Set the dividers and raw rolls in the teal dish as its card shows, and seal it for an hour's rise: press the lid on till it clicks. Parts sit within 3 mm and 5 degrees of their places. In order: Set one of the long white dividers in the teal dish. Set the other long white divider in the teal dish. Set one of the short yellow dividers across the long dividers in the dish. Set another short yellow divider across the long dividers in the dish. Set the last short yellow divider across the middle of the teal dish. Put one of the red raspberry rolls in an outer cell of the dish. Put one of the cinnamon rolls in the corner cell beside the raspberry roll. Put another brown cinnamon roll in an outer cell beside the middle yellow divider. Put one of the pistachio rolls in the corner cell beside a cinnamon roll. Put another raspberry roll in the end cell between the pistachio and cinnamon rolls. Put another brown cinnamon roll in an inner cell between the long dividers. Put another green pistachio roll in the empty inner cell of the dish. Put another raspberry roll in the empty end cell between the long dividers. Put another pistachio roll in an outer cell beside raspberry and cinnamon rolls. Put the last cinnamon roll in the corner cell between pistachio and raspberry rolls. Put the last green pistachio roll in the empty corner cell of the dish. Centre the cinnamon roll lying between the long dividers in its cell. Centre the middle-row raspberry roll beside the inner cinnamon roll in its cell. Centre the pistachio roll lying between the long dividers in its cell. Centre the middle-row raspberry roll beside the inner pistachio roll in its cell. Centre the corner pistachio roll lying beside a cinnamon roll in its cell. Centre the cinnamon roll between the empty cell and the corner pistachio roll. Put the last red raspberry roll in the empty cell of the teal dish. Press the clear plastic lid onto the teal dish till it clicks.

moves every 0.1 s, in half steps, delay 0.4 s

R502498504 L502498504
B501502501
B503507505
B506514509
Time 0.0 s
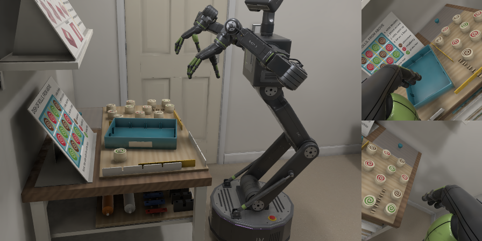C521 R512573684499600501400499496096t515488623i521606624m504606625r487607622l472604602e534541761 L527582588501600500600499505096t515512623i521394624m504394625r487393622l472396602e609572558

L500500496 B508521514
L500500493 B511528518
B513534523
B515539526
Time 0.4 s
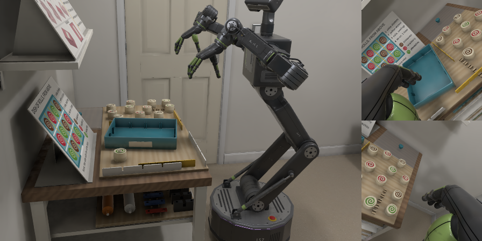C521 R511573681499600500400499495096t515488623i521606624m504606625r487607622l472604602e532541756 L528582585501600500600499506096t515512623i521394624m504394625r487393622l472396602e610572555

B517544529
B519549532
R503498499 B520553535
B521556537
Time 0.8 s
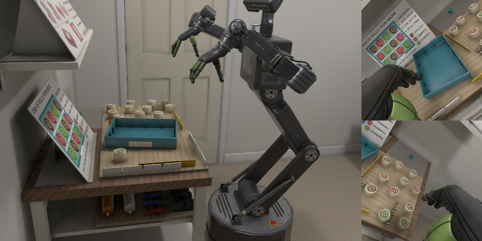C521 R507574658499600501401499488096t515488623i521606624m504606625r487607622l472604602e523541736 L530582564501600500599499513096t515512623i521394624m504394625r487393622l472396602e614572540

B522558538
B522559539
B522559540
B522560540
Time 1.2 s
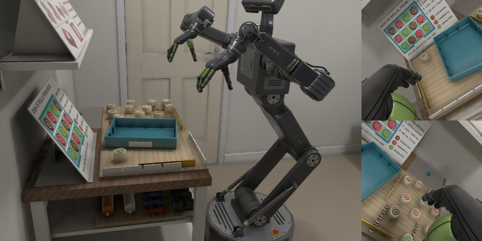C521 R504574623499600501403499478096t515488623i521606624m504606625r487607622l472604602e512541702 L537582532501600500597499523096t515512623i521394624m504394625r487393622l472396602e623572517

B522559539
B521557537
B520554536
B519550534
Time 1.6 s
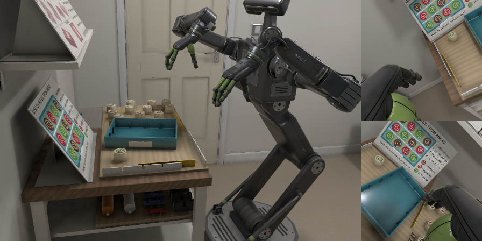C521 R506574583499600501406499466096t515488623i521606624m504606625r487607622l472604602e503540662 L549582496501600500594499535096t515512623i521394624m504394625r487393622l472396602e636572492

B518546531
B516542527
B514536524
B512530520
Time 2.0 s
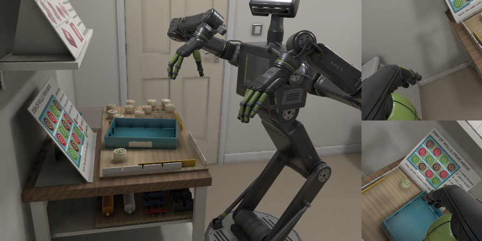C521 R511574546499600501410499456096t515488623i521606624m504606625r487607622l472604602e500540626 L564582465500600501589499545096t515512623i521394624m504394625r487393622l472396602e651572471

B510524516
B507517511
B504510507
hold
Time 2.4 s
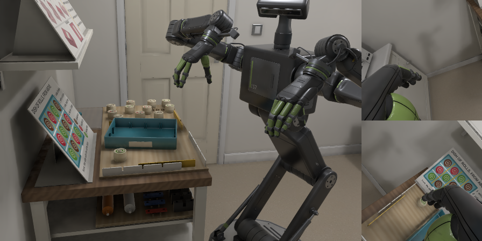C521 R517574522499600501414499449096t515488623i521606624m504606625r487607622l472604602e500541601 L576582445500600501586499552096t515512623i521394624m504394625r487393622l472396602e662572457

hold
hold
hold
hold
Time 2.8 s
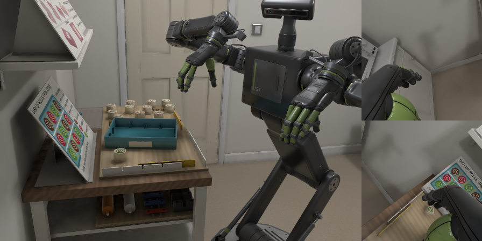C521 R519574514499600500415499447096t515488623i521606624m504606625r487607622l472604602e500541593 L580582439500600501584499554096t515512623i521394624m504394625r487393622l472396602e666571453

hold
hold
hold
hold
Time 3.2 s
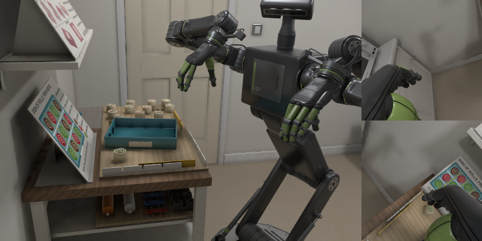C521 R519573515499600500415499447096t515488623i521606624m504606625r487607622l472604602e500541592 L580582439501600500584499554096t515512623i521394624m504394625r487393622l472396602e665572453

R502498504
R506502501499500497500
R510504499498502492500e500500500
R517508498495504485500e501498503
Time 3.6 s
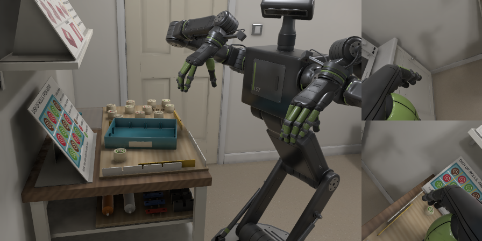C521 R519573515499600500415499447096t515488623i521606624m504606625r487607622l472604602e500541592 L580582439501600500584499554096t515512623i521394624m504394625r487393622l472396602e666572453

R524512498493504480500e498502503 L501498503
R532514497493506473500e497500505
R537516496492510465500e499498506
R544514495491514460500e498500508
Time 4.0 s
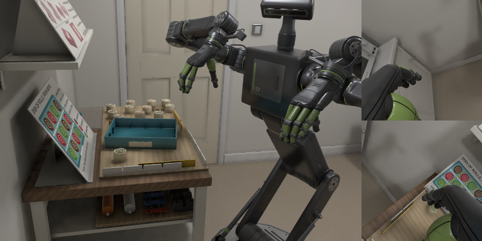C521 R522575514505600498414504448096t515488623i521606624m504606625r487607622l472604602e500540593 L580582439501600500584499554096t515512623i521394624m504394625r487393622l472396602e666572453

R553512496490516453500e497502510
R559508497491520447500e496502511
R563504495494526439500e496502511
R566496494497532434500e496502511
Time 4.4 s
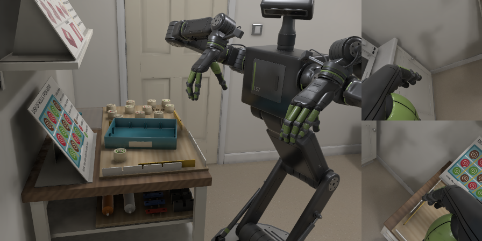C521 R531579512529595491414522454096t515488623i521606624m504606625r487607622l472604602e500541594 L580582439501600501584499554096t515512623i521394624m504394625r487393622l472396602e665572453

R564484493500538428500e496500514
R562474489501544422500e495502516
R556462486507550416500e494502518
R548452481512554410500e495502516
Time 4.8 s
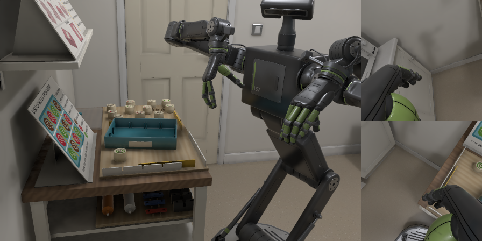C521 R546579510565573478425557468096t515488623i521606624m504606625r487607622l472604602e499541597 L580582439500600500584499554096t515512623i521394624m504394625r487393622l472396602e665572453

R536444477518558404500e495502516
R521438471524562398500e495504516
R506434466529566394500e497502517
R493438464536568389500e497502512
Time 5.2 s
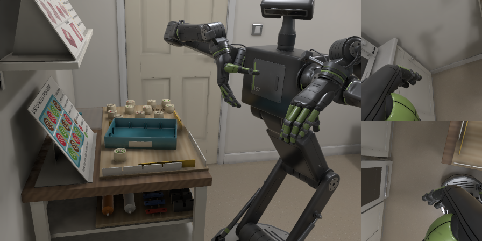C521 R559570505583526451467594494096t515488623i521606624m504606625r487607622l472604602e498541601 L580582439500600500584499554096t515512623i521394624m504394625r487393622l472396602e665572453

R480444463540566387500e498498511
R467458465542564386500e499498506
R459476467545562385500
R456494472547560386500
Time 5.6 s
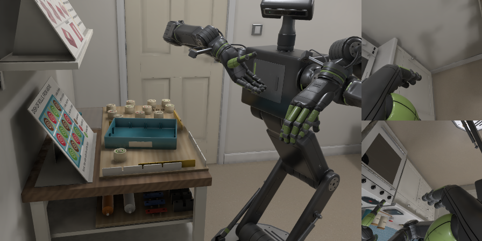C521 R560554495544483412556582513096t515488623i521606624m504606625r487607622l472604602e497541604 L580582439501600500584499554096t515512623i521394624m504394625r487393622l472396602e666572453

R455510479547558386500
R457524487545558390500
R456540496545560394500e506492494
R455554506543562398500e507486495
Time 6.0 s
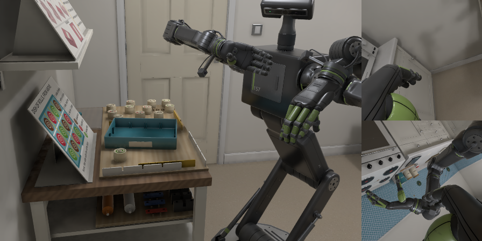C521 R550550487494499400598518494096t515488623i521606624m504606625r487607622l472604602e497540605 L580582439500600500584499554096t515512623i521394624m504394625r487393622l472396602e665572453

R456562516540564403500e506490494
R459568527536568410500e504494493
R462576538533570418500e504492493
R465576549531570426500e506490494
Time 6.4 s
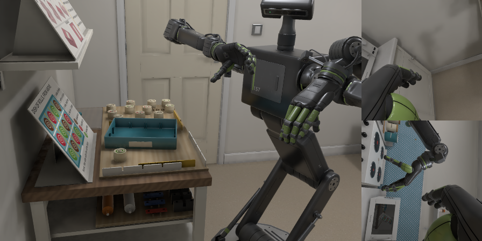C521 R539561486470549418571454447096t515488623i521606624m504606625r487607622l472604602e498538604 L580582439501600500584499554096t515512623i521394624m504394625r487393622l472396602e665572453

R467572557531572435500e506490494
R472570565527572444500e507490492
R476564569526570455500e505490491
R479556573524566463500e507490492
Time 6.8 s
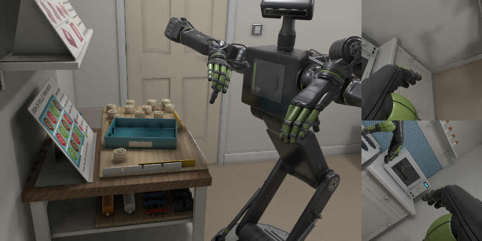C521 R530579494479584450499449414096t515488623i521606624m504606625r487607622l472604602e499537604 L580582439500600500584499554096t515512623i521394624m504394625r487393622l472396602e665572453

R482550575521564471500e505492491
R485542574520560477500e505492491
R489532572519554483500
R490524566517548491500
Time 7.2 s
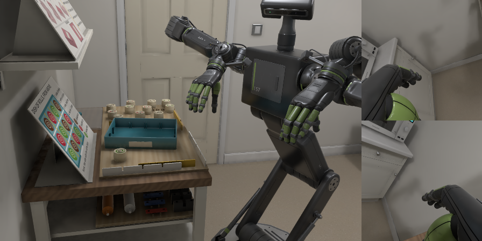C521 R525594510494597476439477424096t515488623i521606624m504606625r487607622l472604602e500536603 L580582439500600500584499554096t515512623i521394624m504394625r487393622l472396602e665572453

R491518560515542495500
R495514553514534496500
R495510545512528500500
R496504535509522501500
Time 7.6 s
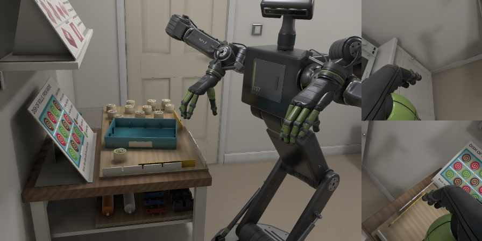C521 R522603527500600492409496458096t515488623i521606624m504606625r487607622l472604602e500535602 L580582439500600500584499554096t515512623i521394624m504394625r487393622l472396602e665572453

R498502527504514500500
R500500516503508499500
R499500509
hold
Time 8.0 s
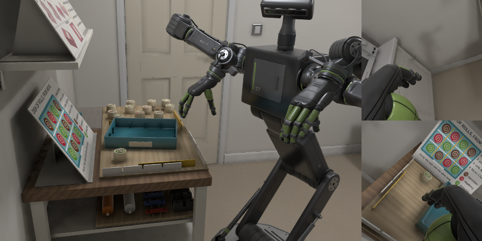C521 R521605536500600499403500475096t515488623i521606624m504606625r487607622l472604602e501534602 L580582439500600500584499554096t515512623i521394624m504394625r487393622l472396602e665572453

hold
hold
hold
hold
R501496505
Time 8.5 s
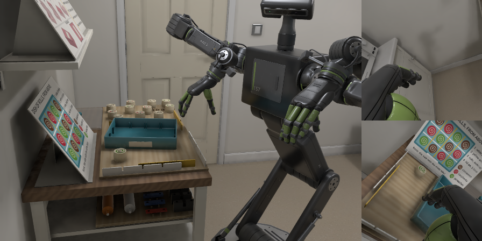C521 R520605538500600500402500479096t515488623i521606624m504606625r487607622l472604602e501534602 L580582439501600500584499554096t515512623i521394624m504394625r487393622l472396602e665572453

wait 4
Ri501500500r500495501
Rm501500500r500472499l501485506
Ri502500500m502500500r501440477l505454502
Rr502443452l507438477
Rr505469449l506455454
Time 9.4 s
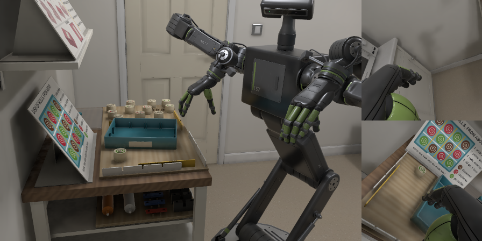C521 R520605538500600500402500479096t515488623i521606624m504606625r487606622l472604602e501534602 L580582439500600500584499554096t515512623i521394624m504394625r487393622l472396602e665572453

Rr502494470l504484459
Rr500500490l501499482
Rr500500497l500502495
R501506503t500509501i500488501m500490500l501501497
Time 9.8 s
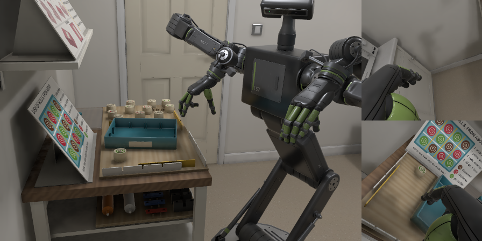C521 R520605538500600500402500479096t515488623i523606624m506606625r490540577l478539581e501534602 L580582439500600500584499554096t515512623i521394624m504394625r487393622l472396602e665572453

R501526503t500512501i500485501m500488500
R501552503t500514501i501487500m500488500
R499576502501502503500t500512500i501489500m500488500
R499590502t500512500i500488500m500488500
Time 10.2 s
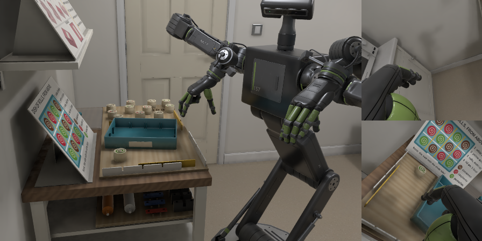C521 R520605538500600500402500479096t515490624i523602625m506604625r490540567l478539561e501534602 L580582439500600500584499554096t515512623i521394624m504394625r487393622l472396602e665572453

R499592502t500512500i500488500m500488500
R500578504t500511500i500488500m500488500e492548474
R501556505t500510500i500488500m501488500e498532480
R501534503t500509500i500488500m501488500e499520486
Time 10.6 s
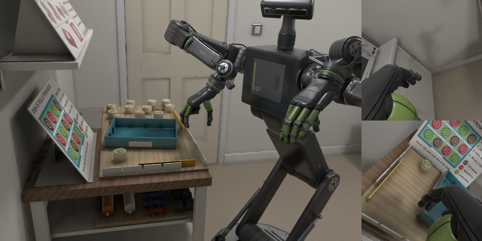C521 R520624538500600501402500480058t515509624i524581625m506585625r490540566l479539560e498543595 L580582439501600500584499554096t515512623i521394624m504394625r487393622l472396602e665572453

R501516503t500509500i500489500m500488500
Rt500510500i500494500m500494500
R499500502t500510500i500497500m500494500
Rt500506499i499495499m500495499r500500499l500500499
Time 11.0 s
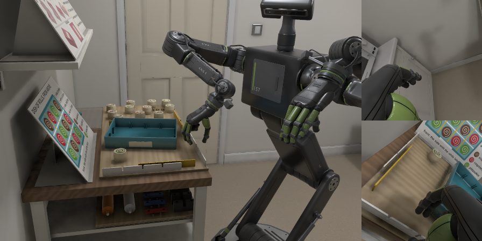C521 R520635538500600500402500479034t515520625i524568626m507571626r490540566l479539560e497551591 L580582439501600500584499554096t515512623i521394624m504394625r487393622l472396602e665572453

R501498503t500501500i500499500m500497500r500501500l500499500
Rt501508498i499496499m500496499r500500499l500500499
R502494504t500502500i500501500m500499500r500501500l500499500
R508484507500498500500t500500501i500502500m500501500r500500501l500500501
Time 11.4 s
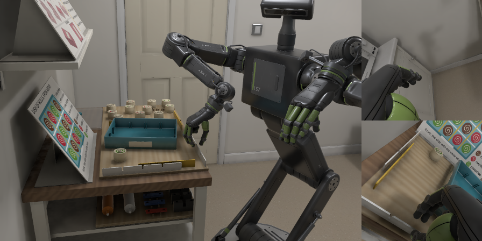C521 R520635538499600500402500479014t515532624i524560625m507562625r490540566l479539560e497552591 L580582439500600500584499554096t515512623i521394624m504394625r487393622l472396602e665572453

R509490508t499497501r500500501l500500501
R508516507
R504536505
R501534503
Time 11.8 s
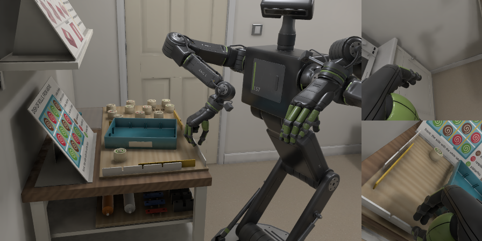C521 R521634538500600500402500479012t515534624i523560625m507560625r490540566l479539560e497551591 L580582439501600500584499554096t515512623i521394624m504394625r487393622l472396602e665572453

R499522502
R501510503497500501500
hold
hold
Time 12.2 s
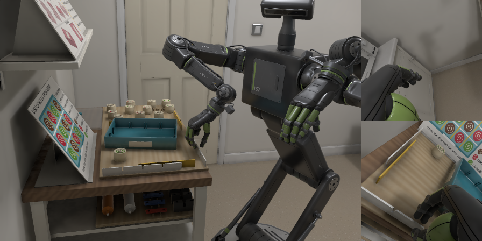C521 R522640539500600500402500479013t515533624i523561625m507561625r490540566l479539560e497555589 L580582439500600500584499554096t515512623i521394624m504394625r487393622l472396602e665572453

hold
Rt500506500i500496500m500495500
hold
Rt500506500i500495500m500495500
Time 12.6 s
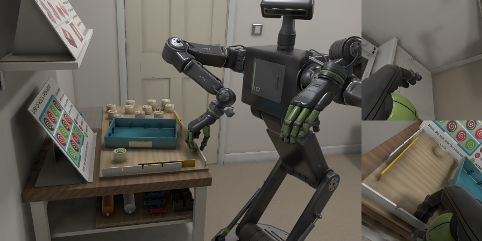C521 R522641539499600499402499479013t515533624i523561625m507561625r490540566l479539560e497557589 L580582439500600500584499554096t515512623i521394624m504394625r487393622l472396602e665572453

Rt500505500i500495500m500495500
Rt500505500i500495500m500495500
Rt500501500i500495500m500499500
R501498503t501506498i500499499m499498499r500500499l500500499
Rt501511496i499498498m499496497r500500497l501500497
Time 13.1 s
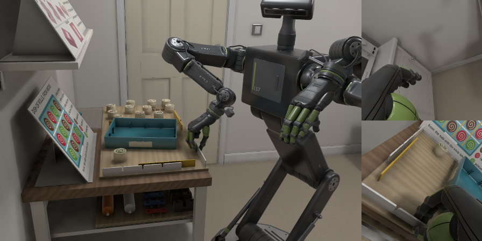C521 R522641539499600499402499479002t515539625i524556625m507556625r490540566l479539560e497556589 L580582439500600500584499554096t515512623i521394624m504394625r487393622l472396602e665572453

R501492503i499498498
R501476503i499495499m500495498r500500497l501501497
R497454505500496500500i499494498r500500497l501500497e501462519
R488430514500490500500r500500497l500500498e499442546
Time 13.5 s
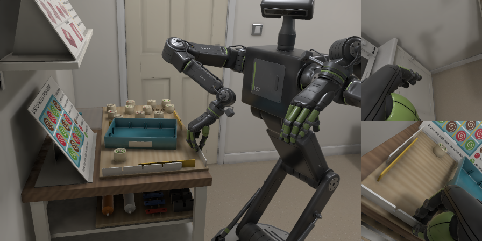C521 R522641539499600499402499479000t515540625i524554626m506554626r490540566l478539560e497556589 L580582439500600500584499554096t515512623i521394624m504394625r487393622l472396602e665572453

R475420523500482500500r500500497l500500498e497438577
R463432532500472500500e493454604
R456452537500464500500i499496499r500501497l500501498e496470620
R452470539500462500500
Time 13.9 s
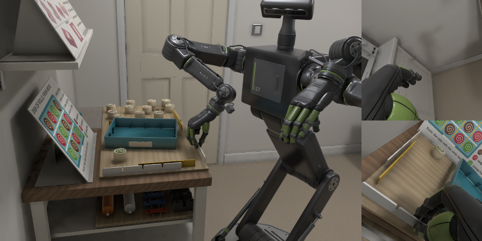C521 R521634539499600500403499476000t515541625i524554625m506554626r490540562l479539555e497549594 L580582439501600501584499554096t515512623i521394624m504394625r487393622l472396602e665572453

R452482539500462500500
R452488539500462500500r499501498l500501498
R452494539500462500500
R453496538500464500500
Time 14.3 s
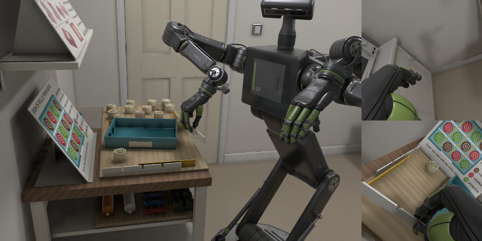C521 R513621546499600500410499455000t515541625i524555626m506554626r491541558l479540553e496542619 L580582439500600500584499554096t515512623i521394624m504394625r487393622l472396602e666572453

R454498540500464500500r500502499l500501499e525540597
R452498539500462500500e526548587
R451500541500462500500e529544574
R452498539499462502500
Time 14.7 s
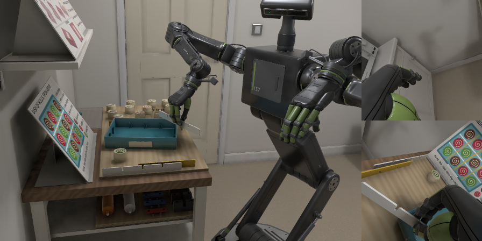C521 R501619555500600500429500430000t515540625i524554626m506554626r490542556l478541551e499547643 L580582439500600501584499554096t515512623i521394624m504394625r487393622l472396602e665572453

R452498539499462502500
R452498539499462502500
R453498538499460502500
R453500538499460502500
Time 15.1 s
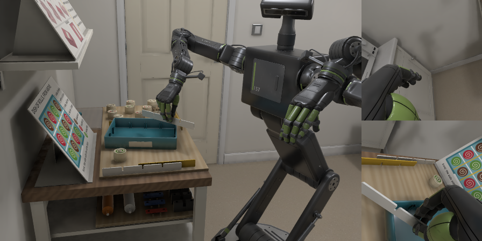C521 R490619563500600500451500413000t515540625i524554626m506554626r490543556l478542550e505556660 L580582439500600500584499554096t515512623i521394624m504394625r487393622l472396602e665573453

R453502538500462500500
R457504535500464500500
R464506530499468502500
R474508522499478502500
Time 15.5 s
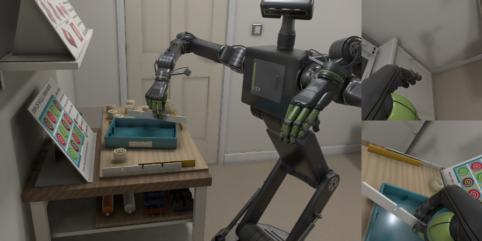C521 R480619570500600499474499403000t515540625i524554626m506554626r490543556l478542550e509560665 L580582439500600500584499554096t515512623i521394624m504394625r487393622l472396602e665572453

R486510513501486503500
R496510507
R501508503
R502506501500500500500
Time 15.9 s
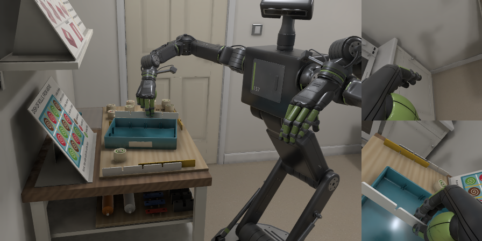C521 R471621577500600499498499400000t515540625i524554626m506554626r490543556l478542550e508562665 L580582439501600500584499554096t515512623i521394624m504394625r487393622l472396602e665572453

hold
hold
hold
hold
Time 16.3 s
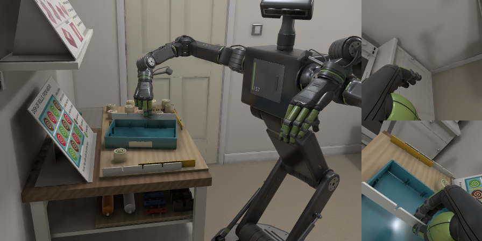C521 R470624578499600500502500400000t515540625i524554626m506554626r490543556l478542550e507563664 L580582439501600500584499554096t515512623i521394624m504394625r487393622l472396602e665572453

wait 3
R501500503497500501500i498495498
R501504505495500501500
R501506505492500502500
R501508505492498502500
R501514505
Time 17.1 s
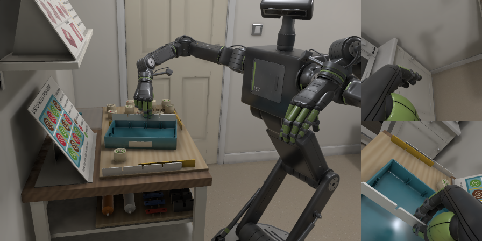C521 R470624578499600499502499400000t515540625i524554626m506554626r490543556l478542550e507563664 L580582439501600500584499554096t515512623i521394624m504394625r487393622l472396602e665572453

R501520503
R502522501e498498496
R502520501
R500516500
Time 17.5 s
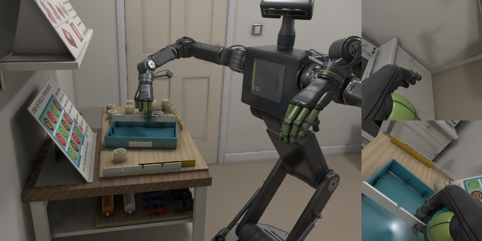C521 R470626579498600494503494400000t515540625i523554625m506554626r490543556l478542550e509565666 L580582439501600500584499554096t515512623i521394624m504394625r487393622l472396602e665572453

R502514501
R501510503
R501508503
R500508500
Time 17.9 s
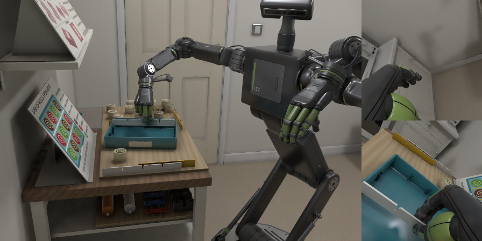C521 R470631579498600494504494400000t515540625i523554625m506554626r490543556l478542550e508565665 L580582439501600500584499554096t515512623i521394624m504394625r487393622l472396602e665572453

R502510501
R502508501
hold
hold
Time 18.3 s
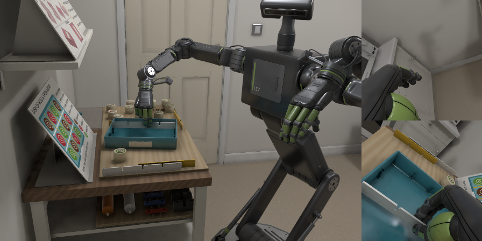C521 R470634579498600494503494400000t515540625i523554625m506554626r490543556l478542550e507565665 L580582439501600500584499554096t515512623i521394624m504394625r487393622l472396602e665572453

R502498501
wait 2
R502504501499500502500
R503512502
R503514502t500509497i500495498m499495497
R501514503
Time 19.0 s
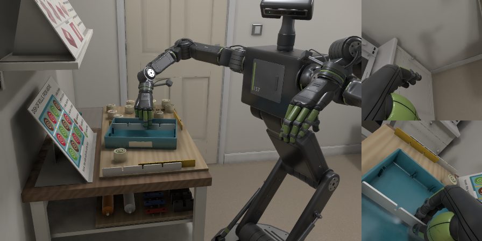C521 R470635579498600494503494400000t515540625i523554625m506554626r490543556l478542550e507566665 L580582439501600500584499554096t515512623i521394624m504394625r487393622l472396602e665572453

R499514502
R502512501t500507498i499497499m500496498
Rt500502500i499499500m500499500
R502500501t500499500i500501500m500501500
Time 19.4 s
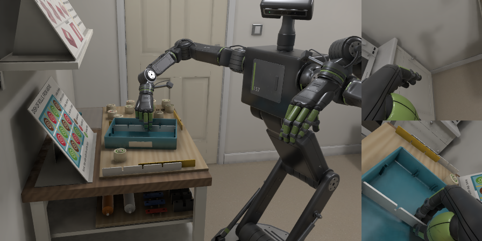C521 R470638579498600494504494400000t515540625i524554625m506554625r490543556l478542550e507567664 L580582439501600500584499554096t515512623i521394624m504394625r487393622l472396602e665572453

Rt500497500i500503500m500503500
Rt500495500i500505500m500505500
Rt500492499i500507500m500507500r500498504l500498504
Rt500495500i500504500m500504500l500499503
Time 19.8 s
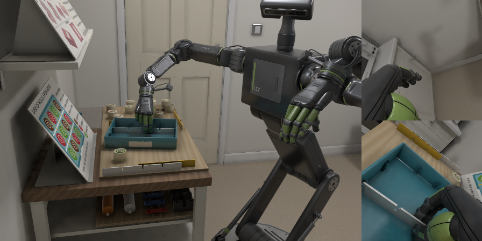C521 R470640579498600494504494400000t515539625i523555626m506554626r490543556l478542550e507567664 L580582439501600500584499554096t515512623i521394624m504394625r487393622l472396602e665572453

Rr500498507l501498505
Rr500500504l501499502
Rr500500504l500500502
Rl500500502
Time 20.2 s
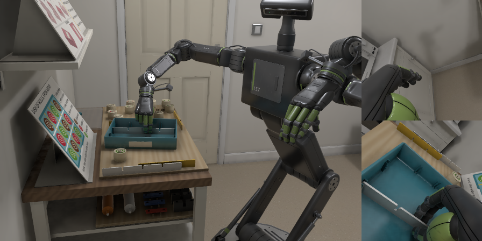C521 R470640579498600494504494400012t515533624i524561625m506561625r490542558l478541553e507567664 L580582439501600500584499554096t515512623i521394624m504394625r487393622l472396602e665572453

Rr500500502
Rr500500502
R502496501l500500502
R502482501r500499501
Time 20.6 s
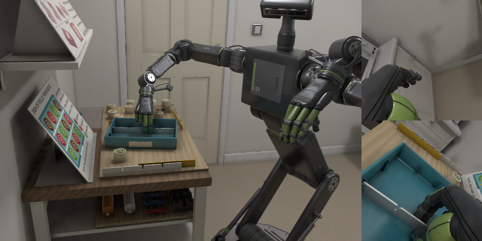C521 R470640579498600494504494400014t515532625i524561625m506561625r490541564l478540557e507567664 L580582439501600500584499554096t515512623i521394624m504394625r487393622l472396602e665572453

R502464501l501500501
R502436497l501500501
R500418484499498502500e501474498
R498440448497496501500
R496474410497494498500
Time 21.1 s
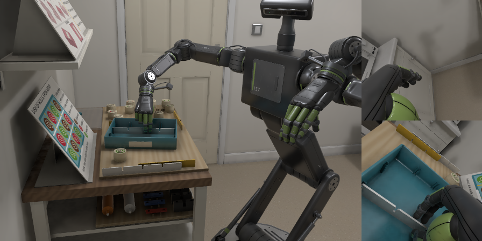C521 R470637579498600494504494400014t515532625i524561625m506561625r490540566l478540559e507567665 L580582439501600500584499554096t515512623i521394624m504394625r487393622l472396602e665572453

R495496393497494498500
R492498389496494500500
R494498390496492500500e458496404
R494498390494492499500e465498401
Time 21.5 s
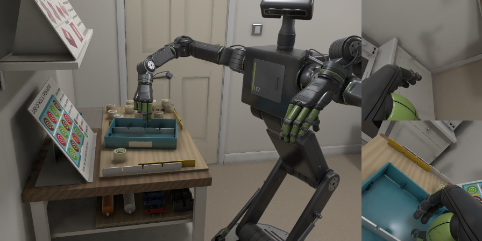C521 R469625568498600492506492400014t515532625i524561625m506561625r490540566l479540560e503562658 L580582439500600500584499554096t515512623i521394624m504394625r487393622l472396602e665572453

R495496393494492499500e472504401
R494498395496494500500
R493498392496494500500
R493498392494492499500
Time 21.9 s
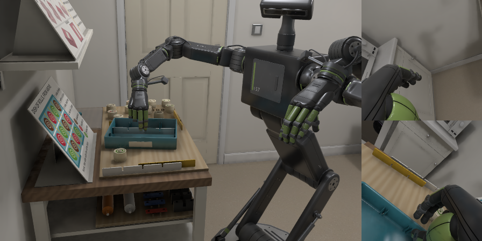C521 R468625543500599489512489401014t515532625i524561625m506561625r490540566l479540560e494561637 L580582439501600500584499554096t515512623i521394624m504394625r487393622l472396602e665573453

R494496395494492499500
R493500399496494500500e510526386
R494516411496494500500e520528389
R495532433496496500500e524542410
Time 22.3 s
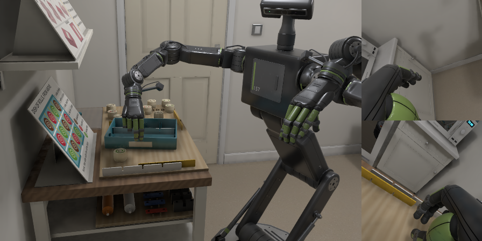C521 R466625518502599486517486403014t515532625i524561625m506561625r490540566l479540560e491565614 L580582439501600500584499554096t515512623i521394624m504394625r487393622l472396602e665573453

R497540466e519550451
R497538494e509538480
R498524503
R500506504
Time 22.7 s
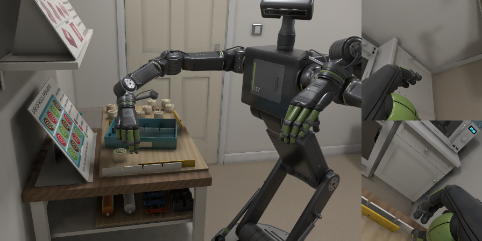C521 R465629498504599484522483404014t515532625i524561625m506561625r490540566l479540560e495572592 L580582439500600501584499554096t515512623i521394624m504394625r487393622l472396602e665573453

hold
hold
hold
R501498503
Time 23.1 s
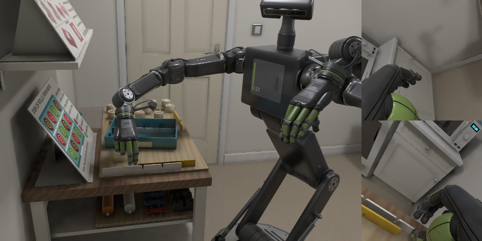C521 R465634497504599483521483404014t515532625i524561625m506561625r490540566l479540560e496577589 L580582439501600500584499554096t515512623i521394624m504394625r487393622l472396602e665573453

R501500503
R501514503500498500500
R501526503
R501530503
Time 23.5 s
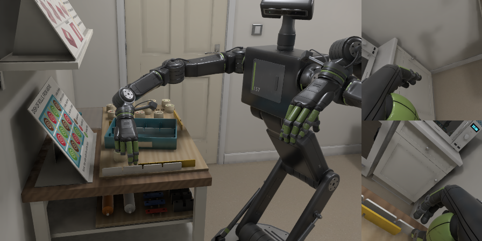C521 R465634497503599483521483404014t515532625i524561625m506561625r490540566l479540560e496577589 L580582439500600501584499554096t515512623i521394624m504394625r487393622l472396602e665573453

R501526503
R501516503
hold
hold
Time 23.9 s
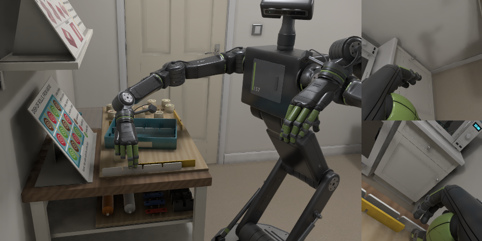C521 R465639497504599483522483404014t515532625i524561625m506561625r490540566l479540560e497581588 L580582439501600500584499554096t515512623i521394624m504394625r487393622l472396602e665573453

hold
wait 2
R500496504
hold
hold
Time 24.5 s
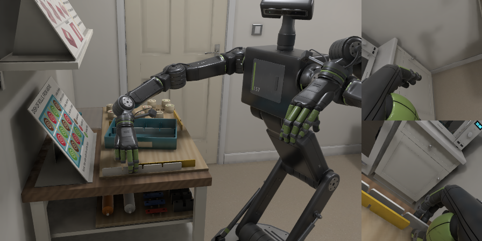C521 R465642497504599483522483404014t515532625i524561625m506561625r490540566l479540560e497582587 L580582439500600500584499554096t515512623i521394624m504394625r487393622l472396602e665573453

hold
Rt500507500i500495500m500495500
hold
Rt500507500i500494500m500495500
Rt500507500i500494500m500494500
R500488504i500494500m500495500
R501472505t501505498i500498499m500499499
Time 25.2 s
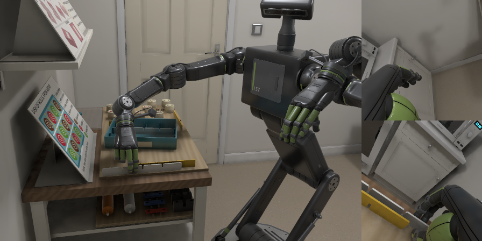C521 R465642497504599483522483404008t515535625i524559626m506559626r490540566l479540560e497582587 L580582439500600500584499554096t515512623i521394624m504394625r487393622l472396602e665573453

R501446510t501510496i499497498m500498498r500500498l500500499
R500420523502502501500t502512495m500497497r500500497l500500497e481448533
R497414549503504502500i499496498r500500497e476436558
R494428575504506500500t501509497m500495498r500500497l501500497e481442581
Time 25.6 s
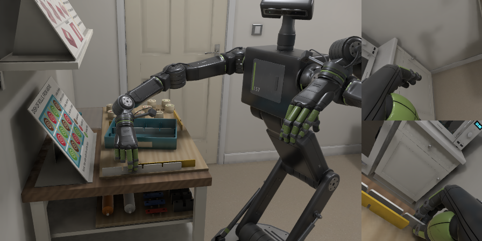C521 R464640497504599484522483404000t514539626i524554626m506554626r490540566l479540560e497581588 L580582439500600500584499554096t515512623i521394624m504394625r487393622l472396602e665573453

R491452596507508500500r500500497e485454591
R489476607509508501500r500500497l501501498e492466594
R488490609509508501500m499496498r500500497l500500498e498476591
R488496609509508501500e505482591
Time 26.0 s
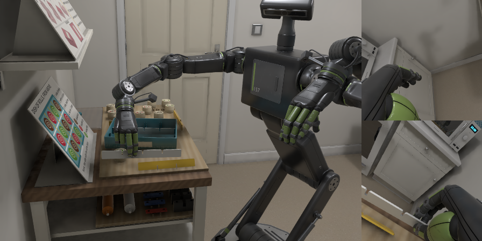C521 R464625504502599485520485403000t515541624i524555625m506555625r490540563l479540557e492569601 L580582439500600501584499554096t515512623i521394624m504394625r487393622l472396602e665573453

R490498610509510501500r500501497l500500498e508486586
R490498610509510501500e514490584
R489502607507508500500e516496576
R488504601507508500500r499501499l500501499e518498568
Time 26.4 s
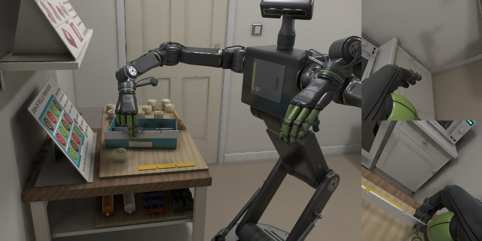C521 R461620527500600491514491401000t515541625i524554625m506555625r490540559l479540554e491562622 L580582439501600500584499554096t515512623i521394624m504394625r487393622l472396602e665573453

R491510585507506500500e517500554
R495514557505504499500
R497512529503502499500r500502499l500501499
R498510511
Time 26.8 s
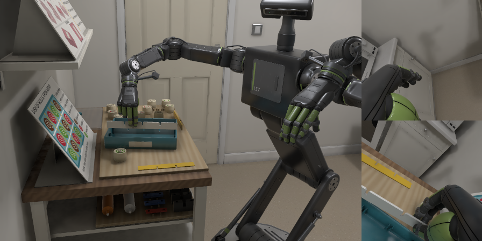C521 R458620551499600496507497400000t515541625i524554625m506555625r490541557l479540552e495561640 L580582439500600500584499554096t515512623i521394624m504394625r487393622l472396602e665573453

R501506503502500501500
R502504501
hold
hold
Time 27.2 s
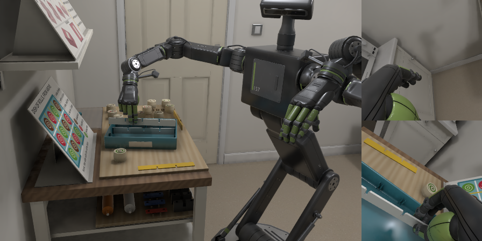C521 R457624562500600500504500400000t515541625i524554625m506555625r490543556l478542551e497562645 L580582439501600500584499554096t515512623i521394624m504394625r487393622l472396602e665573453

hold
hold
hold
R500498500
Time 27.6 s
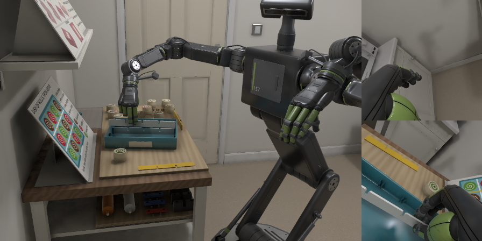C521 R457625561499600500504500400000t515541625i524554625m506555625r490543556l478542551e496562645 L580582439501600500584499554096t515512623i521394624m504394625r487393622l472396602e665573453

hold
R502498501
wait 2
R501500503497502498500
R500502504491504495500
R500504507489506496500
R499506509489506496500
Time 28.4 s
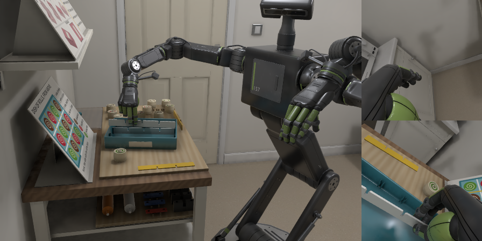C521 R457625561499600500504500400000t515541625i524554625m506555625r490543556l478542551e496562645 L580582439501600500584499554096t515512623i521394624m504394625r487393622l472396602e665573453

R501512505
R501520503
R500522500
R500520500
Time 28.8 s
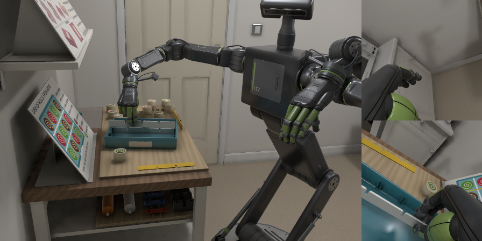C521 R457626562503600493500493400000t515541625i524554625m506555625r490543556l478542551e497565648 L580582439501600500584499554096t515512623i521394624m504394625r487393622l472396602e665573453

R502516501
R502514501
R501510503
R502510501
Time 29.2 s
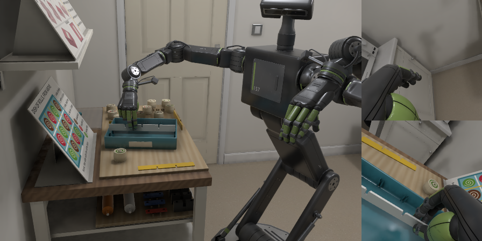C521 R456631562503600493500493400000t515541625i524554625m506555625r490543556l478542551e497567647 L580582439501600500584499554096t515512623i521394624m504394625r487393622l472396602e665573453

R502510501
R502508501
R501506503
hold
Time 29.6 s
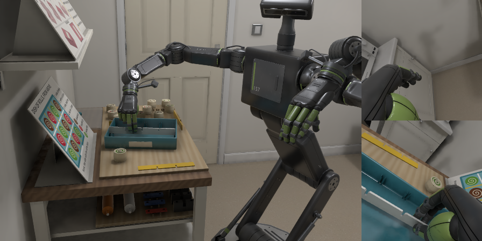C521 R457634562503600493500493400000t515541625i524554625m506555625r490543556l478542551e497569647 L580582439501600500584499554096t515512623i521394624m504394625r487393622l472396602e665573453

R502500501
hold
hold
hold
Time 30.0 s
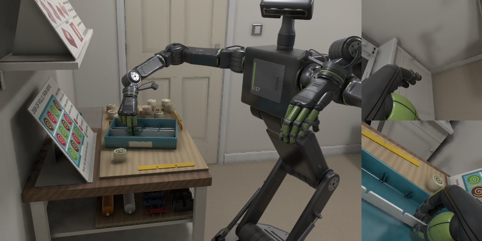C521 R456636562503600493500493400000t515541625i524554625m506555625r490543556l478542551e497569647 L580582439501600500584499554096t515512623i521394624m504394625r487393622l472396602e665573453

R502504501
R502510501
R500514500
R500514500
R502512501e498498496
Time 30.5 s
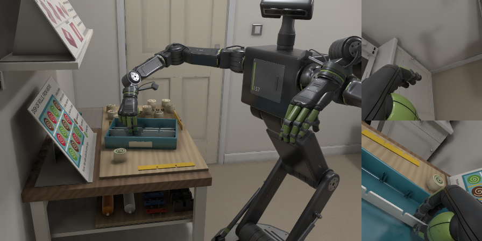C521 R457637562503600493500493400000t515541625i524554625m506555625r490543556l478542551e497570647 L580582439501600500584499554096t515512623i521394624m504394625r487393622l472396602e665573453

R501510503t501507498m500497499
R501504503t501502500i500499500m500499500
Rt500499500i500501500m500501500
Rt500497500i500503500m500503500
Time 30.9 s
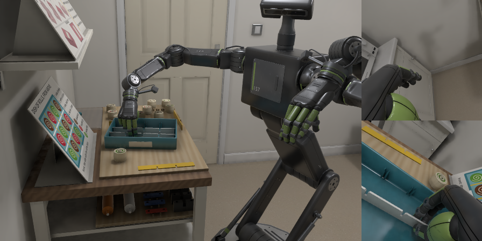C521 R457640562503600493500493400000t515541625i524554625m506555625r490543556l478542551e496571646 L580582439501600500584499554096t515512623i521394624m504394625r487393622l472396602e665573453

Rt500495500i500505500m500505500
R502500501t500492499i500507500m500507500r500498504l501498502
Rt500494500i500504500m500503500r500499504l500499503
Rt500497500m500501500r500498507l501498506
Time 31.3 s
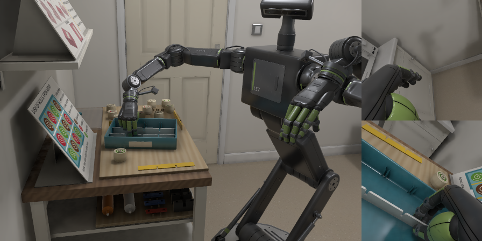C521 R457640562503600493500493400002t515539625i524556625m506556625r490543556l478542551e496571646 L580582439501600500584499554096t515512623i521394624m504394625r487393622l472396602e665573453

Rl500499504
Ri499500500r500500503l500500502
Rr500500502l500500502
Rr500500502l501499502
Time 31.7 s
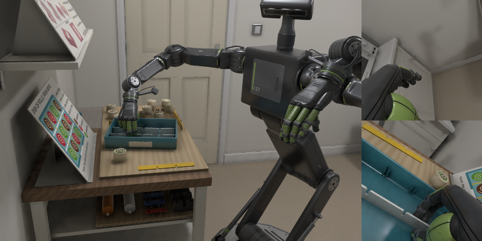C521 R457641562503600493500493400015t515532625i524562625m506562625r490541561l478540555e496571645 L580582439501600500584499554096t515512623i521394624m504394625r487393622l472396602e665573453

Rl501499502
Rr500500501
Rl500500501
hold
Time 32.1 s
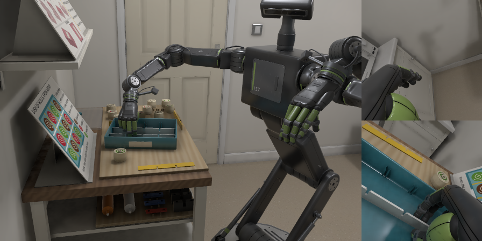C521 R457641562503600493500493400014t515532625i523562625m506561625r490540566l479539559e496571645 L580582439501600500584499554096t515512623i521394624m504394625r487393622l472396602e665573453

hold
R501488503
R501476503
R502458501
R502444501
R502436501
R503440502
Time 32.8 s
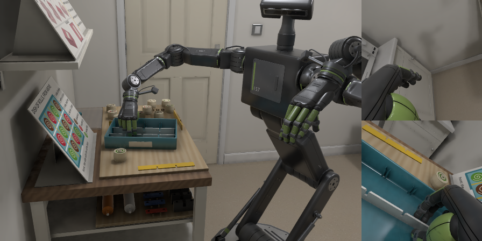C521 R457638562503600492500492400014t515532625i523562625m506561625r490540566l479539560e496570646 L580582439501600500584499554096t515512623i521394624m504394625r487393622l472396602e665573453

R501452503
R501468503e502484501
R502484501e499490497
R502494501e499494497
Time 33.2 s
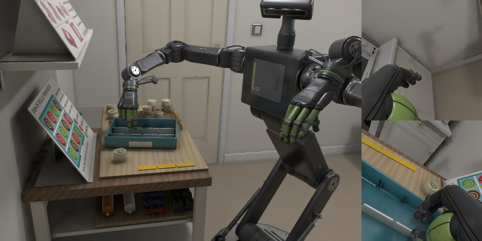C521 R457626562503600492500493400014t515532625i523562625m506561625r490540566l479539560e497565648 L580582439501600500584499554096t515512623i521394624m504394625r487393622l472396602e665573453

hold
hold
B500500499
B501500492
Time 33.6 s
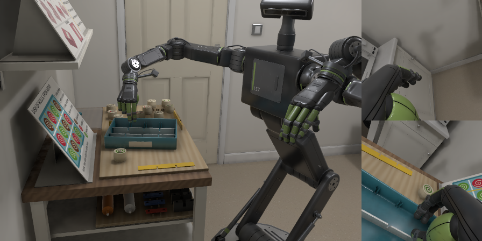C521 R457622562503600493500493400014t515532625i523562625m506561625r490540566l479539560e498563648 L580582439501600500584499554096t515512623i521394624m504394625r487393622l472396602e665573453

B503500479
B505499463
B507498450
B509498439
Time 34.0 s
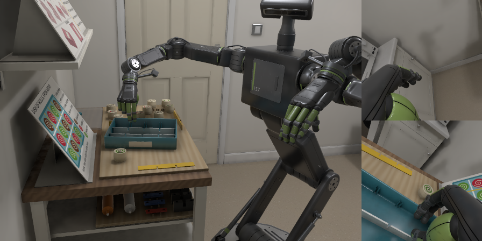C521 R456622564503600493498493400014t515532625i523562625m506561625r490540566l479539560e498563649 L577582439500600500585499552096t515512623i521394624m504394625r487393622l472396602e664573453

B510499433
B510499430
B509498430
B509498433
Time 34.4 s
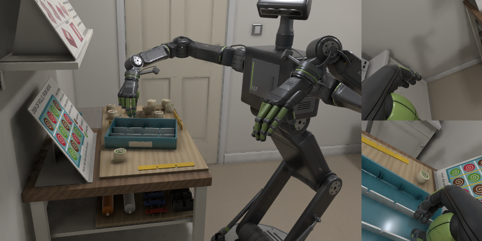C521 R453622584502600492485493401014t515532625i523562625m506561625r490540566l479539560e507563663 L557582444500600500592499540096t515512623i521394624m504394625r487393622l472396602e643573445

B508498441
B507499452
B505499465
B503500479
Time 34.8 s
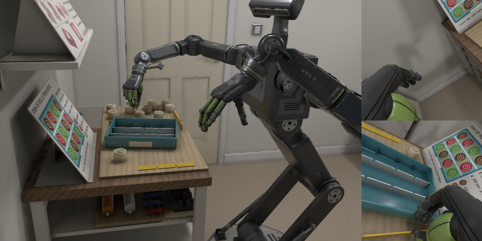C521 R455622614500600492464493407014t515532625i523562625m506561625r490540566l479539560e524563681 L526582456501600500598499520096t515512623i521394624m504394625r487393622l472396602e611573439

hold
hold
hold
hold
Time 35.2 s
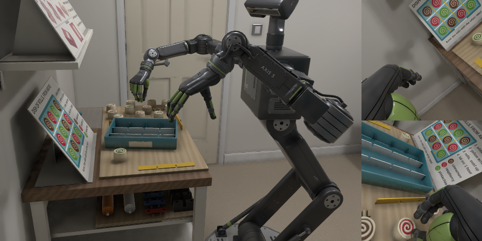C521 R458622631499600492454492412014t515532625i523562625m506561625r490540566l479539560e534563689 L511582466501600500600499509096t515512623i521394624m504394625r487393622l472396602e593573438

hold
hold
hold
hold
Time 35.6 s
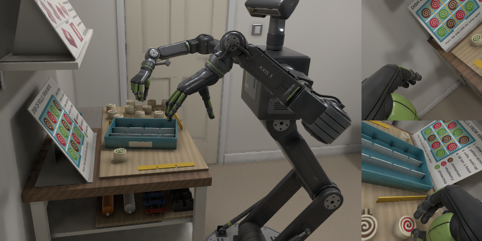C521 R458622631499600492454493412014t515532625i523562625m506561625r490540566l479539560e534563688 L511582465501600500600499509096t515512623i521394624m504394625r487393622l472396602e593573438

hold
Li499500500m500513500r500505501
Li496500500m500539491r500528499l501515506
Li495500500m501556468r501560478l505546502
Li496500500m502544454r502557452l507562477
Lm502521461r505531448l505545454
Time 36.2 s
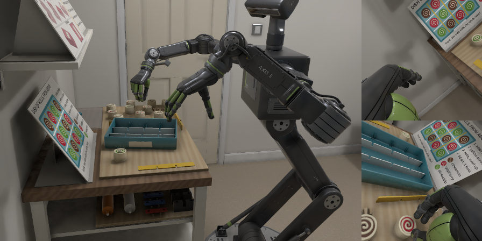C521 R458622631499600492454493412014t515532625i523562625m506561625r490540566l479539560e534563688 L511582465501600500600499509096t515512623i521394624m504397625r487394622l472396602e593573438

Lm501505481r502506469l503516459
Lr500500490l501501482
Lm500500498r500500497l501500495
R503490502 L501502503500502500500t500491501i499514501m500500499l501499497
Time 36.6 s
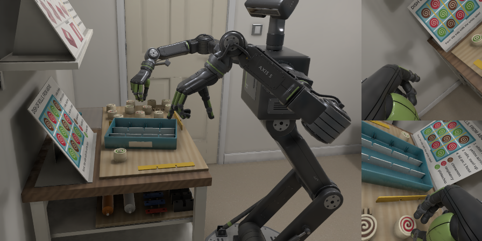C521 R458622631499600492454493412014t515532625i523562625m506561625r490540566l479539560e534563688 L511582465501600500600499509073t515512623i516395624m505455586r490459586l477456592e593573438

R508470502 L498510511500510500500t500488501i499517499
R519452507502502501500 L494520522500520500500t500487500i500514495
R545440514504504500500 L491530532500528500500t500490496i501514483
R571446525505508499500 L489536535500532500500t500489490i501511485
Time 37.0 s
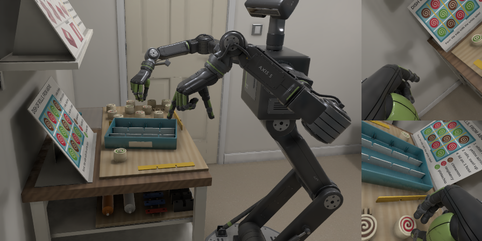C521 R458621631499600492454493412014t515532625i523562625m506561625r490540566l479539560e534563689 L511582465501600500600499508067t515510624i515399625m506457574r490460566l479462561e593573438

R589468533505510499500 L487538539499534502500t500488484i501509490
R596488534505510499500 L488538541500536500500t501489486i501503497
R589500533505510499500 L488538541502536501500t500493494i500502499
R576508528505508499500 L485538538502536501500t499494501i501509498m500500498r500500499l500500499
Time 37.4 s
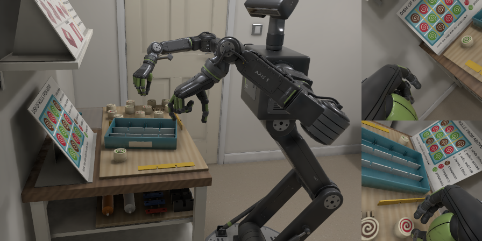C521 R464611633499600494452494413014t515532625i523562625m506561625r490540566l479539560e543560694 L509588470501600500600499492042t515495622i516420613m506457574r490460566l479461560e593574438

R552514518504506498500 L483540538502536501500t500497499i500501500m500499500r500500501l500501500
R529514510 L482540540502536501500t501492496i501505498m500500499r500500499l500500499
R511508504501502498500 L483542538502536501500t500504498i499496501m500500501r500500501l500500501
L483540538502536501500t500502500
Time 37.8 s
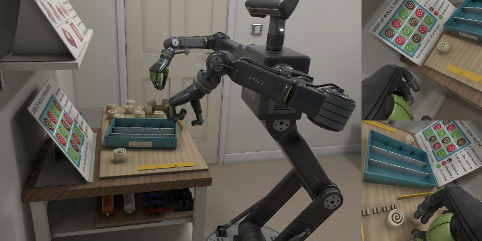C521 R484609641499600498445498417014t515532625i523562625m506561625r490540566l479539560e561564703 L506597479501600500594499466026t516482608i516426607m506457574r490460566l479461560e595558439

L484540537502536501500
L485540538501536503500
L487538539501536503500l500500499
L486538540502536501500
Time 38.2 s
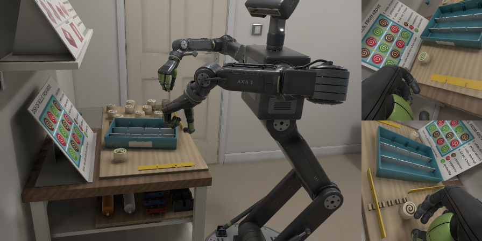C521 R489612643500600500443500418014t515532625i523562625m506561625r490540566l479539560e565566704 L502606487501600499581499441022t516479606i517429607m506456574r490460566l479461560e587548441

L487542539502536501500
L485544538502536501500
L486544536500536500500
L488548537499534502500
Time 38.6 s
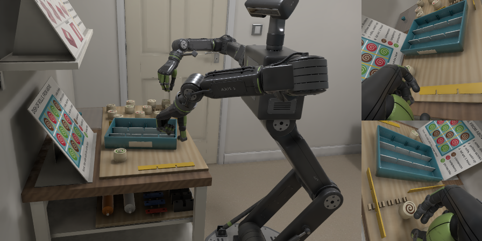C521 R489612643500600500443500418014t515532625i523562625m506561625r490540566l479539560e565566704 L498615495500600499562499421024t516480607i516426608m506456574r490460566l479461560e574546444

R503498499 L489550535501532503500
L490548529502528501500
L494542518502518501500
L499530509500508500500
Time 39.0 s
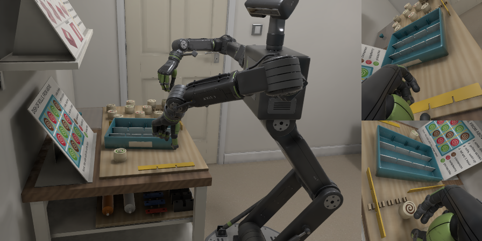C521 R489612643500600500443500418014t515532625i523562625m506561625r490540566l479539560e565566704 L495625504501600499538499408024t516480607i516426608m506456574r490460566l478461559e560549448

L501514503
L502504501
L503500499501500503500e499496502
hold
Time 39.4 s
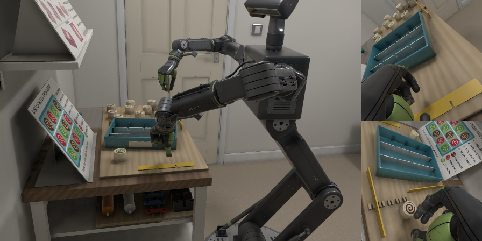C521 R489612643500600500443500418014t515532625i523562625m506561625r490540566l479539560e565566704 L492636509500600500522500402024t516480607i516426608m506456574r490460566l478461559e552554451

hold
hold
hold
hold
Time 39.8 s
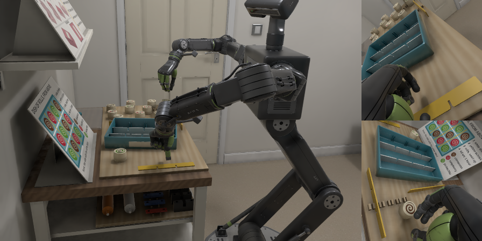C521 R489612643500600500443500418014t515532625i523562625m506561625r490540566l479539560e565566704 L492637509500600500521500402024t516480607i516426608m506456574r490460566l478461559e551553452

L504496498
hold
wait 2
L503514499500502500500e489500507
L504530498e481498512
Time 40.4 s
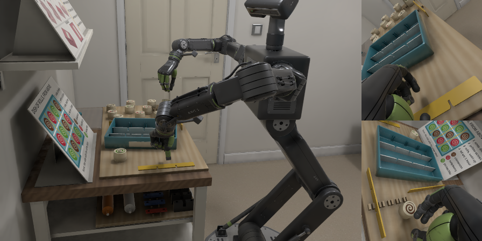C521 R489612643500600500443500418014t515532625i523562625m506561625r490540566l479539560e565566704 L493637509500600500521500402024t516480607i516426608m506456574r490460566l478461559e552553452

L502538497e477496517
L502536497500500500500e475494520
L502528497e478494518
L502516497e486494513
L501512498e487496511
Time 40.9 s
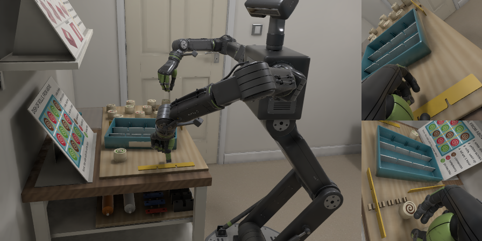C521 R489612643500600500443500418014t515532625i523562625m506561625r490540566l479539560e565566704 L493641509500600500520500402024t516480607i516426608m506456574r490460566l478461559e549553454

L503512499500500500500e487498511
L503508499e492500507
hold
hold
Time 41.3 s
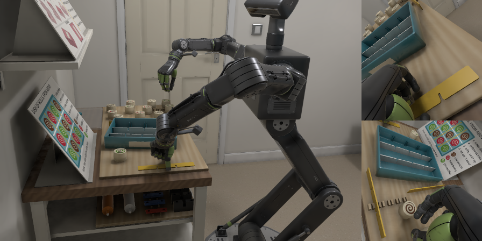C521 R489612643500600500443500418014t515532625i523562625m506561625r490540566l479539560e565566704 L493647508500600500520500402024t516480607i516426608m506456574r490460566l478461559e545551457

Lt501494500i501505501
Lt501493500i500502500
Lt500497499i500503499m500500499r500500498l500500499
Lt500497499i500503499m500500497r500500497l501500497
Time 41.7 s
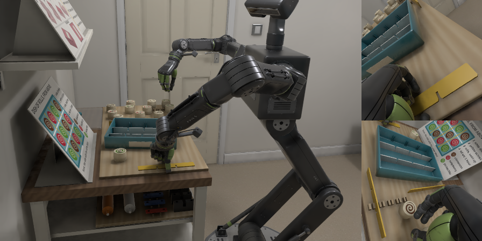C521 R489612643500600500443500418014t515532625i523562625m506561625r490540566l479539560e565566704 L493648508500600500520500402024t516480606i516427607m506456574r490460566l478461559e544551458

L503500499
L503494499m500500497r500500497l501499497
L503486499t500498500i500502500m500500497r500500497e505502496
L503482499i500503500m500500497r500500497l500500498e508500493
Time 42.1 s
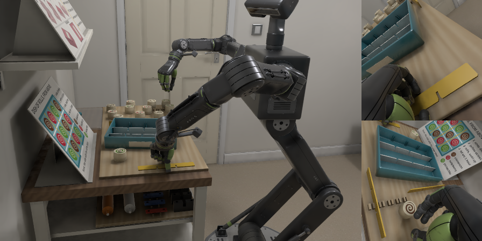C521 R489612643500600500443500418014t515532625i523562625m506561625r490540566l479539560e565566704 L493649508500600499520499402016t517474606i517430607m506456573r490460565l479461558e544551458

L503484499t500498500m500500497r500500497l500500498e507498495
L502484501t501497501i500503501m500500506r500500505l500501505e505502496
L500484500t501501501i500500501m500500506e505502496
L501488498t500498500i500502500m500500503r499499503l500500503e504500498
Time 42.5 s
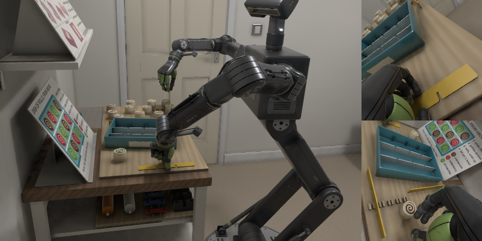C521 R489612643500600500443500418014t515532625i523562625m506561625r490540566l479539560e565566704 L493647508500600500520499402012t517472605i517434606m506456569r491460561l479460555e545551457

Lt500501500i500501500m500500501r499499501l500500501
Lt500498499i500503499m500500499r500500499l500500499
Lt500499500i500501500m500500501r500500501l500500501
Lt500502501i500498501
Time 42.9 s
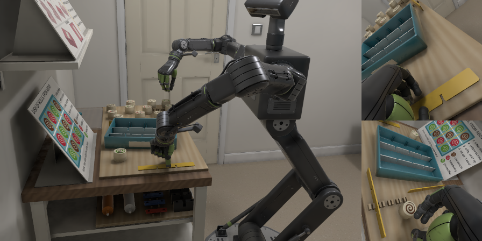C521 R489612643500600500443500418014t515532625i523562625m506561625r490540566l479539560e565566704 L493644508500600500520500402010t517470606i518435607m506456573r490460565l479461559e547551456

Lt499508502i499493501
Lt499510501i499490500m500500501
hold
Lt500504499
hold
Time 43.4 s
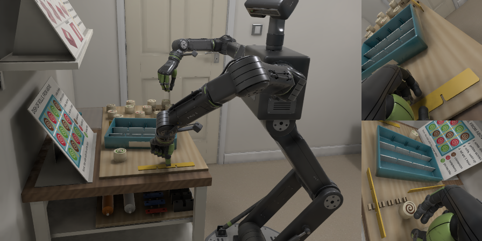C521 R489612643500600500443500418014t515532625i523562625m506561625r490540566l479539560e565566704 L493644508500600500520500402012t517472607i518434608m506457574r490460566l478461560e547551456

hold
L501500498
L498506499
L498514499
L500516500e489504507
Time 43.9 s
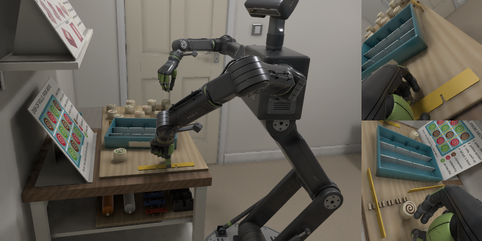C521 R489612643500600500443500418014t515532625i523562625m506561625r490540566l479539560e565566704 L493644508500600500520500402023t517480606i517426607m506457574r490460566l478461560e547551456

L501514498e487498511
L501510498e490496510
L503508499e491498508
R503498499 L503506499e495498504
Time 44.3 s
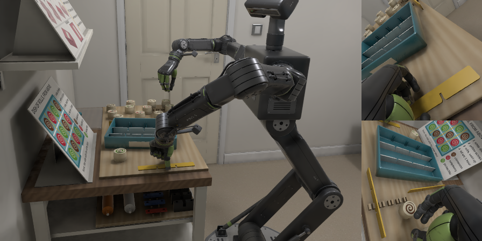C521 R489612643500600500443500418014t515532625i523562625m506561625r490540566l479539560e565566704 L492647508500600500520500402023t517480606i517426607m506457574r490460566l478461560e545552456

Le495500504
hold
hold
Lt500499500
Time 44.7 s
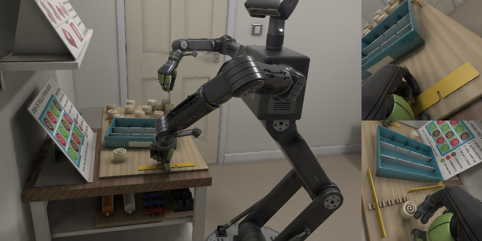C521 R489612643500600500443500418014t515532625i523562625m506561625r490540566l479539560e565566704 L492648508500600500520500402023t517480606i517427607m506457574r490460566l478461560e544551458

Lt501489500i501511501
Lt500498500i500502500m500500499l501500499
Lt500497500i500503500m500500497r500500497l501500497
Lt500498499i500501499
L503500499i500502500m500500497r500500497l500500497
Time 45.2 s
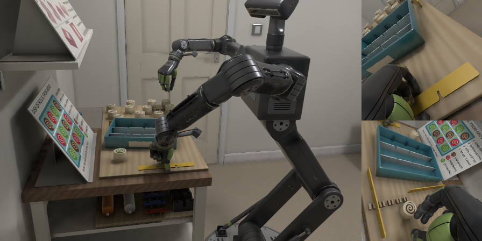C521 R489612643500600500443500418014t515532625i523562625m506561625r490540566l479539560e565566704 L492648508500600500520500402019t517477606i517429607m506457574r490460566l478461560e544551458

L503496499m500500497r500500497l500500498
L503490499t500497500i500502500m500500497l500500498e506502494
L503484499i500503500m500500497r500500497l501499498e509500492
L503482499t501497500m500500497l501499498e509500492
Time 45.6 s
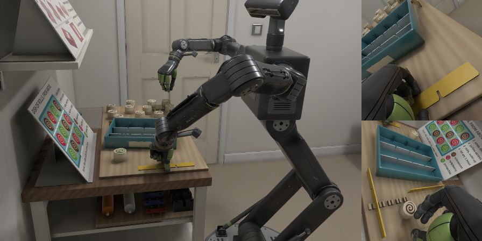C521 R489612643500600500443500418014t515532625i523562625m506561625r490540566l479539560e565566704 L492649508500600500520499402013t517473605i517433606m506457571r490460563l479461557e544551458

L503480499i501504499m500500497r500499498l500499498e508498493
L501480498t501496499m500499498e507498495
L501480498m500499498r500499499l500499499e507498495
L503484499r500499499e506498497
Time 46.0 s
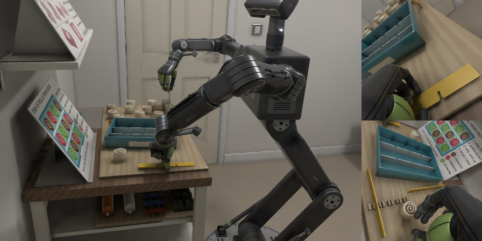C521 R489612643500600500443500418014t515532625i523562625m506561625r490540566l479539560e565566704 L492646508500600500520499402013t517472606i517433607m506457567r490460560l479460554e545551457

hold
hold
hold
hold
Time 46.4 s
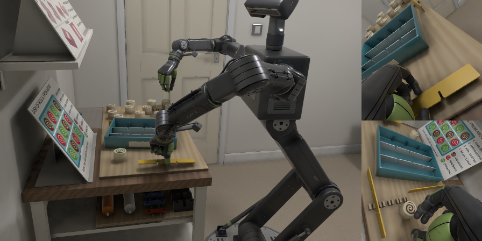C521 R489612643500600500443500418014t515532625i523562625m506561625r490540566l479539560e565566704 L492643508500600500520500402013t518472606i518434607m506456564r490459558l479459552e547550456

hold
L501478503502492501500
L499458506503484502500
L496446511508476502500e529482486
L494442515512468503500e533486482
L490444517513464505500e536488481
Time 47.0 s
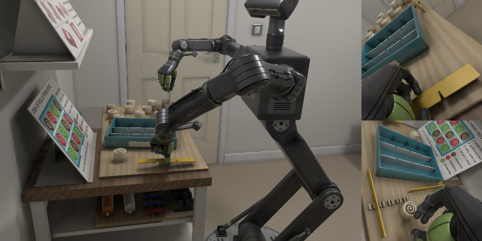C521 R489612643500600500443500418014t515532625i523562625m506561625r490540566l479539560e565566704 L492642508500600500521500402013t518472606i518434607m506456564r490458558l479459552e548549456

L488448521514466508500e530488487
L489450524514466508500e526486492
L489452524516466509500
L489454524516468512500
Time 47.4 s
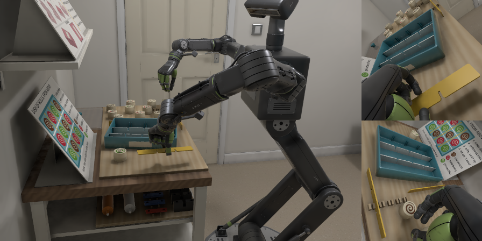C521 R489612643500600500443500418014t515532625i523562625m506561625r490540566l479539560e565566704 L490630511497600506540507409013t518472606i518434607m506456564r490458558l479459552e555545452

L489454524517470514500
L491456525518472517500
L492460523519476520500
L492464523519478523500
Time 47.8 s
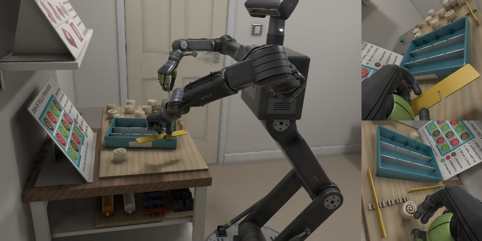C521 R489612643500600500443500418014t515532625i523562625m506561625r490540566l479539560e565566704 L487620517487598516561520424013t518472606i518434607m506456564r490458558l479459552e560540452

L490468522522480526500e495498504
L491468520521484528500e495512497
L493470521521486528500
L493472521520486530500
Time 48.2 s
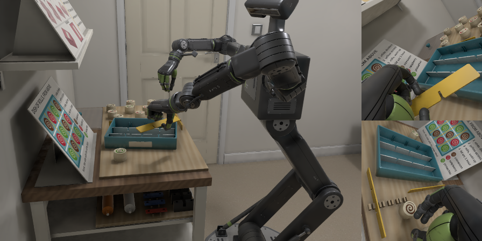C521 R489612643500600500443500418014t515532625i523562625m506561625r490540566l479539560e565566704 L484610523470592525571539441013t518472606i518434607m506456564r490458558l479459552e562534454

L493472521520486530500
L491474520518488529500
L492478518516488528500
L495482513512490523500
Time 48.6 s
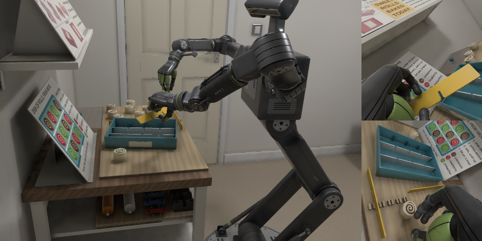C521 R489612643500600500443500418014t515532625i523562625m506561625r490540566l479539560e565566704 L480604528448579533566561457013t518472606i518434607m506456564r490458558l479459552e559538453

L499486509508494514500
L501492505503498506500
hold
hold
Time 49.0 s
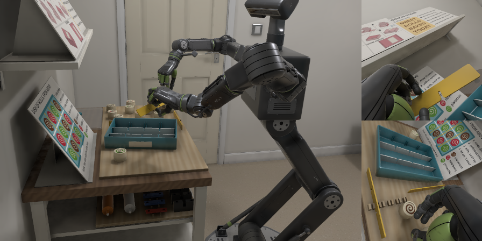C521 R489612643500600500443500418014t515532625i523562625m506561625r490540566l479539560e565566704 L477598533430562536555579472013t518472606i518434607m506456564r490458558l479459552e553544454

hold
hold
hold
L501498498t499496498r499499499
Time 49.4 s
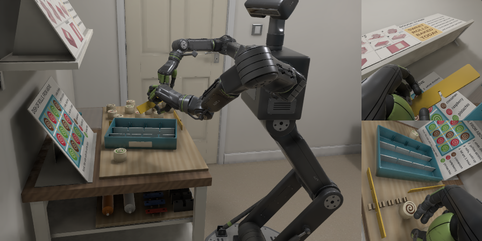C521 R489612643500600500443500418014t515532625i523562625m506561625r490540566l479539560e565566704 L477597534427558536552581474013t518472606i518434607m506456564r490458558l479459552e552545455

hold
L501498498
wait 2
R499492481504508498500t500498500i500502500m500502500
R496486463506516494500
R492478442507522492500
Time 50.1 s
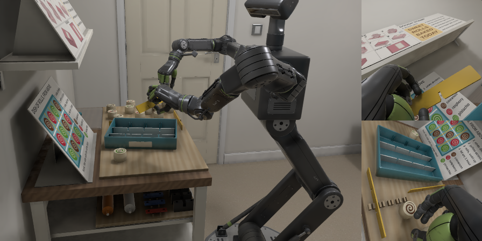C521 R489612643500600500443500418014t515532625i523562625m506561625r490540566l479539560e565566704 L477597534427558536552581474013t517472606i518434607m506456564r490458557l478459552e552545455

R489474427510530490500
R488472421511532488500
R486472420510534487500e421444452
R488472421508534486500e423442444
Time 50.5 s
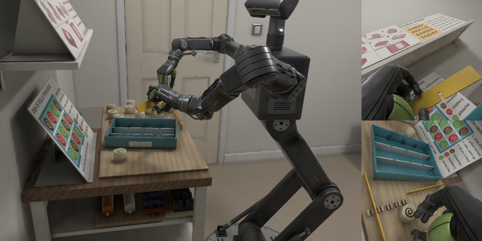C521 R488609636504600503434505425018t514530625i523563625m506563625r490540566l479539560e559563702 L477597534427558536552581474013t517472606i518434607m506456564r490458557l478459552e552545455

R489472422506534485500e427444435
R487472423506534485500
R487474423506534485500
R487472423504534486500
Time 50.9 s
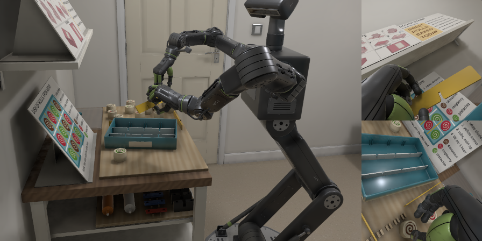C521 R485604619515599508419517444018t514530625i523564625m506563625r490540566l479539560e541552692 L477597534427558536552581474013t517472606i518434607m506456564r490458557l478459552e552544455

R487472426504534486500
R487474426502532485500
R488474424500532484500e462468414
R489474427500534484500
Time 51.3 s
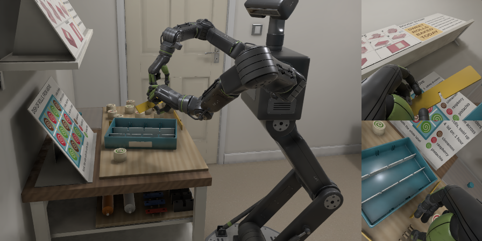C521 R482598602528596507410528467018t515530625i523564625m506563625r490540566l479539560e527541675 L477597533427558536552581474013t517472606i518434607m506456564r490458557l478459552e552545455

R488472429500534484500
R486474428498532483500
R486474428497532485500
R488474429496532486500
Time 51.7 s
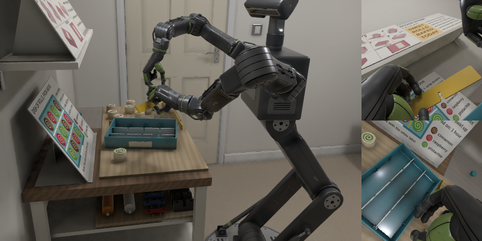C521 R480593585540592500409540491018t515530625i523564625m506563625r490540566l479539560e519535656 L477597533427558536552582474013t517472606i518434607m506456564r490458557l478459552e552544455

R491476428495532485500
R497486429495532485500e492502426
R505498436495528488500e496504435
R512510456497518494500e497506461
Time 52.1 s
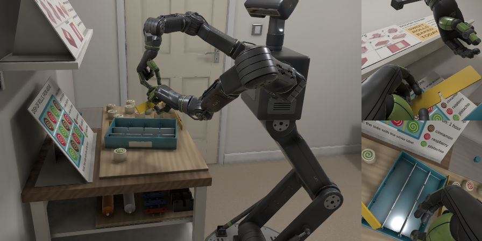C521 R477587568549586487415550513018t515530625i523564625m506563625r490540566l479539560e514533638 L477597533427558536552581474013t517472606i518434607m506456564r490458557l478459552e552544455

R516518477498508496500
R511512493
hold
hold
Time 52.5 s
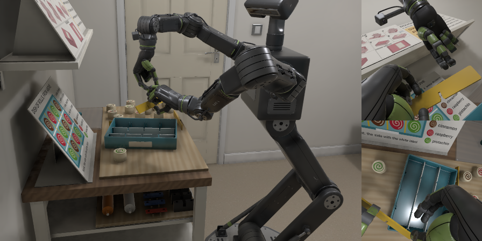C521 R477587553553581475423558527018t515530625i523564625m506563625r490540566l479539560e513534625 L477597533427558536552582474013t517472606i518434607m506456564r490458557l478459552e552545455

hold
R506508497500502500500
R512518491
R516520493
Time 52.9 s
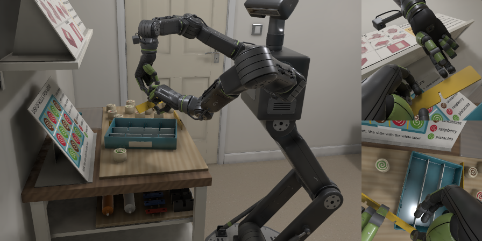C521 R478588552553581474424559527018t515530625i523564625m506563625r490540566l479539560e513535625 L477597533427558536552582474013t517472606i518434607m506456564r490458557l478459552e552544455

R516518496
R514516496
R514514496
R510508499
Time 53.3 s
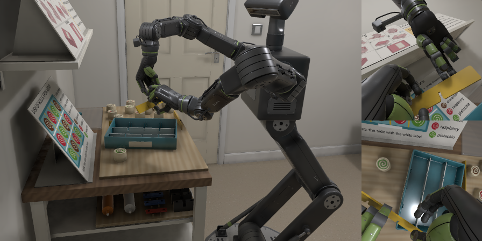C521 R481592550553581473424559528018t515530625i523564625m506563625r490540566l479539560e512536624 L477597533427558536552582474013t517472606i518434607m506456564r490458557l478459552e552544455

hold
hold
R501498503t500507500i500495500m500495500 Lt501496498
hold
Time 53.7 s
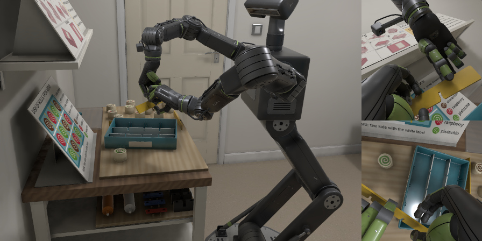C521 R483595549553581473424559528018t515530625i523564625m506563625r490540566l479539560e512537625 L477597533427558536552582474013t517472606i518434607m506456564r490458557l478459552e552544455

Rt500507500i500495500m500495500
Rt500506500i500495500m500495500
Rt500506500i500495500m500495500
Rt500505500i500494500m500494500
Rt500503499i500497500m500499499
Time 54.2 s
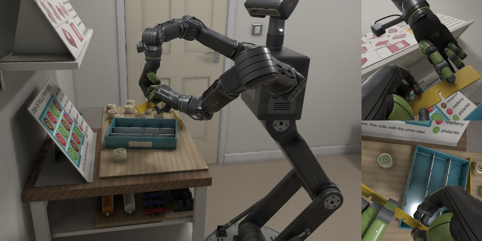C521 R482595549553581473424559528007t515536625i523559625m506559625r490540566l479539560e512537625 L477597533427558536552582474013t517472606i518433607m506456564r490458557l478459552e552544455

Rt501508497i499498499m500498498r500500499l500500499
Rt501512495i499497497m500497497r500500497l501500497
Rt501511496i499496498m500496498
Ri499495498m499495498r500500497l501501497
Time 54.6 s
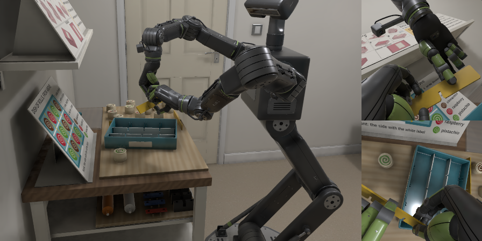C521 R482595549553581473424559528000t515539626i524554626m506554626r490540566l479539560e512537625 L477597533427558536552582474013t517472606i518433607m506456564r490458557l478459552e552544455

Rt501509497r500500497l501501497
hold
R502498504m500495498r500500497l500500498
hold
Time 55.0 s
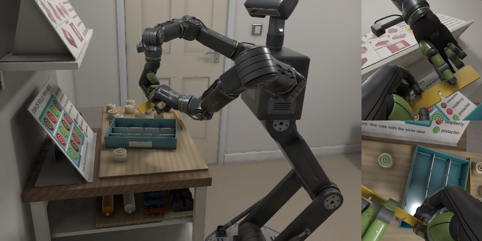C521 R482595549553581473424559528000t515541624i524555625m506555625r490540563l479539556e512537625 L477597533427558536552582474013t517472606i518433608m506456564r490458557l478459552e552544455

Rr500501497l500500498
R502498504
hold
Rr499501499l500501499
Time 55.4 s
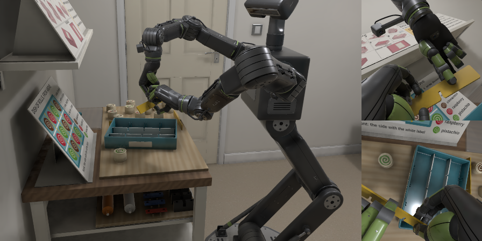C521 R482595549553581473424559528000t515541624i524555625m506555625r490540560l479540554e512537625 L477597533427558536552582474013t517472606i518433608m506456564r490458557l478459552e552544455

Lt500498499i500502499
Lt499500500i500501500
Rr500501499l500501499 Lt500502500i500498500
Lt500505502i500495500
Lt499510501i499489500m500501503r500500502l500500502
Lt498512505i498487505m500501506r500502503l500502504
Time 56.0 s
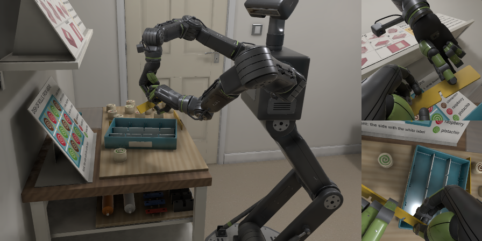C521 R482595549553581473424559528000t515541624i524555625m506555625r490542557l478541551e512537625 L477597533427558536552582474013t518472606i518433608m506456564r490458557l478459552e552544455

Lt498510504i498491505m500500506r501503504l500501503
Lm500500506r500502504l501502503
Lt499503501m500500504r500501503l501501503
Lm500500503r500500502
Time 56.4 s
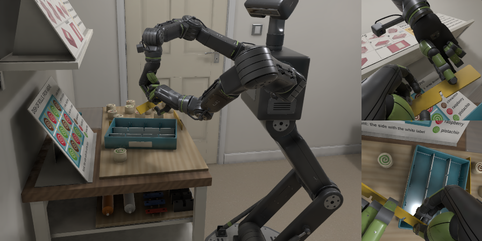C521 R482595549553581473424559528000t515541624i524555625m506555625r490543556l478542551e512537625 L477597533427558536552582474024t517480608i517425608m506456566r490458558l478459553e552544455

L509492501r500500502l500500502
L520484493
L530476487r500500502
L536472486r500499501
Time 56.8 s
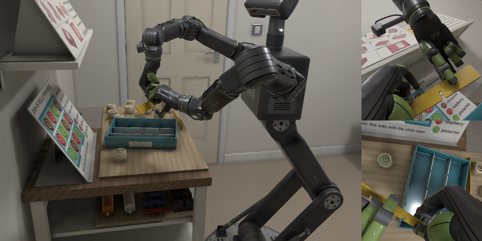C521 R482595549553581473424559528000t515541624i524555625m506555625r490543556l478542551e512537625 L477597533427558536552582474036t515488611i516419613m506457573r490461563l479461558e552544455

L534478480497500498500r500499501
L531484470495498493500
L526496455491496483500
L522512441487496474500
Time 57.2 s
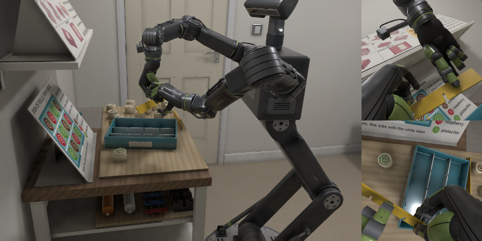C521 R482595549553581473424559528000t515541624i524555625m506555625r490543556l478542551e512537625 L481593531427558536552582474036t515488612i515419613m506456574r490461565l478461559e559543451

L520520433486494469500e572460500
L519522428485494466500e555424525
L517522427483492465500e539410541
L518524425483492465500e528420544
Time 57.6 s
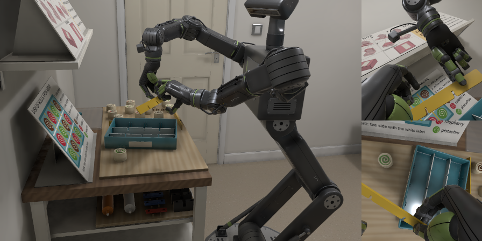C521 R482595549553581473424559528000t515541624i524555625m506555625r490543556l478542551e512537625 L487592522432566532560575472036t515488612i515419613m506456574r490460566l478461559e575542445

L516524424483492465500
L516524424484492463500
L518526425486492464500
L517526427486494464500
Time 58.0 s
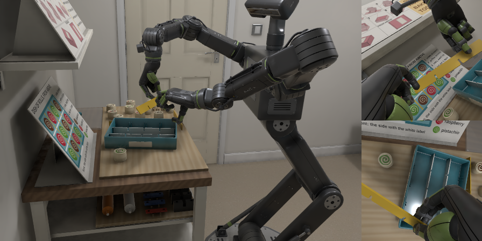C521 R483595549553581473424559528000t515541624i524555625m506555625r490543556l478542551e512537625 L492599506450584521578554468036t515488612i515419613m506456574r490460566l478461559e585526452

L516524428488494465500e497496505
L514524432487494467500e491502499
L512520442488494472500e487502499
L511512460493496480500e486500501
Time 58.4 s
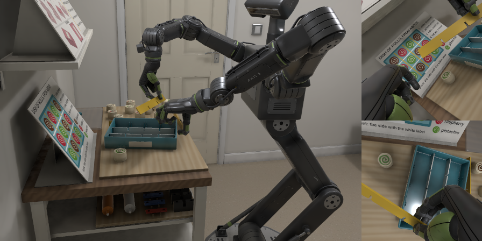C521 R483595549553581473424559528000t515541624i524555625m506555625r490543556l478542551e512537625 L497605488474596509591528469036t515488612i515419613m506456574r490460566l478461559e588520456

L507506479495498488500e490500501
L504502493e493500500
Le496502500
hold
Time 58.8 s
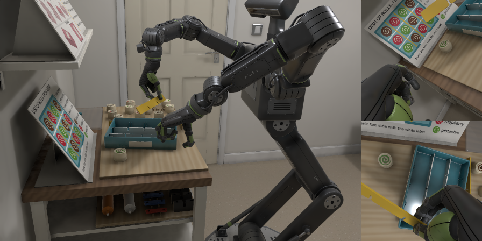C521 R482595549553581473424559528000t515541624i524555625m506555625r490543556l478542551e512537625 L500611473496600501596504471036t515488612i515419613m506456574r490460566l478461559e586520456

hold
hold
L502496504
L503496506
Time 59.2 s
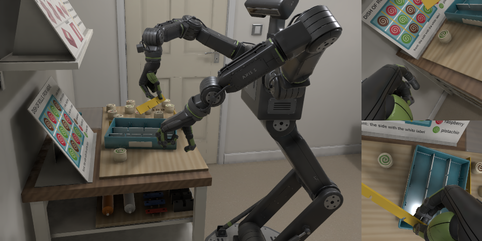C521 R482595549553581473424559528000t515541624i524555625m506555625r490543556l478542551e512537625 L501612471500600500596500472036t515488612i515419613m506456574r490460566l478461559e586520456

hold
L501496505
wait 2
R489506515503496506500 L502498501
R477514528506492513500
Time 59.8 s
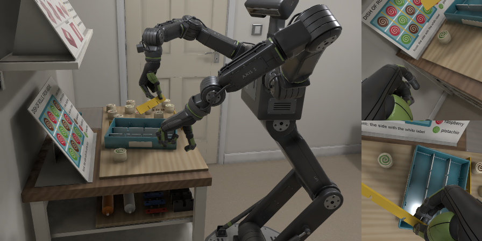C521 R482595549553581473424559528000t515541624i524555625m506555625r490543556l478542551e512537625 L501611472500600500596500472036t515488612i515419613m506456574r490460566l478461559e586520457

R463524544510488519500
R452530555511484525500
R447534560509480528500e502500529
R447534560508480530500
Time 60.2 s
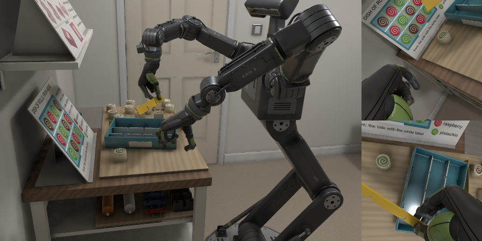C521 R480597552550584477421555527000t515541624i524555625m506555625r490543556l478542551e512537626 L501611472500600500596500472036t515488612i515419613m506456574r490460566l478461559e586520456

R449532561510482531500
R449534561508482530500
R449538561505480531500
R449542561505480531500
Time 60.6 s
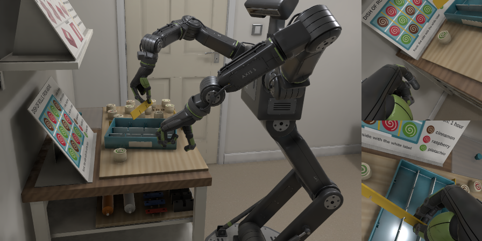C521 R467605565534593489408536518000t515541624i524555625m506555625r490543556l478542551e512537633 L501611472500600500596500472036t515488612i515419613m506456574r490460566l478461559e586520456

R451546557505484528500e501516535
R457548551504486525500
R473542535502490517500
R487534518499494509500
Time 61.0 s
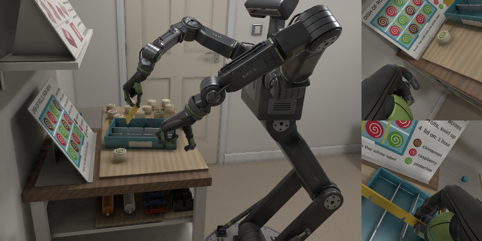C521 R455614578513599498401513505000t515541624i524555625m506555625r490543556l478542551e512541642 L501611472500600500596500472036t515488612i515419613m506456574r490460566l478461559e586520456

R498516508500498504500
R502504504
hold
hold
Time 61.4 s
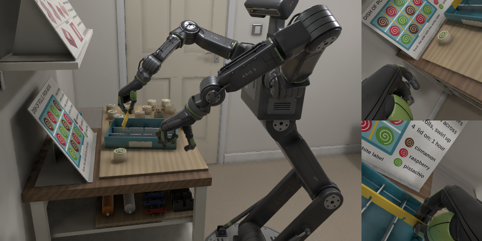C521 R447623585501600500400501497000t515541624i524555625m506555625r490543556l478542551e511545647 L501611472500600500596500472036t515488612i515419613m506456574r490460566l478461559e586520456

R503500502498500503500
R506502501497502505500e499510509
R509502501494502506500e498518515
R506504501494502506500e500518516
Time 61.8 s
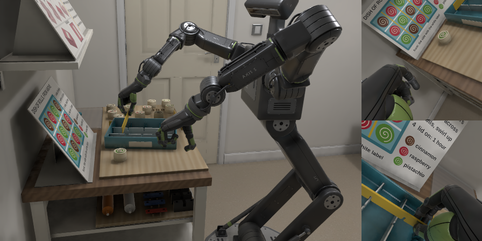C521 R448624586500600500400500497000t515541624i524555625m506555625r490543556l478542551e511545647 L501611472500600500596500472036t515488612i515419613m506456574r490460566l478461559e586520456

R503512502
R503520502499500502500
R502520501
R503522502
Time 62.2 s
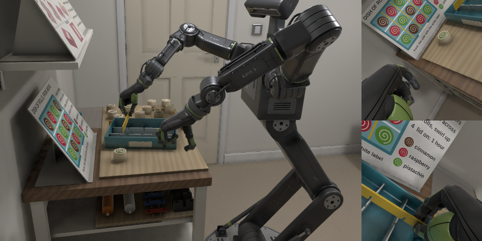C521 R448625585496600497400496498000t515541624i524555625m506555625r490543556l478542551e511548650 L501611472500600500596500472036t515488612i515419613m506456574r490460566l478461559e586520456

R501518503
R501512503
R501510503
R503510502
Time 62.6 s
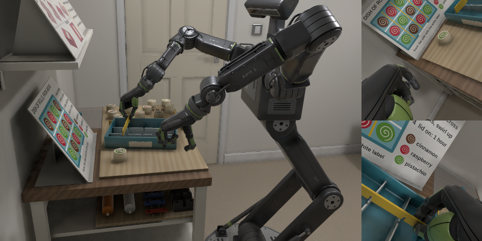C521 R449630585495600497400495498000t515541624i524555625m506555625r490543556l478542551e510551650 L501611472500600500596500472036t515488612i515419613m506456574r490460566l478461559e586520456

R503510502
R501508503
R501506503
hold
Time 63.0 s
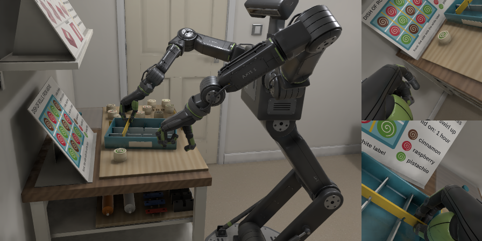C521 R448633585495600497400495498000t515541624i524555625m506555625r490543556l478542551e510553649 L501611472500600500596500472036t515488612i515419613m506456574r490460566l478461559e586520456

R503500502
hold
hold
R501498503
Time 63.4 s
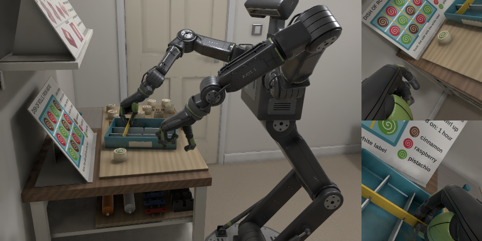C521 R448635585495600497400495498000t515541624i524555625m506555625r490543556l478542551e509554649 L501611472500600500596500472036t515488612i515419613m506456574r490460566l478461559e586520456

R501500503
R502504501
R502510501t501508498i499494498
R502514501
R502514501
R502512501
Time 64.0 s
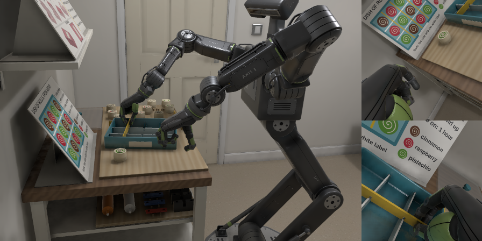C521 R448635585495600497400495498000t515541624i524555625m506555625r490543556l478542551e509555649 L501611472500600500596500472036t515488612i515419613m506456574r490460566l478461559e586520456

R502512501t501507498i499496499m500497499
Rt500502499i500499499m500499499
Rt500499500i500501500m500501500
Rt500497500i500503500m500503500
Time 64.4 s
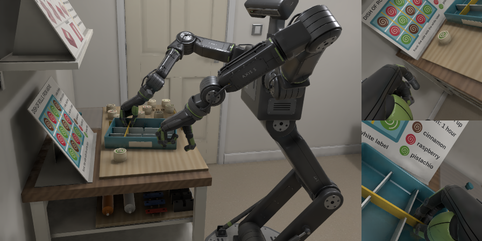C521 R448639585495600497400495498000t515541625i524554625m506555625r490543556l478542551e509557649 L501611472500600500596500472036t515488612i515419613m506456574r490460566l478461559e586520456

Rt500495500i500505500m500505500
Rt500492500i500507500m500507500r500500503l500499504
Rt500494499i500504500m500504500r500499504l500499503
Rm500501500r500498507l501498505
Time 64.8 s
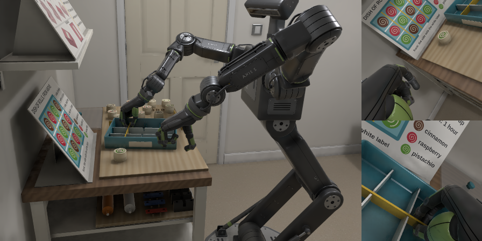C521 R448640585495600497400495498002t514539625i524556625m506556625r490543556l478542551e508558648 L501611472500600500596500472036t515488612i515419613m506456574r490460566l478461559e586520456

Rt501500500r500499504l500500503
Rr500501503l500500503
Rr500500502l500500502
Rr500500502
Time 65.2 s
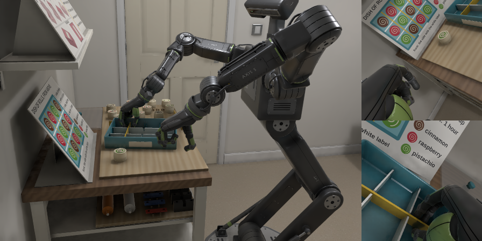C521 R448640585495600497400495498015t514532624i524562625m506562625r490541561l478540554e508558648 L501611472500600500596500472036t515488612i515419613m506456574r490460566l478461559e586520456

Rl501500501
Rr500499501l501500501
R501486503r500499501e500488496
R502468504r500499501l500499501
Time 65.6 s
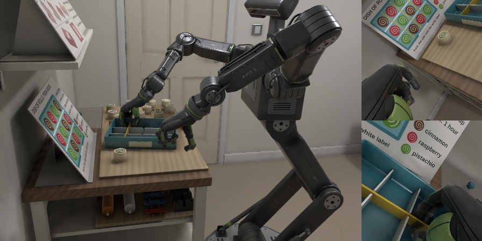C521 R448640585495600497400495498014t515533625i524562625m506561625r490541565l478540558e508558648 L501611472500600500596500472036t515488612i515419613m506456574r490460566l478461559e586520456

R511446509
R523434520500498500500
R544452544501494498500e528464551
R566482566502492497500e537480572
R576500576501490498500e546508593
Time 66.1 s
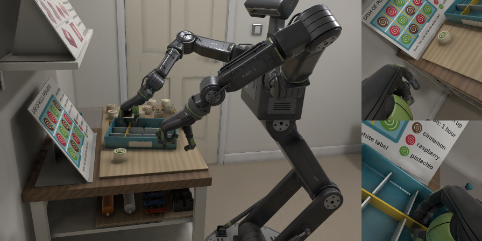C521 R449636585495600496400495498014t515533625i524562625m506561625r490540566l479539559e510553650 L501611472500600500596500472036t515488612i515419613m506456574r490460566l478461559e586520456

R576502576503490499500e552518594
R574500575502490497500e559516587
R575498573502490497500e567524587
R575498573503490499500e578530589
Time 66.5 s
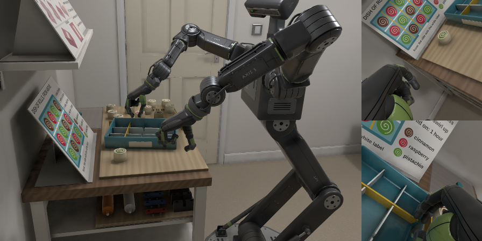C521 R459628596496600497400496493014t515533625i524562625m506561625r490540566l478539559e518549666 L501611472500600500596500472036t515488612i515419613m506456574r490460566l478461559e586520456

R575500573501492498500e587538582
R575500573502492497500e597542576
R574502575502490497500
R570508568501490498500
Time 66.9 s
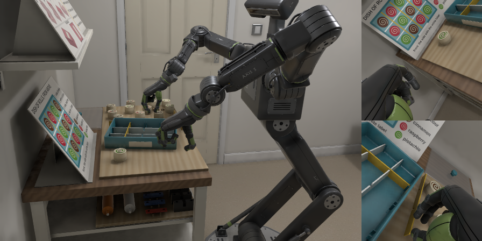C521 R476628612497600498401497486014t515533625i524562625m506561625r490540566l478539559e533555686 L501611472500600500596500472036t515488612i515419613m506456574r490460566l478461559e586520456

R559516554501492498500
R535524532
R514530512
R501522503
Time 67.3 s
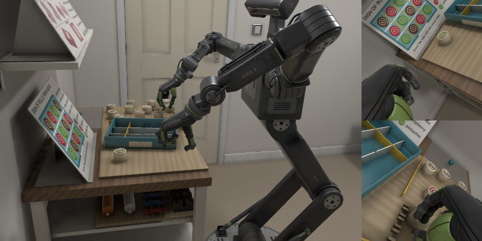C521 R492628628498600499402498479014t515533625i524562625m506561625r490540566l478539559e556564701 L501611472500600500596500472036t515488612i515419613m506456574r490460566l478461559e586520456

R497508501
R500502500
hold
hold
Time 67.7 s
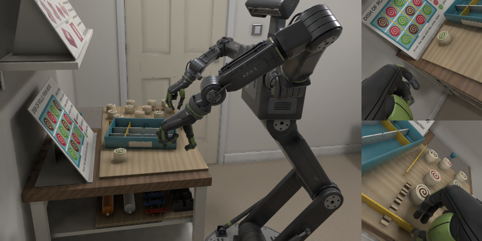C521 R498634634499600500403499477014t515533625i524562625m506561625r490540566l478539559e563568703 L501611472500600500596500472036t515488612i515419613m506456574r490460566l478461559e585520456

hold
hold
hold
R501498498
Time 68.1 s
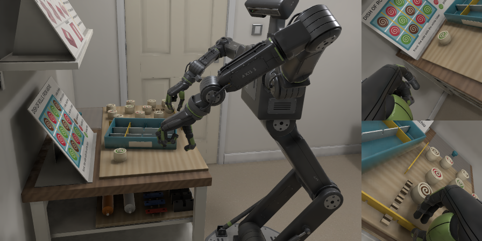C521 R498635634499600500403499477014t515533625i524562625m506561625r490540566l478539559e562568703 L501611472500600500596500472036t515488612i515419613m506456574r490460566l478461559e585520456

hold
R501498498
hold
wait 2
R503512499502500501500
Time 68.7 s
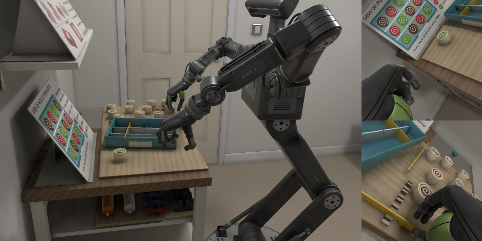C521 R498635634499600500403499477014t515533625i524562625m506561625r490540566l478539559e562568703 L501611472500600500596500472036t515488612i515419613m506456574r490460566l478461559e585520456

R503524499
R503528499
R500526500e491508499
R500516500e494510499
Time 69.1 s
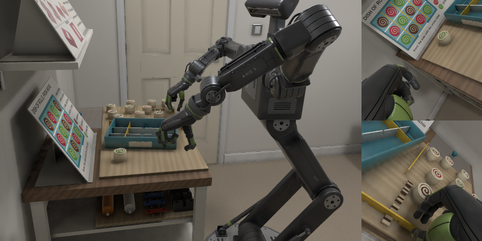C521 R498636634499600500403499477014t515533625i524562625m506561625r490540566l478539559e561568703 L501611472500600500596500472036t515488612i515419613m506456574r490460566l478461559e585520456

R502504501
hold
hold
Rt500506500i500495500m500495500
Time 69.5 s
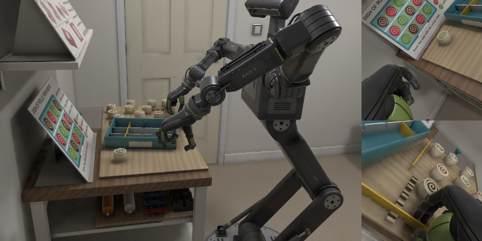C521 R498641634499600500403499476014t515533625i524562625m506561625r490540566l478539559e560569703 L501611472500600500596500472036t515488612i515419613m506456574r490460566l478461559e586520456

hold
Rt500506500i500495500m500495500
Rt500506500i500495500m500495500
R502494501t500505500i500495500m500495500
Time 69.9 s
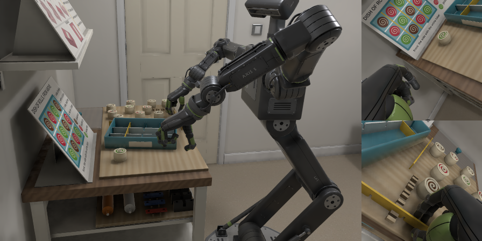C521 R498641634499600500403499477008t515535625i524559626m506559625r490540566l478539559e560569703 L501611472500600500596500472036t515488612i515419613m506456574r490460566l478461559e586520456

R502480501t500503499i500497500m500499500
R501462498t500508497i499498498m500498498r500500499
R500432493t501512496i498496498m499497498r500500497l501500497
R498412483501502498500t501511496m499496498
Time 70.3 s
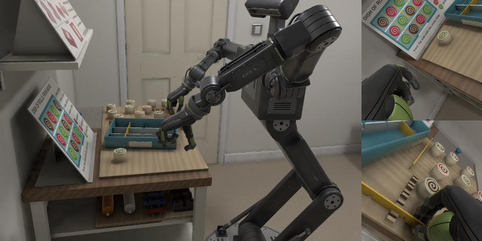C521 R498641634499600500403499477000t515539626i524555626m507554626r490540566l478539559e560569703 L501611472500600500596500472036t515488612i515419613m506456574r490460566l478461559e586520456

R487422454501506498500r500500497
R476444422500510500500t501509497i499494498m500495498r500500497l501501497
R468468403500512500500r500500497e377446434
R465486397500512500500e375450417
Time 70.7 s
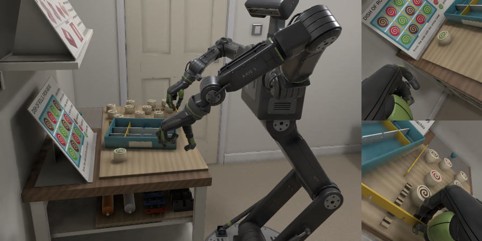C521 R497627632499600500403499478000t515541625i524555626m506555625r490540563l479539557e561567703 L501611472500600500596500472036t515488612i515419613m506456574r490460566l478461559e586520456

R466494395500512500500i499495498r500501497l500500498e383464403
R468498396500512500500e396478396
R469502401500512500500e413486395
R473506411499510502500r500501498l500501499e431494403
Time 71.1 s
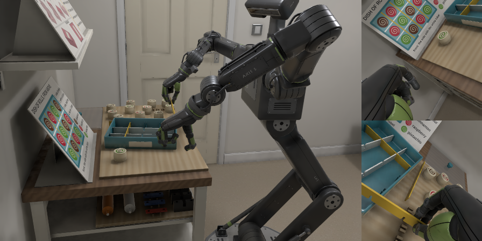C521 R491620613499600501401499486000t515541625i524555626m506554625r490540560l479540554e537557689 L501611472500600500596500472036t515488612i515419613m506456574r490460566l478461559e586520456

R481510436499508502500
R488512461
R496512484r499501499l500501499
R501510498
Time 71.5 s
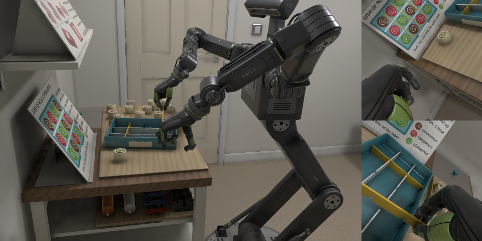C521 R483621589499600501400499495000t515541625i524555625m506554625r490541557l479540552e517553667 L501611472500600500596500472036t515488612i515419613m506456574r490460566l478461559e586520456

R502506504
R501502503
R501500503
hold
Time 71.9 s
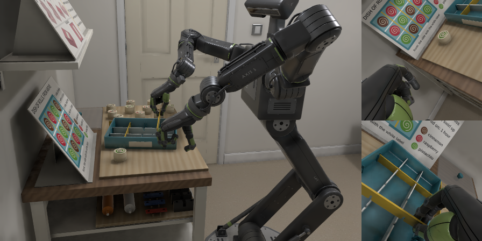C521 R482623585499600501400499496000t515541625i524555625m506554625r490542556l478541551e513555661 L501611472500600500596500472036t515488612i515419613m506456574r490460566l478461559e586520456

hold
R503498502500502500500
hold
hold
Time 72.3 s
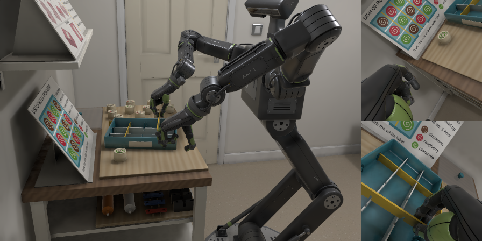C521 R482624585499600501400499496000t515541625i524555625m506554625r490542556l478542551e513555661 L501611472500600500596500472036t515488612i515419613m506456574r490460566l478461559e586520456

R501498503
hold
R501498503497500501500
R503500502495498504500
R504504505493498508500
R503504506493498508500
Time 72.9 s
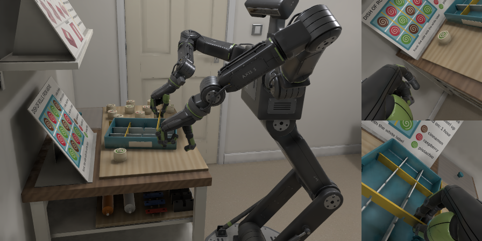C521 R482624585499600501400499497000t515541625i524555625m506554625r490542556l478542551e513555660 L501611472500600500596500472036t515488612i515419613m506456574r490460566l478461559e586520456

R502508504494498506500
R502516501
R502522501
R501524503
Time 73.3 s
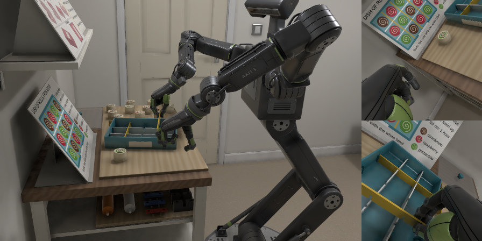C521 R482625585496600497400496496000t515541625i524555625m506554625r490542556l478542551e514557663 L501611472500600500596500472036t515488612i515419613m506456574r490460566l478461559e586520456

R502520504
R502514504
R502512501e498502496
R502510501
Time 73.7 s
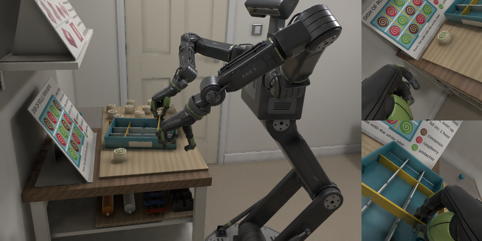C521 R482629585494600495400494495000t515541625i524555625m506554625r490542556l478542551e514560663 L501611472500600500596500472036t515488612i515419613m506456574r490460566l478461559e586520456

R502508501
R502508501
R501508503
R501506503
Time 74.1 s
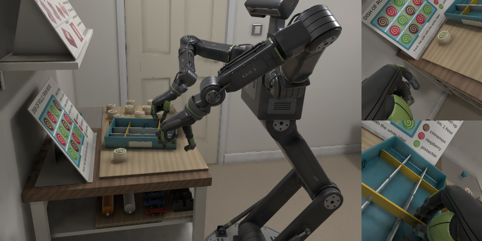C521 R482633585494600495400494495000t515541625i524555625m506554625r490542556l478542551e513562662 L501611472500600500596500472036t515488612i515419613m506456574r490460566l478461559e586520456

hold
hold
hold
R503504502499500506500
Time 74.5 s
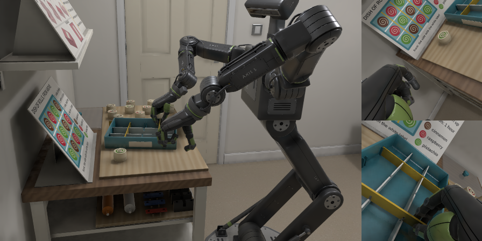C521 R482635585494600495400494495000t515541625i524555625m506554625r490542556l478542551e513563662 L501611472500600500596500472036t515488612i515419613m506456574r490460566l478461559e586520456

R504508500499500509500
R503512502499500506500
R503514502498500503500
R502516504
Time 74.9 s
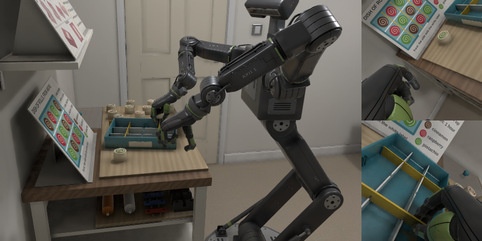C521 R482636585491599495401491495000t515541625i524555625m506554625r490542556l478542551e513564662 L501611472500600500596500472036t515488612i515419613m506456574r490460566l478461559e586520456

R501514503t500507498i499497499m500497498r500501500
R502508501t500502499i500499499m500499499
Rt500499500i500501500m500501500r500499500
Rt500497500i500503500m500503500r500499500
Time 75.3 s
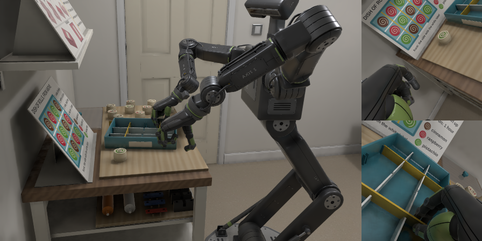C521 R482639585489599494401489495000t515541625i524555625m506554625r490542556l478542551e513567662 L501611472500600500596500472036t515488612i515419613m506456574r490460566l478461559e586520456

Rt500495500i500505500m500505500
Rt500492500i500507500m500507500r500500503l500500503
Rt500494500i500504500m500504500r500499504l500499503
Rt500497500i500501500r500499507l501498506
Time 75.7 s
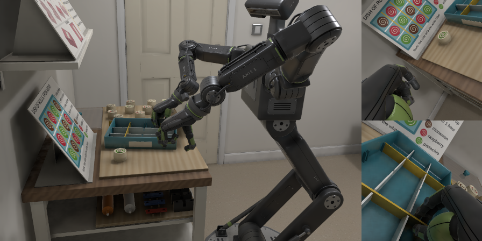C521 R483640585489599494401489495002t515539625i524556625m507556625r490542556l478542551e513568662 L501611472500600500596500472036t515488612i515419613m506456574r490460566l478461559e586520456

hold
Rr500500504l500500503
R501498503r500500502l500500502
Rr500500502
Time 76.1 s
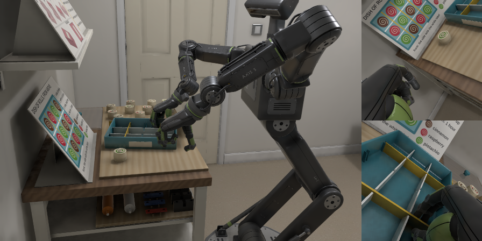C521 R482640585489599494401489495015t515532625i524562625m507562625r490541561l478540555e512568662 L501611472500600500596500472036t515488612i515419613m506456574r490460566l478461559e586520456

hold
Rl500499501
hold
hold
R502498504
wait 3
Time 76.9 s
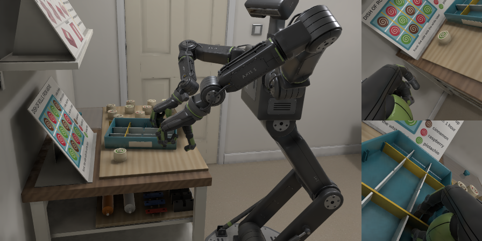C521 R482640585489599494401489495014t515532625i524561625m507562625r490540566l478539560e513568662 L501611472500600500596500472036t515488612i515419613m506456574r490460566l478461559e586520456

R502482501
R501464503500502500500e502476497
R494444506501510498500e502460497
R489436512500518496500t500501500e503460495
R479456516500528496500e498476492
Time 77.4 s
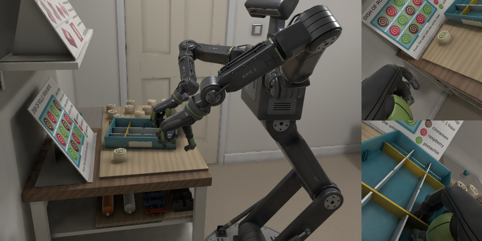C521 R482639585489599494401489495014t515532625i524561625m507562625r490540566l478539560e513567662 L501611472500600500596500472036t515488612i515419613m506456574r490460566l478461559e586520456

R473484519500534493500e493492484
R470498520501536491500e490500481
R470498520500538493500e490502481
R470498520498538492500e491500479
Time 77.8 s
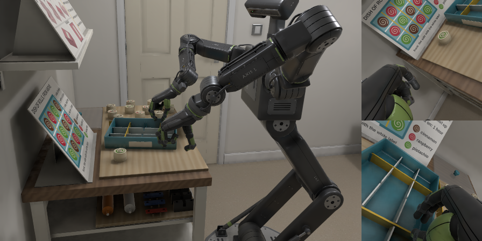C521 R479628588491599496401491509014t515532625i524561625m507562625r490540566l478539560e513560662 L501611472500600500596500472036t515488612i515419613m506456574r490460566l478461559e586520456

R470498520498538492500e492500482
R472498521499538495500
R472498521497538494500
R469498522495538493500
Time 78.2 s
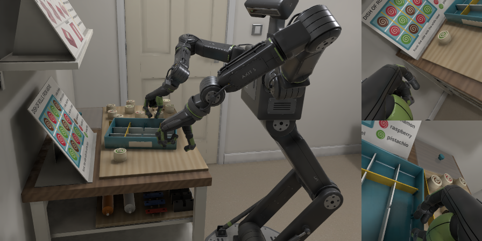C521 R473628591496600497407498536014t515533625i524561625m507562625r490540566l478539560e511560657 L501611472500600500596500472036t515488612i515419613m506456574r490460566l478461559e586520456

R469498522497536494500
R471498522497536494500
R472498521494538494500
R472498521494538494500
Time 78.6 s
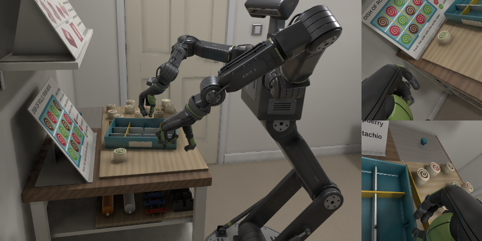C521 R466628596501600495421504562013t515533625i524561625m507562625r490540566l478539560e510561654 L501611472500600500596500472036t515488612i515419613m506456574r490460566l478461559e586520456

R471498522494538494500
R471498522493536496500
R472500521493536496500e493506480
R475504520495536497500e494504478
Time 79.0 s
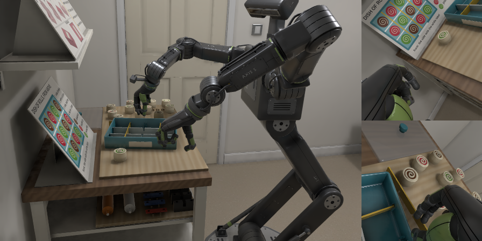C521 R458628600504599490445510583013t515533625i524561625m507562625r490540566l478539560e508563650 L501611472500600500596500472036t515488612i515419613m506456574r490460566l478461559e586520456

R476512518495532497500
R485524514497522498500
R493530508497510501500
R500522504
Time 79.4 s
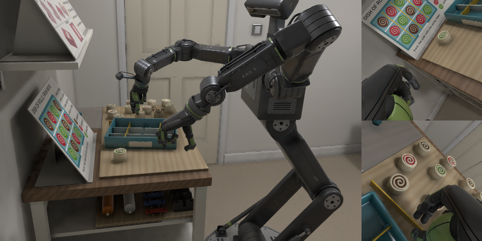C521 R452628604504599485467515593013t515533625i524561625m507562625r490540566l478539560e507565646 L501611472500600500596500472036t515488612i515419613m506456574r490460566l478461559e586520456

R501508503
R501502503500500500500
hold
R503498502
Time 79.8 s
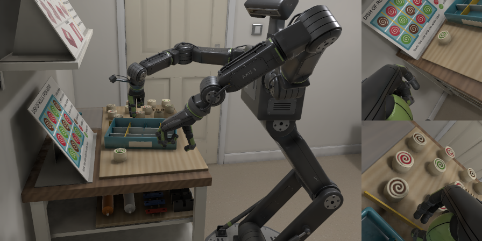C521 R450634605503598482477518596013t515533625i524561625m507562625r490540566l478539560e506569645 L501611472500600500596500472036t515488612i515419613m506456574r490460566l478461559e586520456

hold
R502500501
R501510503
R501524503502500501500
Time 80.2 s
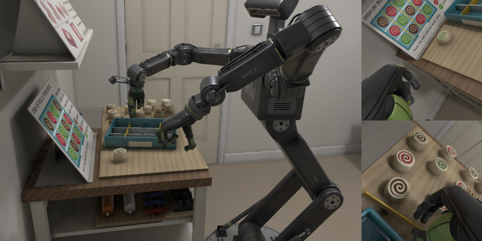C521 R450634605503598483477518596013t515533625i524561625m507562625r490540566l478539560e506569645 L501611472500600500596500472036t515488612i515419613m506456574r490460566l478461559e586520456

R501528503
R502526501
R503516502
hold
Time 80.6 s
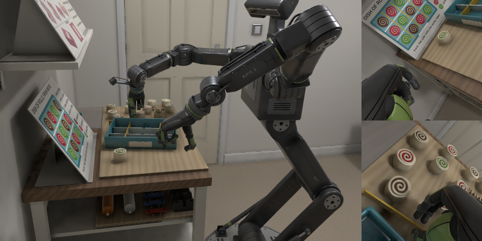C521 R450637605503599483477517596013t515533625i524561625m507562625r490540566l478539560e506570644 L501611472500600500596500472036t515488612i515419613m506456574r490460566l478461559e586520456

hold
Rt500506500i500495500m500495500
hold
Rt500506500i500495500m500495500
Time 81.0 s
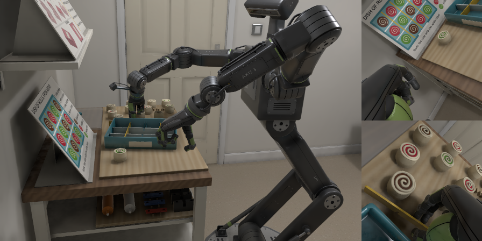C521 R450641605503599483477517596013t515533625i524561625m507562625r490540566l478539560e506573644 L501611472500600500596500472036t515488612i515419613m506456574r490460566l478461559e586520456

Rt500506500i500495500m500495500
R501494503i500495500m500495500
R502480501t500503499i500499500m500499500
R502460501t501507497i499498498m499498498r500500499l501501499
R503430499500498500500t501512496i499496498m499496497r500500497l501500497e502460504
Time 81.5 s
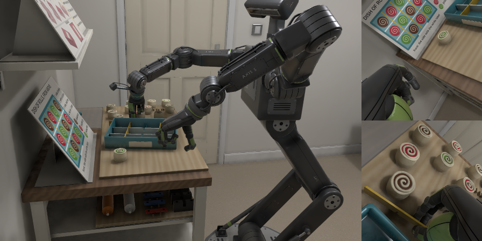C521 R450641605503599483477517596002t515539625i524556626m507556625r490540566l478539560e506573644 L501611472500600500596500472036t515488612i515419613m506456574r490460566l478461559e586520456

R505410496500492500500t501510496l501500497e502450504
R511420485502480501500t501509497r500500497l501500497e502458501
R515446474504468500500r500500497l501501497e504466500
R516470468506462501500r500500497e502480497
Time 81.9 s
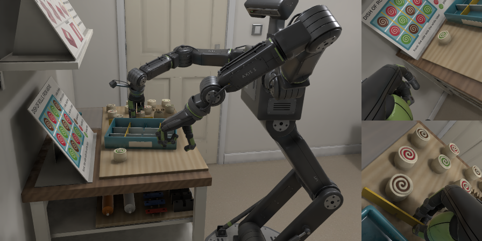C521 R450635605503599483477517596000t515541625i524555625m506555625r490540565l479539559e506568644 L501611472500600500596500472036t515488612i515419613m506456574r490460566l478461559e586520456

R516484468505462503500e501488498
R515494470503462502500r500501497l500500498
R515498470503462502500
R518500469503462502500
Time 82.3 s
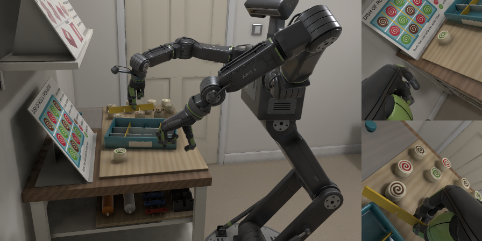C521 R452620601505599487460514591000t515541624i524555626m506555625r490540561l479540555e507560645 L501611472500600500596500472036t515488612i515419613m506456574r490460566l478461559e586520456

R518498469502462504500r500501498l500501499
R517498471502462504500
R517498471502462504500
R515498470501462505500r499501499l500501499e502490501
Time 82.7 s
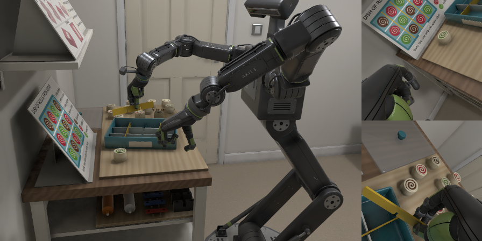C521 R455620594506599492436510576000t515541624i524555626m506555625r490541558l479540553e507559645 L501611472500600500596500472036t515488612i515419613m506456574r490460566l478461559e586520456

R516498468501462505500
R518496469501462505500
R517498471502462504500
R517498471501462505500
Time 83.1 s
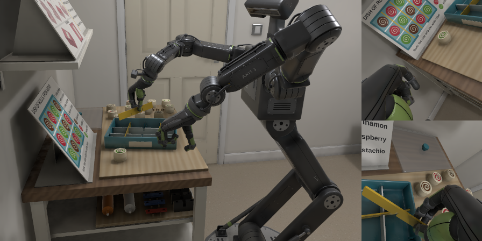C521 R459620586505600496414506551000t515541624i524555626m506555625r490542557l479541552e508558646 L501611472500600500596500472036t515488612i515419613m506456574r490460566l478461559e586520456

R517500471501462505500
R516502472500464504500
R515506474500466504500
R513510482500474504500i498495498e500502500
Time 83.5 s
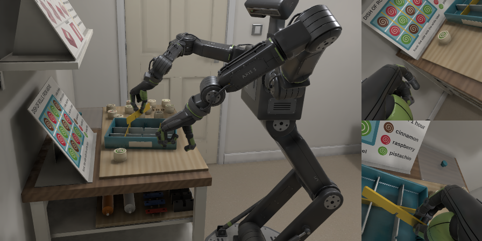C521 R462619580503600499404503528000t515541624i524555626m506555625r490542556l478542551e508557646 L501611472500600500596500472036t515488612i515419613m506456574r490460566l478461559e586520456

R508514491499484502500
R505512496
R503508499
R502504501
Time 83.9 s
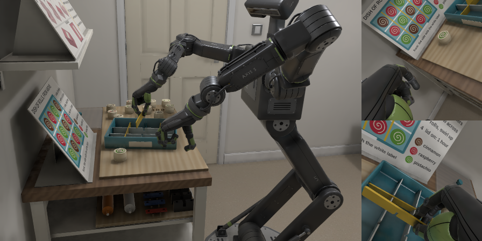C521 R465621573499600500400499502000t515541624i524555626m506555625r490542556l478542551e508558647 L501611472500600500596500472036t515488612i515419613m506456574r490460566l478461559e586520456

R501502503
hold
hold
hold
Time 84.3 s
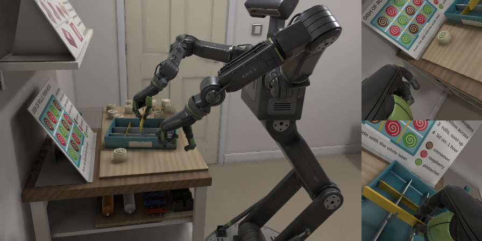C521 R465624572499600500400499497000t515541624i523555625m506555625r490542556l478542551e508559647 L501611472500600500596500472036t515488612i515419613m506456574r490460566l478461559e586520456

R503504502497500505500
R505510503496500507500
R505518503497500505500
R503520502
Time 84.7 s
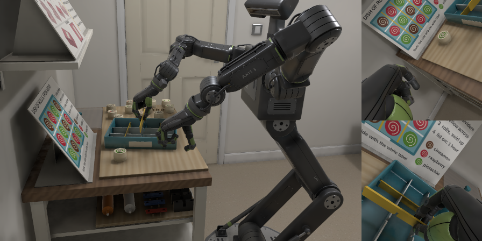C521 R465624572499600500400499497000t515541624i523555625m506555625r490542556l478542551e508560647 L501611472500600500596500472036t515488612i515419613m506456574r490460566l478461559e586520456

R503522502
R502520501
R501516503
R501512503
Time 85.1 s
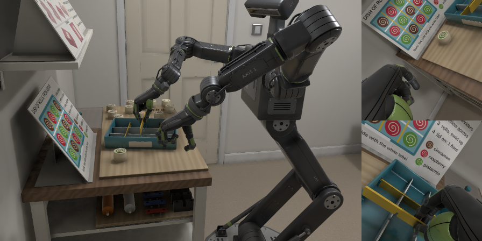C521 R466628572495600498400495497000t515541624i523555625m506555625r490543556l478542551e508562648 L501611472500600500596500472036t515488612i515419613m506456574r490460566l478461559e586520456

R502512504t500508497
R503510502
R502508501
R501508503
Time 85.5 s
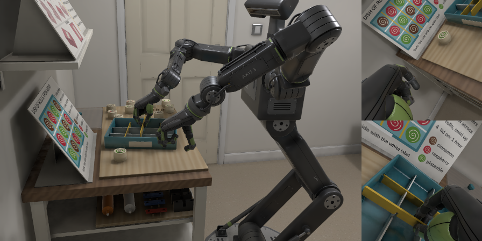C521 R465632572495600498400495497000t515541624i523555625m506555625r490543556l478542551e507565648 L501611472500600500596500472036t515488612i515419613m506456574r490460566l478461559e586520456

R501508503
hold
R502500501
hold
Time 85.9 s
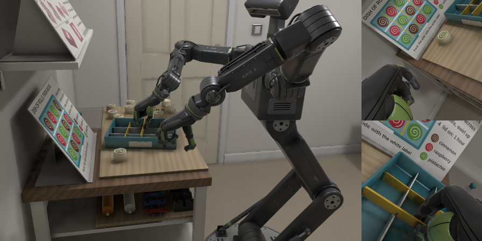C521 R466635572495600498400495497000t514541624i523555625m506555625r490542556l478542551e507566648 L501611472500600500596500472036t515488612i515419613m506456574r490460566l478461559e586520456

hold
hold
R503504502e499496497
R503510502
R501512503
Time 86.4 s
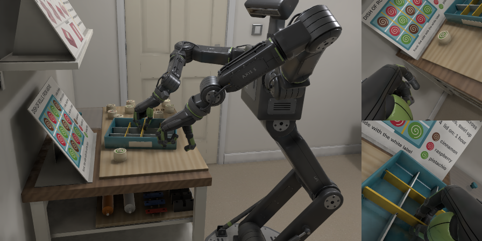C521 R465635572495600498400495497000t514541624i523555625m506555625r490543556l478542551e507567647 L501611472500600500596500472036t515488612i515419613m506456574r490460566l478461559e586520456

R501514503
R501514503
R502512501t500506498i500496499m500497499
Rt500502500i500499500m500499500
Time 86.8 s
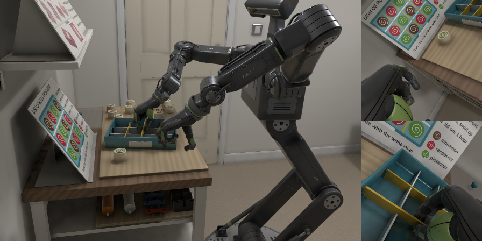C521 R466637572496600498400495497000t514541624i523555625m506555625r490543556l478542551e507567647 L501611472500600500596500472036t515488612i515419613m506456574r490460566l478461559e586520456

Rt500499500i500501500m500501500
Rt500497500i500503500m500503500
Rt500495500i500505500m500505500
Rt500493500i500506500m500506500r500499502l500499501
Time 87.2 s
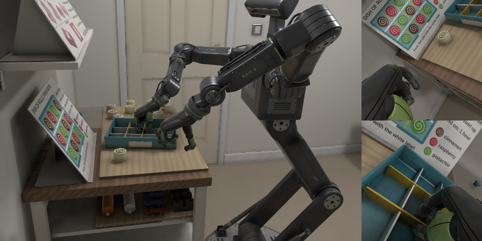C521 R465640572495600498400495497000t514540625i524555626m506555625r490542556l478542551e507569647 L501611472500600500596500472036t515488612i515419613m506456574r490460566l478461559e586520456

Ri500504500m500503500r500498506l501498505
Rt501497500r500500505l500499504
Rr500500503l500499502
Rr500500502l500500502
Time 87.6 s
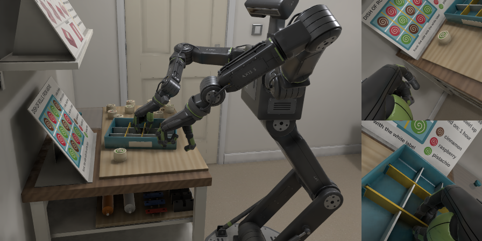C521 R465640572496600498400495497010t514535625i523560626m506560625r490542557l478541551e507569647 L501611472500600500596500472036t515488612i515419613m506456574r490460566l478461559e586520456

Rr500500502
Rr500500502
Rr500500502l500500502
hold
R502490504r500500502
R502478504r500499501l501500501
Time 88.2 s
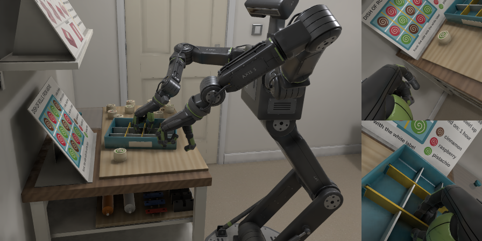C521 R466640572495600498400495497014t515532625i523562626m506561625r490541564l478540558e507569647 L501611472500600500596500472036t515488612i515419613m506456574r490460566l478461559e586520456

R502458501r500499501
R502442501
R502436501l500499501e504462505
R503440502e505460503
R503452502
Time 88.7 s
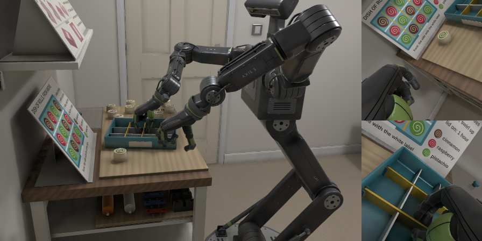C521 R466635572495600498400495497014t515532625i523562626m506561625r490540566l479540559e507567647 L501611472500600500596500472036t515488612i515419613m506456574r490460566l478461559e586520456

R502466501
R501482503
hold
hold
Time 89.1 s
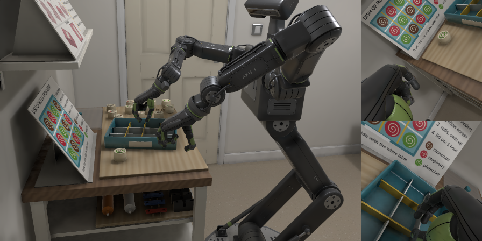C521 R466623572495600498400495497014t515532625i523562626m506561625r490540566l478539560e508559648 L501611472500600500596500472036t515488612i515419613m506456574r490460566l478461559e586520456

hold
Rt500499500i500502500
Rt500490502i500513503m499493494
Rt500474502i498529502m499482476
Rt500463499i495535499m500485462
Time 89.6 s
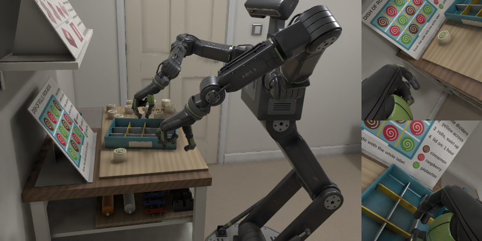C521 R466621572495600498400495497014t515532625i523562625m506561625r490540566l478539560e508558649 L501611472500600500596500472036t515488612i515419613m506456574r490460566l478461559e586520456

Rt500467497i495529496m501494462
Ri494515496m501499478
Ri496506498m500499491
Rm500500495
hold
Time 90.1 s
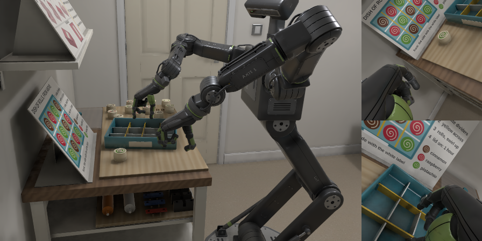C521 R466621572495600498400495497053t515501626i520596627m505543592r490540566l478539560e508558649 L501611472500600500596500472036t515488612i515419613m506456574r490460566l478461559e586520456

hold
hold
hold
R492490518t500506501i500496501
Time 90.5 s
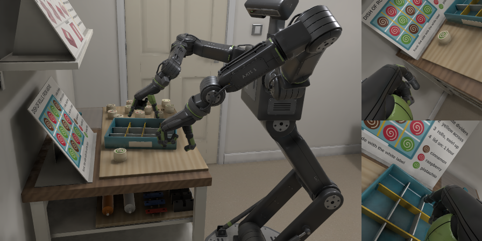C521 R466621572495600498400495497071t515488623i515604624m506544574r490540566l478539560e508558649 L501611472500600500596500472036t515488612i515419613m506456574r490460566l478461559e586520456

R478482538t500517501i500488501
R462482561i500488501
R451488580t500512500i500491499e520500553
R446494589t500506500i500491499e523498552
R446496589500500500500t500506500i500499500
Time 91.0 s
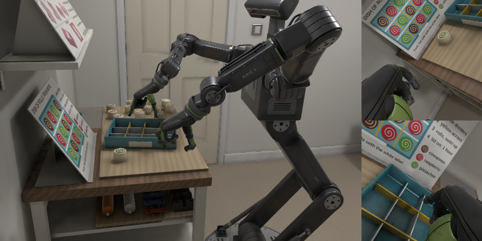C521 R462619577495600498400495497054t515500624i515594626m506544574r490540566l478539560e509558652 L501611472500600500596500472036t515488612i515419613m506456574r490460566l478461559e586520456

R446498589501500498500t500511500i500495501m500500498r500500498l501501498
R446496589t500502500i500497500m500499500r501500500l501500500
R446498589t500503500i500492500m500499499r500500499l500500499
R446498589500500500500t500497500i500499499m500500501r500500501l500500501e516506525
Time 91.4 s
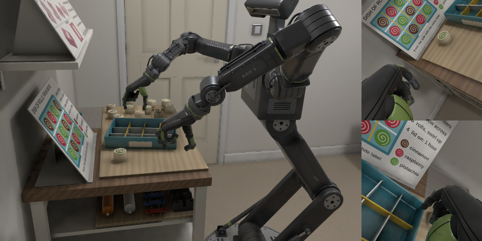C521 R451618594496600498400496497041t515509624i515586625m506544574r490540566l478539560e514558663 L501611472500600500596500472036t515488612i515419613m506456574r490460566l478461559e586520456

R445498588e510502515
R445496588500500500500
R445496588
R446498589
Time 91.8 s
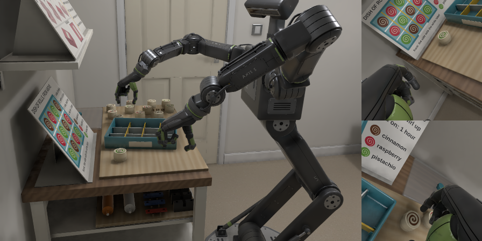C521 R439618613497600499400497497034t515513624i515581626m506543573r490540565l479539559e518560670 L501611472500600500596500472036t515488612i515419613m506456574r490460566l478461559e586520456

R447506587
R447514585502500501500
R454530575
R464544558
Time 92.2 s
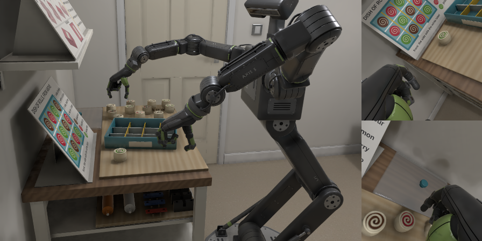C521 R425618635498600499400498497037t515511624i515583625m506544574r490540566l479539560e519563672 L501611472500600500596500472036t515488612i515419613m506456574r490460566l478461559e586520456

R479544536
R493534517
R500518504
R502506501500500500500
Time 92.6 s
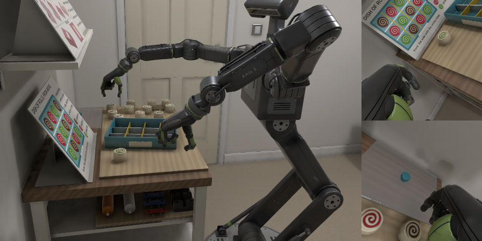C521 R416625648499600499400499497037t515511624i515583625m506544574r490540566l479539560e515570667 L501611472500600500596500472036t515488612i515419613m506456574r490460566l478461559e586520456

hold
hold
R503498499
hold
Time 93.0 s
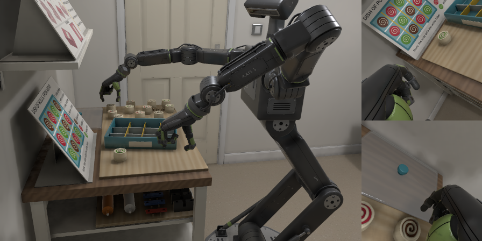C521 R414630650498600500400498497037t515511624i515583625m506544574r490540566l479539560e514573665 L501611472500600500596500472036t515488612i515419613m506456574r490460566l478461559e586520456

hold
hold
Re498492496
R504496500
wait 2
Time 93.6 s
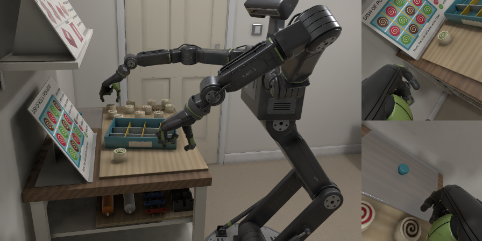C521 R414630650499600500400499497037t515511624i515583625m506544574r490540566l479539560e514573665 L501611472500600500596500472036t515488612i515419613m506456574r490460566l478461559e586520456

hold
R503514502
R503530502502500501500
R503534502
R502528501
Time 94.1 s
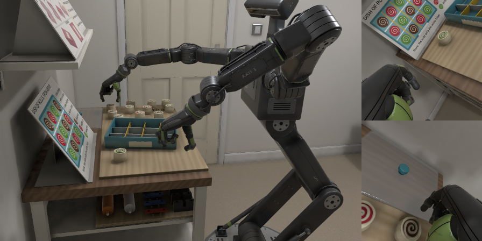C521 R415630650499600500400499497037t515511624i515583625m506544574r490540566l479539560e514572665 L501611472500600500596500472036t515488612i515419613m506456574r490460566l478461559e586520456

R502514501
hold
R503496499500500500500
hold
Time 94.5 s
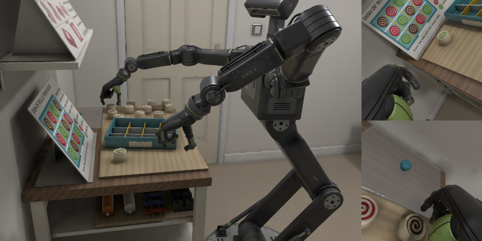C521 R415636651498600500400498497037t515511624i515583625m506544574r490540566l479539560e514575664 L501611472500600500596500472036t515488612i515419613m506456574r490460566l478461559e586520456

R502498501t500506500i500494500
Rt500512500i500487500
Rt500512500
Rt500510500i500489500
Rt500501499i500497499m500500499r500500499l500500499
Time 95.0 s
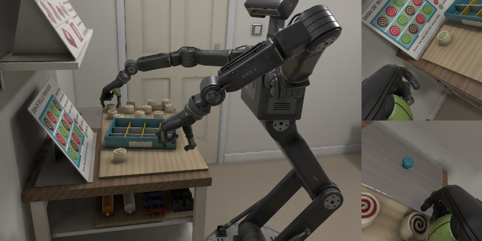C521 R415637650498600500400498497035t515512624i515581625m506544574r490540566l479539560e514576664 L501611472500600500596500472036t515488612i515419613m506456574r490460566l478461559e586520456

Rt501503499i501495499m500500497r500500497l500500497
R504496500
R503480499t500508499i500494499m500500497r500500497l501500497
R504458498500498500500m500500497r500500497
R511432481500492500500m500500497l501501498
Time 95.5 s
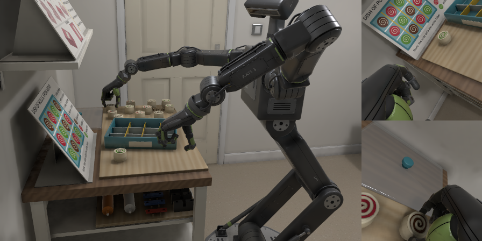C521 R415638650498600500400498497026t515518625i515574625m506544574r490540566l479539559e514576664 L501611472500600500596500472036t515488612i515419613m506456574r490460566l478461559e586520456

R518418460500486500500
R529430434500478500500t501506499i501494499m500500498r500501498l500501498
R537454411500468500500e507472508
R542478399500464500500
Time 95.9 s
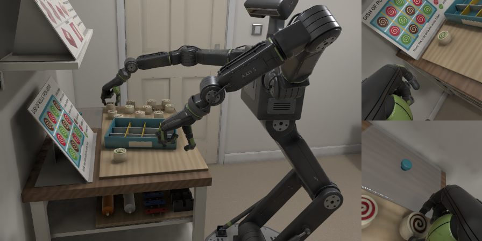C521 R415632650499600501400499495024t515519624i515573625m506544569r490540561l479539556e515572666 L501611472500600500596500472036t515488612i515419613m506456574r490460566l478461559e586520456

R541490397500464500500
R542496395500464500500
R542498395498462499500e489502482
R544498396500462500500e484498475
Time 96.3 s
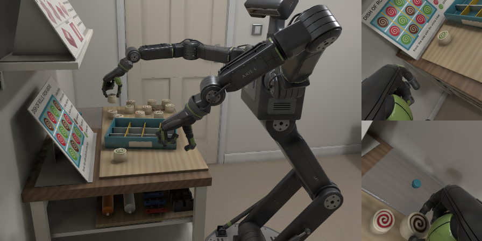C521 R421619634498600501403498476023t515520624i515573625m506544567r490541559l479541554e516566669 L501611472500600500596500472036t515488612i515419613m506456574r490460566l478461559e586520456

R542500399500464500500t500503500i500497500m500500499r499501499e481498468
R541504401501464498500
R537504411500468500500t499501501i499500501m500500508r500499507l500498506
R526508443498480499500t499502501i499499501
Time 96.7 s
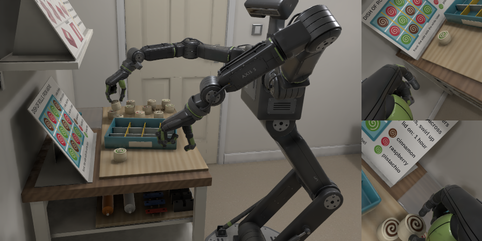C521 R430619611498600500413499450017t516524623i516568624m506544567r490541559l479541553e514565665 L501611472500600500596500472036t515488612i515419613m506456574r490460566l478461559e586520456

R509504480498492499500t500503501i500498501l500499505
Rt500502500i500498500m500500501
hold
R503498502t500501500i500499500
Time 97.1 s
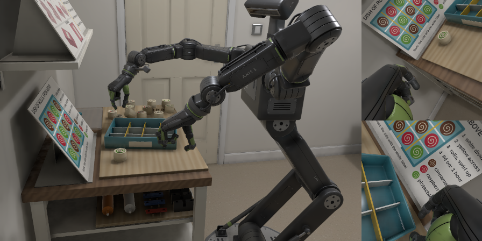C521 R439620590499600501428500430014t515526624i515567625m506543571r490540563l479539557e511567659 L501611472500600500596500472036t515488612i515419613m506456574r490460566l478461559e586520456

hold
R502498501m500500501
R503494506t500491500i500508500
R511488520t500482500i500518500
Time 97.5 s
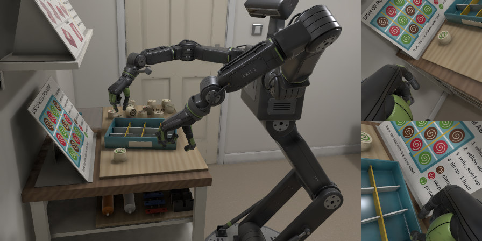C521 R439621589499600500429500429011t515528624i515565625m506543574r490540566l478539560e511567659 L501611472500600500596500472036t515488612i515419613m506456574r490460566l478461559e586520456

R520482541500498500500
R534484566
R542490584500498500500
R545494590
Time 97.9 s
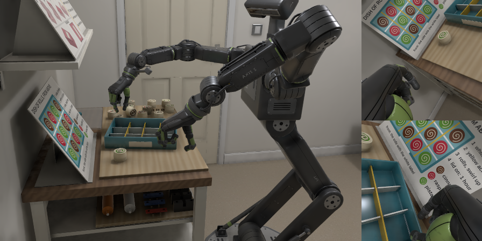C521 R439620590499600500429500429017t515524625i515570626m506543575r490540566l478539560e512567660 L501611472500600500596500472036t515488612i515419613m506456574r490460566l478461559e586520456

R548502590500498500500e556504571
R546512589e559506566
R541522581498498499500e556510555 Le500504500
R535540568e545518542
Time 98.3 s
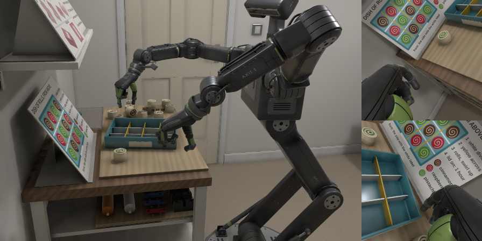C521 R446618604499600501430499428036t515511625i515583626m506543575r490540566l478539560e521567675 L501611472500600500596500472036t515488612i515419613m506456574r490460566l478461559e586520456

R527546550500498500500e532520528
R513540526
R507532508
R502518501
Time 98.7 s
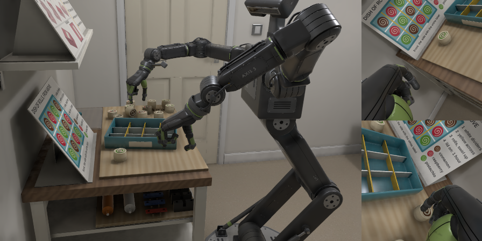C521 R455622623499600500431499427037t515511625i515583626m506543575r490540566l478539560e533569688 L501612472500600500596500472036t515488612i515419613m506456574r490460566l478461559e586521456

hold
R502500501
hold
hold
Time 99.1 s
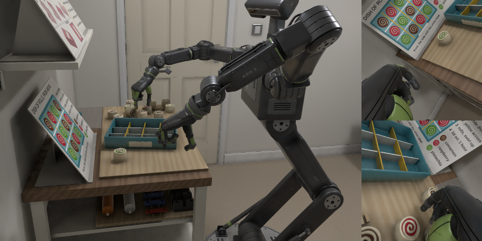C521 R458631628499600500432499427037t515511625i515583626m506543575r490540566l478539560e535572690 L501611472500600500596500472036t515488612i515419613m506456574r490460566l478461559e586521456

hold
R501512498
R499526497501500498500
R500530500
R502526501
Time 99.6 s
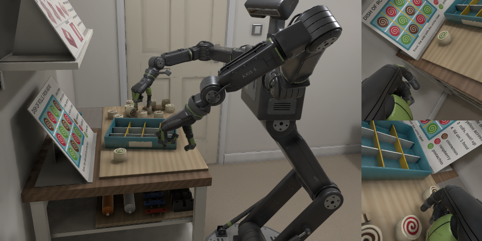C521 R458631628499600500432499427037t515511625i515583626m506543575r490540566l478539560e535572690 L501611472500600500596500472036t515488612i515419613m506456574r490460566l478461559e586521456

R502516501
hold
hold
hold
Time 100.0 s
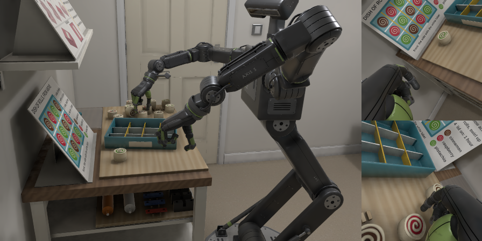C521 R458636628500600500432500427037t515511625i515583626m506543575r490540566l478539560e534575689 L501611472500600500596500472036t515488612i515419613m506456574r490460566l478461559e586521456

Rt500513500i500488500
hold
Rt500512500i500488500
Rt500500499i500497499
Rt500504499i500493499m500500497r500500498l501501498
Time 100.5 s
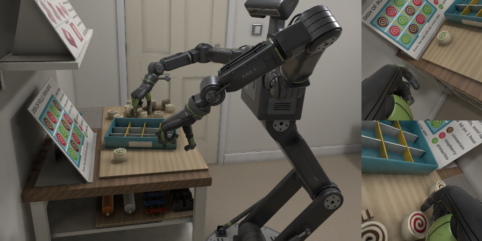C521 R458638628499600500432500427036t515512625i515583626m506543575r490540566l478539560e534575689 L501611472500600500596500472036t515488612i515419613m506456574r490460566l478461559e586521456

Ri501494499r500500497
R503488499t501507499i501494499m500500497r500500497l501500497
R503472499t501508499i501494499m500500497r500500497l500500498
R502448492
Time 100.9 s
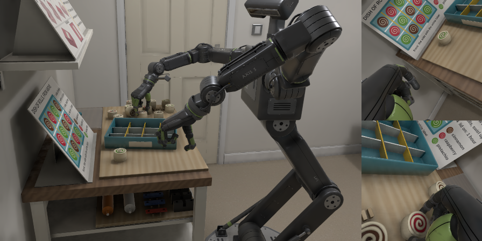C521 R458638628499600500432500427026t515518625i515575626m506543575r490540566l478539560e534575689 L501611472500600500596500472036t515488612i515419613m506456574r490460566l478461559e586521456

R502426476t500507499m500500497r500501497l500500498e491470495
R501424450500502500500e481468485
R499440421500504500500e463470467
R499464402500504500500i500494499m500501498r500501499l500501499
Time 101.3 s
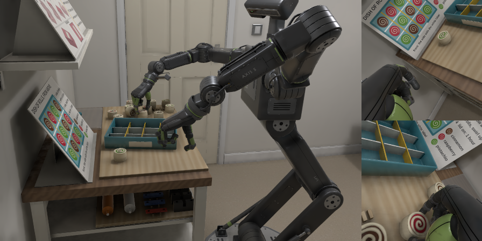C521 R458634627499600500432500427024t515519624i515574625m506543570r490540562l479539556e534573689 L501611472500600500596500472036t515488612i515419613m506456574r490460566l478461559e586521456

R498482395500506500500
R498494395
R499504402500504500500
R501510422500504500500
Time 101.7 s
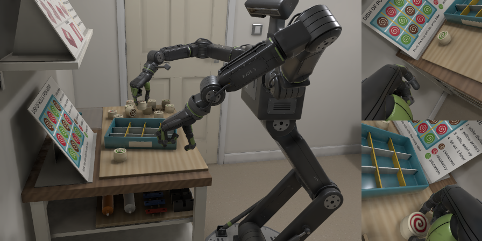C521 R457621614499600500430500428023t515520624i515573625m506543568r490541560l479539555e527567683 L501611472500600500596500472036t515488612i515419613m506456574r490460566l478461559e586521456

R501512450e475496463
R502510473497502501500
R502506492
hold
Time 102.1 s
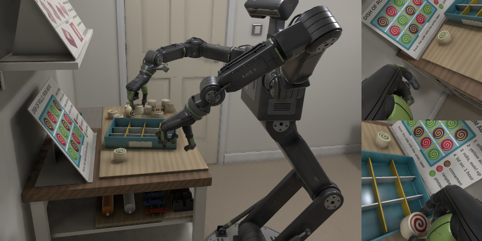C521 R457620592500600501428500431023t515520624i515573625m506544566r490542559l478540554e517566670 L501611472500600500596500472036t515488612i515419613m506456574r490460566l478461559e586521456

hold
hold
hold
R501518503
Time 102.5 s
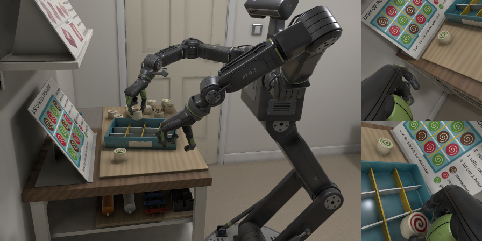C521 R457623587499600500427499431023t515520624i515573625m506544566r490542559l478540554e516566668 L501611472500600500596500472036t515488612i515419613m506456574r490460566l478461559e586521456

R499538502502500501500
R501550503
R501548503
R501540503
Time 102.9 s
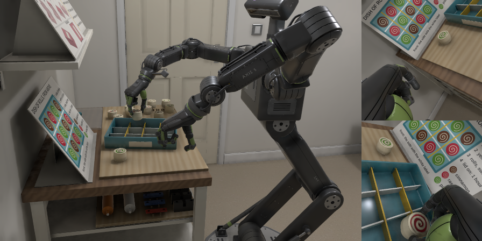C521 R457624587499600500427499431023t515520624i515572625m506544566r490542559l478540554e516567668 L501611472500600500596500472036t515488612i515419613m506456574r490460566l478461559e586521456

R502526501t500504500
Rt500501500i500499500
R502500501t500499500i500501500
Rt500497500i500504500
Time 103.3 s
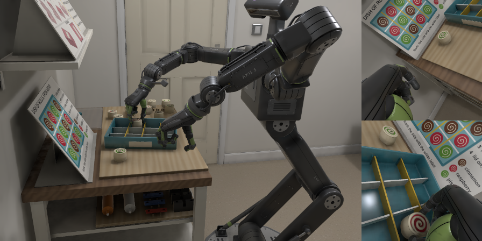C521 R456635587499600500427500431023t515520624i515572625m506544566r490542559l478540554e515572667 L501611472500600500596500472036t515488612i515419613m506456574r490460566l478461559e586521456

Rt500496500i500504500
hold
Ri500502500m500499503r500500502l500500502
Rm500499505
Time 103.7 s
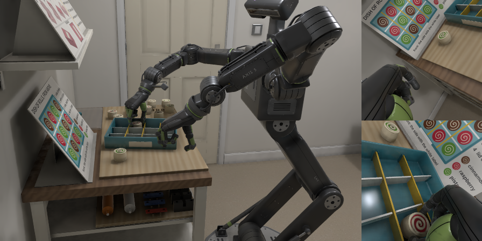C521 R456636587499600500427500431025t515519624i515574625m506544566r490542559l478540554e515573667 L501611472500600500596500472036t515488612i515419613m506456574r490460566l478461559e586521456

hold
Rt500499500r500500502l500500501
hold
Rr500499501l500499501
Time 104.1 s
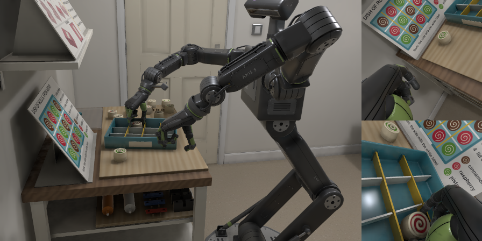C521 R456636587499600500427500431029t515516624i515578625m506543570r490542561l478540556e515573667 L501611472500600500596500472036t515488612i515419613m506456574r490460566l478461559e586521456

Rr500499501
hold
Rl501500500
hold
hold
R501500503
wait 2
R502484504
R501468505
R499450518504500505500m500500501r500500501l500500501
R496446535512500511500t500496500i500504500m500500502r500500502e510462515
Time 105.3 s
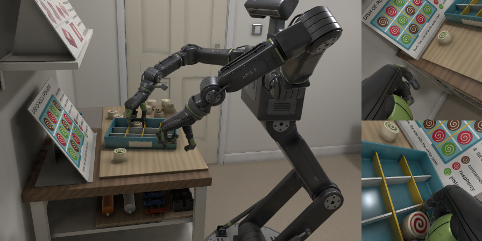C521 R456636587499600500427500431030t515516624i515578625m506543571r491541563l479540557e515573667 L501611472500600500596500472036t515488612i515419613m506456574r490460566l478461559e586521456

R489464556520500518500m500500502l500500502
R484488572525500521500m500500502
R484500581527500525500r500500501
R482500580527500525500i500501500
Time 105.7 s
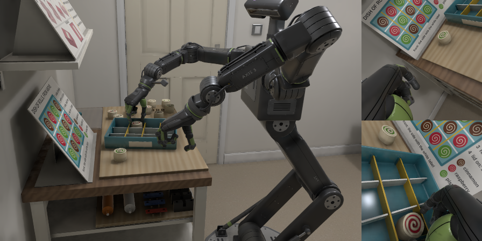C521 R456629589496600503427499431030t515515624i515578625m506543572r491540564l479540558e517568669 L501611472500600500596500472036t515488612i515419613m506456574r490460566l478461559e586521456

R482500580527500525500
R484502581527498525500
R484502581527498525500e523502527
R483502578527500525500e523500525
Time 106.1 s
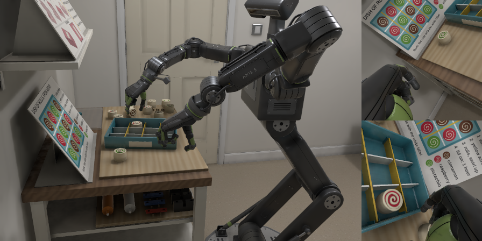C521 R451626605479596521427499431035t515512624i515582625m506543574r491540566l479540559e521566675 L501611472500600500596500472036t515488612i515419613m506456574r490460566l478461559e586521456

R482502575525500524500
R486506568522500522500
R491510548516500516500
R496520528508500509500
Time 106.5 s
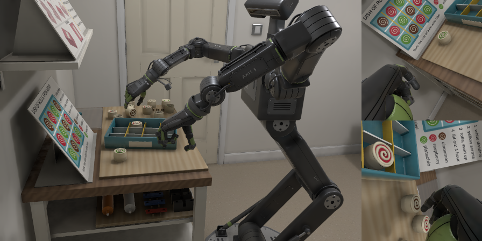C521 R446626623462584539428500431036t515512624i515582625m506543574r491540566l479540559e526566682 L501611472500600500596500472036t515488612i515419613m506456574r490460566l478461559e586520456

R497516512504500505500
hold
R501500498
hold
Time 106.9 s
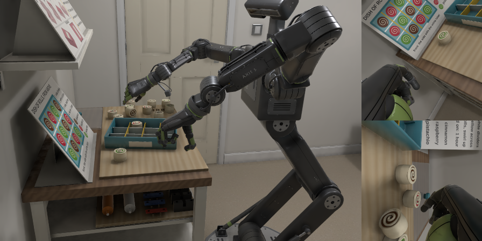C521 R443628636451571550428500430036t515512624i515582625m506543574r491540566l479540559e530570685 L501611472500600500596500472036t515488612i515419613m506456574r490460566l478461559e586521456

hold
hold
R503512499
R504526498501500498500
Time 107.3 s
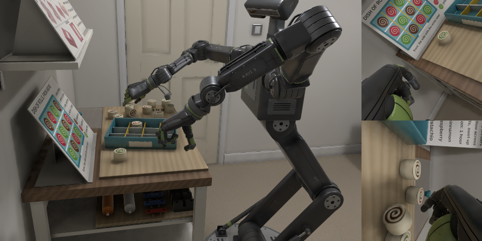C521 R442630637450570551428500430036t515512624i515582625m506543574r491540566l479540559e530570685 L501611472500600500596500472036t515488612i515419613m506456574r490460566l478461559e586521456

R504532498
R503528499
R502526501
R502522501
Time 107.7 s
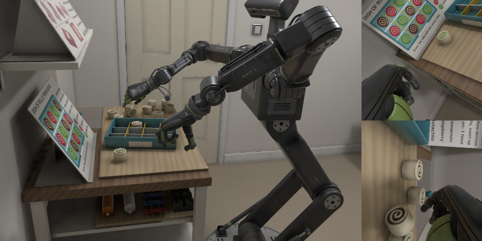C521 R442633636451570551428500430036t515512624i515582625m506543574r491540566l479540559e529572685 L501611472500600500596500472036t515488612i515419613m506456574r490460566l478461559e586521456

R502512501
R502502501
hold
Rt500506500i500494500
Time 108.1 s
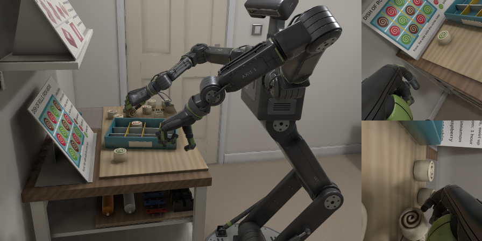C521 R442639636451570551428500430036t515512624i515582625m506543574r491540566l479540559e528575684 L501611472500600500596500472036t515488612i515419613m506456574r490460566l478461559e586521456

Rt500512500i500488500
Rt500512500i500488500
Rt500503500i500494500
Rt500502499i501496499m500500499r499500499
Rt500504499i501495499m500500497r499500497l500500498
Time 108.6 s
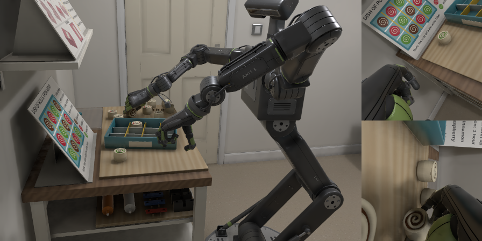C521 R442640636451570551428500430028t515517625i515576625m506543574r491540566l479540559e528575684 L501611472500600500596500472036t515488612i515419613m506456574r490460566l478461559e586521456

R502496501t501508499i501493499r500500497
R502482501m500500497r500500497l501500497
R503468499498500499500m500500497r500500497e502480504
R504466498491500492500t500506499m500500497l500500498e502472504
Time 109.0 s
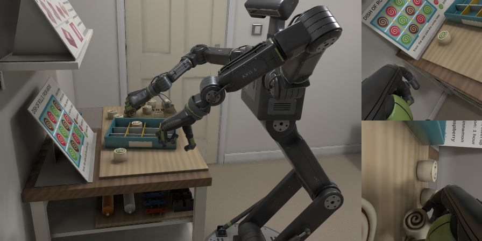C521 R442640636451570551428500430026t515517624i515574625m506543573r490540565l479540559e528575684 L501611472500600500596500472036t515488612i515419613m506456574r490460566l478461559e586521456

R505472496482500483500
R507482495476500477500m500501498r500501498l500501498
R507490495473500475500
R507492495473500475500
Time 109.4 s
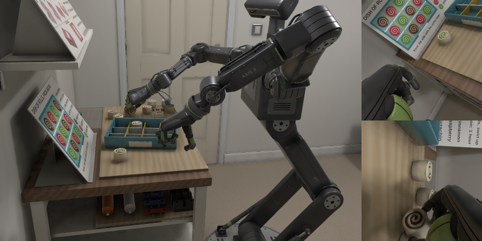C521 R443634636454575548428500430024t515519624i515573625m506543568r490540561l479540555e529572684 L501611472500600500596500472036t515488612i515419613m506456574r490460566l478461559e586520456

R507492495473500475500
R507492495473500475500
R507494495473500475500
R507494492473500475500
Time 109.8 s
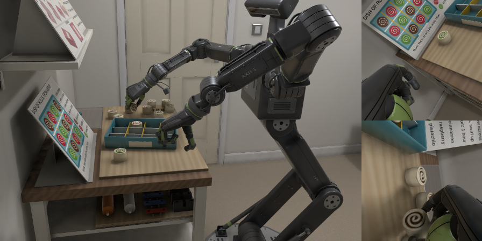C521 R444633634468588534428501430024t515519624i515573625m506544567r490541559l478541554e530567685 L501611472500600500596500472036t515488612i515419613m506456574r490460566l478461559e586520456

R507496492473500475500
R508496493473500475500e492510493
R507496495473500475500e492510491
R506496494473500475500
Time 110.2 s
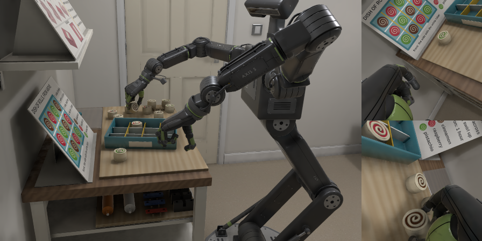C521 R446633633485598516428500430023t515520624i515572625m506544567r490541559l478541554e530567685 L501611472500600500596500472036t515488612i515419613m506456574r490460566l478461559e586520456

R508498493473498475500
R507496495473498475500
R506500497473500475500
R506500494473500475500
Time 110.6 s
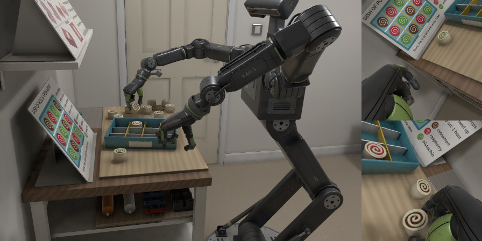C521 R448633631505600496428501430023t515520624i515572625m506544567r490541559l478541554e528570683 L501612472500600500596500472036t515488612i515419613m506456574r490460566l478461559e586521456

R507502495473500475500t500506499i500494499r500501500
R507502495473500475500
R507504495473500475500
R508508493475500476500
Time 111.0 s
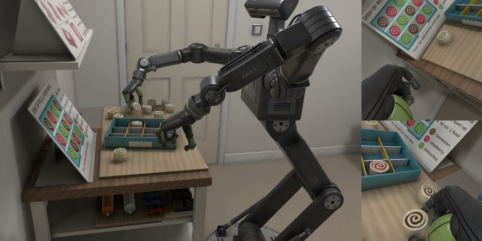C521 R450633629524594476429500430023t515520624i515572625m506544567r490541559l478541554e525575680 L501611472500600500596500472036t515488612i515419613m506456574r490460566l478461559e586521456

R507512495476500477500
R505518496479500481500
R505526496486500485500e482542455
R505526499493500492500e489534466
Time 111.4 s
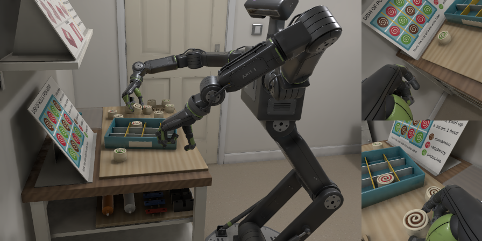C521 R452635626542579456428500430022t515520624i514572625m506544567r490542559l479541554e521582674 L501611472500600500596500472036t515488612i515419613m506456574r490460566l478461559e586521456

R504522500e494520478
R503510502e494510490
hold
R502498501
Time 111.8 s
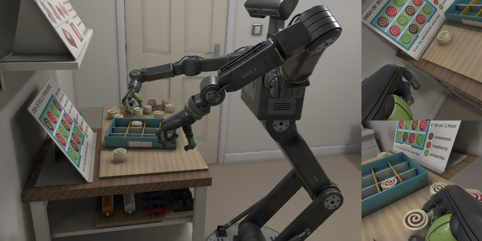C521 R453640626549571449428500430022t515521624i514572625m506544567r490542559l479541554e518590666 L501611472500600500596500472036t515488612i515419613m506456574r490460566l478461559e586520456

hold
Rt501504500i501496500
Rt500501500i500499500
Rt500499500i500501500
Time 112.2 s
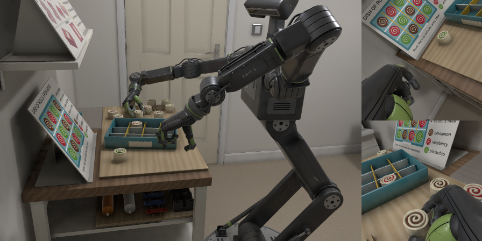C521 R453641626549571449428500430022t515521624i514572625m506544567r490542559l479541554e517591665 L501611472500600500596500472036t515488612i515419613m506456574r490460566l478461559e586520456

Rt500497500i500503500
Rt500495500i500505500
Rt500491500i500510500m500499503r500499503l500499502
Rt500494500i500508500m500499505r500499505l500499504
Rm500500506
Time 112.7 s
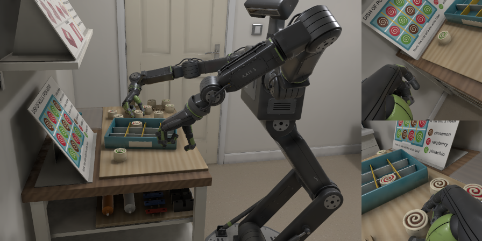C521 R453641626549571449428500430026t515518624i514574626m506544567r490542559l479541554e517591665 L501611472500600500596500472036t515488612i515419613m506456574r490460566l478461559e586520456

Rm500500504r500499503l501499503
Rr500500502l500500502
R503496499m500500501r500500502
R503484499l500500501
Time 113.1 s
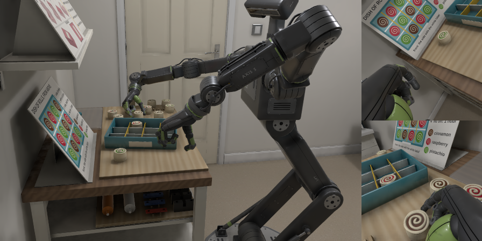C521 R453641626549571449428500430036t514512624i514583626m506543572r490541563l478540557e517591665 L501611472500600500596500472036t515488612i515419613m506456574r490460566l478461559e586520456

R502470501501500503500
R504456500507498508500
R506450497515498513500
R506460494521498519500
R506474494524498523500
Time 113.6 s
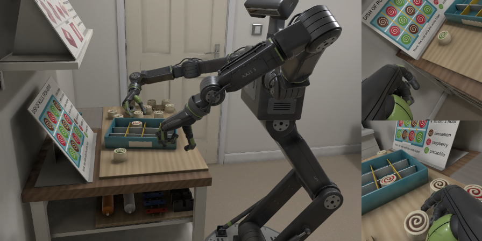C521 R453638626549571450428500430037t515511624i514583626m506544574r490541566l478539559e518590667 L501611472500600500596500472036t515488612i515419613m506456574r490460566l478461559e586520456

R506484494524498526500
R506490494524500526500
R507494492525500524500e518474524
R506496494525498524500e511470518
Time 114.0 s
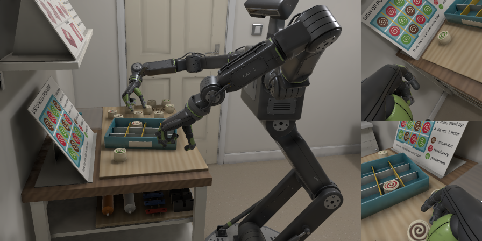C521 R453631625541582460430500429037t515511624i514583626m506544574r490541566l478539560e523583676 L501611472500600500596500472036t515488612i515419613m506456574r490460566l478461559e586520456

R506496494524498526500
R506498494523498525500
R506498494522498522500
R506500494520498521500
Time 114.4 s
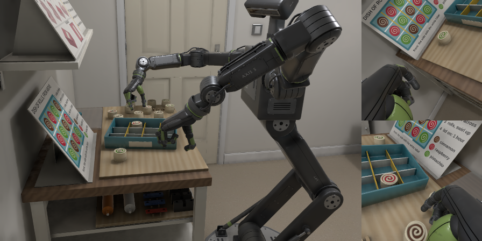C521 R453630624524594477430500428037t515511624i514583626m506544574r490541566l478539560e527577682 L501611472500600500596500472036t515488612i515419613m506456574r490460566l478461559e586520456

R505498496516498516500
R504498498510500510500
R503500499
hold
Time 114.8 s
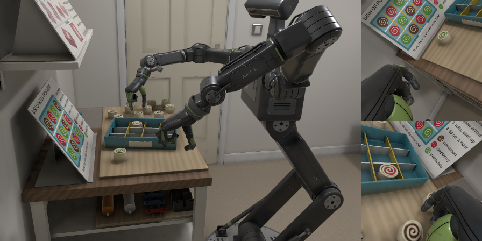C521 R453630624507600494431500427037t515511624i514583626m506544574r490541566l478539560e529573685 L501611472500600500596500472036t515488612i515419613m506456574r490460566l478461559e586521456

hold
R502500501
hold
R502498501
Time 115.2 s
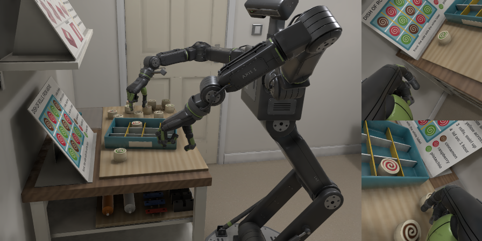C521 R453630623500600500432500427037t515511624i514583626m506544574r490541566l478539560e530573685 L501611472500600500596500472036t515488612i515419613m506456574r490460566l478461559e586521456

R502500501
R500512507
R500526512
R501532510
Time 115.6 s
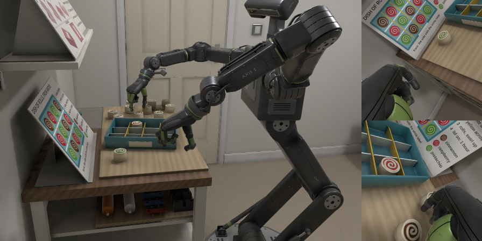C521 R453630623500600500432500427037t515511624i514583626m506544574r490541566l478539560e530573685 L501611472500600500596500472036t515488612i515419613m506456574r490460566l478461559e586521456

R502530504
R502516501
hold
hold
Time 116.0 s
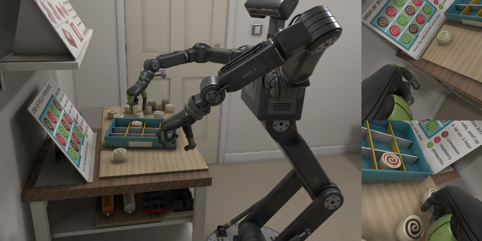C521 R453635625500600500432500427037t515511624i514583626m506544574r490541566l478539560e530575685 L501611472500600500596500472036t515488612i515419613m506456574r490460566l478461559e586521456

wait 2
Rt500512500i500488500
hold
R503498499t501511500i501488500
Rt501499500i501497499
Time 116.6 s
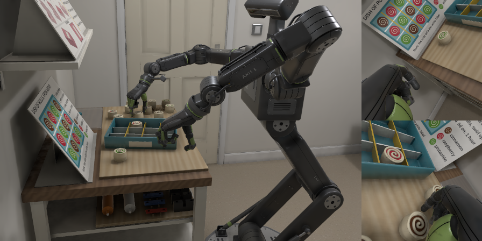C521 R453638625500600500432500427037t515511624i514583626m506544574r490541566l478539560e530576685 L501611472500600500596500472036t515488612i515419613m506456574r490460566l478461559e586521456

Rt500503499i501493498m500500498r500500498l501500498
Ri501494499m500500497r500500497
R502490501t500507499i500494499m500500497l501500497
R502472501m500500497r500500497
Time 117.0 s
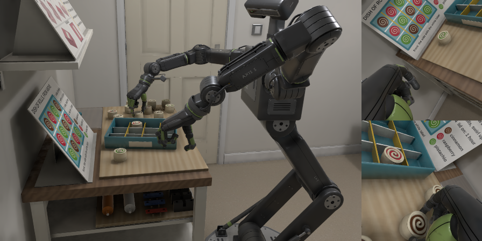C521 R453638625500600500432500427026t515518625i515575626m506544574r490541566l478539560e530576685 L501611472500600500596500472036t515488612i515419613m506456574r490460566l478461559e586521456

R500448493m500500497r500500497l500500498
R495426476m500500497r500500497l500500498e487468490
R487422451
R476440426
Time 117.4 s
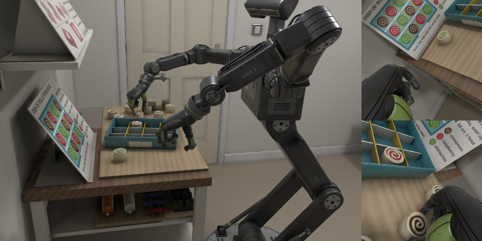C521 R453635625500600500432500427025t515518624i515573625m506544570r490540563l479539557e530575685 L501611472500600500596500472036t515488612i515419613m506456574r490460566l478461559e586521456

R469466409m500501499r499501499l500501499
R466482402
R468494403e447490423
R469502409
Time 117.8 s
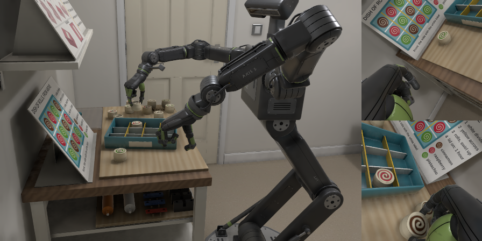C521 R450621615500600500432500427024t515519624i515573625m506544567r491540560l479539555e525569680 L501611472500600500596500472036t515488612i515419613m506456574r490460566l478461559e586520456

R476508426
R484514452
R492512477
R500506493
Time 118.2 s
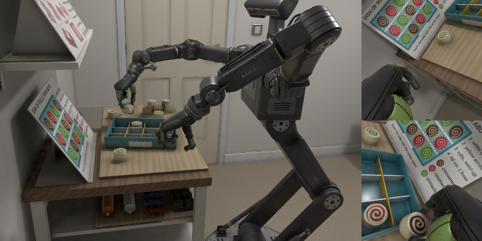C521 R441620591500600500432500427024t515520624i515572625m506545567r490541559l479540554e513568664 L501611472500600500596500472036t515488612i515419613m506456574r490460566l478461559e586520456

hold
hold
hold
R500516504
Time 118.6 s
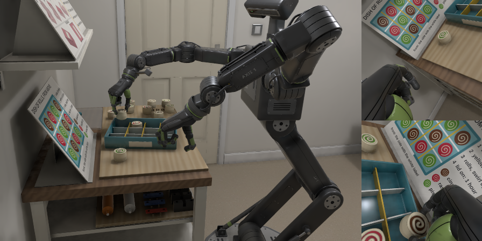C521 R440623586500600500432500427023t515520624i515572625m506545567r490541559l478540554e510569657 L501611472500600500596500472036t515488612i515419613m506456574r490460566l478461559e586520456

R497536505
R500550504
R501550503
R503540502
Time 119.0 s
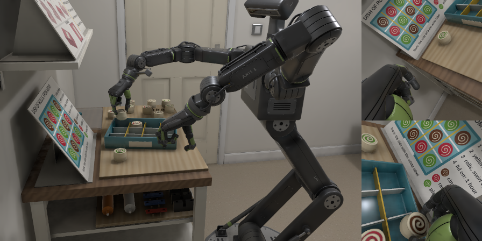C521 R440624586500600500432500427023t515520624i515572625m506545567r490541559l478540554e510570657 L501611472500600500596500472036t515488612i515419613m506456574r490460566l478461559e586520456

R502526501i501496500e499508495
R501512503t500501500i500499500
Rt500499500i500501500
R503498502t500496500i500503500
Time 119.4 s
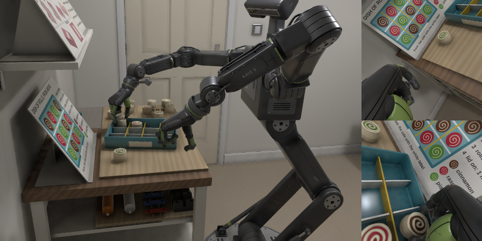C521 R439635587500600500432500427023t515520624i515572625m506545567r490541559l478540554e510576656 L501611472500600500596500472036t515488612i515419613m506456574r490460566l478461559e586520456

Rt500496500i500504500
hold
hold
Rt500498500
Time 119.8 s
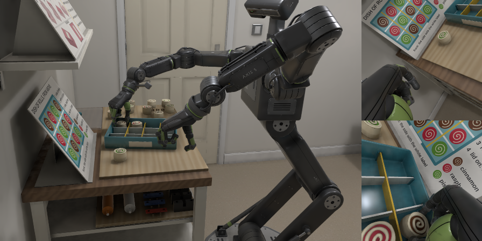C521 R439636587500600500432500427025t515519624i515574625m506545567r490541559l478540554e510576656 L501611472500600500596500472036t515488612i515419613m506456574r490460566l478461559e586521456

Rt500498500
hold
Rt499497500
hold
hold
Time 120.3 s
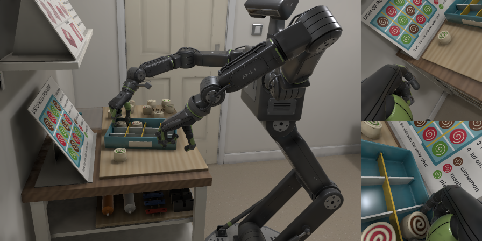C521 R439636587500600500432500427028t515517624i515576625m506545567r490541559l478540554e510576656 L501611472500600500596500472036t515488612i515419613m506456574r490460566l478461559e586521456

R501486503i499501499
R501474505
R496458519t499500500
R492452537t500497500i500506501m500499503r500500502l500500502
R483466566t499494500i501506501m500499505l501498503
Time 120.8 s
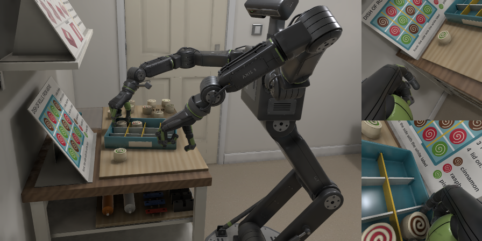C521 R439636587500600500432500427030t515515624i515576625m506545567r490541559l478540554e510575656 L501611472500600500596500472036t515488612i515419613m506456574r490460566l478461559e586521456

R477488584t500496500m500500505r500500502l501498503
R475498587m500500504r500500502l501499503
R477500577m500500503r500500502e510502515
R484508551r500500502
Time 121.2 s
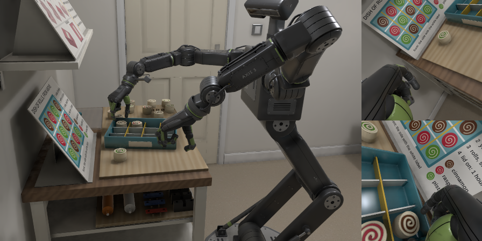C521 R437628592499600500432500427033t515513624i514580625m506544568r490541561l478540555e512573660 L501611472500600500596500472036t515488612i515419613m506456574r490460566l478461559e586521456

R494514527r500500502l500500501
R501514510r500500502
R501504503
Rl500501501
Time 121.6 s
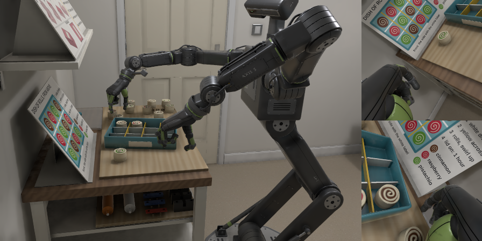C521 R432628610500600500432500427037t515510624i515582625m506544574r490541563l479539558e514574664 L501611472500600500596500472036t515488612i515419613m506456574r490460566l478461559e586520456

R503498499
hold
hold
R501514503
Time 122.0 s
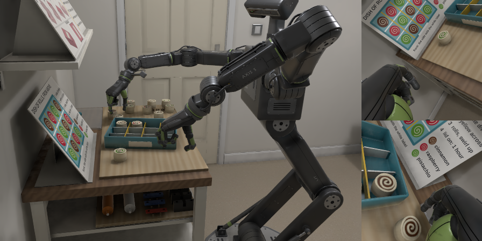C521 R431630611500600500432500427037t515510624i515583625m506544574r490541565l479539559e514575664 L501611472500600500596500472036t515488612i515419613m506456574r490460566l478461559e586520456

R502528504
R503532502499502502500
R502526501
R502516501500500500500
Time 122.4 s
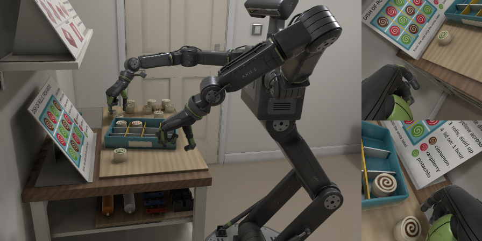C521 R431632611500600500432500427037t515510624i515583625m506544574r490541566l478539560e514576664 L501611472500600500596500472036t515488612i515419613m506456574r490460566l478461559e586520456

hold
hold
hold
hold
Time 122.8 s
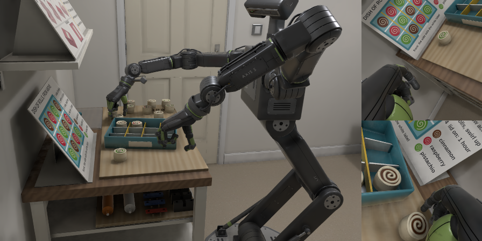C521 R431638612500600500431500427037t515510624i515583625m506544574r490541566l478539560e514579663 L501611472500600500596500472036t515488612i515419613m506456574r490460566l478461559e586520456

Rt500506500i500494500
Rt500512500i500488500
Rt500512500i500488500
Rt500510500i500488500
Rt500501499i501497499l500500499
Rt500503499i501495499m500500497r500500497l501500497
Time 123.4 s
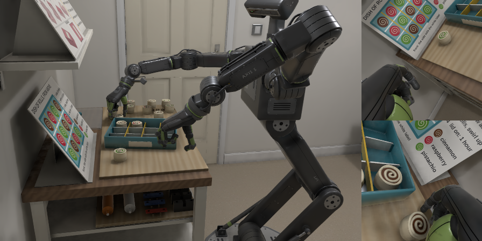C521 R431638611500600500431500427029t515516624i515577625m506544574r490541566l478539560e514579663 L501611472500600500596500472036t515488612i515419613m506456574r490460566l478461559e586520456

R502496501
R502482501t501508499i501493499m500500497r500500497l501500497
R503462499m500500497r500500497l500500498
R510436487
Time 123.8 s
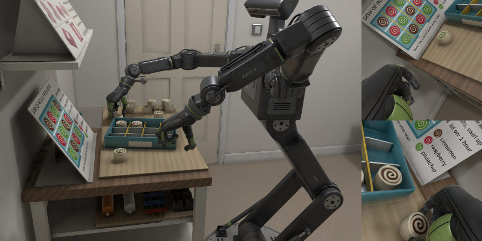C521 R431638611500600500431500427026t515517624i515574625m507544573r490541565l478539559e514579663 L501611472500600500596500472036t515488612i515419613m506456574r490460566l478461559e586520456

R519422467500502500500i500493499m500500497r500501498l500501498
R529430441500504500500e495454497
R539454421500506500500
R542474407500506500500
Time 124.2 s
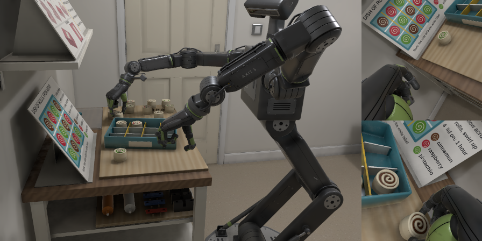C521 R432631610500600500431500427025t515518624i515573625m507544569r490541561l479539556e514576664 L501611472500600500596500472036t515488612i515419613m506456574r490460566l478461559e586520456

R544488403501506498500
R544496403501506498500
R543498405500506500500e482482455
R545498406500506500500e482482451
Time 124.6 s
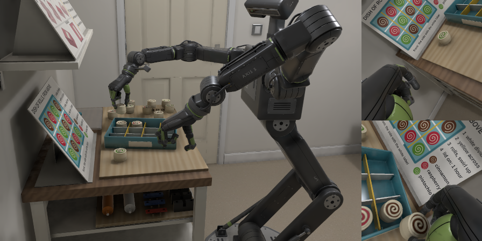C521 R439620594499600500429499430024t515519624i515572625m507544567r490541560l479540554e513568662 L501611472500600500596500472036t515488612i515419613m506456574r490460566l478461559e586520456

R545500406500506500500e482488443
R543502409498506499500e485490443
R539506421498506499500
R528508443
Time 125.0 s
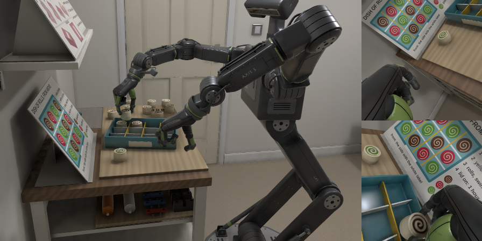C521 R448619573499600501426500433023t515519624i515572625m507544567r490541560l479540554e509564653 L501611472500600500596500472036t515488612i515419613m506456574r490460566l478461559e586520456

R517512466499504502500
R508510486
R505504499500500500500
R502500504
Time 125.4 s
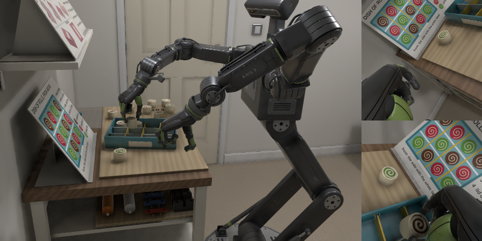C521 R456621555500600500423500436023t516520624i515571625m507544567r490541560l479540554e506563641 L501611472500600500596500472036t515488612i515419613m506456574r490460566l478461559e586520456

hold
hold
Rt499505499m500500499r500500499l500500499
R502500501
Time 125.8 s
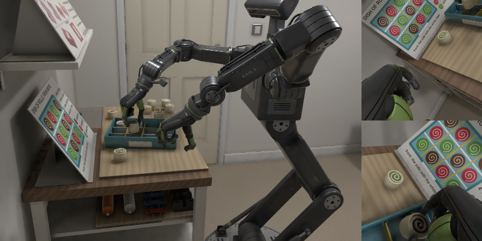C521 R457623553499600500422500437023t516520624i515571625m507544567r490541560l479540554e506564639 L501611472500600500596500472036t515488612i515419613m506456574r490460566l478461559e586520456

R499516502
R499534502
R500546500
R502548501
R502538504e499518495
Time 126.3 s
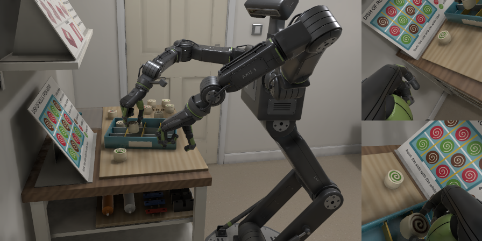C521 R457626553499600501422500437022t515520624i515571625m507544566r490541559l478540553e506565639 L501611472500600500596500472036t515488612i515419613m506456574r490460566l478461559e586520456

R502524504t500504500i501496499e499508495
R502510501t500501500i500499500
Rt500499500i500501500
Rt500497500i500504500
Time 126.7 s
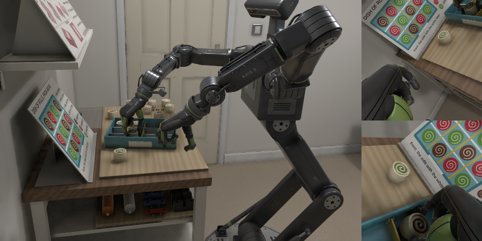C521 R457635553500600500423500437022t515520624i515571625m507544566r490541559l478540553e505570638 L501611472500600500596500472036t515488612i515419613m506456574r490460566l478461559e586520456

Rt500496500i500505500
hold
Rt500499500i500503500m500500502r500500502l500500502
Rm500500505r500500503l501498503
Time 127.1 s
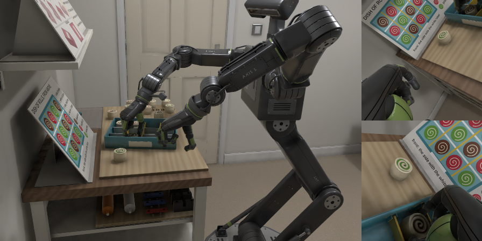C521 R457636553499600500423500437026t514518624i515574625m507544566r490541559l478540553e505571638 L501611472500600500596500472036t515488612i515419613m506456574r490460566l478461559e586520456

Rm500500506r500500504l501498503
Rm500500505l501499503
Rr500500502
Rr500500502
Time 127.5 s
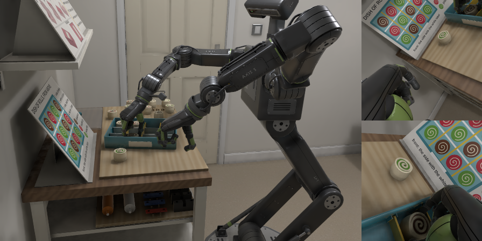C521 R457636553499600500423500437030t514516624i515578625m507544569r490541561l478540555e505571638 L501611472500600500596500472036t515488612i515419613m506456574r490460566l478461559e586520456

Rr500499501l500500501
Rr500499501
R502486504
R502474501
R500458488r500500501
R495450472t500495500i500505500l500500501
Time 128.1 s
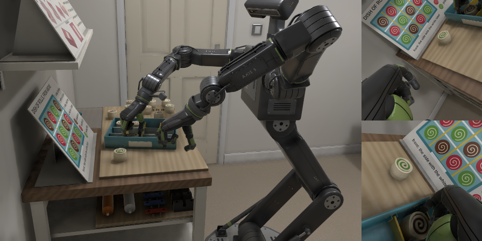C521 R457636553499600500423500437030t514516624i515578625m507543573r490540565l479539559e505571638 L501611472500600500596500472036t515488612i515419613m506456574r490460566l478461559e586520456

R490464446m500500501
R485486422t501496500
R483498409e500510396
R480498410e507520396
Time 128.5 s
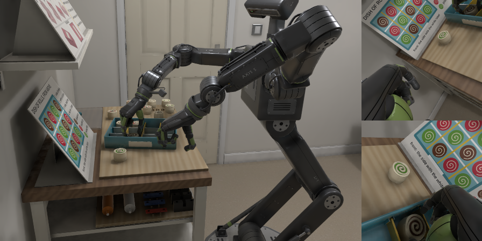C521 R456630551499600500422500437030t514516624i515578625m507543573r490540565l479539559e505567636 L501611472500600500596500472036t515488612i515419613m506456574r490460566l478461559e586520456

R484500419e516528403
R488504433e521528411
R492508458
R498518480
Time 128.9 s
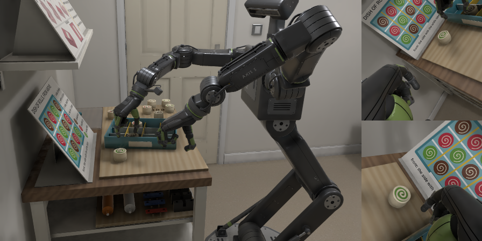C521 R453627533500600501423500437037t515511624i515583625m507543574r490540566l479539560e505569615 L501611472500600500596500472036t515488612i515419613m506456574r490460566l478461559e586520456

R499514495
R501506503
R502500504
hold
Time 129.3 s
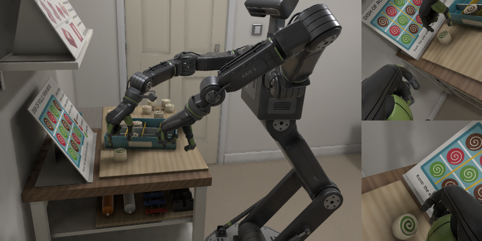C521 R450629521500600501423500437037t515511624i515583625m507543574r490540566l479539560e509574601 L501611472500600500596500472036t515488612i515419613m506456574r490460566l478461559e585519456

R503498502498500499500
hold
R501500503
R503510502
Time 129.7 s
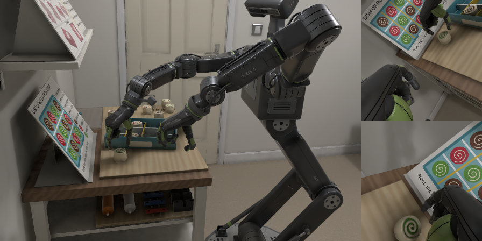C521 R450631520499600501422500437037t515511624i515583625m507543574r490540566l479539560e509575601 L501611472500600500596500472036t515488612i515419613m506456574r490460566l478461559e586520456

R503524502
R503528502
R503524502e506526494
R503514502
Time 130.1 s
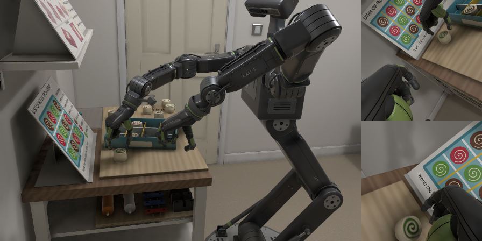C521 R450631520500600500422500437037t515511624i515583625m507543574r490540566l479539560e509576601 L501611472500600500596500472036t515488612i515419613m506456574r490460566l478461559e586520456

R502504504
hold
hold
Rt500507500i500494500
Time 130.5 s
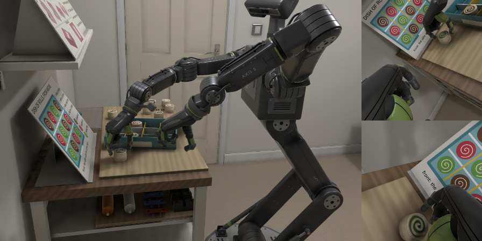C521 R450637520500600500423500437037t515511624i515583625m507543574r490540566l479539560e510580600 L501612472500600500596500472036t515488612i515419613m506456574r490460566l478461559e586520456

Rt500513500i500488500
Rt500513500i500488500
Rt500502500i500491500
Ri501496499m500500499r500500499l500501499
Rt500503499i501495499m500500497r500500497l501501498
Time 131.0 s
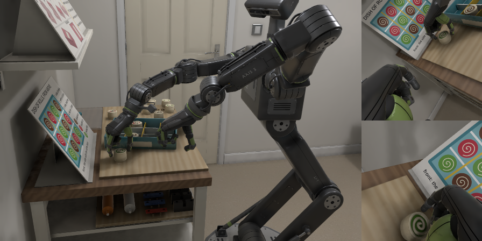C521 R450638520500600500423500437032t515515624i515579625m507543574r490540566l479539560e510580600 L501611472500600500596500472036t515488612i515419613m506456574r490460566l478461559e586520456

R502496504t501509499i501495499l501500497
R503482502m500500497r500500497l501500497
R502464504m500500497r500500497
R500442512t500506499i501494499m500500497l500501498
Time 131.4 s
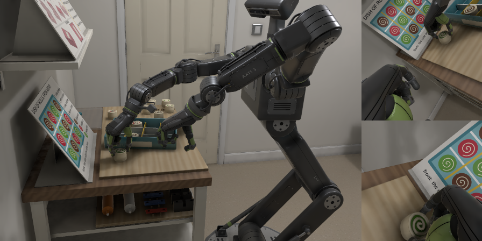C521 R450637520500600500422500437026t515517624i515573625m507543574r490540565l479539559e510580600 L501611472500600500596500472036t515488612i515419613m506456574r490460566l478461559e586520456

R495424525m500500497r500501498
R489428551499498502500
R483444573500494500500
R476468590500494500500m500501499r499501499l500501499e486486573
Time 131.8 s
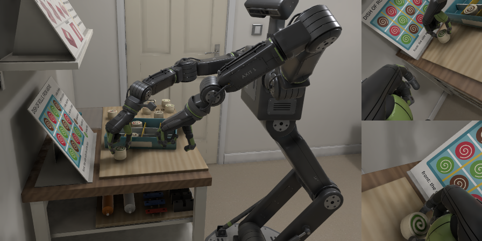C521 R450633520500600500422500437024t515519624i515574625m507544570r490540561l479539556e509577602 L501611472500600500596500472036t515488612i515419613m506456574r490460566l478461559e586520456

R474488593500494500500e490496570
R477498588e496504567
R481504577498496499500e497508554
R486510557
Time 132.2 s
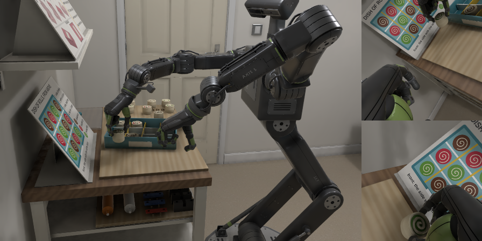C521 R446619532499600500424499435023t515520624i515573625m507544567r491541560l479540554e505571616 L501611472500600500596500472036t515488612i515419613m506456574r490460566l478461559e586520457

R493514535500498500500
R498510515
hold
hold
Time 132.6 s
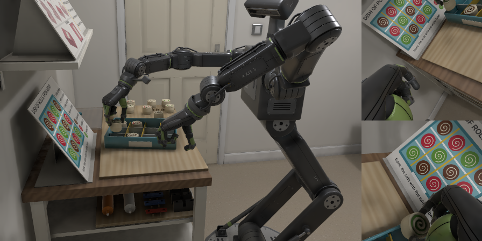C521 R441620550499600499426499433023t515520624i515573625m507545566r490542559l478541554e504573629 L501611472500600500596500472036t515488612i515419613m506456574r490460566l478461559e586520456

R503498502
hold
hold
R503518502t502505500
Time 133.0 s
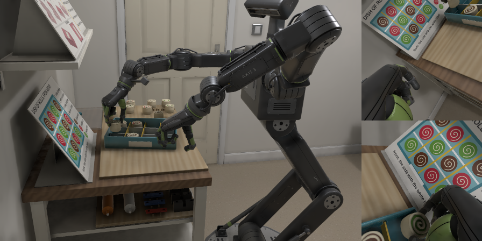C521 R440622553499600500427499432023t515520624i515572625m507545566r490542559l478541554e505574630 L501611472500600500596500472036t515488612i515419613m506456574r490460566l478461559e586520456

R503538502
R503548502
R501546503
R501540503t500505499i500494499
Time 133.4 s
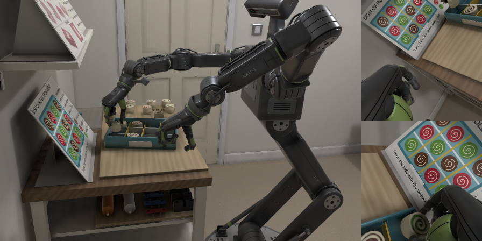C521 R440624553499600500426499432023t515520624i515572625m507545566r490542559l478541554e505575631 L501611472500600500596500472036t515488612i515419613m506456574r490460566l478461559e586520456

R503526502t500504499i500496499
R503512502t500501500i500499500
Rt500499500i500501500
Rt500497500i500503500
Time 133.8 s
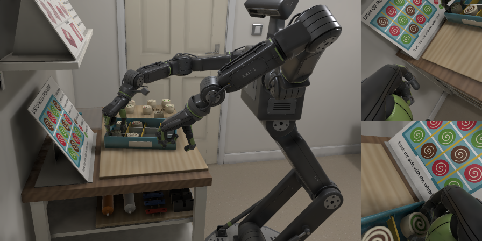C521 R440634553499600500427499432022t517521624i515572625m507545566r490542559l478541554e505580630 L501611472500600500596500472036t515488612i515419613m506456574r490460566l478461559e586520456

Rt500496500i500504500
hold
Rt500497500m500500502r500500502l500500501
Ri500502500m500499503
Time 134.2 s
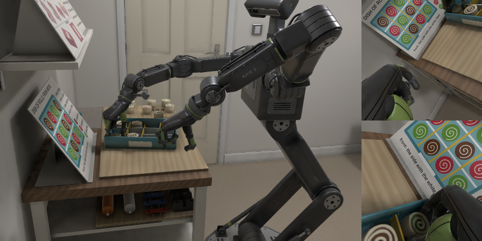C521 R440636553499600500427499432026t516519624i515575625m507545566r490542559l478541554e505581630 L501611472500600500596500472036t515488612i515419613m506456574r490460566l478461559e586520456

Rl500500502
Rr500499501
Rl500499501
hold
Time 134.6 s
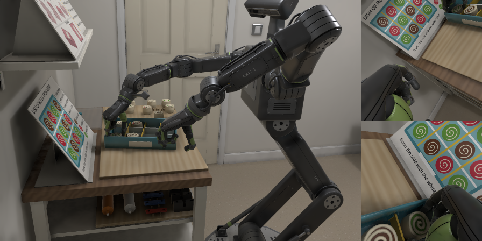C521 R440636553499600500427499432030t516516624i515577625m507544568r490542561l478541555e505581630 L501611472500600500596500472036t515488612i515419613m506456574r490460566l478461559e586520456

Rl501499500
R501494503
R502484501
R501470505
R496456530t499500500m500500501r500500501l500500501
R489452556t499496500i500505500m500500503r500500502l500500502e502476540
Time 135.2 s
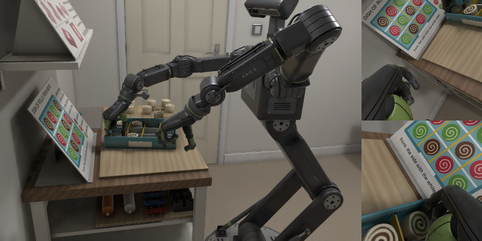C521 R440636553499600500427499432030t516515624i515577625m507544569r490541562l478540556e505581630 L501611472500600500596500472036t515488612i515419613m506456574r490460566l478461559e586520456

R484468581500502500500m500500504e503482550
R479488596r500500502l500500502e510496559
R478498603498502499500r500500502e511504557
R478500603r500500502e513504554
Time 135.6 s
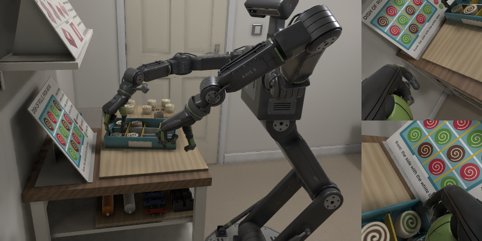C521 R438627561499600500426499432033t516513624i515581625m507543571r490540563l478540557e505577635 L501611472500600500596500472036t515488612i515419613m506456574r490460566l478461559e586520456

R476496602500502500500m500500501l501499501
R476498602500504500500
R478498603
R477498604500502500500
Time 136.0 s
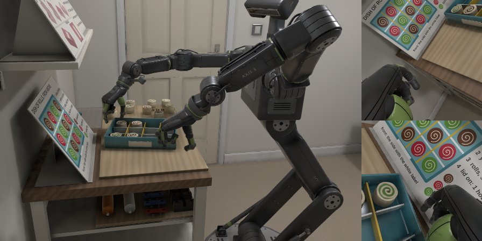C521 R433627580499600499425499433036t515511624i515583625m507543573r490540565l478540559e508577648 L501611472500600500596500472036t515488612i515419613m506456574r490460566l478461559e586520456

R477498604
R476498602500504500500
R478500594
R482504584e503498502
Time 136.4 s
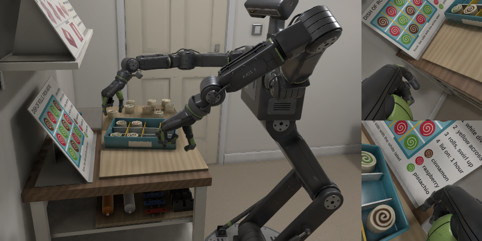C521 R427627602500600499424499435037t515511624i515583625m507543574r490540566l479539560e511578657 L501611472500600500596500472036t515488612i515419613m506456574r490460566l478461559e586520456

R488510560502502501500e497496498
R493514535
R498512515
R500506504
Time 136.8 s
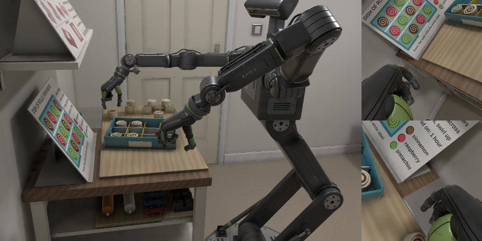C521 R422628623500600499423499436037t515511624i515583625m507543574r490540566l479539560e512579660 L501611472500600500596500472036t515488612i515419613m506456574r490460566l478461559e586520456

hold
R503498499
hold
hold
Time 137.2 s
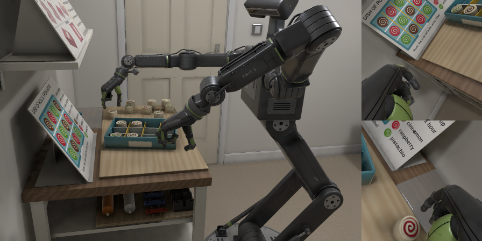C521 R421631628500600500422500437037t515511624i515583625m507543574r490540566l479539560e512580659 L501611472500600500596500472036t515488612i515419613m506456574r490460566l478461559e586520456

R503512502
R506528501
R504534500
R502526501
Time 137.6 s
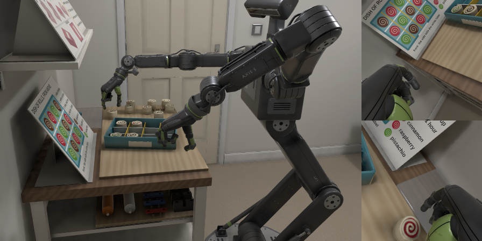C521 R421631627500600500422500437037t515511624i515583625m507543574r490540566l479539560e512580659 L501611472500600500596500472036t515488612i515419613m506456574r490460566l478461559e586520456

R502516501
hold
hold
hold
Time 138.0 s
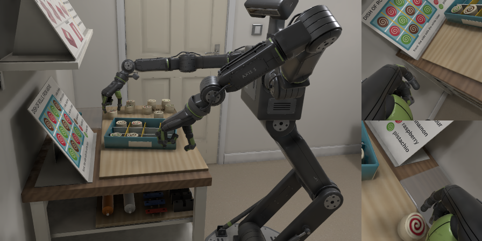C521 R421637627500600500422500437037t515511624i515583625m507543574r490540566l479539560e512583659 L501611472500600500596500472036t515488612i515419613m506456574r490460566l478461559e586520456

hold
Rt500506500i500494500
Rt500512500i500488500
Rt500511500i500488500
Rt500510500i500489500
Rt500501499i501497499m500500499
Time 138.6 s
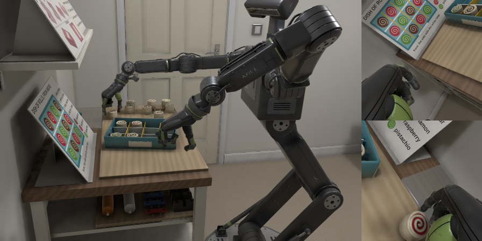C521 R421638628500600500422500437035t515512624i515581625m507543574r490540566l479539560e512583658 L501611472500600500596500472036t515488612i515419613m506456574r490460566l478461559e586520456

Rt500503499i501496499m500500497r500500497l500500498
R503496502t500504499
R504482500t500508499i500493499m500500497r500500497l501500497
R504464498m500500497r500500497
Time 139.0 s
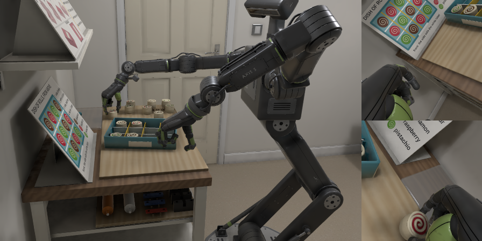C521 R421638628500600500422500437026t515518625i515574625m507543574r490540566l479539560e512583658 L501611472500600500596500472036t515488612i515419613m506456574r490460566l478461559e586520456

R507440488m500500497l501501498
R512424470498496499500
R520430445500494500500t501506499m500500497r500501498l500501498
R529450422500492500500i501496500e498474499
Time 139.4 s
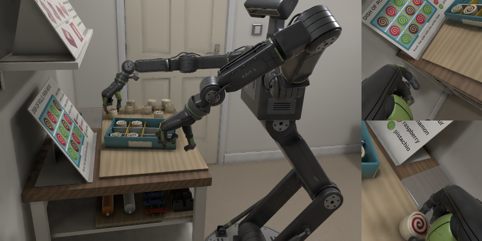C521 R421635627500600500422500437024t515519624i515573625m507544570r490540562l479539556e512582659 L501611472500600500596500472036t515488612i515419613m506456574r490460566l478461559e586520456

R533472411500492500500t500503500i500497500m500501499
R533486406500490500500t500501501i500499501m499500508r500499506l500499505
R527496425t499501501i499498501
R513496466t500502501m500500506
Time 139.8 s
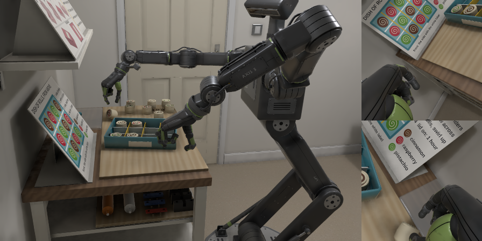C521 R425621616499600500425500434015t515525623i515567624m507544566r490541560l479540554e512576661 L501611472500600500596500472036t515488612i515419613m506456574r490460566l478461559e586520456

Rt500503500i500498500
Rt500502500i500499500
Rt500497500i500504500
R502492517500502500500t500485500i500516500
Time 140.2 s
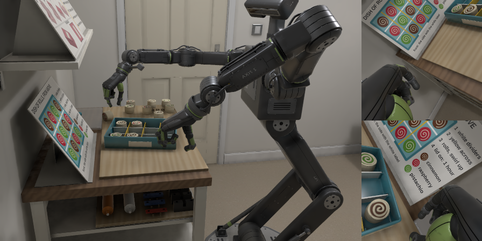C521 R430619601499600500428500431013t515526624i515565626m506543574r490540565l479539559e511575658 L501611472500600500596500472036t515488612i515419613m506456574r490460566l478461559e586520456

R504484537500504500500t500483500i500517500
R504482565500508500500
R504486590500512500500
R505492604500514500500
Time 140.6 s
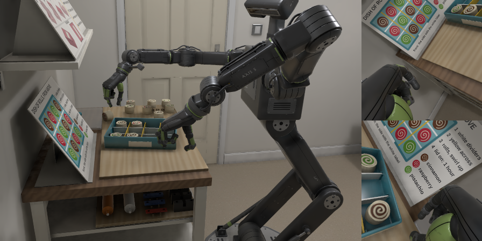C521 R430618603500600500427500432025t515519625i515575626m506544574r490540566l479539559e511575659 L501611472500600500596500472036t515488612i515419613m506456574r490460566l478461559e586520456

R504496606500514500500
R505498604500512500500e529494542
R505500604500512500500
R505498604500514500500
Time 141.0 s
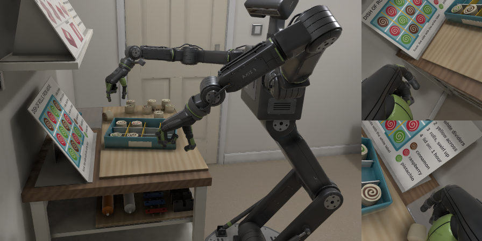C521 R430616620499600500422500438037t515511624i515582626m506544574r490540566l479539559e516574668 L501611472500600500596500472036t515488612i515419613m506456574r490460566l478461559e586520456

R504498601498514499500
R503500603500514500500
R505504604500512500500
R505514600500512500500
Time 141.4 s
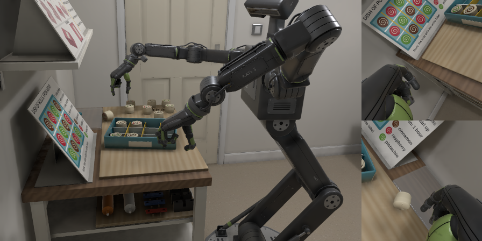C521 R430616643499600500416500446037t515511624i515582626m506544574r490540566l479539559e522574677 L501611472500600500596500472036t515488612i515419613m506456574r490460566l478461559e586520456

R503528594500512500500
R503548575502510501500
R502564552502508501500e501520498
R502560529
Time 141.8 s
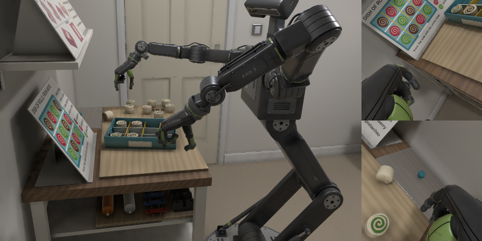C521 R431618665500600499411500454037t515511624i515582626m506544574r490540566l479539559e526575681 L501611472500600500596500472036t515488612i515419613m506456574r490460566l478461559e586520456

R502542513500502500500
R502522501
R501508498
hold
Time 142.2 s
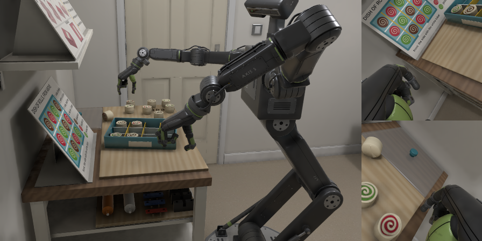C521 R431632678500600500409500459037t515511624i515582626m506544574r490540566l479539559e526579681 L501611472500600500596500472036t515488612i515419613m506456574r490460566l478461559e586520456

R503498499
hold
hold
hold
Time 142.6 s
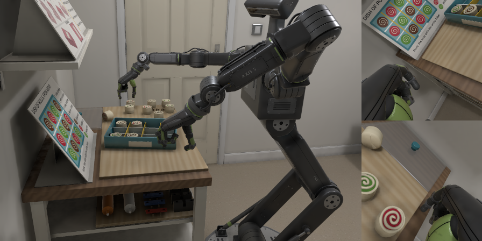C521 R431634678500600500409500459037t515511624i515582626m506544574r490540566l479539559e526581680 L501611472500600500596500472036t515488612i515419613m506456574r490460566l478461559e586520456

hold
R502496497
hold
hold
R503496499
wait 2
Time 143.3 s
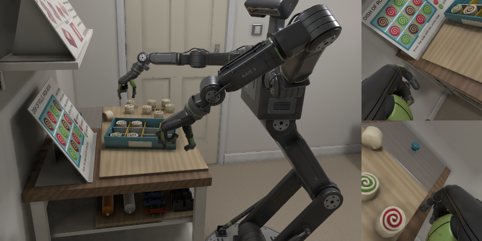C521 R431634678500600500409500460037t515511624i515582626m506544574r490540566l479539559e526581680 L501611472500600500596500472036t515488612i515419613m506456574r490460566l478461559e586520456

R502514501
R500532504501500503500
R501536503
R502528501500500500500
R502514501
hold
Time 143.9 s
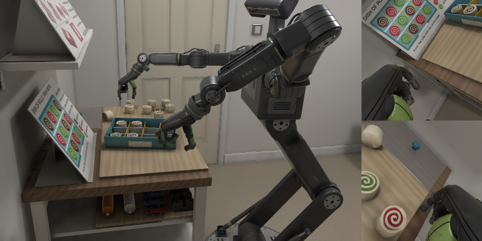C521 R431638678499600500409499459037t515511624i515582626m506544574r490540566l479539559e526583680 L501611472500600500596500472036t515488612i515419613m506456574r490460566l478461559e586520456

hold
Rt500508500i500494500
R503498499t500514500i500488500
Ri500488500
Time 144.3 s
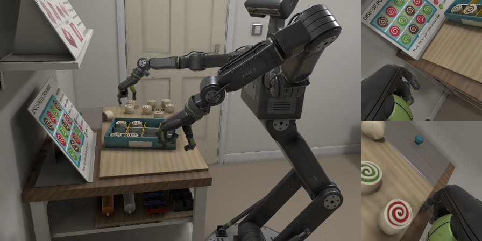C521 R430642678499600500409499459037t515511624i515582626m506544574r490540566l479539559e525585679 L501611472500600500596500472036t515488612i515419613m506456574r490460566l478461559e586520456

Rt500510500i500488500
Rt500503500i500494500
Rt500503500i500496500
Rt500501499i500497499
Rt500505499i501493498m500500498r500501498l500500499
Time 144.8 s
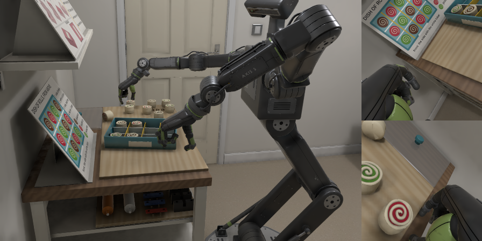C521 R431642678499600500409499459017t515524625i515569626m506544574r490540566l479539559e525585679 L501611472500600500596500472036t515488612i515419613m506456574r490460566l478461559e586520456

R503494499t500501500i500498500m499500500r499500500l500500501
R503478499t500504499i500496499m500500498r500500499l500500499
R503458499t500503499m500500497r500500497l501500497
R504428498t499500501i499503501m500500501r500500501l500500501
R505408491500498500500i499505501l500500502
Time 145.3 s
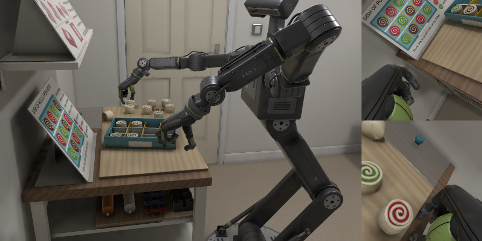C521 R431642678499600500409499459009t515529624i516561624m506544573r490540565l479539559e526585679 L501611472500600500596500472036t515488612i515419613m506456574r490460566l478461559e586520456

R506418466500496500500t500498501r500500502l500500502e501462510
R507442435500492500500r500500501e507474508
R509470408500488500500e501490503
R510488395500486500500e498500496
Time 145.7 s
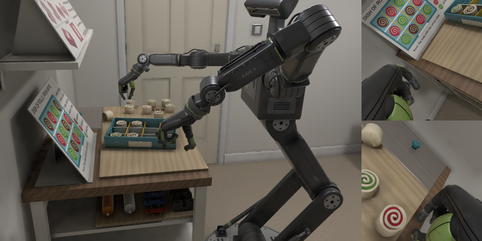C521 R431630678499600500409499459008t515530624i515562625m506543573r490540565l479539559e527579681 L501611472500600500596500472036t515488612i515419613m506456574r490460566l478461559e586520456

R511496389500486500500e493500492
R513500390500486500500e487502486
R511498389498486499500e478498478
R511498389498488499500
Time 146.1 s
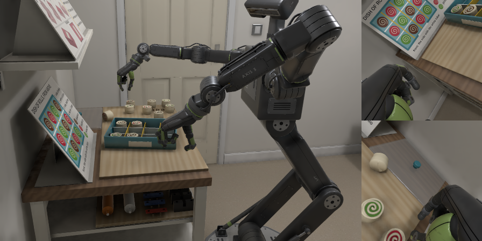C521 R432620663499600500412499453010t515529625i515564625m506544574r490540566l478539560e527576683 L501611472500600500596500472036t515488612i515419613m506456574r490460566l478461559e586520456

R511498389500488500500
R511496389500486500500
R512498391500486500500
R513498390500486500500
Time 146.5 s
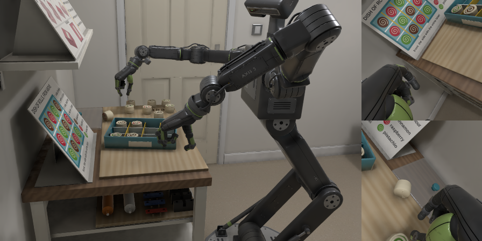C521 R434620638499600500417499444010t515529624i515564625m506544574r490540566l478539560e524575679 L501612472500600500596500472036t515488612i515419613m506456574r490460566l478461559e586521456

R510498390500486500500e465496445
R510498390500486500500e467496442
R510498390500486500500e469494438
R512500391500486500500
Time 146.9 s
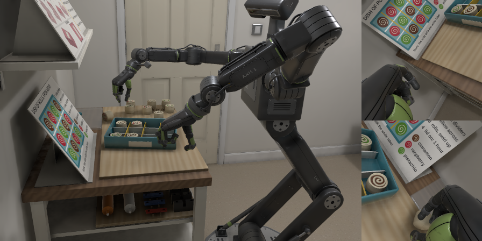C521 R436620614499600500423499436010t515529624i515564625m506544574r490540566l478539560e517576670 L501611472500600500596500472036t515488612i515419613m506456574r490460566l478461559e586521456

R511496396499488502500
R510498407499490502500
R508510438500492500500
R505518468
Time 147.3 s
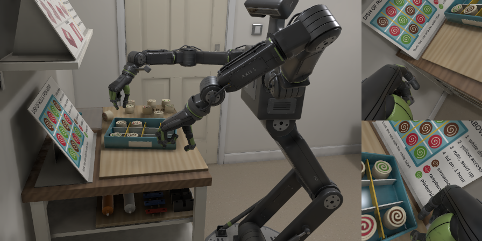C521 R439620586500600501431500427010t515529624i515564625m506544574r490540566l478539560e510575656 L501611472500600500596500472036t515488612i515419613m506456574r490460566l478461559e586520456

R503514490
R503506499
hold
hold
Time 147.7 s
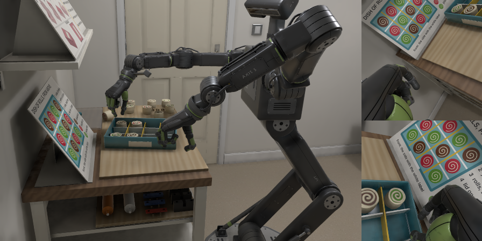C521 R440622571500600501436500423010t515529624i515564625m506544574r490540566l478539560e507576645 L501611472500600500596500472036t515488612i515419613m506456574r490460566l478461559e586520456

hold
hold
hold
R501498505
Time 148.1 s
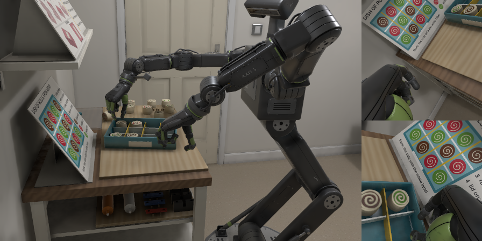C521 R440623571499600500436500423010t515529624i515564625m506544574r490540566l478539560e507577645 L501611472500600500596500472036t515488612i515419613m506456574r490460566l478461559e586520456

hold
hold
hold
R502490524t500488500i500512500
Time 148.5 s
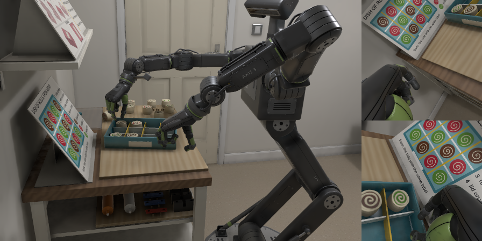C521 R440623571499600500436500423010t515529624i515564625m506544574r490540566l478539560e507577645 L501611472500600500596500472036t515488612i515419613m506456574r490460566l478461559e586520456

R500482548t500482500i500518500
R499482578e517490554
R501488598i500508500
R500494608498502499500
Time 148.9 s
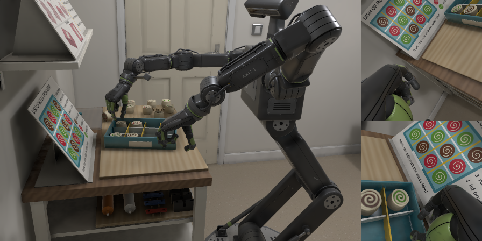C521 R440623572499600501436500423014t515526625i515567625m506544574r490540566l478539560e507577647 L501611472500600500596500472036t515488612i515419613m506456574r490460566l478461559e586520456

R499496610
R499500610500502500500
R498498607
R500498608500502500500e532496548
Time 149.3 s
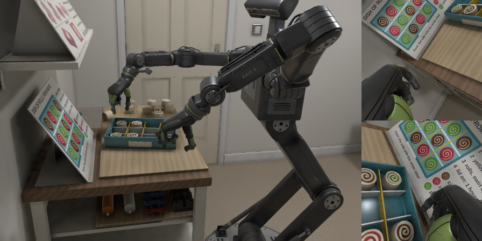C521 R439620592499600500435499424037t515511625i515583625m506544574r490540566l478539560e512576660 L501611472500600500596500472036t515488612i515419613m506456574r490460566l478461559e586520456

R500498608500504500500
R497496609
R497498609500502500500
R500500608
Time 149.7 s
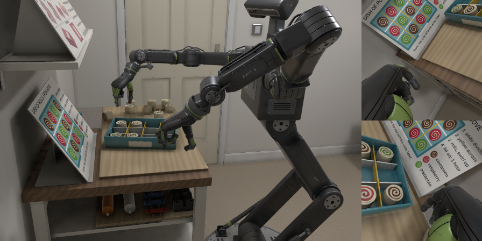C521 R439621616499600500434499425037t515511624i515583625m506544574r490540566l478539560e519577672 L501611472500600500596500472036t515488612i515419613m506456574r490460566l478461559e586521456

R498500607500502500500
R499502606e512498511
R499508606500502500500e506496506
R498522596502502501500e501504498
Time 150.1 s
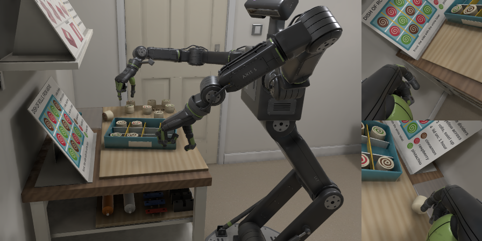C521 R438621640499600500433499426037t515511624i515583625m506544574r490540566l478539560e524578679 L501611472500600500596500472036t515488612i515419613m506456574r490460566l478461559e586521456

R500534581502502501500e495512493
R501536551e494512490
R500534523e494512490
R500520504
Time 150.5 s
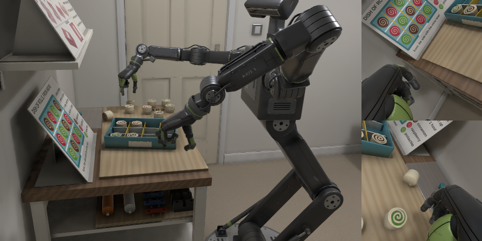C521 R437624662499600500432499427037t515511624i515583625m506544574r490540566l478539560e526578681 L501611472500600500596500472036t515488612i515419613m506456574r490460566l478461559e586521456

R502506501
R503500499
hold
hold
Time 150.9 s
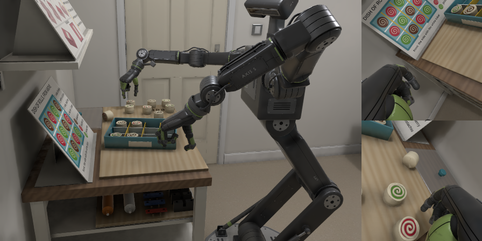C521 R436631670500600500431500427037t515511624i515583625m506544574r490540566l478539560e525580679 L501611472500600500596500472036t515488612i515419613m506456574r490460566l478461559e586520456

hold
hold
R502498497
hold
R504498498
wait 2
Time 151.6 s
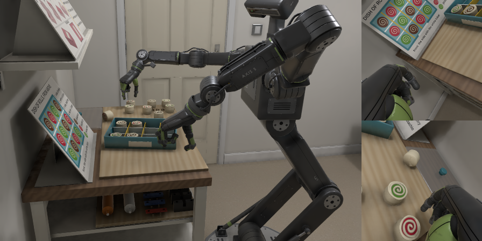C521 R436631669500600500431500427037t515511624i515583625m506544574r490540566l478539560e525581679 L501611472500600500596500472036t515488612i515419613m506456574r490460566l478461559e586520456

R504512500
R506526501500502500500
R504530500
R502526501
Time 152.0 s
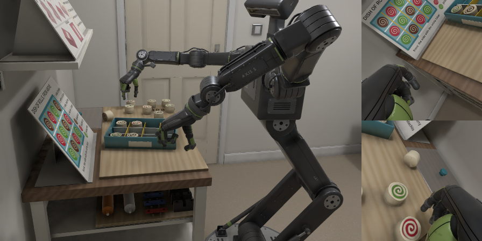C521 R437631669499600500431500427037t515511624i515583625m506544574r490540566l478539560e525581680 L501611472500600500596500472036t515488612i515419613m506456574r490460566l478461559e586520456

R503514499
R503504499
hold
hold
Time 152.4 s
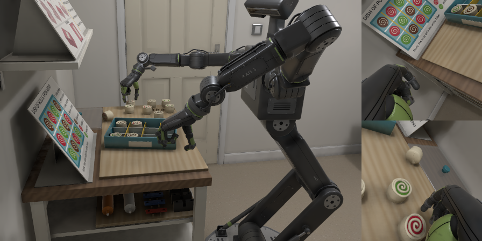C521 R437637669500600500431500428037t515511624i515583625m506544574r490540566l478539560e526584679 L501611472500600500596500472036t515488612i515419613m506456574r490460566l478461559e586520456

Rt500507500i500494500
Rt500513500i500488500
Rt500512500i500488500
Rt500502500i500488500
Rt500502499i500496499r500500499
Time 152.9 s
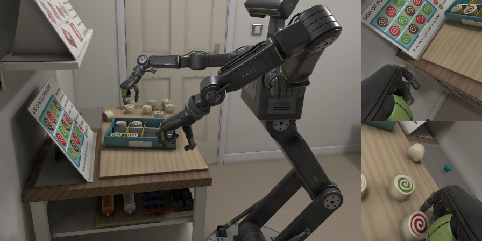C521 R437638669500600500431500428037t515511624i515583625m506544574r490540566l478539560e526584679 L501611472500600500596500472036t515488612i515419613m506456574r490460566l478461559e586520456

Rt501505499i501496499m500500497r500500497l500500497
R503494499t501507499l501500497
R503480499t501509499i501494499m500500497r500500497
R502462497t500508499i500493499m500500497r500500497l501501498
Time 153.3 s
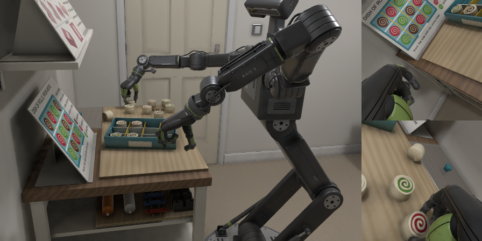C521 R437638669500600500431500428026t515517625i515573626m506543574r490540566l478539560e526584679 L501611472500600500596500472036t515488612i515419613m506456574r490460566l478461559e586520456

R503438483
R505420464500498500500m500500497r500501498l500500498
R505430436e500468507
R505450411m500501498r500501498l500501498
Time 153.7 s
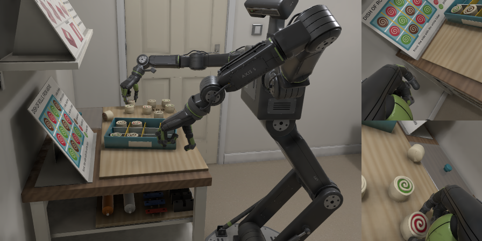C521 R437636669500600500431500428024t515519624i515574625m506544571r490540563l479539557e526582680 L501611472500600500596500472036t515488612i515419613m506456574r490460566l478461559e586520456

R506472397498498499500
R504488394
R504496394500498500500
R506498393500498500500
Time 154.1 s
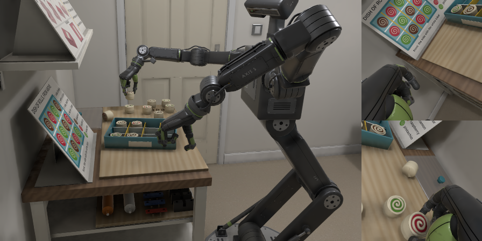C521 R438621656499600500431500427023t515520624i515573625m506544567r490541560l479540554e527577682 L501611472500600500596500472036t515488612i515419613m506456574r490460566l478461559e586520456

R506496393500498500500e474498469
R505496395500498500500e470492464
R504496394e467496458
R505500395500498500500e467498453
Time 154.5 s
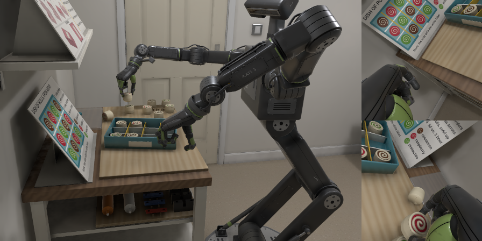C521 R438620635500600500432500426023t515520624i515572625m506545567r490541559l479541553e523577678 L501611472500600500596500472036t515488612i515419613m506456574r490460566l478461559e586520456

R504496394
R504498396500498500500
R505498395498496499500
R504498396
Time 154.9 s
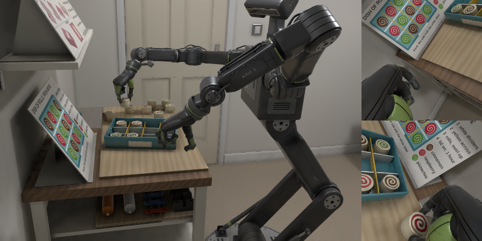C521 R439619612500600500433500425023t515521624i515572625m506545567r490541559l479541553e517576669 L501611472500600500596500472036t515488612i515419613m506456574r490460566l478461559e586520456

R504500401e475494435
R504504412
R504510437499498502500
R503512463
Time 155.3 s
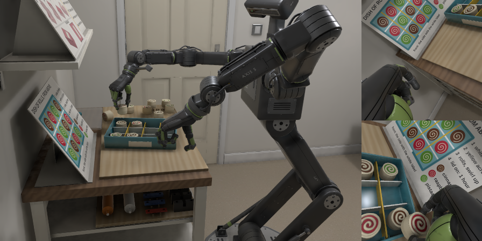C521 R440620588500600500435500424022t515521624i515572625m506545567r490541559l479541553e510576656 L501611472500600500596500472036t515488612i515419613m506456574r490460566l478461559e586520456

R502508485
R501504498
hold
R503498502
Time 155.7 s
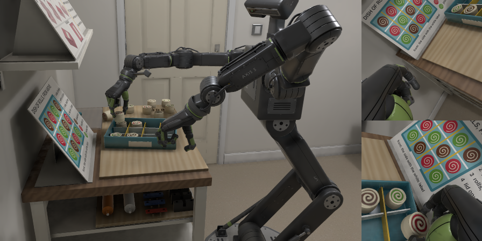C521 R440622571500600500436500423022t515521624i515572625m506545567r490541559l479541553e507576645 L501611472500600500596500472036t515488612i515419613m506456574r490460566l478461559e586520456

hold
hold
hold
hold
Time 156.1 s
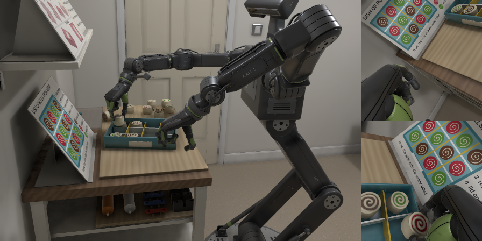C521 R440623570499600499436499423022t515521624i515572625m506545567r490541559l479541553e507577645 L501611472500600500596500472036t515488612i515419613m506456574r490460566l478461559e586520456

R501498505i501494499r500501500
R503498506
hold
hold
hold
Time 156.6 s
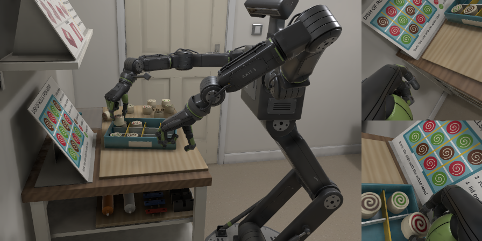C521 R440623570499600499436499423022t515521624i515572625m506545567r490541559l479541553e507577645 L501611472500600500596500472036t515488612i515419613m506456574r490460566l478461559e586520456

R499514502502500501500
R497534501
R500548500
R501548503
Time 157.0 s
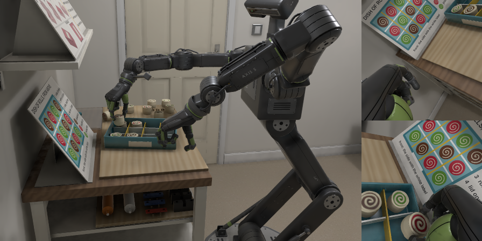C521 R440623570499600499436499423022t515521624i515572625m506545567r490542559l479541553e507577645 L501611472500600500596500472036t515488612i515419613m506456574r490460566l478461559e586520456

R502540504
R502526504t500504499i500496499
R503510502t500501500i500499500
R502502501t500499500i500501500
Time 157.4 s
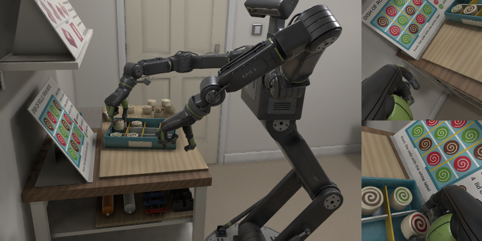C521 R440631570499600500436500423022t515521624i515571625m506545567r490542559l479541553e507582644 L501611472500600500596500472036t515488612i515419613m506456574r490460566l478461559e586520456

R502498501t500497500i500503500
Rt500495500i500505500
hold
Rt500498500i500503500m500499503r500500502l500500502
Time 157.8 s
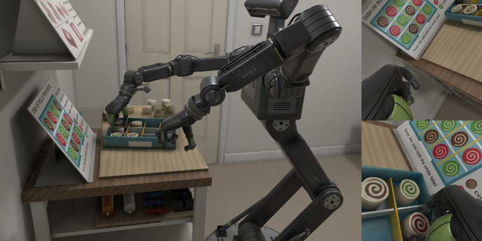C521 R440636570499600500436500423023t515520624i515572625m506545567r490542559l479541553e507584644 L501611472500600500596500472036t515488612i515419613m506456574r490460566l478461559e586520456

Rm500499505r500500503l500498503
Ri500501500m500500505r499500503l500498503
Rm500500504l500499504
Rm500500503r500500502l501499502
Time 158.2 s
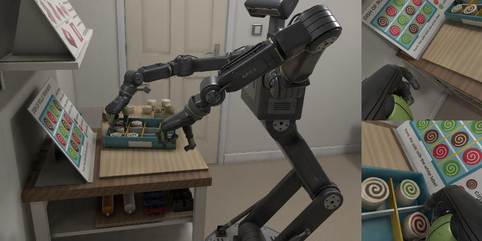C521 R440636570499600500436500423030t515516624i515577625m506545567r490542559l479541553e507584644 L501611472500600500596500472036t515488612i515419613m506456574r490460566l478461559e586520456

Rr500500502l501500502
hold
R503496502r500499501l500500501
R503484502r500499501
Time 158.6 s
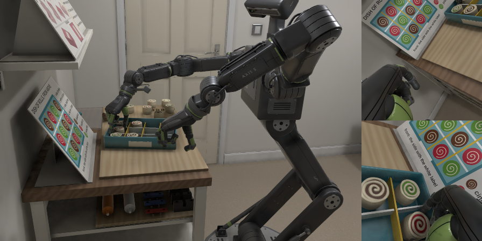C521 R440636570499600500436500423030t515515624i515578625m506544573r490542563l478539558e507584644 L501611472500600500596500472036t515488612i515419613m506456574r490460566l478461559e586520456

R501470505500502500500e496478502
R499456525500504500500r500499501
R499452550500506500500t500495500i500505500
R497468577500508500500
R494488598500510500500
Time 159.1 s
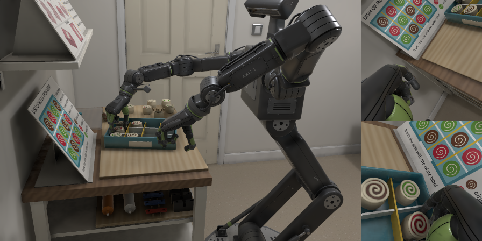C521 R440634570499600500436499423030t515515624i515578625m506544574r490541565l479539559e507581644 L501611472500600500596500472036t515488612i515419613m506456574r490460566l478461559e586520456

R494498607500512500500
R494498607498514499500e524496558
R495498605498514499500
R493496604500512500500
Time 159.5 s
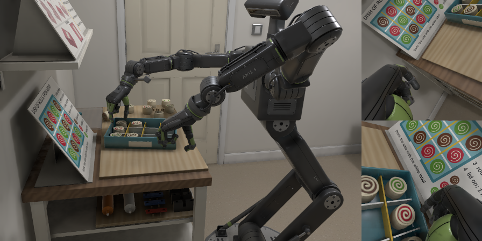C521 R439627583499600501432500427036t515512624i515582625m506544574r490540566l479539559e510579656 L501611472500600500596500472036t515488612i515419613m506456574r490460566l478461559e586520456

R495500605500512500500
R494498607500512500500
R494498607500514500500
R492498606500514500500e522492531
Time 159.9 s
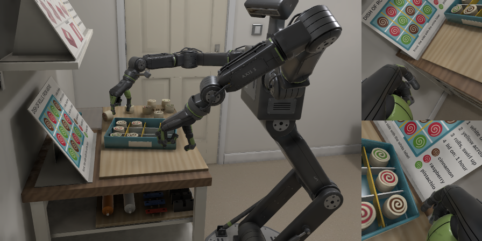C521 R437627606499600500425499434037t515511624i515583625m506544574r490540566l479539559e517578668 L501611472500600500596500472036t515488612i515419613m506456574r490460566l478461559e586520456

R493498604500512500500
R493496604500512500500
R495498605500514500500
R495498605502514501500
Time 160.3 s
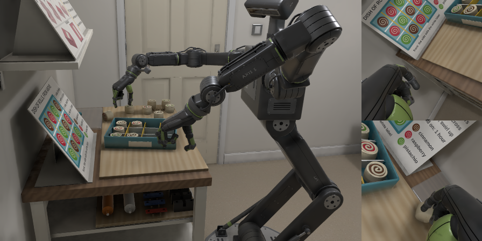C521 R434627632499600500418500443037t515511624i515583625m506544574r490540566l479539559e523578677 L501611472500600500596500472036t515488612i515419613m506456574r490460566l478461559e586521456

R493498604502512501500
R494500603500512500500
R495506594500512500500
R496514579500510500500
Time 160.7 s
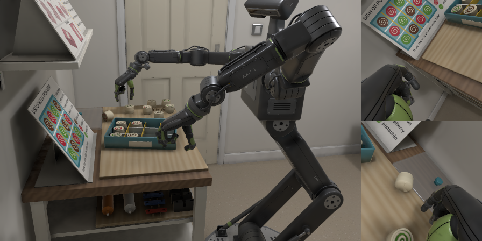C521 R433627652499600500413499450037t515511624i515583625m506544574r490540566l479539559e527578682 L501611472500600500596500472036t515488612i515419613m506456574r490460566l478461559e586521456

R497522545e493504489
R499528518502502501500e495504493
R501518503
R503508499
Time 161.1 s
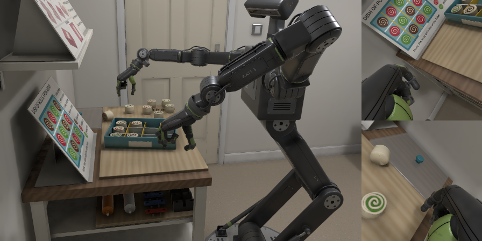C521 R431628674500600500409500458037t515511624i515583625m506544574r490540566l479539559e527580681 L501611472500600500596500472036t515488612i515419613m506456574r490460566l478461559e586521456

hold
hold
hold
hold
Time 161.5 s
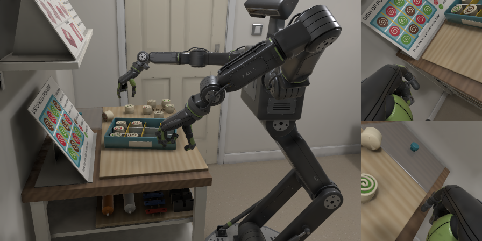C521 R430633678500600500409500460037t515511624i515583625m506544574r490540566l479539559e526580681 L501611472500600500596500472036t515488612i515419613m506456574r490460566l478461559e586520456

hold
R503498495
hold
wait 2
R513482498500496500500
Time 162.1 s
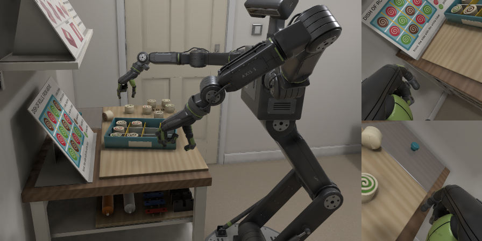C521 R430634678499600500409500460037t515511624i515583625m506544574r490540566l479539559e526580681 L501611472500600500596500472036t515488612i515419613m506456574r490460566l478461559e586520456

R530470496500492500500
R559470494500484500500
R583478492500474500500
R595488492500468500500
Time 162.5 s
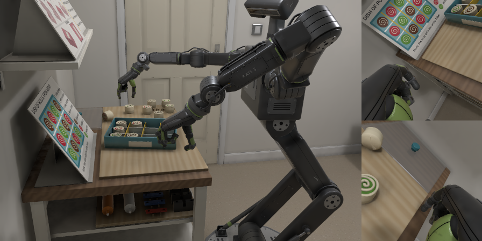C521 R431633677500600501409500458037t515511624i515583625m506544574r490540566l479539559e527580682 L501611472500600500596500472036t515488612i515419613m506456574r490460566l478461559e586520456

R596496490500468500500
R589502489498470499500
R579506490498474499500
R557510493498482499500
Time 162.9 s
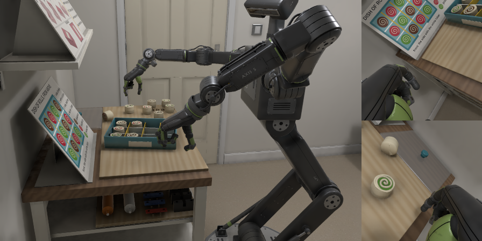C521 R444628676499600501416500446037t515511624i515583625m506544574r490540566l479539559e541579693 L501611472500600500596500472036t515488612i515419613m506456574r490460566l478461559e586520456

R534514497498490499500
R515510497
R505504499500498500500
R501500498
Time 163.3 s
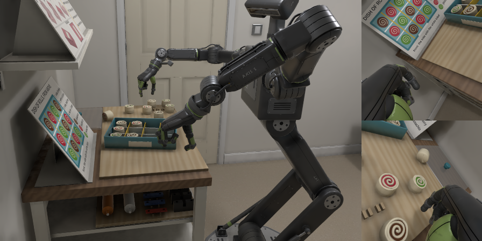C521 R462629674499600501428500430037t515511624i515583625m506544574r490540566l479539559e553578700 L501611472500600500596500472036t515488612i515419613m506456574r490460566l478461559e586520456

hold
hold
hold
R502510497501500498500
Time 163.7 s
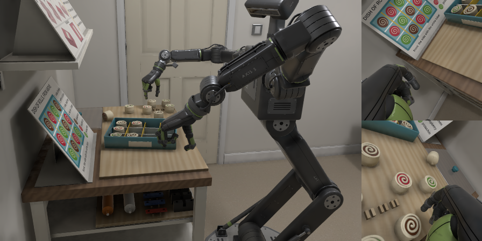C521 R465631674499600500431500428037t515511624i515583625m506544574r490540566l479539559e554578700 L501611472500600500596500472036t515488612i515419613m506456574r490460566l478461559e586520456

R501522494
R501528494
R503524499
R503514499
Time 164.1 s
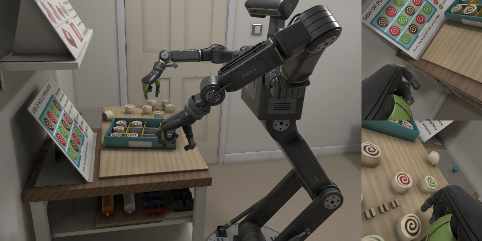C521 R465632674500600500431500428037t515511624i515583625m506544574r490540566l479539559e554578700 L501611472500600500596500472036t515488612i515419613m506456574r490460566l478461559e586520456

hold
hold
hold
Rt500513500i500488500
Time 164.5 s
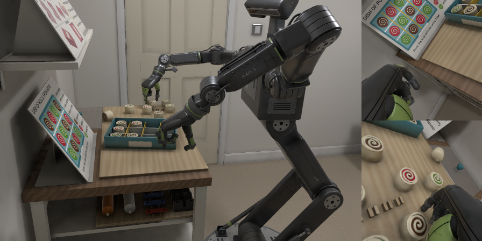C521 R465638673500600501431500428037t515511624i515583625m506544574r490540566l479539559e553580700 L501611472500600500596500472036t515488612i515419613m506456574r490460566l478461559e586520456

hold
Rt500512500i500488500
Rt501500500i501497500
Rt501504499i501493499m500500498r500500498l500501498
Ri501494499m500500497r500500497l501500497
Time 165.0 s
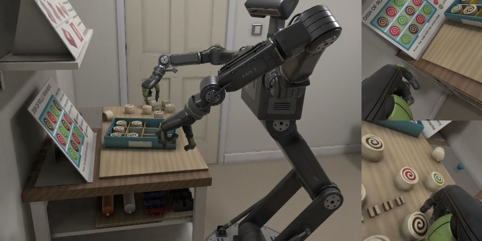C521 R465638673500600501431500428026t514518625i515576626m506544574r490540566l479539559e553580700 L501611472500600500596500472036t515488612i515419613m506456574r490460566l478461559e586520456

R503488499t500508499i500493499m500500497r500500497l501500497e497492501
R503470499m500500497r500500497l501501498e499488502
R502446489m500500497r500500497l500501498e505484503
R505426471m500500497r500501498e501482503
R509424445e497482501
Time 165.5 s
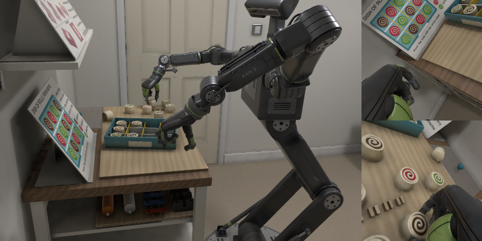C521 R465638673500600501431501428026t515518624i515574626m506544572r490540563l479539557e553579700 L501611472500600500596500472036t515488612i515419613m506456574r490460566l478461559e586520456

R511440416t501506499m500500498r500501499l500501499
R510464398
R510484390
R510492390
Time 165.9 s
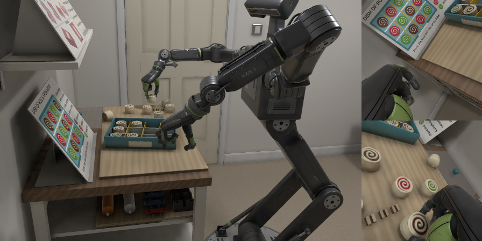C521 R465626669500600501431500428024t515519624i515573626m506544568r490541560l479540555e554576700 L501611472500600500596500472036t515488612i515419613m506456574r490460566l478461559e586520456

R511496389498500499500
R511498389
R512500391e451500472
R512500391500500500500
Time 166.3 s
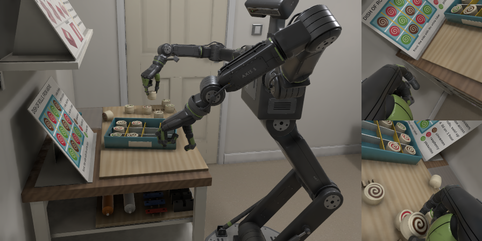C521 R467619644500600501431500428023t515520624i515573626m506544566r490541560l478541554e549576698 L501611472500600500596500472036t515488612i515419613m506456574r490460566l478461559e586520456

R510496390
R510496390
R512498391t499504499i501494499r500501499
R512498391500500500500
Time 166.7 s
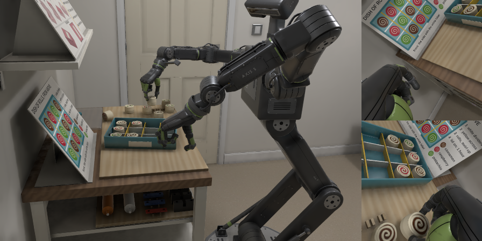C521 R469619623500600500431500428023t515520624i515573626m506544566r490541560l478541554e538577692 L501611472500600500596500472036t515488612i515419613m506456574r490460566l478461559e586521456

R512498391
R510500395e443502426
R510504402e451500428
R509508420
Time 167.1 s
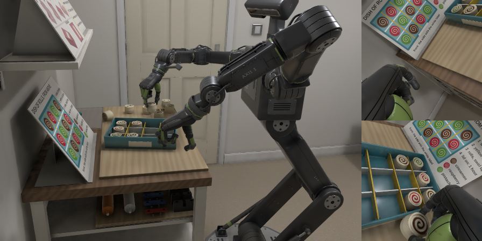C521 R472619598500600500431500428023t515520624i515572625m506544566r490542559l478541554e525578680 L501611472500600500596500472036t515488612i515419613m506456574r490460566l478461559e586521456

R506514446
R504512472t501506499
R504506493
R503502502
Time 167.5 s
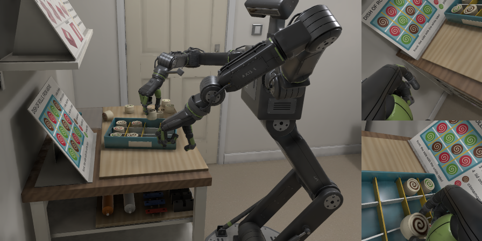C521 R474620575500600500431500428023t514520624i515572625m506544566r490542559l478541554e514579664 L501611472500600500596500472036t515488612i515419613m506456574r490460566l478461559e586520456

hold
hold
hold
hold
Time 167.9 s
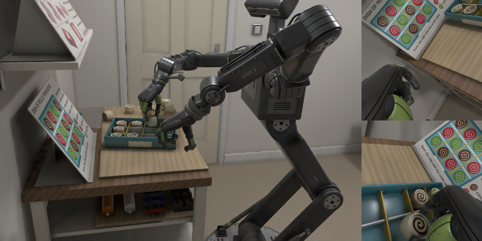C521 R474623570500600500431500428022t514520624i515572625m506544566r490542559l478541554e513580661 L501611472500600500596500472036t515488612i515419613m506456574r490460566l478461559e586520456

R501496503
R501496505
hold
R502498504
hold
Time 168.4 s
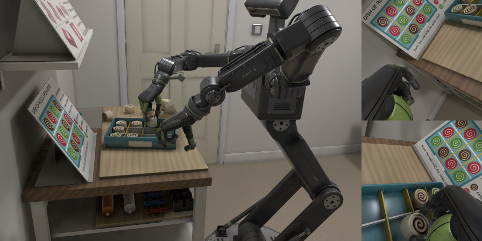C521 R474623570500600500431500428022t514521624i515572625m506544566r490542559l478541554e513580661 L501611472500600500596500472036t515488612i515419613m506456574r490460566l478461559e586520456

hold
R499516502
R497536501
R499546502
R501548503
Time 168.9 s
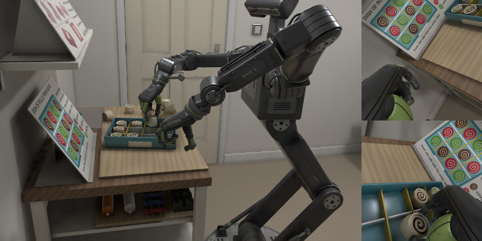C521 R474623570500600500431500428022t514521624i515572625m506544566r490542559l478541554e513580661 L501611472500600500596500472036t515488612i515419613m506456574r490460566l478461559e586520456

R501540503
R502526501t501504500i500496499
R503512502t500501500i500499500
Rt500499500i500501500
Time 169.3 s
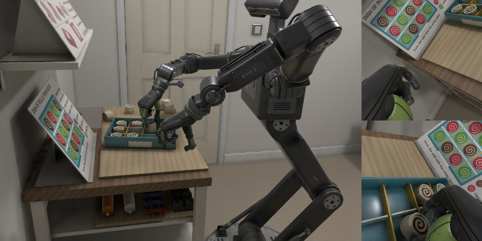C521 R473632570500600500431500428022t514521624i515572625m506544566r490542559l478541554e514586661 L501611472500600500596500472036t515488612i515419613m506456574r490460566l478461559e586520456

Rt500497500i500504500
Rt500496500i500505500
hold
Ri500503500m500500503r500500502l500500502
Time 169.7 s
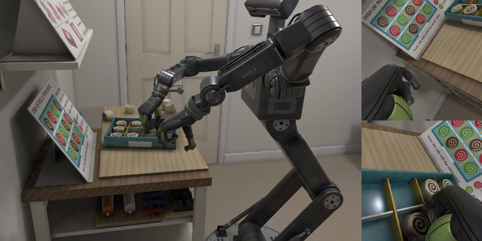C521 R474636570500600500431500428023t515520624i515572625m506544566r490542559l478541554e514588661 L501611472500600500596500472036t515488612i515419613m506456574r490460566l478461559e586520456

Rm500500505r500498503
Rm500500506r500498504
Rr500499504l500500502
Rm500500503r500500502
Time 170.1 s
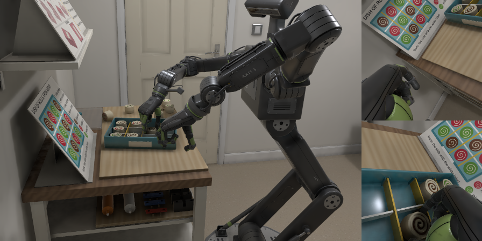C521 R474636570500600500431500428029t514516624i515577625m506544567r490542559l478541554e514588661 L501611472500600500596500472036t515488612i515419613m506456574r490460566l478461559e586520456

Rr500500502l500500502
Rr500500502
R502496501l501498502
R501482503
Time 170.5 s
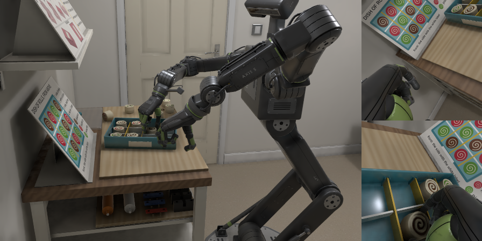C521 R474636570500600500431500428030t514516624i515578625m506543574r490540564l478541557e514588661 L501611472500600500596500472036t515488612i515419613m506456574r490460566l478461559e586520456

R498468508l500499501
R486460536e507474525
R473460567t500495500i500504500e518468545
R462470591l501500500
R458484601
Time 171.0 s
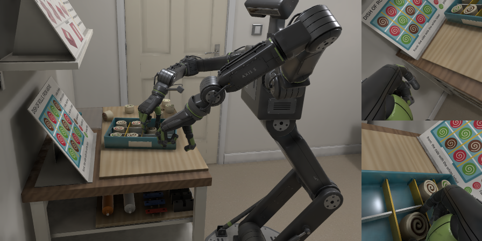C521 R473632571500600500431500428030t514516624i515578625m506543574r490540566l478539559e514586662 L501611472500600500596500472036t515488612i515419613m506456574r490460566l478461559e586520456

R457494602
R456496601t501499500i500501500
R456498601
R457498602
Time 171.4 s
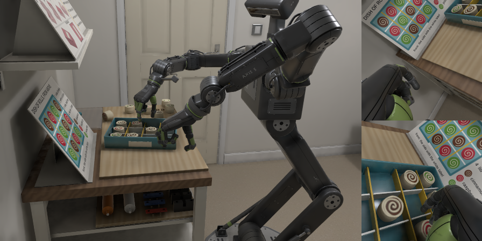C521 R465627588500600500431500428036t514511624i515582625m506543574r490540566l479539559e520581672 L501611472500600500596500472036t515488612i515419613m506456574r490460566l478461559e586520456

R457498602499500502500e521496524
R457496602e515492518
R456498601
R456500601
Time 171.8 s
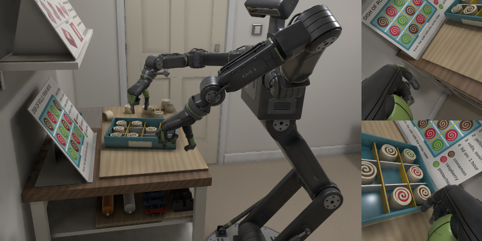C521 R455627610500600500431501428037t515511624i515583625m506544574r490540566l479539559e526581680 L501611472500600500596500472036t515488612i515419613m506456574r490460566l478461559e586520456

R459502596
R462504586
R473510563
R484514539
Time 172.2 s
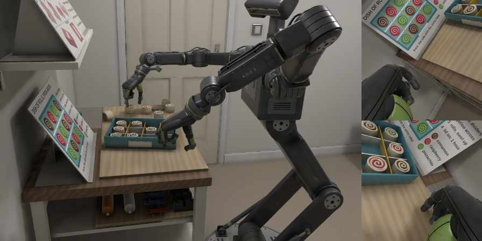C521 R445627633500600500431500428037t515511624i515583625m506543574r490540566l479539559e528581683 L501611472500600500596500472036t515488612i515419613m506456574r490460566l478461559e586520456

R493510519
hold
R503500499
hold
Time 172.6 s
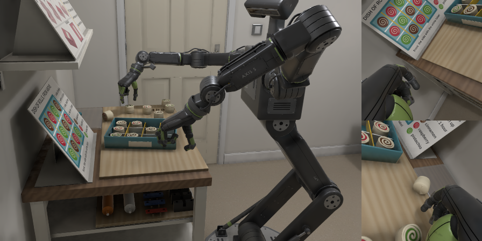C521 R438629647500600500431500428037t515511624i515583625m506543574r490540566l479539559e526582681 L501611472500600500596500472036t515488612i515419613m506456574r490460566l478461559e586520456

hold
hold
hold
hold
R502496497
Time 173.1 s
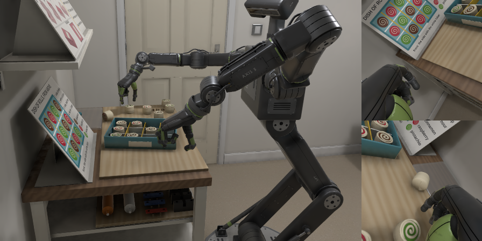C521 R438630648500600500431500428037t515511624i515583625m506543574r490540566l479539559e526582680 L501611472500600500596500472036t515488612i515419613m506456574r490460566l478461559e586520456

hold
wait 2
R505514507
R507530511
R504534509
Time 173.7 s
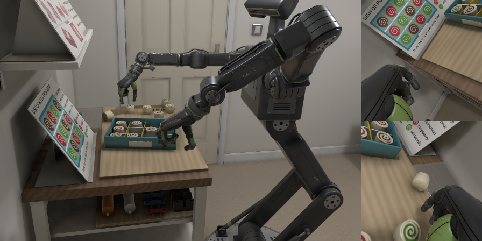C521 R438630647500600500431500428037t515511624i515583625m506543574r490540566l479539559e526582680 L501611472500600500596500472036t515488612i515419613m506456574r490460566l478461559e586520456

R502528504
R502516501
hold
hold
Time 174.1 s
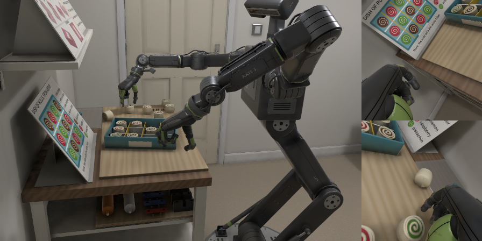C521 R438636649500600500431500428037t515511624i515583625m506544574r490540566l479539559e527585680 L501611472500600500596500472036t515488612i515419613m506456574r490460566l478461559e586520456

hold
Rt500513500i500488500
hold
Rt500511500i500488500
Rt500499500i501497500
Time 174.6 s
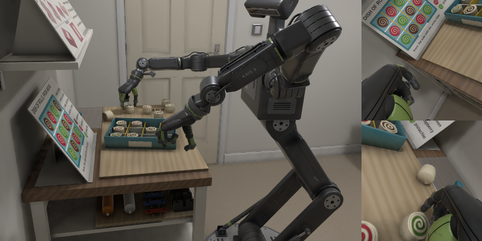C521 R438638649500600500431500428037t515511624i515583625m506543574r490540566l479539559e527586680 L501611472500600500596500472036t515488612i515419613m506456574r490460566l478461559e586520456

R503498499t500503500i501494499m500500498r500500498l500500498
Rt500504499m500500497r500500497
R503490499t501508499i501493499m500500497l500500497
R502476501m500500497r500500497e499484502
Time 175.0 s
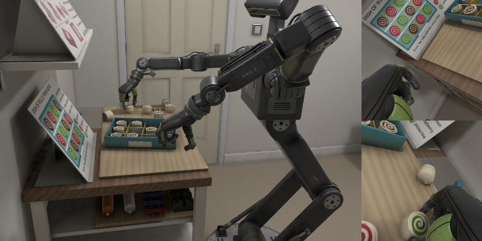C521 R438638649500600500431500428026t515518625i515575626m506543574r490540566l479539559e527586680 L501611472500600500596500472036t515488612i515419613m506456574r490460566l478461559e586520456

R504452493i500494499m500500497r500500497l500500498
R507430481m500500497l500501498
R512426459
R518438432m500501498r500501498l500501498
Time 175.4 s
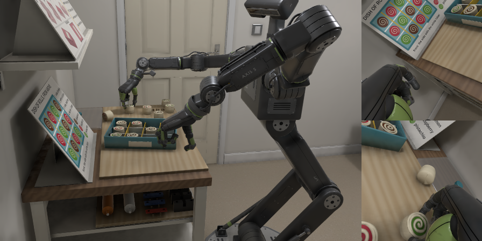C521 R438636649500600500431500428024t515519624i515573626m506544570r490540563l479539556e527584681 L501611472500600500596500472036t515488612i515419613m506456574r490460566l478461559e586520456

R522460413
R523478405e488490489
R524490403498500499500e482494483
R525496401e480494479
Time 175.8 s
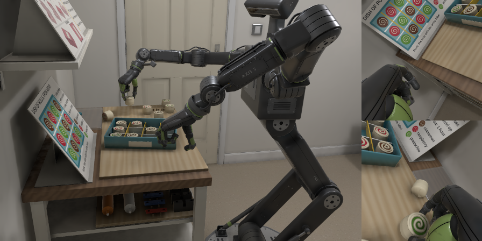C521 R440622640500600500431500428023t515520624i515572625m506544567r490540560l479540554e527579682 L501611472500600500596500472036t515488612i515419613m506456574r490460566l478461559e586520456

R526498402
R526496402500500500500
R525498404i501493499r499501500
R524498403
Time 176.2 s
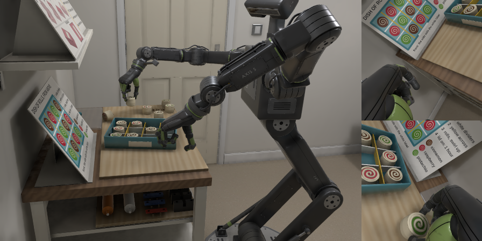C521 R445619619500600500431500428023t515520624i515572625m506545567r491541559l478541553e524577679 L501611472500600500596500472036t515488612i515419613m506456574r490460566l478461559e586520456

R524498403
R525498404
R523502407e470492448
R522504413e473492447
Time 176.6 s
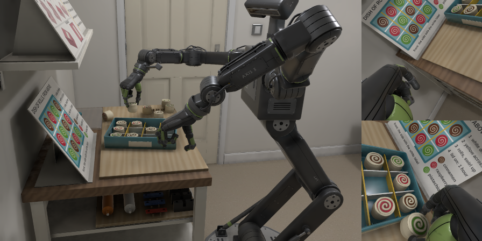C521 R451619597500600500431500428023t515520624i515571625m506545566r490542559l478541553e518577671 L501611472500600500596500472036t515488612i515419613m506456574r490460566l478461559e586520456

R518508432e479504453
R513512457
R507512479
R503506495
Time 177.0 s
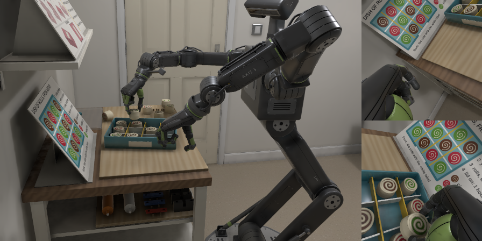C521 R455620576500600500431500428022t515520624i515571625m506545566r490542559l478541553e512576660 L501611472500600500596500472036t515488612i515419613m506456574r490460566l478461559e586520456

hold
hold
hold
hold
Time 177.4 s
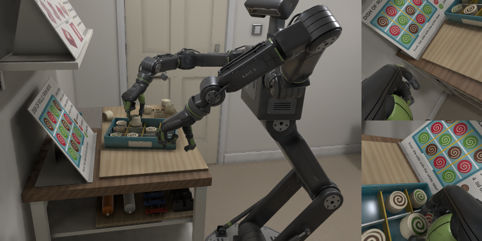C521 R457623570500600500431500428022t515520624i515571625m506545566r490542559l478541553e510578655 L501611472500600500596500472036t515488612i515419613m506456574r490460566l478461559e586520456

hold
R502498504
hold
hold
hold
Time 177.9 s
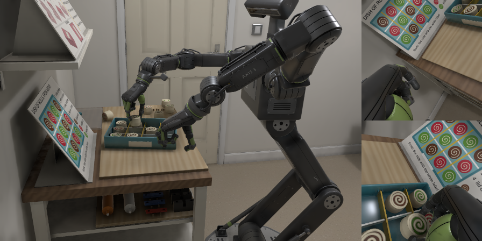C521 R457623570500600500431500428022t515520624i515571625m506545566r490542559l478541553e510578655 L501611472500600500596500472036t515488612i515419613m506456574r490460566l478461559e586520456

R499516502
R497536501
R499548502
R501548503
R502538501
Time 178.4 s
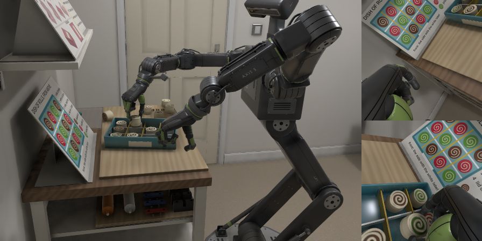C521 R457624570500600500431500428022t515520624i515571625m506545566r490542559l478541553e510579655 L501611472500600500596500472036t515488612i515419613m506456574r490460566l478461559e586520456

R502526501t500505499i501497499
R502510501t500502500i500499500
Rt500499500i500501500
R502498504t500496500i500503500
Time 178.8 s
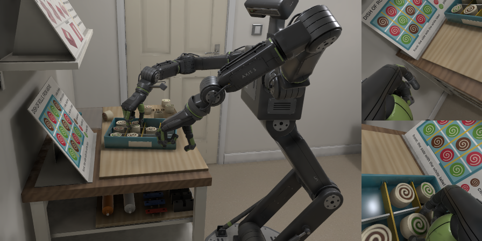C521 R456635570500600500431500428022t515520624i515571625m506545566r490542559l478541553e511584655 L501611472500600500596500472036t515488612i515419613m506456574r490460566l478461559e586520456

Rt500494500i500505500
Ri500506500m500499503r500499503l500499502
Rt500498500i500504500m500499505r500499505l501498503
Rm500500505l501498503
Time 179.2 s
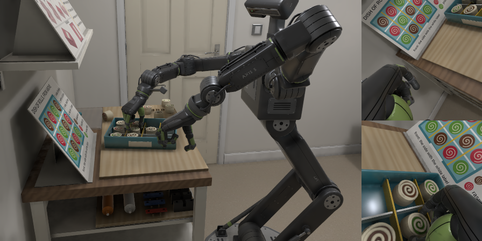C521 R456636570500600500431500428025t515519624i515573625m506545566r490542559l478541553e511585655 L501611472500600500596500472036t515488612i515419613m506456574r490460566l478461559e586520456

Rm500500504r500499503l501499503
Rm500500503r500500502
Rr500500502
Rl500500501
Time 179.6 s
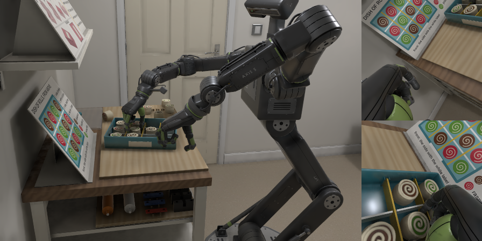C521 R456636570500600500431500428031t515515624i515578625m506544571r490541563l479539556e511585655 L501611472500600500596500472036t515488612i515419613m506456574r490460566l478461559e586520456

hold
R502496501l500501501
R502484501
R503472506
R504462533e507478527
R505458563t500496500i500504500e516470548
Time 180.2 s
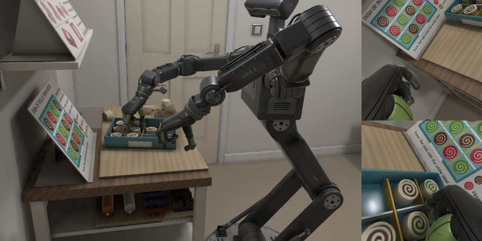C521 R456636570500600500431500428031t515515624i515578625m506544574r490540566l479538559e511585655 L501611472500600500596500472036t515488612i515419613m506456574r490460566l478461559e586520456

R506468589e529482565
R509482600e540496571
R509494604e543496569
R509498604i500501500
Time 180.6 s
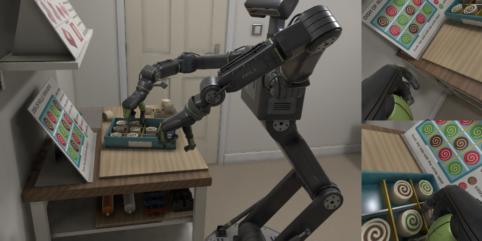C521 R457629576500600500431499428032t515514624i515579625m506544574r490540566l479539559e513581661 L501611472500600500596500472036t515488612i515419613m506456574r490460566l478461559e586520456

R509498604
R507498603
R507498603
R507498603
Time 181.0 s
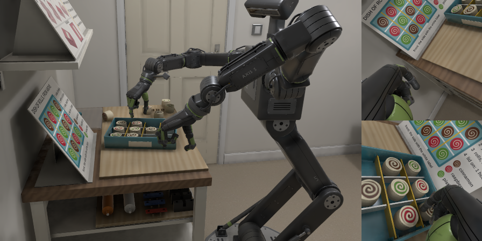C521 R458627599500600500431499428037t515511624i515582625m506544574r490540566l479539559e522579676 L501611472500600500596500472036t515488612i515419613m506456574r490460566l478461559e586521456

R510498603
R508500602e548488537
R507502596
R507504585502500501500
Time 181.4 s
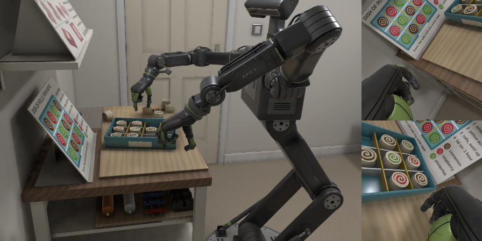C521 R459627621500600500431500428037t515511624i515583625m506544574r490540566l479539559e534579688 L501611472500600500596500472036t515488612i515419613m506456574r490460566l478461559e586521456

R506510561
R503512539
R503510518500500500500
R502504504
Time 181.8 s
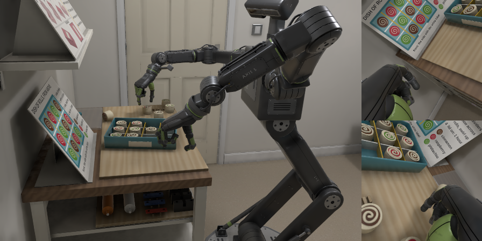C521 R461628642500600500431500428037t515511624i515583625m506544574r490540566l479539559e543578695 L501611472500600500596500472036t515488612i515419613m506456574r490460566l478461559e586521456

hold
hold
hold
hold
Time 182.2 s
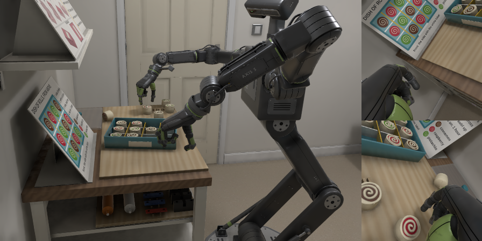C521 R461630648500600500431500428037t515511624i515583625m506544574r490540566l479539559e545578696 L501611472500600500596500472036t515488612i515419613m506456574r490460566l478461559e586521456

hold
R501498498
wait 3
R503514499
R503528499
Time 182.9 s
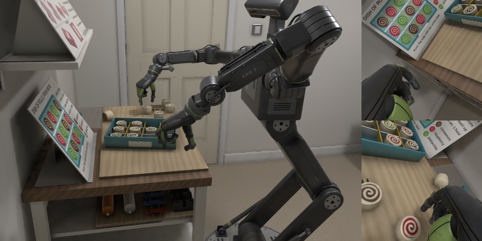C521 R461630647500600500431500428037t515511624i515583625m506544574r490540566l479539559e545578696 L501611472500600500596500472036t515488612i515419613m506456574r490460566l478461559e586521456

R502532501
R502528501
R503516499
R503504499
hold
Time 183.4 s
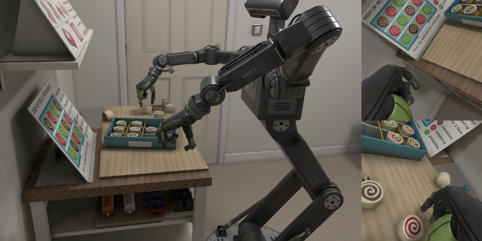C521 R461635647500600500431500428037t515511624i515583625m506544574r490540566l479539559e545580696 L501611472500600500596500472036t515488612i515419613m506456574r490460566l478461559e586521456

hold
Rt500512500i500488500
hold
Rt500511500i500488500
Rt500499500i500498500
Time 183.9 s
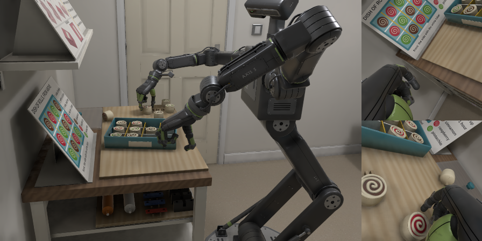C521 R461638647500600500431500428037t515511624i515583625m506544574r490540566l479539559e545581695 L501611472500600500596500472036t515488612i515419613m506456574r490460566l478461559e586521456

Rt500503499i501494499m500500498r500500498l500500498
R502498501m500500497r500500497
R502490501t501508499i501493499m500500497r500500497l501500497
R502474501m500500497r500500497
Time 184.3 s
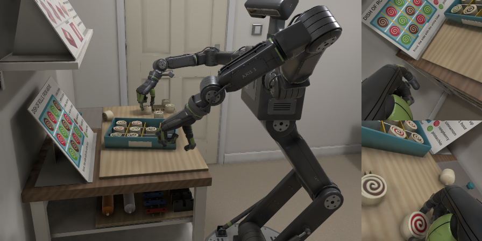C521 R461638647500600500431500428027t515517625i515575626m506544574r490540566l479539559e545581695 L501611472500600500596500472036t515488612i515419613m506456574r490460566l478461559e586521456

R505452491m500500497r500500497l501501498
R510430478m500500497l500501498
R518426457498498499500
R527440433t500506499m500500498r500501498l500501499e490478497
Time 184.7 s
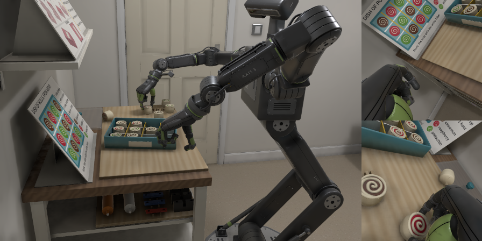C521 R461636647500600500431500428025t515518624i515573626m506544570r490540563l479539556e545580696 L501611472500600500596500472036t515488612i515419613m506456574r490460566l478461559e586521456

R533460415500498500500
R537478408
R539492405501498498500
R539496405500496500500
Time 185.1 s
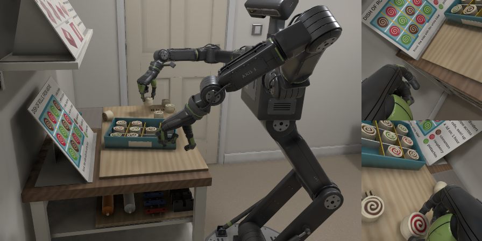C521 R465622638500600499431500427024t515519624i515573625m506544567r490541560l479540554e544576696 L501611472500600500596500472036t515488612i515419613m506456574r490460566l478461559e586521456

R538498406
R538498406498498499500
R537498404
R537498404500498500500e450500458
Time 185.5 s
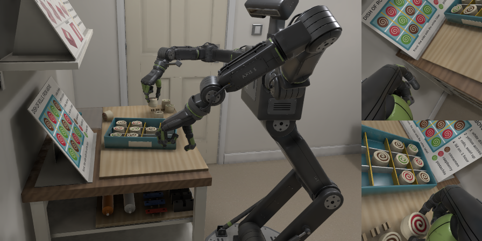C521 R472619618500600500433500426023t515520624i515572625m506544566r490541559l478541554e539576692 L501611472500600500596500472036t515488612i515419613m506456574r490460566l478461559e586521456

R538500406e448498450
R538500406500498500500
R536502410500496500500
R534502416t501506500i500494499
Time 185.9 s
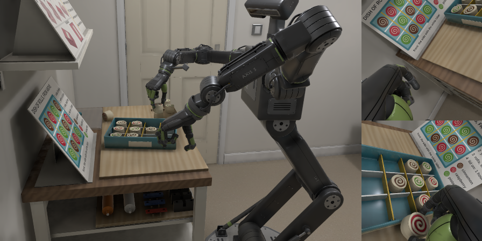C521 R480619597500600500434500425023t515520624i515572625m506544566r490541559l478541554e529577684 L501611472500600500596500472036t515488612i515419613m506456574r490460566l478461559e586520456

R529508434
R520512456
R510512478
R506506494
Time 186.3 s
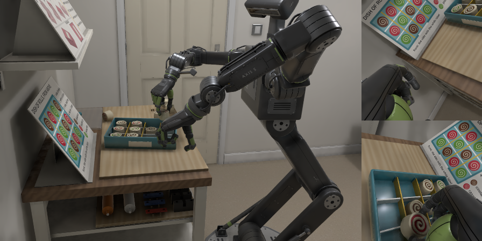C521 R489620575500600500435500424022t515520624i515572625m506544566r490541559l478541554e518578671 L501611472500600500596500472036t515488612i515419613m506456574r490460566l478461559e586520456

R502502501
hold
hold
hold
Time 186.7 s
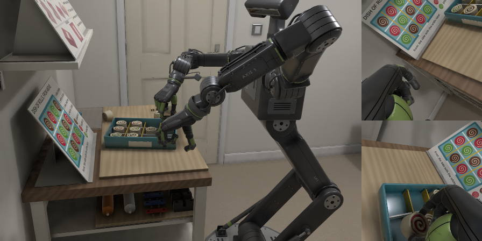C521 R491623570500600500435500424022t516520625i515572625m506544566r490541559l478541554e515580665 L501611472500600500596500472036t515488612i515419613m506456574r490460566l478461559e586520456

hold
hold
R501498505
hold
hold
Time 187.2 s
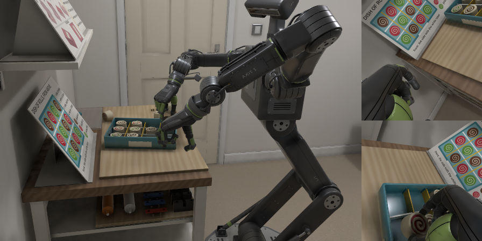C521 R491623570500600500435500424022t516521625i515572625m506544566r490541559l478541554e515580665 L501611472500600500596500472036t515488612i515419613m506456574r490460566l478461559e586520456

R503496502
hold
R502500501
R502516501
R500534500
R500544500
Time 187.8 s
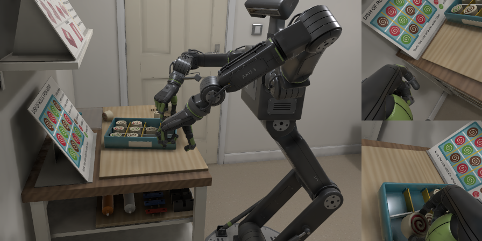C521 R491623570500600500435500424022t516521625i515571625m506544566r490541559l478541554e515580666 L501611472500600500596500472036t515488612i515419613m506456574r490460566l478461559e586520456

R502548501
R501538503e503514499
R501526503t500504499i501496499
R502512504t500501500i500499500
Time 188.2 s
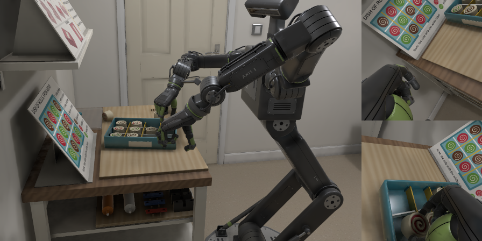C521 R491629570500600500436500424022t516521625i515571625m506544566r490541559l478541554e516584665 L501611472500600500596500472036t515488612i515419613m506456574r490460566l478461559e586520456

Rt500499500i500501500
Rt500497500i500503500
Rt500495500i500505500
Rt500495500i500506500m500500504r500500502l500499502
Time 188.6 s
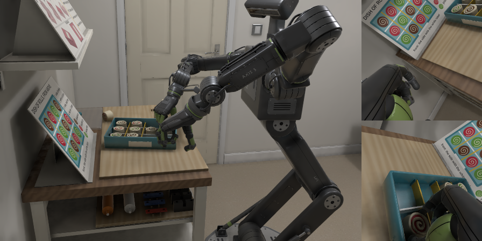C521 R491636570500600500436500424022t516520625i515572625m506544566r490541559l478541554e516586666 L501611472500600500596500472036t515488612i515419613m506456574r490460566l478461559e586520456

Rt500497500i500504500m500500506r500498503l500498503
Rt500499500i500501500m500500506r500498503
Rr500499503l501499503
Rm500500502
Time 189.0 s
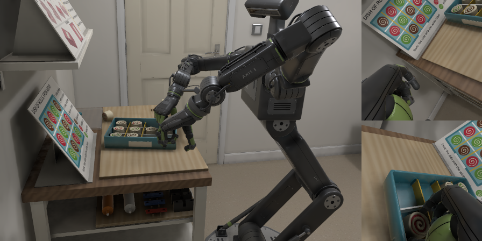C521 R491636570500600500436500424029t515516625i515577625m506544567r490541560l478541554e516586666 L501611472500600500596500472036t515488612i515419613m506456574r490460566l478461559e586520456

Rt500501500r500500502
Rl500500501
Rr500501501l500500501
R502496501r500501501
R502484501
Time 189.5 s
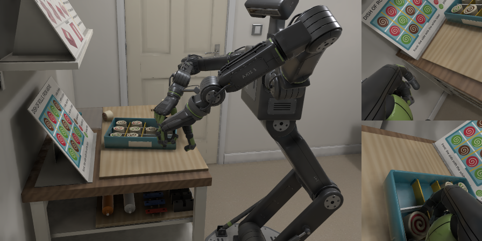C521 R491636570500600500436500424030t515515625i515578625m506543574r490540565l479539559e516586666 L501611472500600500596500472036t515488612i515419613m506456574r490460566l478461559e586520456

R500470507
R499460538
R498458572t500496500i500505500
R498470596
R496484606500502500500t500496500
R495494610i500501500
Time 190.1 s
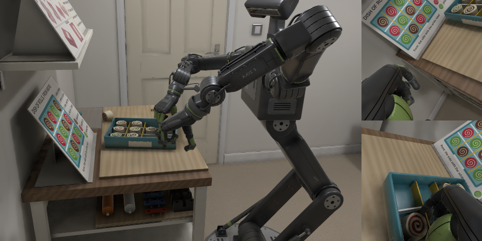C521 R490631573500600500435500424030t515515625i515578625m506543574r490540566l479539559e517584669 L501611472500600500596500472036t515488612i515419613m506456574r490460566l478461559e586520456

R495498608500502500500e577480570
R495498608e582478566
R495498610500502500500e580482553
R495498610
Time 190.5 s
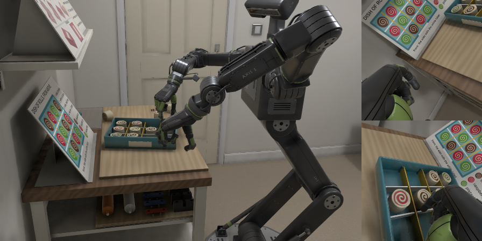C521 R489627592500600500435500424037t515511625i515583625m506543574r490540566l479539559e531580686 L501611472500600500596500472036t515488612i515419613m506456574r490460566l478461559e586520456

R495498610500502500500
R495498608
R495498608500502500500
R494498607
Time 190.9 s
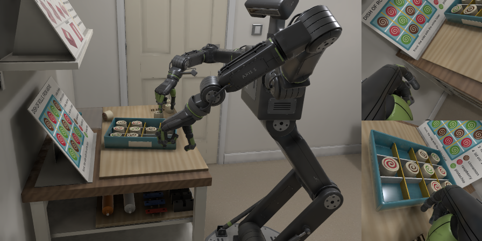C521 R487627616500600500434500425037t515511625i515583625m506543574r490540566l479539559e549575698 L501611472500600500596500472036t515488612i515419613m506456574r490460566l478461559e586520456

R494498607
R495498608502502501500
R495500608
R494502603
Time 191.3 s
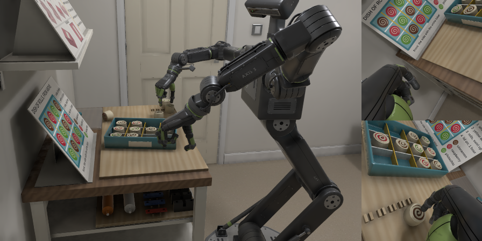C521 R486627640500600499432499426037t515511625i515583625m506543574r490540566l479539559e563573704 L501611472500600500596500472036t515488612i515419613m506456574r490460566l478461559e586520456

R496506592500502500500
R496510567
R499514541
R500510516
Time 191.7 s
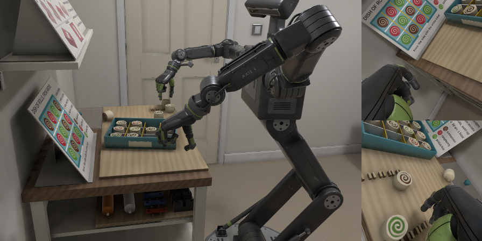C521 R484627667500600500432500427037t515511625i515583625m506543574r490540566l479539559e571571705 L501611472500600500596500472036t515488612i515419613m506456574r490460566l478461559e586520456

R500504504
R501500498
hold
hold
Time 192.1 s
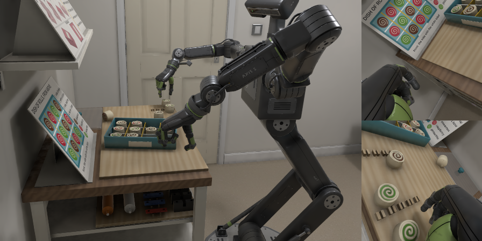C521 R483630677500600499431500428037t515511625i515583625m506543574r490540566l479539559e572571705 L501611472500600500596500472036t515488612i515419613m506456574r490460566l478461559e586520456

hold
hold
hold
R502498497
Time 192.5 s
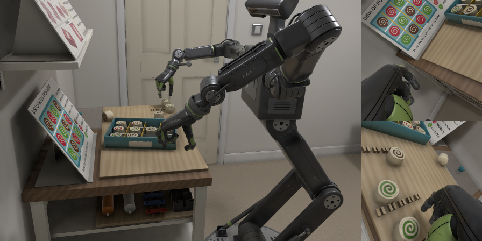C521 R483630677500600500431500428037t515511625i515583625m506543574r490540566l479539559e571571705 L501611472500600500596500472036t515488612i515419613m506456574r490460566l478461559e586520456

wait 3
R503514499
R504530500
R504532500
R502526501
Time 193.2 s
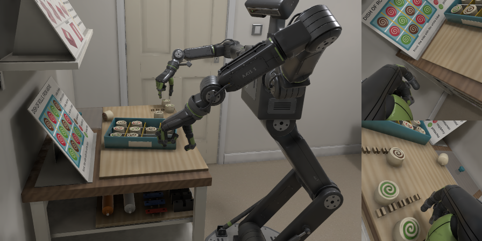C521 R483630677500600500431500428037t515511625i515583625m506543574r490540566l479539559e571571705 L501611472500600500596500472036t515488612i515419613m506456574r490460566l478461559e586520456

R502514501
hold
hold
R501498498t500506500i500494500
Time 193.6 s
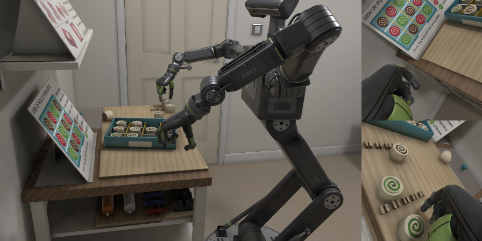C521 R484636677500600500431500428037t515511625i515583625m506543574r490540566l479539559e571572705 L501611472500600500596500472036t515488612i515419613m506456574r490460566l478461559e586520456

Rt500512500i500488500
Rt500512500i500488500
Rt500510500i500488500
Rt500501499i501496499
Rt500504498i501494498m500500497r500500497l500501498
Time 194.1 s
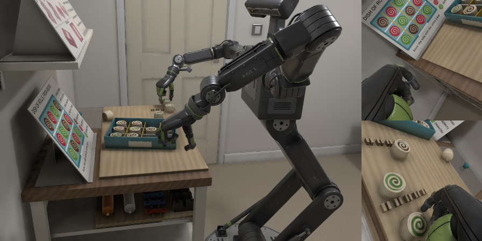C521 R484638677500600500431500428032t515514625i515579626m506543574r490540566l479539559e571572705 L501611472500600500596500472036t515488612i515419613m506456574r490460566l478461559e586520456

R503496499l501500497
R503480499t501509499i501493499m500500497r500500497l501500497
R502460497m500500497r500500497l501500498
R499436481
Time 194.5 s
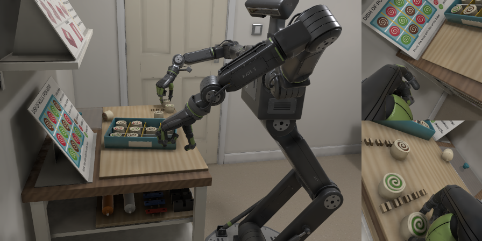C521 R484638677500600500431500428026t515518625i515573626m507543574r490540566l479539559e571572705 L501611472500600500596500472036t515488612i515419613m506456574r490460566l478461559e586520456

R498420460i500492499m500500497r500501498l500501498
R494432430501502498500
R492454405
R489476395500502500500m500501499r499501499
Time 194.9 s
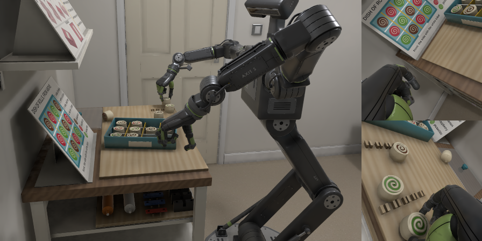C521 R484632676500600500431500428024t515519624i515573625m507544569r490540561l479539556e572571705 L501611472500600500596500472036t515488612i515419613m506456574r490460566l478461559e586520456

R488490392e452504491
R489496390500502500500e443506486
R488496392e436508479
R490500393498504499500e432508475
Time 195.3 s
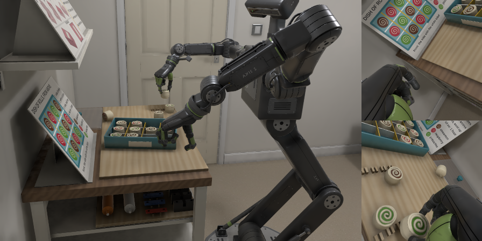C521 R482620660500600500430500428023t515520624i515571625m507544567r490541560l479540554e566572704 L501611472500600500596500472036t515488612i515419613m506456574r490460566l478461559e586520456

R491498391
R489498390500502500500
R488498392500502500500
R490498393
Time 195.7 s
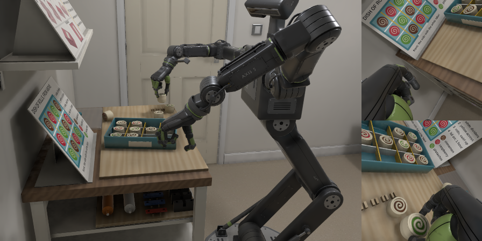C521 R479619636500600500429500429022t515520624i515571625m507545566r490542559l479540554e553573700 L501611472500600500596500472036t515488612i515419613m506456574r490460566l478461559e586520456

R490498393499504502500
R492502398e428500436
R491506407500502500500
R494510434
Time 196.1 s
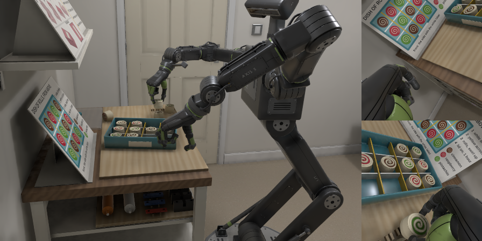C521 R477619612501600500428500431022t515520624i515571625m507545566r490542559l479540554e535575690 L501611472500600500596500472036t515488612i515419613m506456574r490460566l478461559e586520456

R497512461
R500510484
hold
R503500502
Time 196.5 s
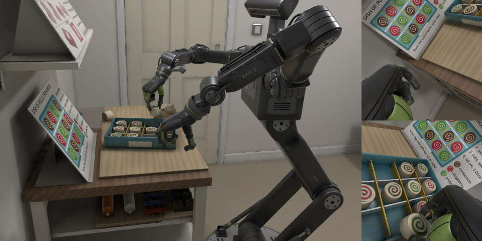C521 R474620590500600500427500432022t515521624i515571625m507545566r490542559l479540554e522576676 L501611472500600500596500472036t515488612i515419613m506456574r490460566l478461559e586520456

hold
hold
hold
R501498503
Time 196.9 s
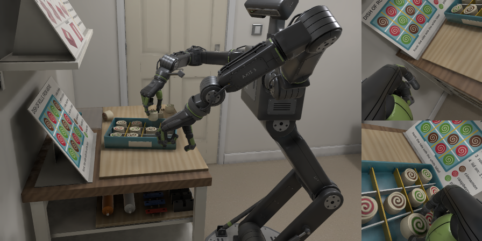C521 R474622587500600500427500432022t515521624i515571625m507545566r490542559l479540554e521577675 L501611472500600500596500472036t515488612i515419613m506456574r490460566l478461559e586521456

R501500503
R499516502
R496534502499502502500
R498546503
R501548503
R502538501
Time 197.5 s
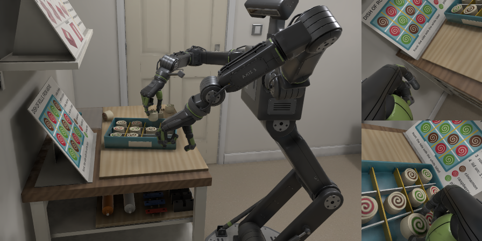C521 R474624587500600500427500432022t515521624i515571625m507545566r490542559l479540554e521578675 L501611472500600500596500472036t515488612i515419613m506456574r490460566l478461559e586521456

R502526501t500505499i501496499
R502512501t500502500i500499500
R502502501t500499500i500501500
Rt500497500i500503500
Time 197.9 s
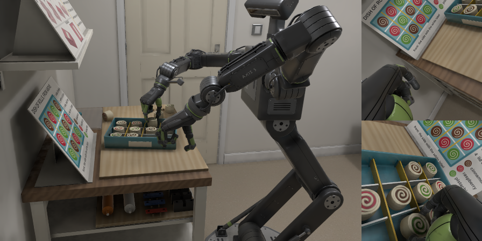C521 R473634587500600500426499433022t515521624i515571625m507545566r490542559l479540554e521583674 L501611472500600500596500472036t515488612i515419613m506456574r490460566l478461559e586521456

Rt500495500i500505500
Rt500495500i500506500m500499504r500500502l500500502
Rt500498500m500499505
Rm500500505
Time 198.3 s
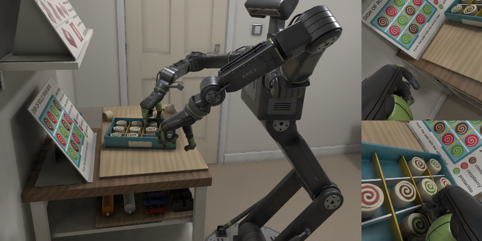C521 R473636587500600500426499433024t515519624i515572625m507545566r490542559l479540554e521584674 L501611472500600500596500472036t515488612i515419613m506456574r490460566l478461559e586521456

Rm500500504r500500502l500500502
hold
Rr500500502l500500502
Rr500500502
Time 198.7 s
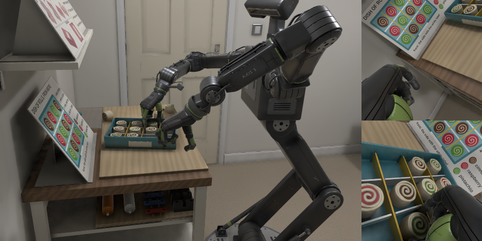C521 R473636587500600500426499433030t515515624i515578625m507544571r490541561l478540556e521584674 L501611472500600500596500472036t515488612i515419613m506456574r490460566l478461559e586521456

hold
Rr500500501
Rm500500501r500499501l501499501
R502498504
Rr500499501
hold
R501498503
hold
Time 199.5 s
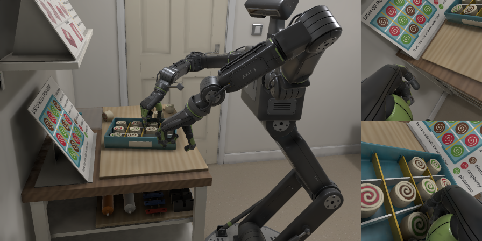C521 R473636587500600500426499433030t515515624i515578625m507543574r490541565l478540559e522584674 L501611472500600500596500472036t515488612i515419613m506456574r490460566l478461559e586521456

hold
R502484501
R504468505
R506446522500498500500
R508436546t500495500i500505500
R510454575500496500500e544468553
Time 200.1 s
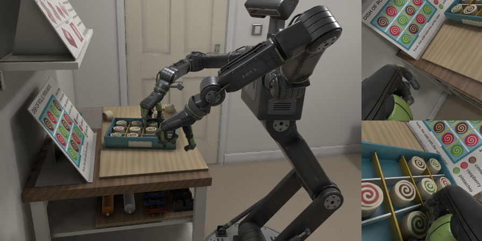C521 R473636587500600500426500433030t515515624i515578625m507543575r490540566l479539559e522583675 L501611472500600500596500472036t515488612i515419613m506456574r490460566l478461559e586521456

R512482599500494500500
R512496608
R514502607500496500500
R512506599500494500500
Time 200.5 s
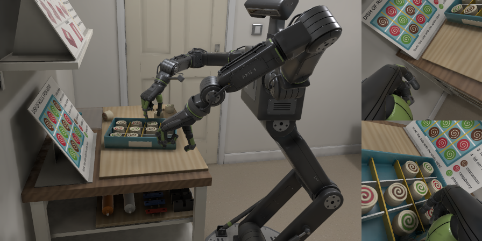C521 R474625594499600500427499432034t515513624i515581625m507544575r490540566l479539559e527577682 L501611472500600500596500472036t515488612i515419613m506456574r490460566l478461559e586520456

R510514587
R507524557500498500500
R503528527
R502520508
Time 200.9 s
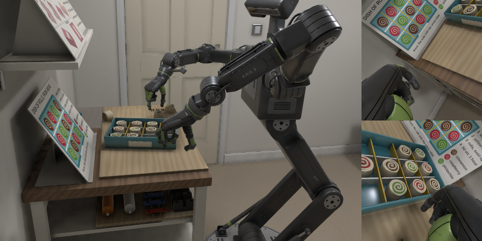C521 R476625619499600500430499429037t515511624i515583625m507544575r490540566l479539559e543576695 L501611472500600500596500472036t515488612i515419613m506456574r490460566l478461559e586520456

R502508501
hold
hold
hold
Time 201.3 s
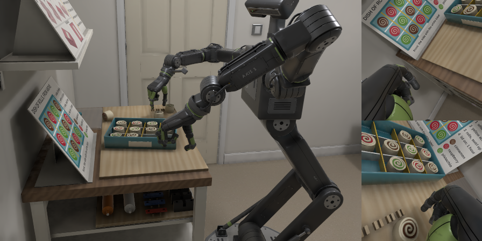C521 R477630627499600500431499428037t515511624i515583625m507544575r490540566l479539559e548577698 L501611472500600500596500472036t515488612i515419613m506456574r490460566l478461559e586520456

hold
R502514501
R502528501
R502532501
R502528501
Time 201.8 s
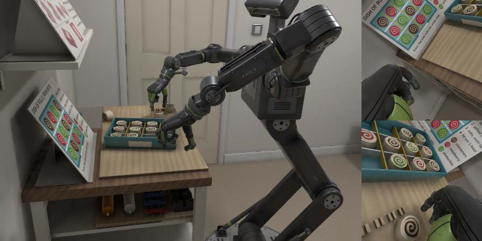C521 R477630627499600500431499428037t515511624i515583625m507544575r490540566l479539559e548577698 L501611472500600500596500472036t515488612i515419613m506456574r490460566l478461559e586520456

R503514499500498500500
R503504499
R502498501500500500500
hold
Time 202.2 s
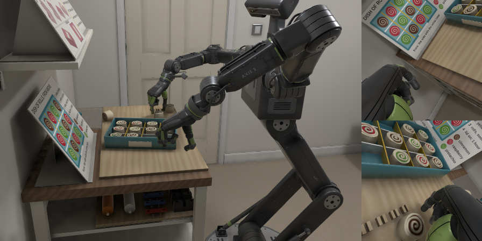C521 R477636628500600500431500428037t515511624i515583625m507544575r490540566l479539559e548579697 L501611472500600500596500472036t515488612i515419613m506456574r490460566l478461559e586520456

Rt500507500i500494500
Rt500513500i500488500
Rt500512500i500488500
Rt500510500i500488500
Rt500501499i501496499m500500499
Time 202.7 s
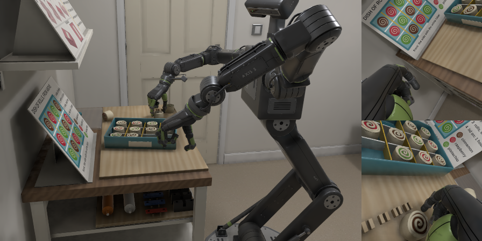C521 R477638628500600500431500428037t515511624i515583625m507544575r490540566l479539559e548579697 L501611472500600500596500472036t515488612i515419613m506456574r490460566l478461559e586520456

Rt501504499i502495499m500500497r500500497l500500498
R503496499
R503480499t501509499i501493499m500500497r500500497l501500497
R502460497i500493499m500500497r500500497
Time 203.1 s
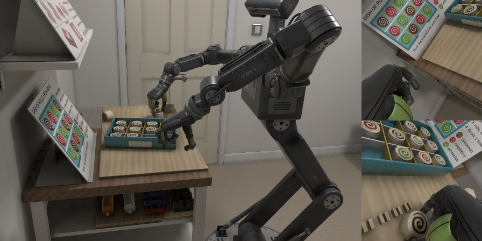C521 R477637628500600500431500428025t515519625i514575626m507543574r490540566l479539559e548579697 L501611472500600500596500472036t515488612i515419613m506456574r490460566l478461559e586520456

R507436483m500500497l501501498e492478498
R515422462
R523432435t500506499m500500497r500501498l500501498
R531454414
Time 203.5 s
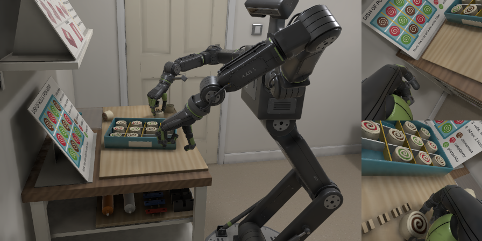C521 R477635627500600500431500428024t515519624i516574625m507544571r490540563l479539557e548578697 L501611472500600500596500472036t515488612i515419613m506456574r490460566l478461559e586520456

R534476400
R535492398
R533500402e437502450
R532506412
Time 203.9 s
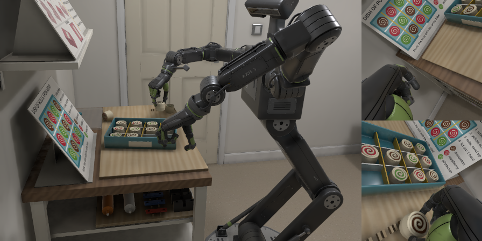C521 R482620614499600500431500428023t515520624i515573625m507544567r490541560l479540554e542575694 L501611472500600500596500472036t515488612i515419613m506456574r490460566l478461559e586520456

R523510435
R516514461
R509510484
R504504498
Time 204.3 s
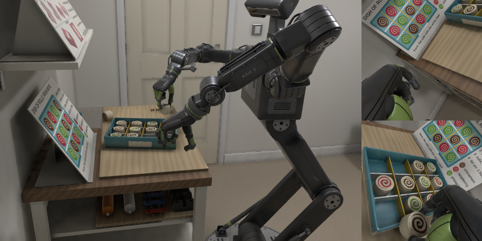C521 R488620595499600500431499428023t515520624i515573625m507544566r490541559l479541554e529576684 L501611472500600500596500472036t515488612i515419613m506456574r490460566l478461559e586520456

hold
R501500503
hold
hold
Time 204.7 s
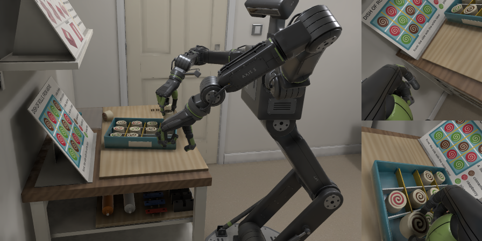C521 R491622587499600500431499428022t515520624i515572625m507544566r490541559l479541554e525577680 L501611472500600500596500472036t515488612i515419613m506456574r490460566l478461559e586520456

R502516501
R499536502
R501548503
R501548503500500500500
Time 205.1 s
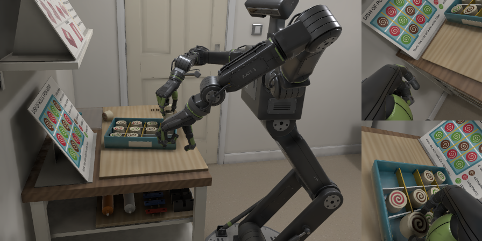C521 R491623587499600499431499428022t515520624i515572625m507544566r490541559l479541554e525577680 L501611472500600500596500472036t515488612i515419613m506456574r490460566l478461559e586520456

R502538501
R502526501i500496499
R502512501t500501500i500499500
Rt500499500i500501500
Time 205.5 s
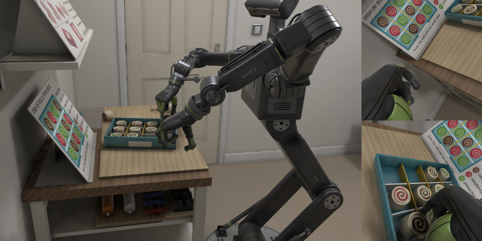C521 R490631587500600500431499428022t515521624i515572625m507544566r490541559l479541554e526582680 L501611472500600500596500472036t515488612i515419613m506456574r490460566l478461559e586520456

Rt500497500i500503500
Rt500495500i500505500
hold
hold
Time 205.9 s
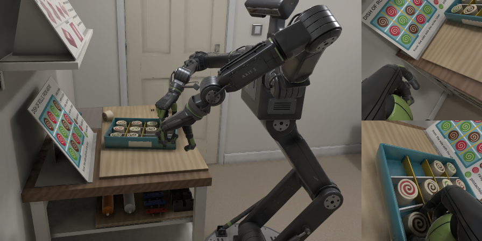C521 R490636587500600500431499428023t515520624i515573625m507544566r490541559l479541554e526584680 L501611472500600500596500472036t515488612i515419613m506456574r490460566l478461559e586520456

hold
Rt499497500
hold
hold
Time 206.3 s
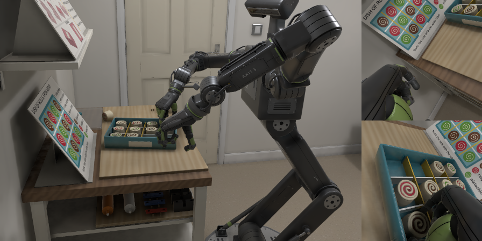C521 R490636587500600500431500428029t515517624i515577625m507544566r490541559l479541554e526584680 L501611472500600500596500472036t515488612i515419613m506456574r490460566l478461559e586520456

hold
hold
hold
R502484504
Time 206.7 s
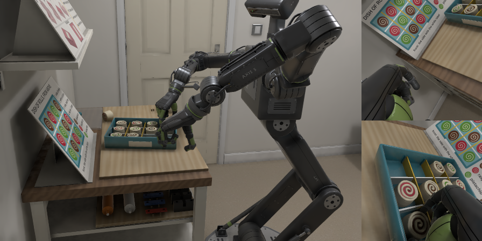C521 R490636587500600500431500428030t515516624i515578625m507544566r490541559l479541554e526584680 L501611472500600500596500472036t515488612i515419613m506456574r490460566l478461559e586520456

R502466508
R501444526500504500500m500500501r500500501l500500501e511466518
R502436552500508500500t500496500i500505500m500500504r500500502e528458532
R502456582500514500500m500500506r500499504l500500502
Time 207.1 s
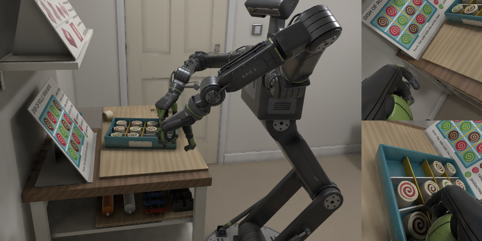C521 R490635587500600500431500428031t515515624i515578625m507544566r490541559l479541554e526584680 L501611472500600500596500472036t515488612i515419613m506456574r490460566l478461559e586520456

R502484605500518500500m500500505r500500504
R501496614500518500500t500499500m500500503r500500504l500500502
R501498614500518500500m500500502r500500502
R501498611500518500500r500500502l500500502
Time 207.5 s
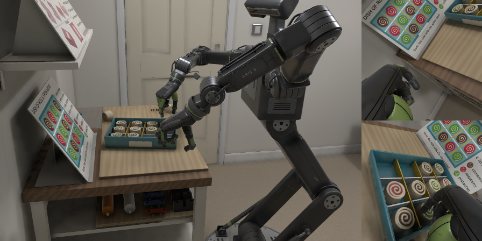C521 R490624598500600500426500432035t515512624i515581625m507543570r490540562l478541555e533577688 L501611472500600500596500472036t515488612i515419613m506456574r490460566l478461559e586520456

R501498611500518500500
R501498611500518500500
R501500611500518500500l501499502
R499506606500518500500
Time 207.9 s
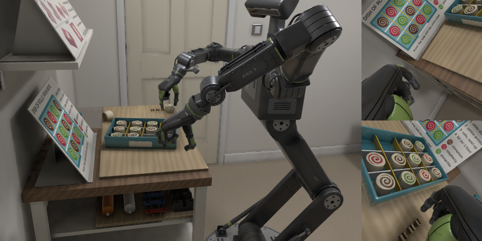C521 R490624623500600500418499443037t515511624i515582625m507543574r490540565l478540557e553574700 L501611472500600500596500472036t515488612i515419613m506456574r490460566l478461559e586520456

R500512592500516500500l500499501
R502524561500510500500
R501530531502506501500
R499522509
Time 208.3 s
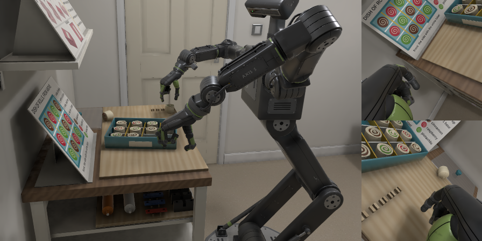C521 R489625647500600500411499455037t515511624i515582625m507543574r490540566l479540559e571571705 L501611472500600500596500472036t515488612i515419613m506456574r490460566l478461559e586520456

R500508500
hold
hold
hold
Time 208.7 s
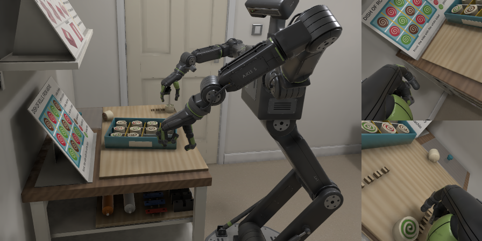C521 R489630656499600500408499460037t515511624i515582625m507543574r490540566l478539560e575570706 L501611472500600500596500472036t515488612i515419613m506456574r490460566l478461559e586520456

hold
R501498498
hold
R501498498
R501498498
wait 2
R503514499500498500500
R504528500
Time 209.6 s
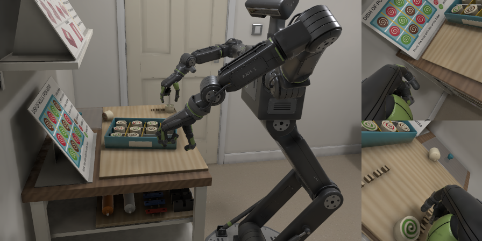C521 R489630655499600500408499460037t515511624i515582625m507543574r490540566l478539560e575570706 L501611472500600500596500472036t515488612i515419613m506456574r490460566l478461559e586520456

R504532500
R503528499
R500516500
R500504500
R502498501500500500500
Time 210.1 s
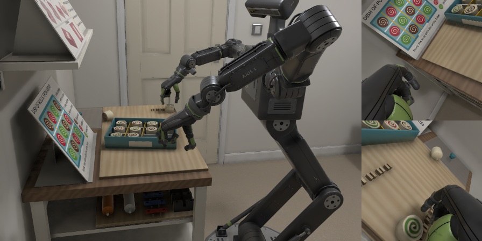C521 R490634655499600500409499459037t515511624i515582625m507543574r490540566l478539560e574571706 L501611472500600500596500472036t515488612i515419613m506456574r490460566l478461559e586520456

hold
hold
R500498500t500506500i500494500
Rt500512500i500488500
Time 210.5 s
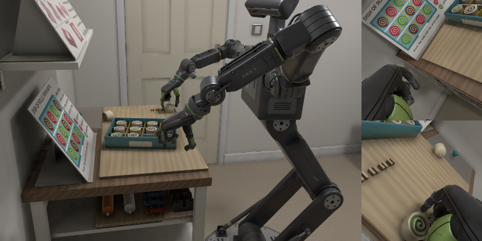C521 R490638655499600500409500459037t515511624i515582625m507543574r490540566l478539560e574571706 L501611472500600500596500472036t515488612i515419613m506456574r490460566l478461559e586520456

Rt500511500i500488500
Rt500510500i500488500
Rt500501499i501497499r500500499
Rt501503499i502495499m500500497r500500497l501500497
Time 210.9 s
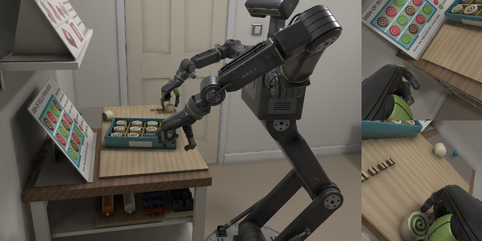C521 R490638655500600500409500459029t515516624i515576625m507543574r490540566l478539560e574571706 L501611472500600500596500472036t515488612i515419613m506456574r490460566l478461559e586520456

R502496501t501504499i501496499
R503480499t501509499i501493499m500500497r500500497
R502460497i500493499m500500497r500500497l500500498
R502438480500498500500
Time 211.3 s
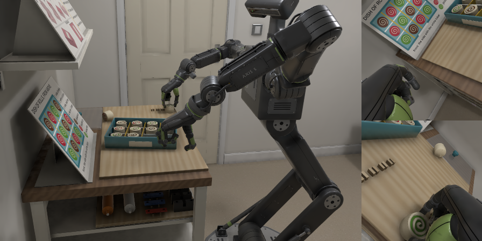C521 R490637655500600500409500459026t515517624i515573625m507543573r490540565l478539559e574571706 L501611472500600500596500472036t515488612i515419613m506456574r490460566l478461559e586520456

R502424460500496500500t500507499m500500497r500501498l500501498
R501432429500492500500
R503454407501490498500
R503476395501490498500i501493499m500501499r499501498l500501499e424508484 Le500500500
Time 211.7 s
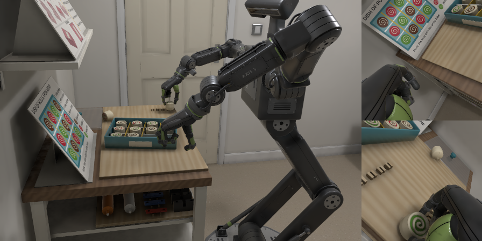C521 R490630654499600500409500459024t515519624i515573625m507544569r490540561l479539556e575570706 L501611472500600500596500472036t515488612i515419613m506456574r490460566l478461559e586520456

R502490393500490500500
R502496393500490500500
R503498391498490499500
R503498391498490499500
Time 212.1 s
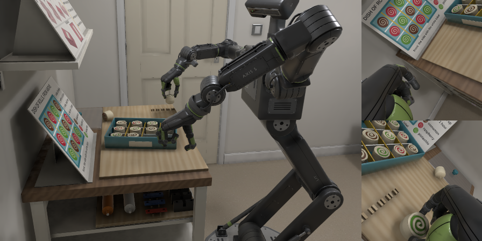C521 R490619635500600500412500453023t515519624i515572625m507544567r490541560l479541554e563572704 L501611472500600500596500472036t515488612i515419613m506456574r490460566l478461559e586520456

R502498393500490500500e405504441
R504498394499490502500
R505498392499490502500
R505498392500490500500
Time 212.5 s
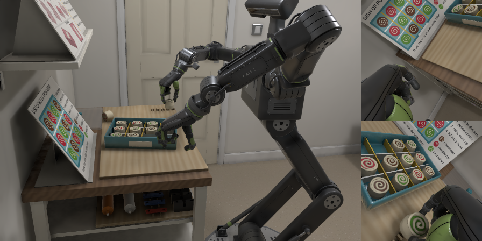C521 R490619611500600500416500446023t515520624i515571625m507544566r490542559l478541554e543575695 L501611472500600500596500472036t515488612i515419613m506456574r490460566l478461559e586520456

R502498393500490500500
R503498395499490502500
R503498395499490502500e444502405
R505502399500490500500e452498403
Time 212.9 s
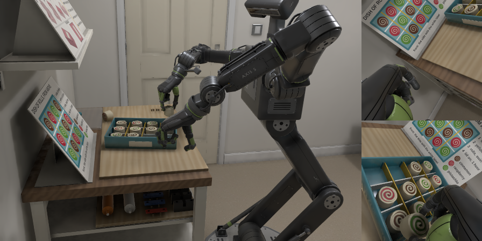C521 R491619587500600500420500440023t515520624i515571625m507544566r490542559l478541554e523576678 L501611472500600500596500472036t515488612i515419613m506456574r490460566l478461559e586520456

R503506410500492500500e464502415
R503510435499494502500e478508441
R501512462497496501500
R502508485
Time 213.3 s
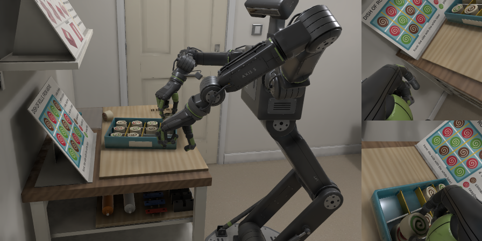C521 R491620564500600500425500434023t515520624i515571625m507544566r490542559l478541554e511577657 L501611472500600500596500472036t515488612i515419613m506456574r490460566l478461559e586520456

R503504499
hold
hold
hold
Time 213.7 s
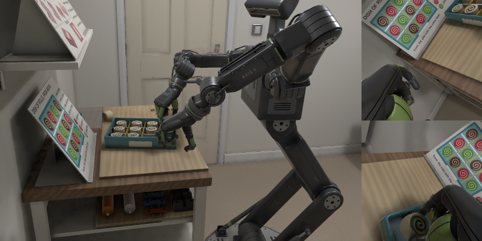C521 R491622553500600500427500432022t515520624i515571625m507544566r490542559l478541554e508578648 L501611472500600500596500472036t515488612i515419613m506456574r490460566l478461559e586520456

hold
hold
R501498505
hold
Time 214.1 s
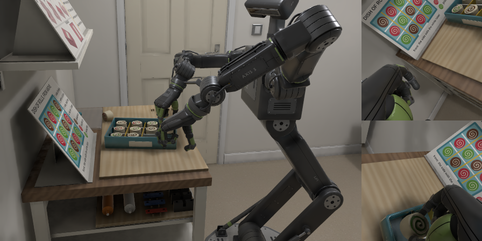C521 R492623553500600500427500432022t515520624i515571625m507544566r490542559l478541554e508579648 L501611472500600500596500472036t515488612i515419613m506456574r490460566l478461559e586520456

hold
hold
R501516503
R499534502
R498546503
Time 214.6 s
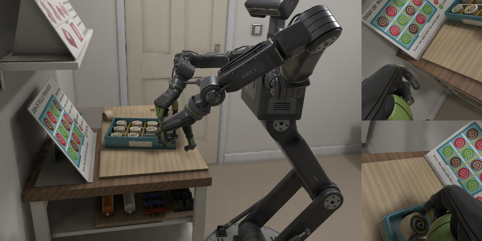C521 R492623554500600500427500432022t515520624i515571625m507544566r490542559l478541554e508579648 L501611472500600500596500472036t515488612i515419613m506456574r490460566l478461559e586520456

R501546503
R501538503
R502526501t501504500i500496500
R502512501t500501500i500499500
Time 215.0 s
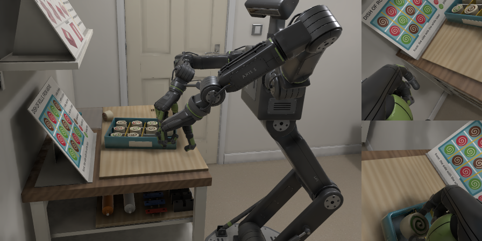C521 R491629554500600500427500432022t515520624i515571625m507544566r490542559l478541554e508583648 L501611472500600500596500472036t515488612i515419613m506456574r490460566l478461559e586520456

Rt500499500i500501500
Rt500497500i500503500
Rt500496500i500505500
Rt500496500
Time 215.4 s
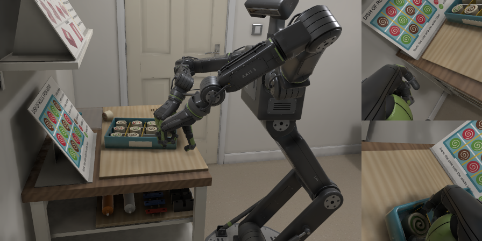C521 R491636554500600500427500432023t515520624i515571626m507544566r490542559l478541554e509587648 L501611472500600500596500472036t515488612i515419613m506456574r490460566l478461559e586520456

hold
hold
Rt500498500
hold
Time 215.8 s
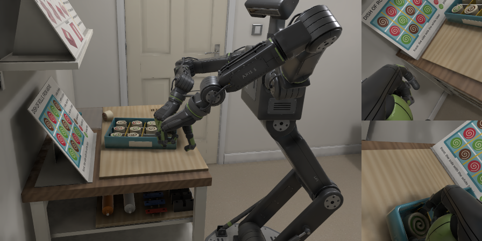C521 R491636554500600500427500432028t515517624i515575626m507544566r490542559l478541554e509587648 L501611472500600500596500472036t515488612i515419613m506456574r490460566l478461559e586520456

hold
Rt501498500
hold
hold
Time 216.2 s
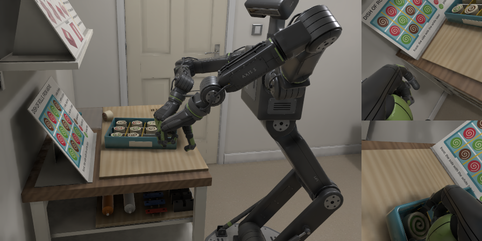C521 R491636554500600500427500432030t514515624i515576626m507544566r490542559l478541554e509587648 L501611472500600500596500472036t515488612i515419613m506456574r490460566l478461559e586520456

R503488502
R500474504t501498500
R490458513499498502500e498472508
R478450526i500503500m500499503r500500502l500500502e501462526
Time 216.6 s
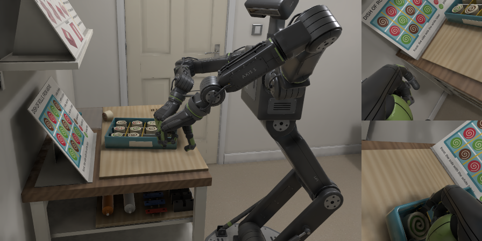C521 R491636554500600500427500432031t515515624i515576626m507544566r490542559l478541554e509587648 L501611472500600500596500472036t515488612i515419613m506456574r490460566l478461559e586520456

R460460546500496500500i500504500m500499505r500499505
R446478559500494500500t499500500m500500506l501498503
R445494560500494500500r500498503l501498503
R451502553500494500500m500500503r500500502l501499503
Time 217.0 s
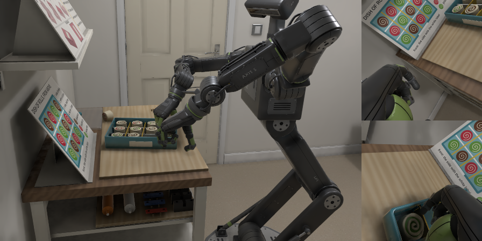C521 R489630555499600499428499431032t515513624i515577626m507544566r490542559l478541554e509581651 L501611472500600500596500472036t515488612i515419613m506456574r490460566l478461559e586520456

R465508537r500500502l500500502
R480510523499498502500l500500502
R494508510
R500504504500500500500
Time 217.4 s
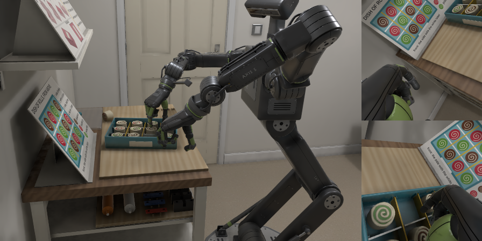C521 R477626568500600500431500428034t515513624i515580626m507544573r490540564l479539558e513579661 L501611472500600500596500472036t515488612i515419613m506456574r490460566l478461559e586520456

hold
R502500501
hold
hold
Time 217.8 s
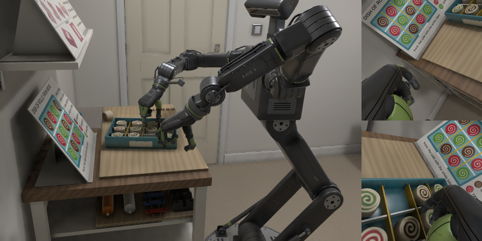C521 R474628571499600500432499427034t515513624i515580626m507543574r490540566l478539560e514580663 L501611472500600500596500472036t515488612i515419613m506456574r490460566l478461559e586520456

R503512502
R505528503500498500500
R504532505
R501526503
R502516501
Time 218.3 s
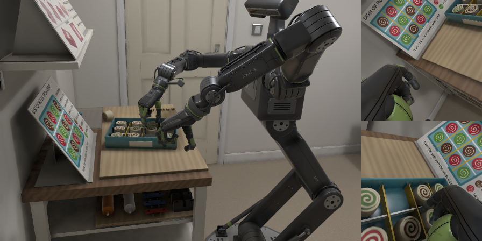C521 R474629571499600500432499427034t515513624i515580626m507543574r490540566l478539560e514581662 L501611472500600500596500472036t515488612i515419613m506456574r490460566l478461559e586520456

hold
hold
Rt501501501
Rt501507501i500494500
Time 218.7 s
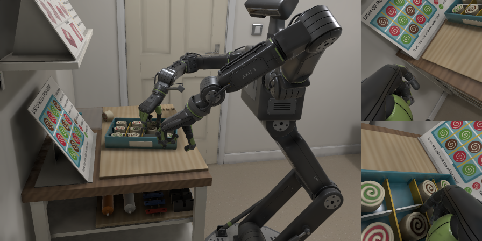C521 R474635571500600500432500426035t514512624i515580626m507543574r490540566l478539560e514584662 L501611472500600500596500472036t515488612i515419613m506456574r490460566l478461559e586520456

Rt501512500i500488500
R502506504i500488500
Rt501508500i500499500
Rt501503499i501495499m500500499l501500499
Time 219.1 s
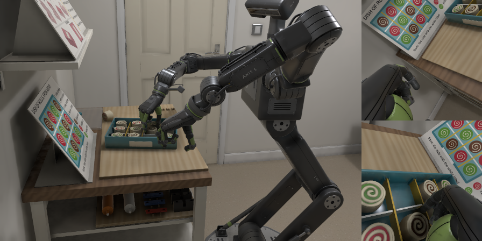C521 R474635571500600500432500426033t514513625i515579626m507543574r490540566l478539560e514584662 L501611472500600500596500472036t515488612i515419613m506456574r490460566l478461559e586520456

Rt501504499i501493498m500500497r500500497l501500497
R503498502
R503486502t501507499i501492499m500500497r500500497l500500497
R502470504m500500497r500500497l500500498
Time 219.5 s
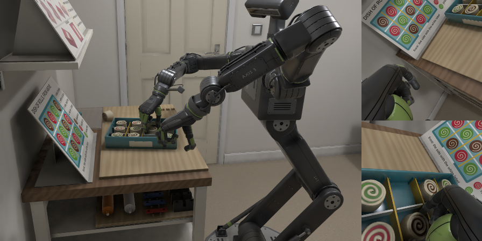C521 R474636571500600500432500426026t514517625i515574626m507544574r490540566l479539560e514584662 L501611472500600500596500472036t515488612i515419613m506456574r490460566l478461559e586520456

R501450503e496470502
R502436501t500506499i500495499m500500497r500501498l500501498
R503444499i500494499
R503464499i501494499r500501499
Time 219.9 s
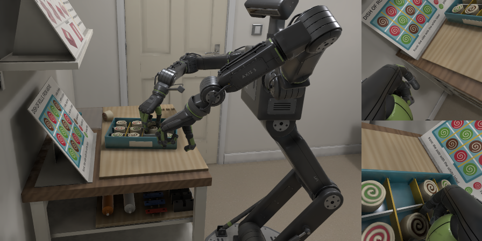C521 R474633571500600500432500427025t515517624i515571625m507544570r490540562l479539556e514583663 L501611472500600500596500472036t515488612i515419613m506456574r490460566l478461559e586520456

R501484498r500501499
hold
hold
hold
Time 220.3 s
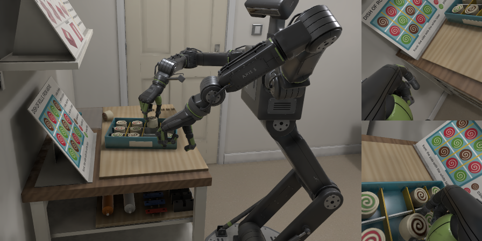C521 R474623571500600500432500427024t514518624i515571625m507544567r490541560l478540554e513577663 L501611472500600500596500472036t515488612i515419613m506456574r490460566l478461559e586520456

R499516502
R496536502
R499550502
R502550501
R502540501
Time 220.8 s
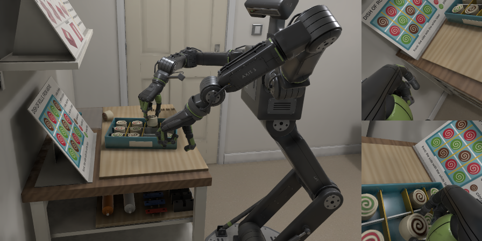C521 R474622570500600500432500427024t514518624i515570625m507544567r490541559l478540554e513578662 L501611472500600500596500472036t515488612i515419613m506456574r490460566l478461559e586520456

R501526503t500504500i500496499
R501512503t500501500i500499500
Rt500499500i500501500
Rt500497500i500504500
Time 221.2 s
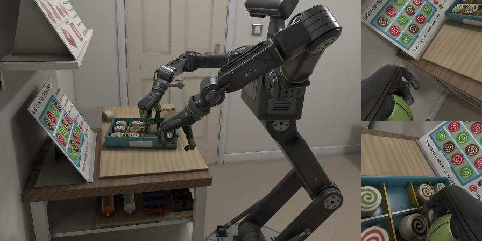C521 R474633570500600500432500426024t514518624i515570625m507544567r490541559l478540554e514583662 L501611472500600500596500472036t515488612i515419613m506456574r490460566l478461559e586520456

Rt500496500i500505500
hold
Rt501500500i500504500m500500503r500500502l500500502
R503498502i500503500m500500505r500498503l501499503
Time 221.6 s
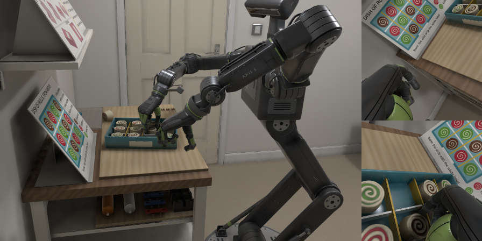C521 R473636570500600500432500426025t514517624i515571625m507544567r490541559l478540554e514584662 L501611472500600500596500472036t515488612i515419613m506456574r490460566l478461559e586520456

Rm500500505r500498503l501498503
Rr500499503l501499503
Rl500500502
hold
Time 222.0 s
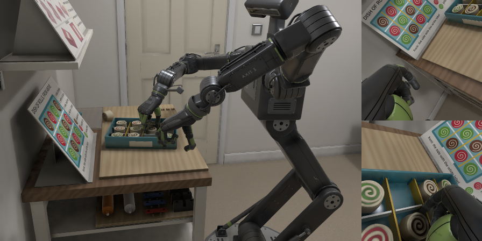C521 R473636570500600500432500426031t515514624i515577625m507543569r490541560l478540555e514584662 L501611472500600500596500472036t515488612i515419613m506456574r490460566l478461559e586520456

Rr500501501
R502496501
R502486501
R505472503e498482503
R525458505e501478510
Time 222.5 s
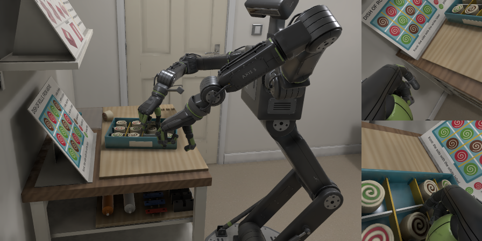C521 R473636570500600500432500426031t515515624i515578625m507544573r490540564l479539559e514584662 L501611472500600500596500472036t515488612i515419613m506456574r490460566l478461559e586520456

R548452505t500498500i500502500m499500501r500500501e504476516
R567468504l500500501e508488518
R573490505i500502500m500500501e509498517
R560506504m500500501
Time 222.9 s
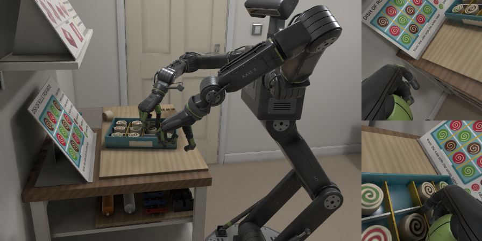C521 R477630571500600500432500426031t515515624i515578625m507544573r490541565l479539559e514581663 L501611472500600500596500472036t515488612i515419613m506456574r490460566l478461559e586520456

R538510506
R519508504
R506504501
hold
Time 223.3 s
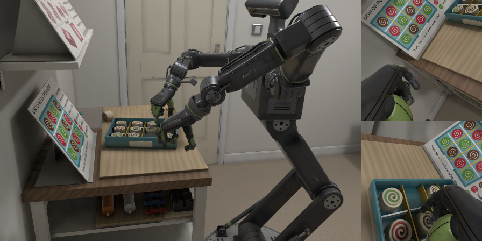C521 R489628571499600500432499427033t515513624i515580625m506543574r490541566l478539560e516580666 L501611472500600500596500472036t515488612i515419613m506456574r490460566l478461559e586520456

hold
hold
R502512501
R502528501
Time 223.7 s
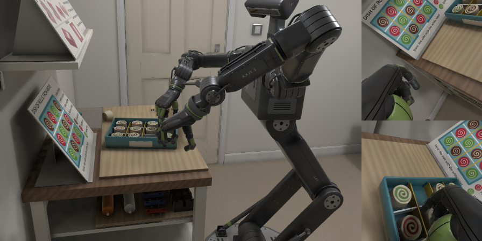C521 R491629571500600500432500427033t515513624i515580625m506543574r490541566l478539560e516581667 L501611472500600500596500472036t515488612i515419613m506456574r490460566l478461559e586520456

R502532501
R501526503
R501516503
hold
Rt501500501
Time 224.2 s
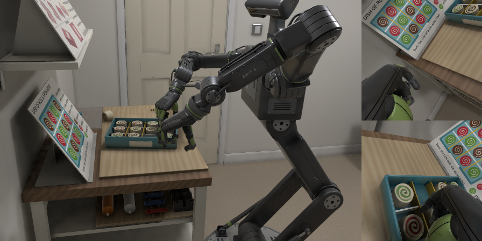C521 R491633571500600500432500426033t515513624i515580625m506543574r490541566l478539560e516584666 L501611472500600500596500472036t515488612i515419613m506456574r490460566l478461559e586520456

R502506504
hold
hold
Rt502506500i500494500
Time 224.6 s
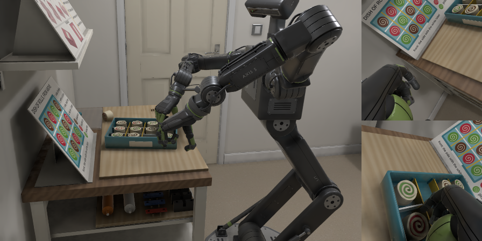C521 R491635571500600500432500426033t514513624i515580625m506543574r490541566l478539560e516585666 L501611472500600500596500472036t515488612i515419613m506456574r490460566l478461559e586520456

Rt501512500i500488500
Ri500488500
Rt501508500i500499500
Rt501504499i500497499m500500499l500500499
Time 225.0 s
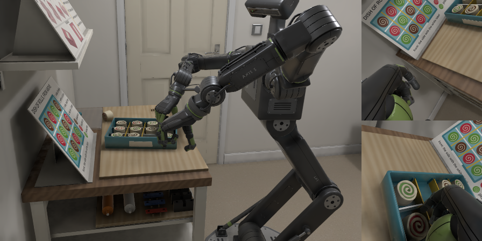C521 R491635571500600500432500426032t514514624i515579625m506543574r490541566l478539560e516585666 L501611472500600500596500472036t515488612i515419613m506456574r490460566l478461559e586520456

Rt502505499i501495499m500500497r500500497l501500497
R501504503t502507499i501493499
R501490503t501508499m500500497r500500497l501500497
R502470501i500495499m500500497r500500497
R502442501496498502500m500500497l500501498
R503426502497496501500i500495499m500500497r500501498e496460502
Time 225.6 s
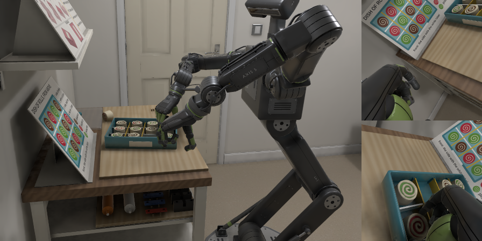C521 R491635571500600500432500426027t514515624i515572625m506543572r490541564l479539558e516585666 L501611472500600500596500472036t515488612i515419613m506456574r490460566l478461559e586520456

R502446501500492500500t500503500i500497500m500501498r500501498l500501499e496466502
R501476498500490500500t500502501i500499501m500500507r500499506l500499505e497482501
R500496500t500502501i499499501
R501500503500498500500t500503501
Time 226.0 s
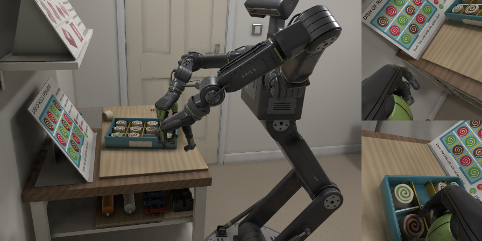C521 R491627571499600499433499426017t515523624i516567624m506543568r490541561l479540555e516579667 L501611472500600500596500472036t515488612i515419613m506456574r490460566l478461559e586520456

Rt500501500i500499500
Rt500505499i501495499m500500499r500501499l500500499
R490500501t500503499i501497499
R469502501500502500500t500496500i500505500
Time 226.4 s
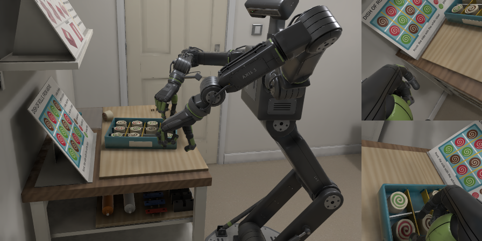C521 R491622571500600499437499423014t515525624i515566625m506543574r491540566l479539559e515577667 L501611472500600500596500472036t515488612i515419613m506456574r490460566l478461559e586521456

R448504502t500487501i499515501m500500501r500500501l500500501
R430506501500502500500t500486501i499516501
R424508500
R421508501497504501500
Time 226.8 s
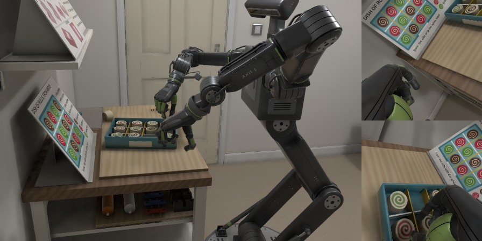C521 R489622571500600499437499423009t515529624i516562625m506543573r491541565l479539559e515577666 L501611472500600500596500472036t515488612i515419613m506456574r490460566l478461559e586521456

R423506502
R426506501499504502500e486498471
R442510501
R462514501
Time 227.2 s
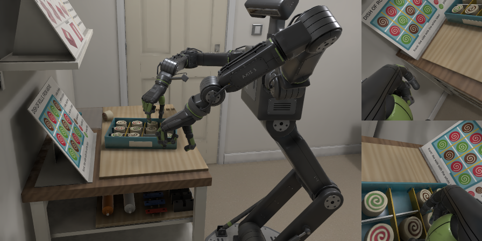C521 R474624570500600500436500424031t515515625i515579626m506543574r491540566l478539560e513579662 L501611472500600500596500472036t515488612i515419613m506456574r490460566l478461559e586521456

R483512502
R495504504
hold
hold
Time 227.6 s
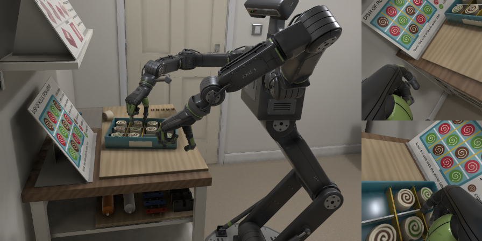C521 R459627570500600499434499425032t515514625i515579626m506543574r491540566l478539560e511579656 L501611472500600500596500472036t515488612i515419613m506456574r490460566l478461559e586521456

hold
R502508501
R503516502
R503518502
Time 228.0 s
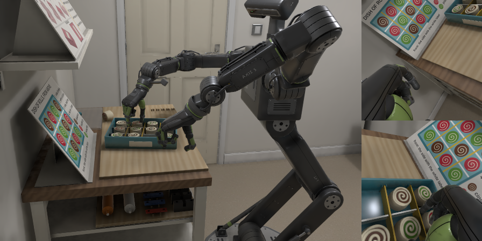C521 R457628570500600499434499425032t515514625i515579626m506543574r491540566l478539560e511580656 L501611472500600500596500472036t515488612i515419613m506456574r490460566l478461559e586520456

R502516501
R502514501
R501512503
R501510503
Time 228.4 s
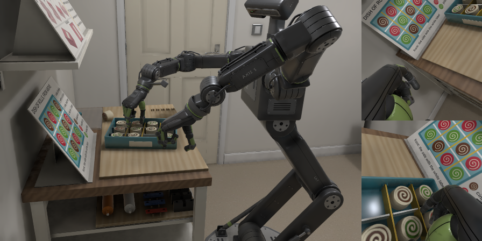C521 R457631570499600499434499425032t515514625i515579626m506543574r491540566l478539560e511581656 L501611472500600500596500472036t515488612i515419613m506456574r490460566l478461559e586521456

R503508502
R503504502
hold
hold
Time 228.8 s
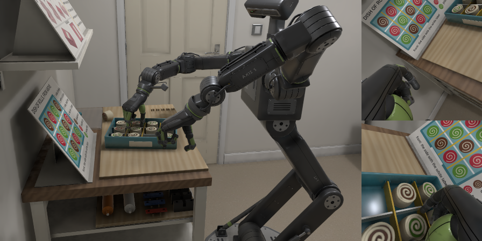C521 R457634570500600499434499425032t515514625i515579626m506543574r491540566l478539560e511583656 L501611472500600500596500472036t515488612i515419613m506456574r490460566l478461559e586521456

Rt500514500i500488500
hold
Rt500506499
Rt500504498i501495498m500500499r500500499l501500499
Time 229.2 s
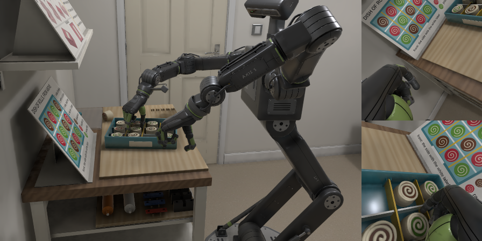C521 R457635570500600499434499425031t515514625i515579626m506543574r491540566l478539560e511583656 L501611472500600500596500472036t515488612i515419613m506456574r490460566l478461559e586521456

Rt500505498i501495498m500500497r500500497l501500497
hold
Rm500500497r499500497l500500497
Rm500500497r499500497l500501498
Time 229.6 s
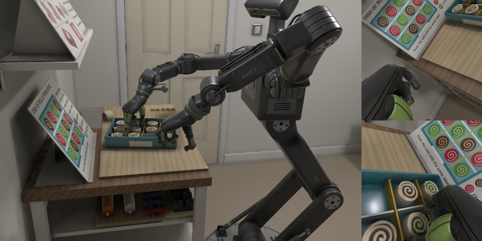C521 R457635570500600499434499425025t515519625i515574626m506543574r491540566l479539559e511583656 L501611472500600500596500472036t515488612i515419613m506456574r490460566l478461559e586521456

hold
R502496501m500500497r500501498l500501499
R498496499
hold
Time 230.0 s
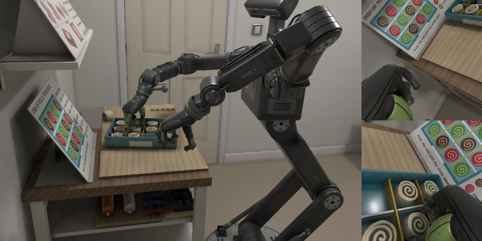C521 R457635570500600499434499425023t515520624i515574625m506543570r490540562l479539556e511584656 L501611472500600500596500472036t515488612i515419613m506456574r490460566l478461559e586521456

hold
Rt500502500i500498500
Rt500499500i500501500
Rt500498500i500502500
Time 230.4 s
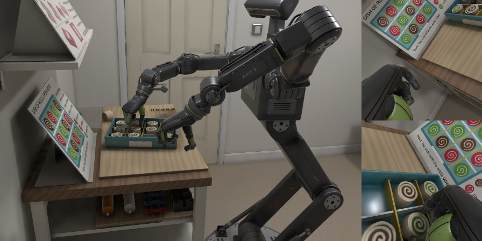C521 R457635570500600499434499425023t515520624i515574625m506543567r490541560l478540555e511583655 L501611472500600500596500472036t515488612i515419613m506456574r490460566l478461559e586521456

Rt500496500i500503500
Rt500497500
Rm500500502r500500501l500500501
Rt500499500i500501500m500500504r500499503l500500502
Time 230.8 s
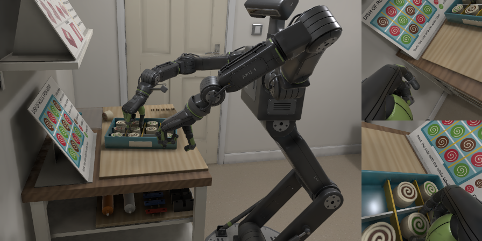C521 R457635570500600499434499425025t515519624i515575625m506543567r490541560l478540555e511583655 L501611472500600500596500472036t515488612i515419613m506456574r490460566l478461559e586521456

Rt500499500i500501500m500500505
R501496503m500500504r500499503l500500502
R501492503m500500503r500500502
R502486501r500500502l500500501
R503484502l501500501
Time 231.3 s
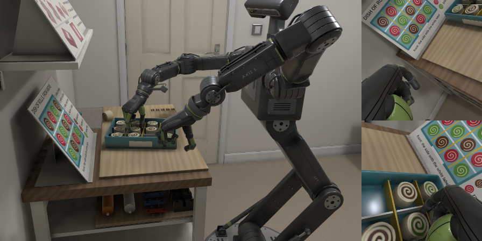C521 R457635570500600499434499425029t515516624i515577625m506543570r490540562l478540556e511583655 L501611472500600500596500472036t515488612i515419613m506456574r490460566l478461559e586521456

R503482502r500500501
R501478503
R492478502t500499500i500502500l500499501
R474480501
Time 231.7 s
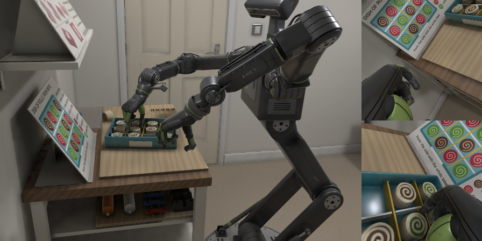C521 R457633570499600499434499425029t515516624i515578625m506543574r490540565l478540558e511583655 L501611472500600500596500472036t515488612i515419613m506456574r490460566l478461559e586521456

R455484502
R436488503502498501500
R439494502e487494458
R455500502e491494467
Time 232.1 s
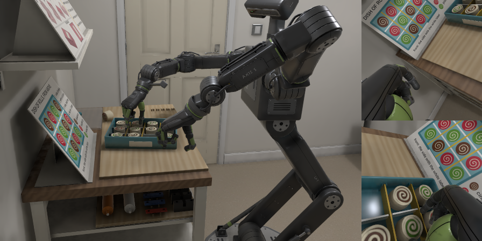C521 R455630570500600499434499425030t515515624i515579625m506543574r490540566l479540559e510581654 L501611472500600500596500472036t515488612i515419613m506456574r490460566l478461559e586521456

R476500502
R492498502
R501498503
hold
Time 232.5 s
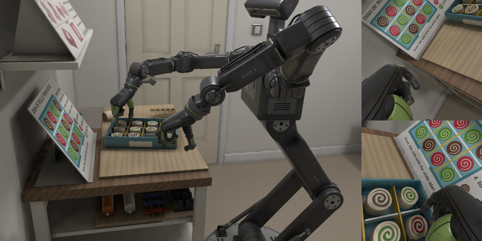C521 R443628570500600500434500425031t515515624i515579625m506543574r490540566l478539559e507580646 L501611472500600500596500472036t515488612i515419613m506456574r490460566l478461559e586520456

hold
R501508503
R501516503
R502518501
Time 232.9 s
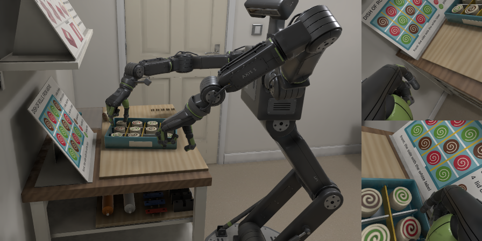C521 R440628570499600500434500425031t515515624i515579625m506543574r490540566l478539559e507580645 L501611472500600500596500472036t515488612i515419613m506456574r490460566l478461559e586520456

R502516501
R502514504
R502512504
R501510503
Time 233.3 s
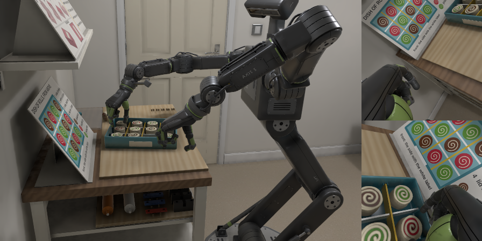C521 R440631570499600500434500425031t515515624i515579625m506543574r490540566l478539559e507581645 L501611472500600500596500472036t515488612i515419613m506456574r490460566l478461559e586520456

R502508501
hold
R503500502
Rt500506500i500494500
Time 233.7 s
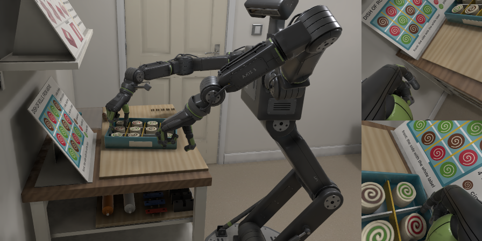C521 R440634570499600500434500425031t515515624i515579625m506543574r490540566l478539559e507583644 L501611472500600500596500472036t515488612i515419613m506456574r490460566l478461559e586520456

Rt500512500i500488500
Rt500512500i500488500
Rt501501500i501499500
Rt501503499i501496499m500500498r500500498l501500499
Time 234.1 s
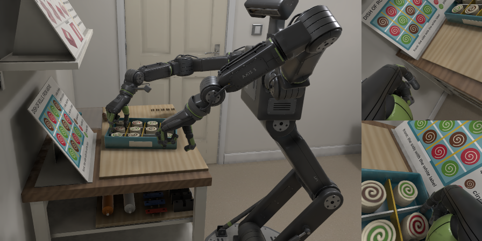C521 R440635570499600500434500425031t515515624i515579625m506543574r490540566l478539559e507583644 L501611472500600500596500472036t515488612i515419613m506456574r490460566l478461559e586520456

Rm500500497r500500497l501500497
Rt500507499i500493499m500500497r500500497
Rm500500497r500500497l500500498
Rm500500497l500501498
Rr500501498
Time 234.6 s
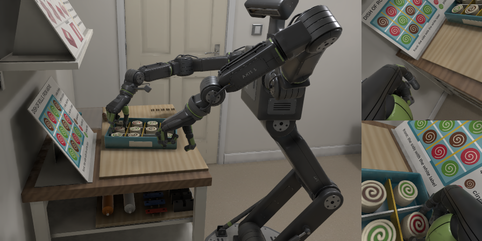C521 R440635570499600500434500425024t515519624i515574625m506543572r490540564l479539557e507583644 L501611472500600500596500472036t515488612i515419613m506456574r490460566l478461559e586520456

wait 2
R499496502
R497496501
hold
R502498501t500504500i501496500m500501499r500501499
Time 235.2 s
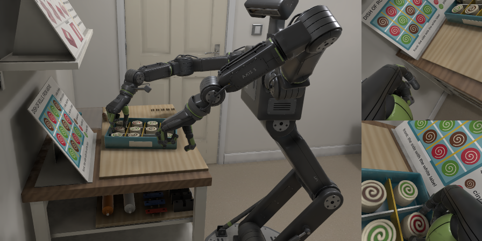C521 R440635570499600500434500425023t515520624i515573625m506543568r490541561l479540555e507583644 L501611472500600500596500472036t515488612i515419613m506456574r490460566l478461559e586520456

Rt500501500i500499500m500500499r500500499
Rt500499500i500501500m500499500r500499500
Rt500496500i500503500m500499501r500500501
Rt500495500i500504500
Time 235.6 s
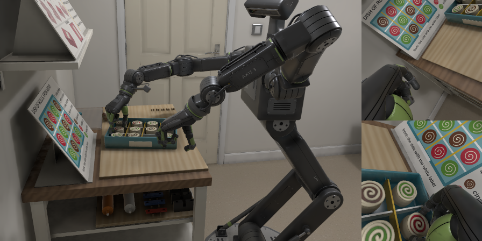C521 R440635570499600500434500425022t515521625i515573626m506544568r490541560l479540555e507583644 L501611472500600500596500472036t515488612i515419613m506456574r490460566l478461559e586520456

hold
Ri500502500m500500502r500500502l500500502
Rm500501504l500499503
Rm500501504r500499503
R503492502m500501503r500500502l500499502
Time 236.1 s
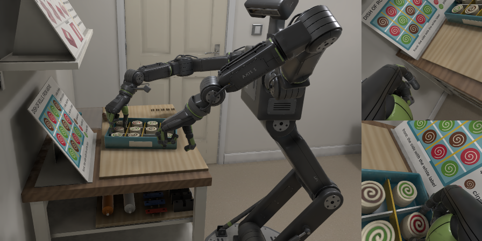C521 R440635570499600500434500425028t515516625i515577626m506543568r490541561l479540555e507583644 L501611472500600500596500472036t515488612i515419613m506456574r490460566l478461559e586520456

R503488502m500500502r500500502l500500502
R501484503r500500502
R501482503
R502478501
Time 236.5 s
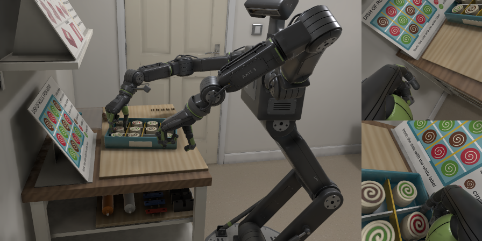C521 R440635570499600500434500425030t515515625i515578625m506544572r491540564l479539558e507583644 L501611472500600500596500472036t515488612i515419613m506456574r490460566l478461559e586520456

R503478499t500499500i500502500
R503480483497502501500
R505484464496504502500i500501500
R508486442496508502500
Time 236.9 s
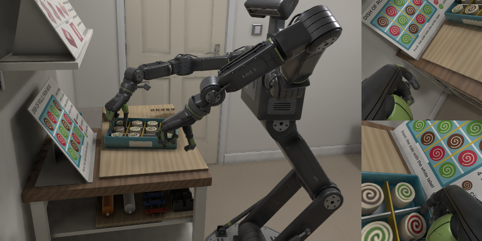C521 R440632570499600500434500425030t515515625i515578625m506543574r491540566l478539559e507582644 L501611472500600500596500472036t515488612i515419613m506456574r490460566l478461559e586520456

R508490433495510504500e491492456
R505496443497508505500e493492459
R504500465498506503500
R504500486
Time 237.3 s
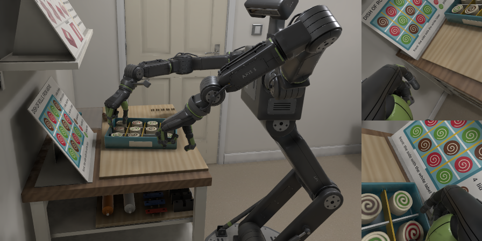C521 R440629564498600499433498426032t514514625i515579625m506543574r491540566l478539559e506581640 L501611472500600500596500472036t515488612i515419613m506456574r490460566l478461559e586520456

R503500499
hold
hold
R503506499
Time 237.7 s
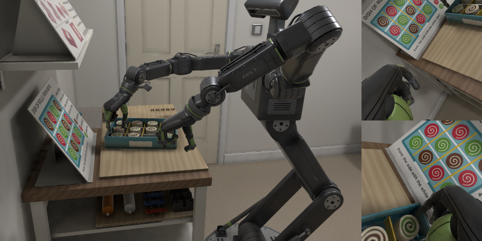C521 R441628553496600497429495430032t514514625i515579625m506543574r491540566l478539559e505579634 L501611472500600500596500472036t515488612i515419613m506456574r490460566l478461559e586520456

R503516499
R502518501
R501514503
R501512503
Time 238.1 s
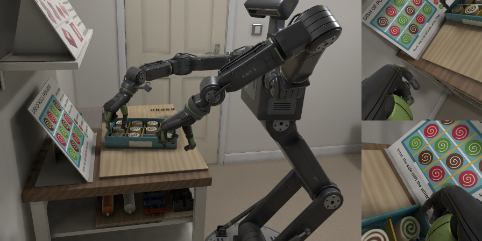C521 R441629553496600496429494430032t514514625i515579625m506543574r491540566l478539559e505580633 L501611472500600500596500472036t515488612i515419613m506456574r490460566l478461559e586520456

R502512504
R503510502
R502508501
R502504501
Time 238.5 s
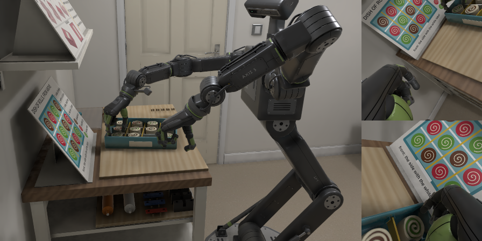C521 R441633553496600497429494430032t514514625i515579625m506543574r491540566l478539559e505582633 L501611472500600500596500472036t515488612i515419613m506456574r490460566l478461559e586520456

hold
hold
Rt500506500i500494500
Rt500512500i500488500
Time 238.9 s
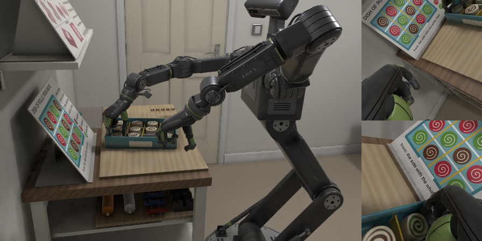C521 R441635552496600496429494430032t514514625i515579625m506543574r491540566l478539559e506583633 L501611472500600500596500472036t515488612i515419613m506456574r490460566l478461559e586520456

Rt500512500i500488500
Rt501502499i501497499
Rt501504498i501495498m500500498r499500498l501500498
Rm500500497r500500497
Rt500508499i500493499m500500497r500500497l501500497
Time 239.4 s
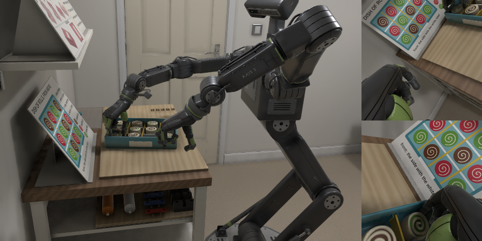C521 R441635553496600496429494430025t514519625i514575626m506543574r491540566l478539559e506583633 L501611472500600500596500472036t515488612i515419613m506456574r490460566l478461559e586520456

Rm500500497r500500497
hold
Rm500500497r500501498l500501498
hold
hold
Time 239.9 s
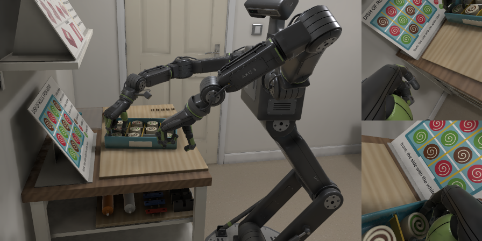C521 R441635553496600496429494430024t515519624i514573625m506543570r490540562l479539556e506583633 L501611472500600500596500472036t515488612i515419613m506456574r490460566l478461559e586520456

R501496503
hold
R501496503
Rt500504500i501496500
Rt500501500i500499500
Rt500499500i500501500
Rt500497500i500503500
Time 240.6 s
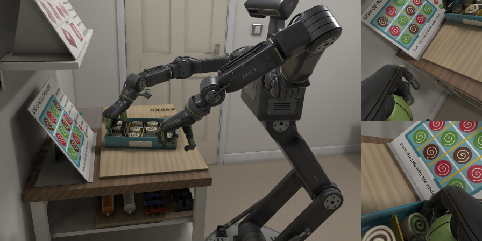C521 R440635553496600496429494430023t515520624i514573625m507543567r490541561l479540554e506583633 L501611472500600500596500472036t515488612i515419613m506456574r490460566l478461559e586520456

Rt500496500i500504500
hold
Ri500502500m500500503r500500502l500500502
Rm500500505
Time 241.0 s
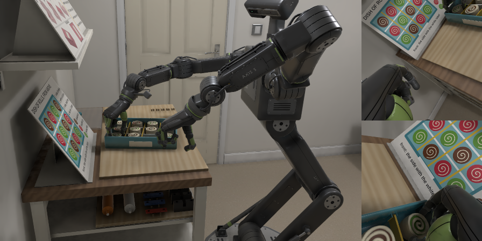C521 R440635553496600496429494430025t514519624i515574625m507543567r490541561l479540554e506583633 L501611472500600500596500472036t515488612i515419613m506456574r490460566l478461559e586520456

Rm500500505l500500502
R503494502t501500500m500500503r500500502l500500502
R503488502m500500502
R501484503i500501500r499500502
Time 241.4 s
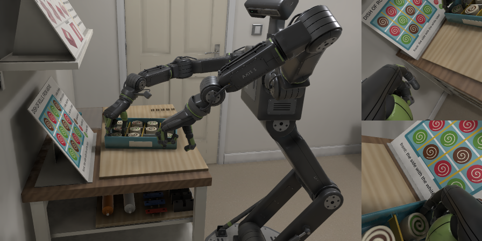C521 R440635553496600496429494430029t514516625i515577625m507543570r491541562l479540556e506583633 L501611472500600500596500472036t515488612i515419613m506456574r490460566l478461559e586520456

R501482503r499500502l500499501
R503480502
R506478501t500499500i501501500
R521480503501502498500l501500501
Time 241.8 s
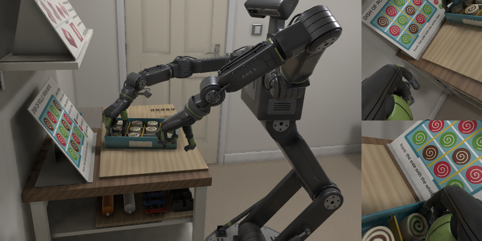C521 R440633553496600496429494430030t515516625i515578625m506543574r490541564l478540558e506582633 L501611472500600500596500472036t515488612i515419613m506456574r490460566l478461559e586520456

R542482503502502497500i500501500
R562486505504502498500e500482528
R570490506505504496500
R560498504503504495500r500499500l500499500
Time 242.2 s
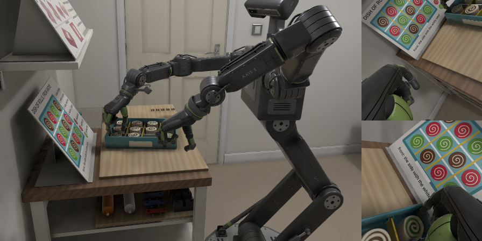C521 R442629553496600497428495431031t515515625i515579625m506543574r490541566l478539559e505581634 L501611472500600500596500472036t515488612i515419613m506456574r490460566l478461559e586520456

R540502502502502497500
R521502500
hold
hold
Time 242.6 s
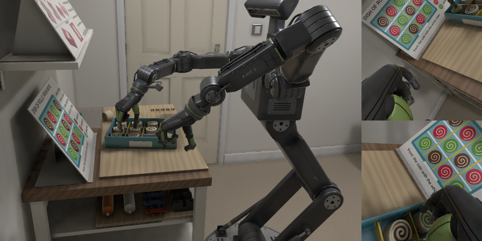C521 R455628553498600499426498432031t515515625i515579625m506543574r490541566l479539559e506578641 L501611472500600500596500472036t515488612i515419613m506456574r490460566l478461559e586520456

R502498504
hold
R501506503
R500514500
R502516501
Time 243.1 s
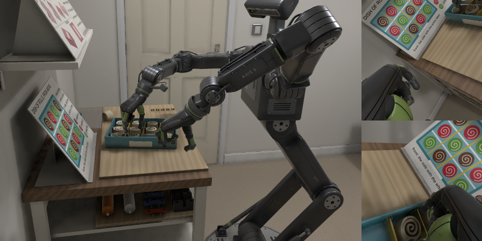C521 R458628553499600500426499432031t515515625i515579625m506543574r490540566l479539559e506578641 L501611472500600500596500472036t515488612i515419613m506456574r490460566l478461559e586520456

R502514501
R501514503
R501512503
R501510503
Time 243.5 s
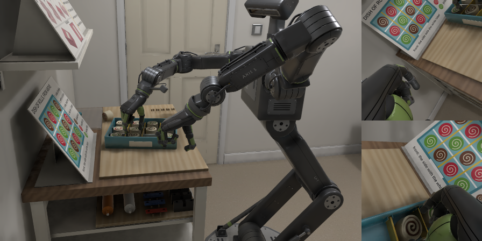C521 R458631553499600500426499432031t515515625i515579625m506543574r490540566l479539559e506580641 L501611472500600500596500472036t515488612i515419613m506456574r490460566l478461559e586520456

R503508502
R503506502
hold
hold
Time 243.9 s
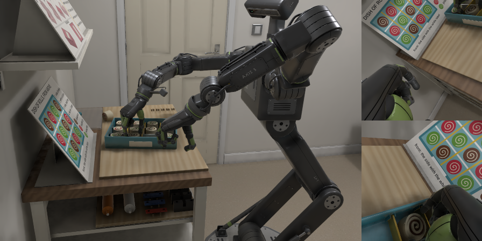C521 R457634553499600500426499432031t515515625i515579625m506543574r490540566l479539559e506581641 L501611472500600500596500472036t515488612i515419613m506456574r490460566l478461559e586520456

Rt500506500i500494500
Rt500512500i500488500
Rt500512500i500488500
Rt500501499i501498499
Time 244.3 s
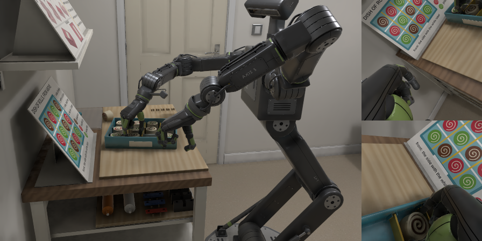C521 R458635553499600500426499432031t515515625i515579625m506543574r490540566l479539559e506582641 L501611472500600500596500472036t515488612i515419613m506456574r490460566l478461559e586520456

Rt500504499i501495499m500500498r500501498l500501498
Rm500500497r500500497l501500497
Rt501507499i501493499m500500497l501500497
R502496501m500500497r500500497l501501498
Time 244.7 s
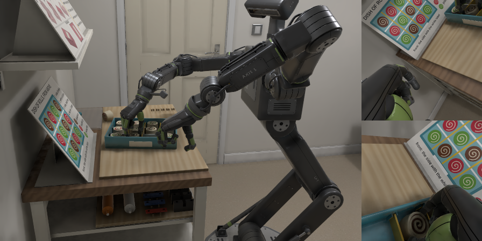C521 R458635553499600500426499432025t515519625i514575626m507543574r490540566l479539559e506582641 L501611472500600500596500472036t515488612i515419613m506456574r490460566l478461559e586520456

hold
Ri500494499m500500497r500501498l500501498
hold
hold
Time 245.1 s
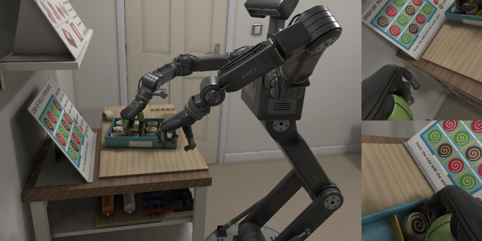C521 R458635553499600500426500432024t515519625i515573625m507543570r490540563l479539556e506582641 L501611472500600500596500472036t515488612i515419613m506456574r490460566l478461559e586520456

R499496502
hold
hold
R502498501t500503500i500497500
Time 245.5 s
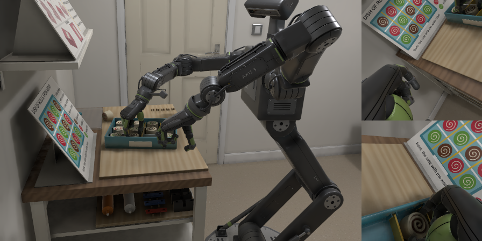C521 R457635553499600500426499432023t515520624i515573625m507543567r490541561l479540554e506582641 L501611472500600500596500472036t515488612i515419613m506456574r490460566l478461559e586520456

Rt500499500i500501500
Rt500497500i500502500
Rt500496500i500504500
Ri500504500
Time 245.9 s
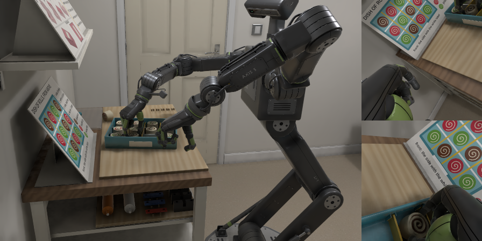C521 R457635553499600500426499432023t515520624i515573625m507543567r490541561l479540554e506582640 L501611472500600500596500472036t515488612i515419613m506456574r490460566l478461559e586520456

Rt500498500m500500502r500500501l500500501
Rm500500504r500500502l500500502
Rm500500505r500501503
Rm500500504r500500502l500500502
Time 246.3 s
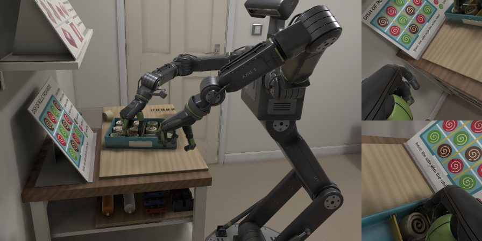C521 R457635553499600500426499432029t515516624i515577625m507543567r490541561l479540554e506582640 L501611472500600500596500472036t515488612i515419613m506456574r490460566l478461559e586520456

Rm500500503r500500502
Rr500500502l500500502
Rr500500502
hold
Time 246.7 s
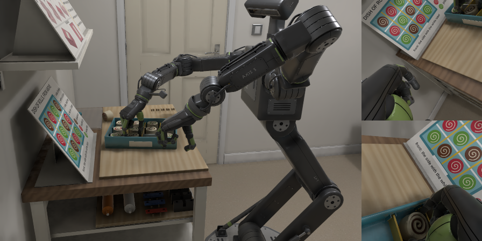C521 R457635553499600500426499432030t515516624i515578625m507543572r490541563l478540556e506582640 L501611472500600500596500472036t515488612i515419613m506456574r490460566l478461559e586520456

R501496503r500499501l501499501
R501490503
R502486501
R503482502
R503480502
R501478503
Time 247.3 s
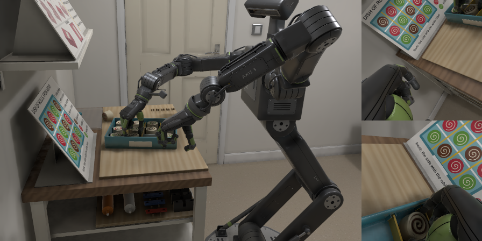C521 R457635553499600500426499432030t515515624i515578625m507543574r490540566l478540559e506582640 L501611472500600500596500472036t515488612i515419613m506456574r490460566l478461559e586520456

R501474503t500496500i501504500
R502466501
R503456502i500503500e497470498
R503444502e496466495
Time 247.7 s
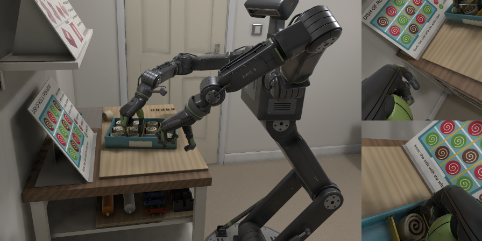C521 R457631553499600500426499432030t515515624i515578625m507543574r490540566l479539559e506580641 L501611472500600500596500472036t515488612i515419613m506456574r490460566l478461559e586520456

R502446504
R503458502
R501474503
hold
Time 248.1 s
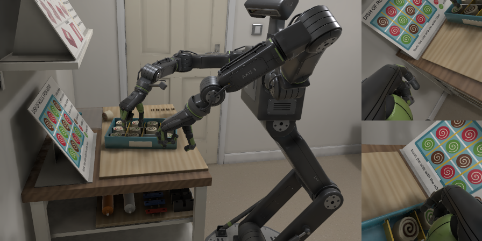C521 R457622553499600500426499433035t515512624i515582625m507543574r490540566l479539559e506574641 L501611472500600500596500472036t515488612i515419613m506456574r490460566l478461559e586520456

hold
hold
B500499503
B500497512
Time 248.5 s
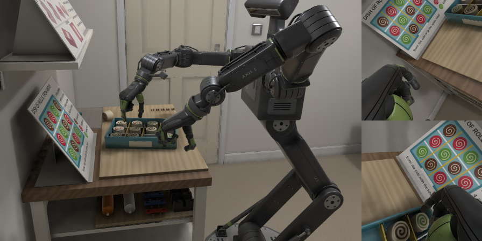C521 R457616553499600500426499432035t515512624i515582625m507543574r490540566l479539559e506572641 L501611472500600500596500472036t515488612i515419613m506456574r490460566l478461559e586520456

R503498502 B499494525
B499491538
B499489549
B499487559
B499485567
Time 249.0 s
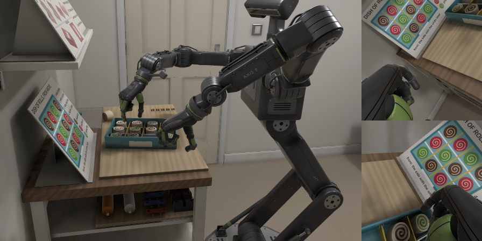C521 R457616550499600500428500431036t515512624i515582625m507543574r490540566l479539559e503572639 L503611470500600500597500474036t515488612i515419613m506456574r490460566l478461559e590520457

B499483572
B498483574
B498483575
B499483573
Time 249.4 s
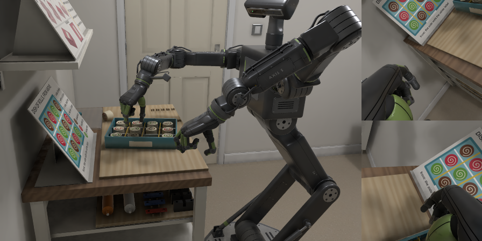C521 R463616534499600500440499420036t515512624i515582625m507543574r490540566l479539559e493572627 L521611462500600500599500490036t515488612i515419613m506456574r490460566l478461559e610520463

B499484569
B499486562
B499488553
B499490542
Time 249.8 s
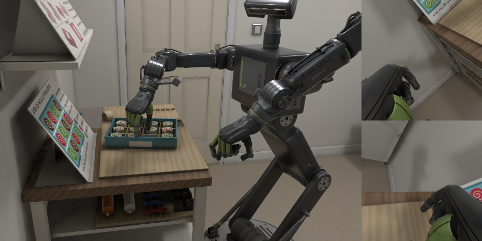C521 R475616512499600500459499409036t515512624i515582625m507543574r490540566l479539559e483572609 L548611455500600500599500513036t515488612i515419613m506456574r490460566l478461559e635520476

B499493530
B500496517
hold
hold
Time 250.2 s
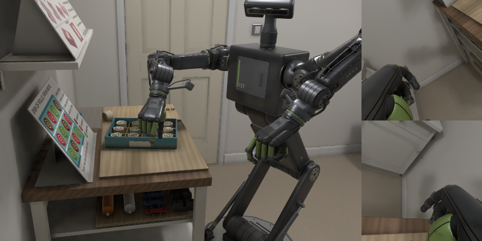C521 R488616497500600500476500403036t515512624i515582625m507543574r490540566l479539559e479572595 L569611454500600500595500530036t515488612i515419613m506456574r490460566l478461559e650520489

hold
hold
hold
R491498520499508502500t500499500i500502500
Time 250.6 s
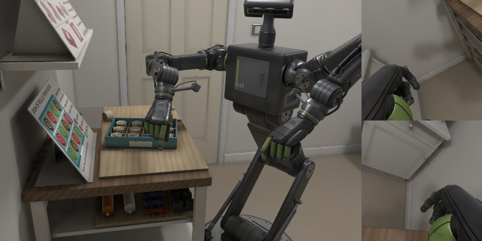C521 R491616493499600500481500402036t515512624i515582625m507543574r490540566l479539559e478572592 L575611454500600500594500534036t515488612i515419613m506456574r490460566l478461559e652520492

R480498539501518503500
R468498560502526504500t500499500i500501500
R461498572501534505500
R457498579501536505500
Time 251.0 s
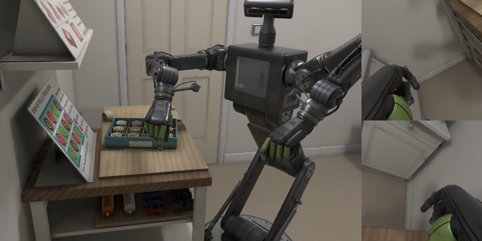C521 R491616494499600499480499402036t515512624i515582625m507543574r490540566l479539559e478572594 L575611454500600500594500534036t515488612i515419613m506456574r490460566l478461559e652520492

R457498579502536504500
R457498579504538505500e488490549
R458498577504538505500e490484550
R457498579504536505500
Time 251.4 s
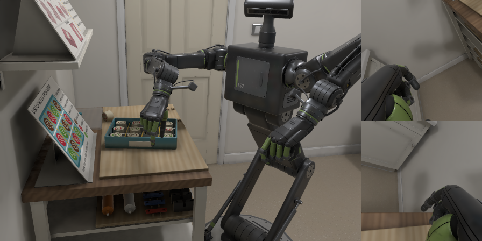C521 R483616507496600500459499409037t515511624i515583625m507543574r490540566l479539559e473571605 L575611454500600500594500534036t515488612i515419613m506456574r490460566l478461559e652520492

R457500579505536503500
R457500579505538503500
R456500576505538503500
R455498578507536504500
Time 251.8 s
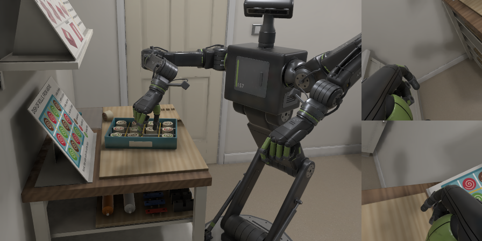C521 R473616523493600504435499424037t515511624i515583625m507543574r490540566l479539559e471569617 L575611454500600500594500534036t515488612i515419613m506456574r490460566l478461559e652521492

R457498579507536504500e500490539
R458498577506536501500
R458498577506536501500
R456498576506538501500
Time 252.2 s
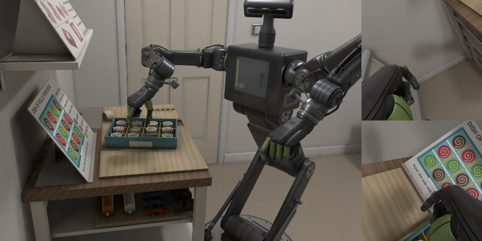C521 R463616540493599509416499445037t515511624i515583625m507543574r490540566l479539559e470569627 L575611454500600500594500534036t515488612i515419613m506456574r490460566l478461559e652521492

R455500578506538501500
R455500578506536501500
R456500576506536501500
R456500576507538500500e505494524
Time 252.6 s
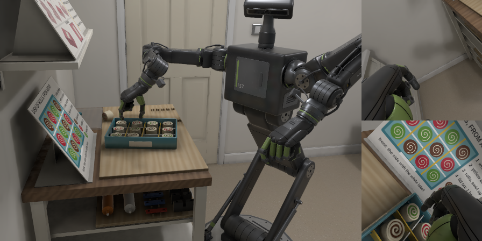C521 R454616557495599515405499470037t515511624i515583625m507543574r490540566l479539559e470568636 L575611454500600500594500534036t515488612i515419613m506456574r490460566l478461559e652521492

R457502575510536499500
R457504575512534500500
R458508573513534498500
R459508571514534496500
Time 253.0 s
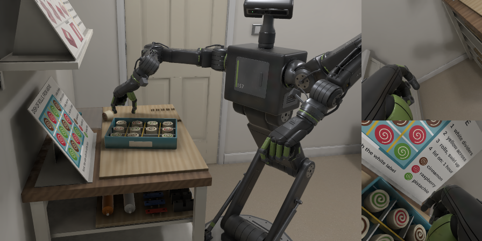C521 R444616574499598520400499498037t515511624i515583625m507543574r490540566l479539559e471568643 L574611454500600500594500534036t515488612i515419613m506456574r490460566l478461559e652521492

R461510568516534496500
R459512567517534494500
R460514565518532492500e497498485 Le500500500
R461516563519530490500
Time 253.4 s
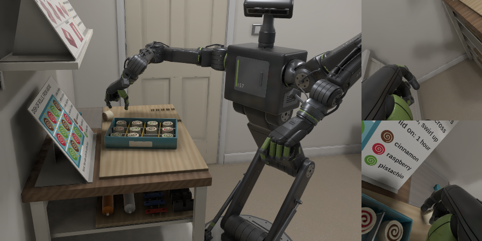C521 R433618592508595529404500528037t515511624i515583625m507543574r490540566l479539559e472569647 L574611454500600500594500534036t515488612i515419613m506456574r490460566l478461559e652520492

R462518561518530489500
R463524560516528488500
R466524554515526490500
R477526540511518493500
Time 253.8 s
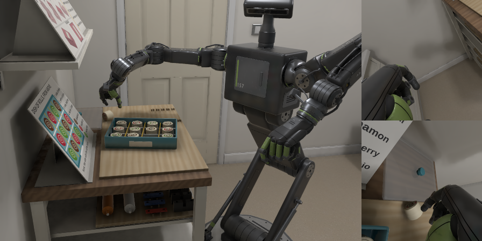C521 R425621605520591537412500548037t515511624i515583625m507543574r490540566l479539559e472570644 L574611454500600500594500534036t515488612i515419613m506456574r490460566l478461559e652521492

R486524524506510497500
R495516513503504499500
hold
R502500501
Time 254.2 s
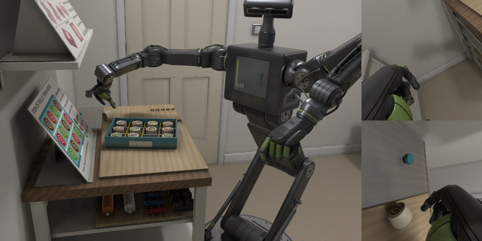C521 R418626618536584541425500566037t515511624i515583625m507543574r490540566l479539559e471573637 L574611454500600500594500534036t515488612i515419613m506456574r490460566l478461559e652520492

hold
hold
hold
hold
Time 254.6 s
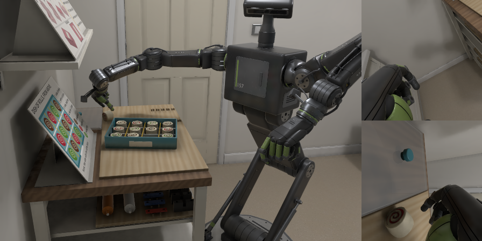C521 R417629620538582542426500568037t515511624i515583625m507543574r490540566l479539559e470574636 L574611454500600500594500534036t515488612i515419613m506456574r490460566l478461559e652520492

hold
R503496499
hold
R503498499
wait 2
R502514501500502500500
R501530503
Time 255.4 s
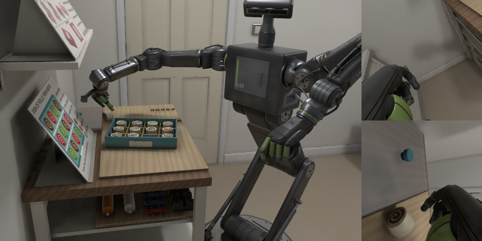C521 R417629619538582542426500568037t515511624i515583625m507543574r490540566l479539559e470574636 L574611454500600500594500534036t515488612i515419613m506456574r490460566l478461559e652520492

R501534503
R501530503
R502526501
R502522501
R502512501
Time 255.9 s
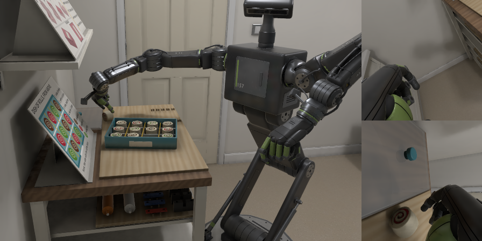C521 R417634619539582542427500568037t515511624i515583625m507543574r490540566l479539559e470577635 L574611454500600500594500534036t515488612i515419613m506456574r490460566l478461559e652520492

R502502501
hold
Rt500506500i500494500
Rt500512500i500488500
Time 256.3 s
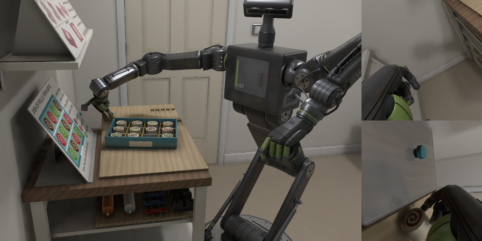C521 R417640620539582542427500568037t515511624i515583625m507543574r490540566l479539559e471579634 L574611454500600500594500534036t515488612i515419613m506456574r490460566l478461559e652520492

Ri500488500
Rt500510500i500488500
Rt500501499i501496499r500500499
Rt500504499i501495499m500500497r500500497l500500498
Rt501504499
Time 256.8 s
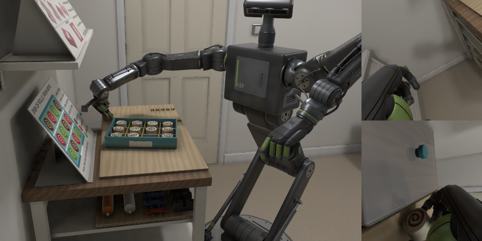C521 R417640620539582542427500568027t515518625i515576626m507543574r490540566l479539559e471579634 L574611454500600500594500534036t515488612i515419613m506456574r490460566l478461559e652520492

R502494501t501509499i501493499m500500497r500500497l501500497
R502490501m500500497r500500497
R502486501m500500497l500500498
R503484502499500502500
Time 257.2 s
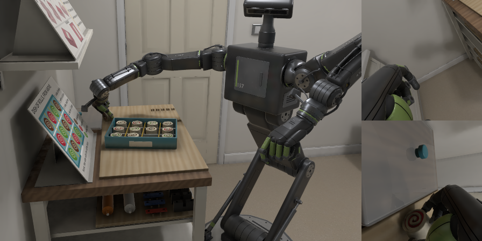C521 R417640620539582542427500568026t515517624i515574625m507543572r490540564l479539558e471579634 L574611454500600500594500534036t515488612i515419613m506456574r490460566l478461559e652520492

R507478504494498506500t500506499i500493499m500501498r500501498l500501498e499484522
R512472507490496510500e505474547
R518476513481496517500e509482568
R521484516476494521500m500500499r500501499
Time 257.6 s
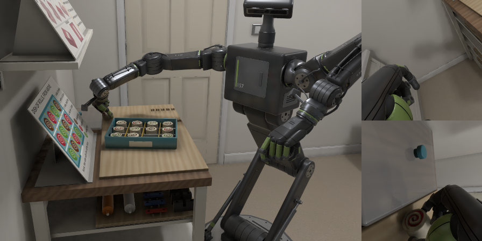C521 R417638620539582541427500568024t515519624i515574625m507543569r490540561l479539555e471578635 L574611454500600500594500534036t515488612i515419613m506456574r490460566l478461559e652520492

R522492517474494522500
R523492516473494523500
R523494516473494523500
R523496516474494522500
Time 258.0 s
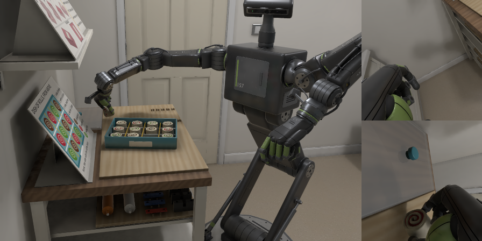C521 R419634621529590533425500566024t515520624i515573625m507544567r490541560l479540554e473574649 L574611454500600500594500534036t515488612i515419613m506456574r490460566l478461559e652520492

R523496516472494521500
R523496516472494521500
R523496516472494521500
R523496516471492522500
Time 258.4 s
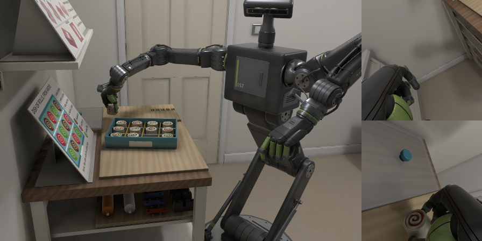C521 R423633624511598515421499562023t515520624i515572625m507544566r490541559l479540553e480573667 L574611454500600500594500534036t515488612i515419613m506456574r490460566l478461559e652520491

R522498517472492521500
R522500517470494520500
R521500516470494520500
R522502517470494520500
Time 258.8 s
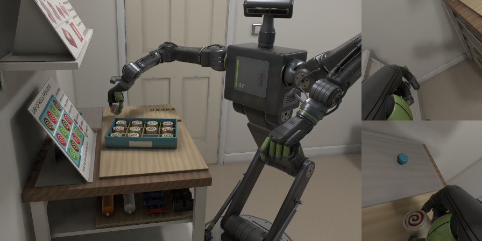C521 R427633626495600494418500558023t515520624i515572625m507544566r490541559l479540553e491572682 L574611454500600500594500534036t515488612i515419613m506456574r490460566l478461559e652520491

R521502516470494520500e560494544
R521504516470492520500
R520504514468492519500
R522506515469494517500
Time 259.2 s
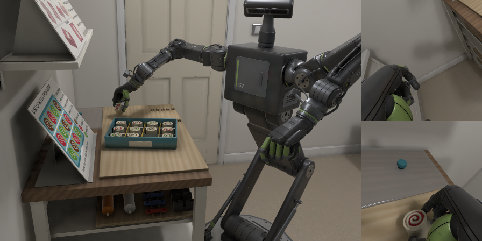C521 R431633629481594471415499553023t515520624i515572625m507544566r490541559l479540553e504569693 L574611454500600500594500534036t515488612i515419613m506456574r490460566l478461559e652521491

R519510515472494516500
R518514513473494515500
R511520509481496510500
R507524504490498506500
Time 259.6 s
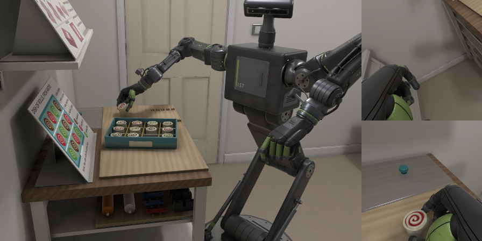C521 R435634631471581449413499549023t515520624i515572625m507544566r490541559l479540553e516568700 L575611454500600499594500534036t515488612i515419613m506456574r490460566l478461559e652520491

R502522501
R500516500
R500506500500500500500
R500500500
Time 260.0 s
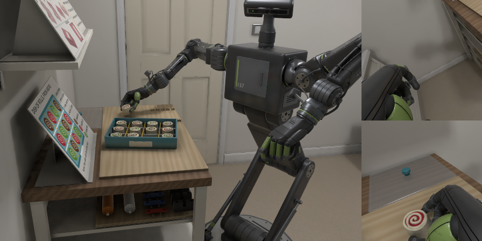C521 R438638633467569435411500546023t515520624i515572625m507544566r490541559l479540553e523573703 L575611454500600499594500534036t515488612i515419613m506456574r490460566l478461559e652520491

hold
hold
hold
hold
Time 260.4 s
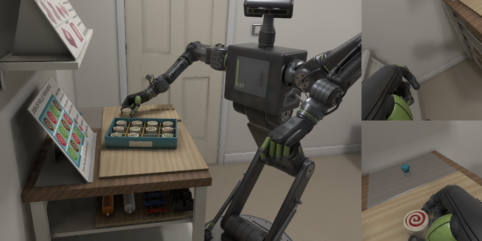C521 R439641633466568434411500545022t515520624i515572625m507544566r490541559l479540553e523574703 L575611454500600499594500534036t515488612i515419613m506456574r490460566l478461559e652520491

R499500497
hold
hold
R500498500
hold
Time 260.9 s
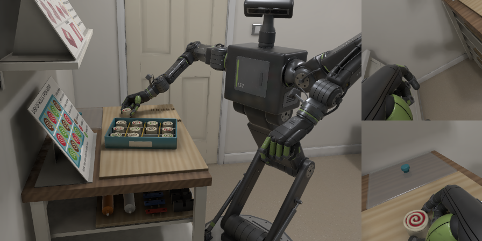C521 R439641633466568435411500545022t515520624i515572625m507544566r490541559l479540553e522575703 L575611454500600499594500534036t515488612i515419613m506456574r490460566l478461559e652520491

Rt500504500i500496500
Rt500501500i500499500
Rt500499500i500501500
Rt500497500i500503500
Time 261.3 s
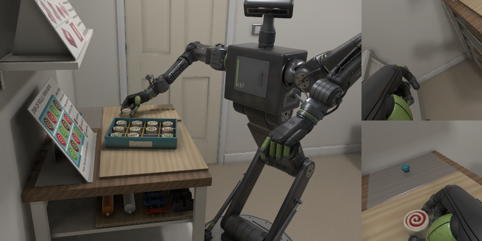C521 R438641633466568435411500545022t515520624i515572625m507544566r490541559l479540553e522575703 L575611454500600499594500534036t515488612i515419613m506456574r490460566l478461559e652520491

Rt500495500i500505500
Rt500491500i500509500m500499504r500500502l500500502
Rt500494500m500499505r500499505l500500503
Rm500500506l500500503
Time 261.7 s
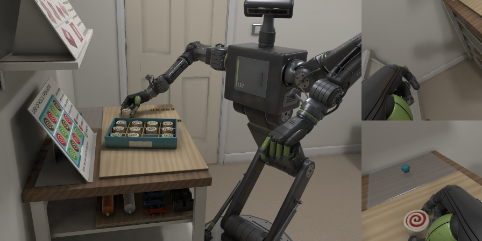C521 R438641633466568435411500545025t515519624i515574626m507544566r490541559l479540553e522575703 L575611454500600499594500534036t515488612i515419613m506456574r490460566l478461559e652520491

Rr500499504
Rm500500503l500500502
R500496500
R500484500
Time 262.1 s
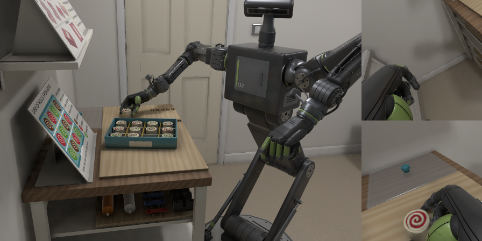C521 R438641633466568435411500545036t515511624i514582626m507543571r491541563l479540556e522575703 L575611454500600499594500534036t515488612i515419613m506456574r490460566l478461559e652520491

R500470500r500500501l501499502
R499458497510502494500
R500452496522504490500l500499501
R501462491528504484500
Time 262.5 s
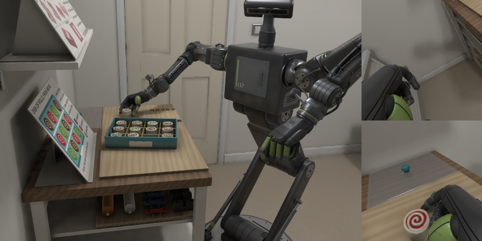C521 R438640633466568434411500545037t515511624i514582626m507543574r491540565l478540558e523574703 L575611454500600499594500534036t515488612i515419613m506456574r490460566l478461559e652520491

R498476492531506483500
R498488492531506483500
R500492493532506481500
R500494493530506480500
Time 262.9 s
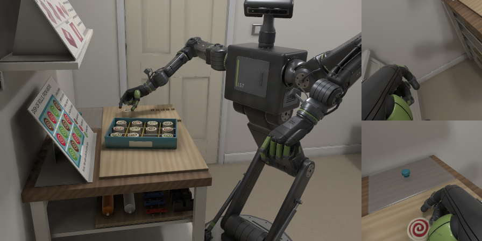C521 R438632633469576443412499547037t515511624i514582626m507543574r491540566l479539560e520565702 L575611454500600499594500534036t515488612i515419613m506456574r490460566l478461559e652520491

R499496495530506480500
R497498494530506480500
R497498494530506480500
R499498495529506482500
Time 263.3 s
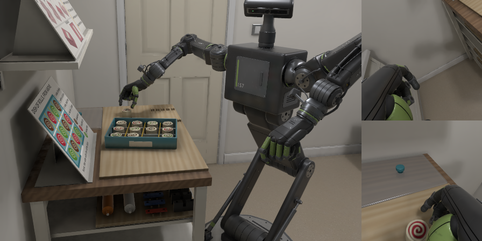C521 R438630632478591464414499551037t515511624i514582626m507543574r491540566l479539560e511565697 L575611454500600499594500534036t515488612i515419613m506456574r490460566l478461559e652520491

R499496495526506483500
R499496495520504486500
R499498497512502491500
R502500501506502497500
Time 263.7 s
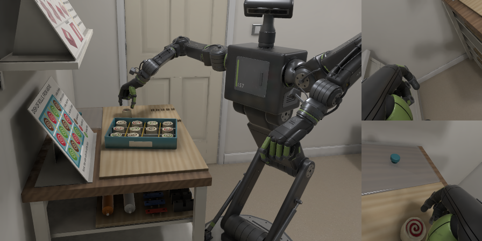C521 R438630632491599486417500555037t515511624i514582626m507543574r491540566l479539560e500568690 L575611454500600499594500534036t515488612i515419613m506456574r490460566l478461559e652520491

R502502501
hold
hold
hold
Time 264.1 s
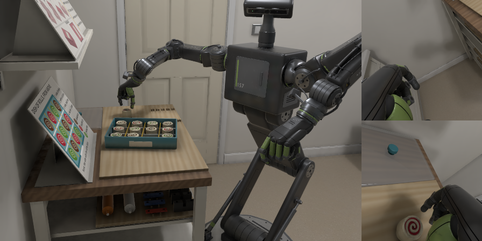C521 R438630632499600499418500558037t515511624i514582626m507543574r491540566l479539560e495570685 L574611454500600499594500534036t515488612i515419613m506456574r490460566l478461559e652520491

R500504500500504500500
R499510502500508500500
R501518503
R502522501500502500500
R500522500500502500500
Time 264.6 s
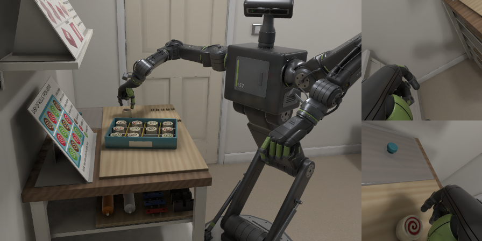C521 R438631632499600500419499558037t515511624i514582626m507543574r491540566l479539560e494571685 L574611454500600499594500534036t515488612i515419613m506456574r490460566l478461559e652520491

R500518500
hold
R502500501
Rt500506500i500494500
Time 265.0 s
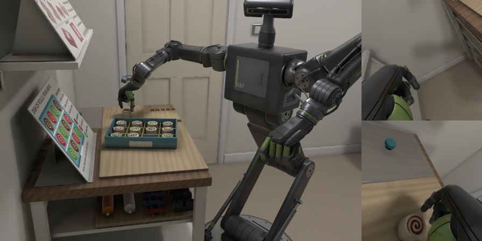C521 R438635632499600500421500561037t515511624i514582626m507543574r491540566l479539560e493572684 L574611454500600499594500534036t515488612i515419613m506456574r490460566l478461559e652520491

Rt500512500i500488500
Rt500511500i500488500
Rt500510500i500491500
Rt500502499i501495499m500500499r499500499
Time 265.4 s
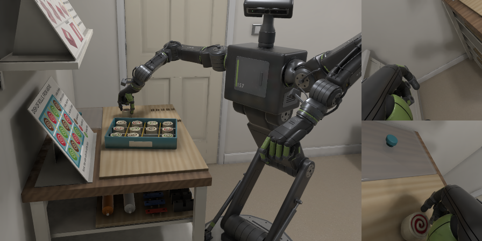C521 R437637632499600500421500561035t515512624i514581626m507543574r491540566l479539560e493572684 L574611454500600500594500534036t515488612i515419613m506456574r490460566l478461559e652520491

Rt501504499i502493498m500500497r500500497l501500497
Rr500500497
R503496499t501508499i501492499m500500497r500500497
R503492499t500509499m500500497r500500497l500500498
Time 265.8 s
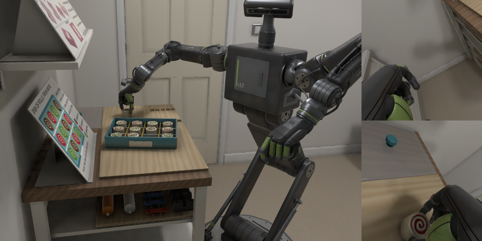C521 R438637632499600500421500561025t515519625i514575626m507543574r491540566l479539560e493572684 L574611454500600500594500534036t515488612i515419613m506456574r490460566l478461559e652520491

R500486500
R500484500t500507499m500500497r500501498l500501498
R502488501
hold
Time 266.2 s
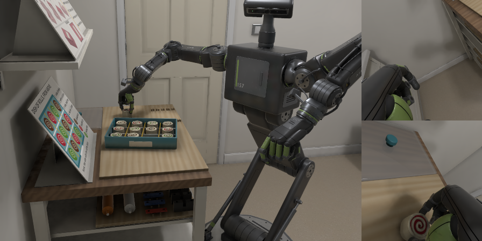C521 R438637632499600500421500561025t515518624i515572625m507543571r490540563l479539557e493572684 L574611454500600499594500534036t515488612i515419613m506456574r490460566l478461559e652520491

Rm500501499r499501499l500501499
hold
R501494498
R502476497
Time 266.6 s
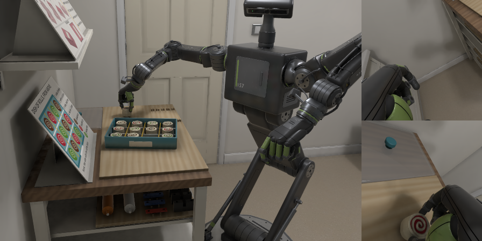C521 R438635632499600500421500561023t515519624i515572625m507543567r490540560l479540555e493571684 L574611454500600499594500534036t515488612i515419613m506456574r490460566l478461559e652520491

R504454493
R515438474
R526432450
R535448428
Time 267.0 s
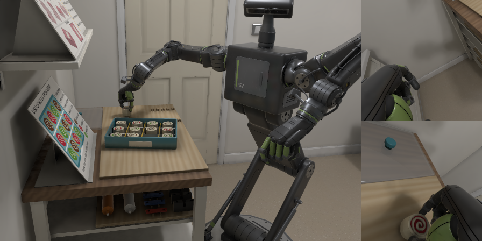C521 R438633632499600499421500561023t515519624i515571625m507544566r490541560l478541554e493571684 L574611454500600499594500534036t515488612i515419613m506456574r490460566l478461559e652520491

R540468415501500498500
R541484408
R542494407e449508424
R545498406e451486417
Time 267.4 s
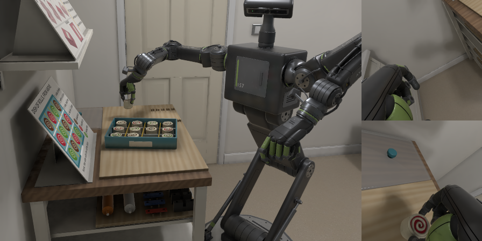C521 R442620622499600499421499562023t515520624i515571625m507544566r490541559l478541554e489572679 L575611454500600499594500534036t515488612i515419613m506456574r490460566l478461559e652520491

R544498408e454468411
R545496410e463458405 Le500498500
R545496410500502500500e470462400
R543498409e477470395
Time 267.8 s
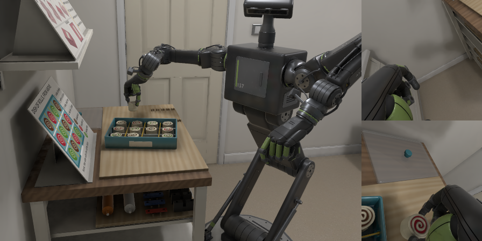C521 R452619602499600500421500562023t515520624i515571625m507544566r490541560l478541554e478573662 L574611454500600500594500534036t515488612i515419613m506456574r490460566l478461559e652521492

R544498408e485466397
R546498409e495456396
R545498410t501506499i500495499r500501499e506448393
R542502416e516446396
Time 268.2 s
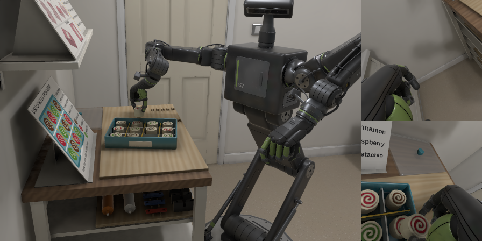C521 R461619581499600500422499562022t515520624i515571625m507544566r490541559l478541554e471565640 L574611454500600499594500534036t515488612i515419613m506456574r490460566l478461559e652520491

R537506424e524448406
R526510446e523460432
R515512470e517478454
R506508490e510484478
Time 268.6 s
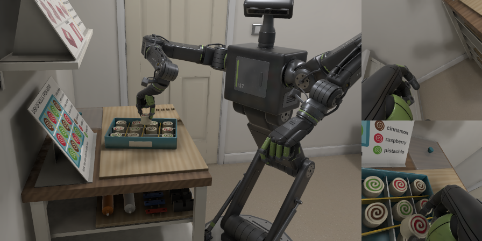C521 R471619561499600500422499562022t516520624i515571625m507544566r490542559l478541554e472554617 L575611454500600500594500534036t515488612i515419613m506456574r490460566l478461559e652520492

R500504500e507490488
Re503492499
hold
hold
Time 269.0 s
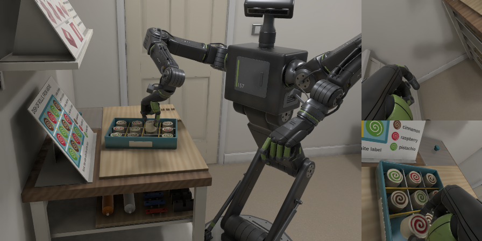C521 R475622553499600500422499562022t516520624i515571625m507544566r490542559l478541554e476548606 L575611454500600500594500534036t515488612i515419613m506456574r490460566l478461559e652520492

R501498503500502500500
hold
R500506504
R498520508
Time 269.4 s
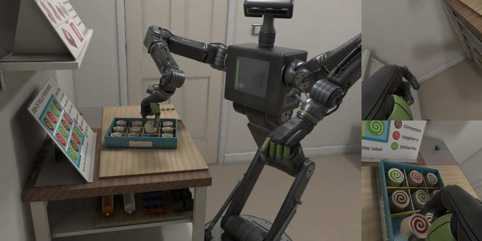C521 R475622553499600500422499562022t516520624i515571625m507544566r490542559l478541554e477547606 L575611454500600500594500534036t515488612i515419613m506456574r490460566l478461559e652520492

R496530507
R497532505
R500530504
R501526503
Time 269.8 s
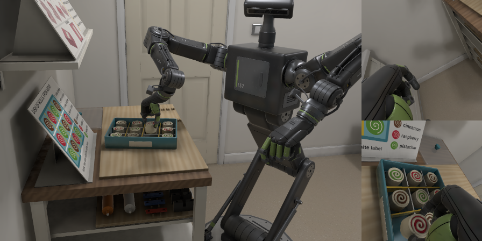C521 R474624553499600500422499563022t516520624i515571625m507544566r490542559l478541554e476548605 L575611454500600500594500534036t515488612i515419613m506456574r490460566l478461559e652520492

R501522503
R501518503
R501514503
R501512503t499505499
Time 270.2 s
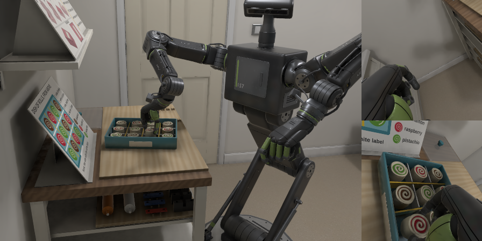C521 R474631553499600500422499563022t516520624i515571625m507544566r490542559l478541554e476552604 L575611454500600500594500534036t515488612i515419613m506456574r490460566l478461559e652520492

R501508503
R499506502
Rt500503500i500497500
R501500503t501500500i500501500
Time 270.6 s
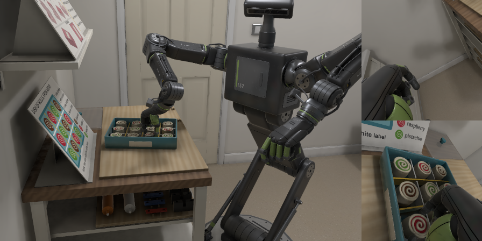C521 R474635554499600500422499563022t516520624i515571625m507544566r490542559l478541554e475555604 L575611454500600500594500534036t515488612i515419613m506456574r490460566l478461559e652520492

Rt501498500i500502500
Rt501496500i500504500
Rt500494500i500507500m500500502r500500502l500500501
Rt500496500i501505500m500499505l501498503
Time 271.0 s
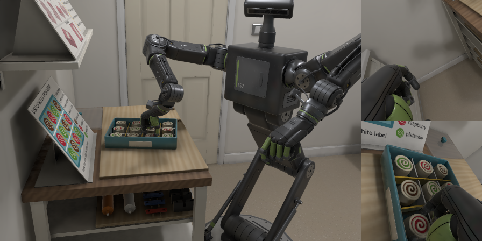C521 R474636553499600500422499563023t515520624i515572626m507544566r490542559l478541554e475555603 L575611454500600500594500534036t515488612i515419613m506456574r490460566l478461559e652520492

Rt499499500i500503500m500500505
Rm500500505r500500502l500499504
Rr500500502l500500502
Rr500500502l500500502
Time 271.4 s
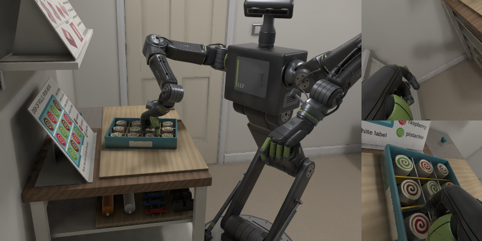C521 R474636553499600500422499563031t515515624i515578626m507544569r490542560l478540555e475555603 L575611454500600500594500534036t515488612i515419613m506456574r490460566l478461559e652520492

Rr500500502
Rr500500502l501500501
hold
Rr500499501
Rr500499501
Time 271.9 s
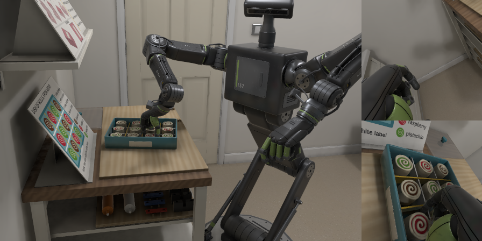C521 R474636553499600500422499563031t515515624i515579626m507544574r490541565l479539559e475555603 L575611454500600500594500534036t515488612i515419613m506456574r490460566l478461559e652520492

R501498505
Rr500499501
R500498504
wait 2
R501494503
R501488503
R501484503
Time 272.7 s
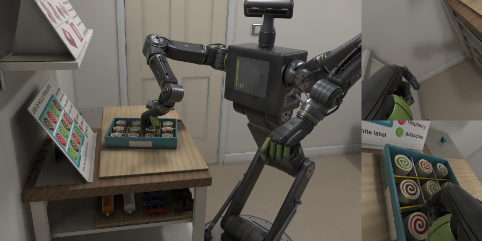C521 R474636554499600500422499563031t515515624i515579626m507544574r490540566l479539559e475555604 L575611454500600500594500534036t515488612i515419613m506456574r490460566l478461559e652520492

R501482503
R498480503e503482502
R498476503
R501470503
R501464503
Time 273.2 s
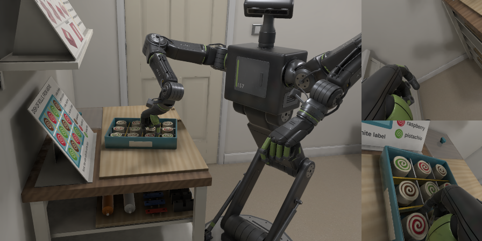C521 R474634554499600500422500563031t515515624i515579626m507544574r490540566l479539559e475554604 L575611454500600500594500534036t515488612i515419613m506456574r490460566l478461559e652520492

R501452503
R501446503
R501454503
R501470503
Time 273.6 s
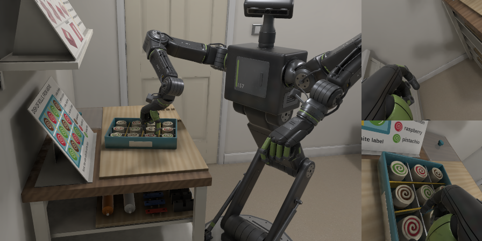C521 R474628554499600500422499563031t515515624i515579626m507544574r490540566l479539559e476550606 L575611454500600500594500534036t515488612i515419613m506456574r490460566l478461559e652520492

R501484503
hold
hold
hold
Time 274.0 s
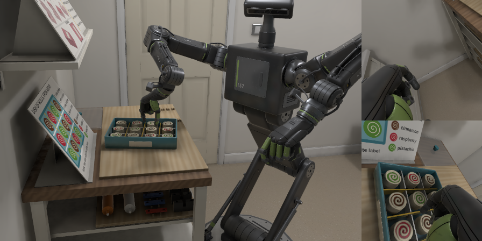C521 R474618554499600500422499563031t515515624i515579626m507544574r490540566l479539559e477545608 L575611454500600500594500534036t515488612i515419613m506456574r490460566l478461559e652520492

Rt500497501i501504501m499500505
Rt500489501i503513501m498505523
Rt500480501i506518501m498528544
Rt500478498i507520498m501551542
Rt500484498m502551525
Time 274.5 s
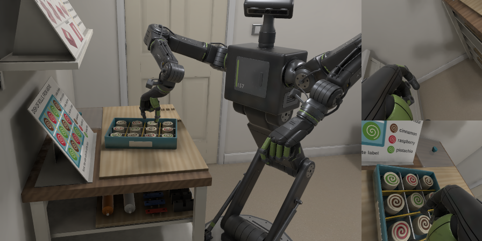C521 R474617554499600500422499563032t515514624i515580626m506544575r490540566l479539559e477545608 L575611454500600500594500534036t515488612i515419613m506456574r490460566l478461559e652520492

Ri503507498m501535506
Rm500517500
hold
hold
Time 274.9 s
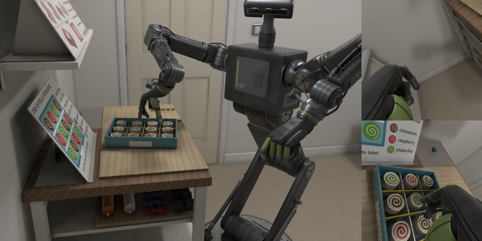C521 R474617554499600500422499563090t515491624i522601626m506590625r490540566l479539559e477545608 L575611454500600500594500534036t515488612i515419613m506456574r490460566l478461559e652520492

hold
hold
hold
R485490514500496500500t500513501i500492501m500491500
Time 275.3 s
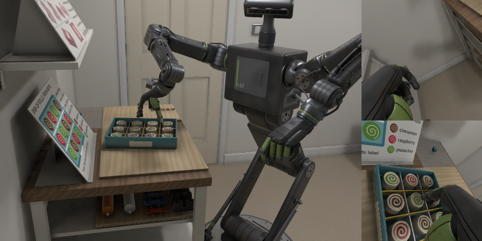C521 R474617554499600500422499563096t515488623i524606624m506606625r490540566l479539559e477545608 L575611454500600500594500534036t515488612i515419613m506456574r490460566l478461559e652520492

R467482529500490500500t500517501i500488501m500487500
R444484549500486500500t500515500i500487500m500487500e491488568
R426488561500482500500t500513500i500488500m500487500
R420494567499480502500t500513500i500488500m500488500
R419498569499480502500t500507500i500487500m500488500
R420498567500478500500t500505500i500495500m500495500e502512589
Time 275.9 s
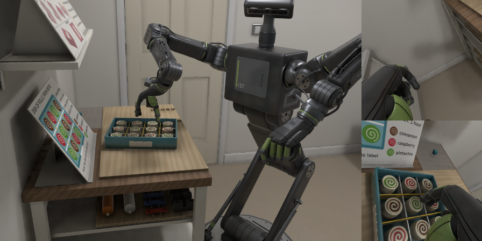C521 R469615558499600500419499559079t515502624i524595625m506596625r490540566l479539559e475544616 L575611454500600500594500534036t515488612i515419613m506456574r490460566l478461559e652520492

R418498566500478500500i500495500m500495500e507512585
R421498565499480502500i500499500m500499500e508528583
R420498567499480502500t501504500i500497500m500498500r500500498l500500498e510538579
R419500569499480502500t500501500i500499500r500501500l500500501
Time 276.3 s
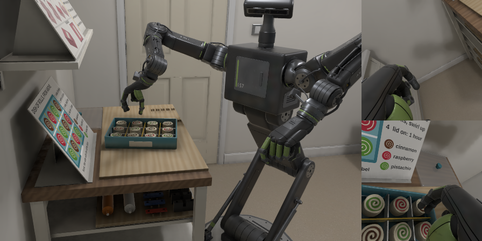C521 R449615574499600500410499544050t515515624i524579625m506580625r490540566l479539559e474546637 L574611454500600500594500534036t515488612i515419613m506456574r490460566l478461559e652520492

R420498567499478502500t500505500i500497500m500497500r500501498l500500499
R421498565501478503500t500499500i500499500m500499500r500500501l500500501
R421496565501480503500i500501500
R421498565499480502500i500501500
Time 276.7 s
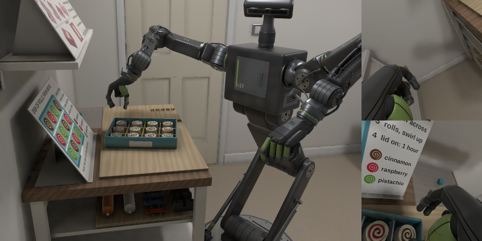C521 R431615588499600500404499529045t515518624i523577625m506578625r490540565l479539559e476553654 L574611454500600500594500534036t515488612i515419613m506456574r490460566l478461559e652521492

R419498564499478502500e511510525
R421498565499478502500e507506516
R421496565499478502500e501506505
R421502565499480502500
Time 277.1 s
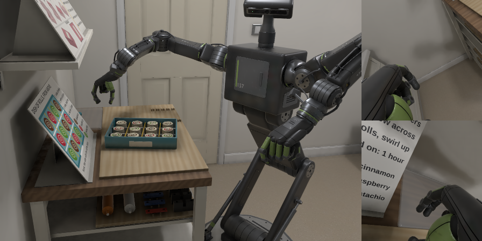C521 R415614600499600500401499516044t515517624i524577625m506577625r490540566l479539559e480558664 L574611454500600500594500534036t515488612i515419613m506456574r490460566l478461559e652521492

R422508564501480503500
R428524558501480503500
R434544550499482502500
R451562537499488502500
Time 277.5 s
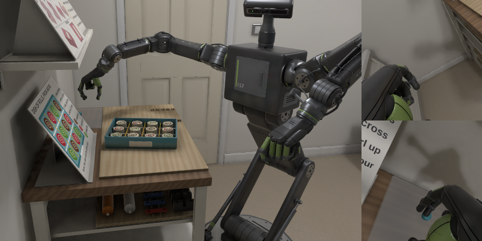C521 R395615616499600499400499498045t515517624i524577625m506577625r490540566l479539559e480560665 L574611454500600499594500534036t515488612i515419613m506456574r490460566l478461559e652520492

R471572522501492503500
R488560509
R496540502
R501520498
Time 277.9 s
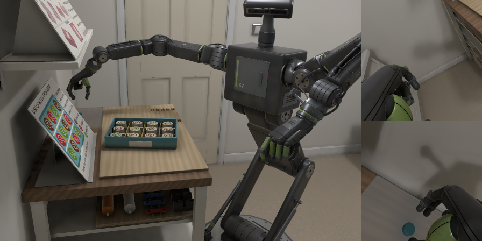C521 R381622627499600500401499486045t515517624i524577625m506577625r490540566l479539559e476565658 L574611454500600499594500534036t515488612i515419613m506456574r490460566l478461559e652520491

R503506499
hold
hold
R503498499
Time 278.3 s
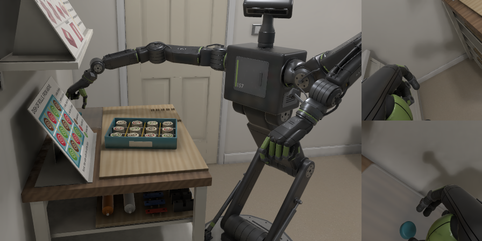C521 R378635629499600500401499483045t515517624i524577625m506577625r490540566l479539559e474570654 L574611454500600499594500534036t515488612i515419613m506456574r490460566l478461559e652520492

hold
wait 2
R505496499
hold
R503496499
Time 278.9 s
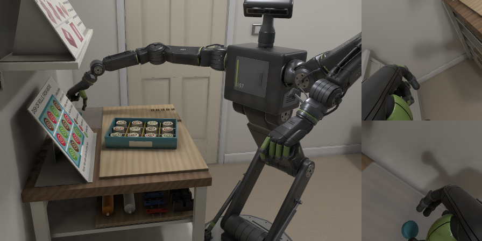C521 R378635629498600500401498483045t515517624i524577625m506577625r490540566l479539559e474570654 L574611454500600499594500534036t515488612i515419613m506456574r490460566l478461559e652520492

R503496499
hold
hold
R505508503
R510518503
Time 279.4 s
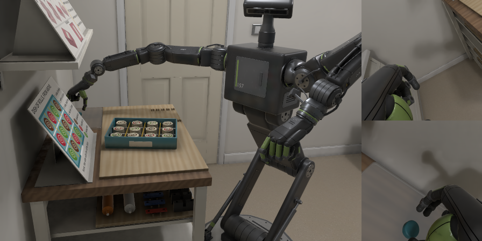C521 R379635629498600500401498483045t515517624i524577625m506577625r490540566l479539559e474570654 L574611454500600499594500534036t515488612i515419613m506456574r490460566l478461559e652520492

R508524502
R505522503
R502512501
hold
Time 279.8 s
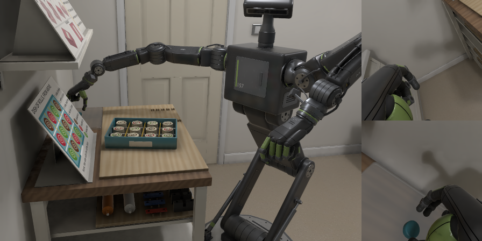C521 R379637629498600500401498483045t515517624i524577625m506577625r490540566l479539559e475571655 L574611454500600500594500534036t515488612i515419613m506456574r490460566l478461559e652520492

hold
hold
Rt500512500i500488500m500489500
hold
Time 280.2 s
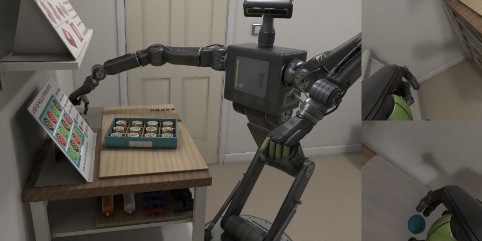C521 R379641629498600500401498483045t515517624i524577625m506577625r490540566l479539559e475572655 L574611454500600499594500534036t515488612i515419613m506456574r490460566l478461559e652520492

Rt500511500i500487500m500488500
Rt500506500i500499500m500496500
Rt501504499i499497499m500500499r500500499l500500499
Rt501511497i499494498m500497498r500500497l501500497
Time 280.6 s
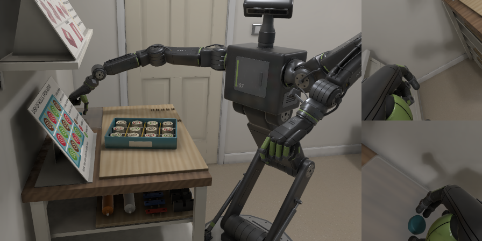C521 R380641629498600500401498483028t515525624i524568626m506569625r490540566l479539559e475572655 L574611454500600500594500534036t515488612i515419613m506456574r490460566l478461559e652520492

Rt501510497
Rt501512497i499491498m500494498r500500497l501501497
R503488499r500500497e500488500
R503472499r500500497l500500498
R505444499t501513497r500500497l500500498
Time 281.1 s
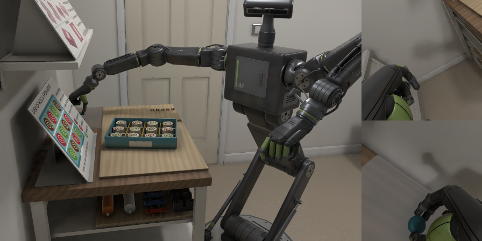C521 R380641629498600500401498483024t515527624i524567626m506566625r490540564l479539558e475572655 L574611454500600499594500534036t515488612i515419613m506456574r490460566l478461559e652520492

R512416503t501512497m500495499l500500498
R528402504500498500500t501514496i499491497r500501497l500501498
R546402508t502516496i499490497m500494498l500501498
R568418514t502517495i498489497m500493497
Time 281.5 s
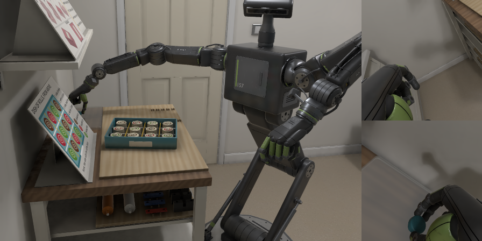C521 R380637629499600500401499483023t515527624i524566626m506565625r490540560l479540555e475569656 L574611454500600499594500534036t515488612i515419613m506456574r490460566l478461559e652520491

R587442518i498490497r499501499l500501499
R600468518499498497500l500501499
R607486515499496497500r500501499
R609494503501490498500
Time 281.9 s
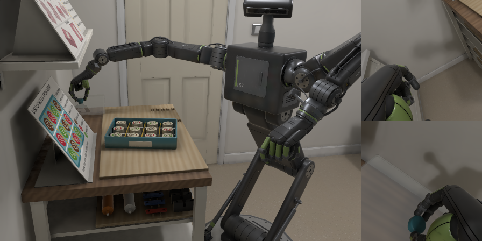C521 R386618630498600500402498483023t515527624i524566626m506565625r490541557l478541552e482563670 L574611454500600500594500534036t515488612i515419613m506456574r490460566l478461559e652520492

R609496487501482498500e557546549
R602496471501474498500r500501499e546542536
R590498455501466498500e533530523
R577498443499462497500e516518509
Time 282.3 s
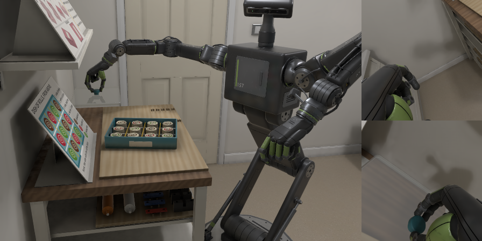C521 R408612634498600500402498481023t515527624i524566626m506565625r490542556l478542551e496571686 L574611454500600499594500534036t515488612i515419613m506456574r490460566l478461559e652520491

R563500439499462497500e503504502
R550498437501462498500e493492496
R544498435501462498500
R541494433498462499500
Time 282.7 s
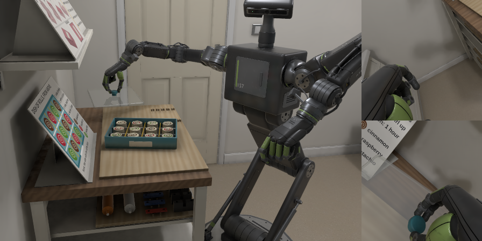C521 R428612627498600500408498461023t515527624i524566626m506565625r490543556l478542551e503578692 L575611454500600499594500534036t515488612i515419613m506456574r490460566l478461559e652520492

R540498435498462499500
R539498437500462500500
R539496437500464500500
R539496437498464499500
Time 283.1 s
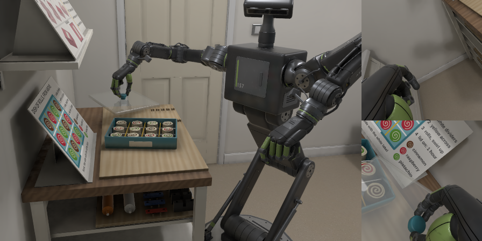C521 R439612613499600500422499437023t515527624i524566626m506565625r490543556l478542551e500576690 L574611454500600499594500534036t515488612i515419613m506456574r490460566l478461559e652520492

R541496436498462499500
R540496438500462500500
R539498437500464500500
R539500437500464500500e469468461
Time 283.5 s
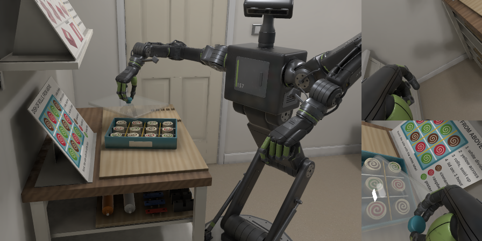C521 R447612599500600500443500418023t515527624i524566626m506565625r490543556l478542551e495571686 L574611454500600499594500534036t515488612i515419613m506456574r490460566l478461559e652520492

R539504437500464500500
R537510440500464500500
R536524442499466497500
R529530454499474497500
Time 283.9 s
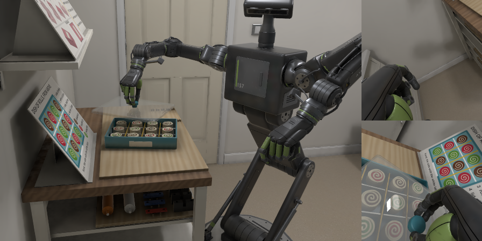C521 R456612585500600500469500405023t515527624i524566626m506565625r490543556l478542551e488565678 L574611454500600499594500534036t515488612i515419613m506456574r490460566l478461559e652520492

R517532475500486500500
R508524493499494502500
R504512500
R503502502
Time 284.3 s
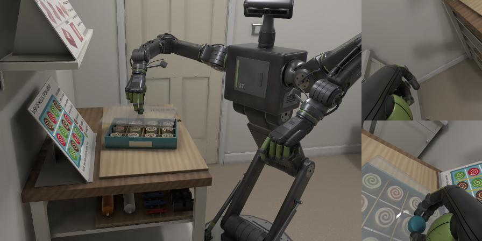C521 R464617572501600501495501400023t515527624i524566626m506565625r490543556l478542551e481560668 L574611454500600500594500534036t515488612i515419613m506456574r490460566l478461559e652520492

hold
hold
hold
hold
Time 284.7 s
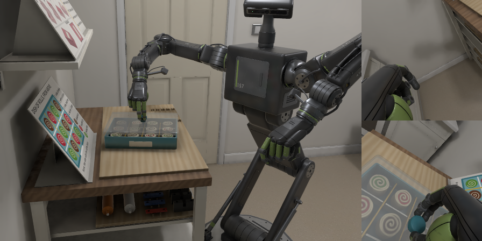C521 R465622570500600501499501400023t515527624i524566626m506565625r490543556l478542551e480561666 L574611454500600499594500534036t515488612i515419613m506456574r490460566l478461559e652520492

hold
R500498504
hold
hold
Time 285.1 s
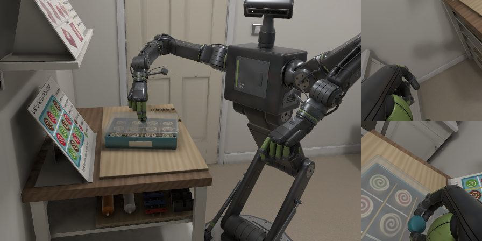C521 R465622570501600501499501400023t515527624i524566626m506565625r490543556l478542551e480561666 L574611454500600500594500534036t515488612i515419613m506456574r490460566l478461559e652521492

hold
R501504503498502499500
R501512505497502498500
R501514505
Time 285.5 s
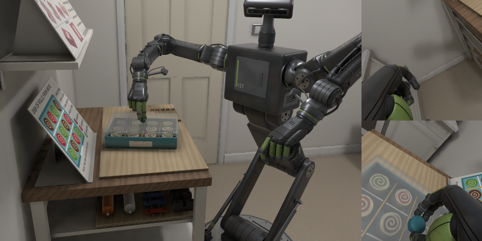C521 R465622570501600501499501400023t515527624i524566626m506565625r490543556l478542551e481561667 L574611454500600500594500534036t515488612i515419613m506456574r490460566l478461559e652521492

R501512503
R502510501t503517495i498489497m500494498
R502508501
R502502501
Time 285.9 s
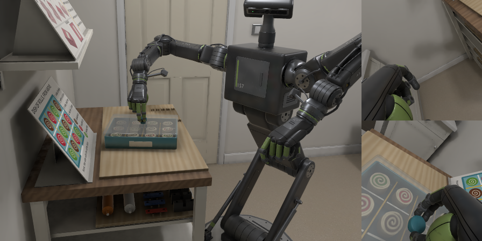C521 R465625571502600499498499400023t515527624i524566626m506565625r490543556l478542551e481562667 L574611454500600500594500534036t515488612i515419613m506456574r490460566l478461559e652521492

R502498501
hold
hold
R502506501
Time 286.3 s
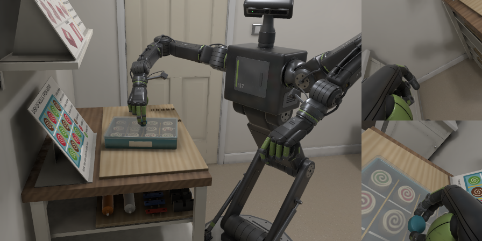C521 R465627571501600499499499400023t516527624i524566626m506565625r490543556l478542551e481563667 L574611454500600500594500534036t515488612i515419613m506456574r490460566l478461559e652521492

R502514501e498498496
R501522503e497498494
R501530503
R502536504t501518495i499490497m500494498
R500540504
R500540504
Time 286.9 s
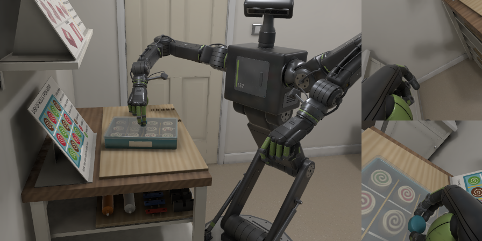C521 R465627570501600498498498400023t515527624i524565625m506564625r490543556l478542551e480562666 L575611454500600499594500534036t515488612i515419613m506456574r490460566l478461559e652520491

hold
hold
R500522507
R500510507
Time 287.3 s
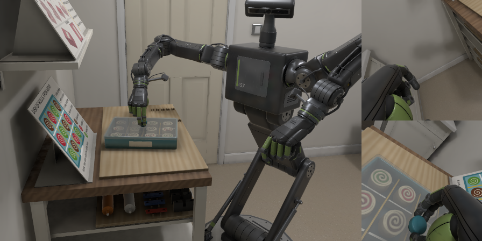C521 R465628570500600497498497400023t514525624i524564625m506563623r490543556l478542551e480563666 L575611454500600499594500534036t515488612i515419613m506456574r490460566l478461559e652520491

R501500505
R501490505
R502490504
hold
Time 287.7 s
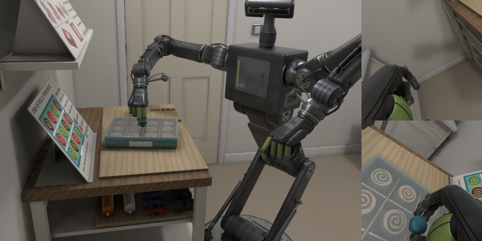C521 R465628570501600498498498400023t514526624i524564625m506564624r490543556l478542551e480563666 L575611454500600500594500534036t515488612i515419613m506456574r490460566l478461559e652520491

Rt502517495m499492497
hold
hold
R501494503
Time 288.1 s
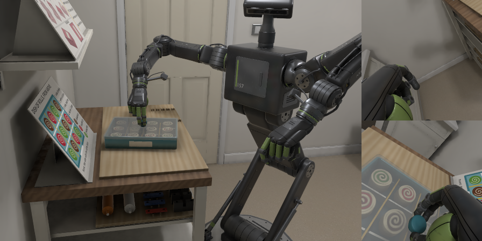C521 R465627571502600499498499400023t515527624i525565625m506565625r490543556l478542551e480563667 L574611454500600500594500534036t515488612i515419613m506456574r490460566l478461559e652520492

R501496503t501513497i498492498m500494498
Rt500504499i499497499m500498499
R501496503t500499500i500501500m500501500
Rt500497500i500503500m500503500
Rt500495500i500505500m500505500
Rt501490500i500511499m500511500r500500503l500498504
Rt501493500i500508499m500509500r500499503l500499503
Ri499504500r500498507l501498505
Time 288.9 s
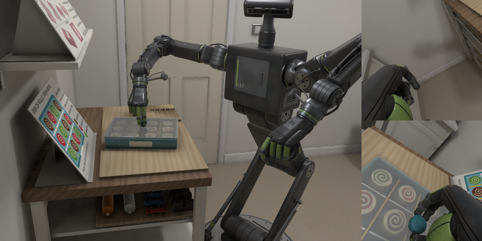C521 R465627571501600499498499400027t514525624i524568626m506567625r490543556l478542551e481563667 L575611454500600500594500534036t515488612i515419613m506456574r490460566l478461559e652520492

Rm501501500r500499504l500500503
Rl500500503
R502496501r500500502l500500502
R502486501
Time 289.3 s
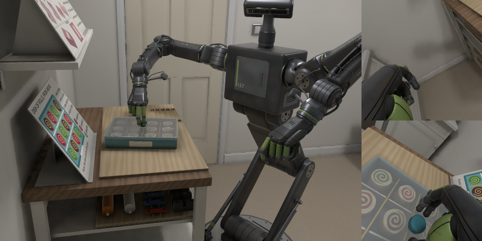C521 R465627571501600499498499400045t515517624i524577625m506577625r490541560l478540555e480563667 L574611454500600500594500534036t515488612i515419613m506456574r490460566l478461559e652520491

R503468502r500500502l501500501
R505442503r500500502l501500501
R507420504t500494500i500506500m500506500
R516406505t500482500i500518500m500518500l500499501e508478507
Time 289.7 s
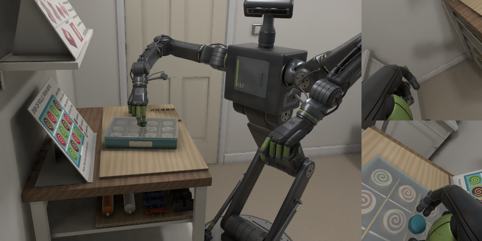C521 R465625571502600499498499400045t515516624i523577625m507577625r490541564l478540558e481562667 L574611454500600500594500534036t515488612i515419613m506456574r490460566l478461559e652520491

R528404507t500477500i500524500m500524500r500499501e509476508
R551418511502500501500e513482514
R572440516501500503500
R582470517501500503500
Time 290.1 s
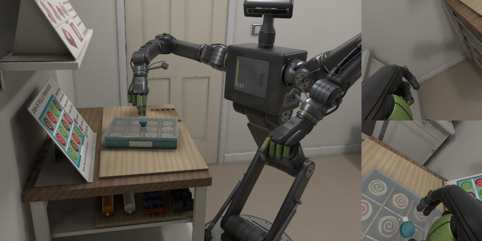C521 R467608571501600499498499400070t515505625i523590626m507589625r490541565l479539559e482560669 L574611454500600500594500534036t515488612i515419613m506456574r490460566l478461559e652520491

R582496517
R563510515502500501500
R538512510
R517508503
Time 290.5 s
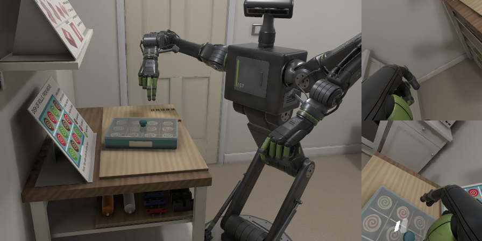C521 R480597574499600499498499400095t515492624i523602625m507602625r490540566l479539559e485558673 L575611454500600500594500534036t515488612i515419613m506456574r490460566l478461559e652520491

R504502500
hold
hold
hold
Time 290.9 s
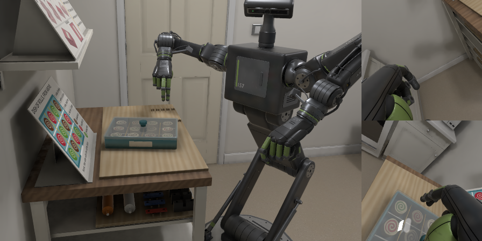C521 R490600576499600500498500400095t515492624i523602625m507602625r490540566l479539559e487560675 L575611454500600500594500534036t515488612i515419613m506456574r490460566l478461559e652520491

hold
hold
R500500500
hold
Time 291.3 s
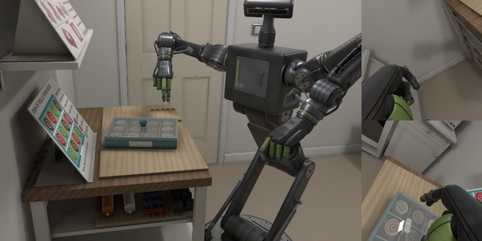C521 R490600576499600500498500400095t515492624i523602625m507602625r490540566l479539559e487560675 L575611454500600500594500534036t515488612i515419613m506456574r490460566l478461559e652520491

hold
hold
hold
hold
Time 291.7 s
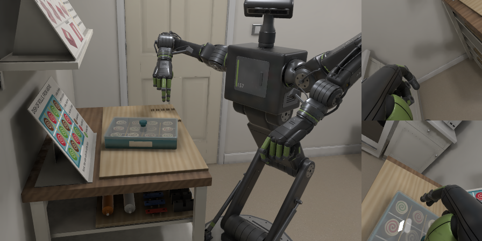C521 R489600576499600500498500400095t515492624i523602625m507602625r490540566l479539559e486560675 L575611454500600500594500534036t515488612i515419613m506456574r490460566l478461559e652520491

done
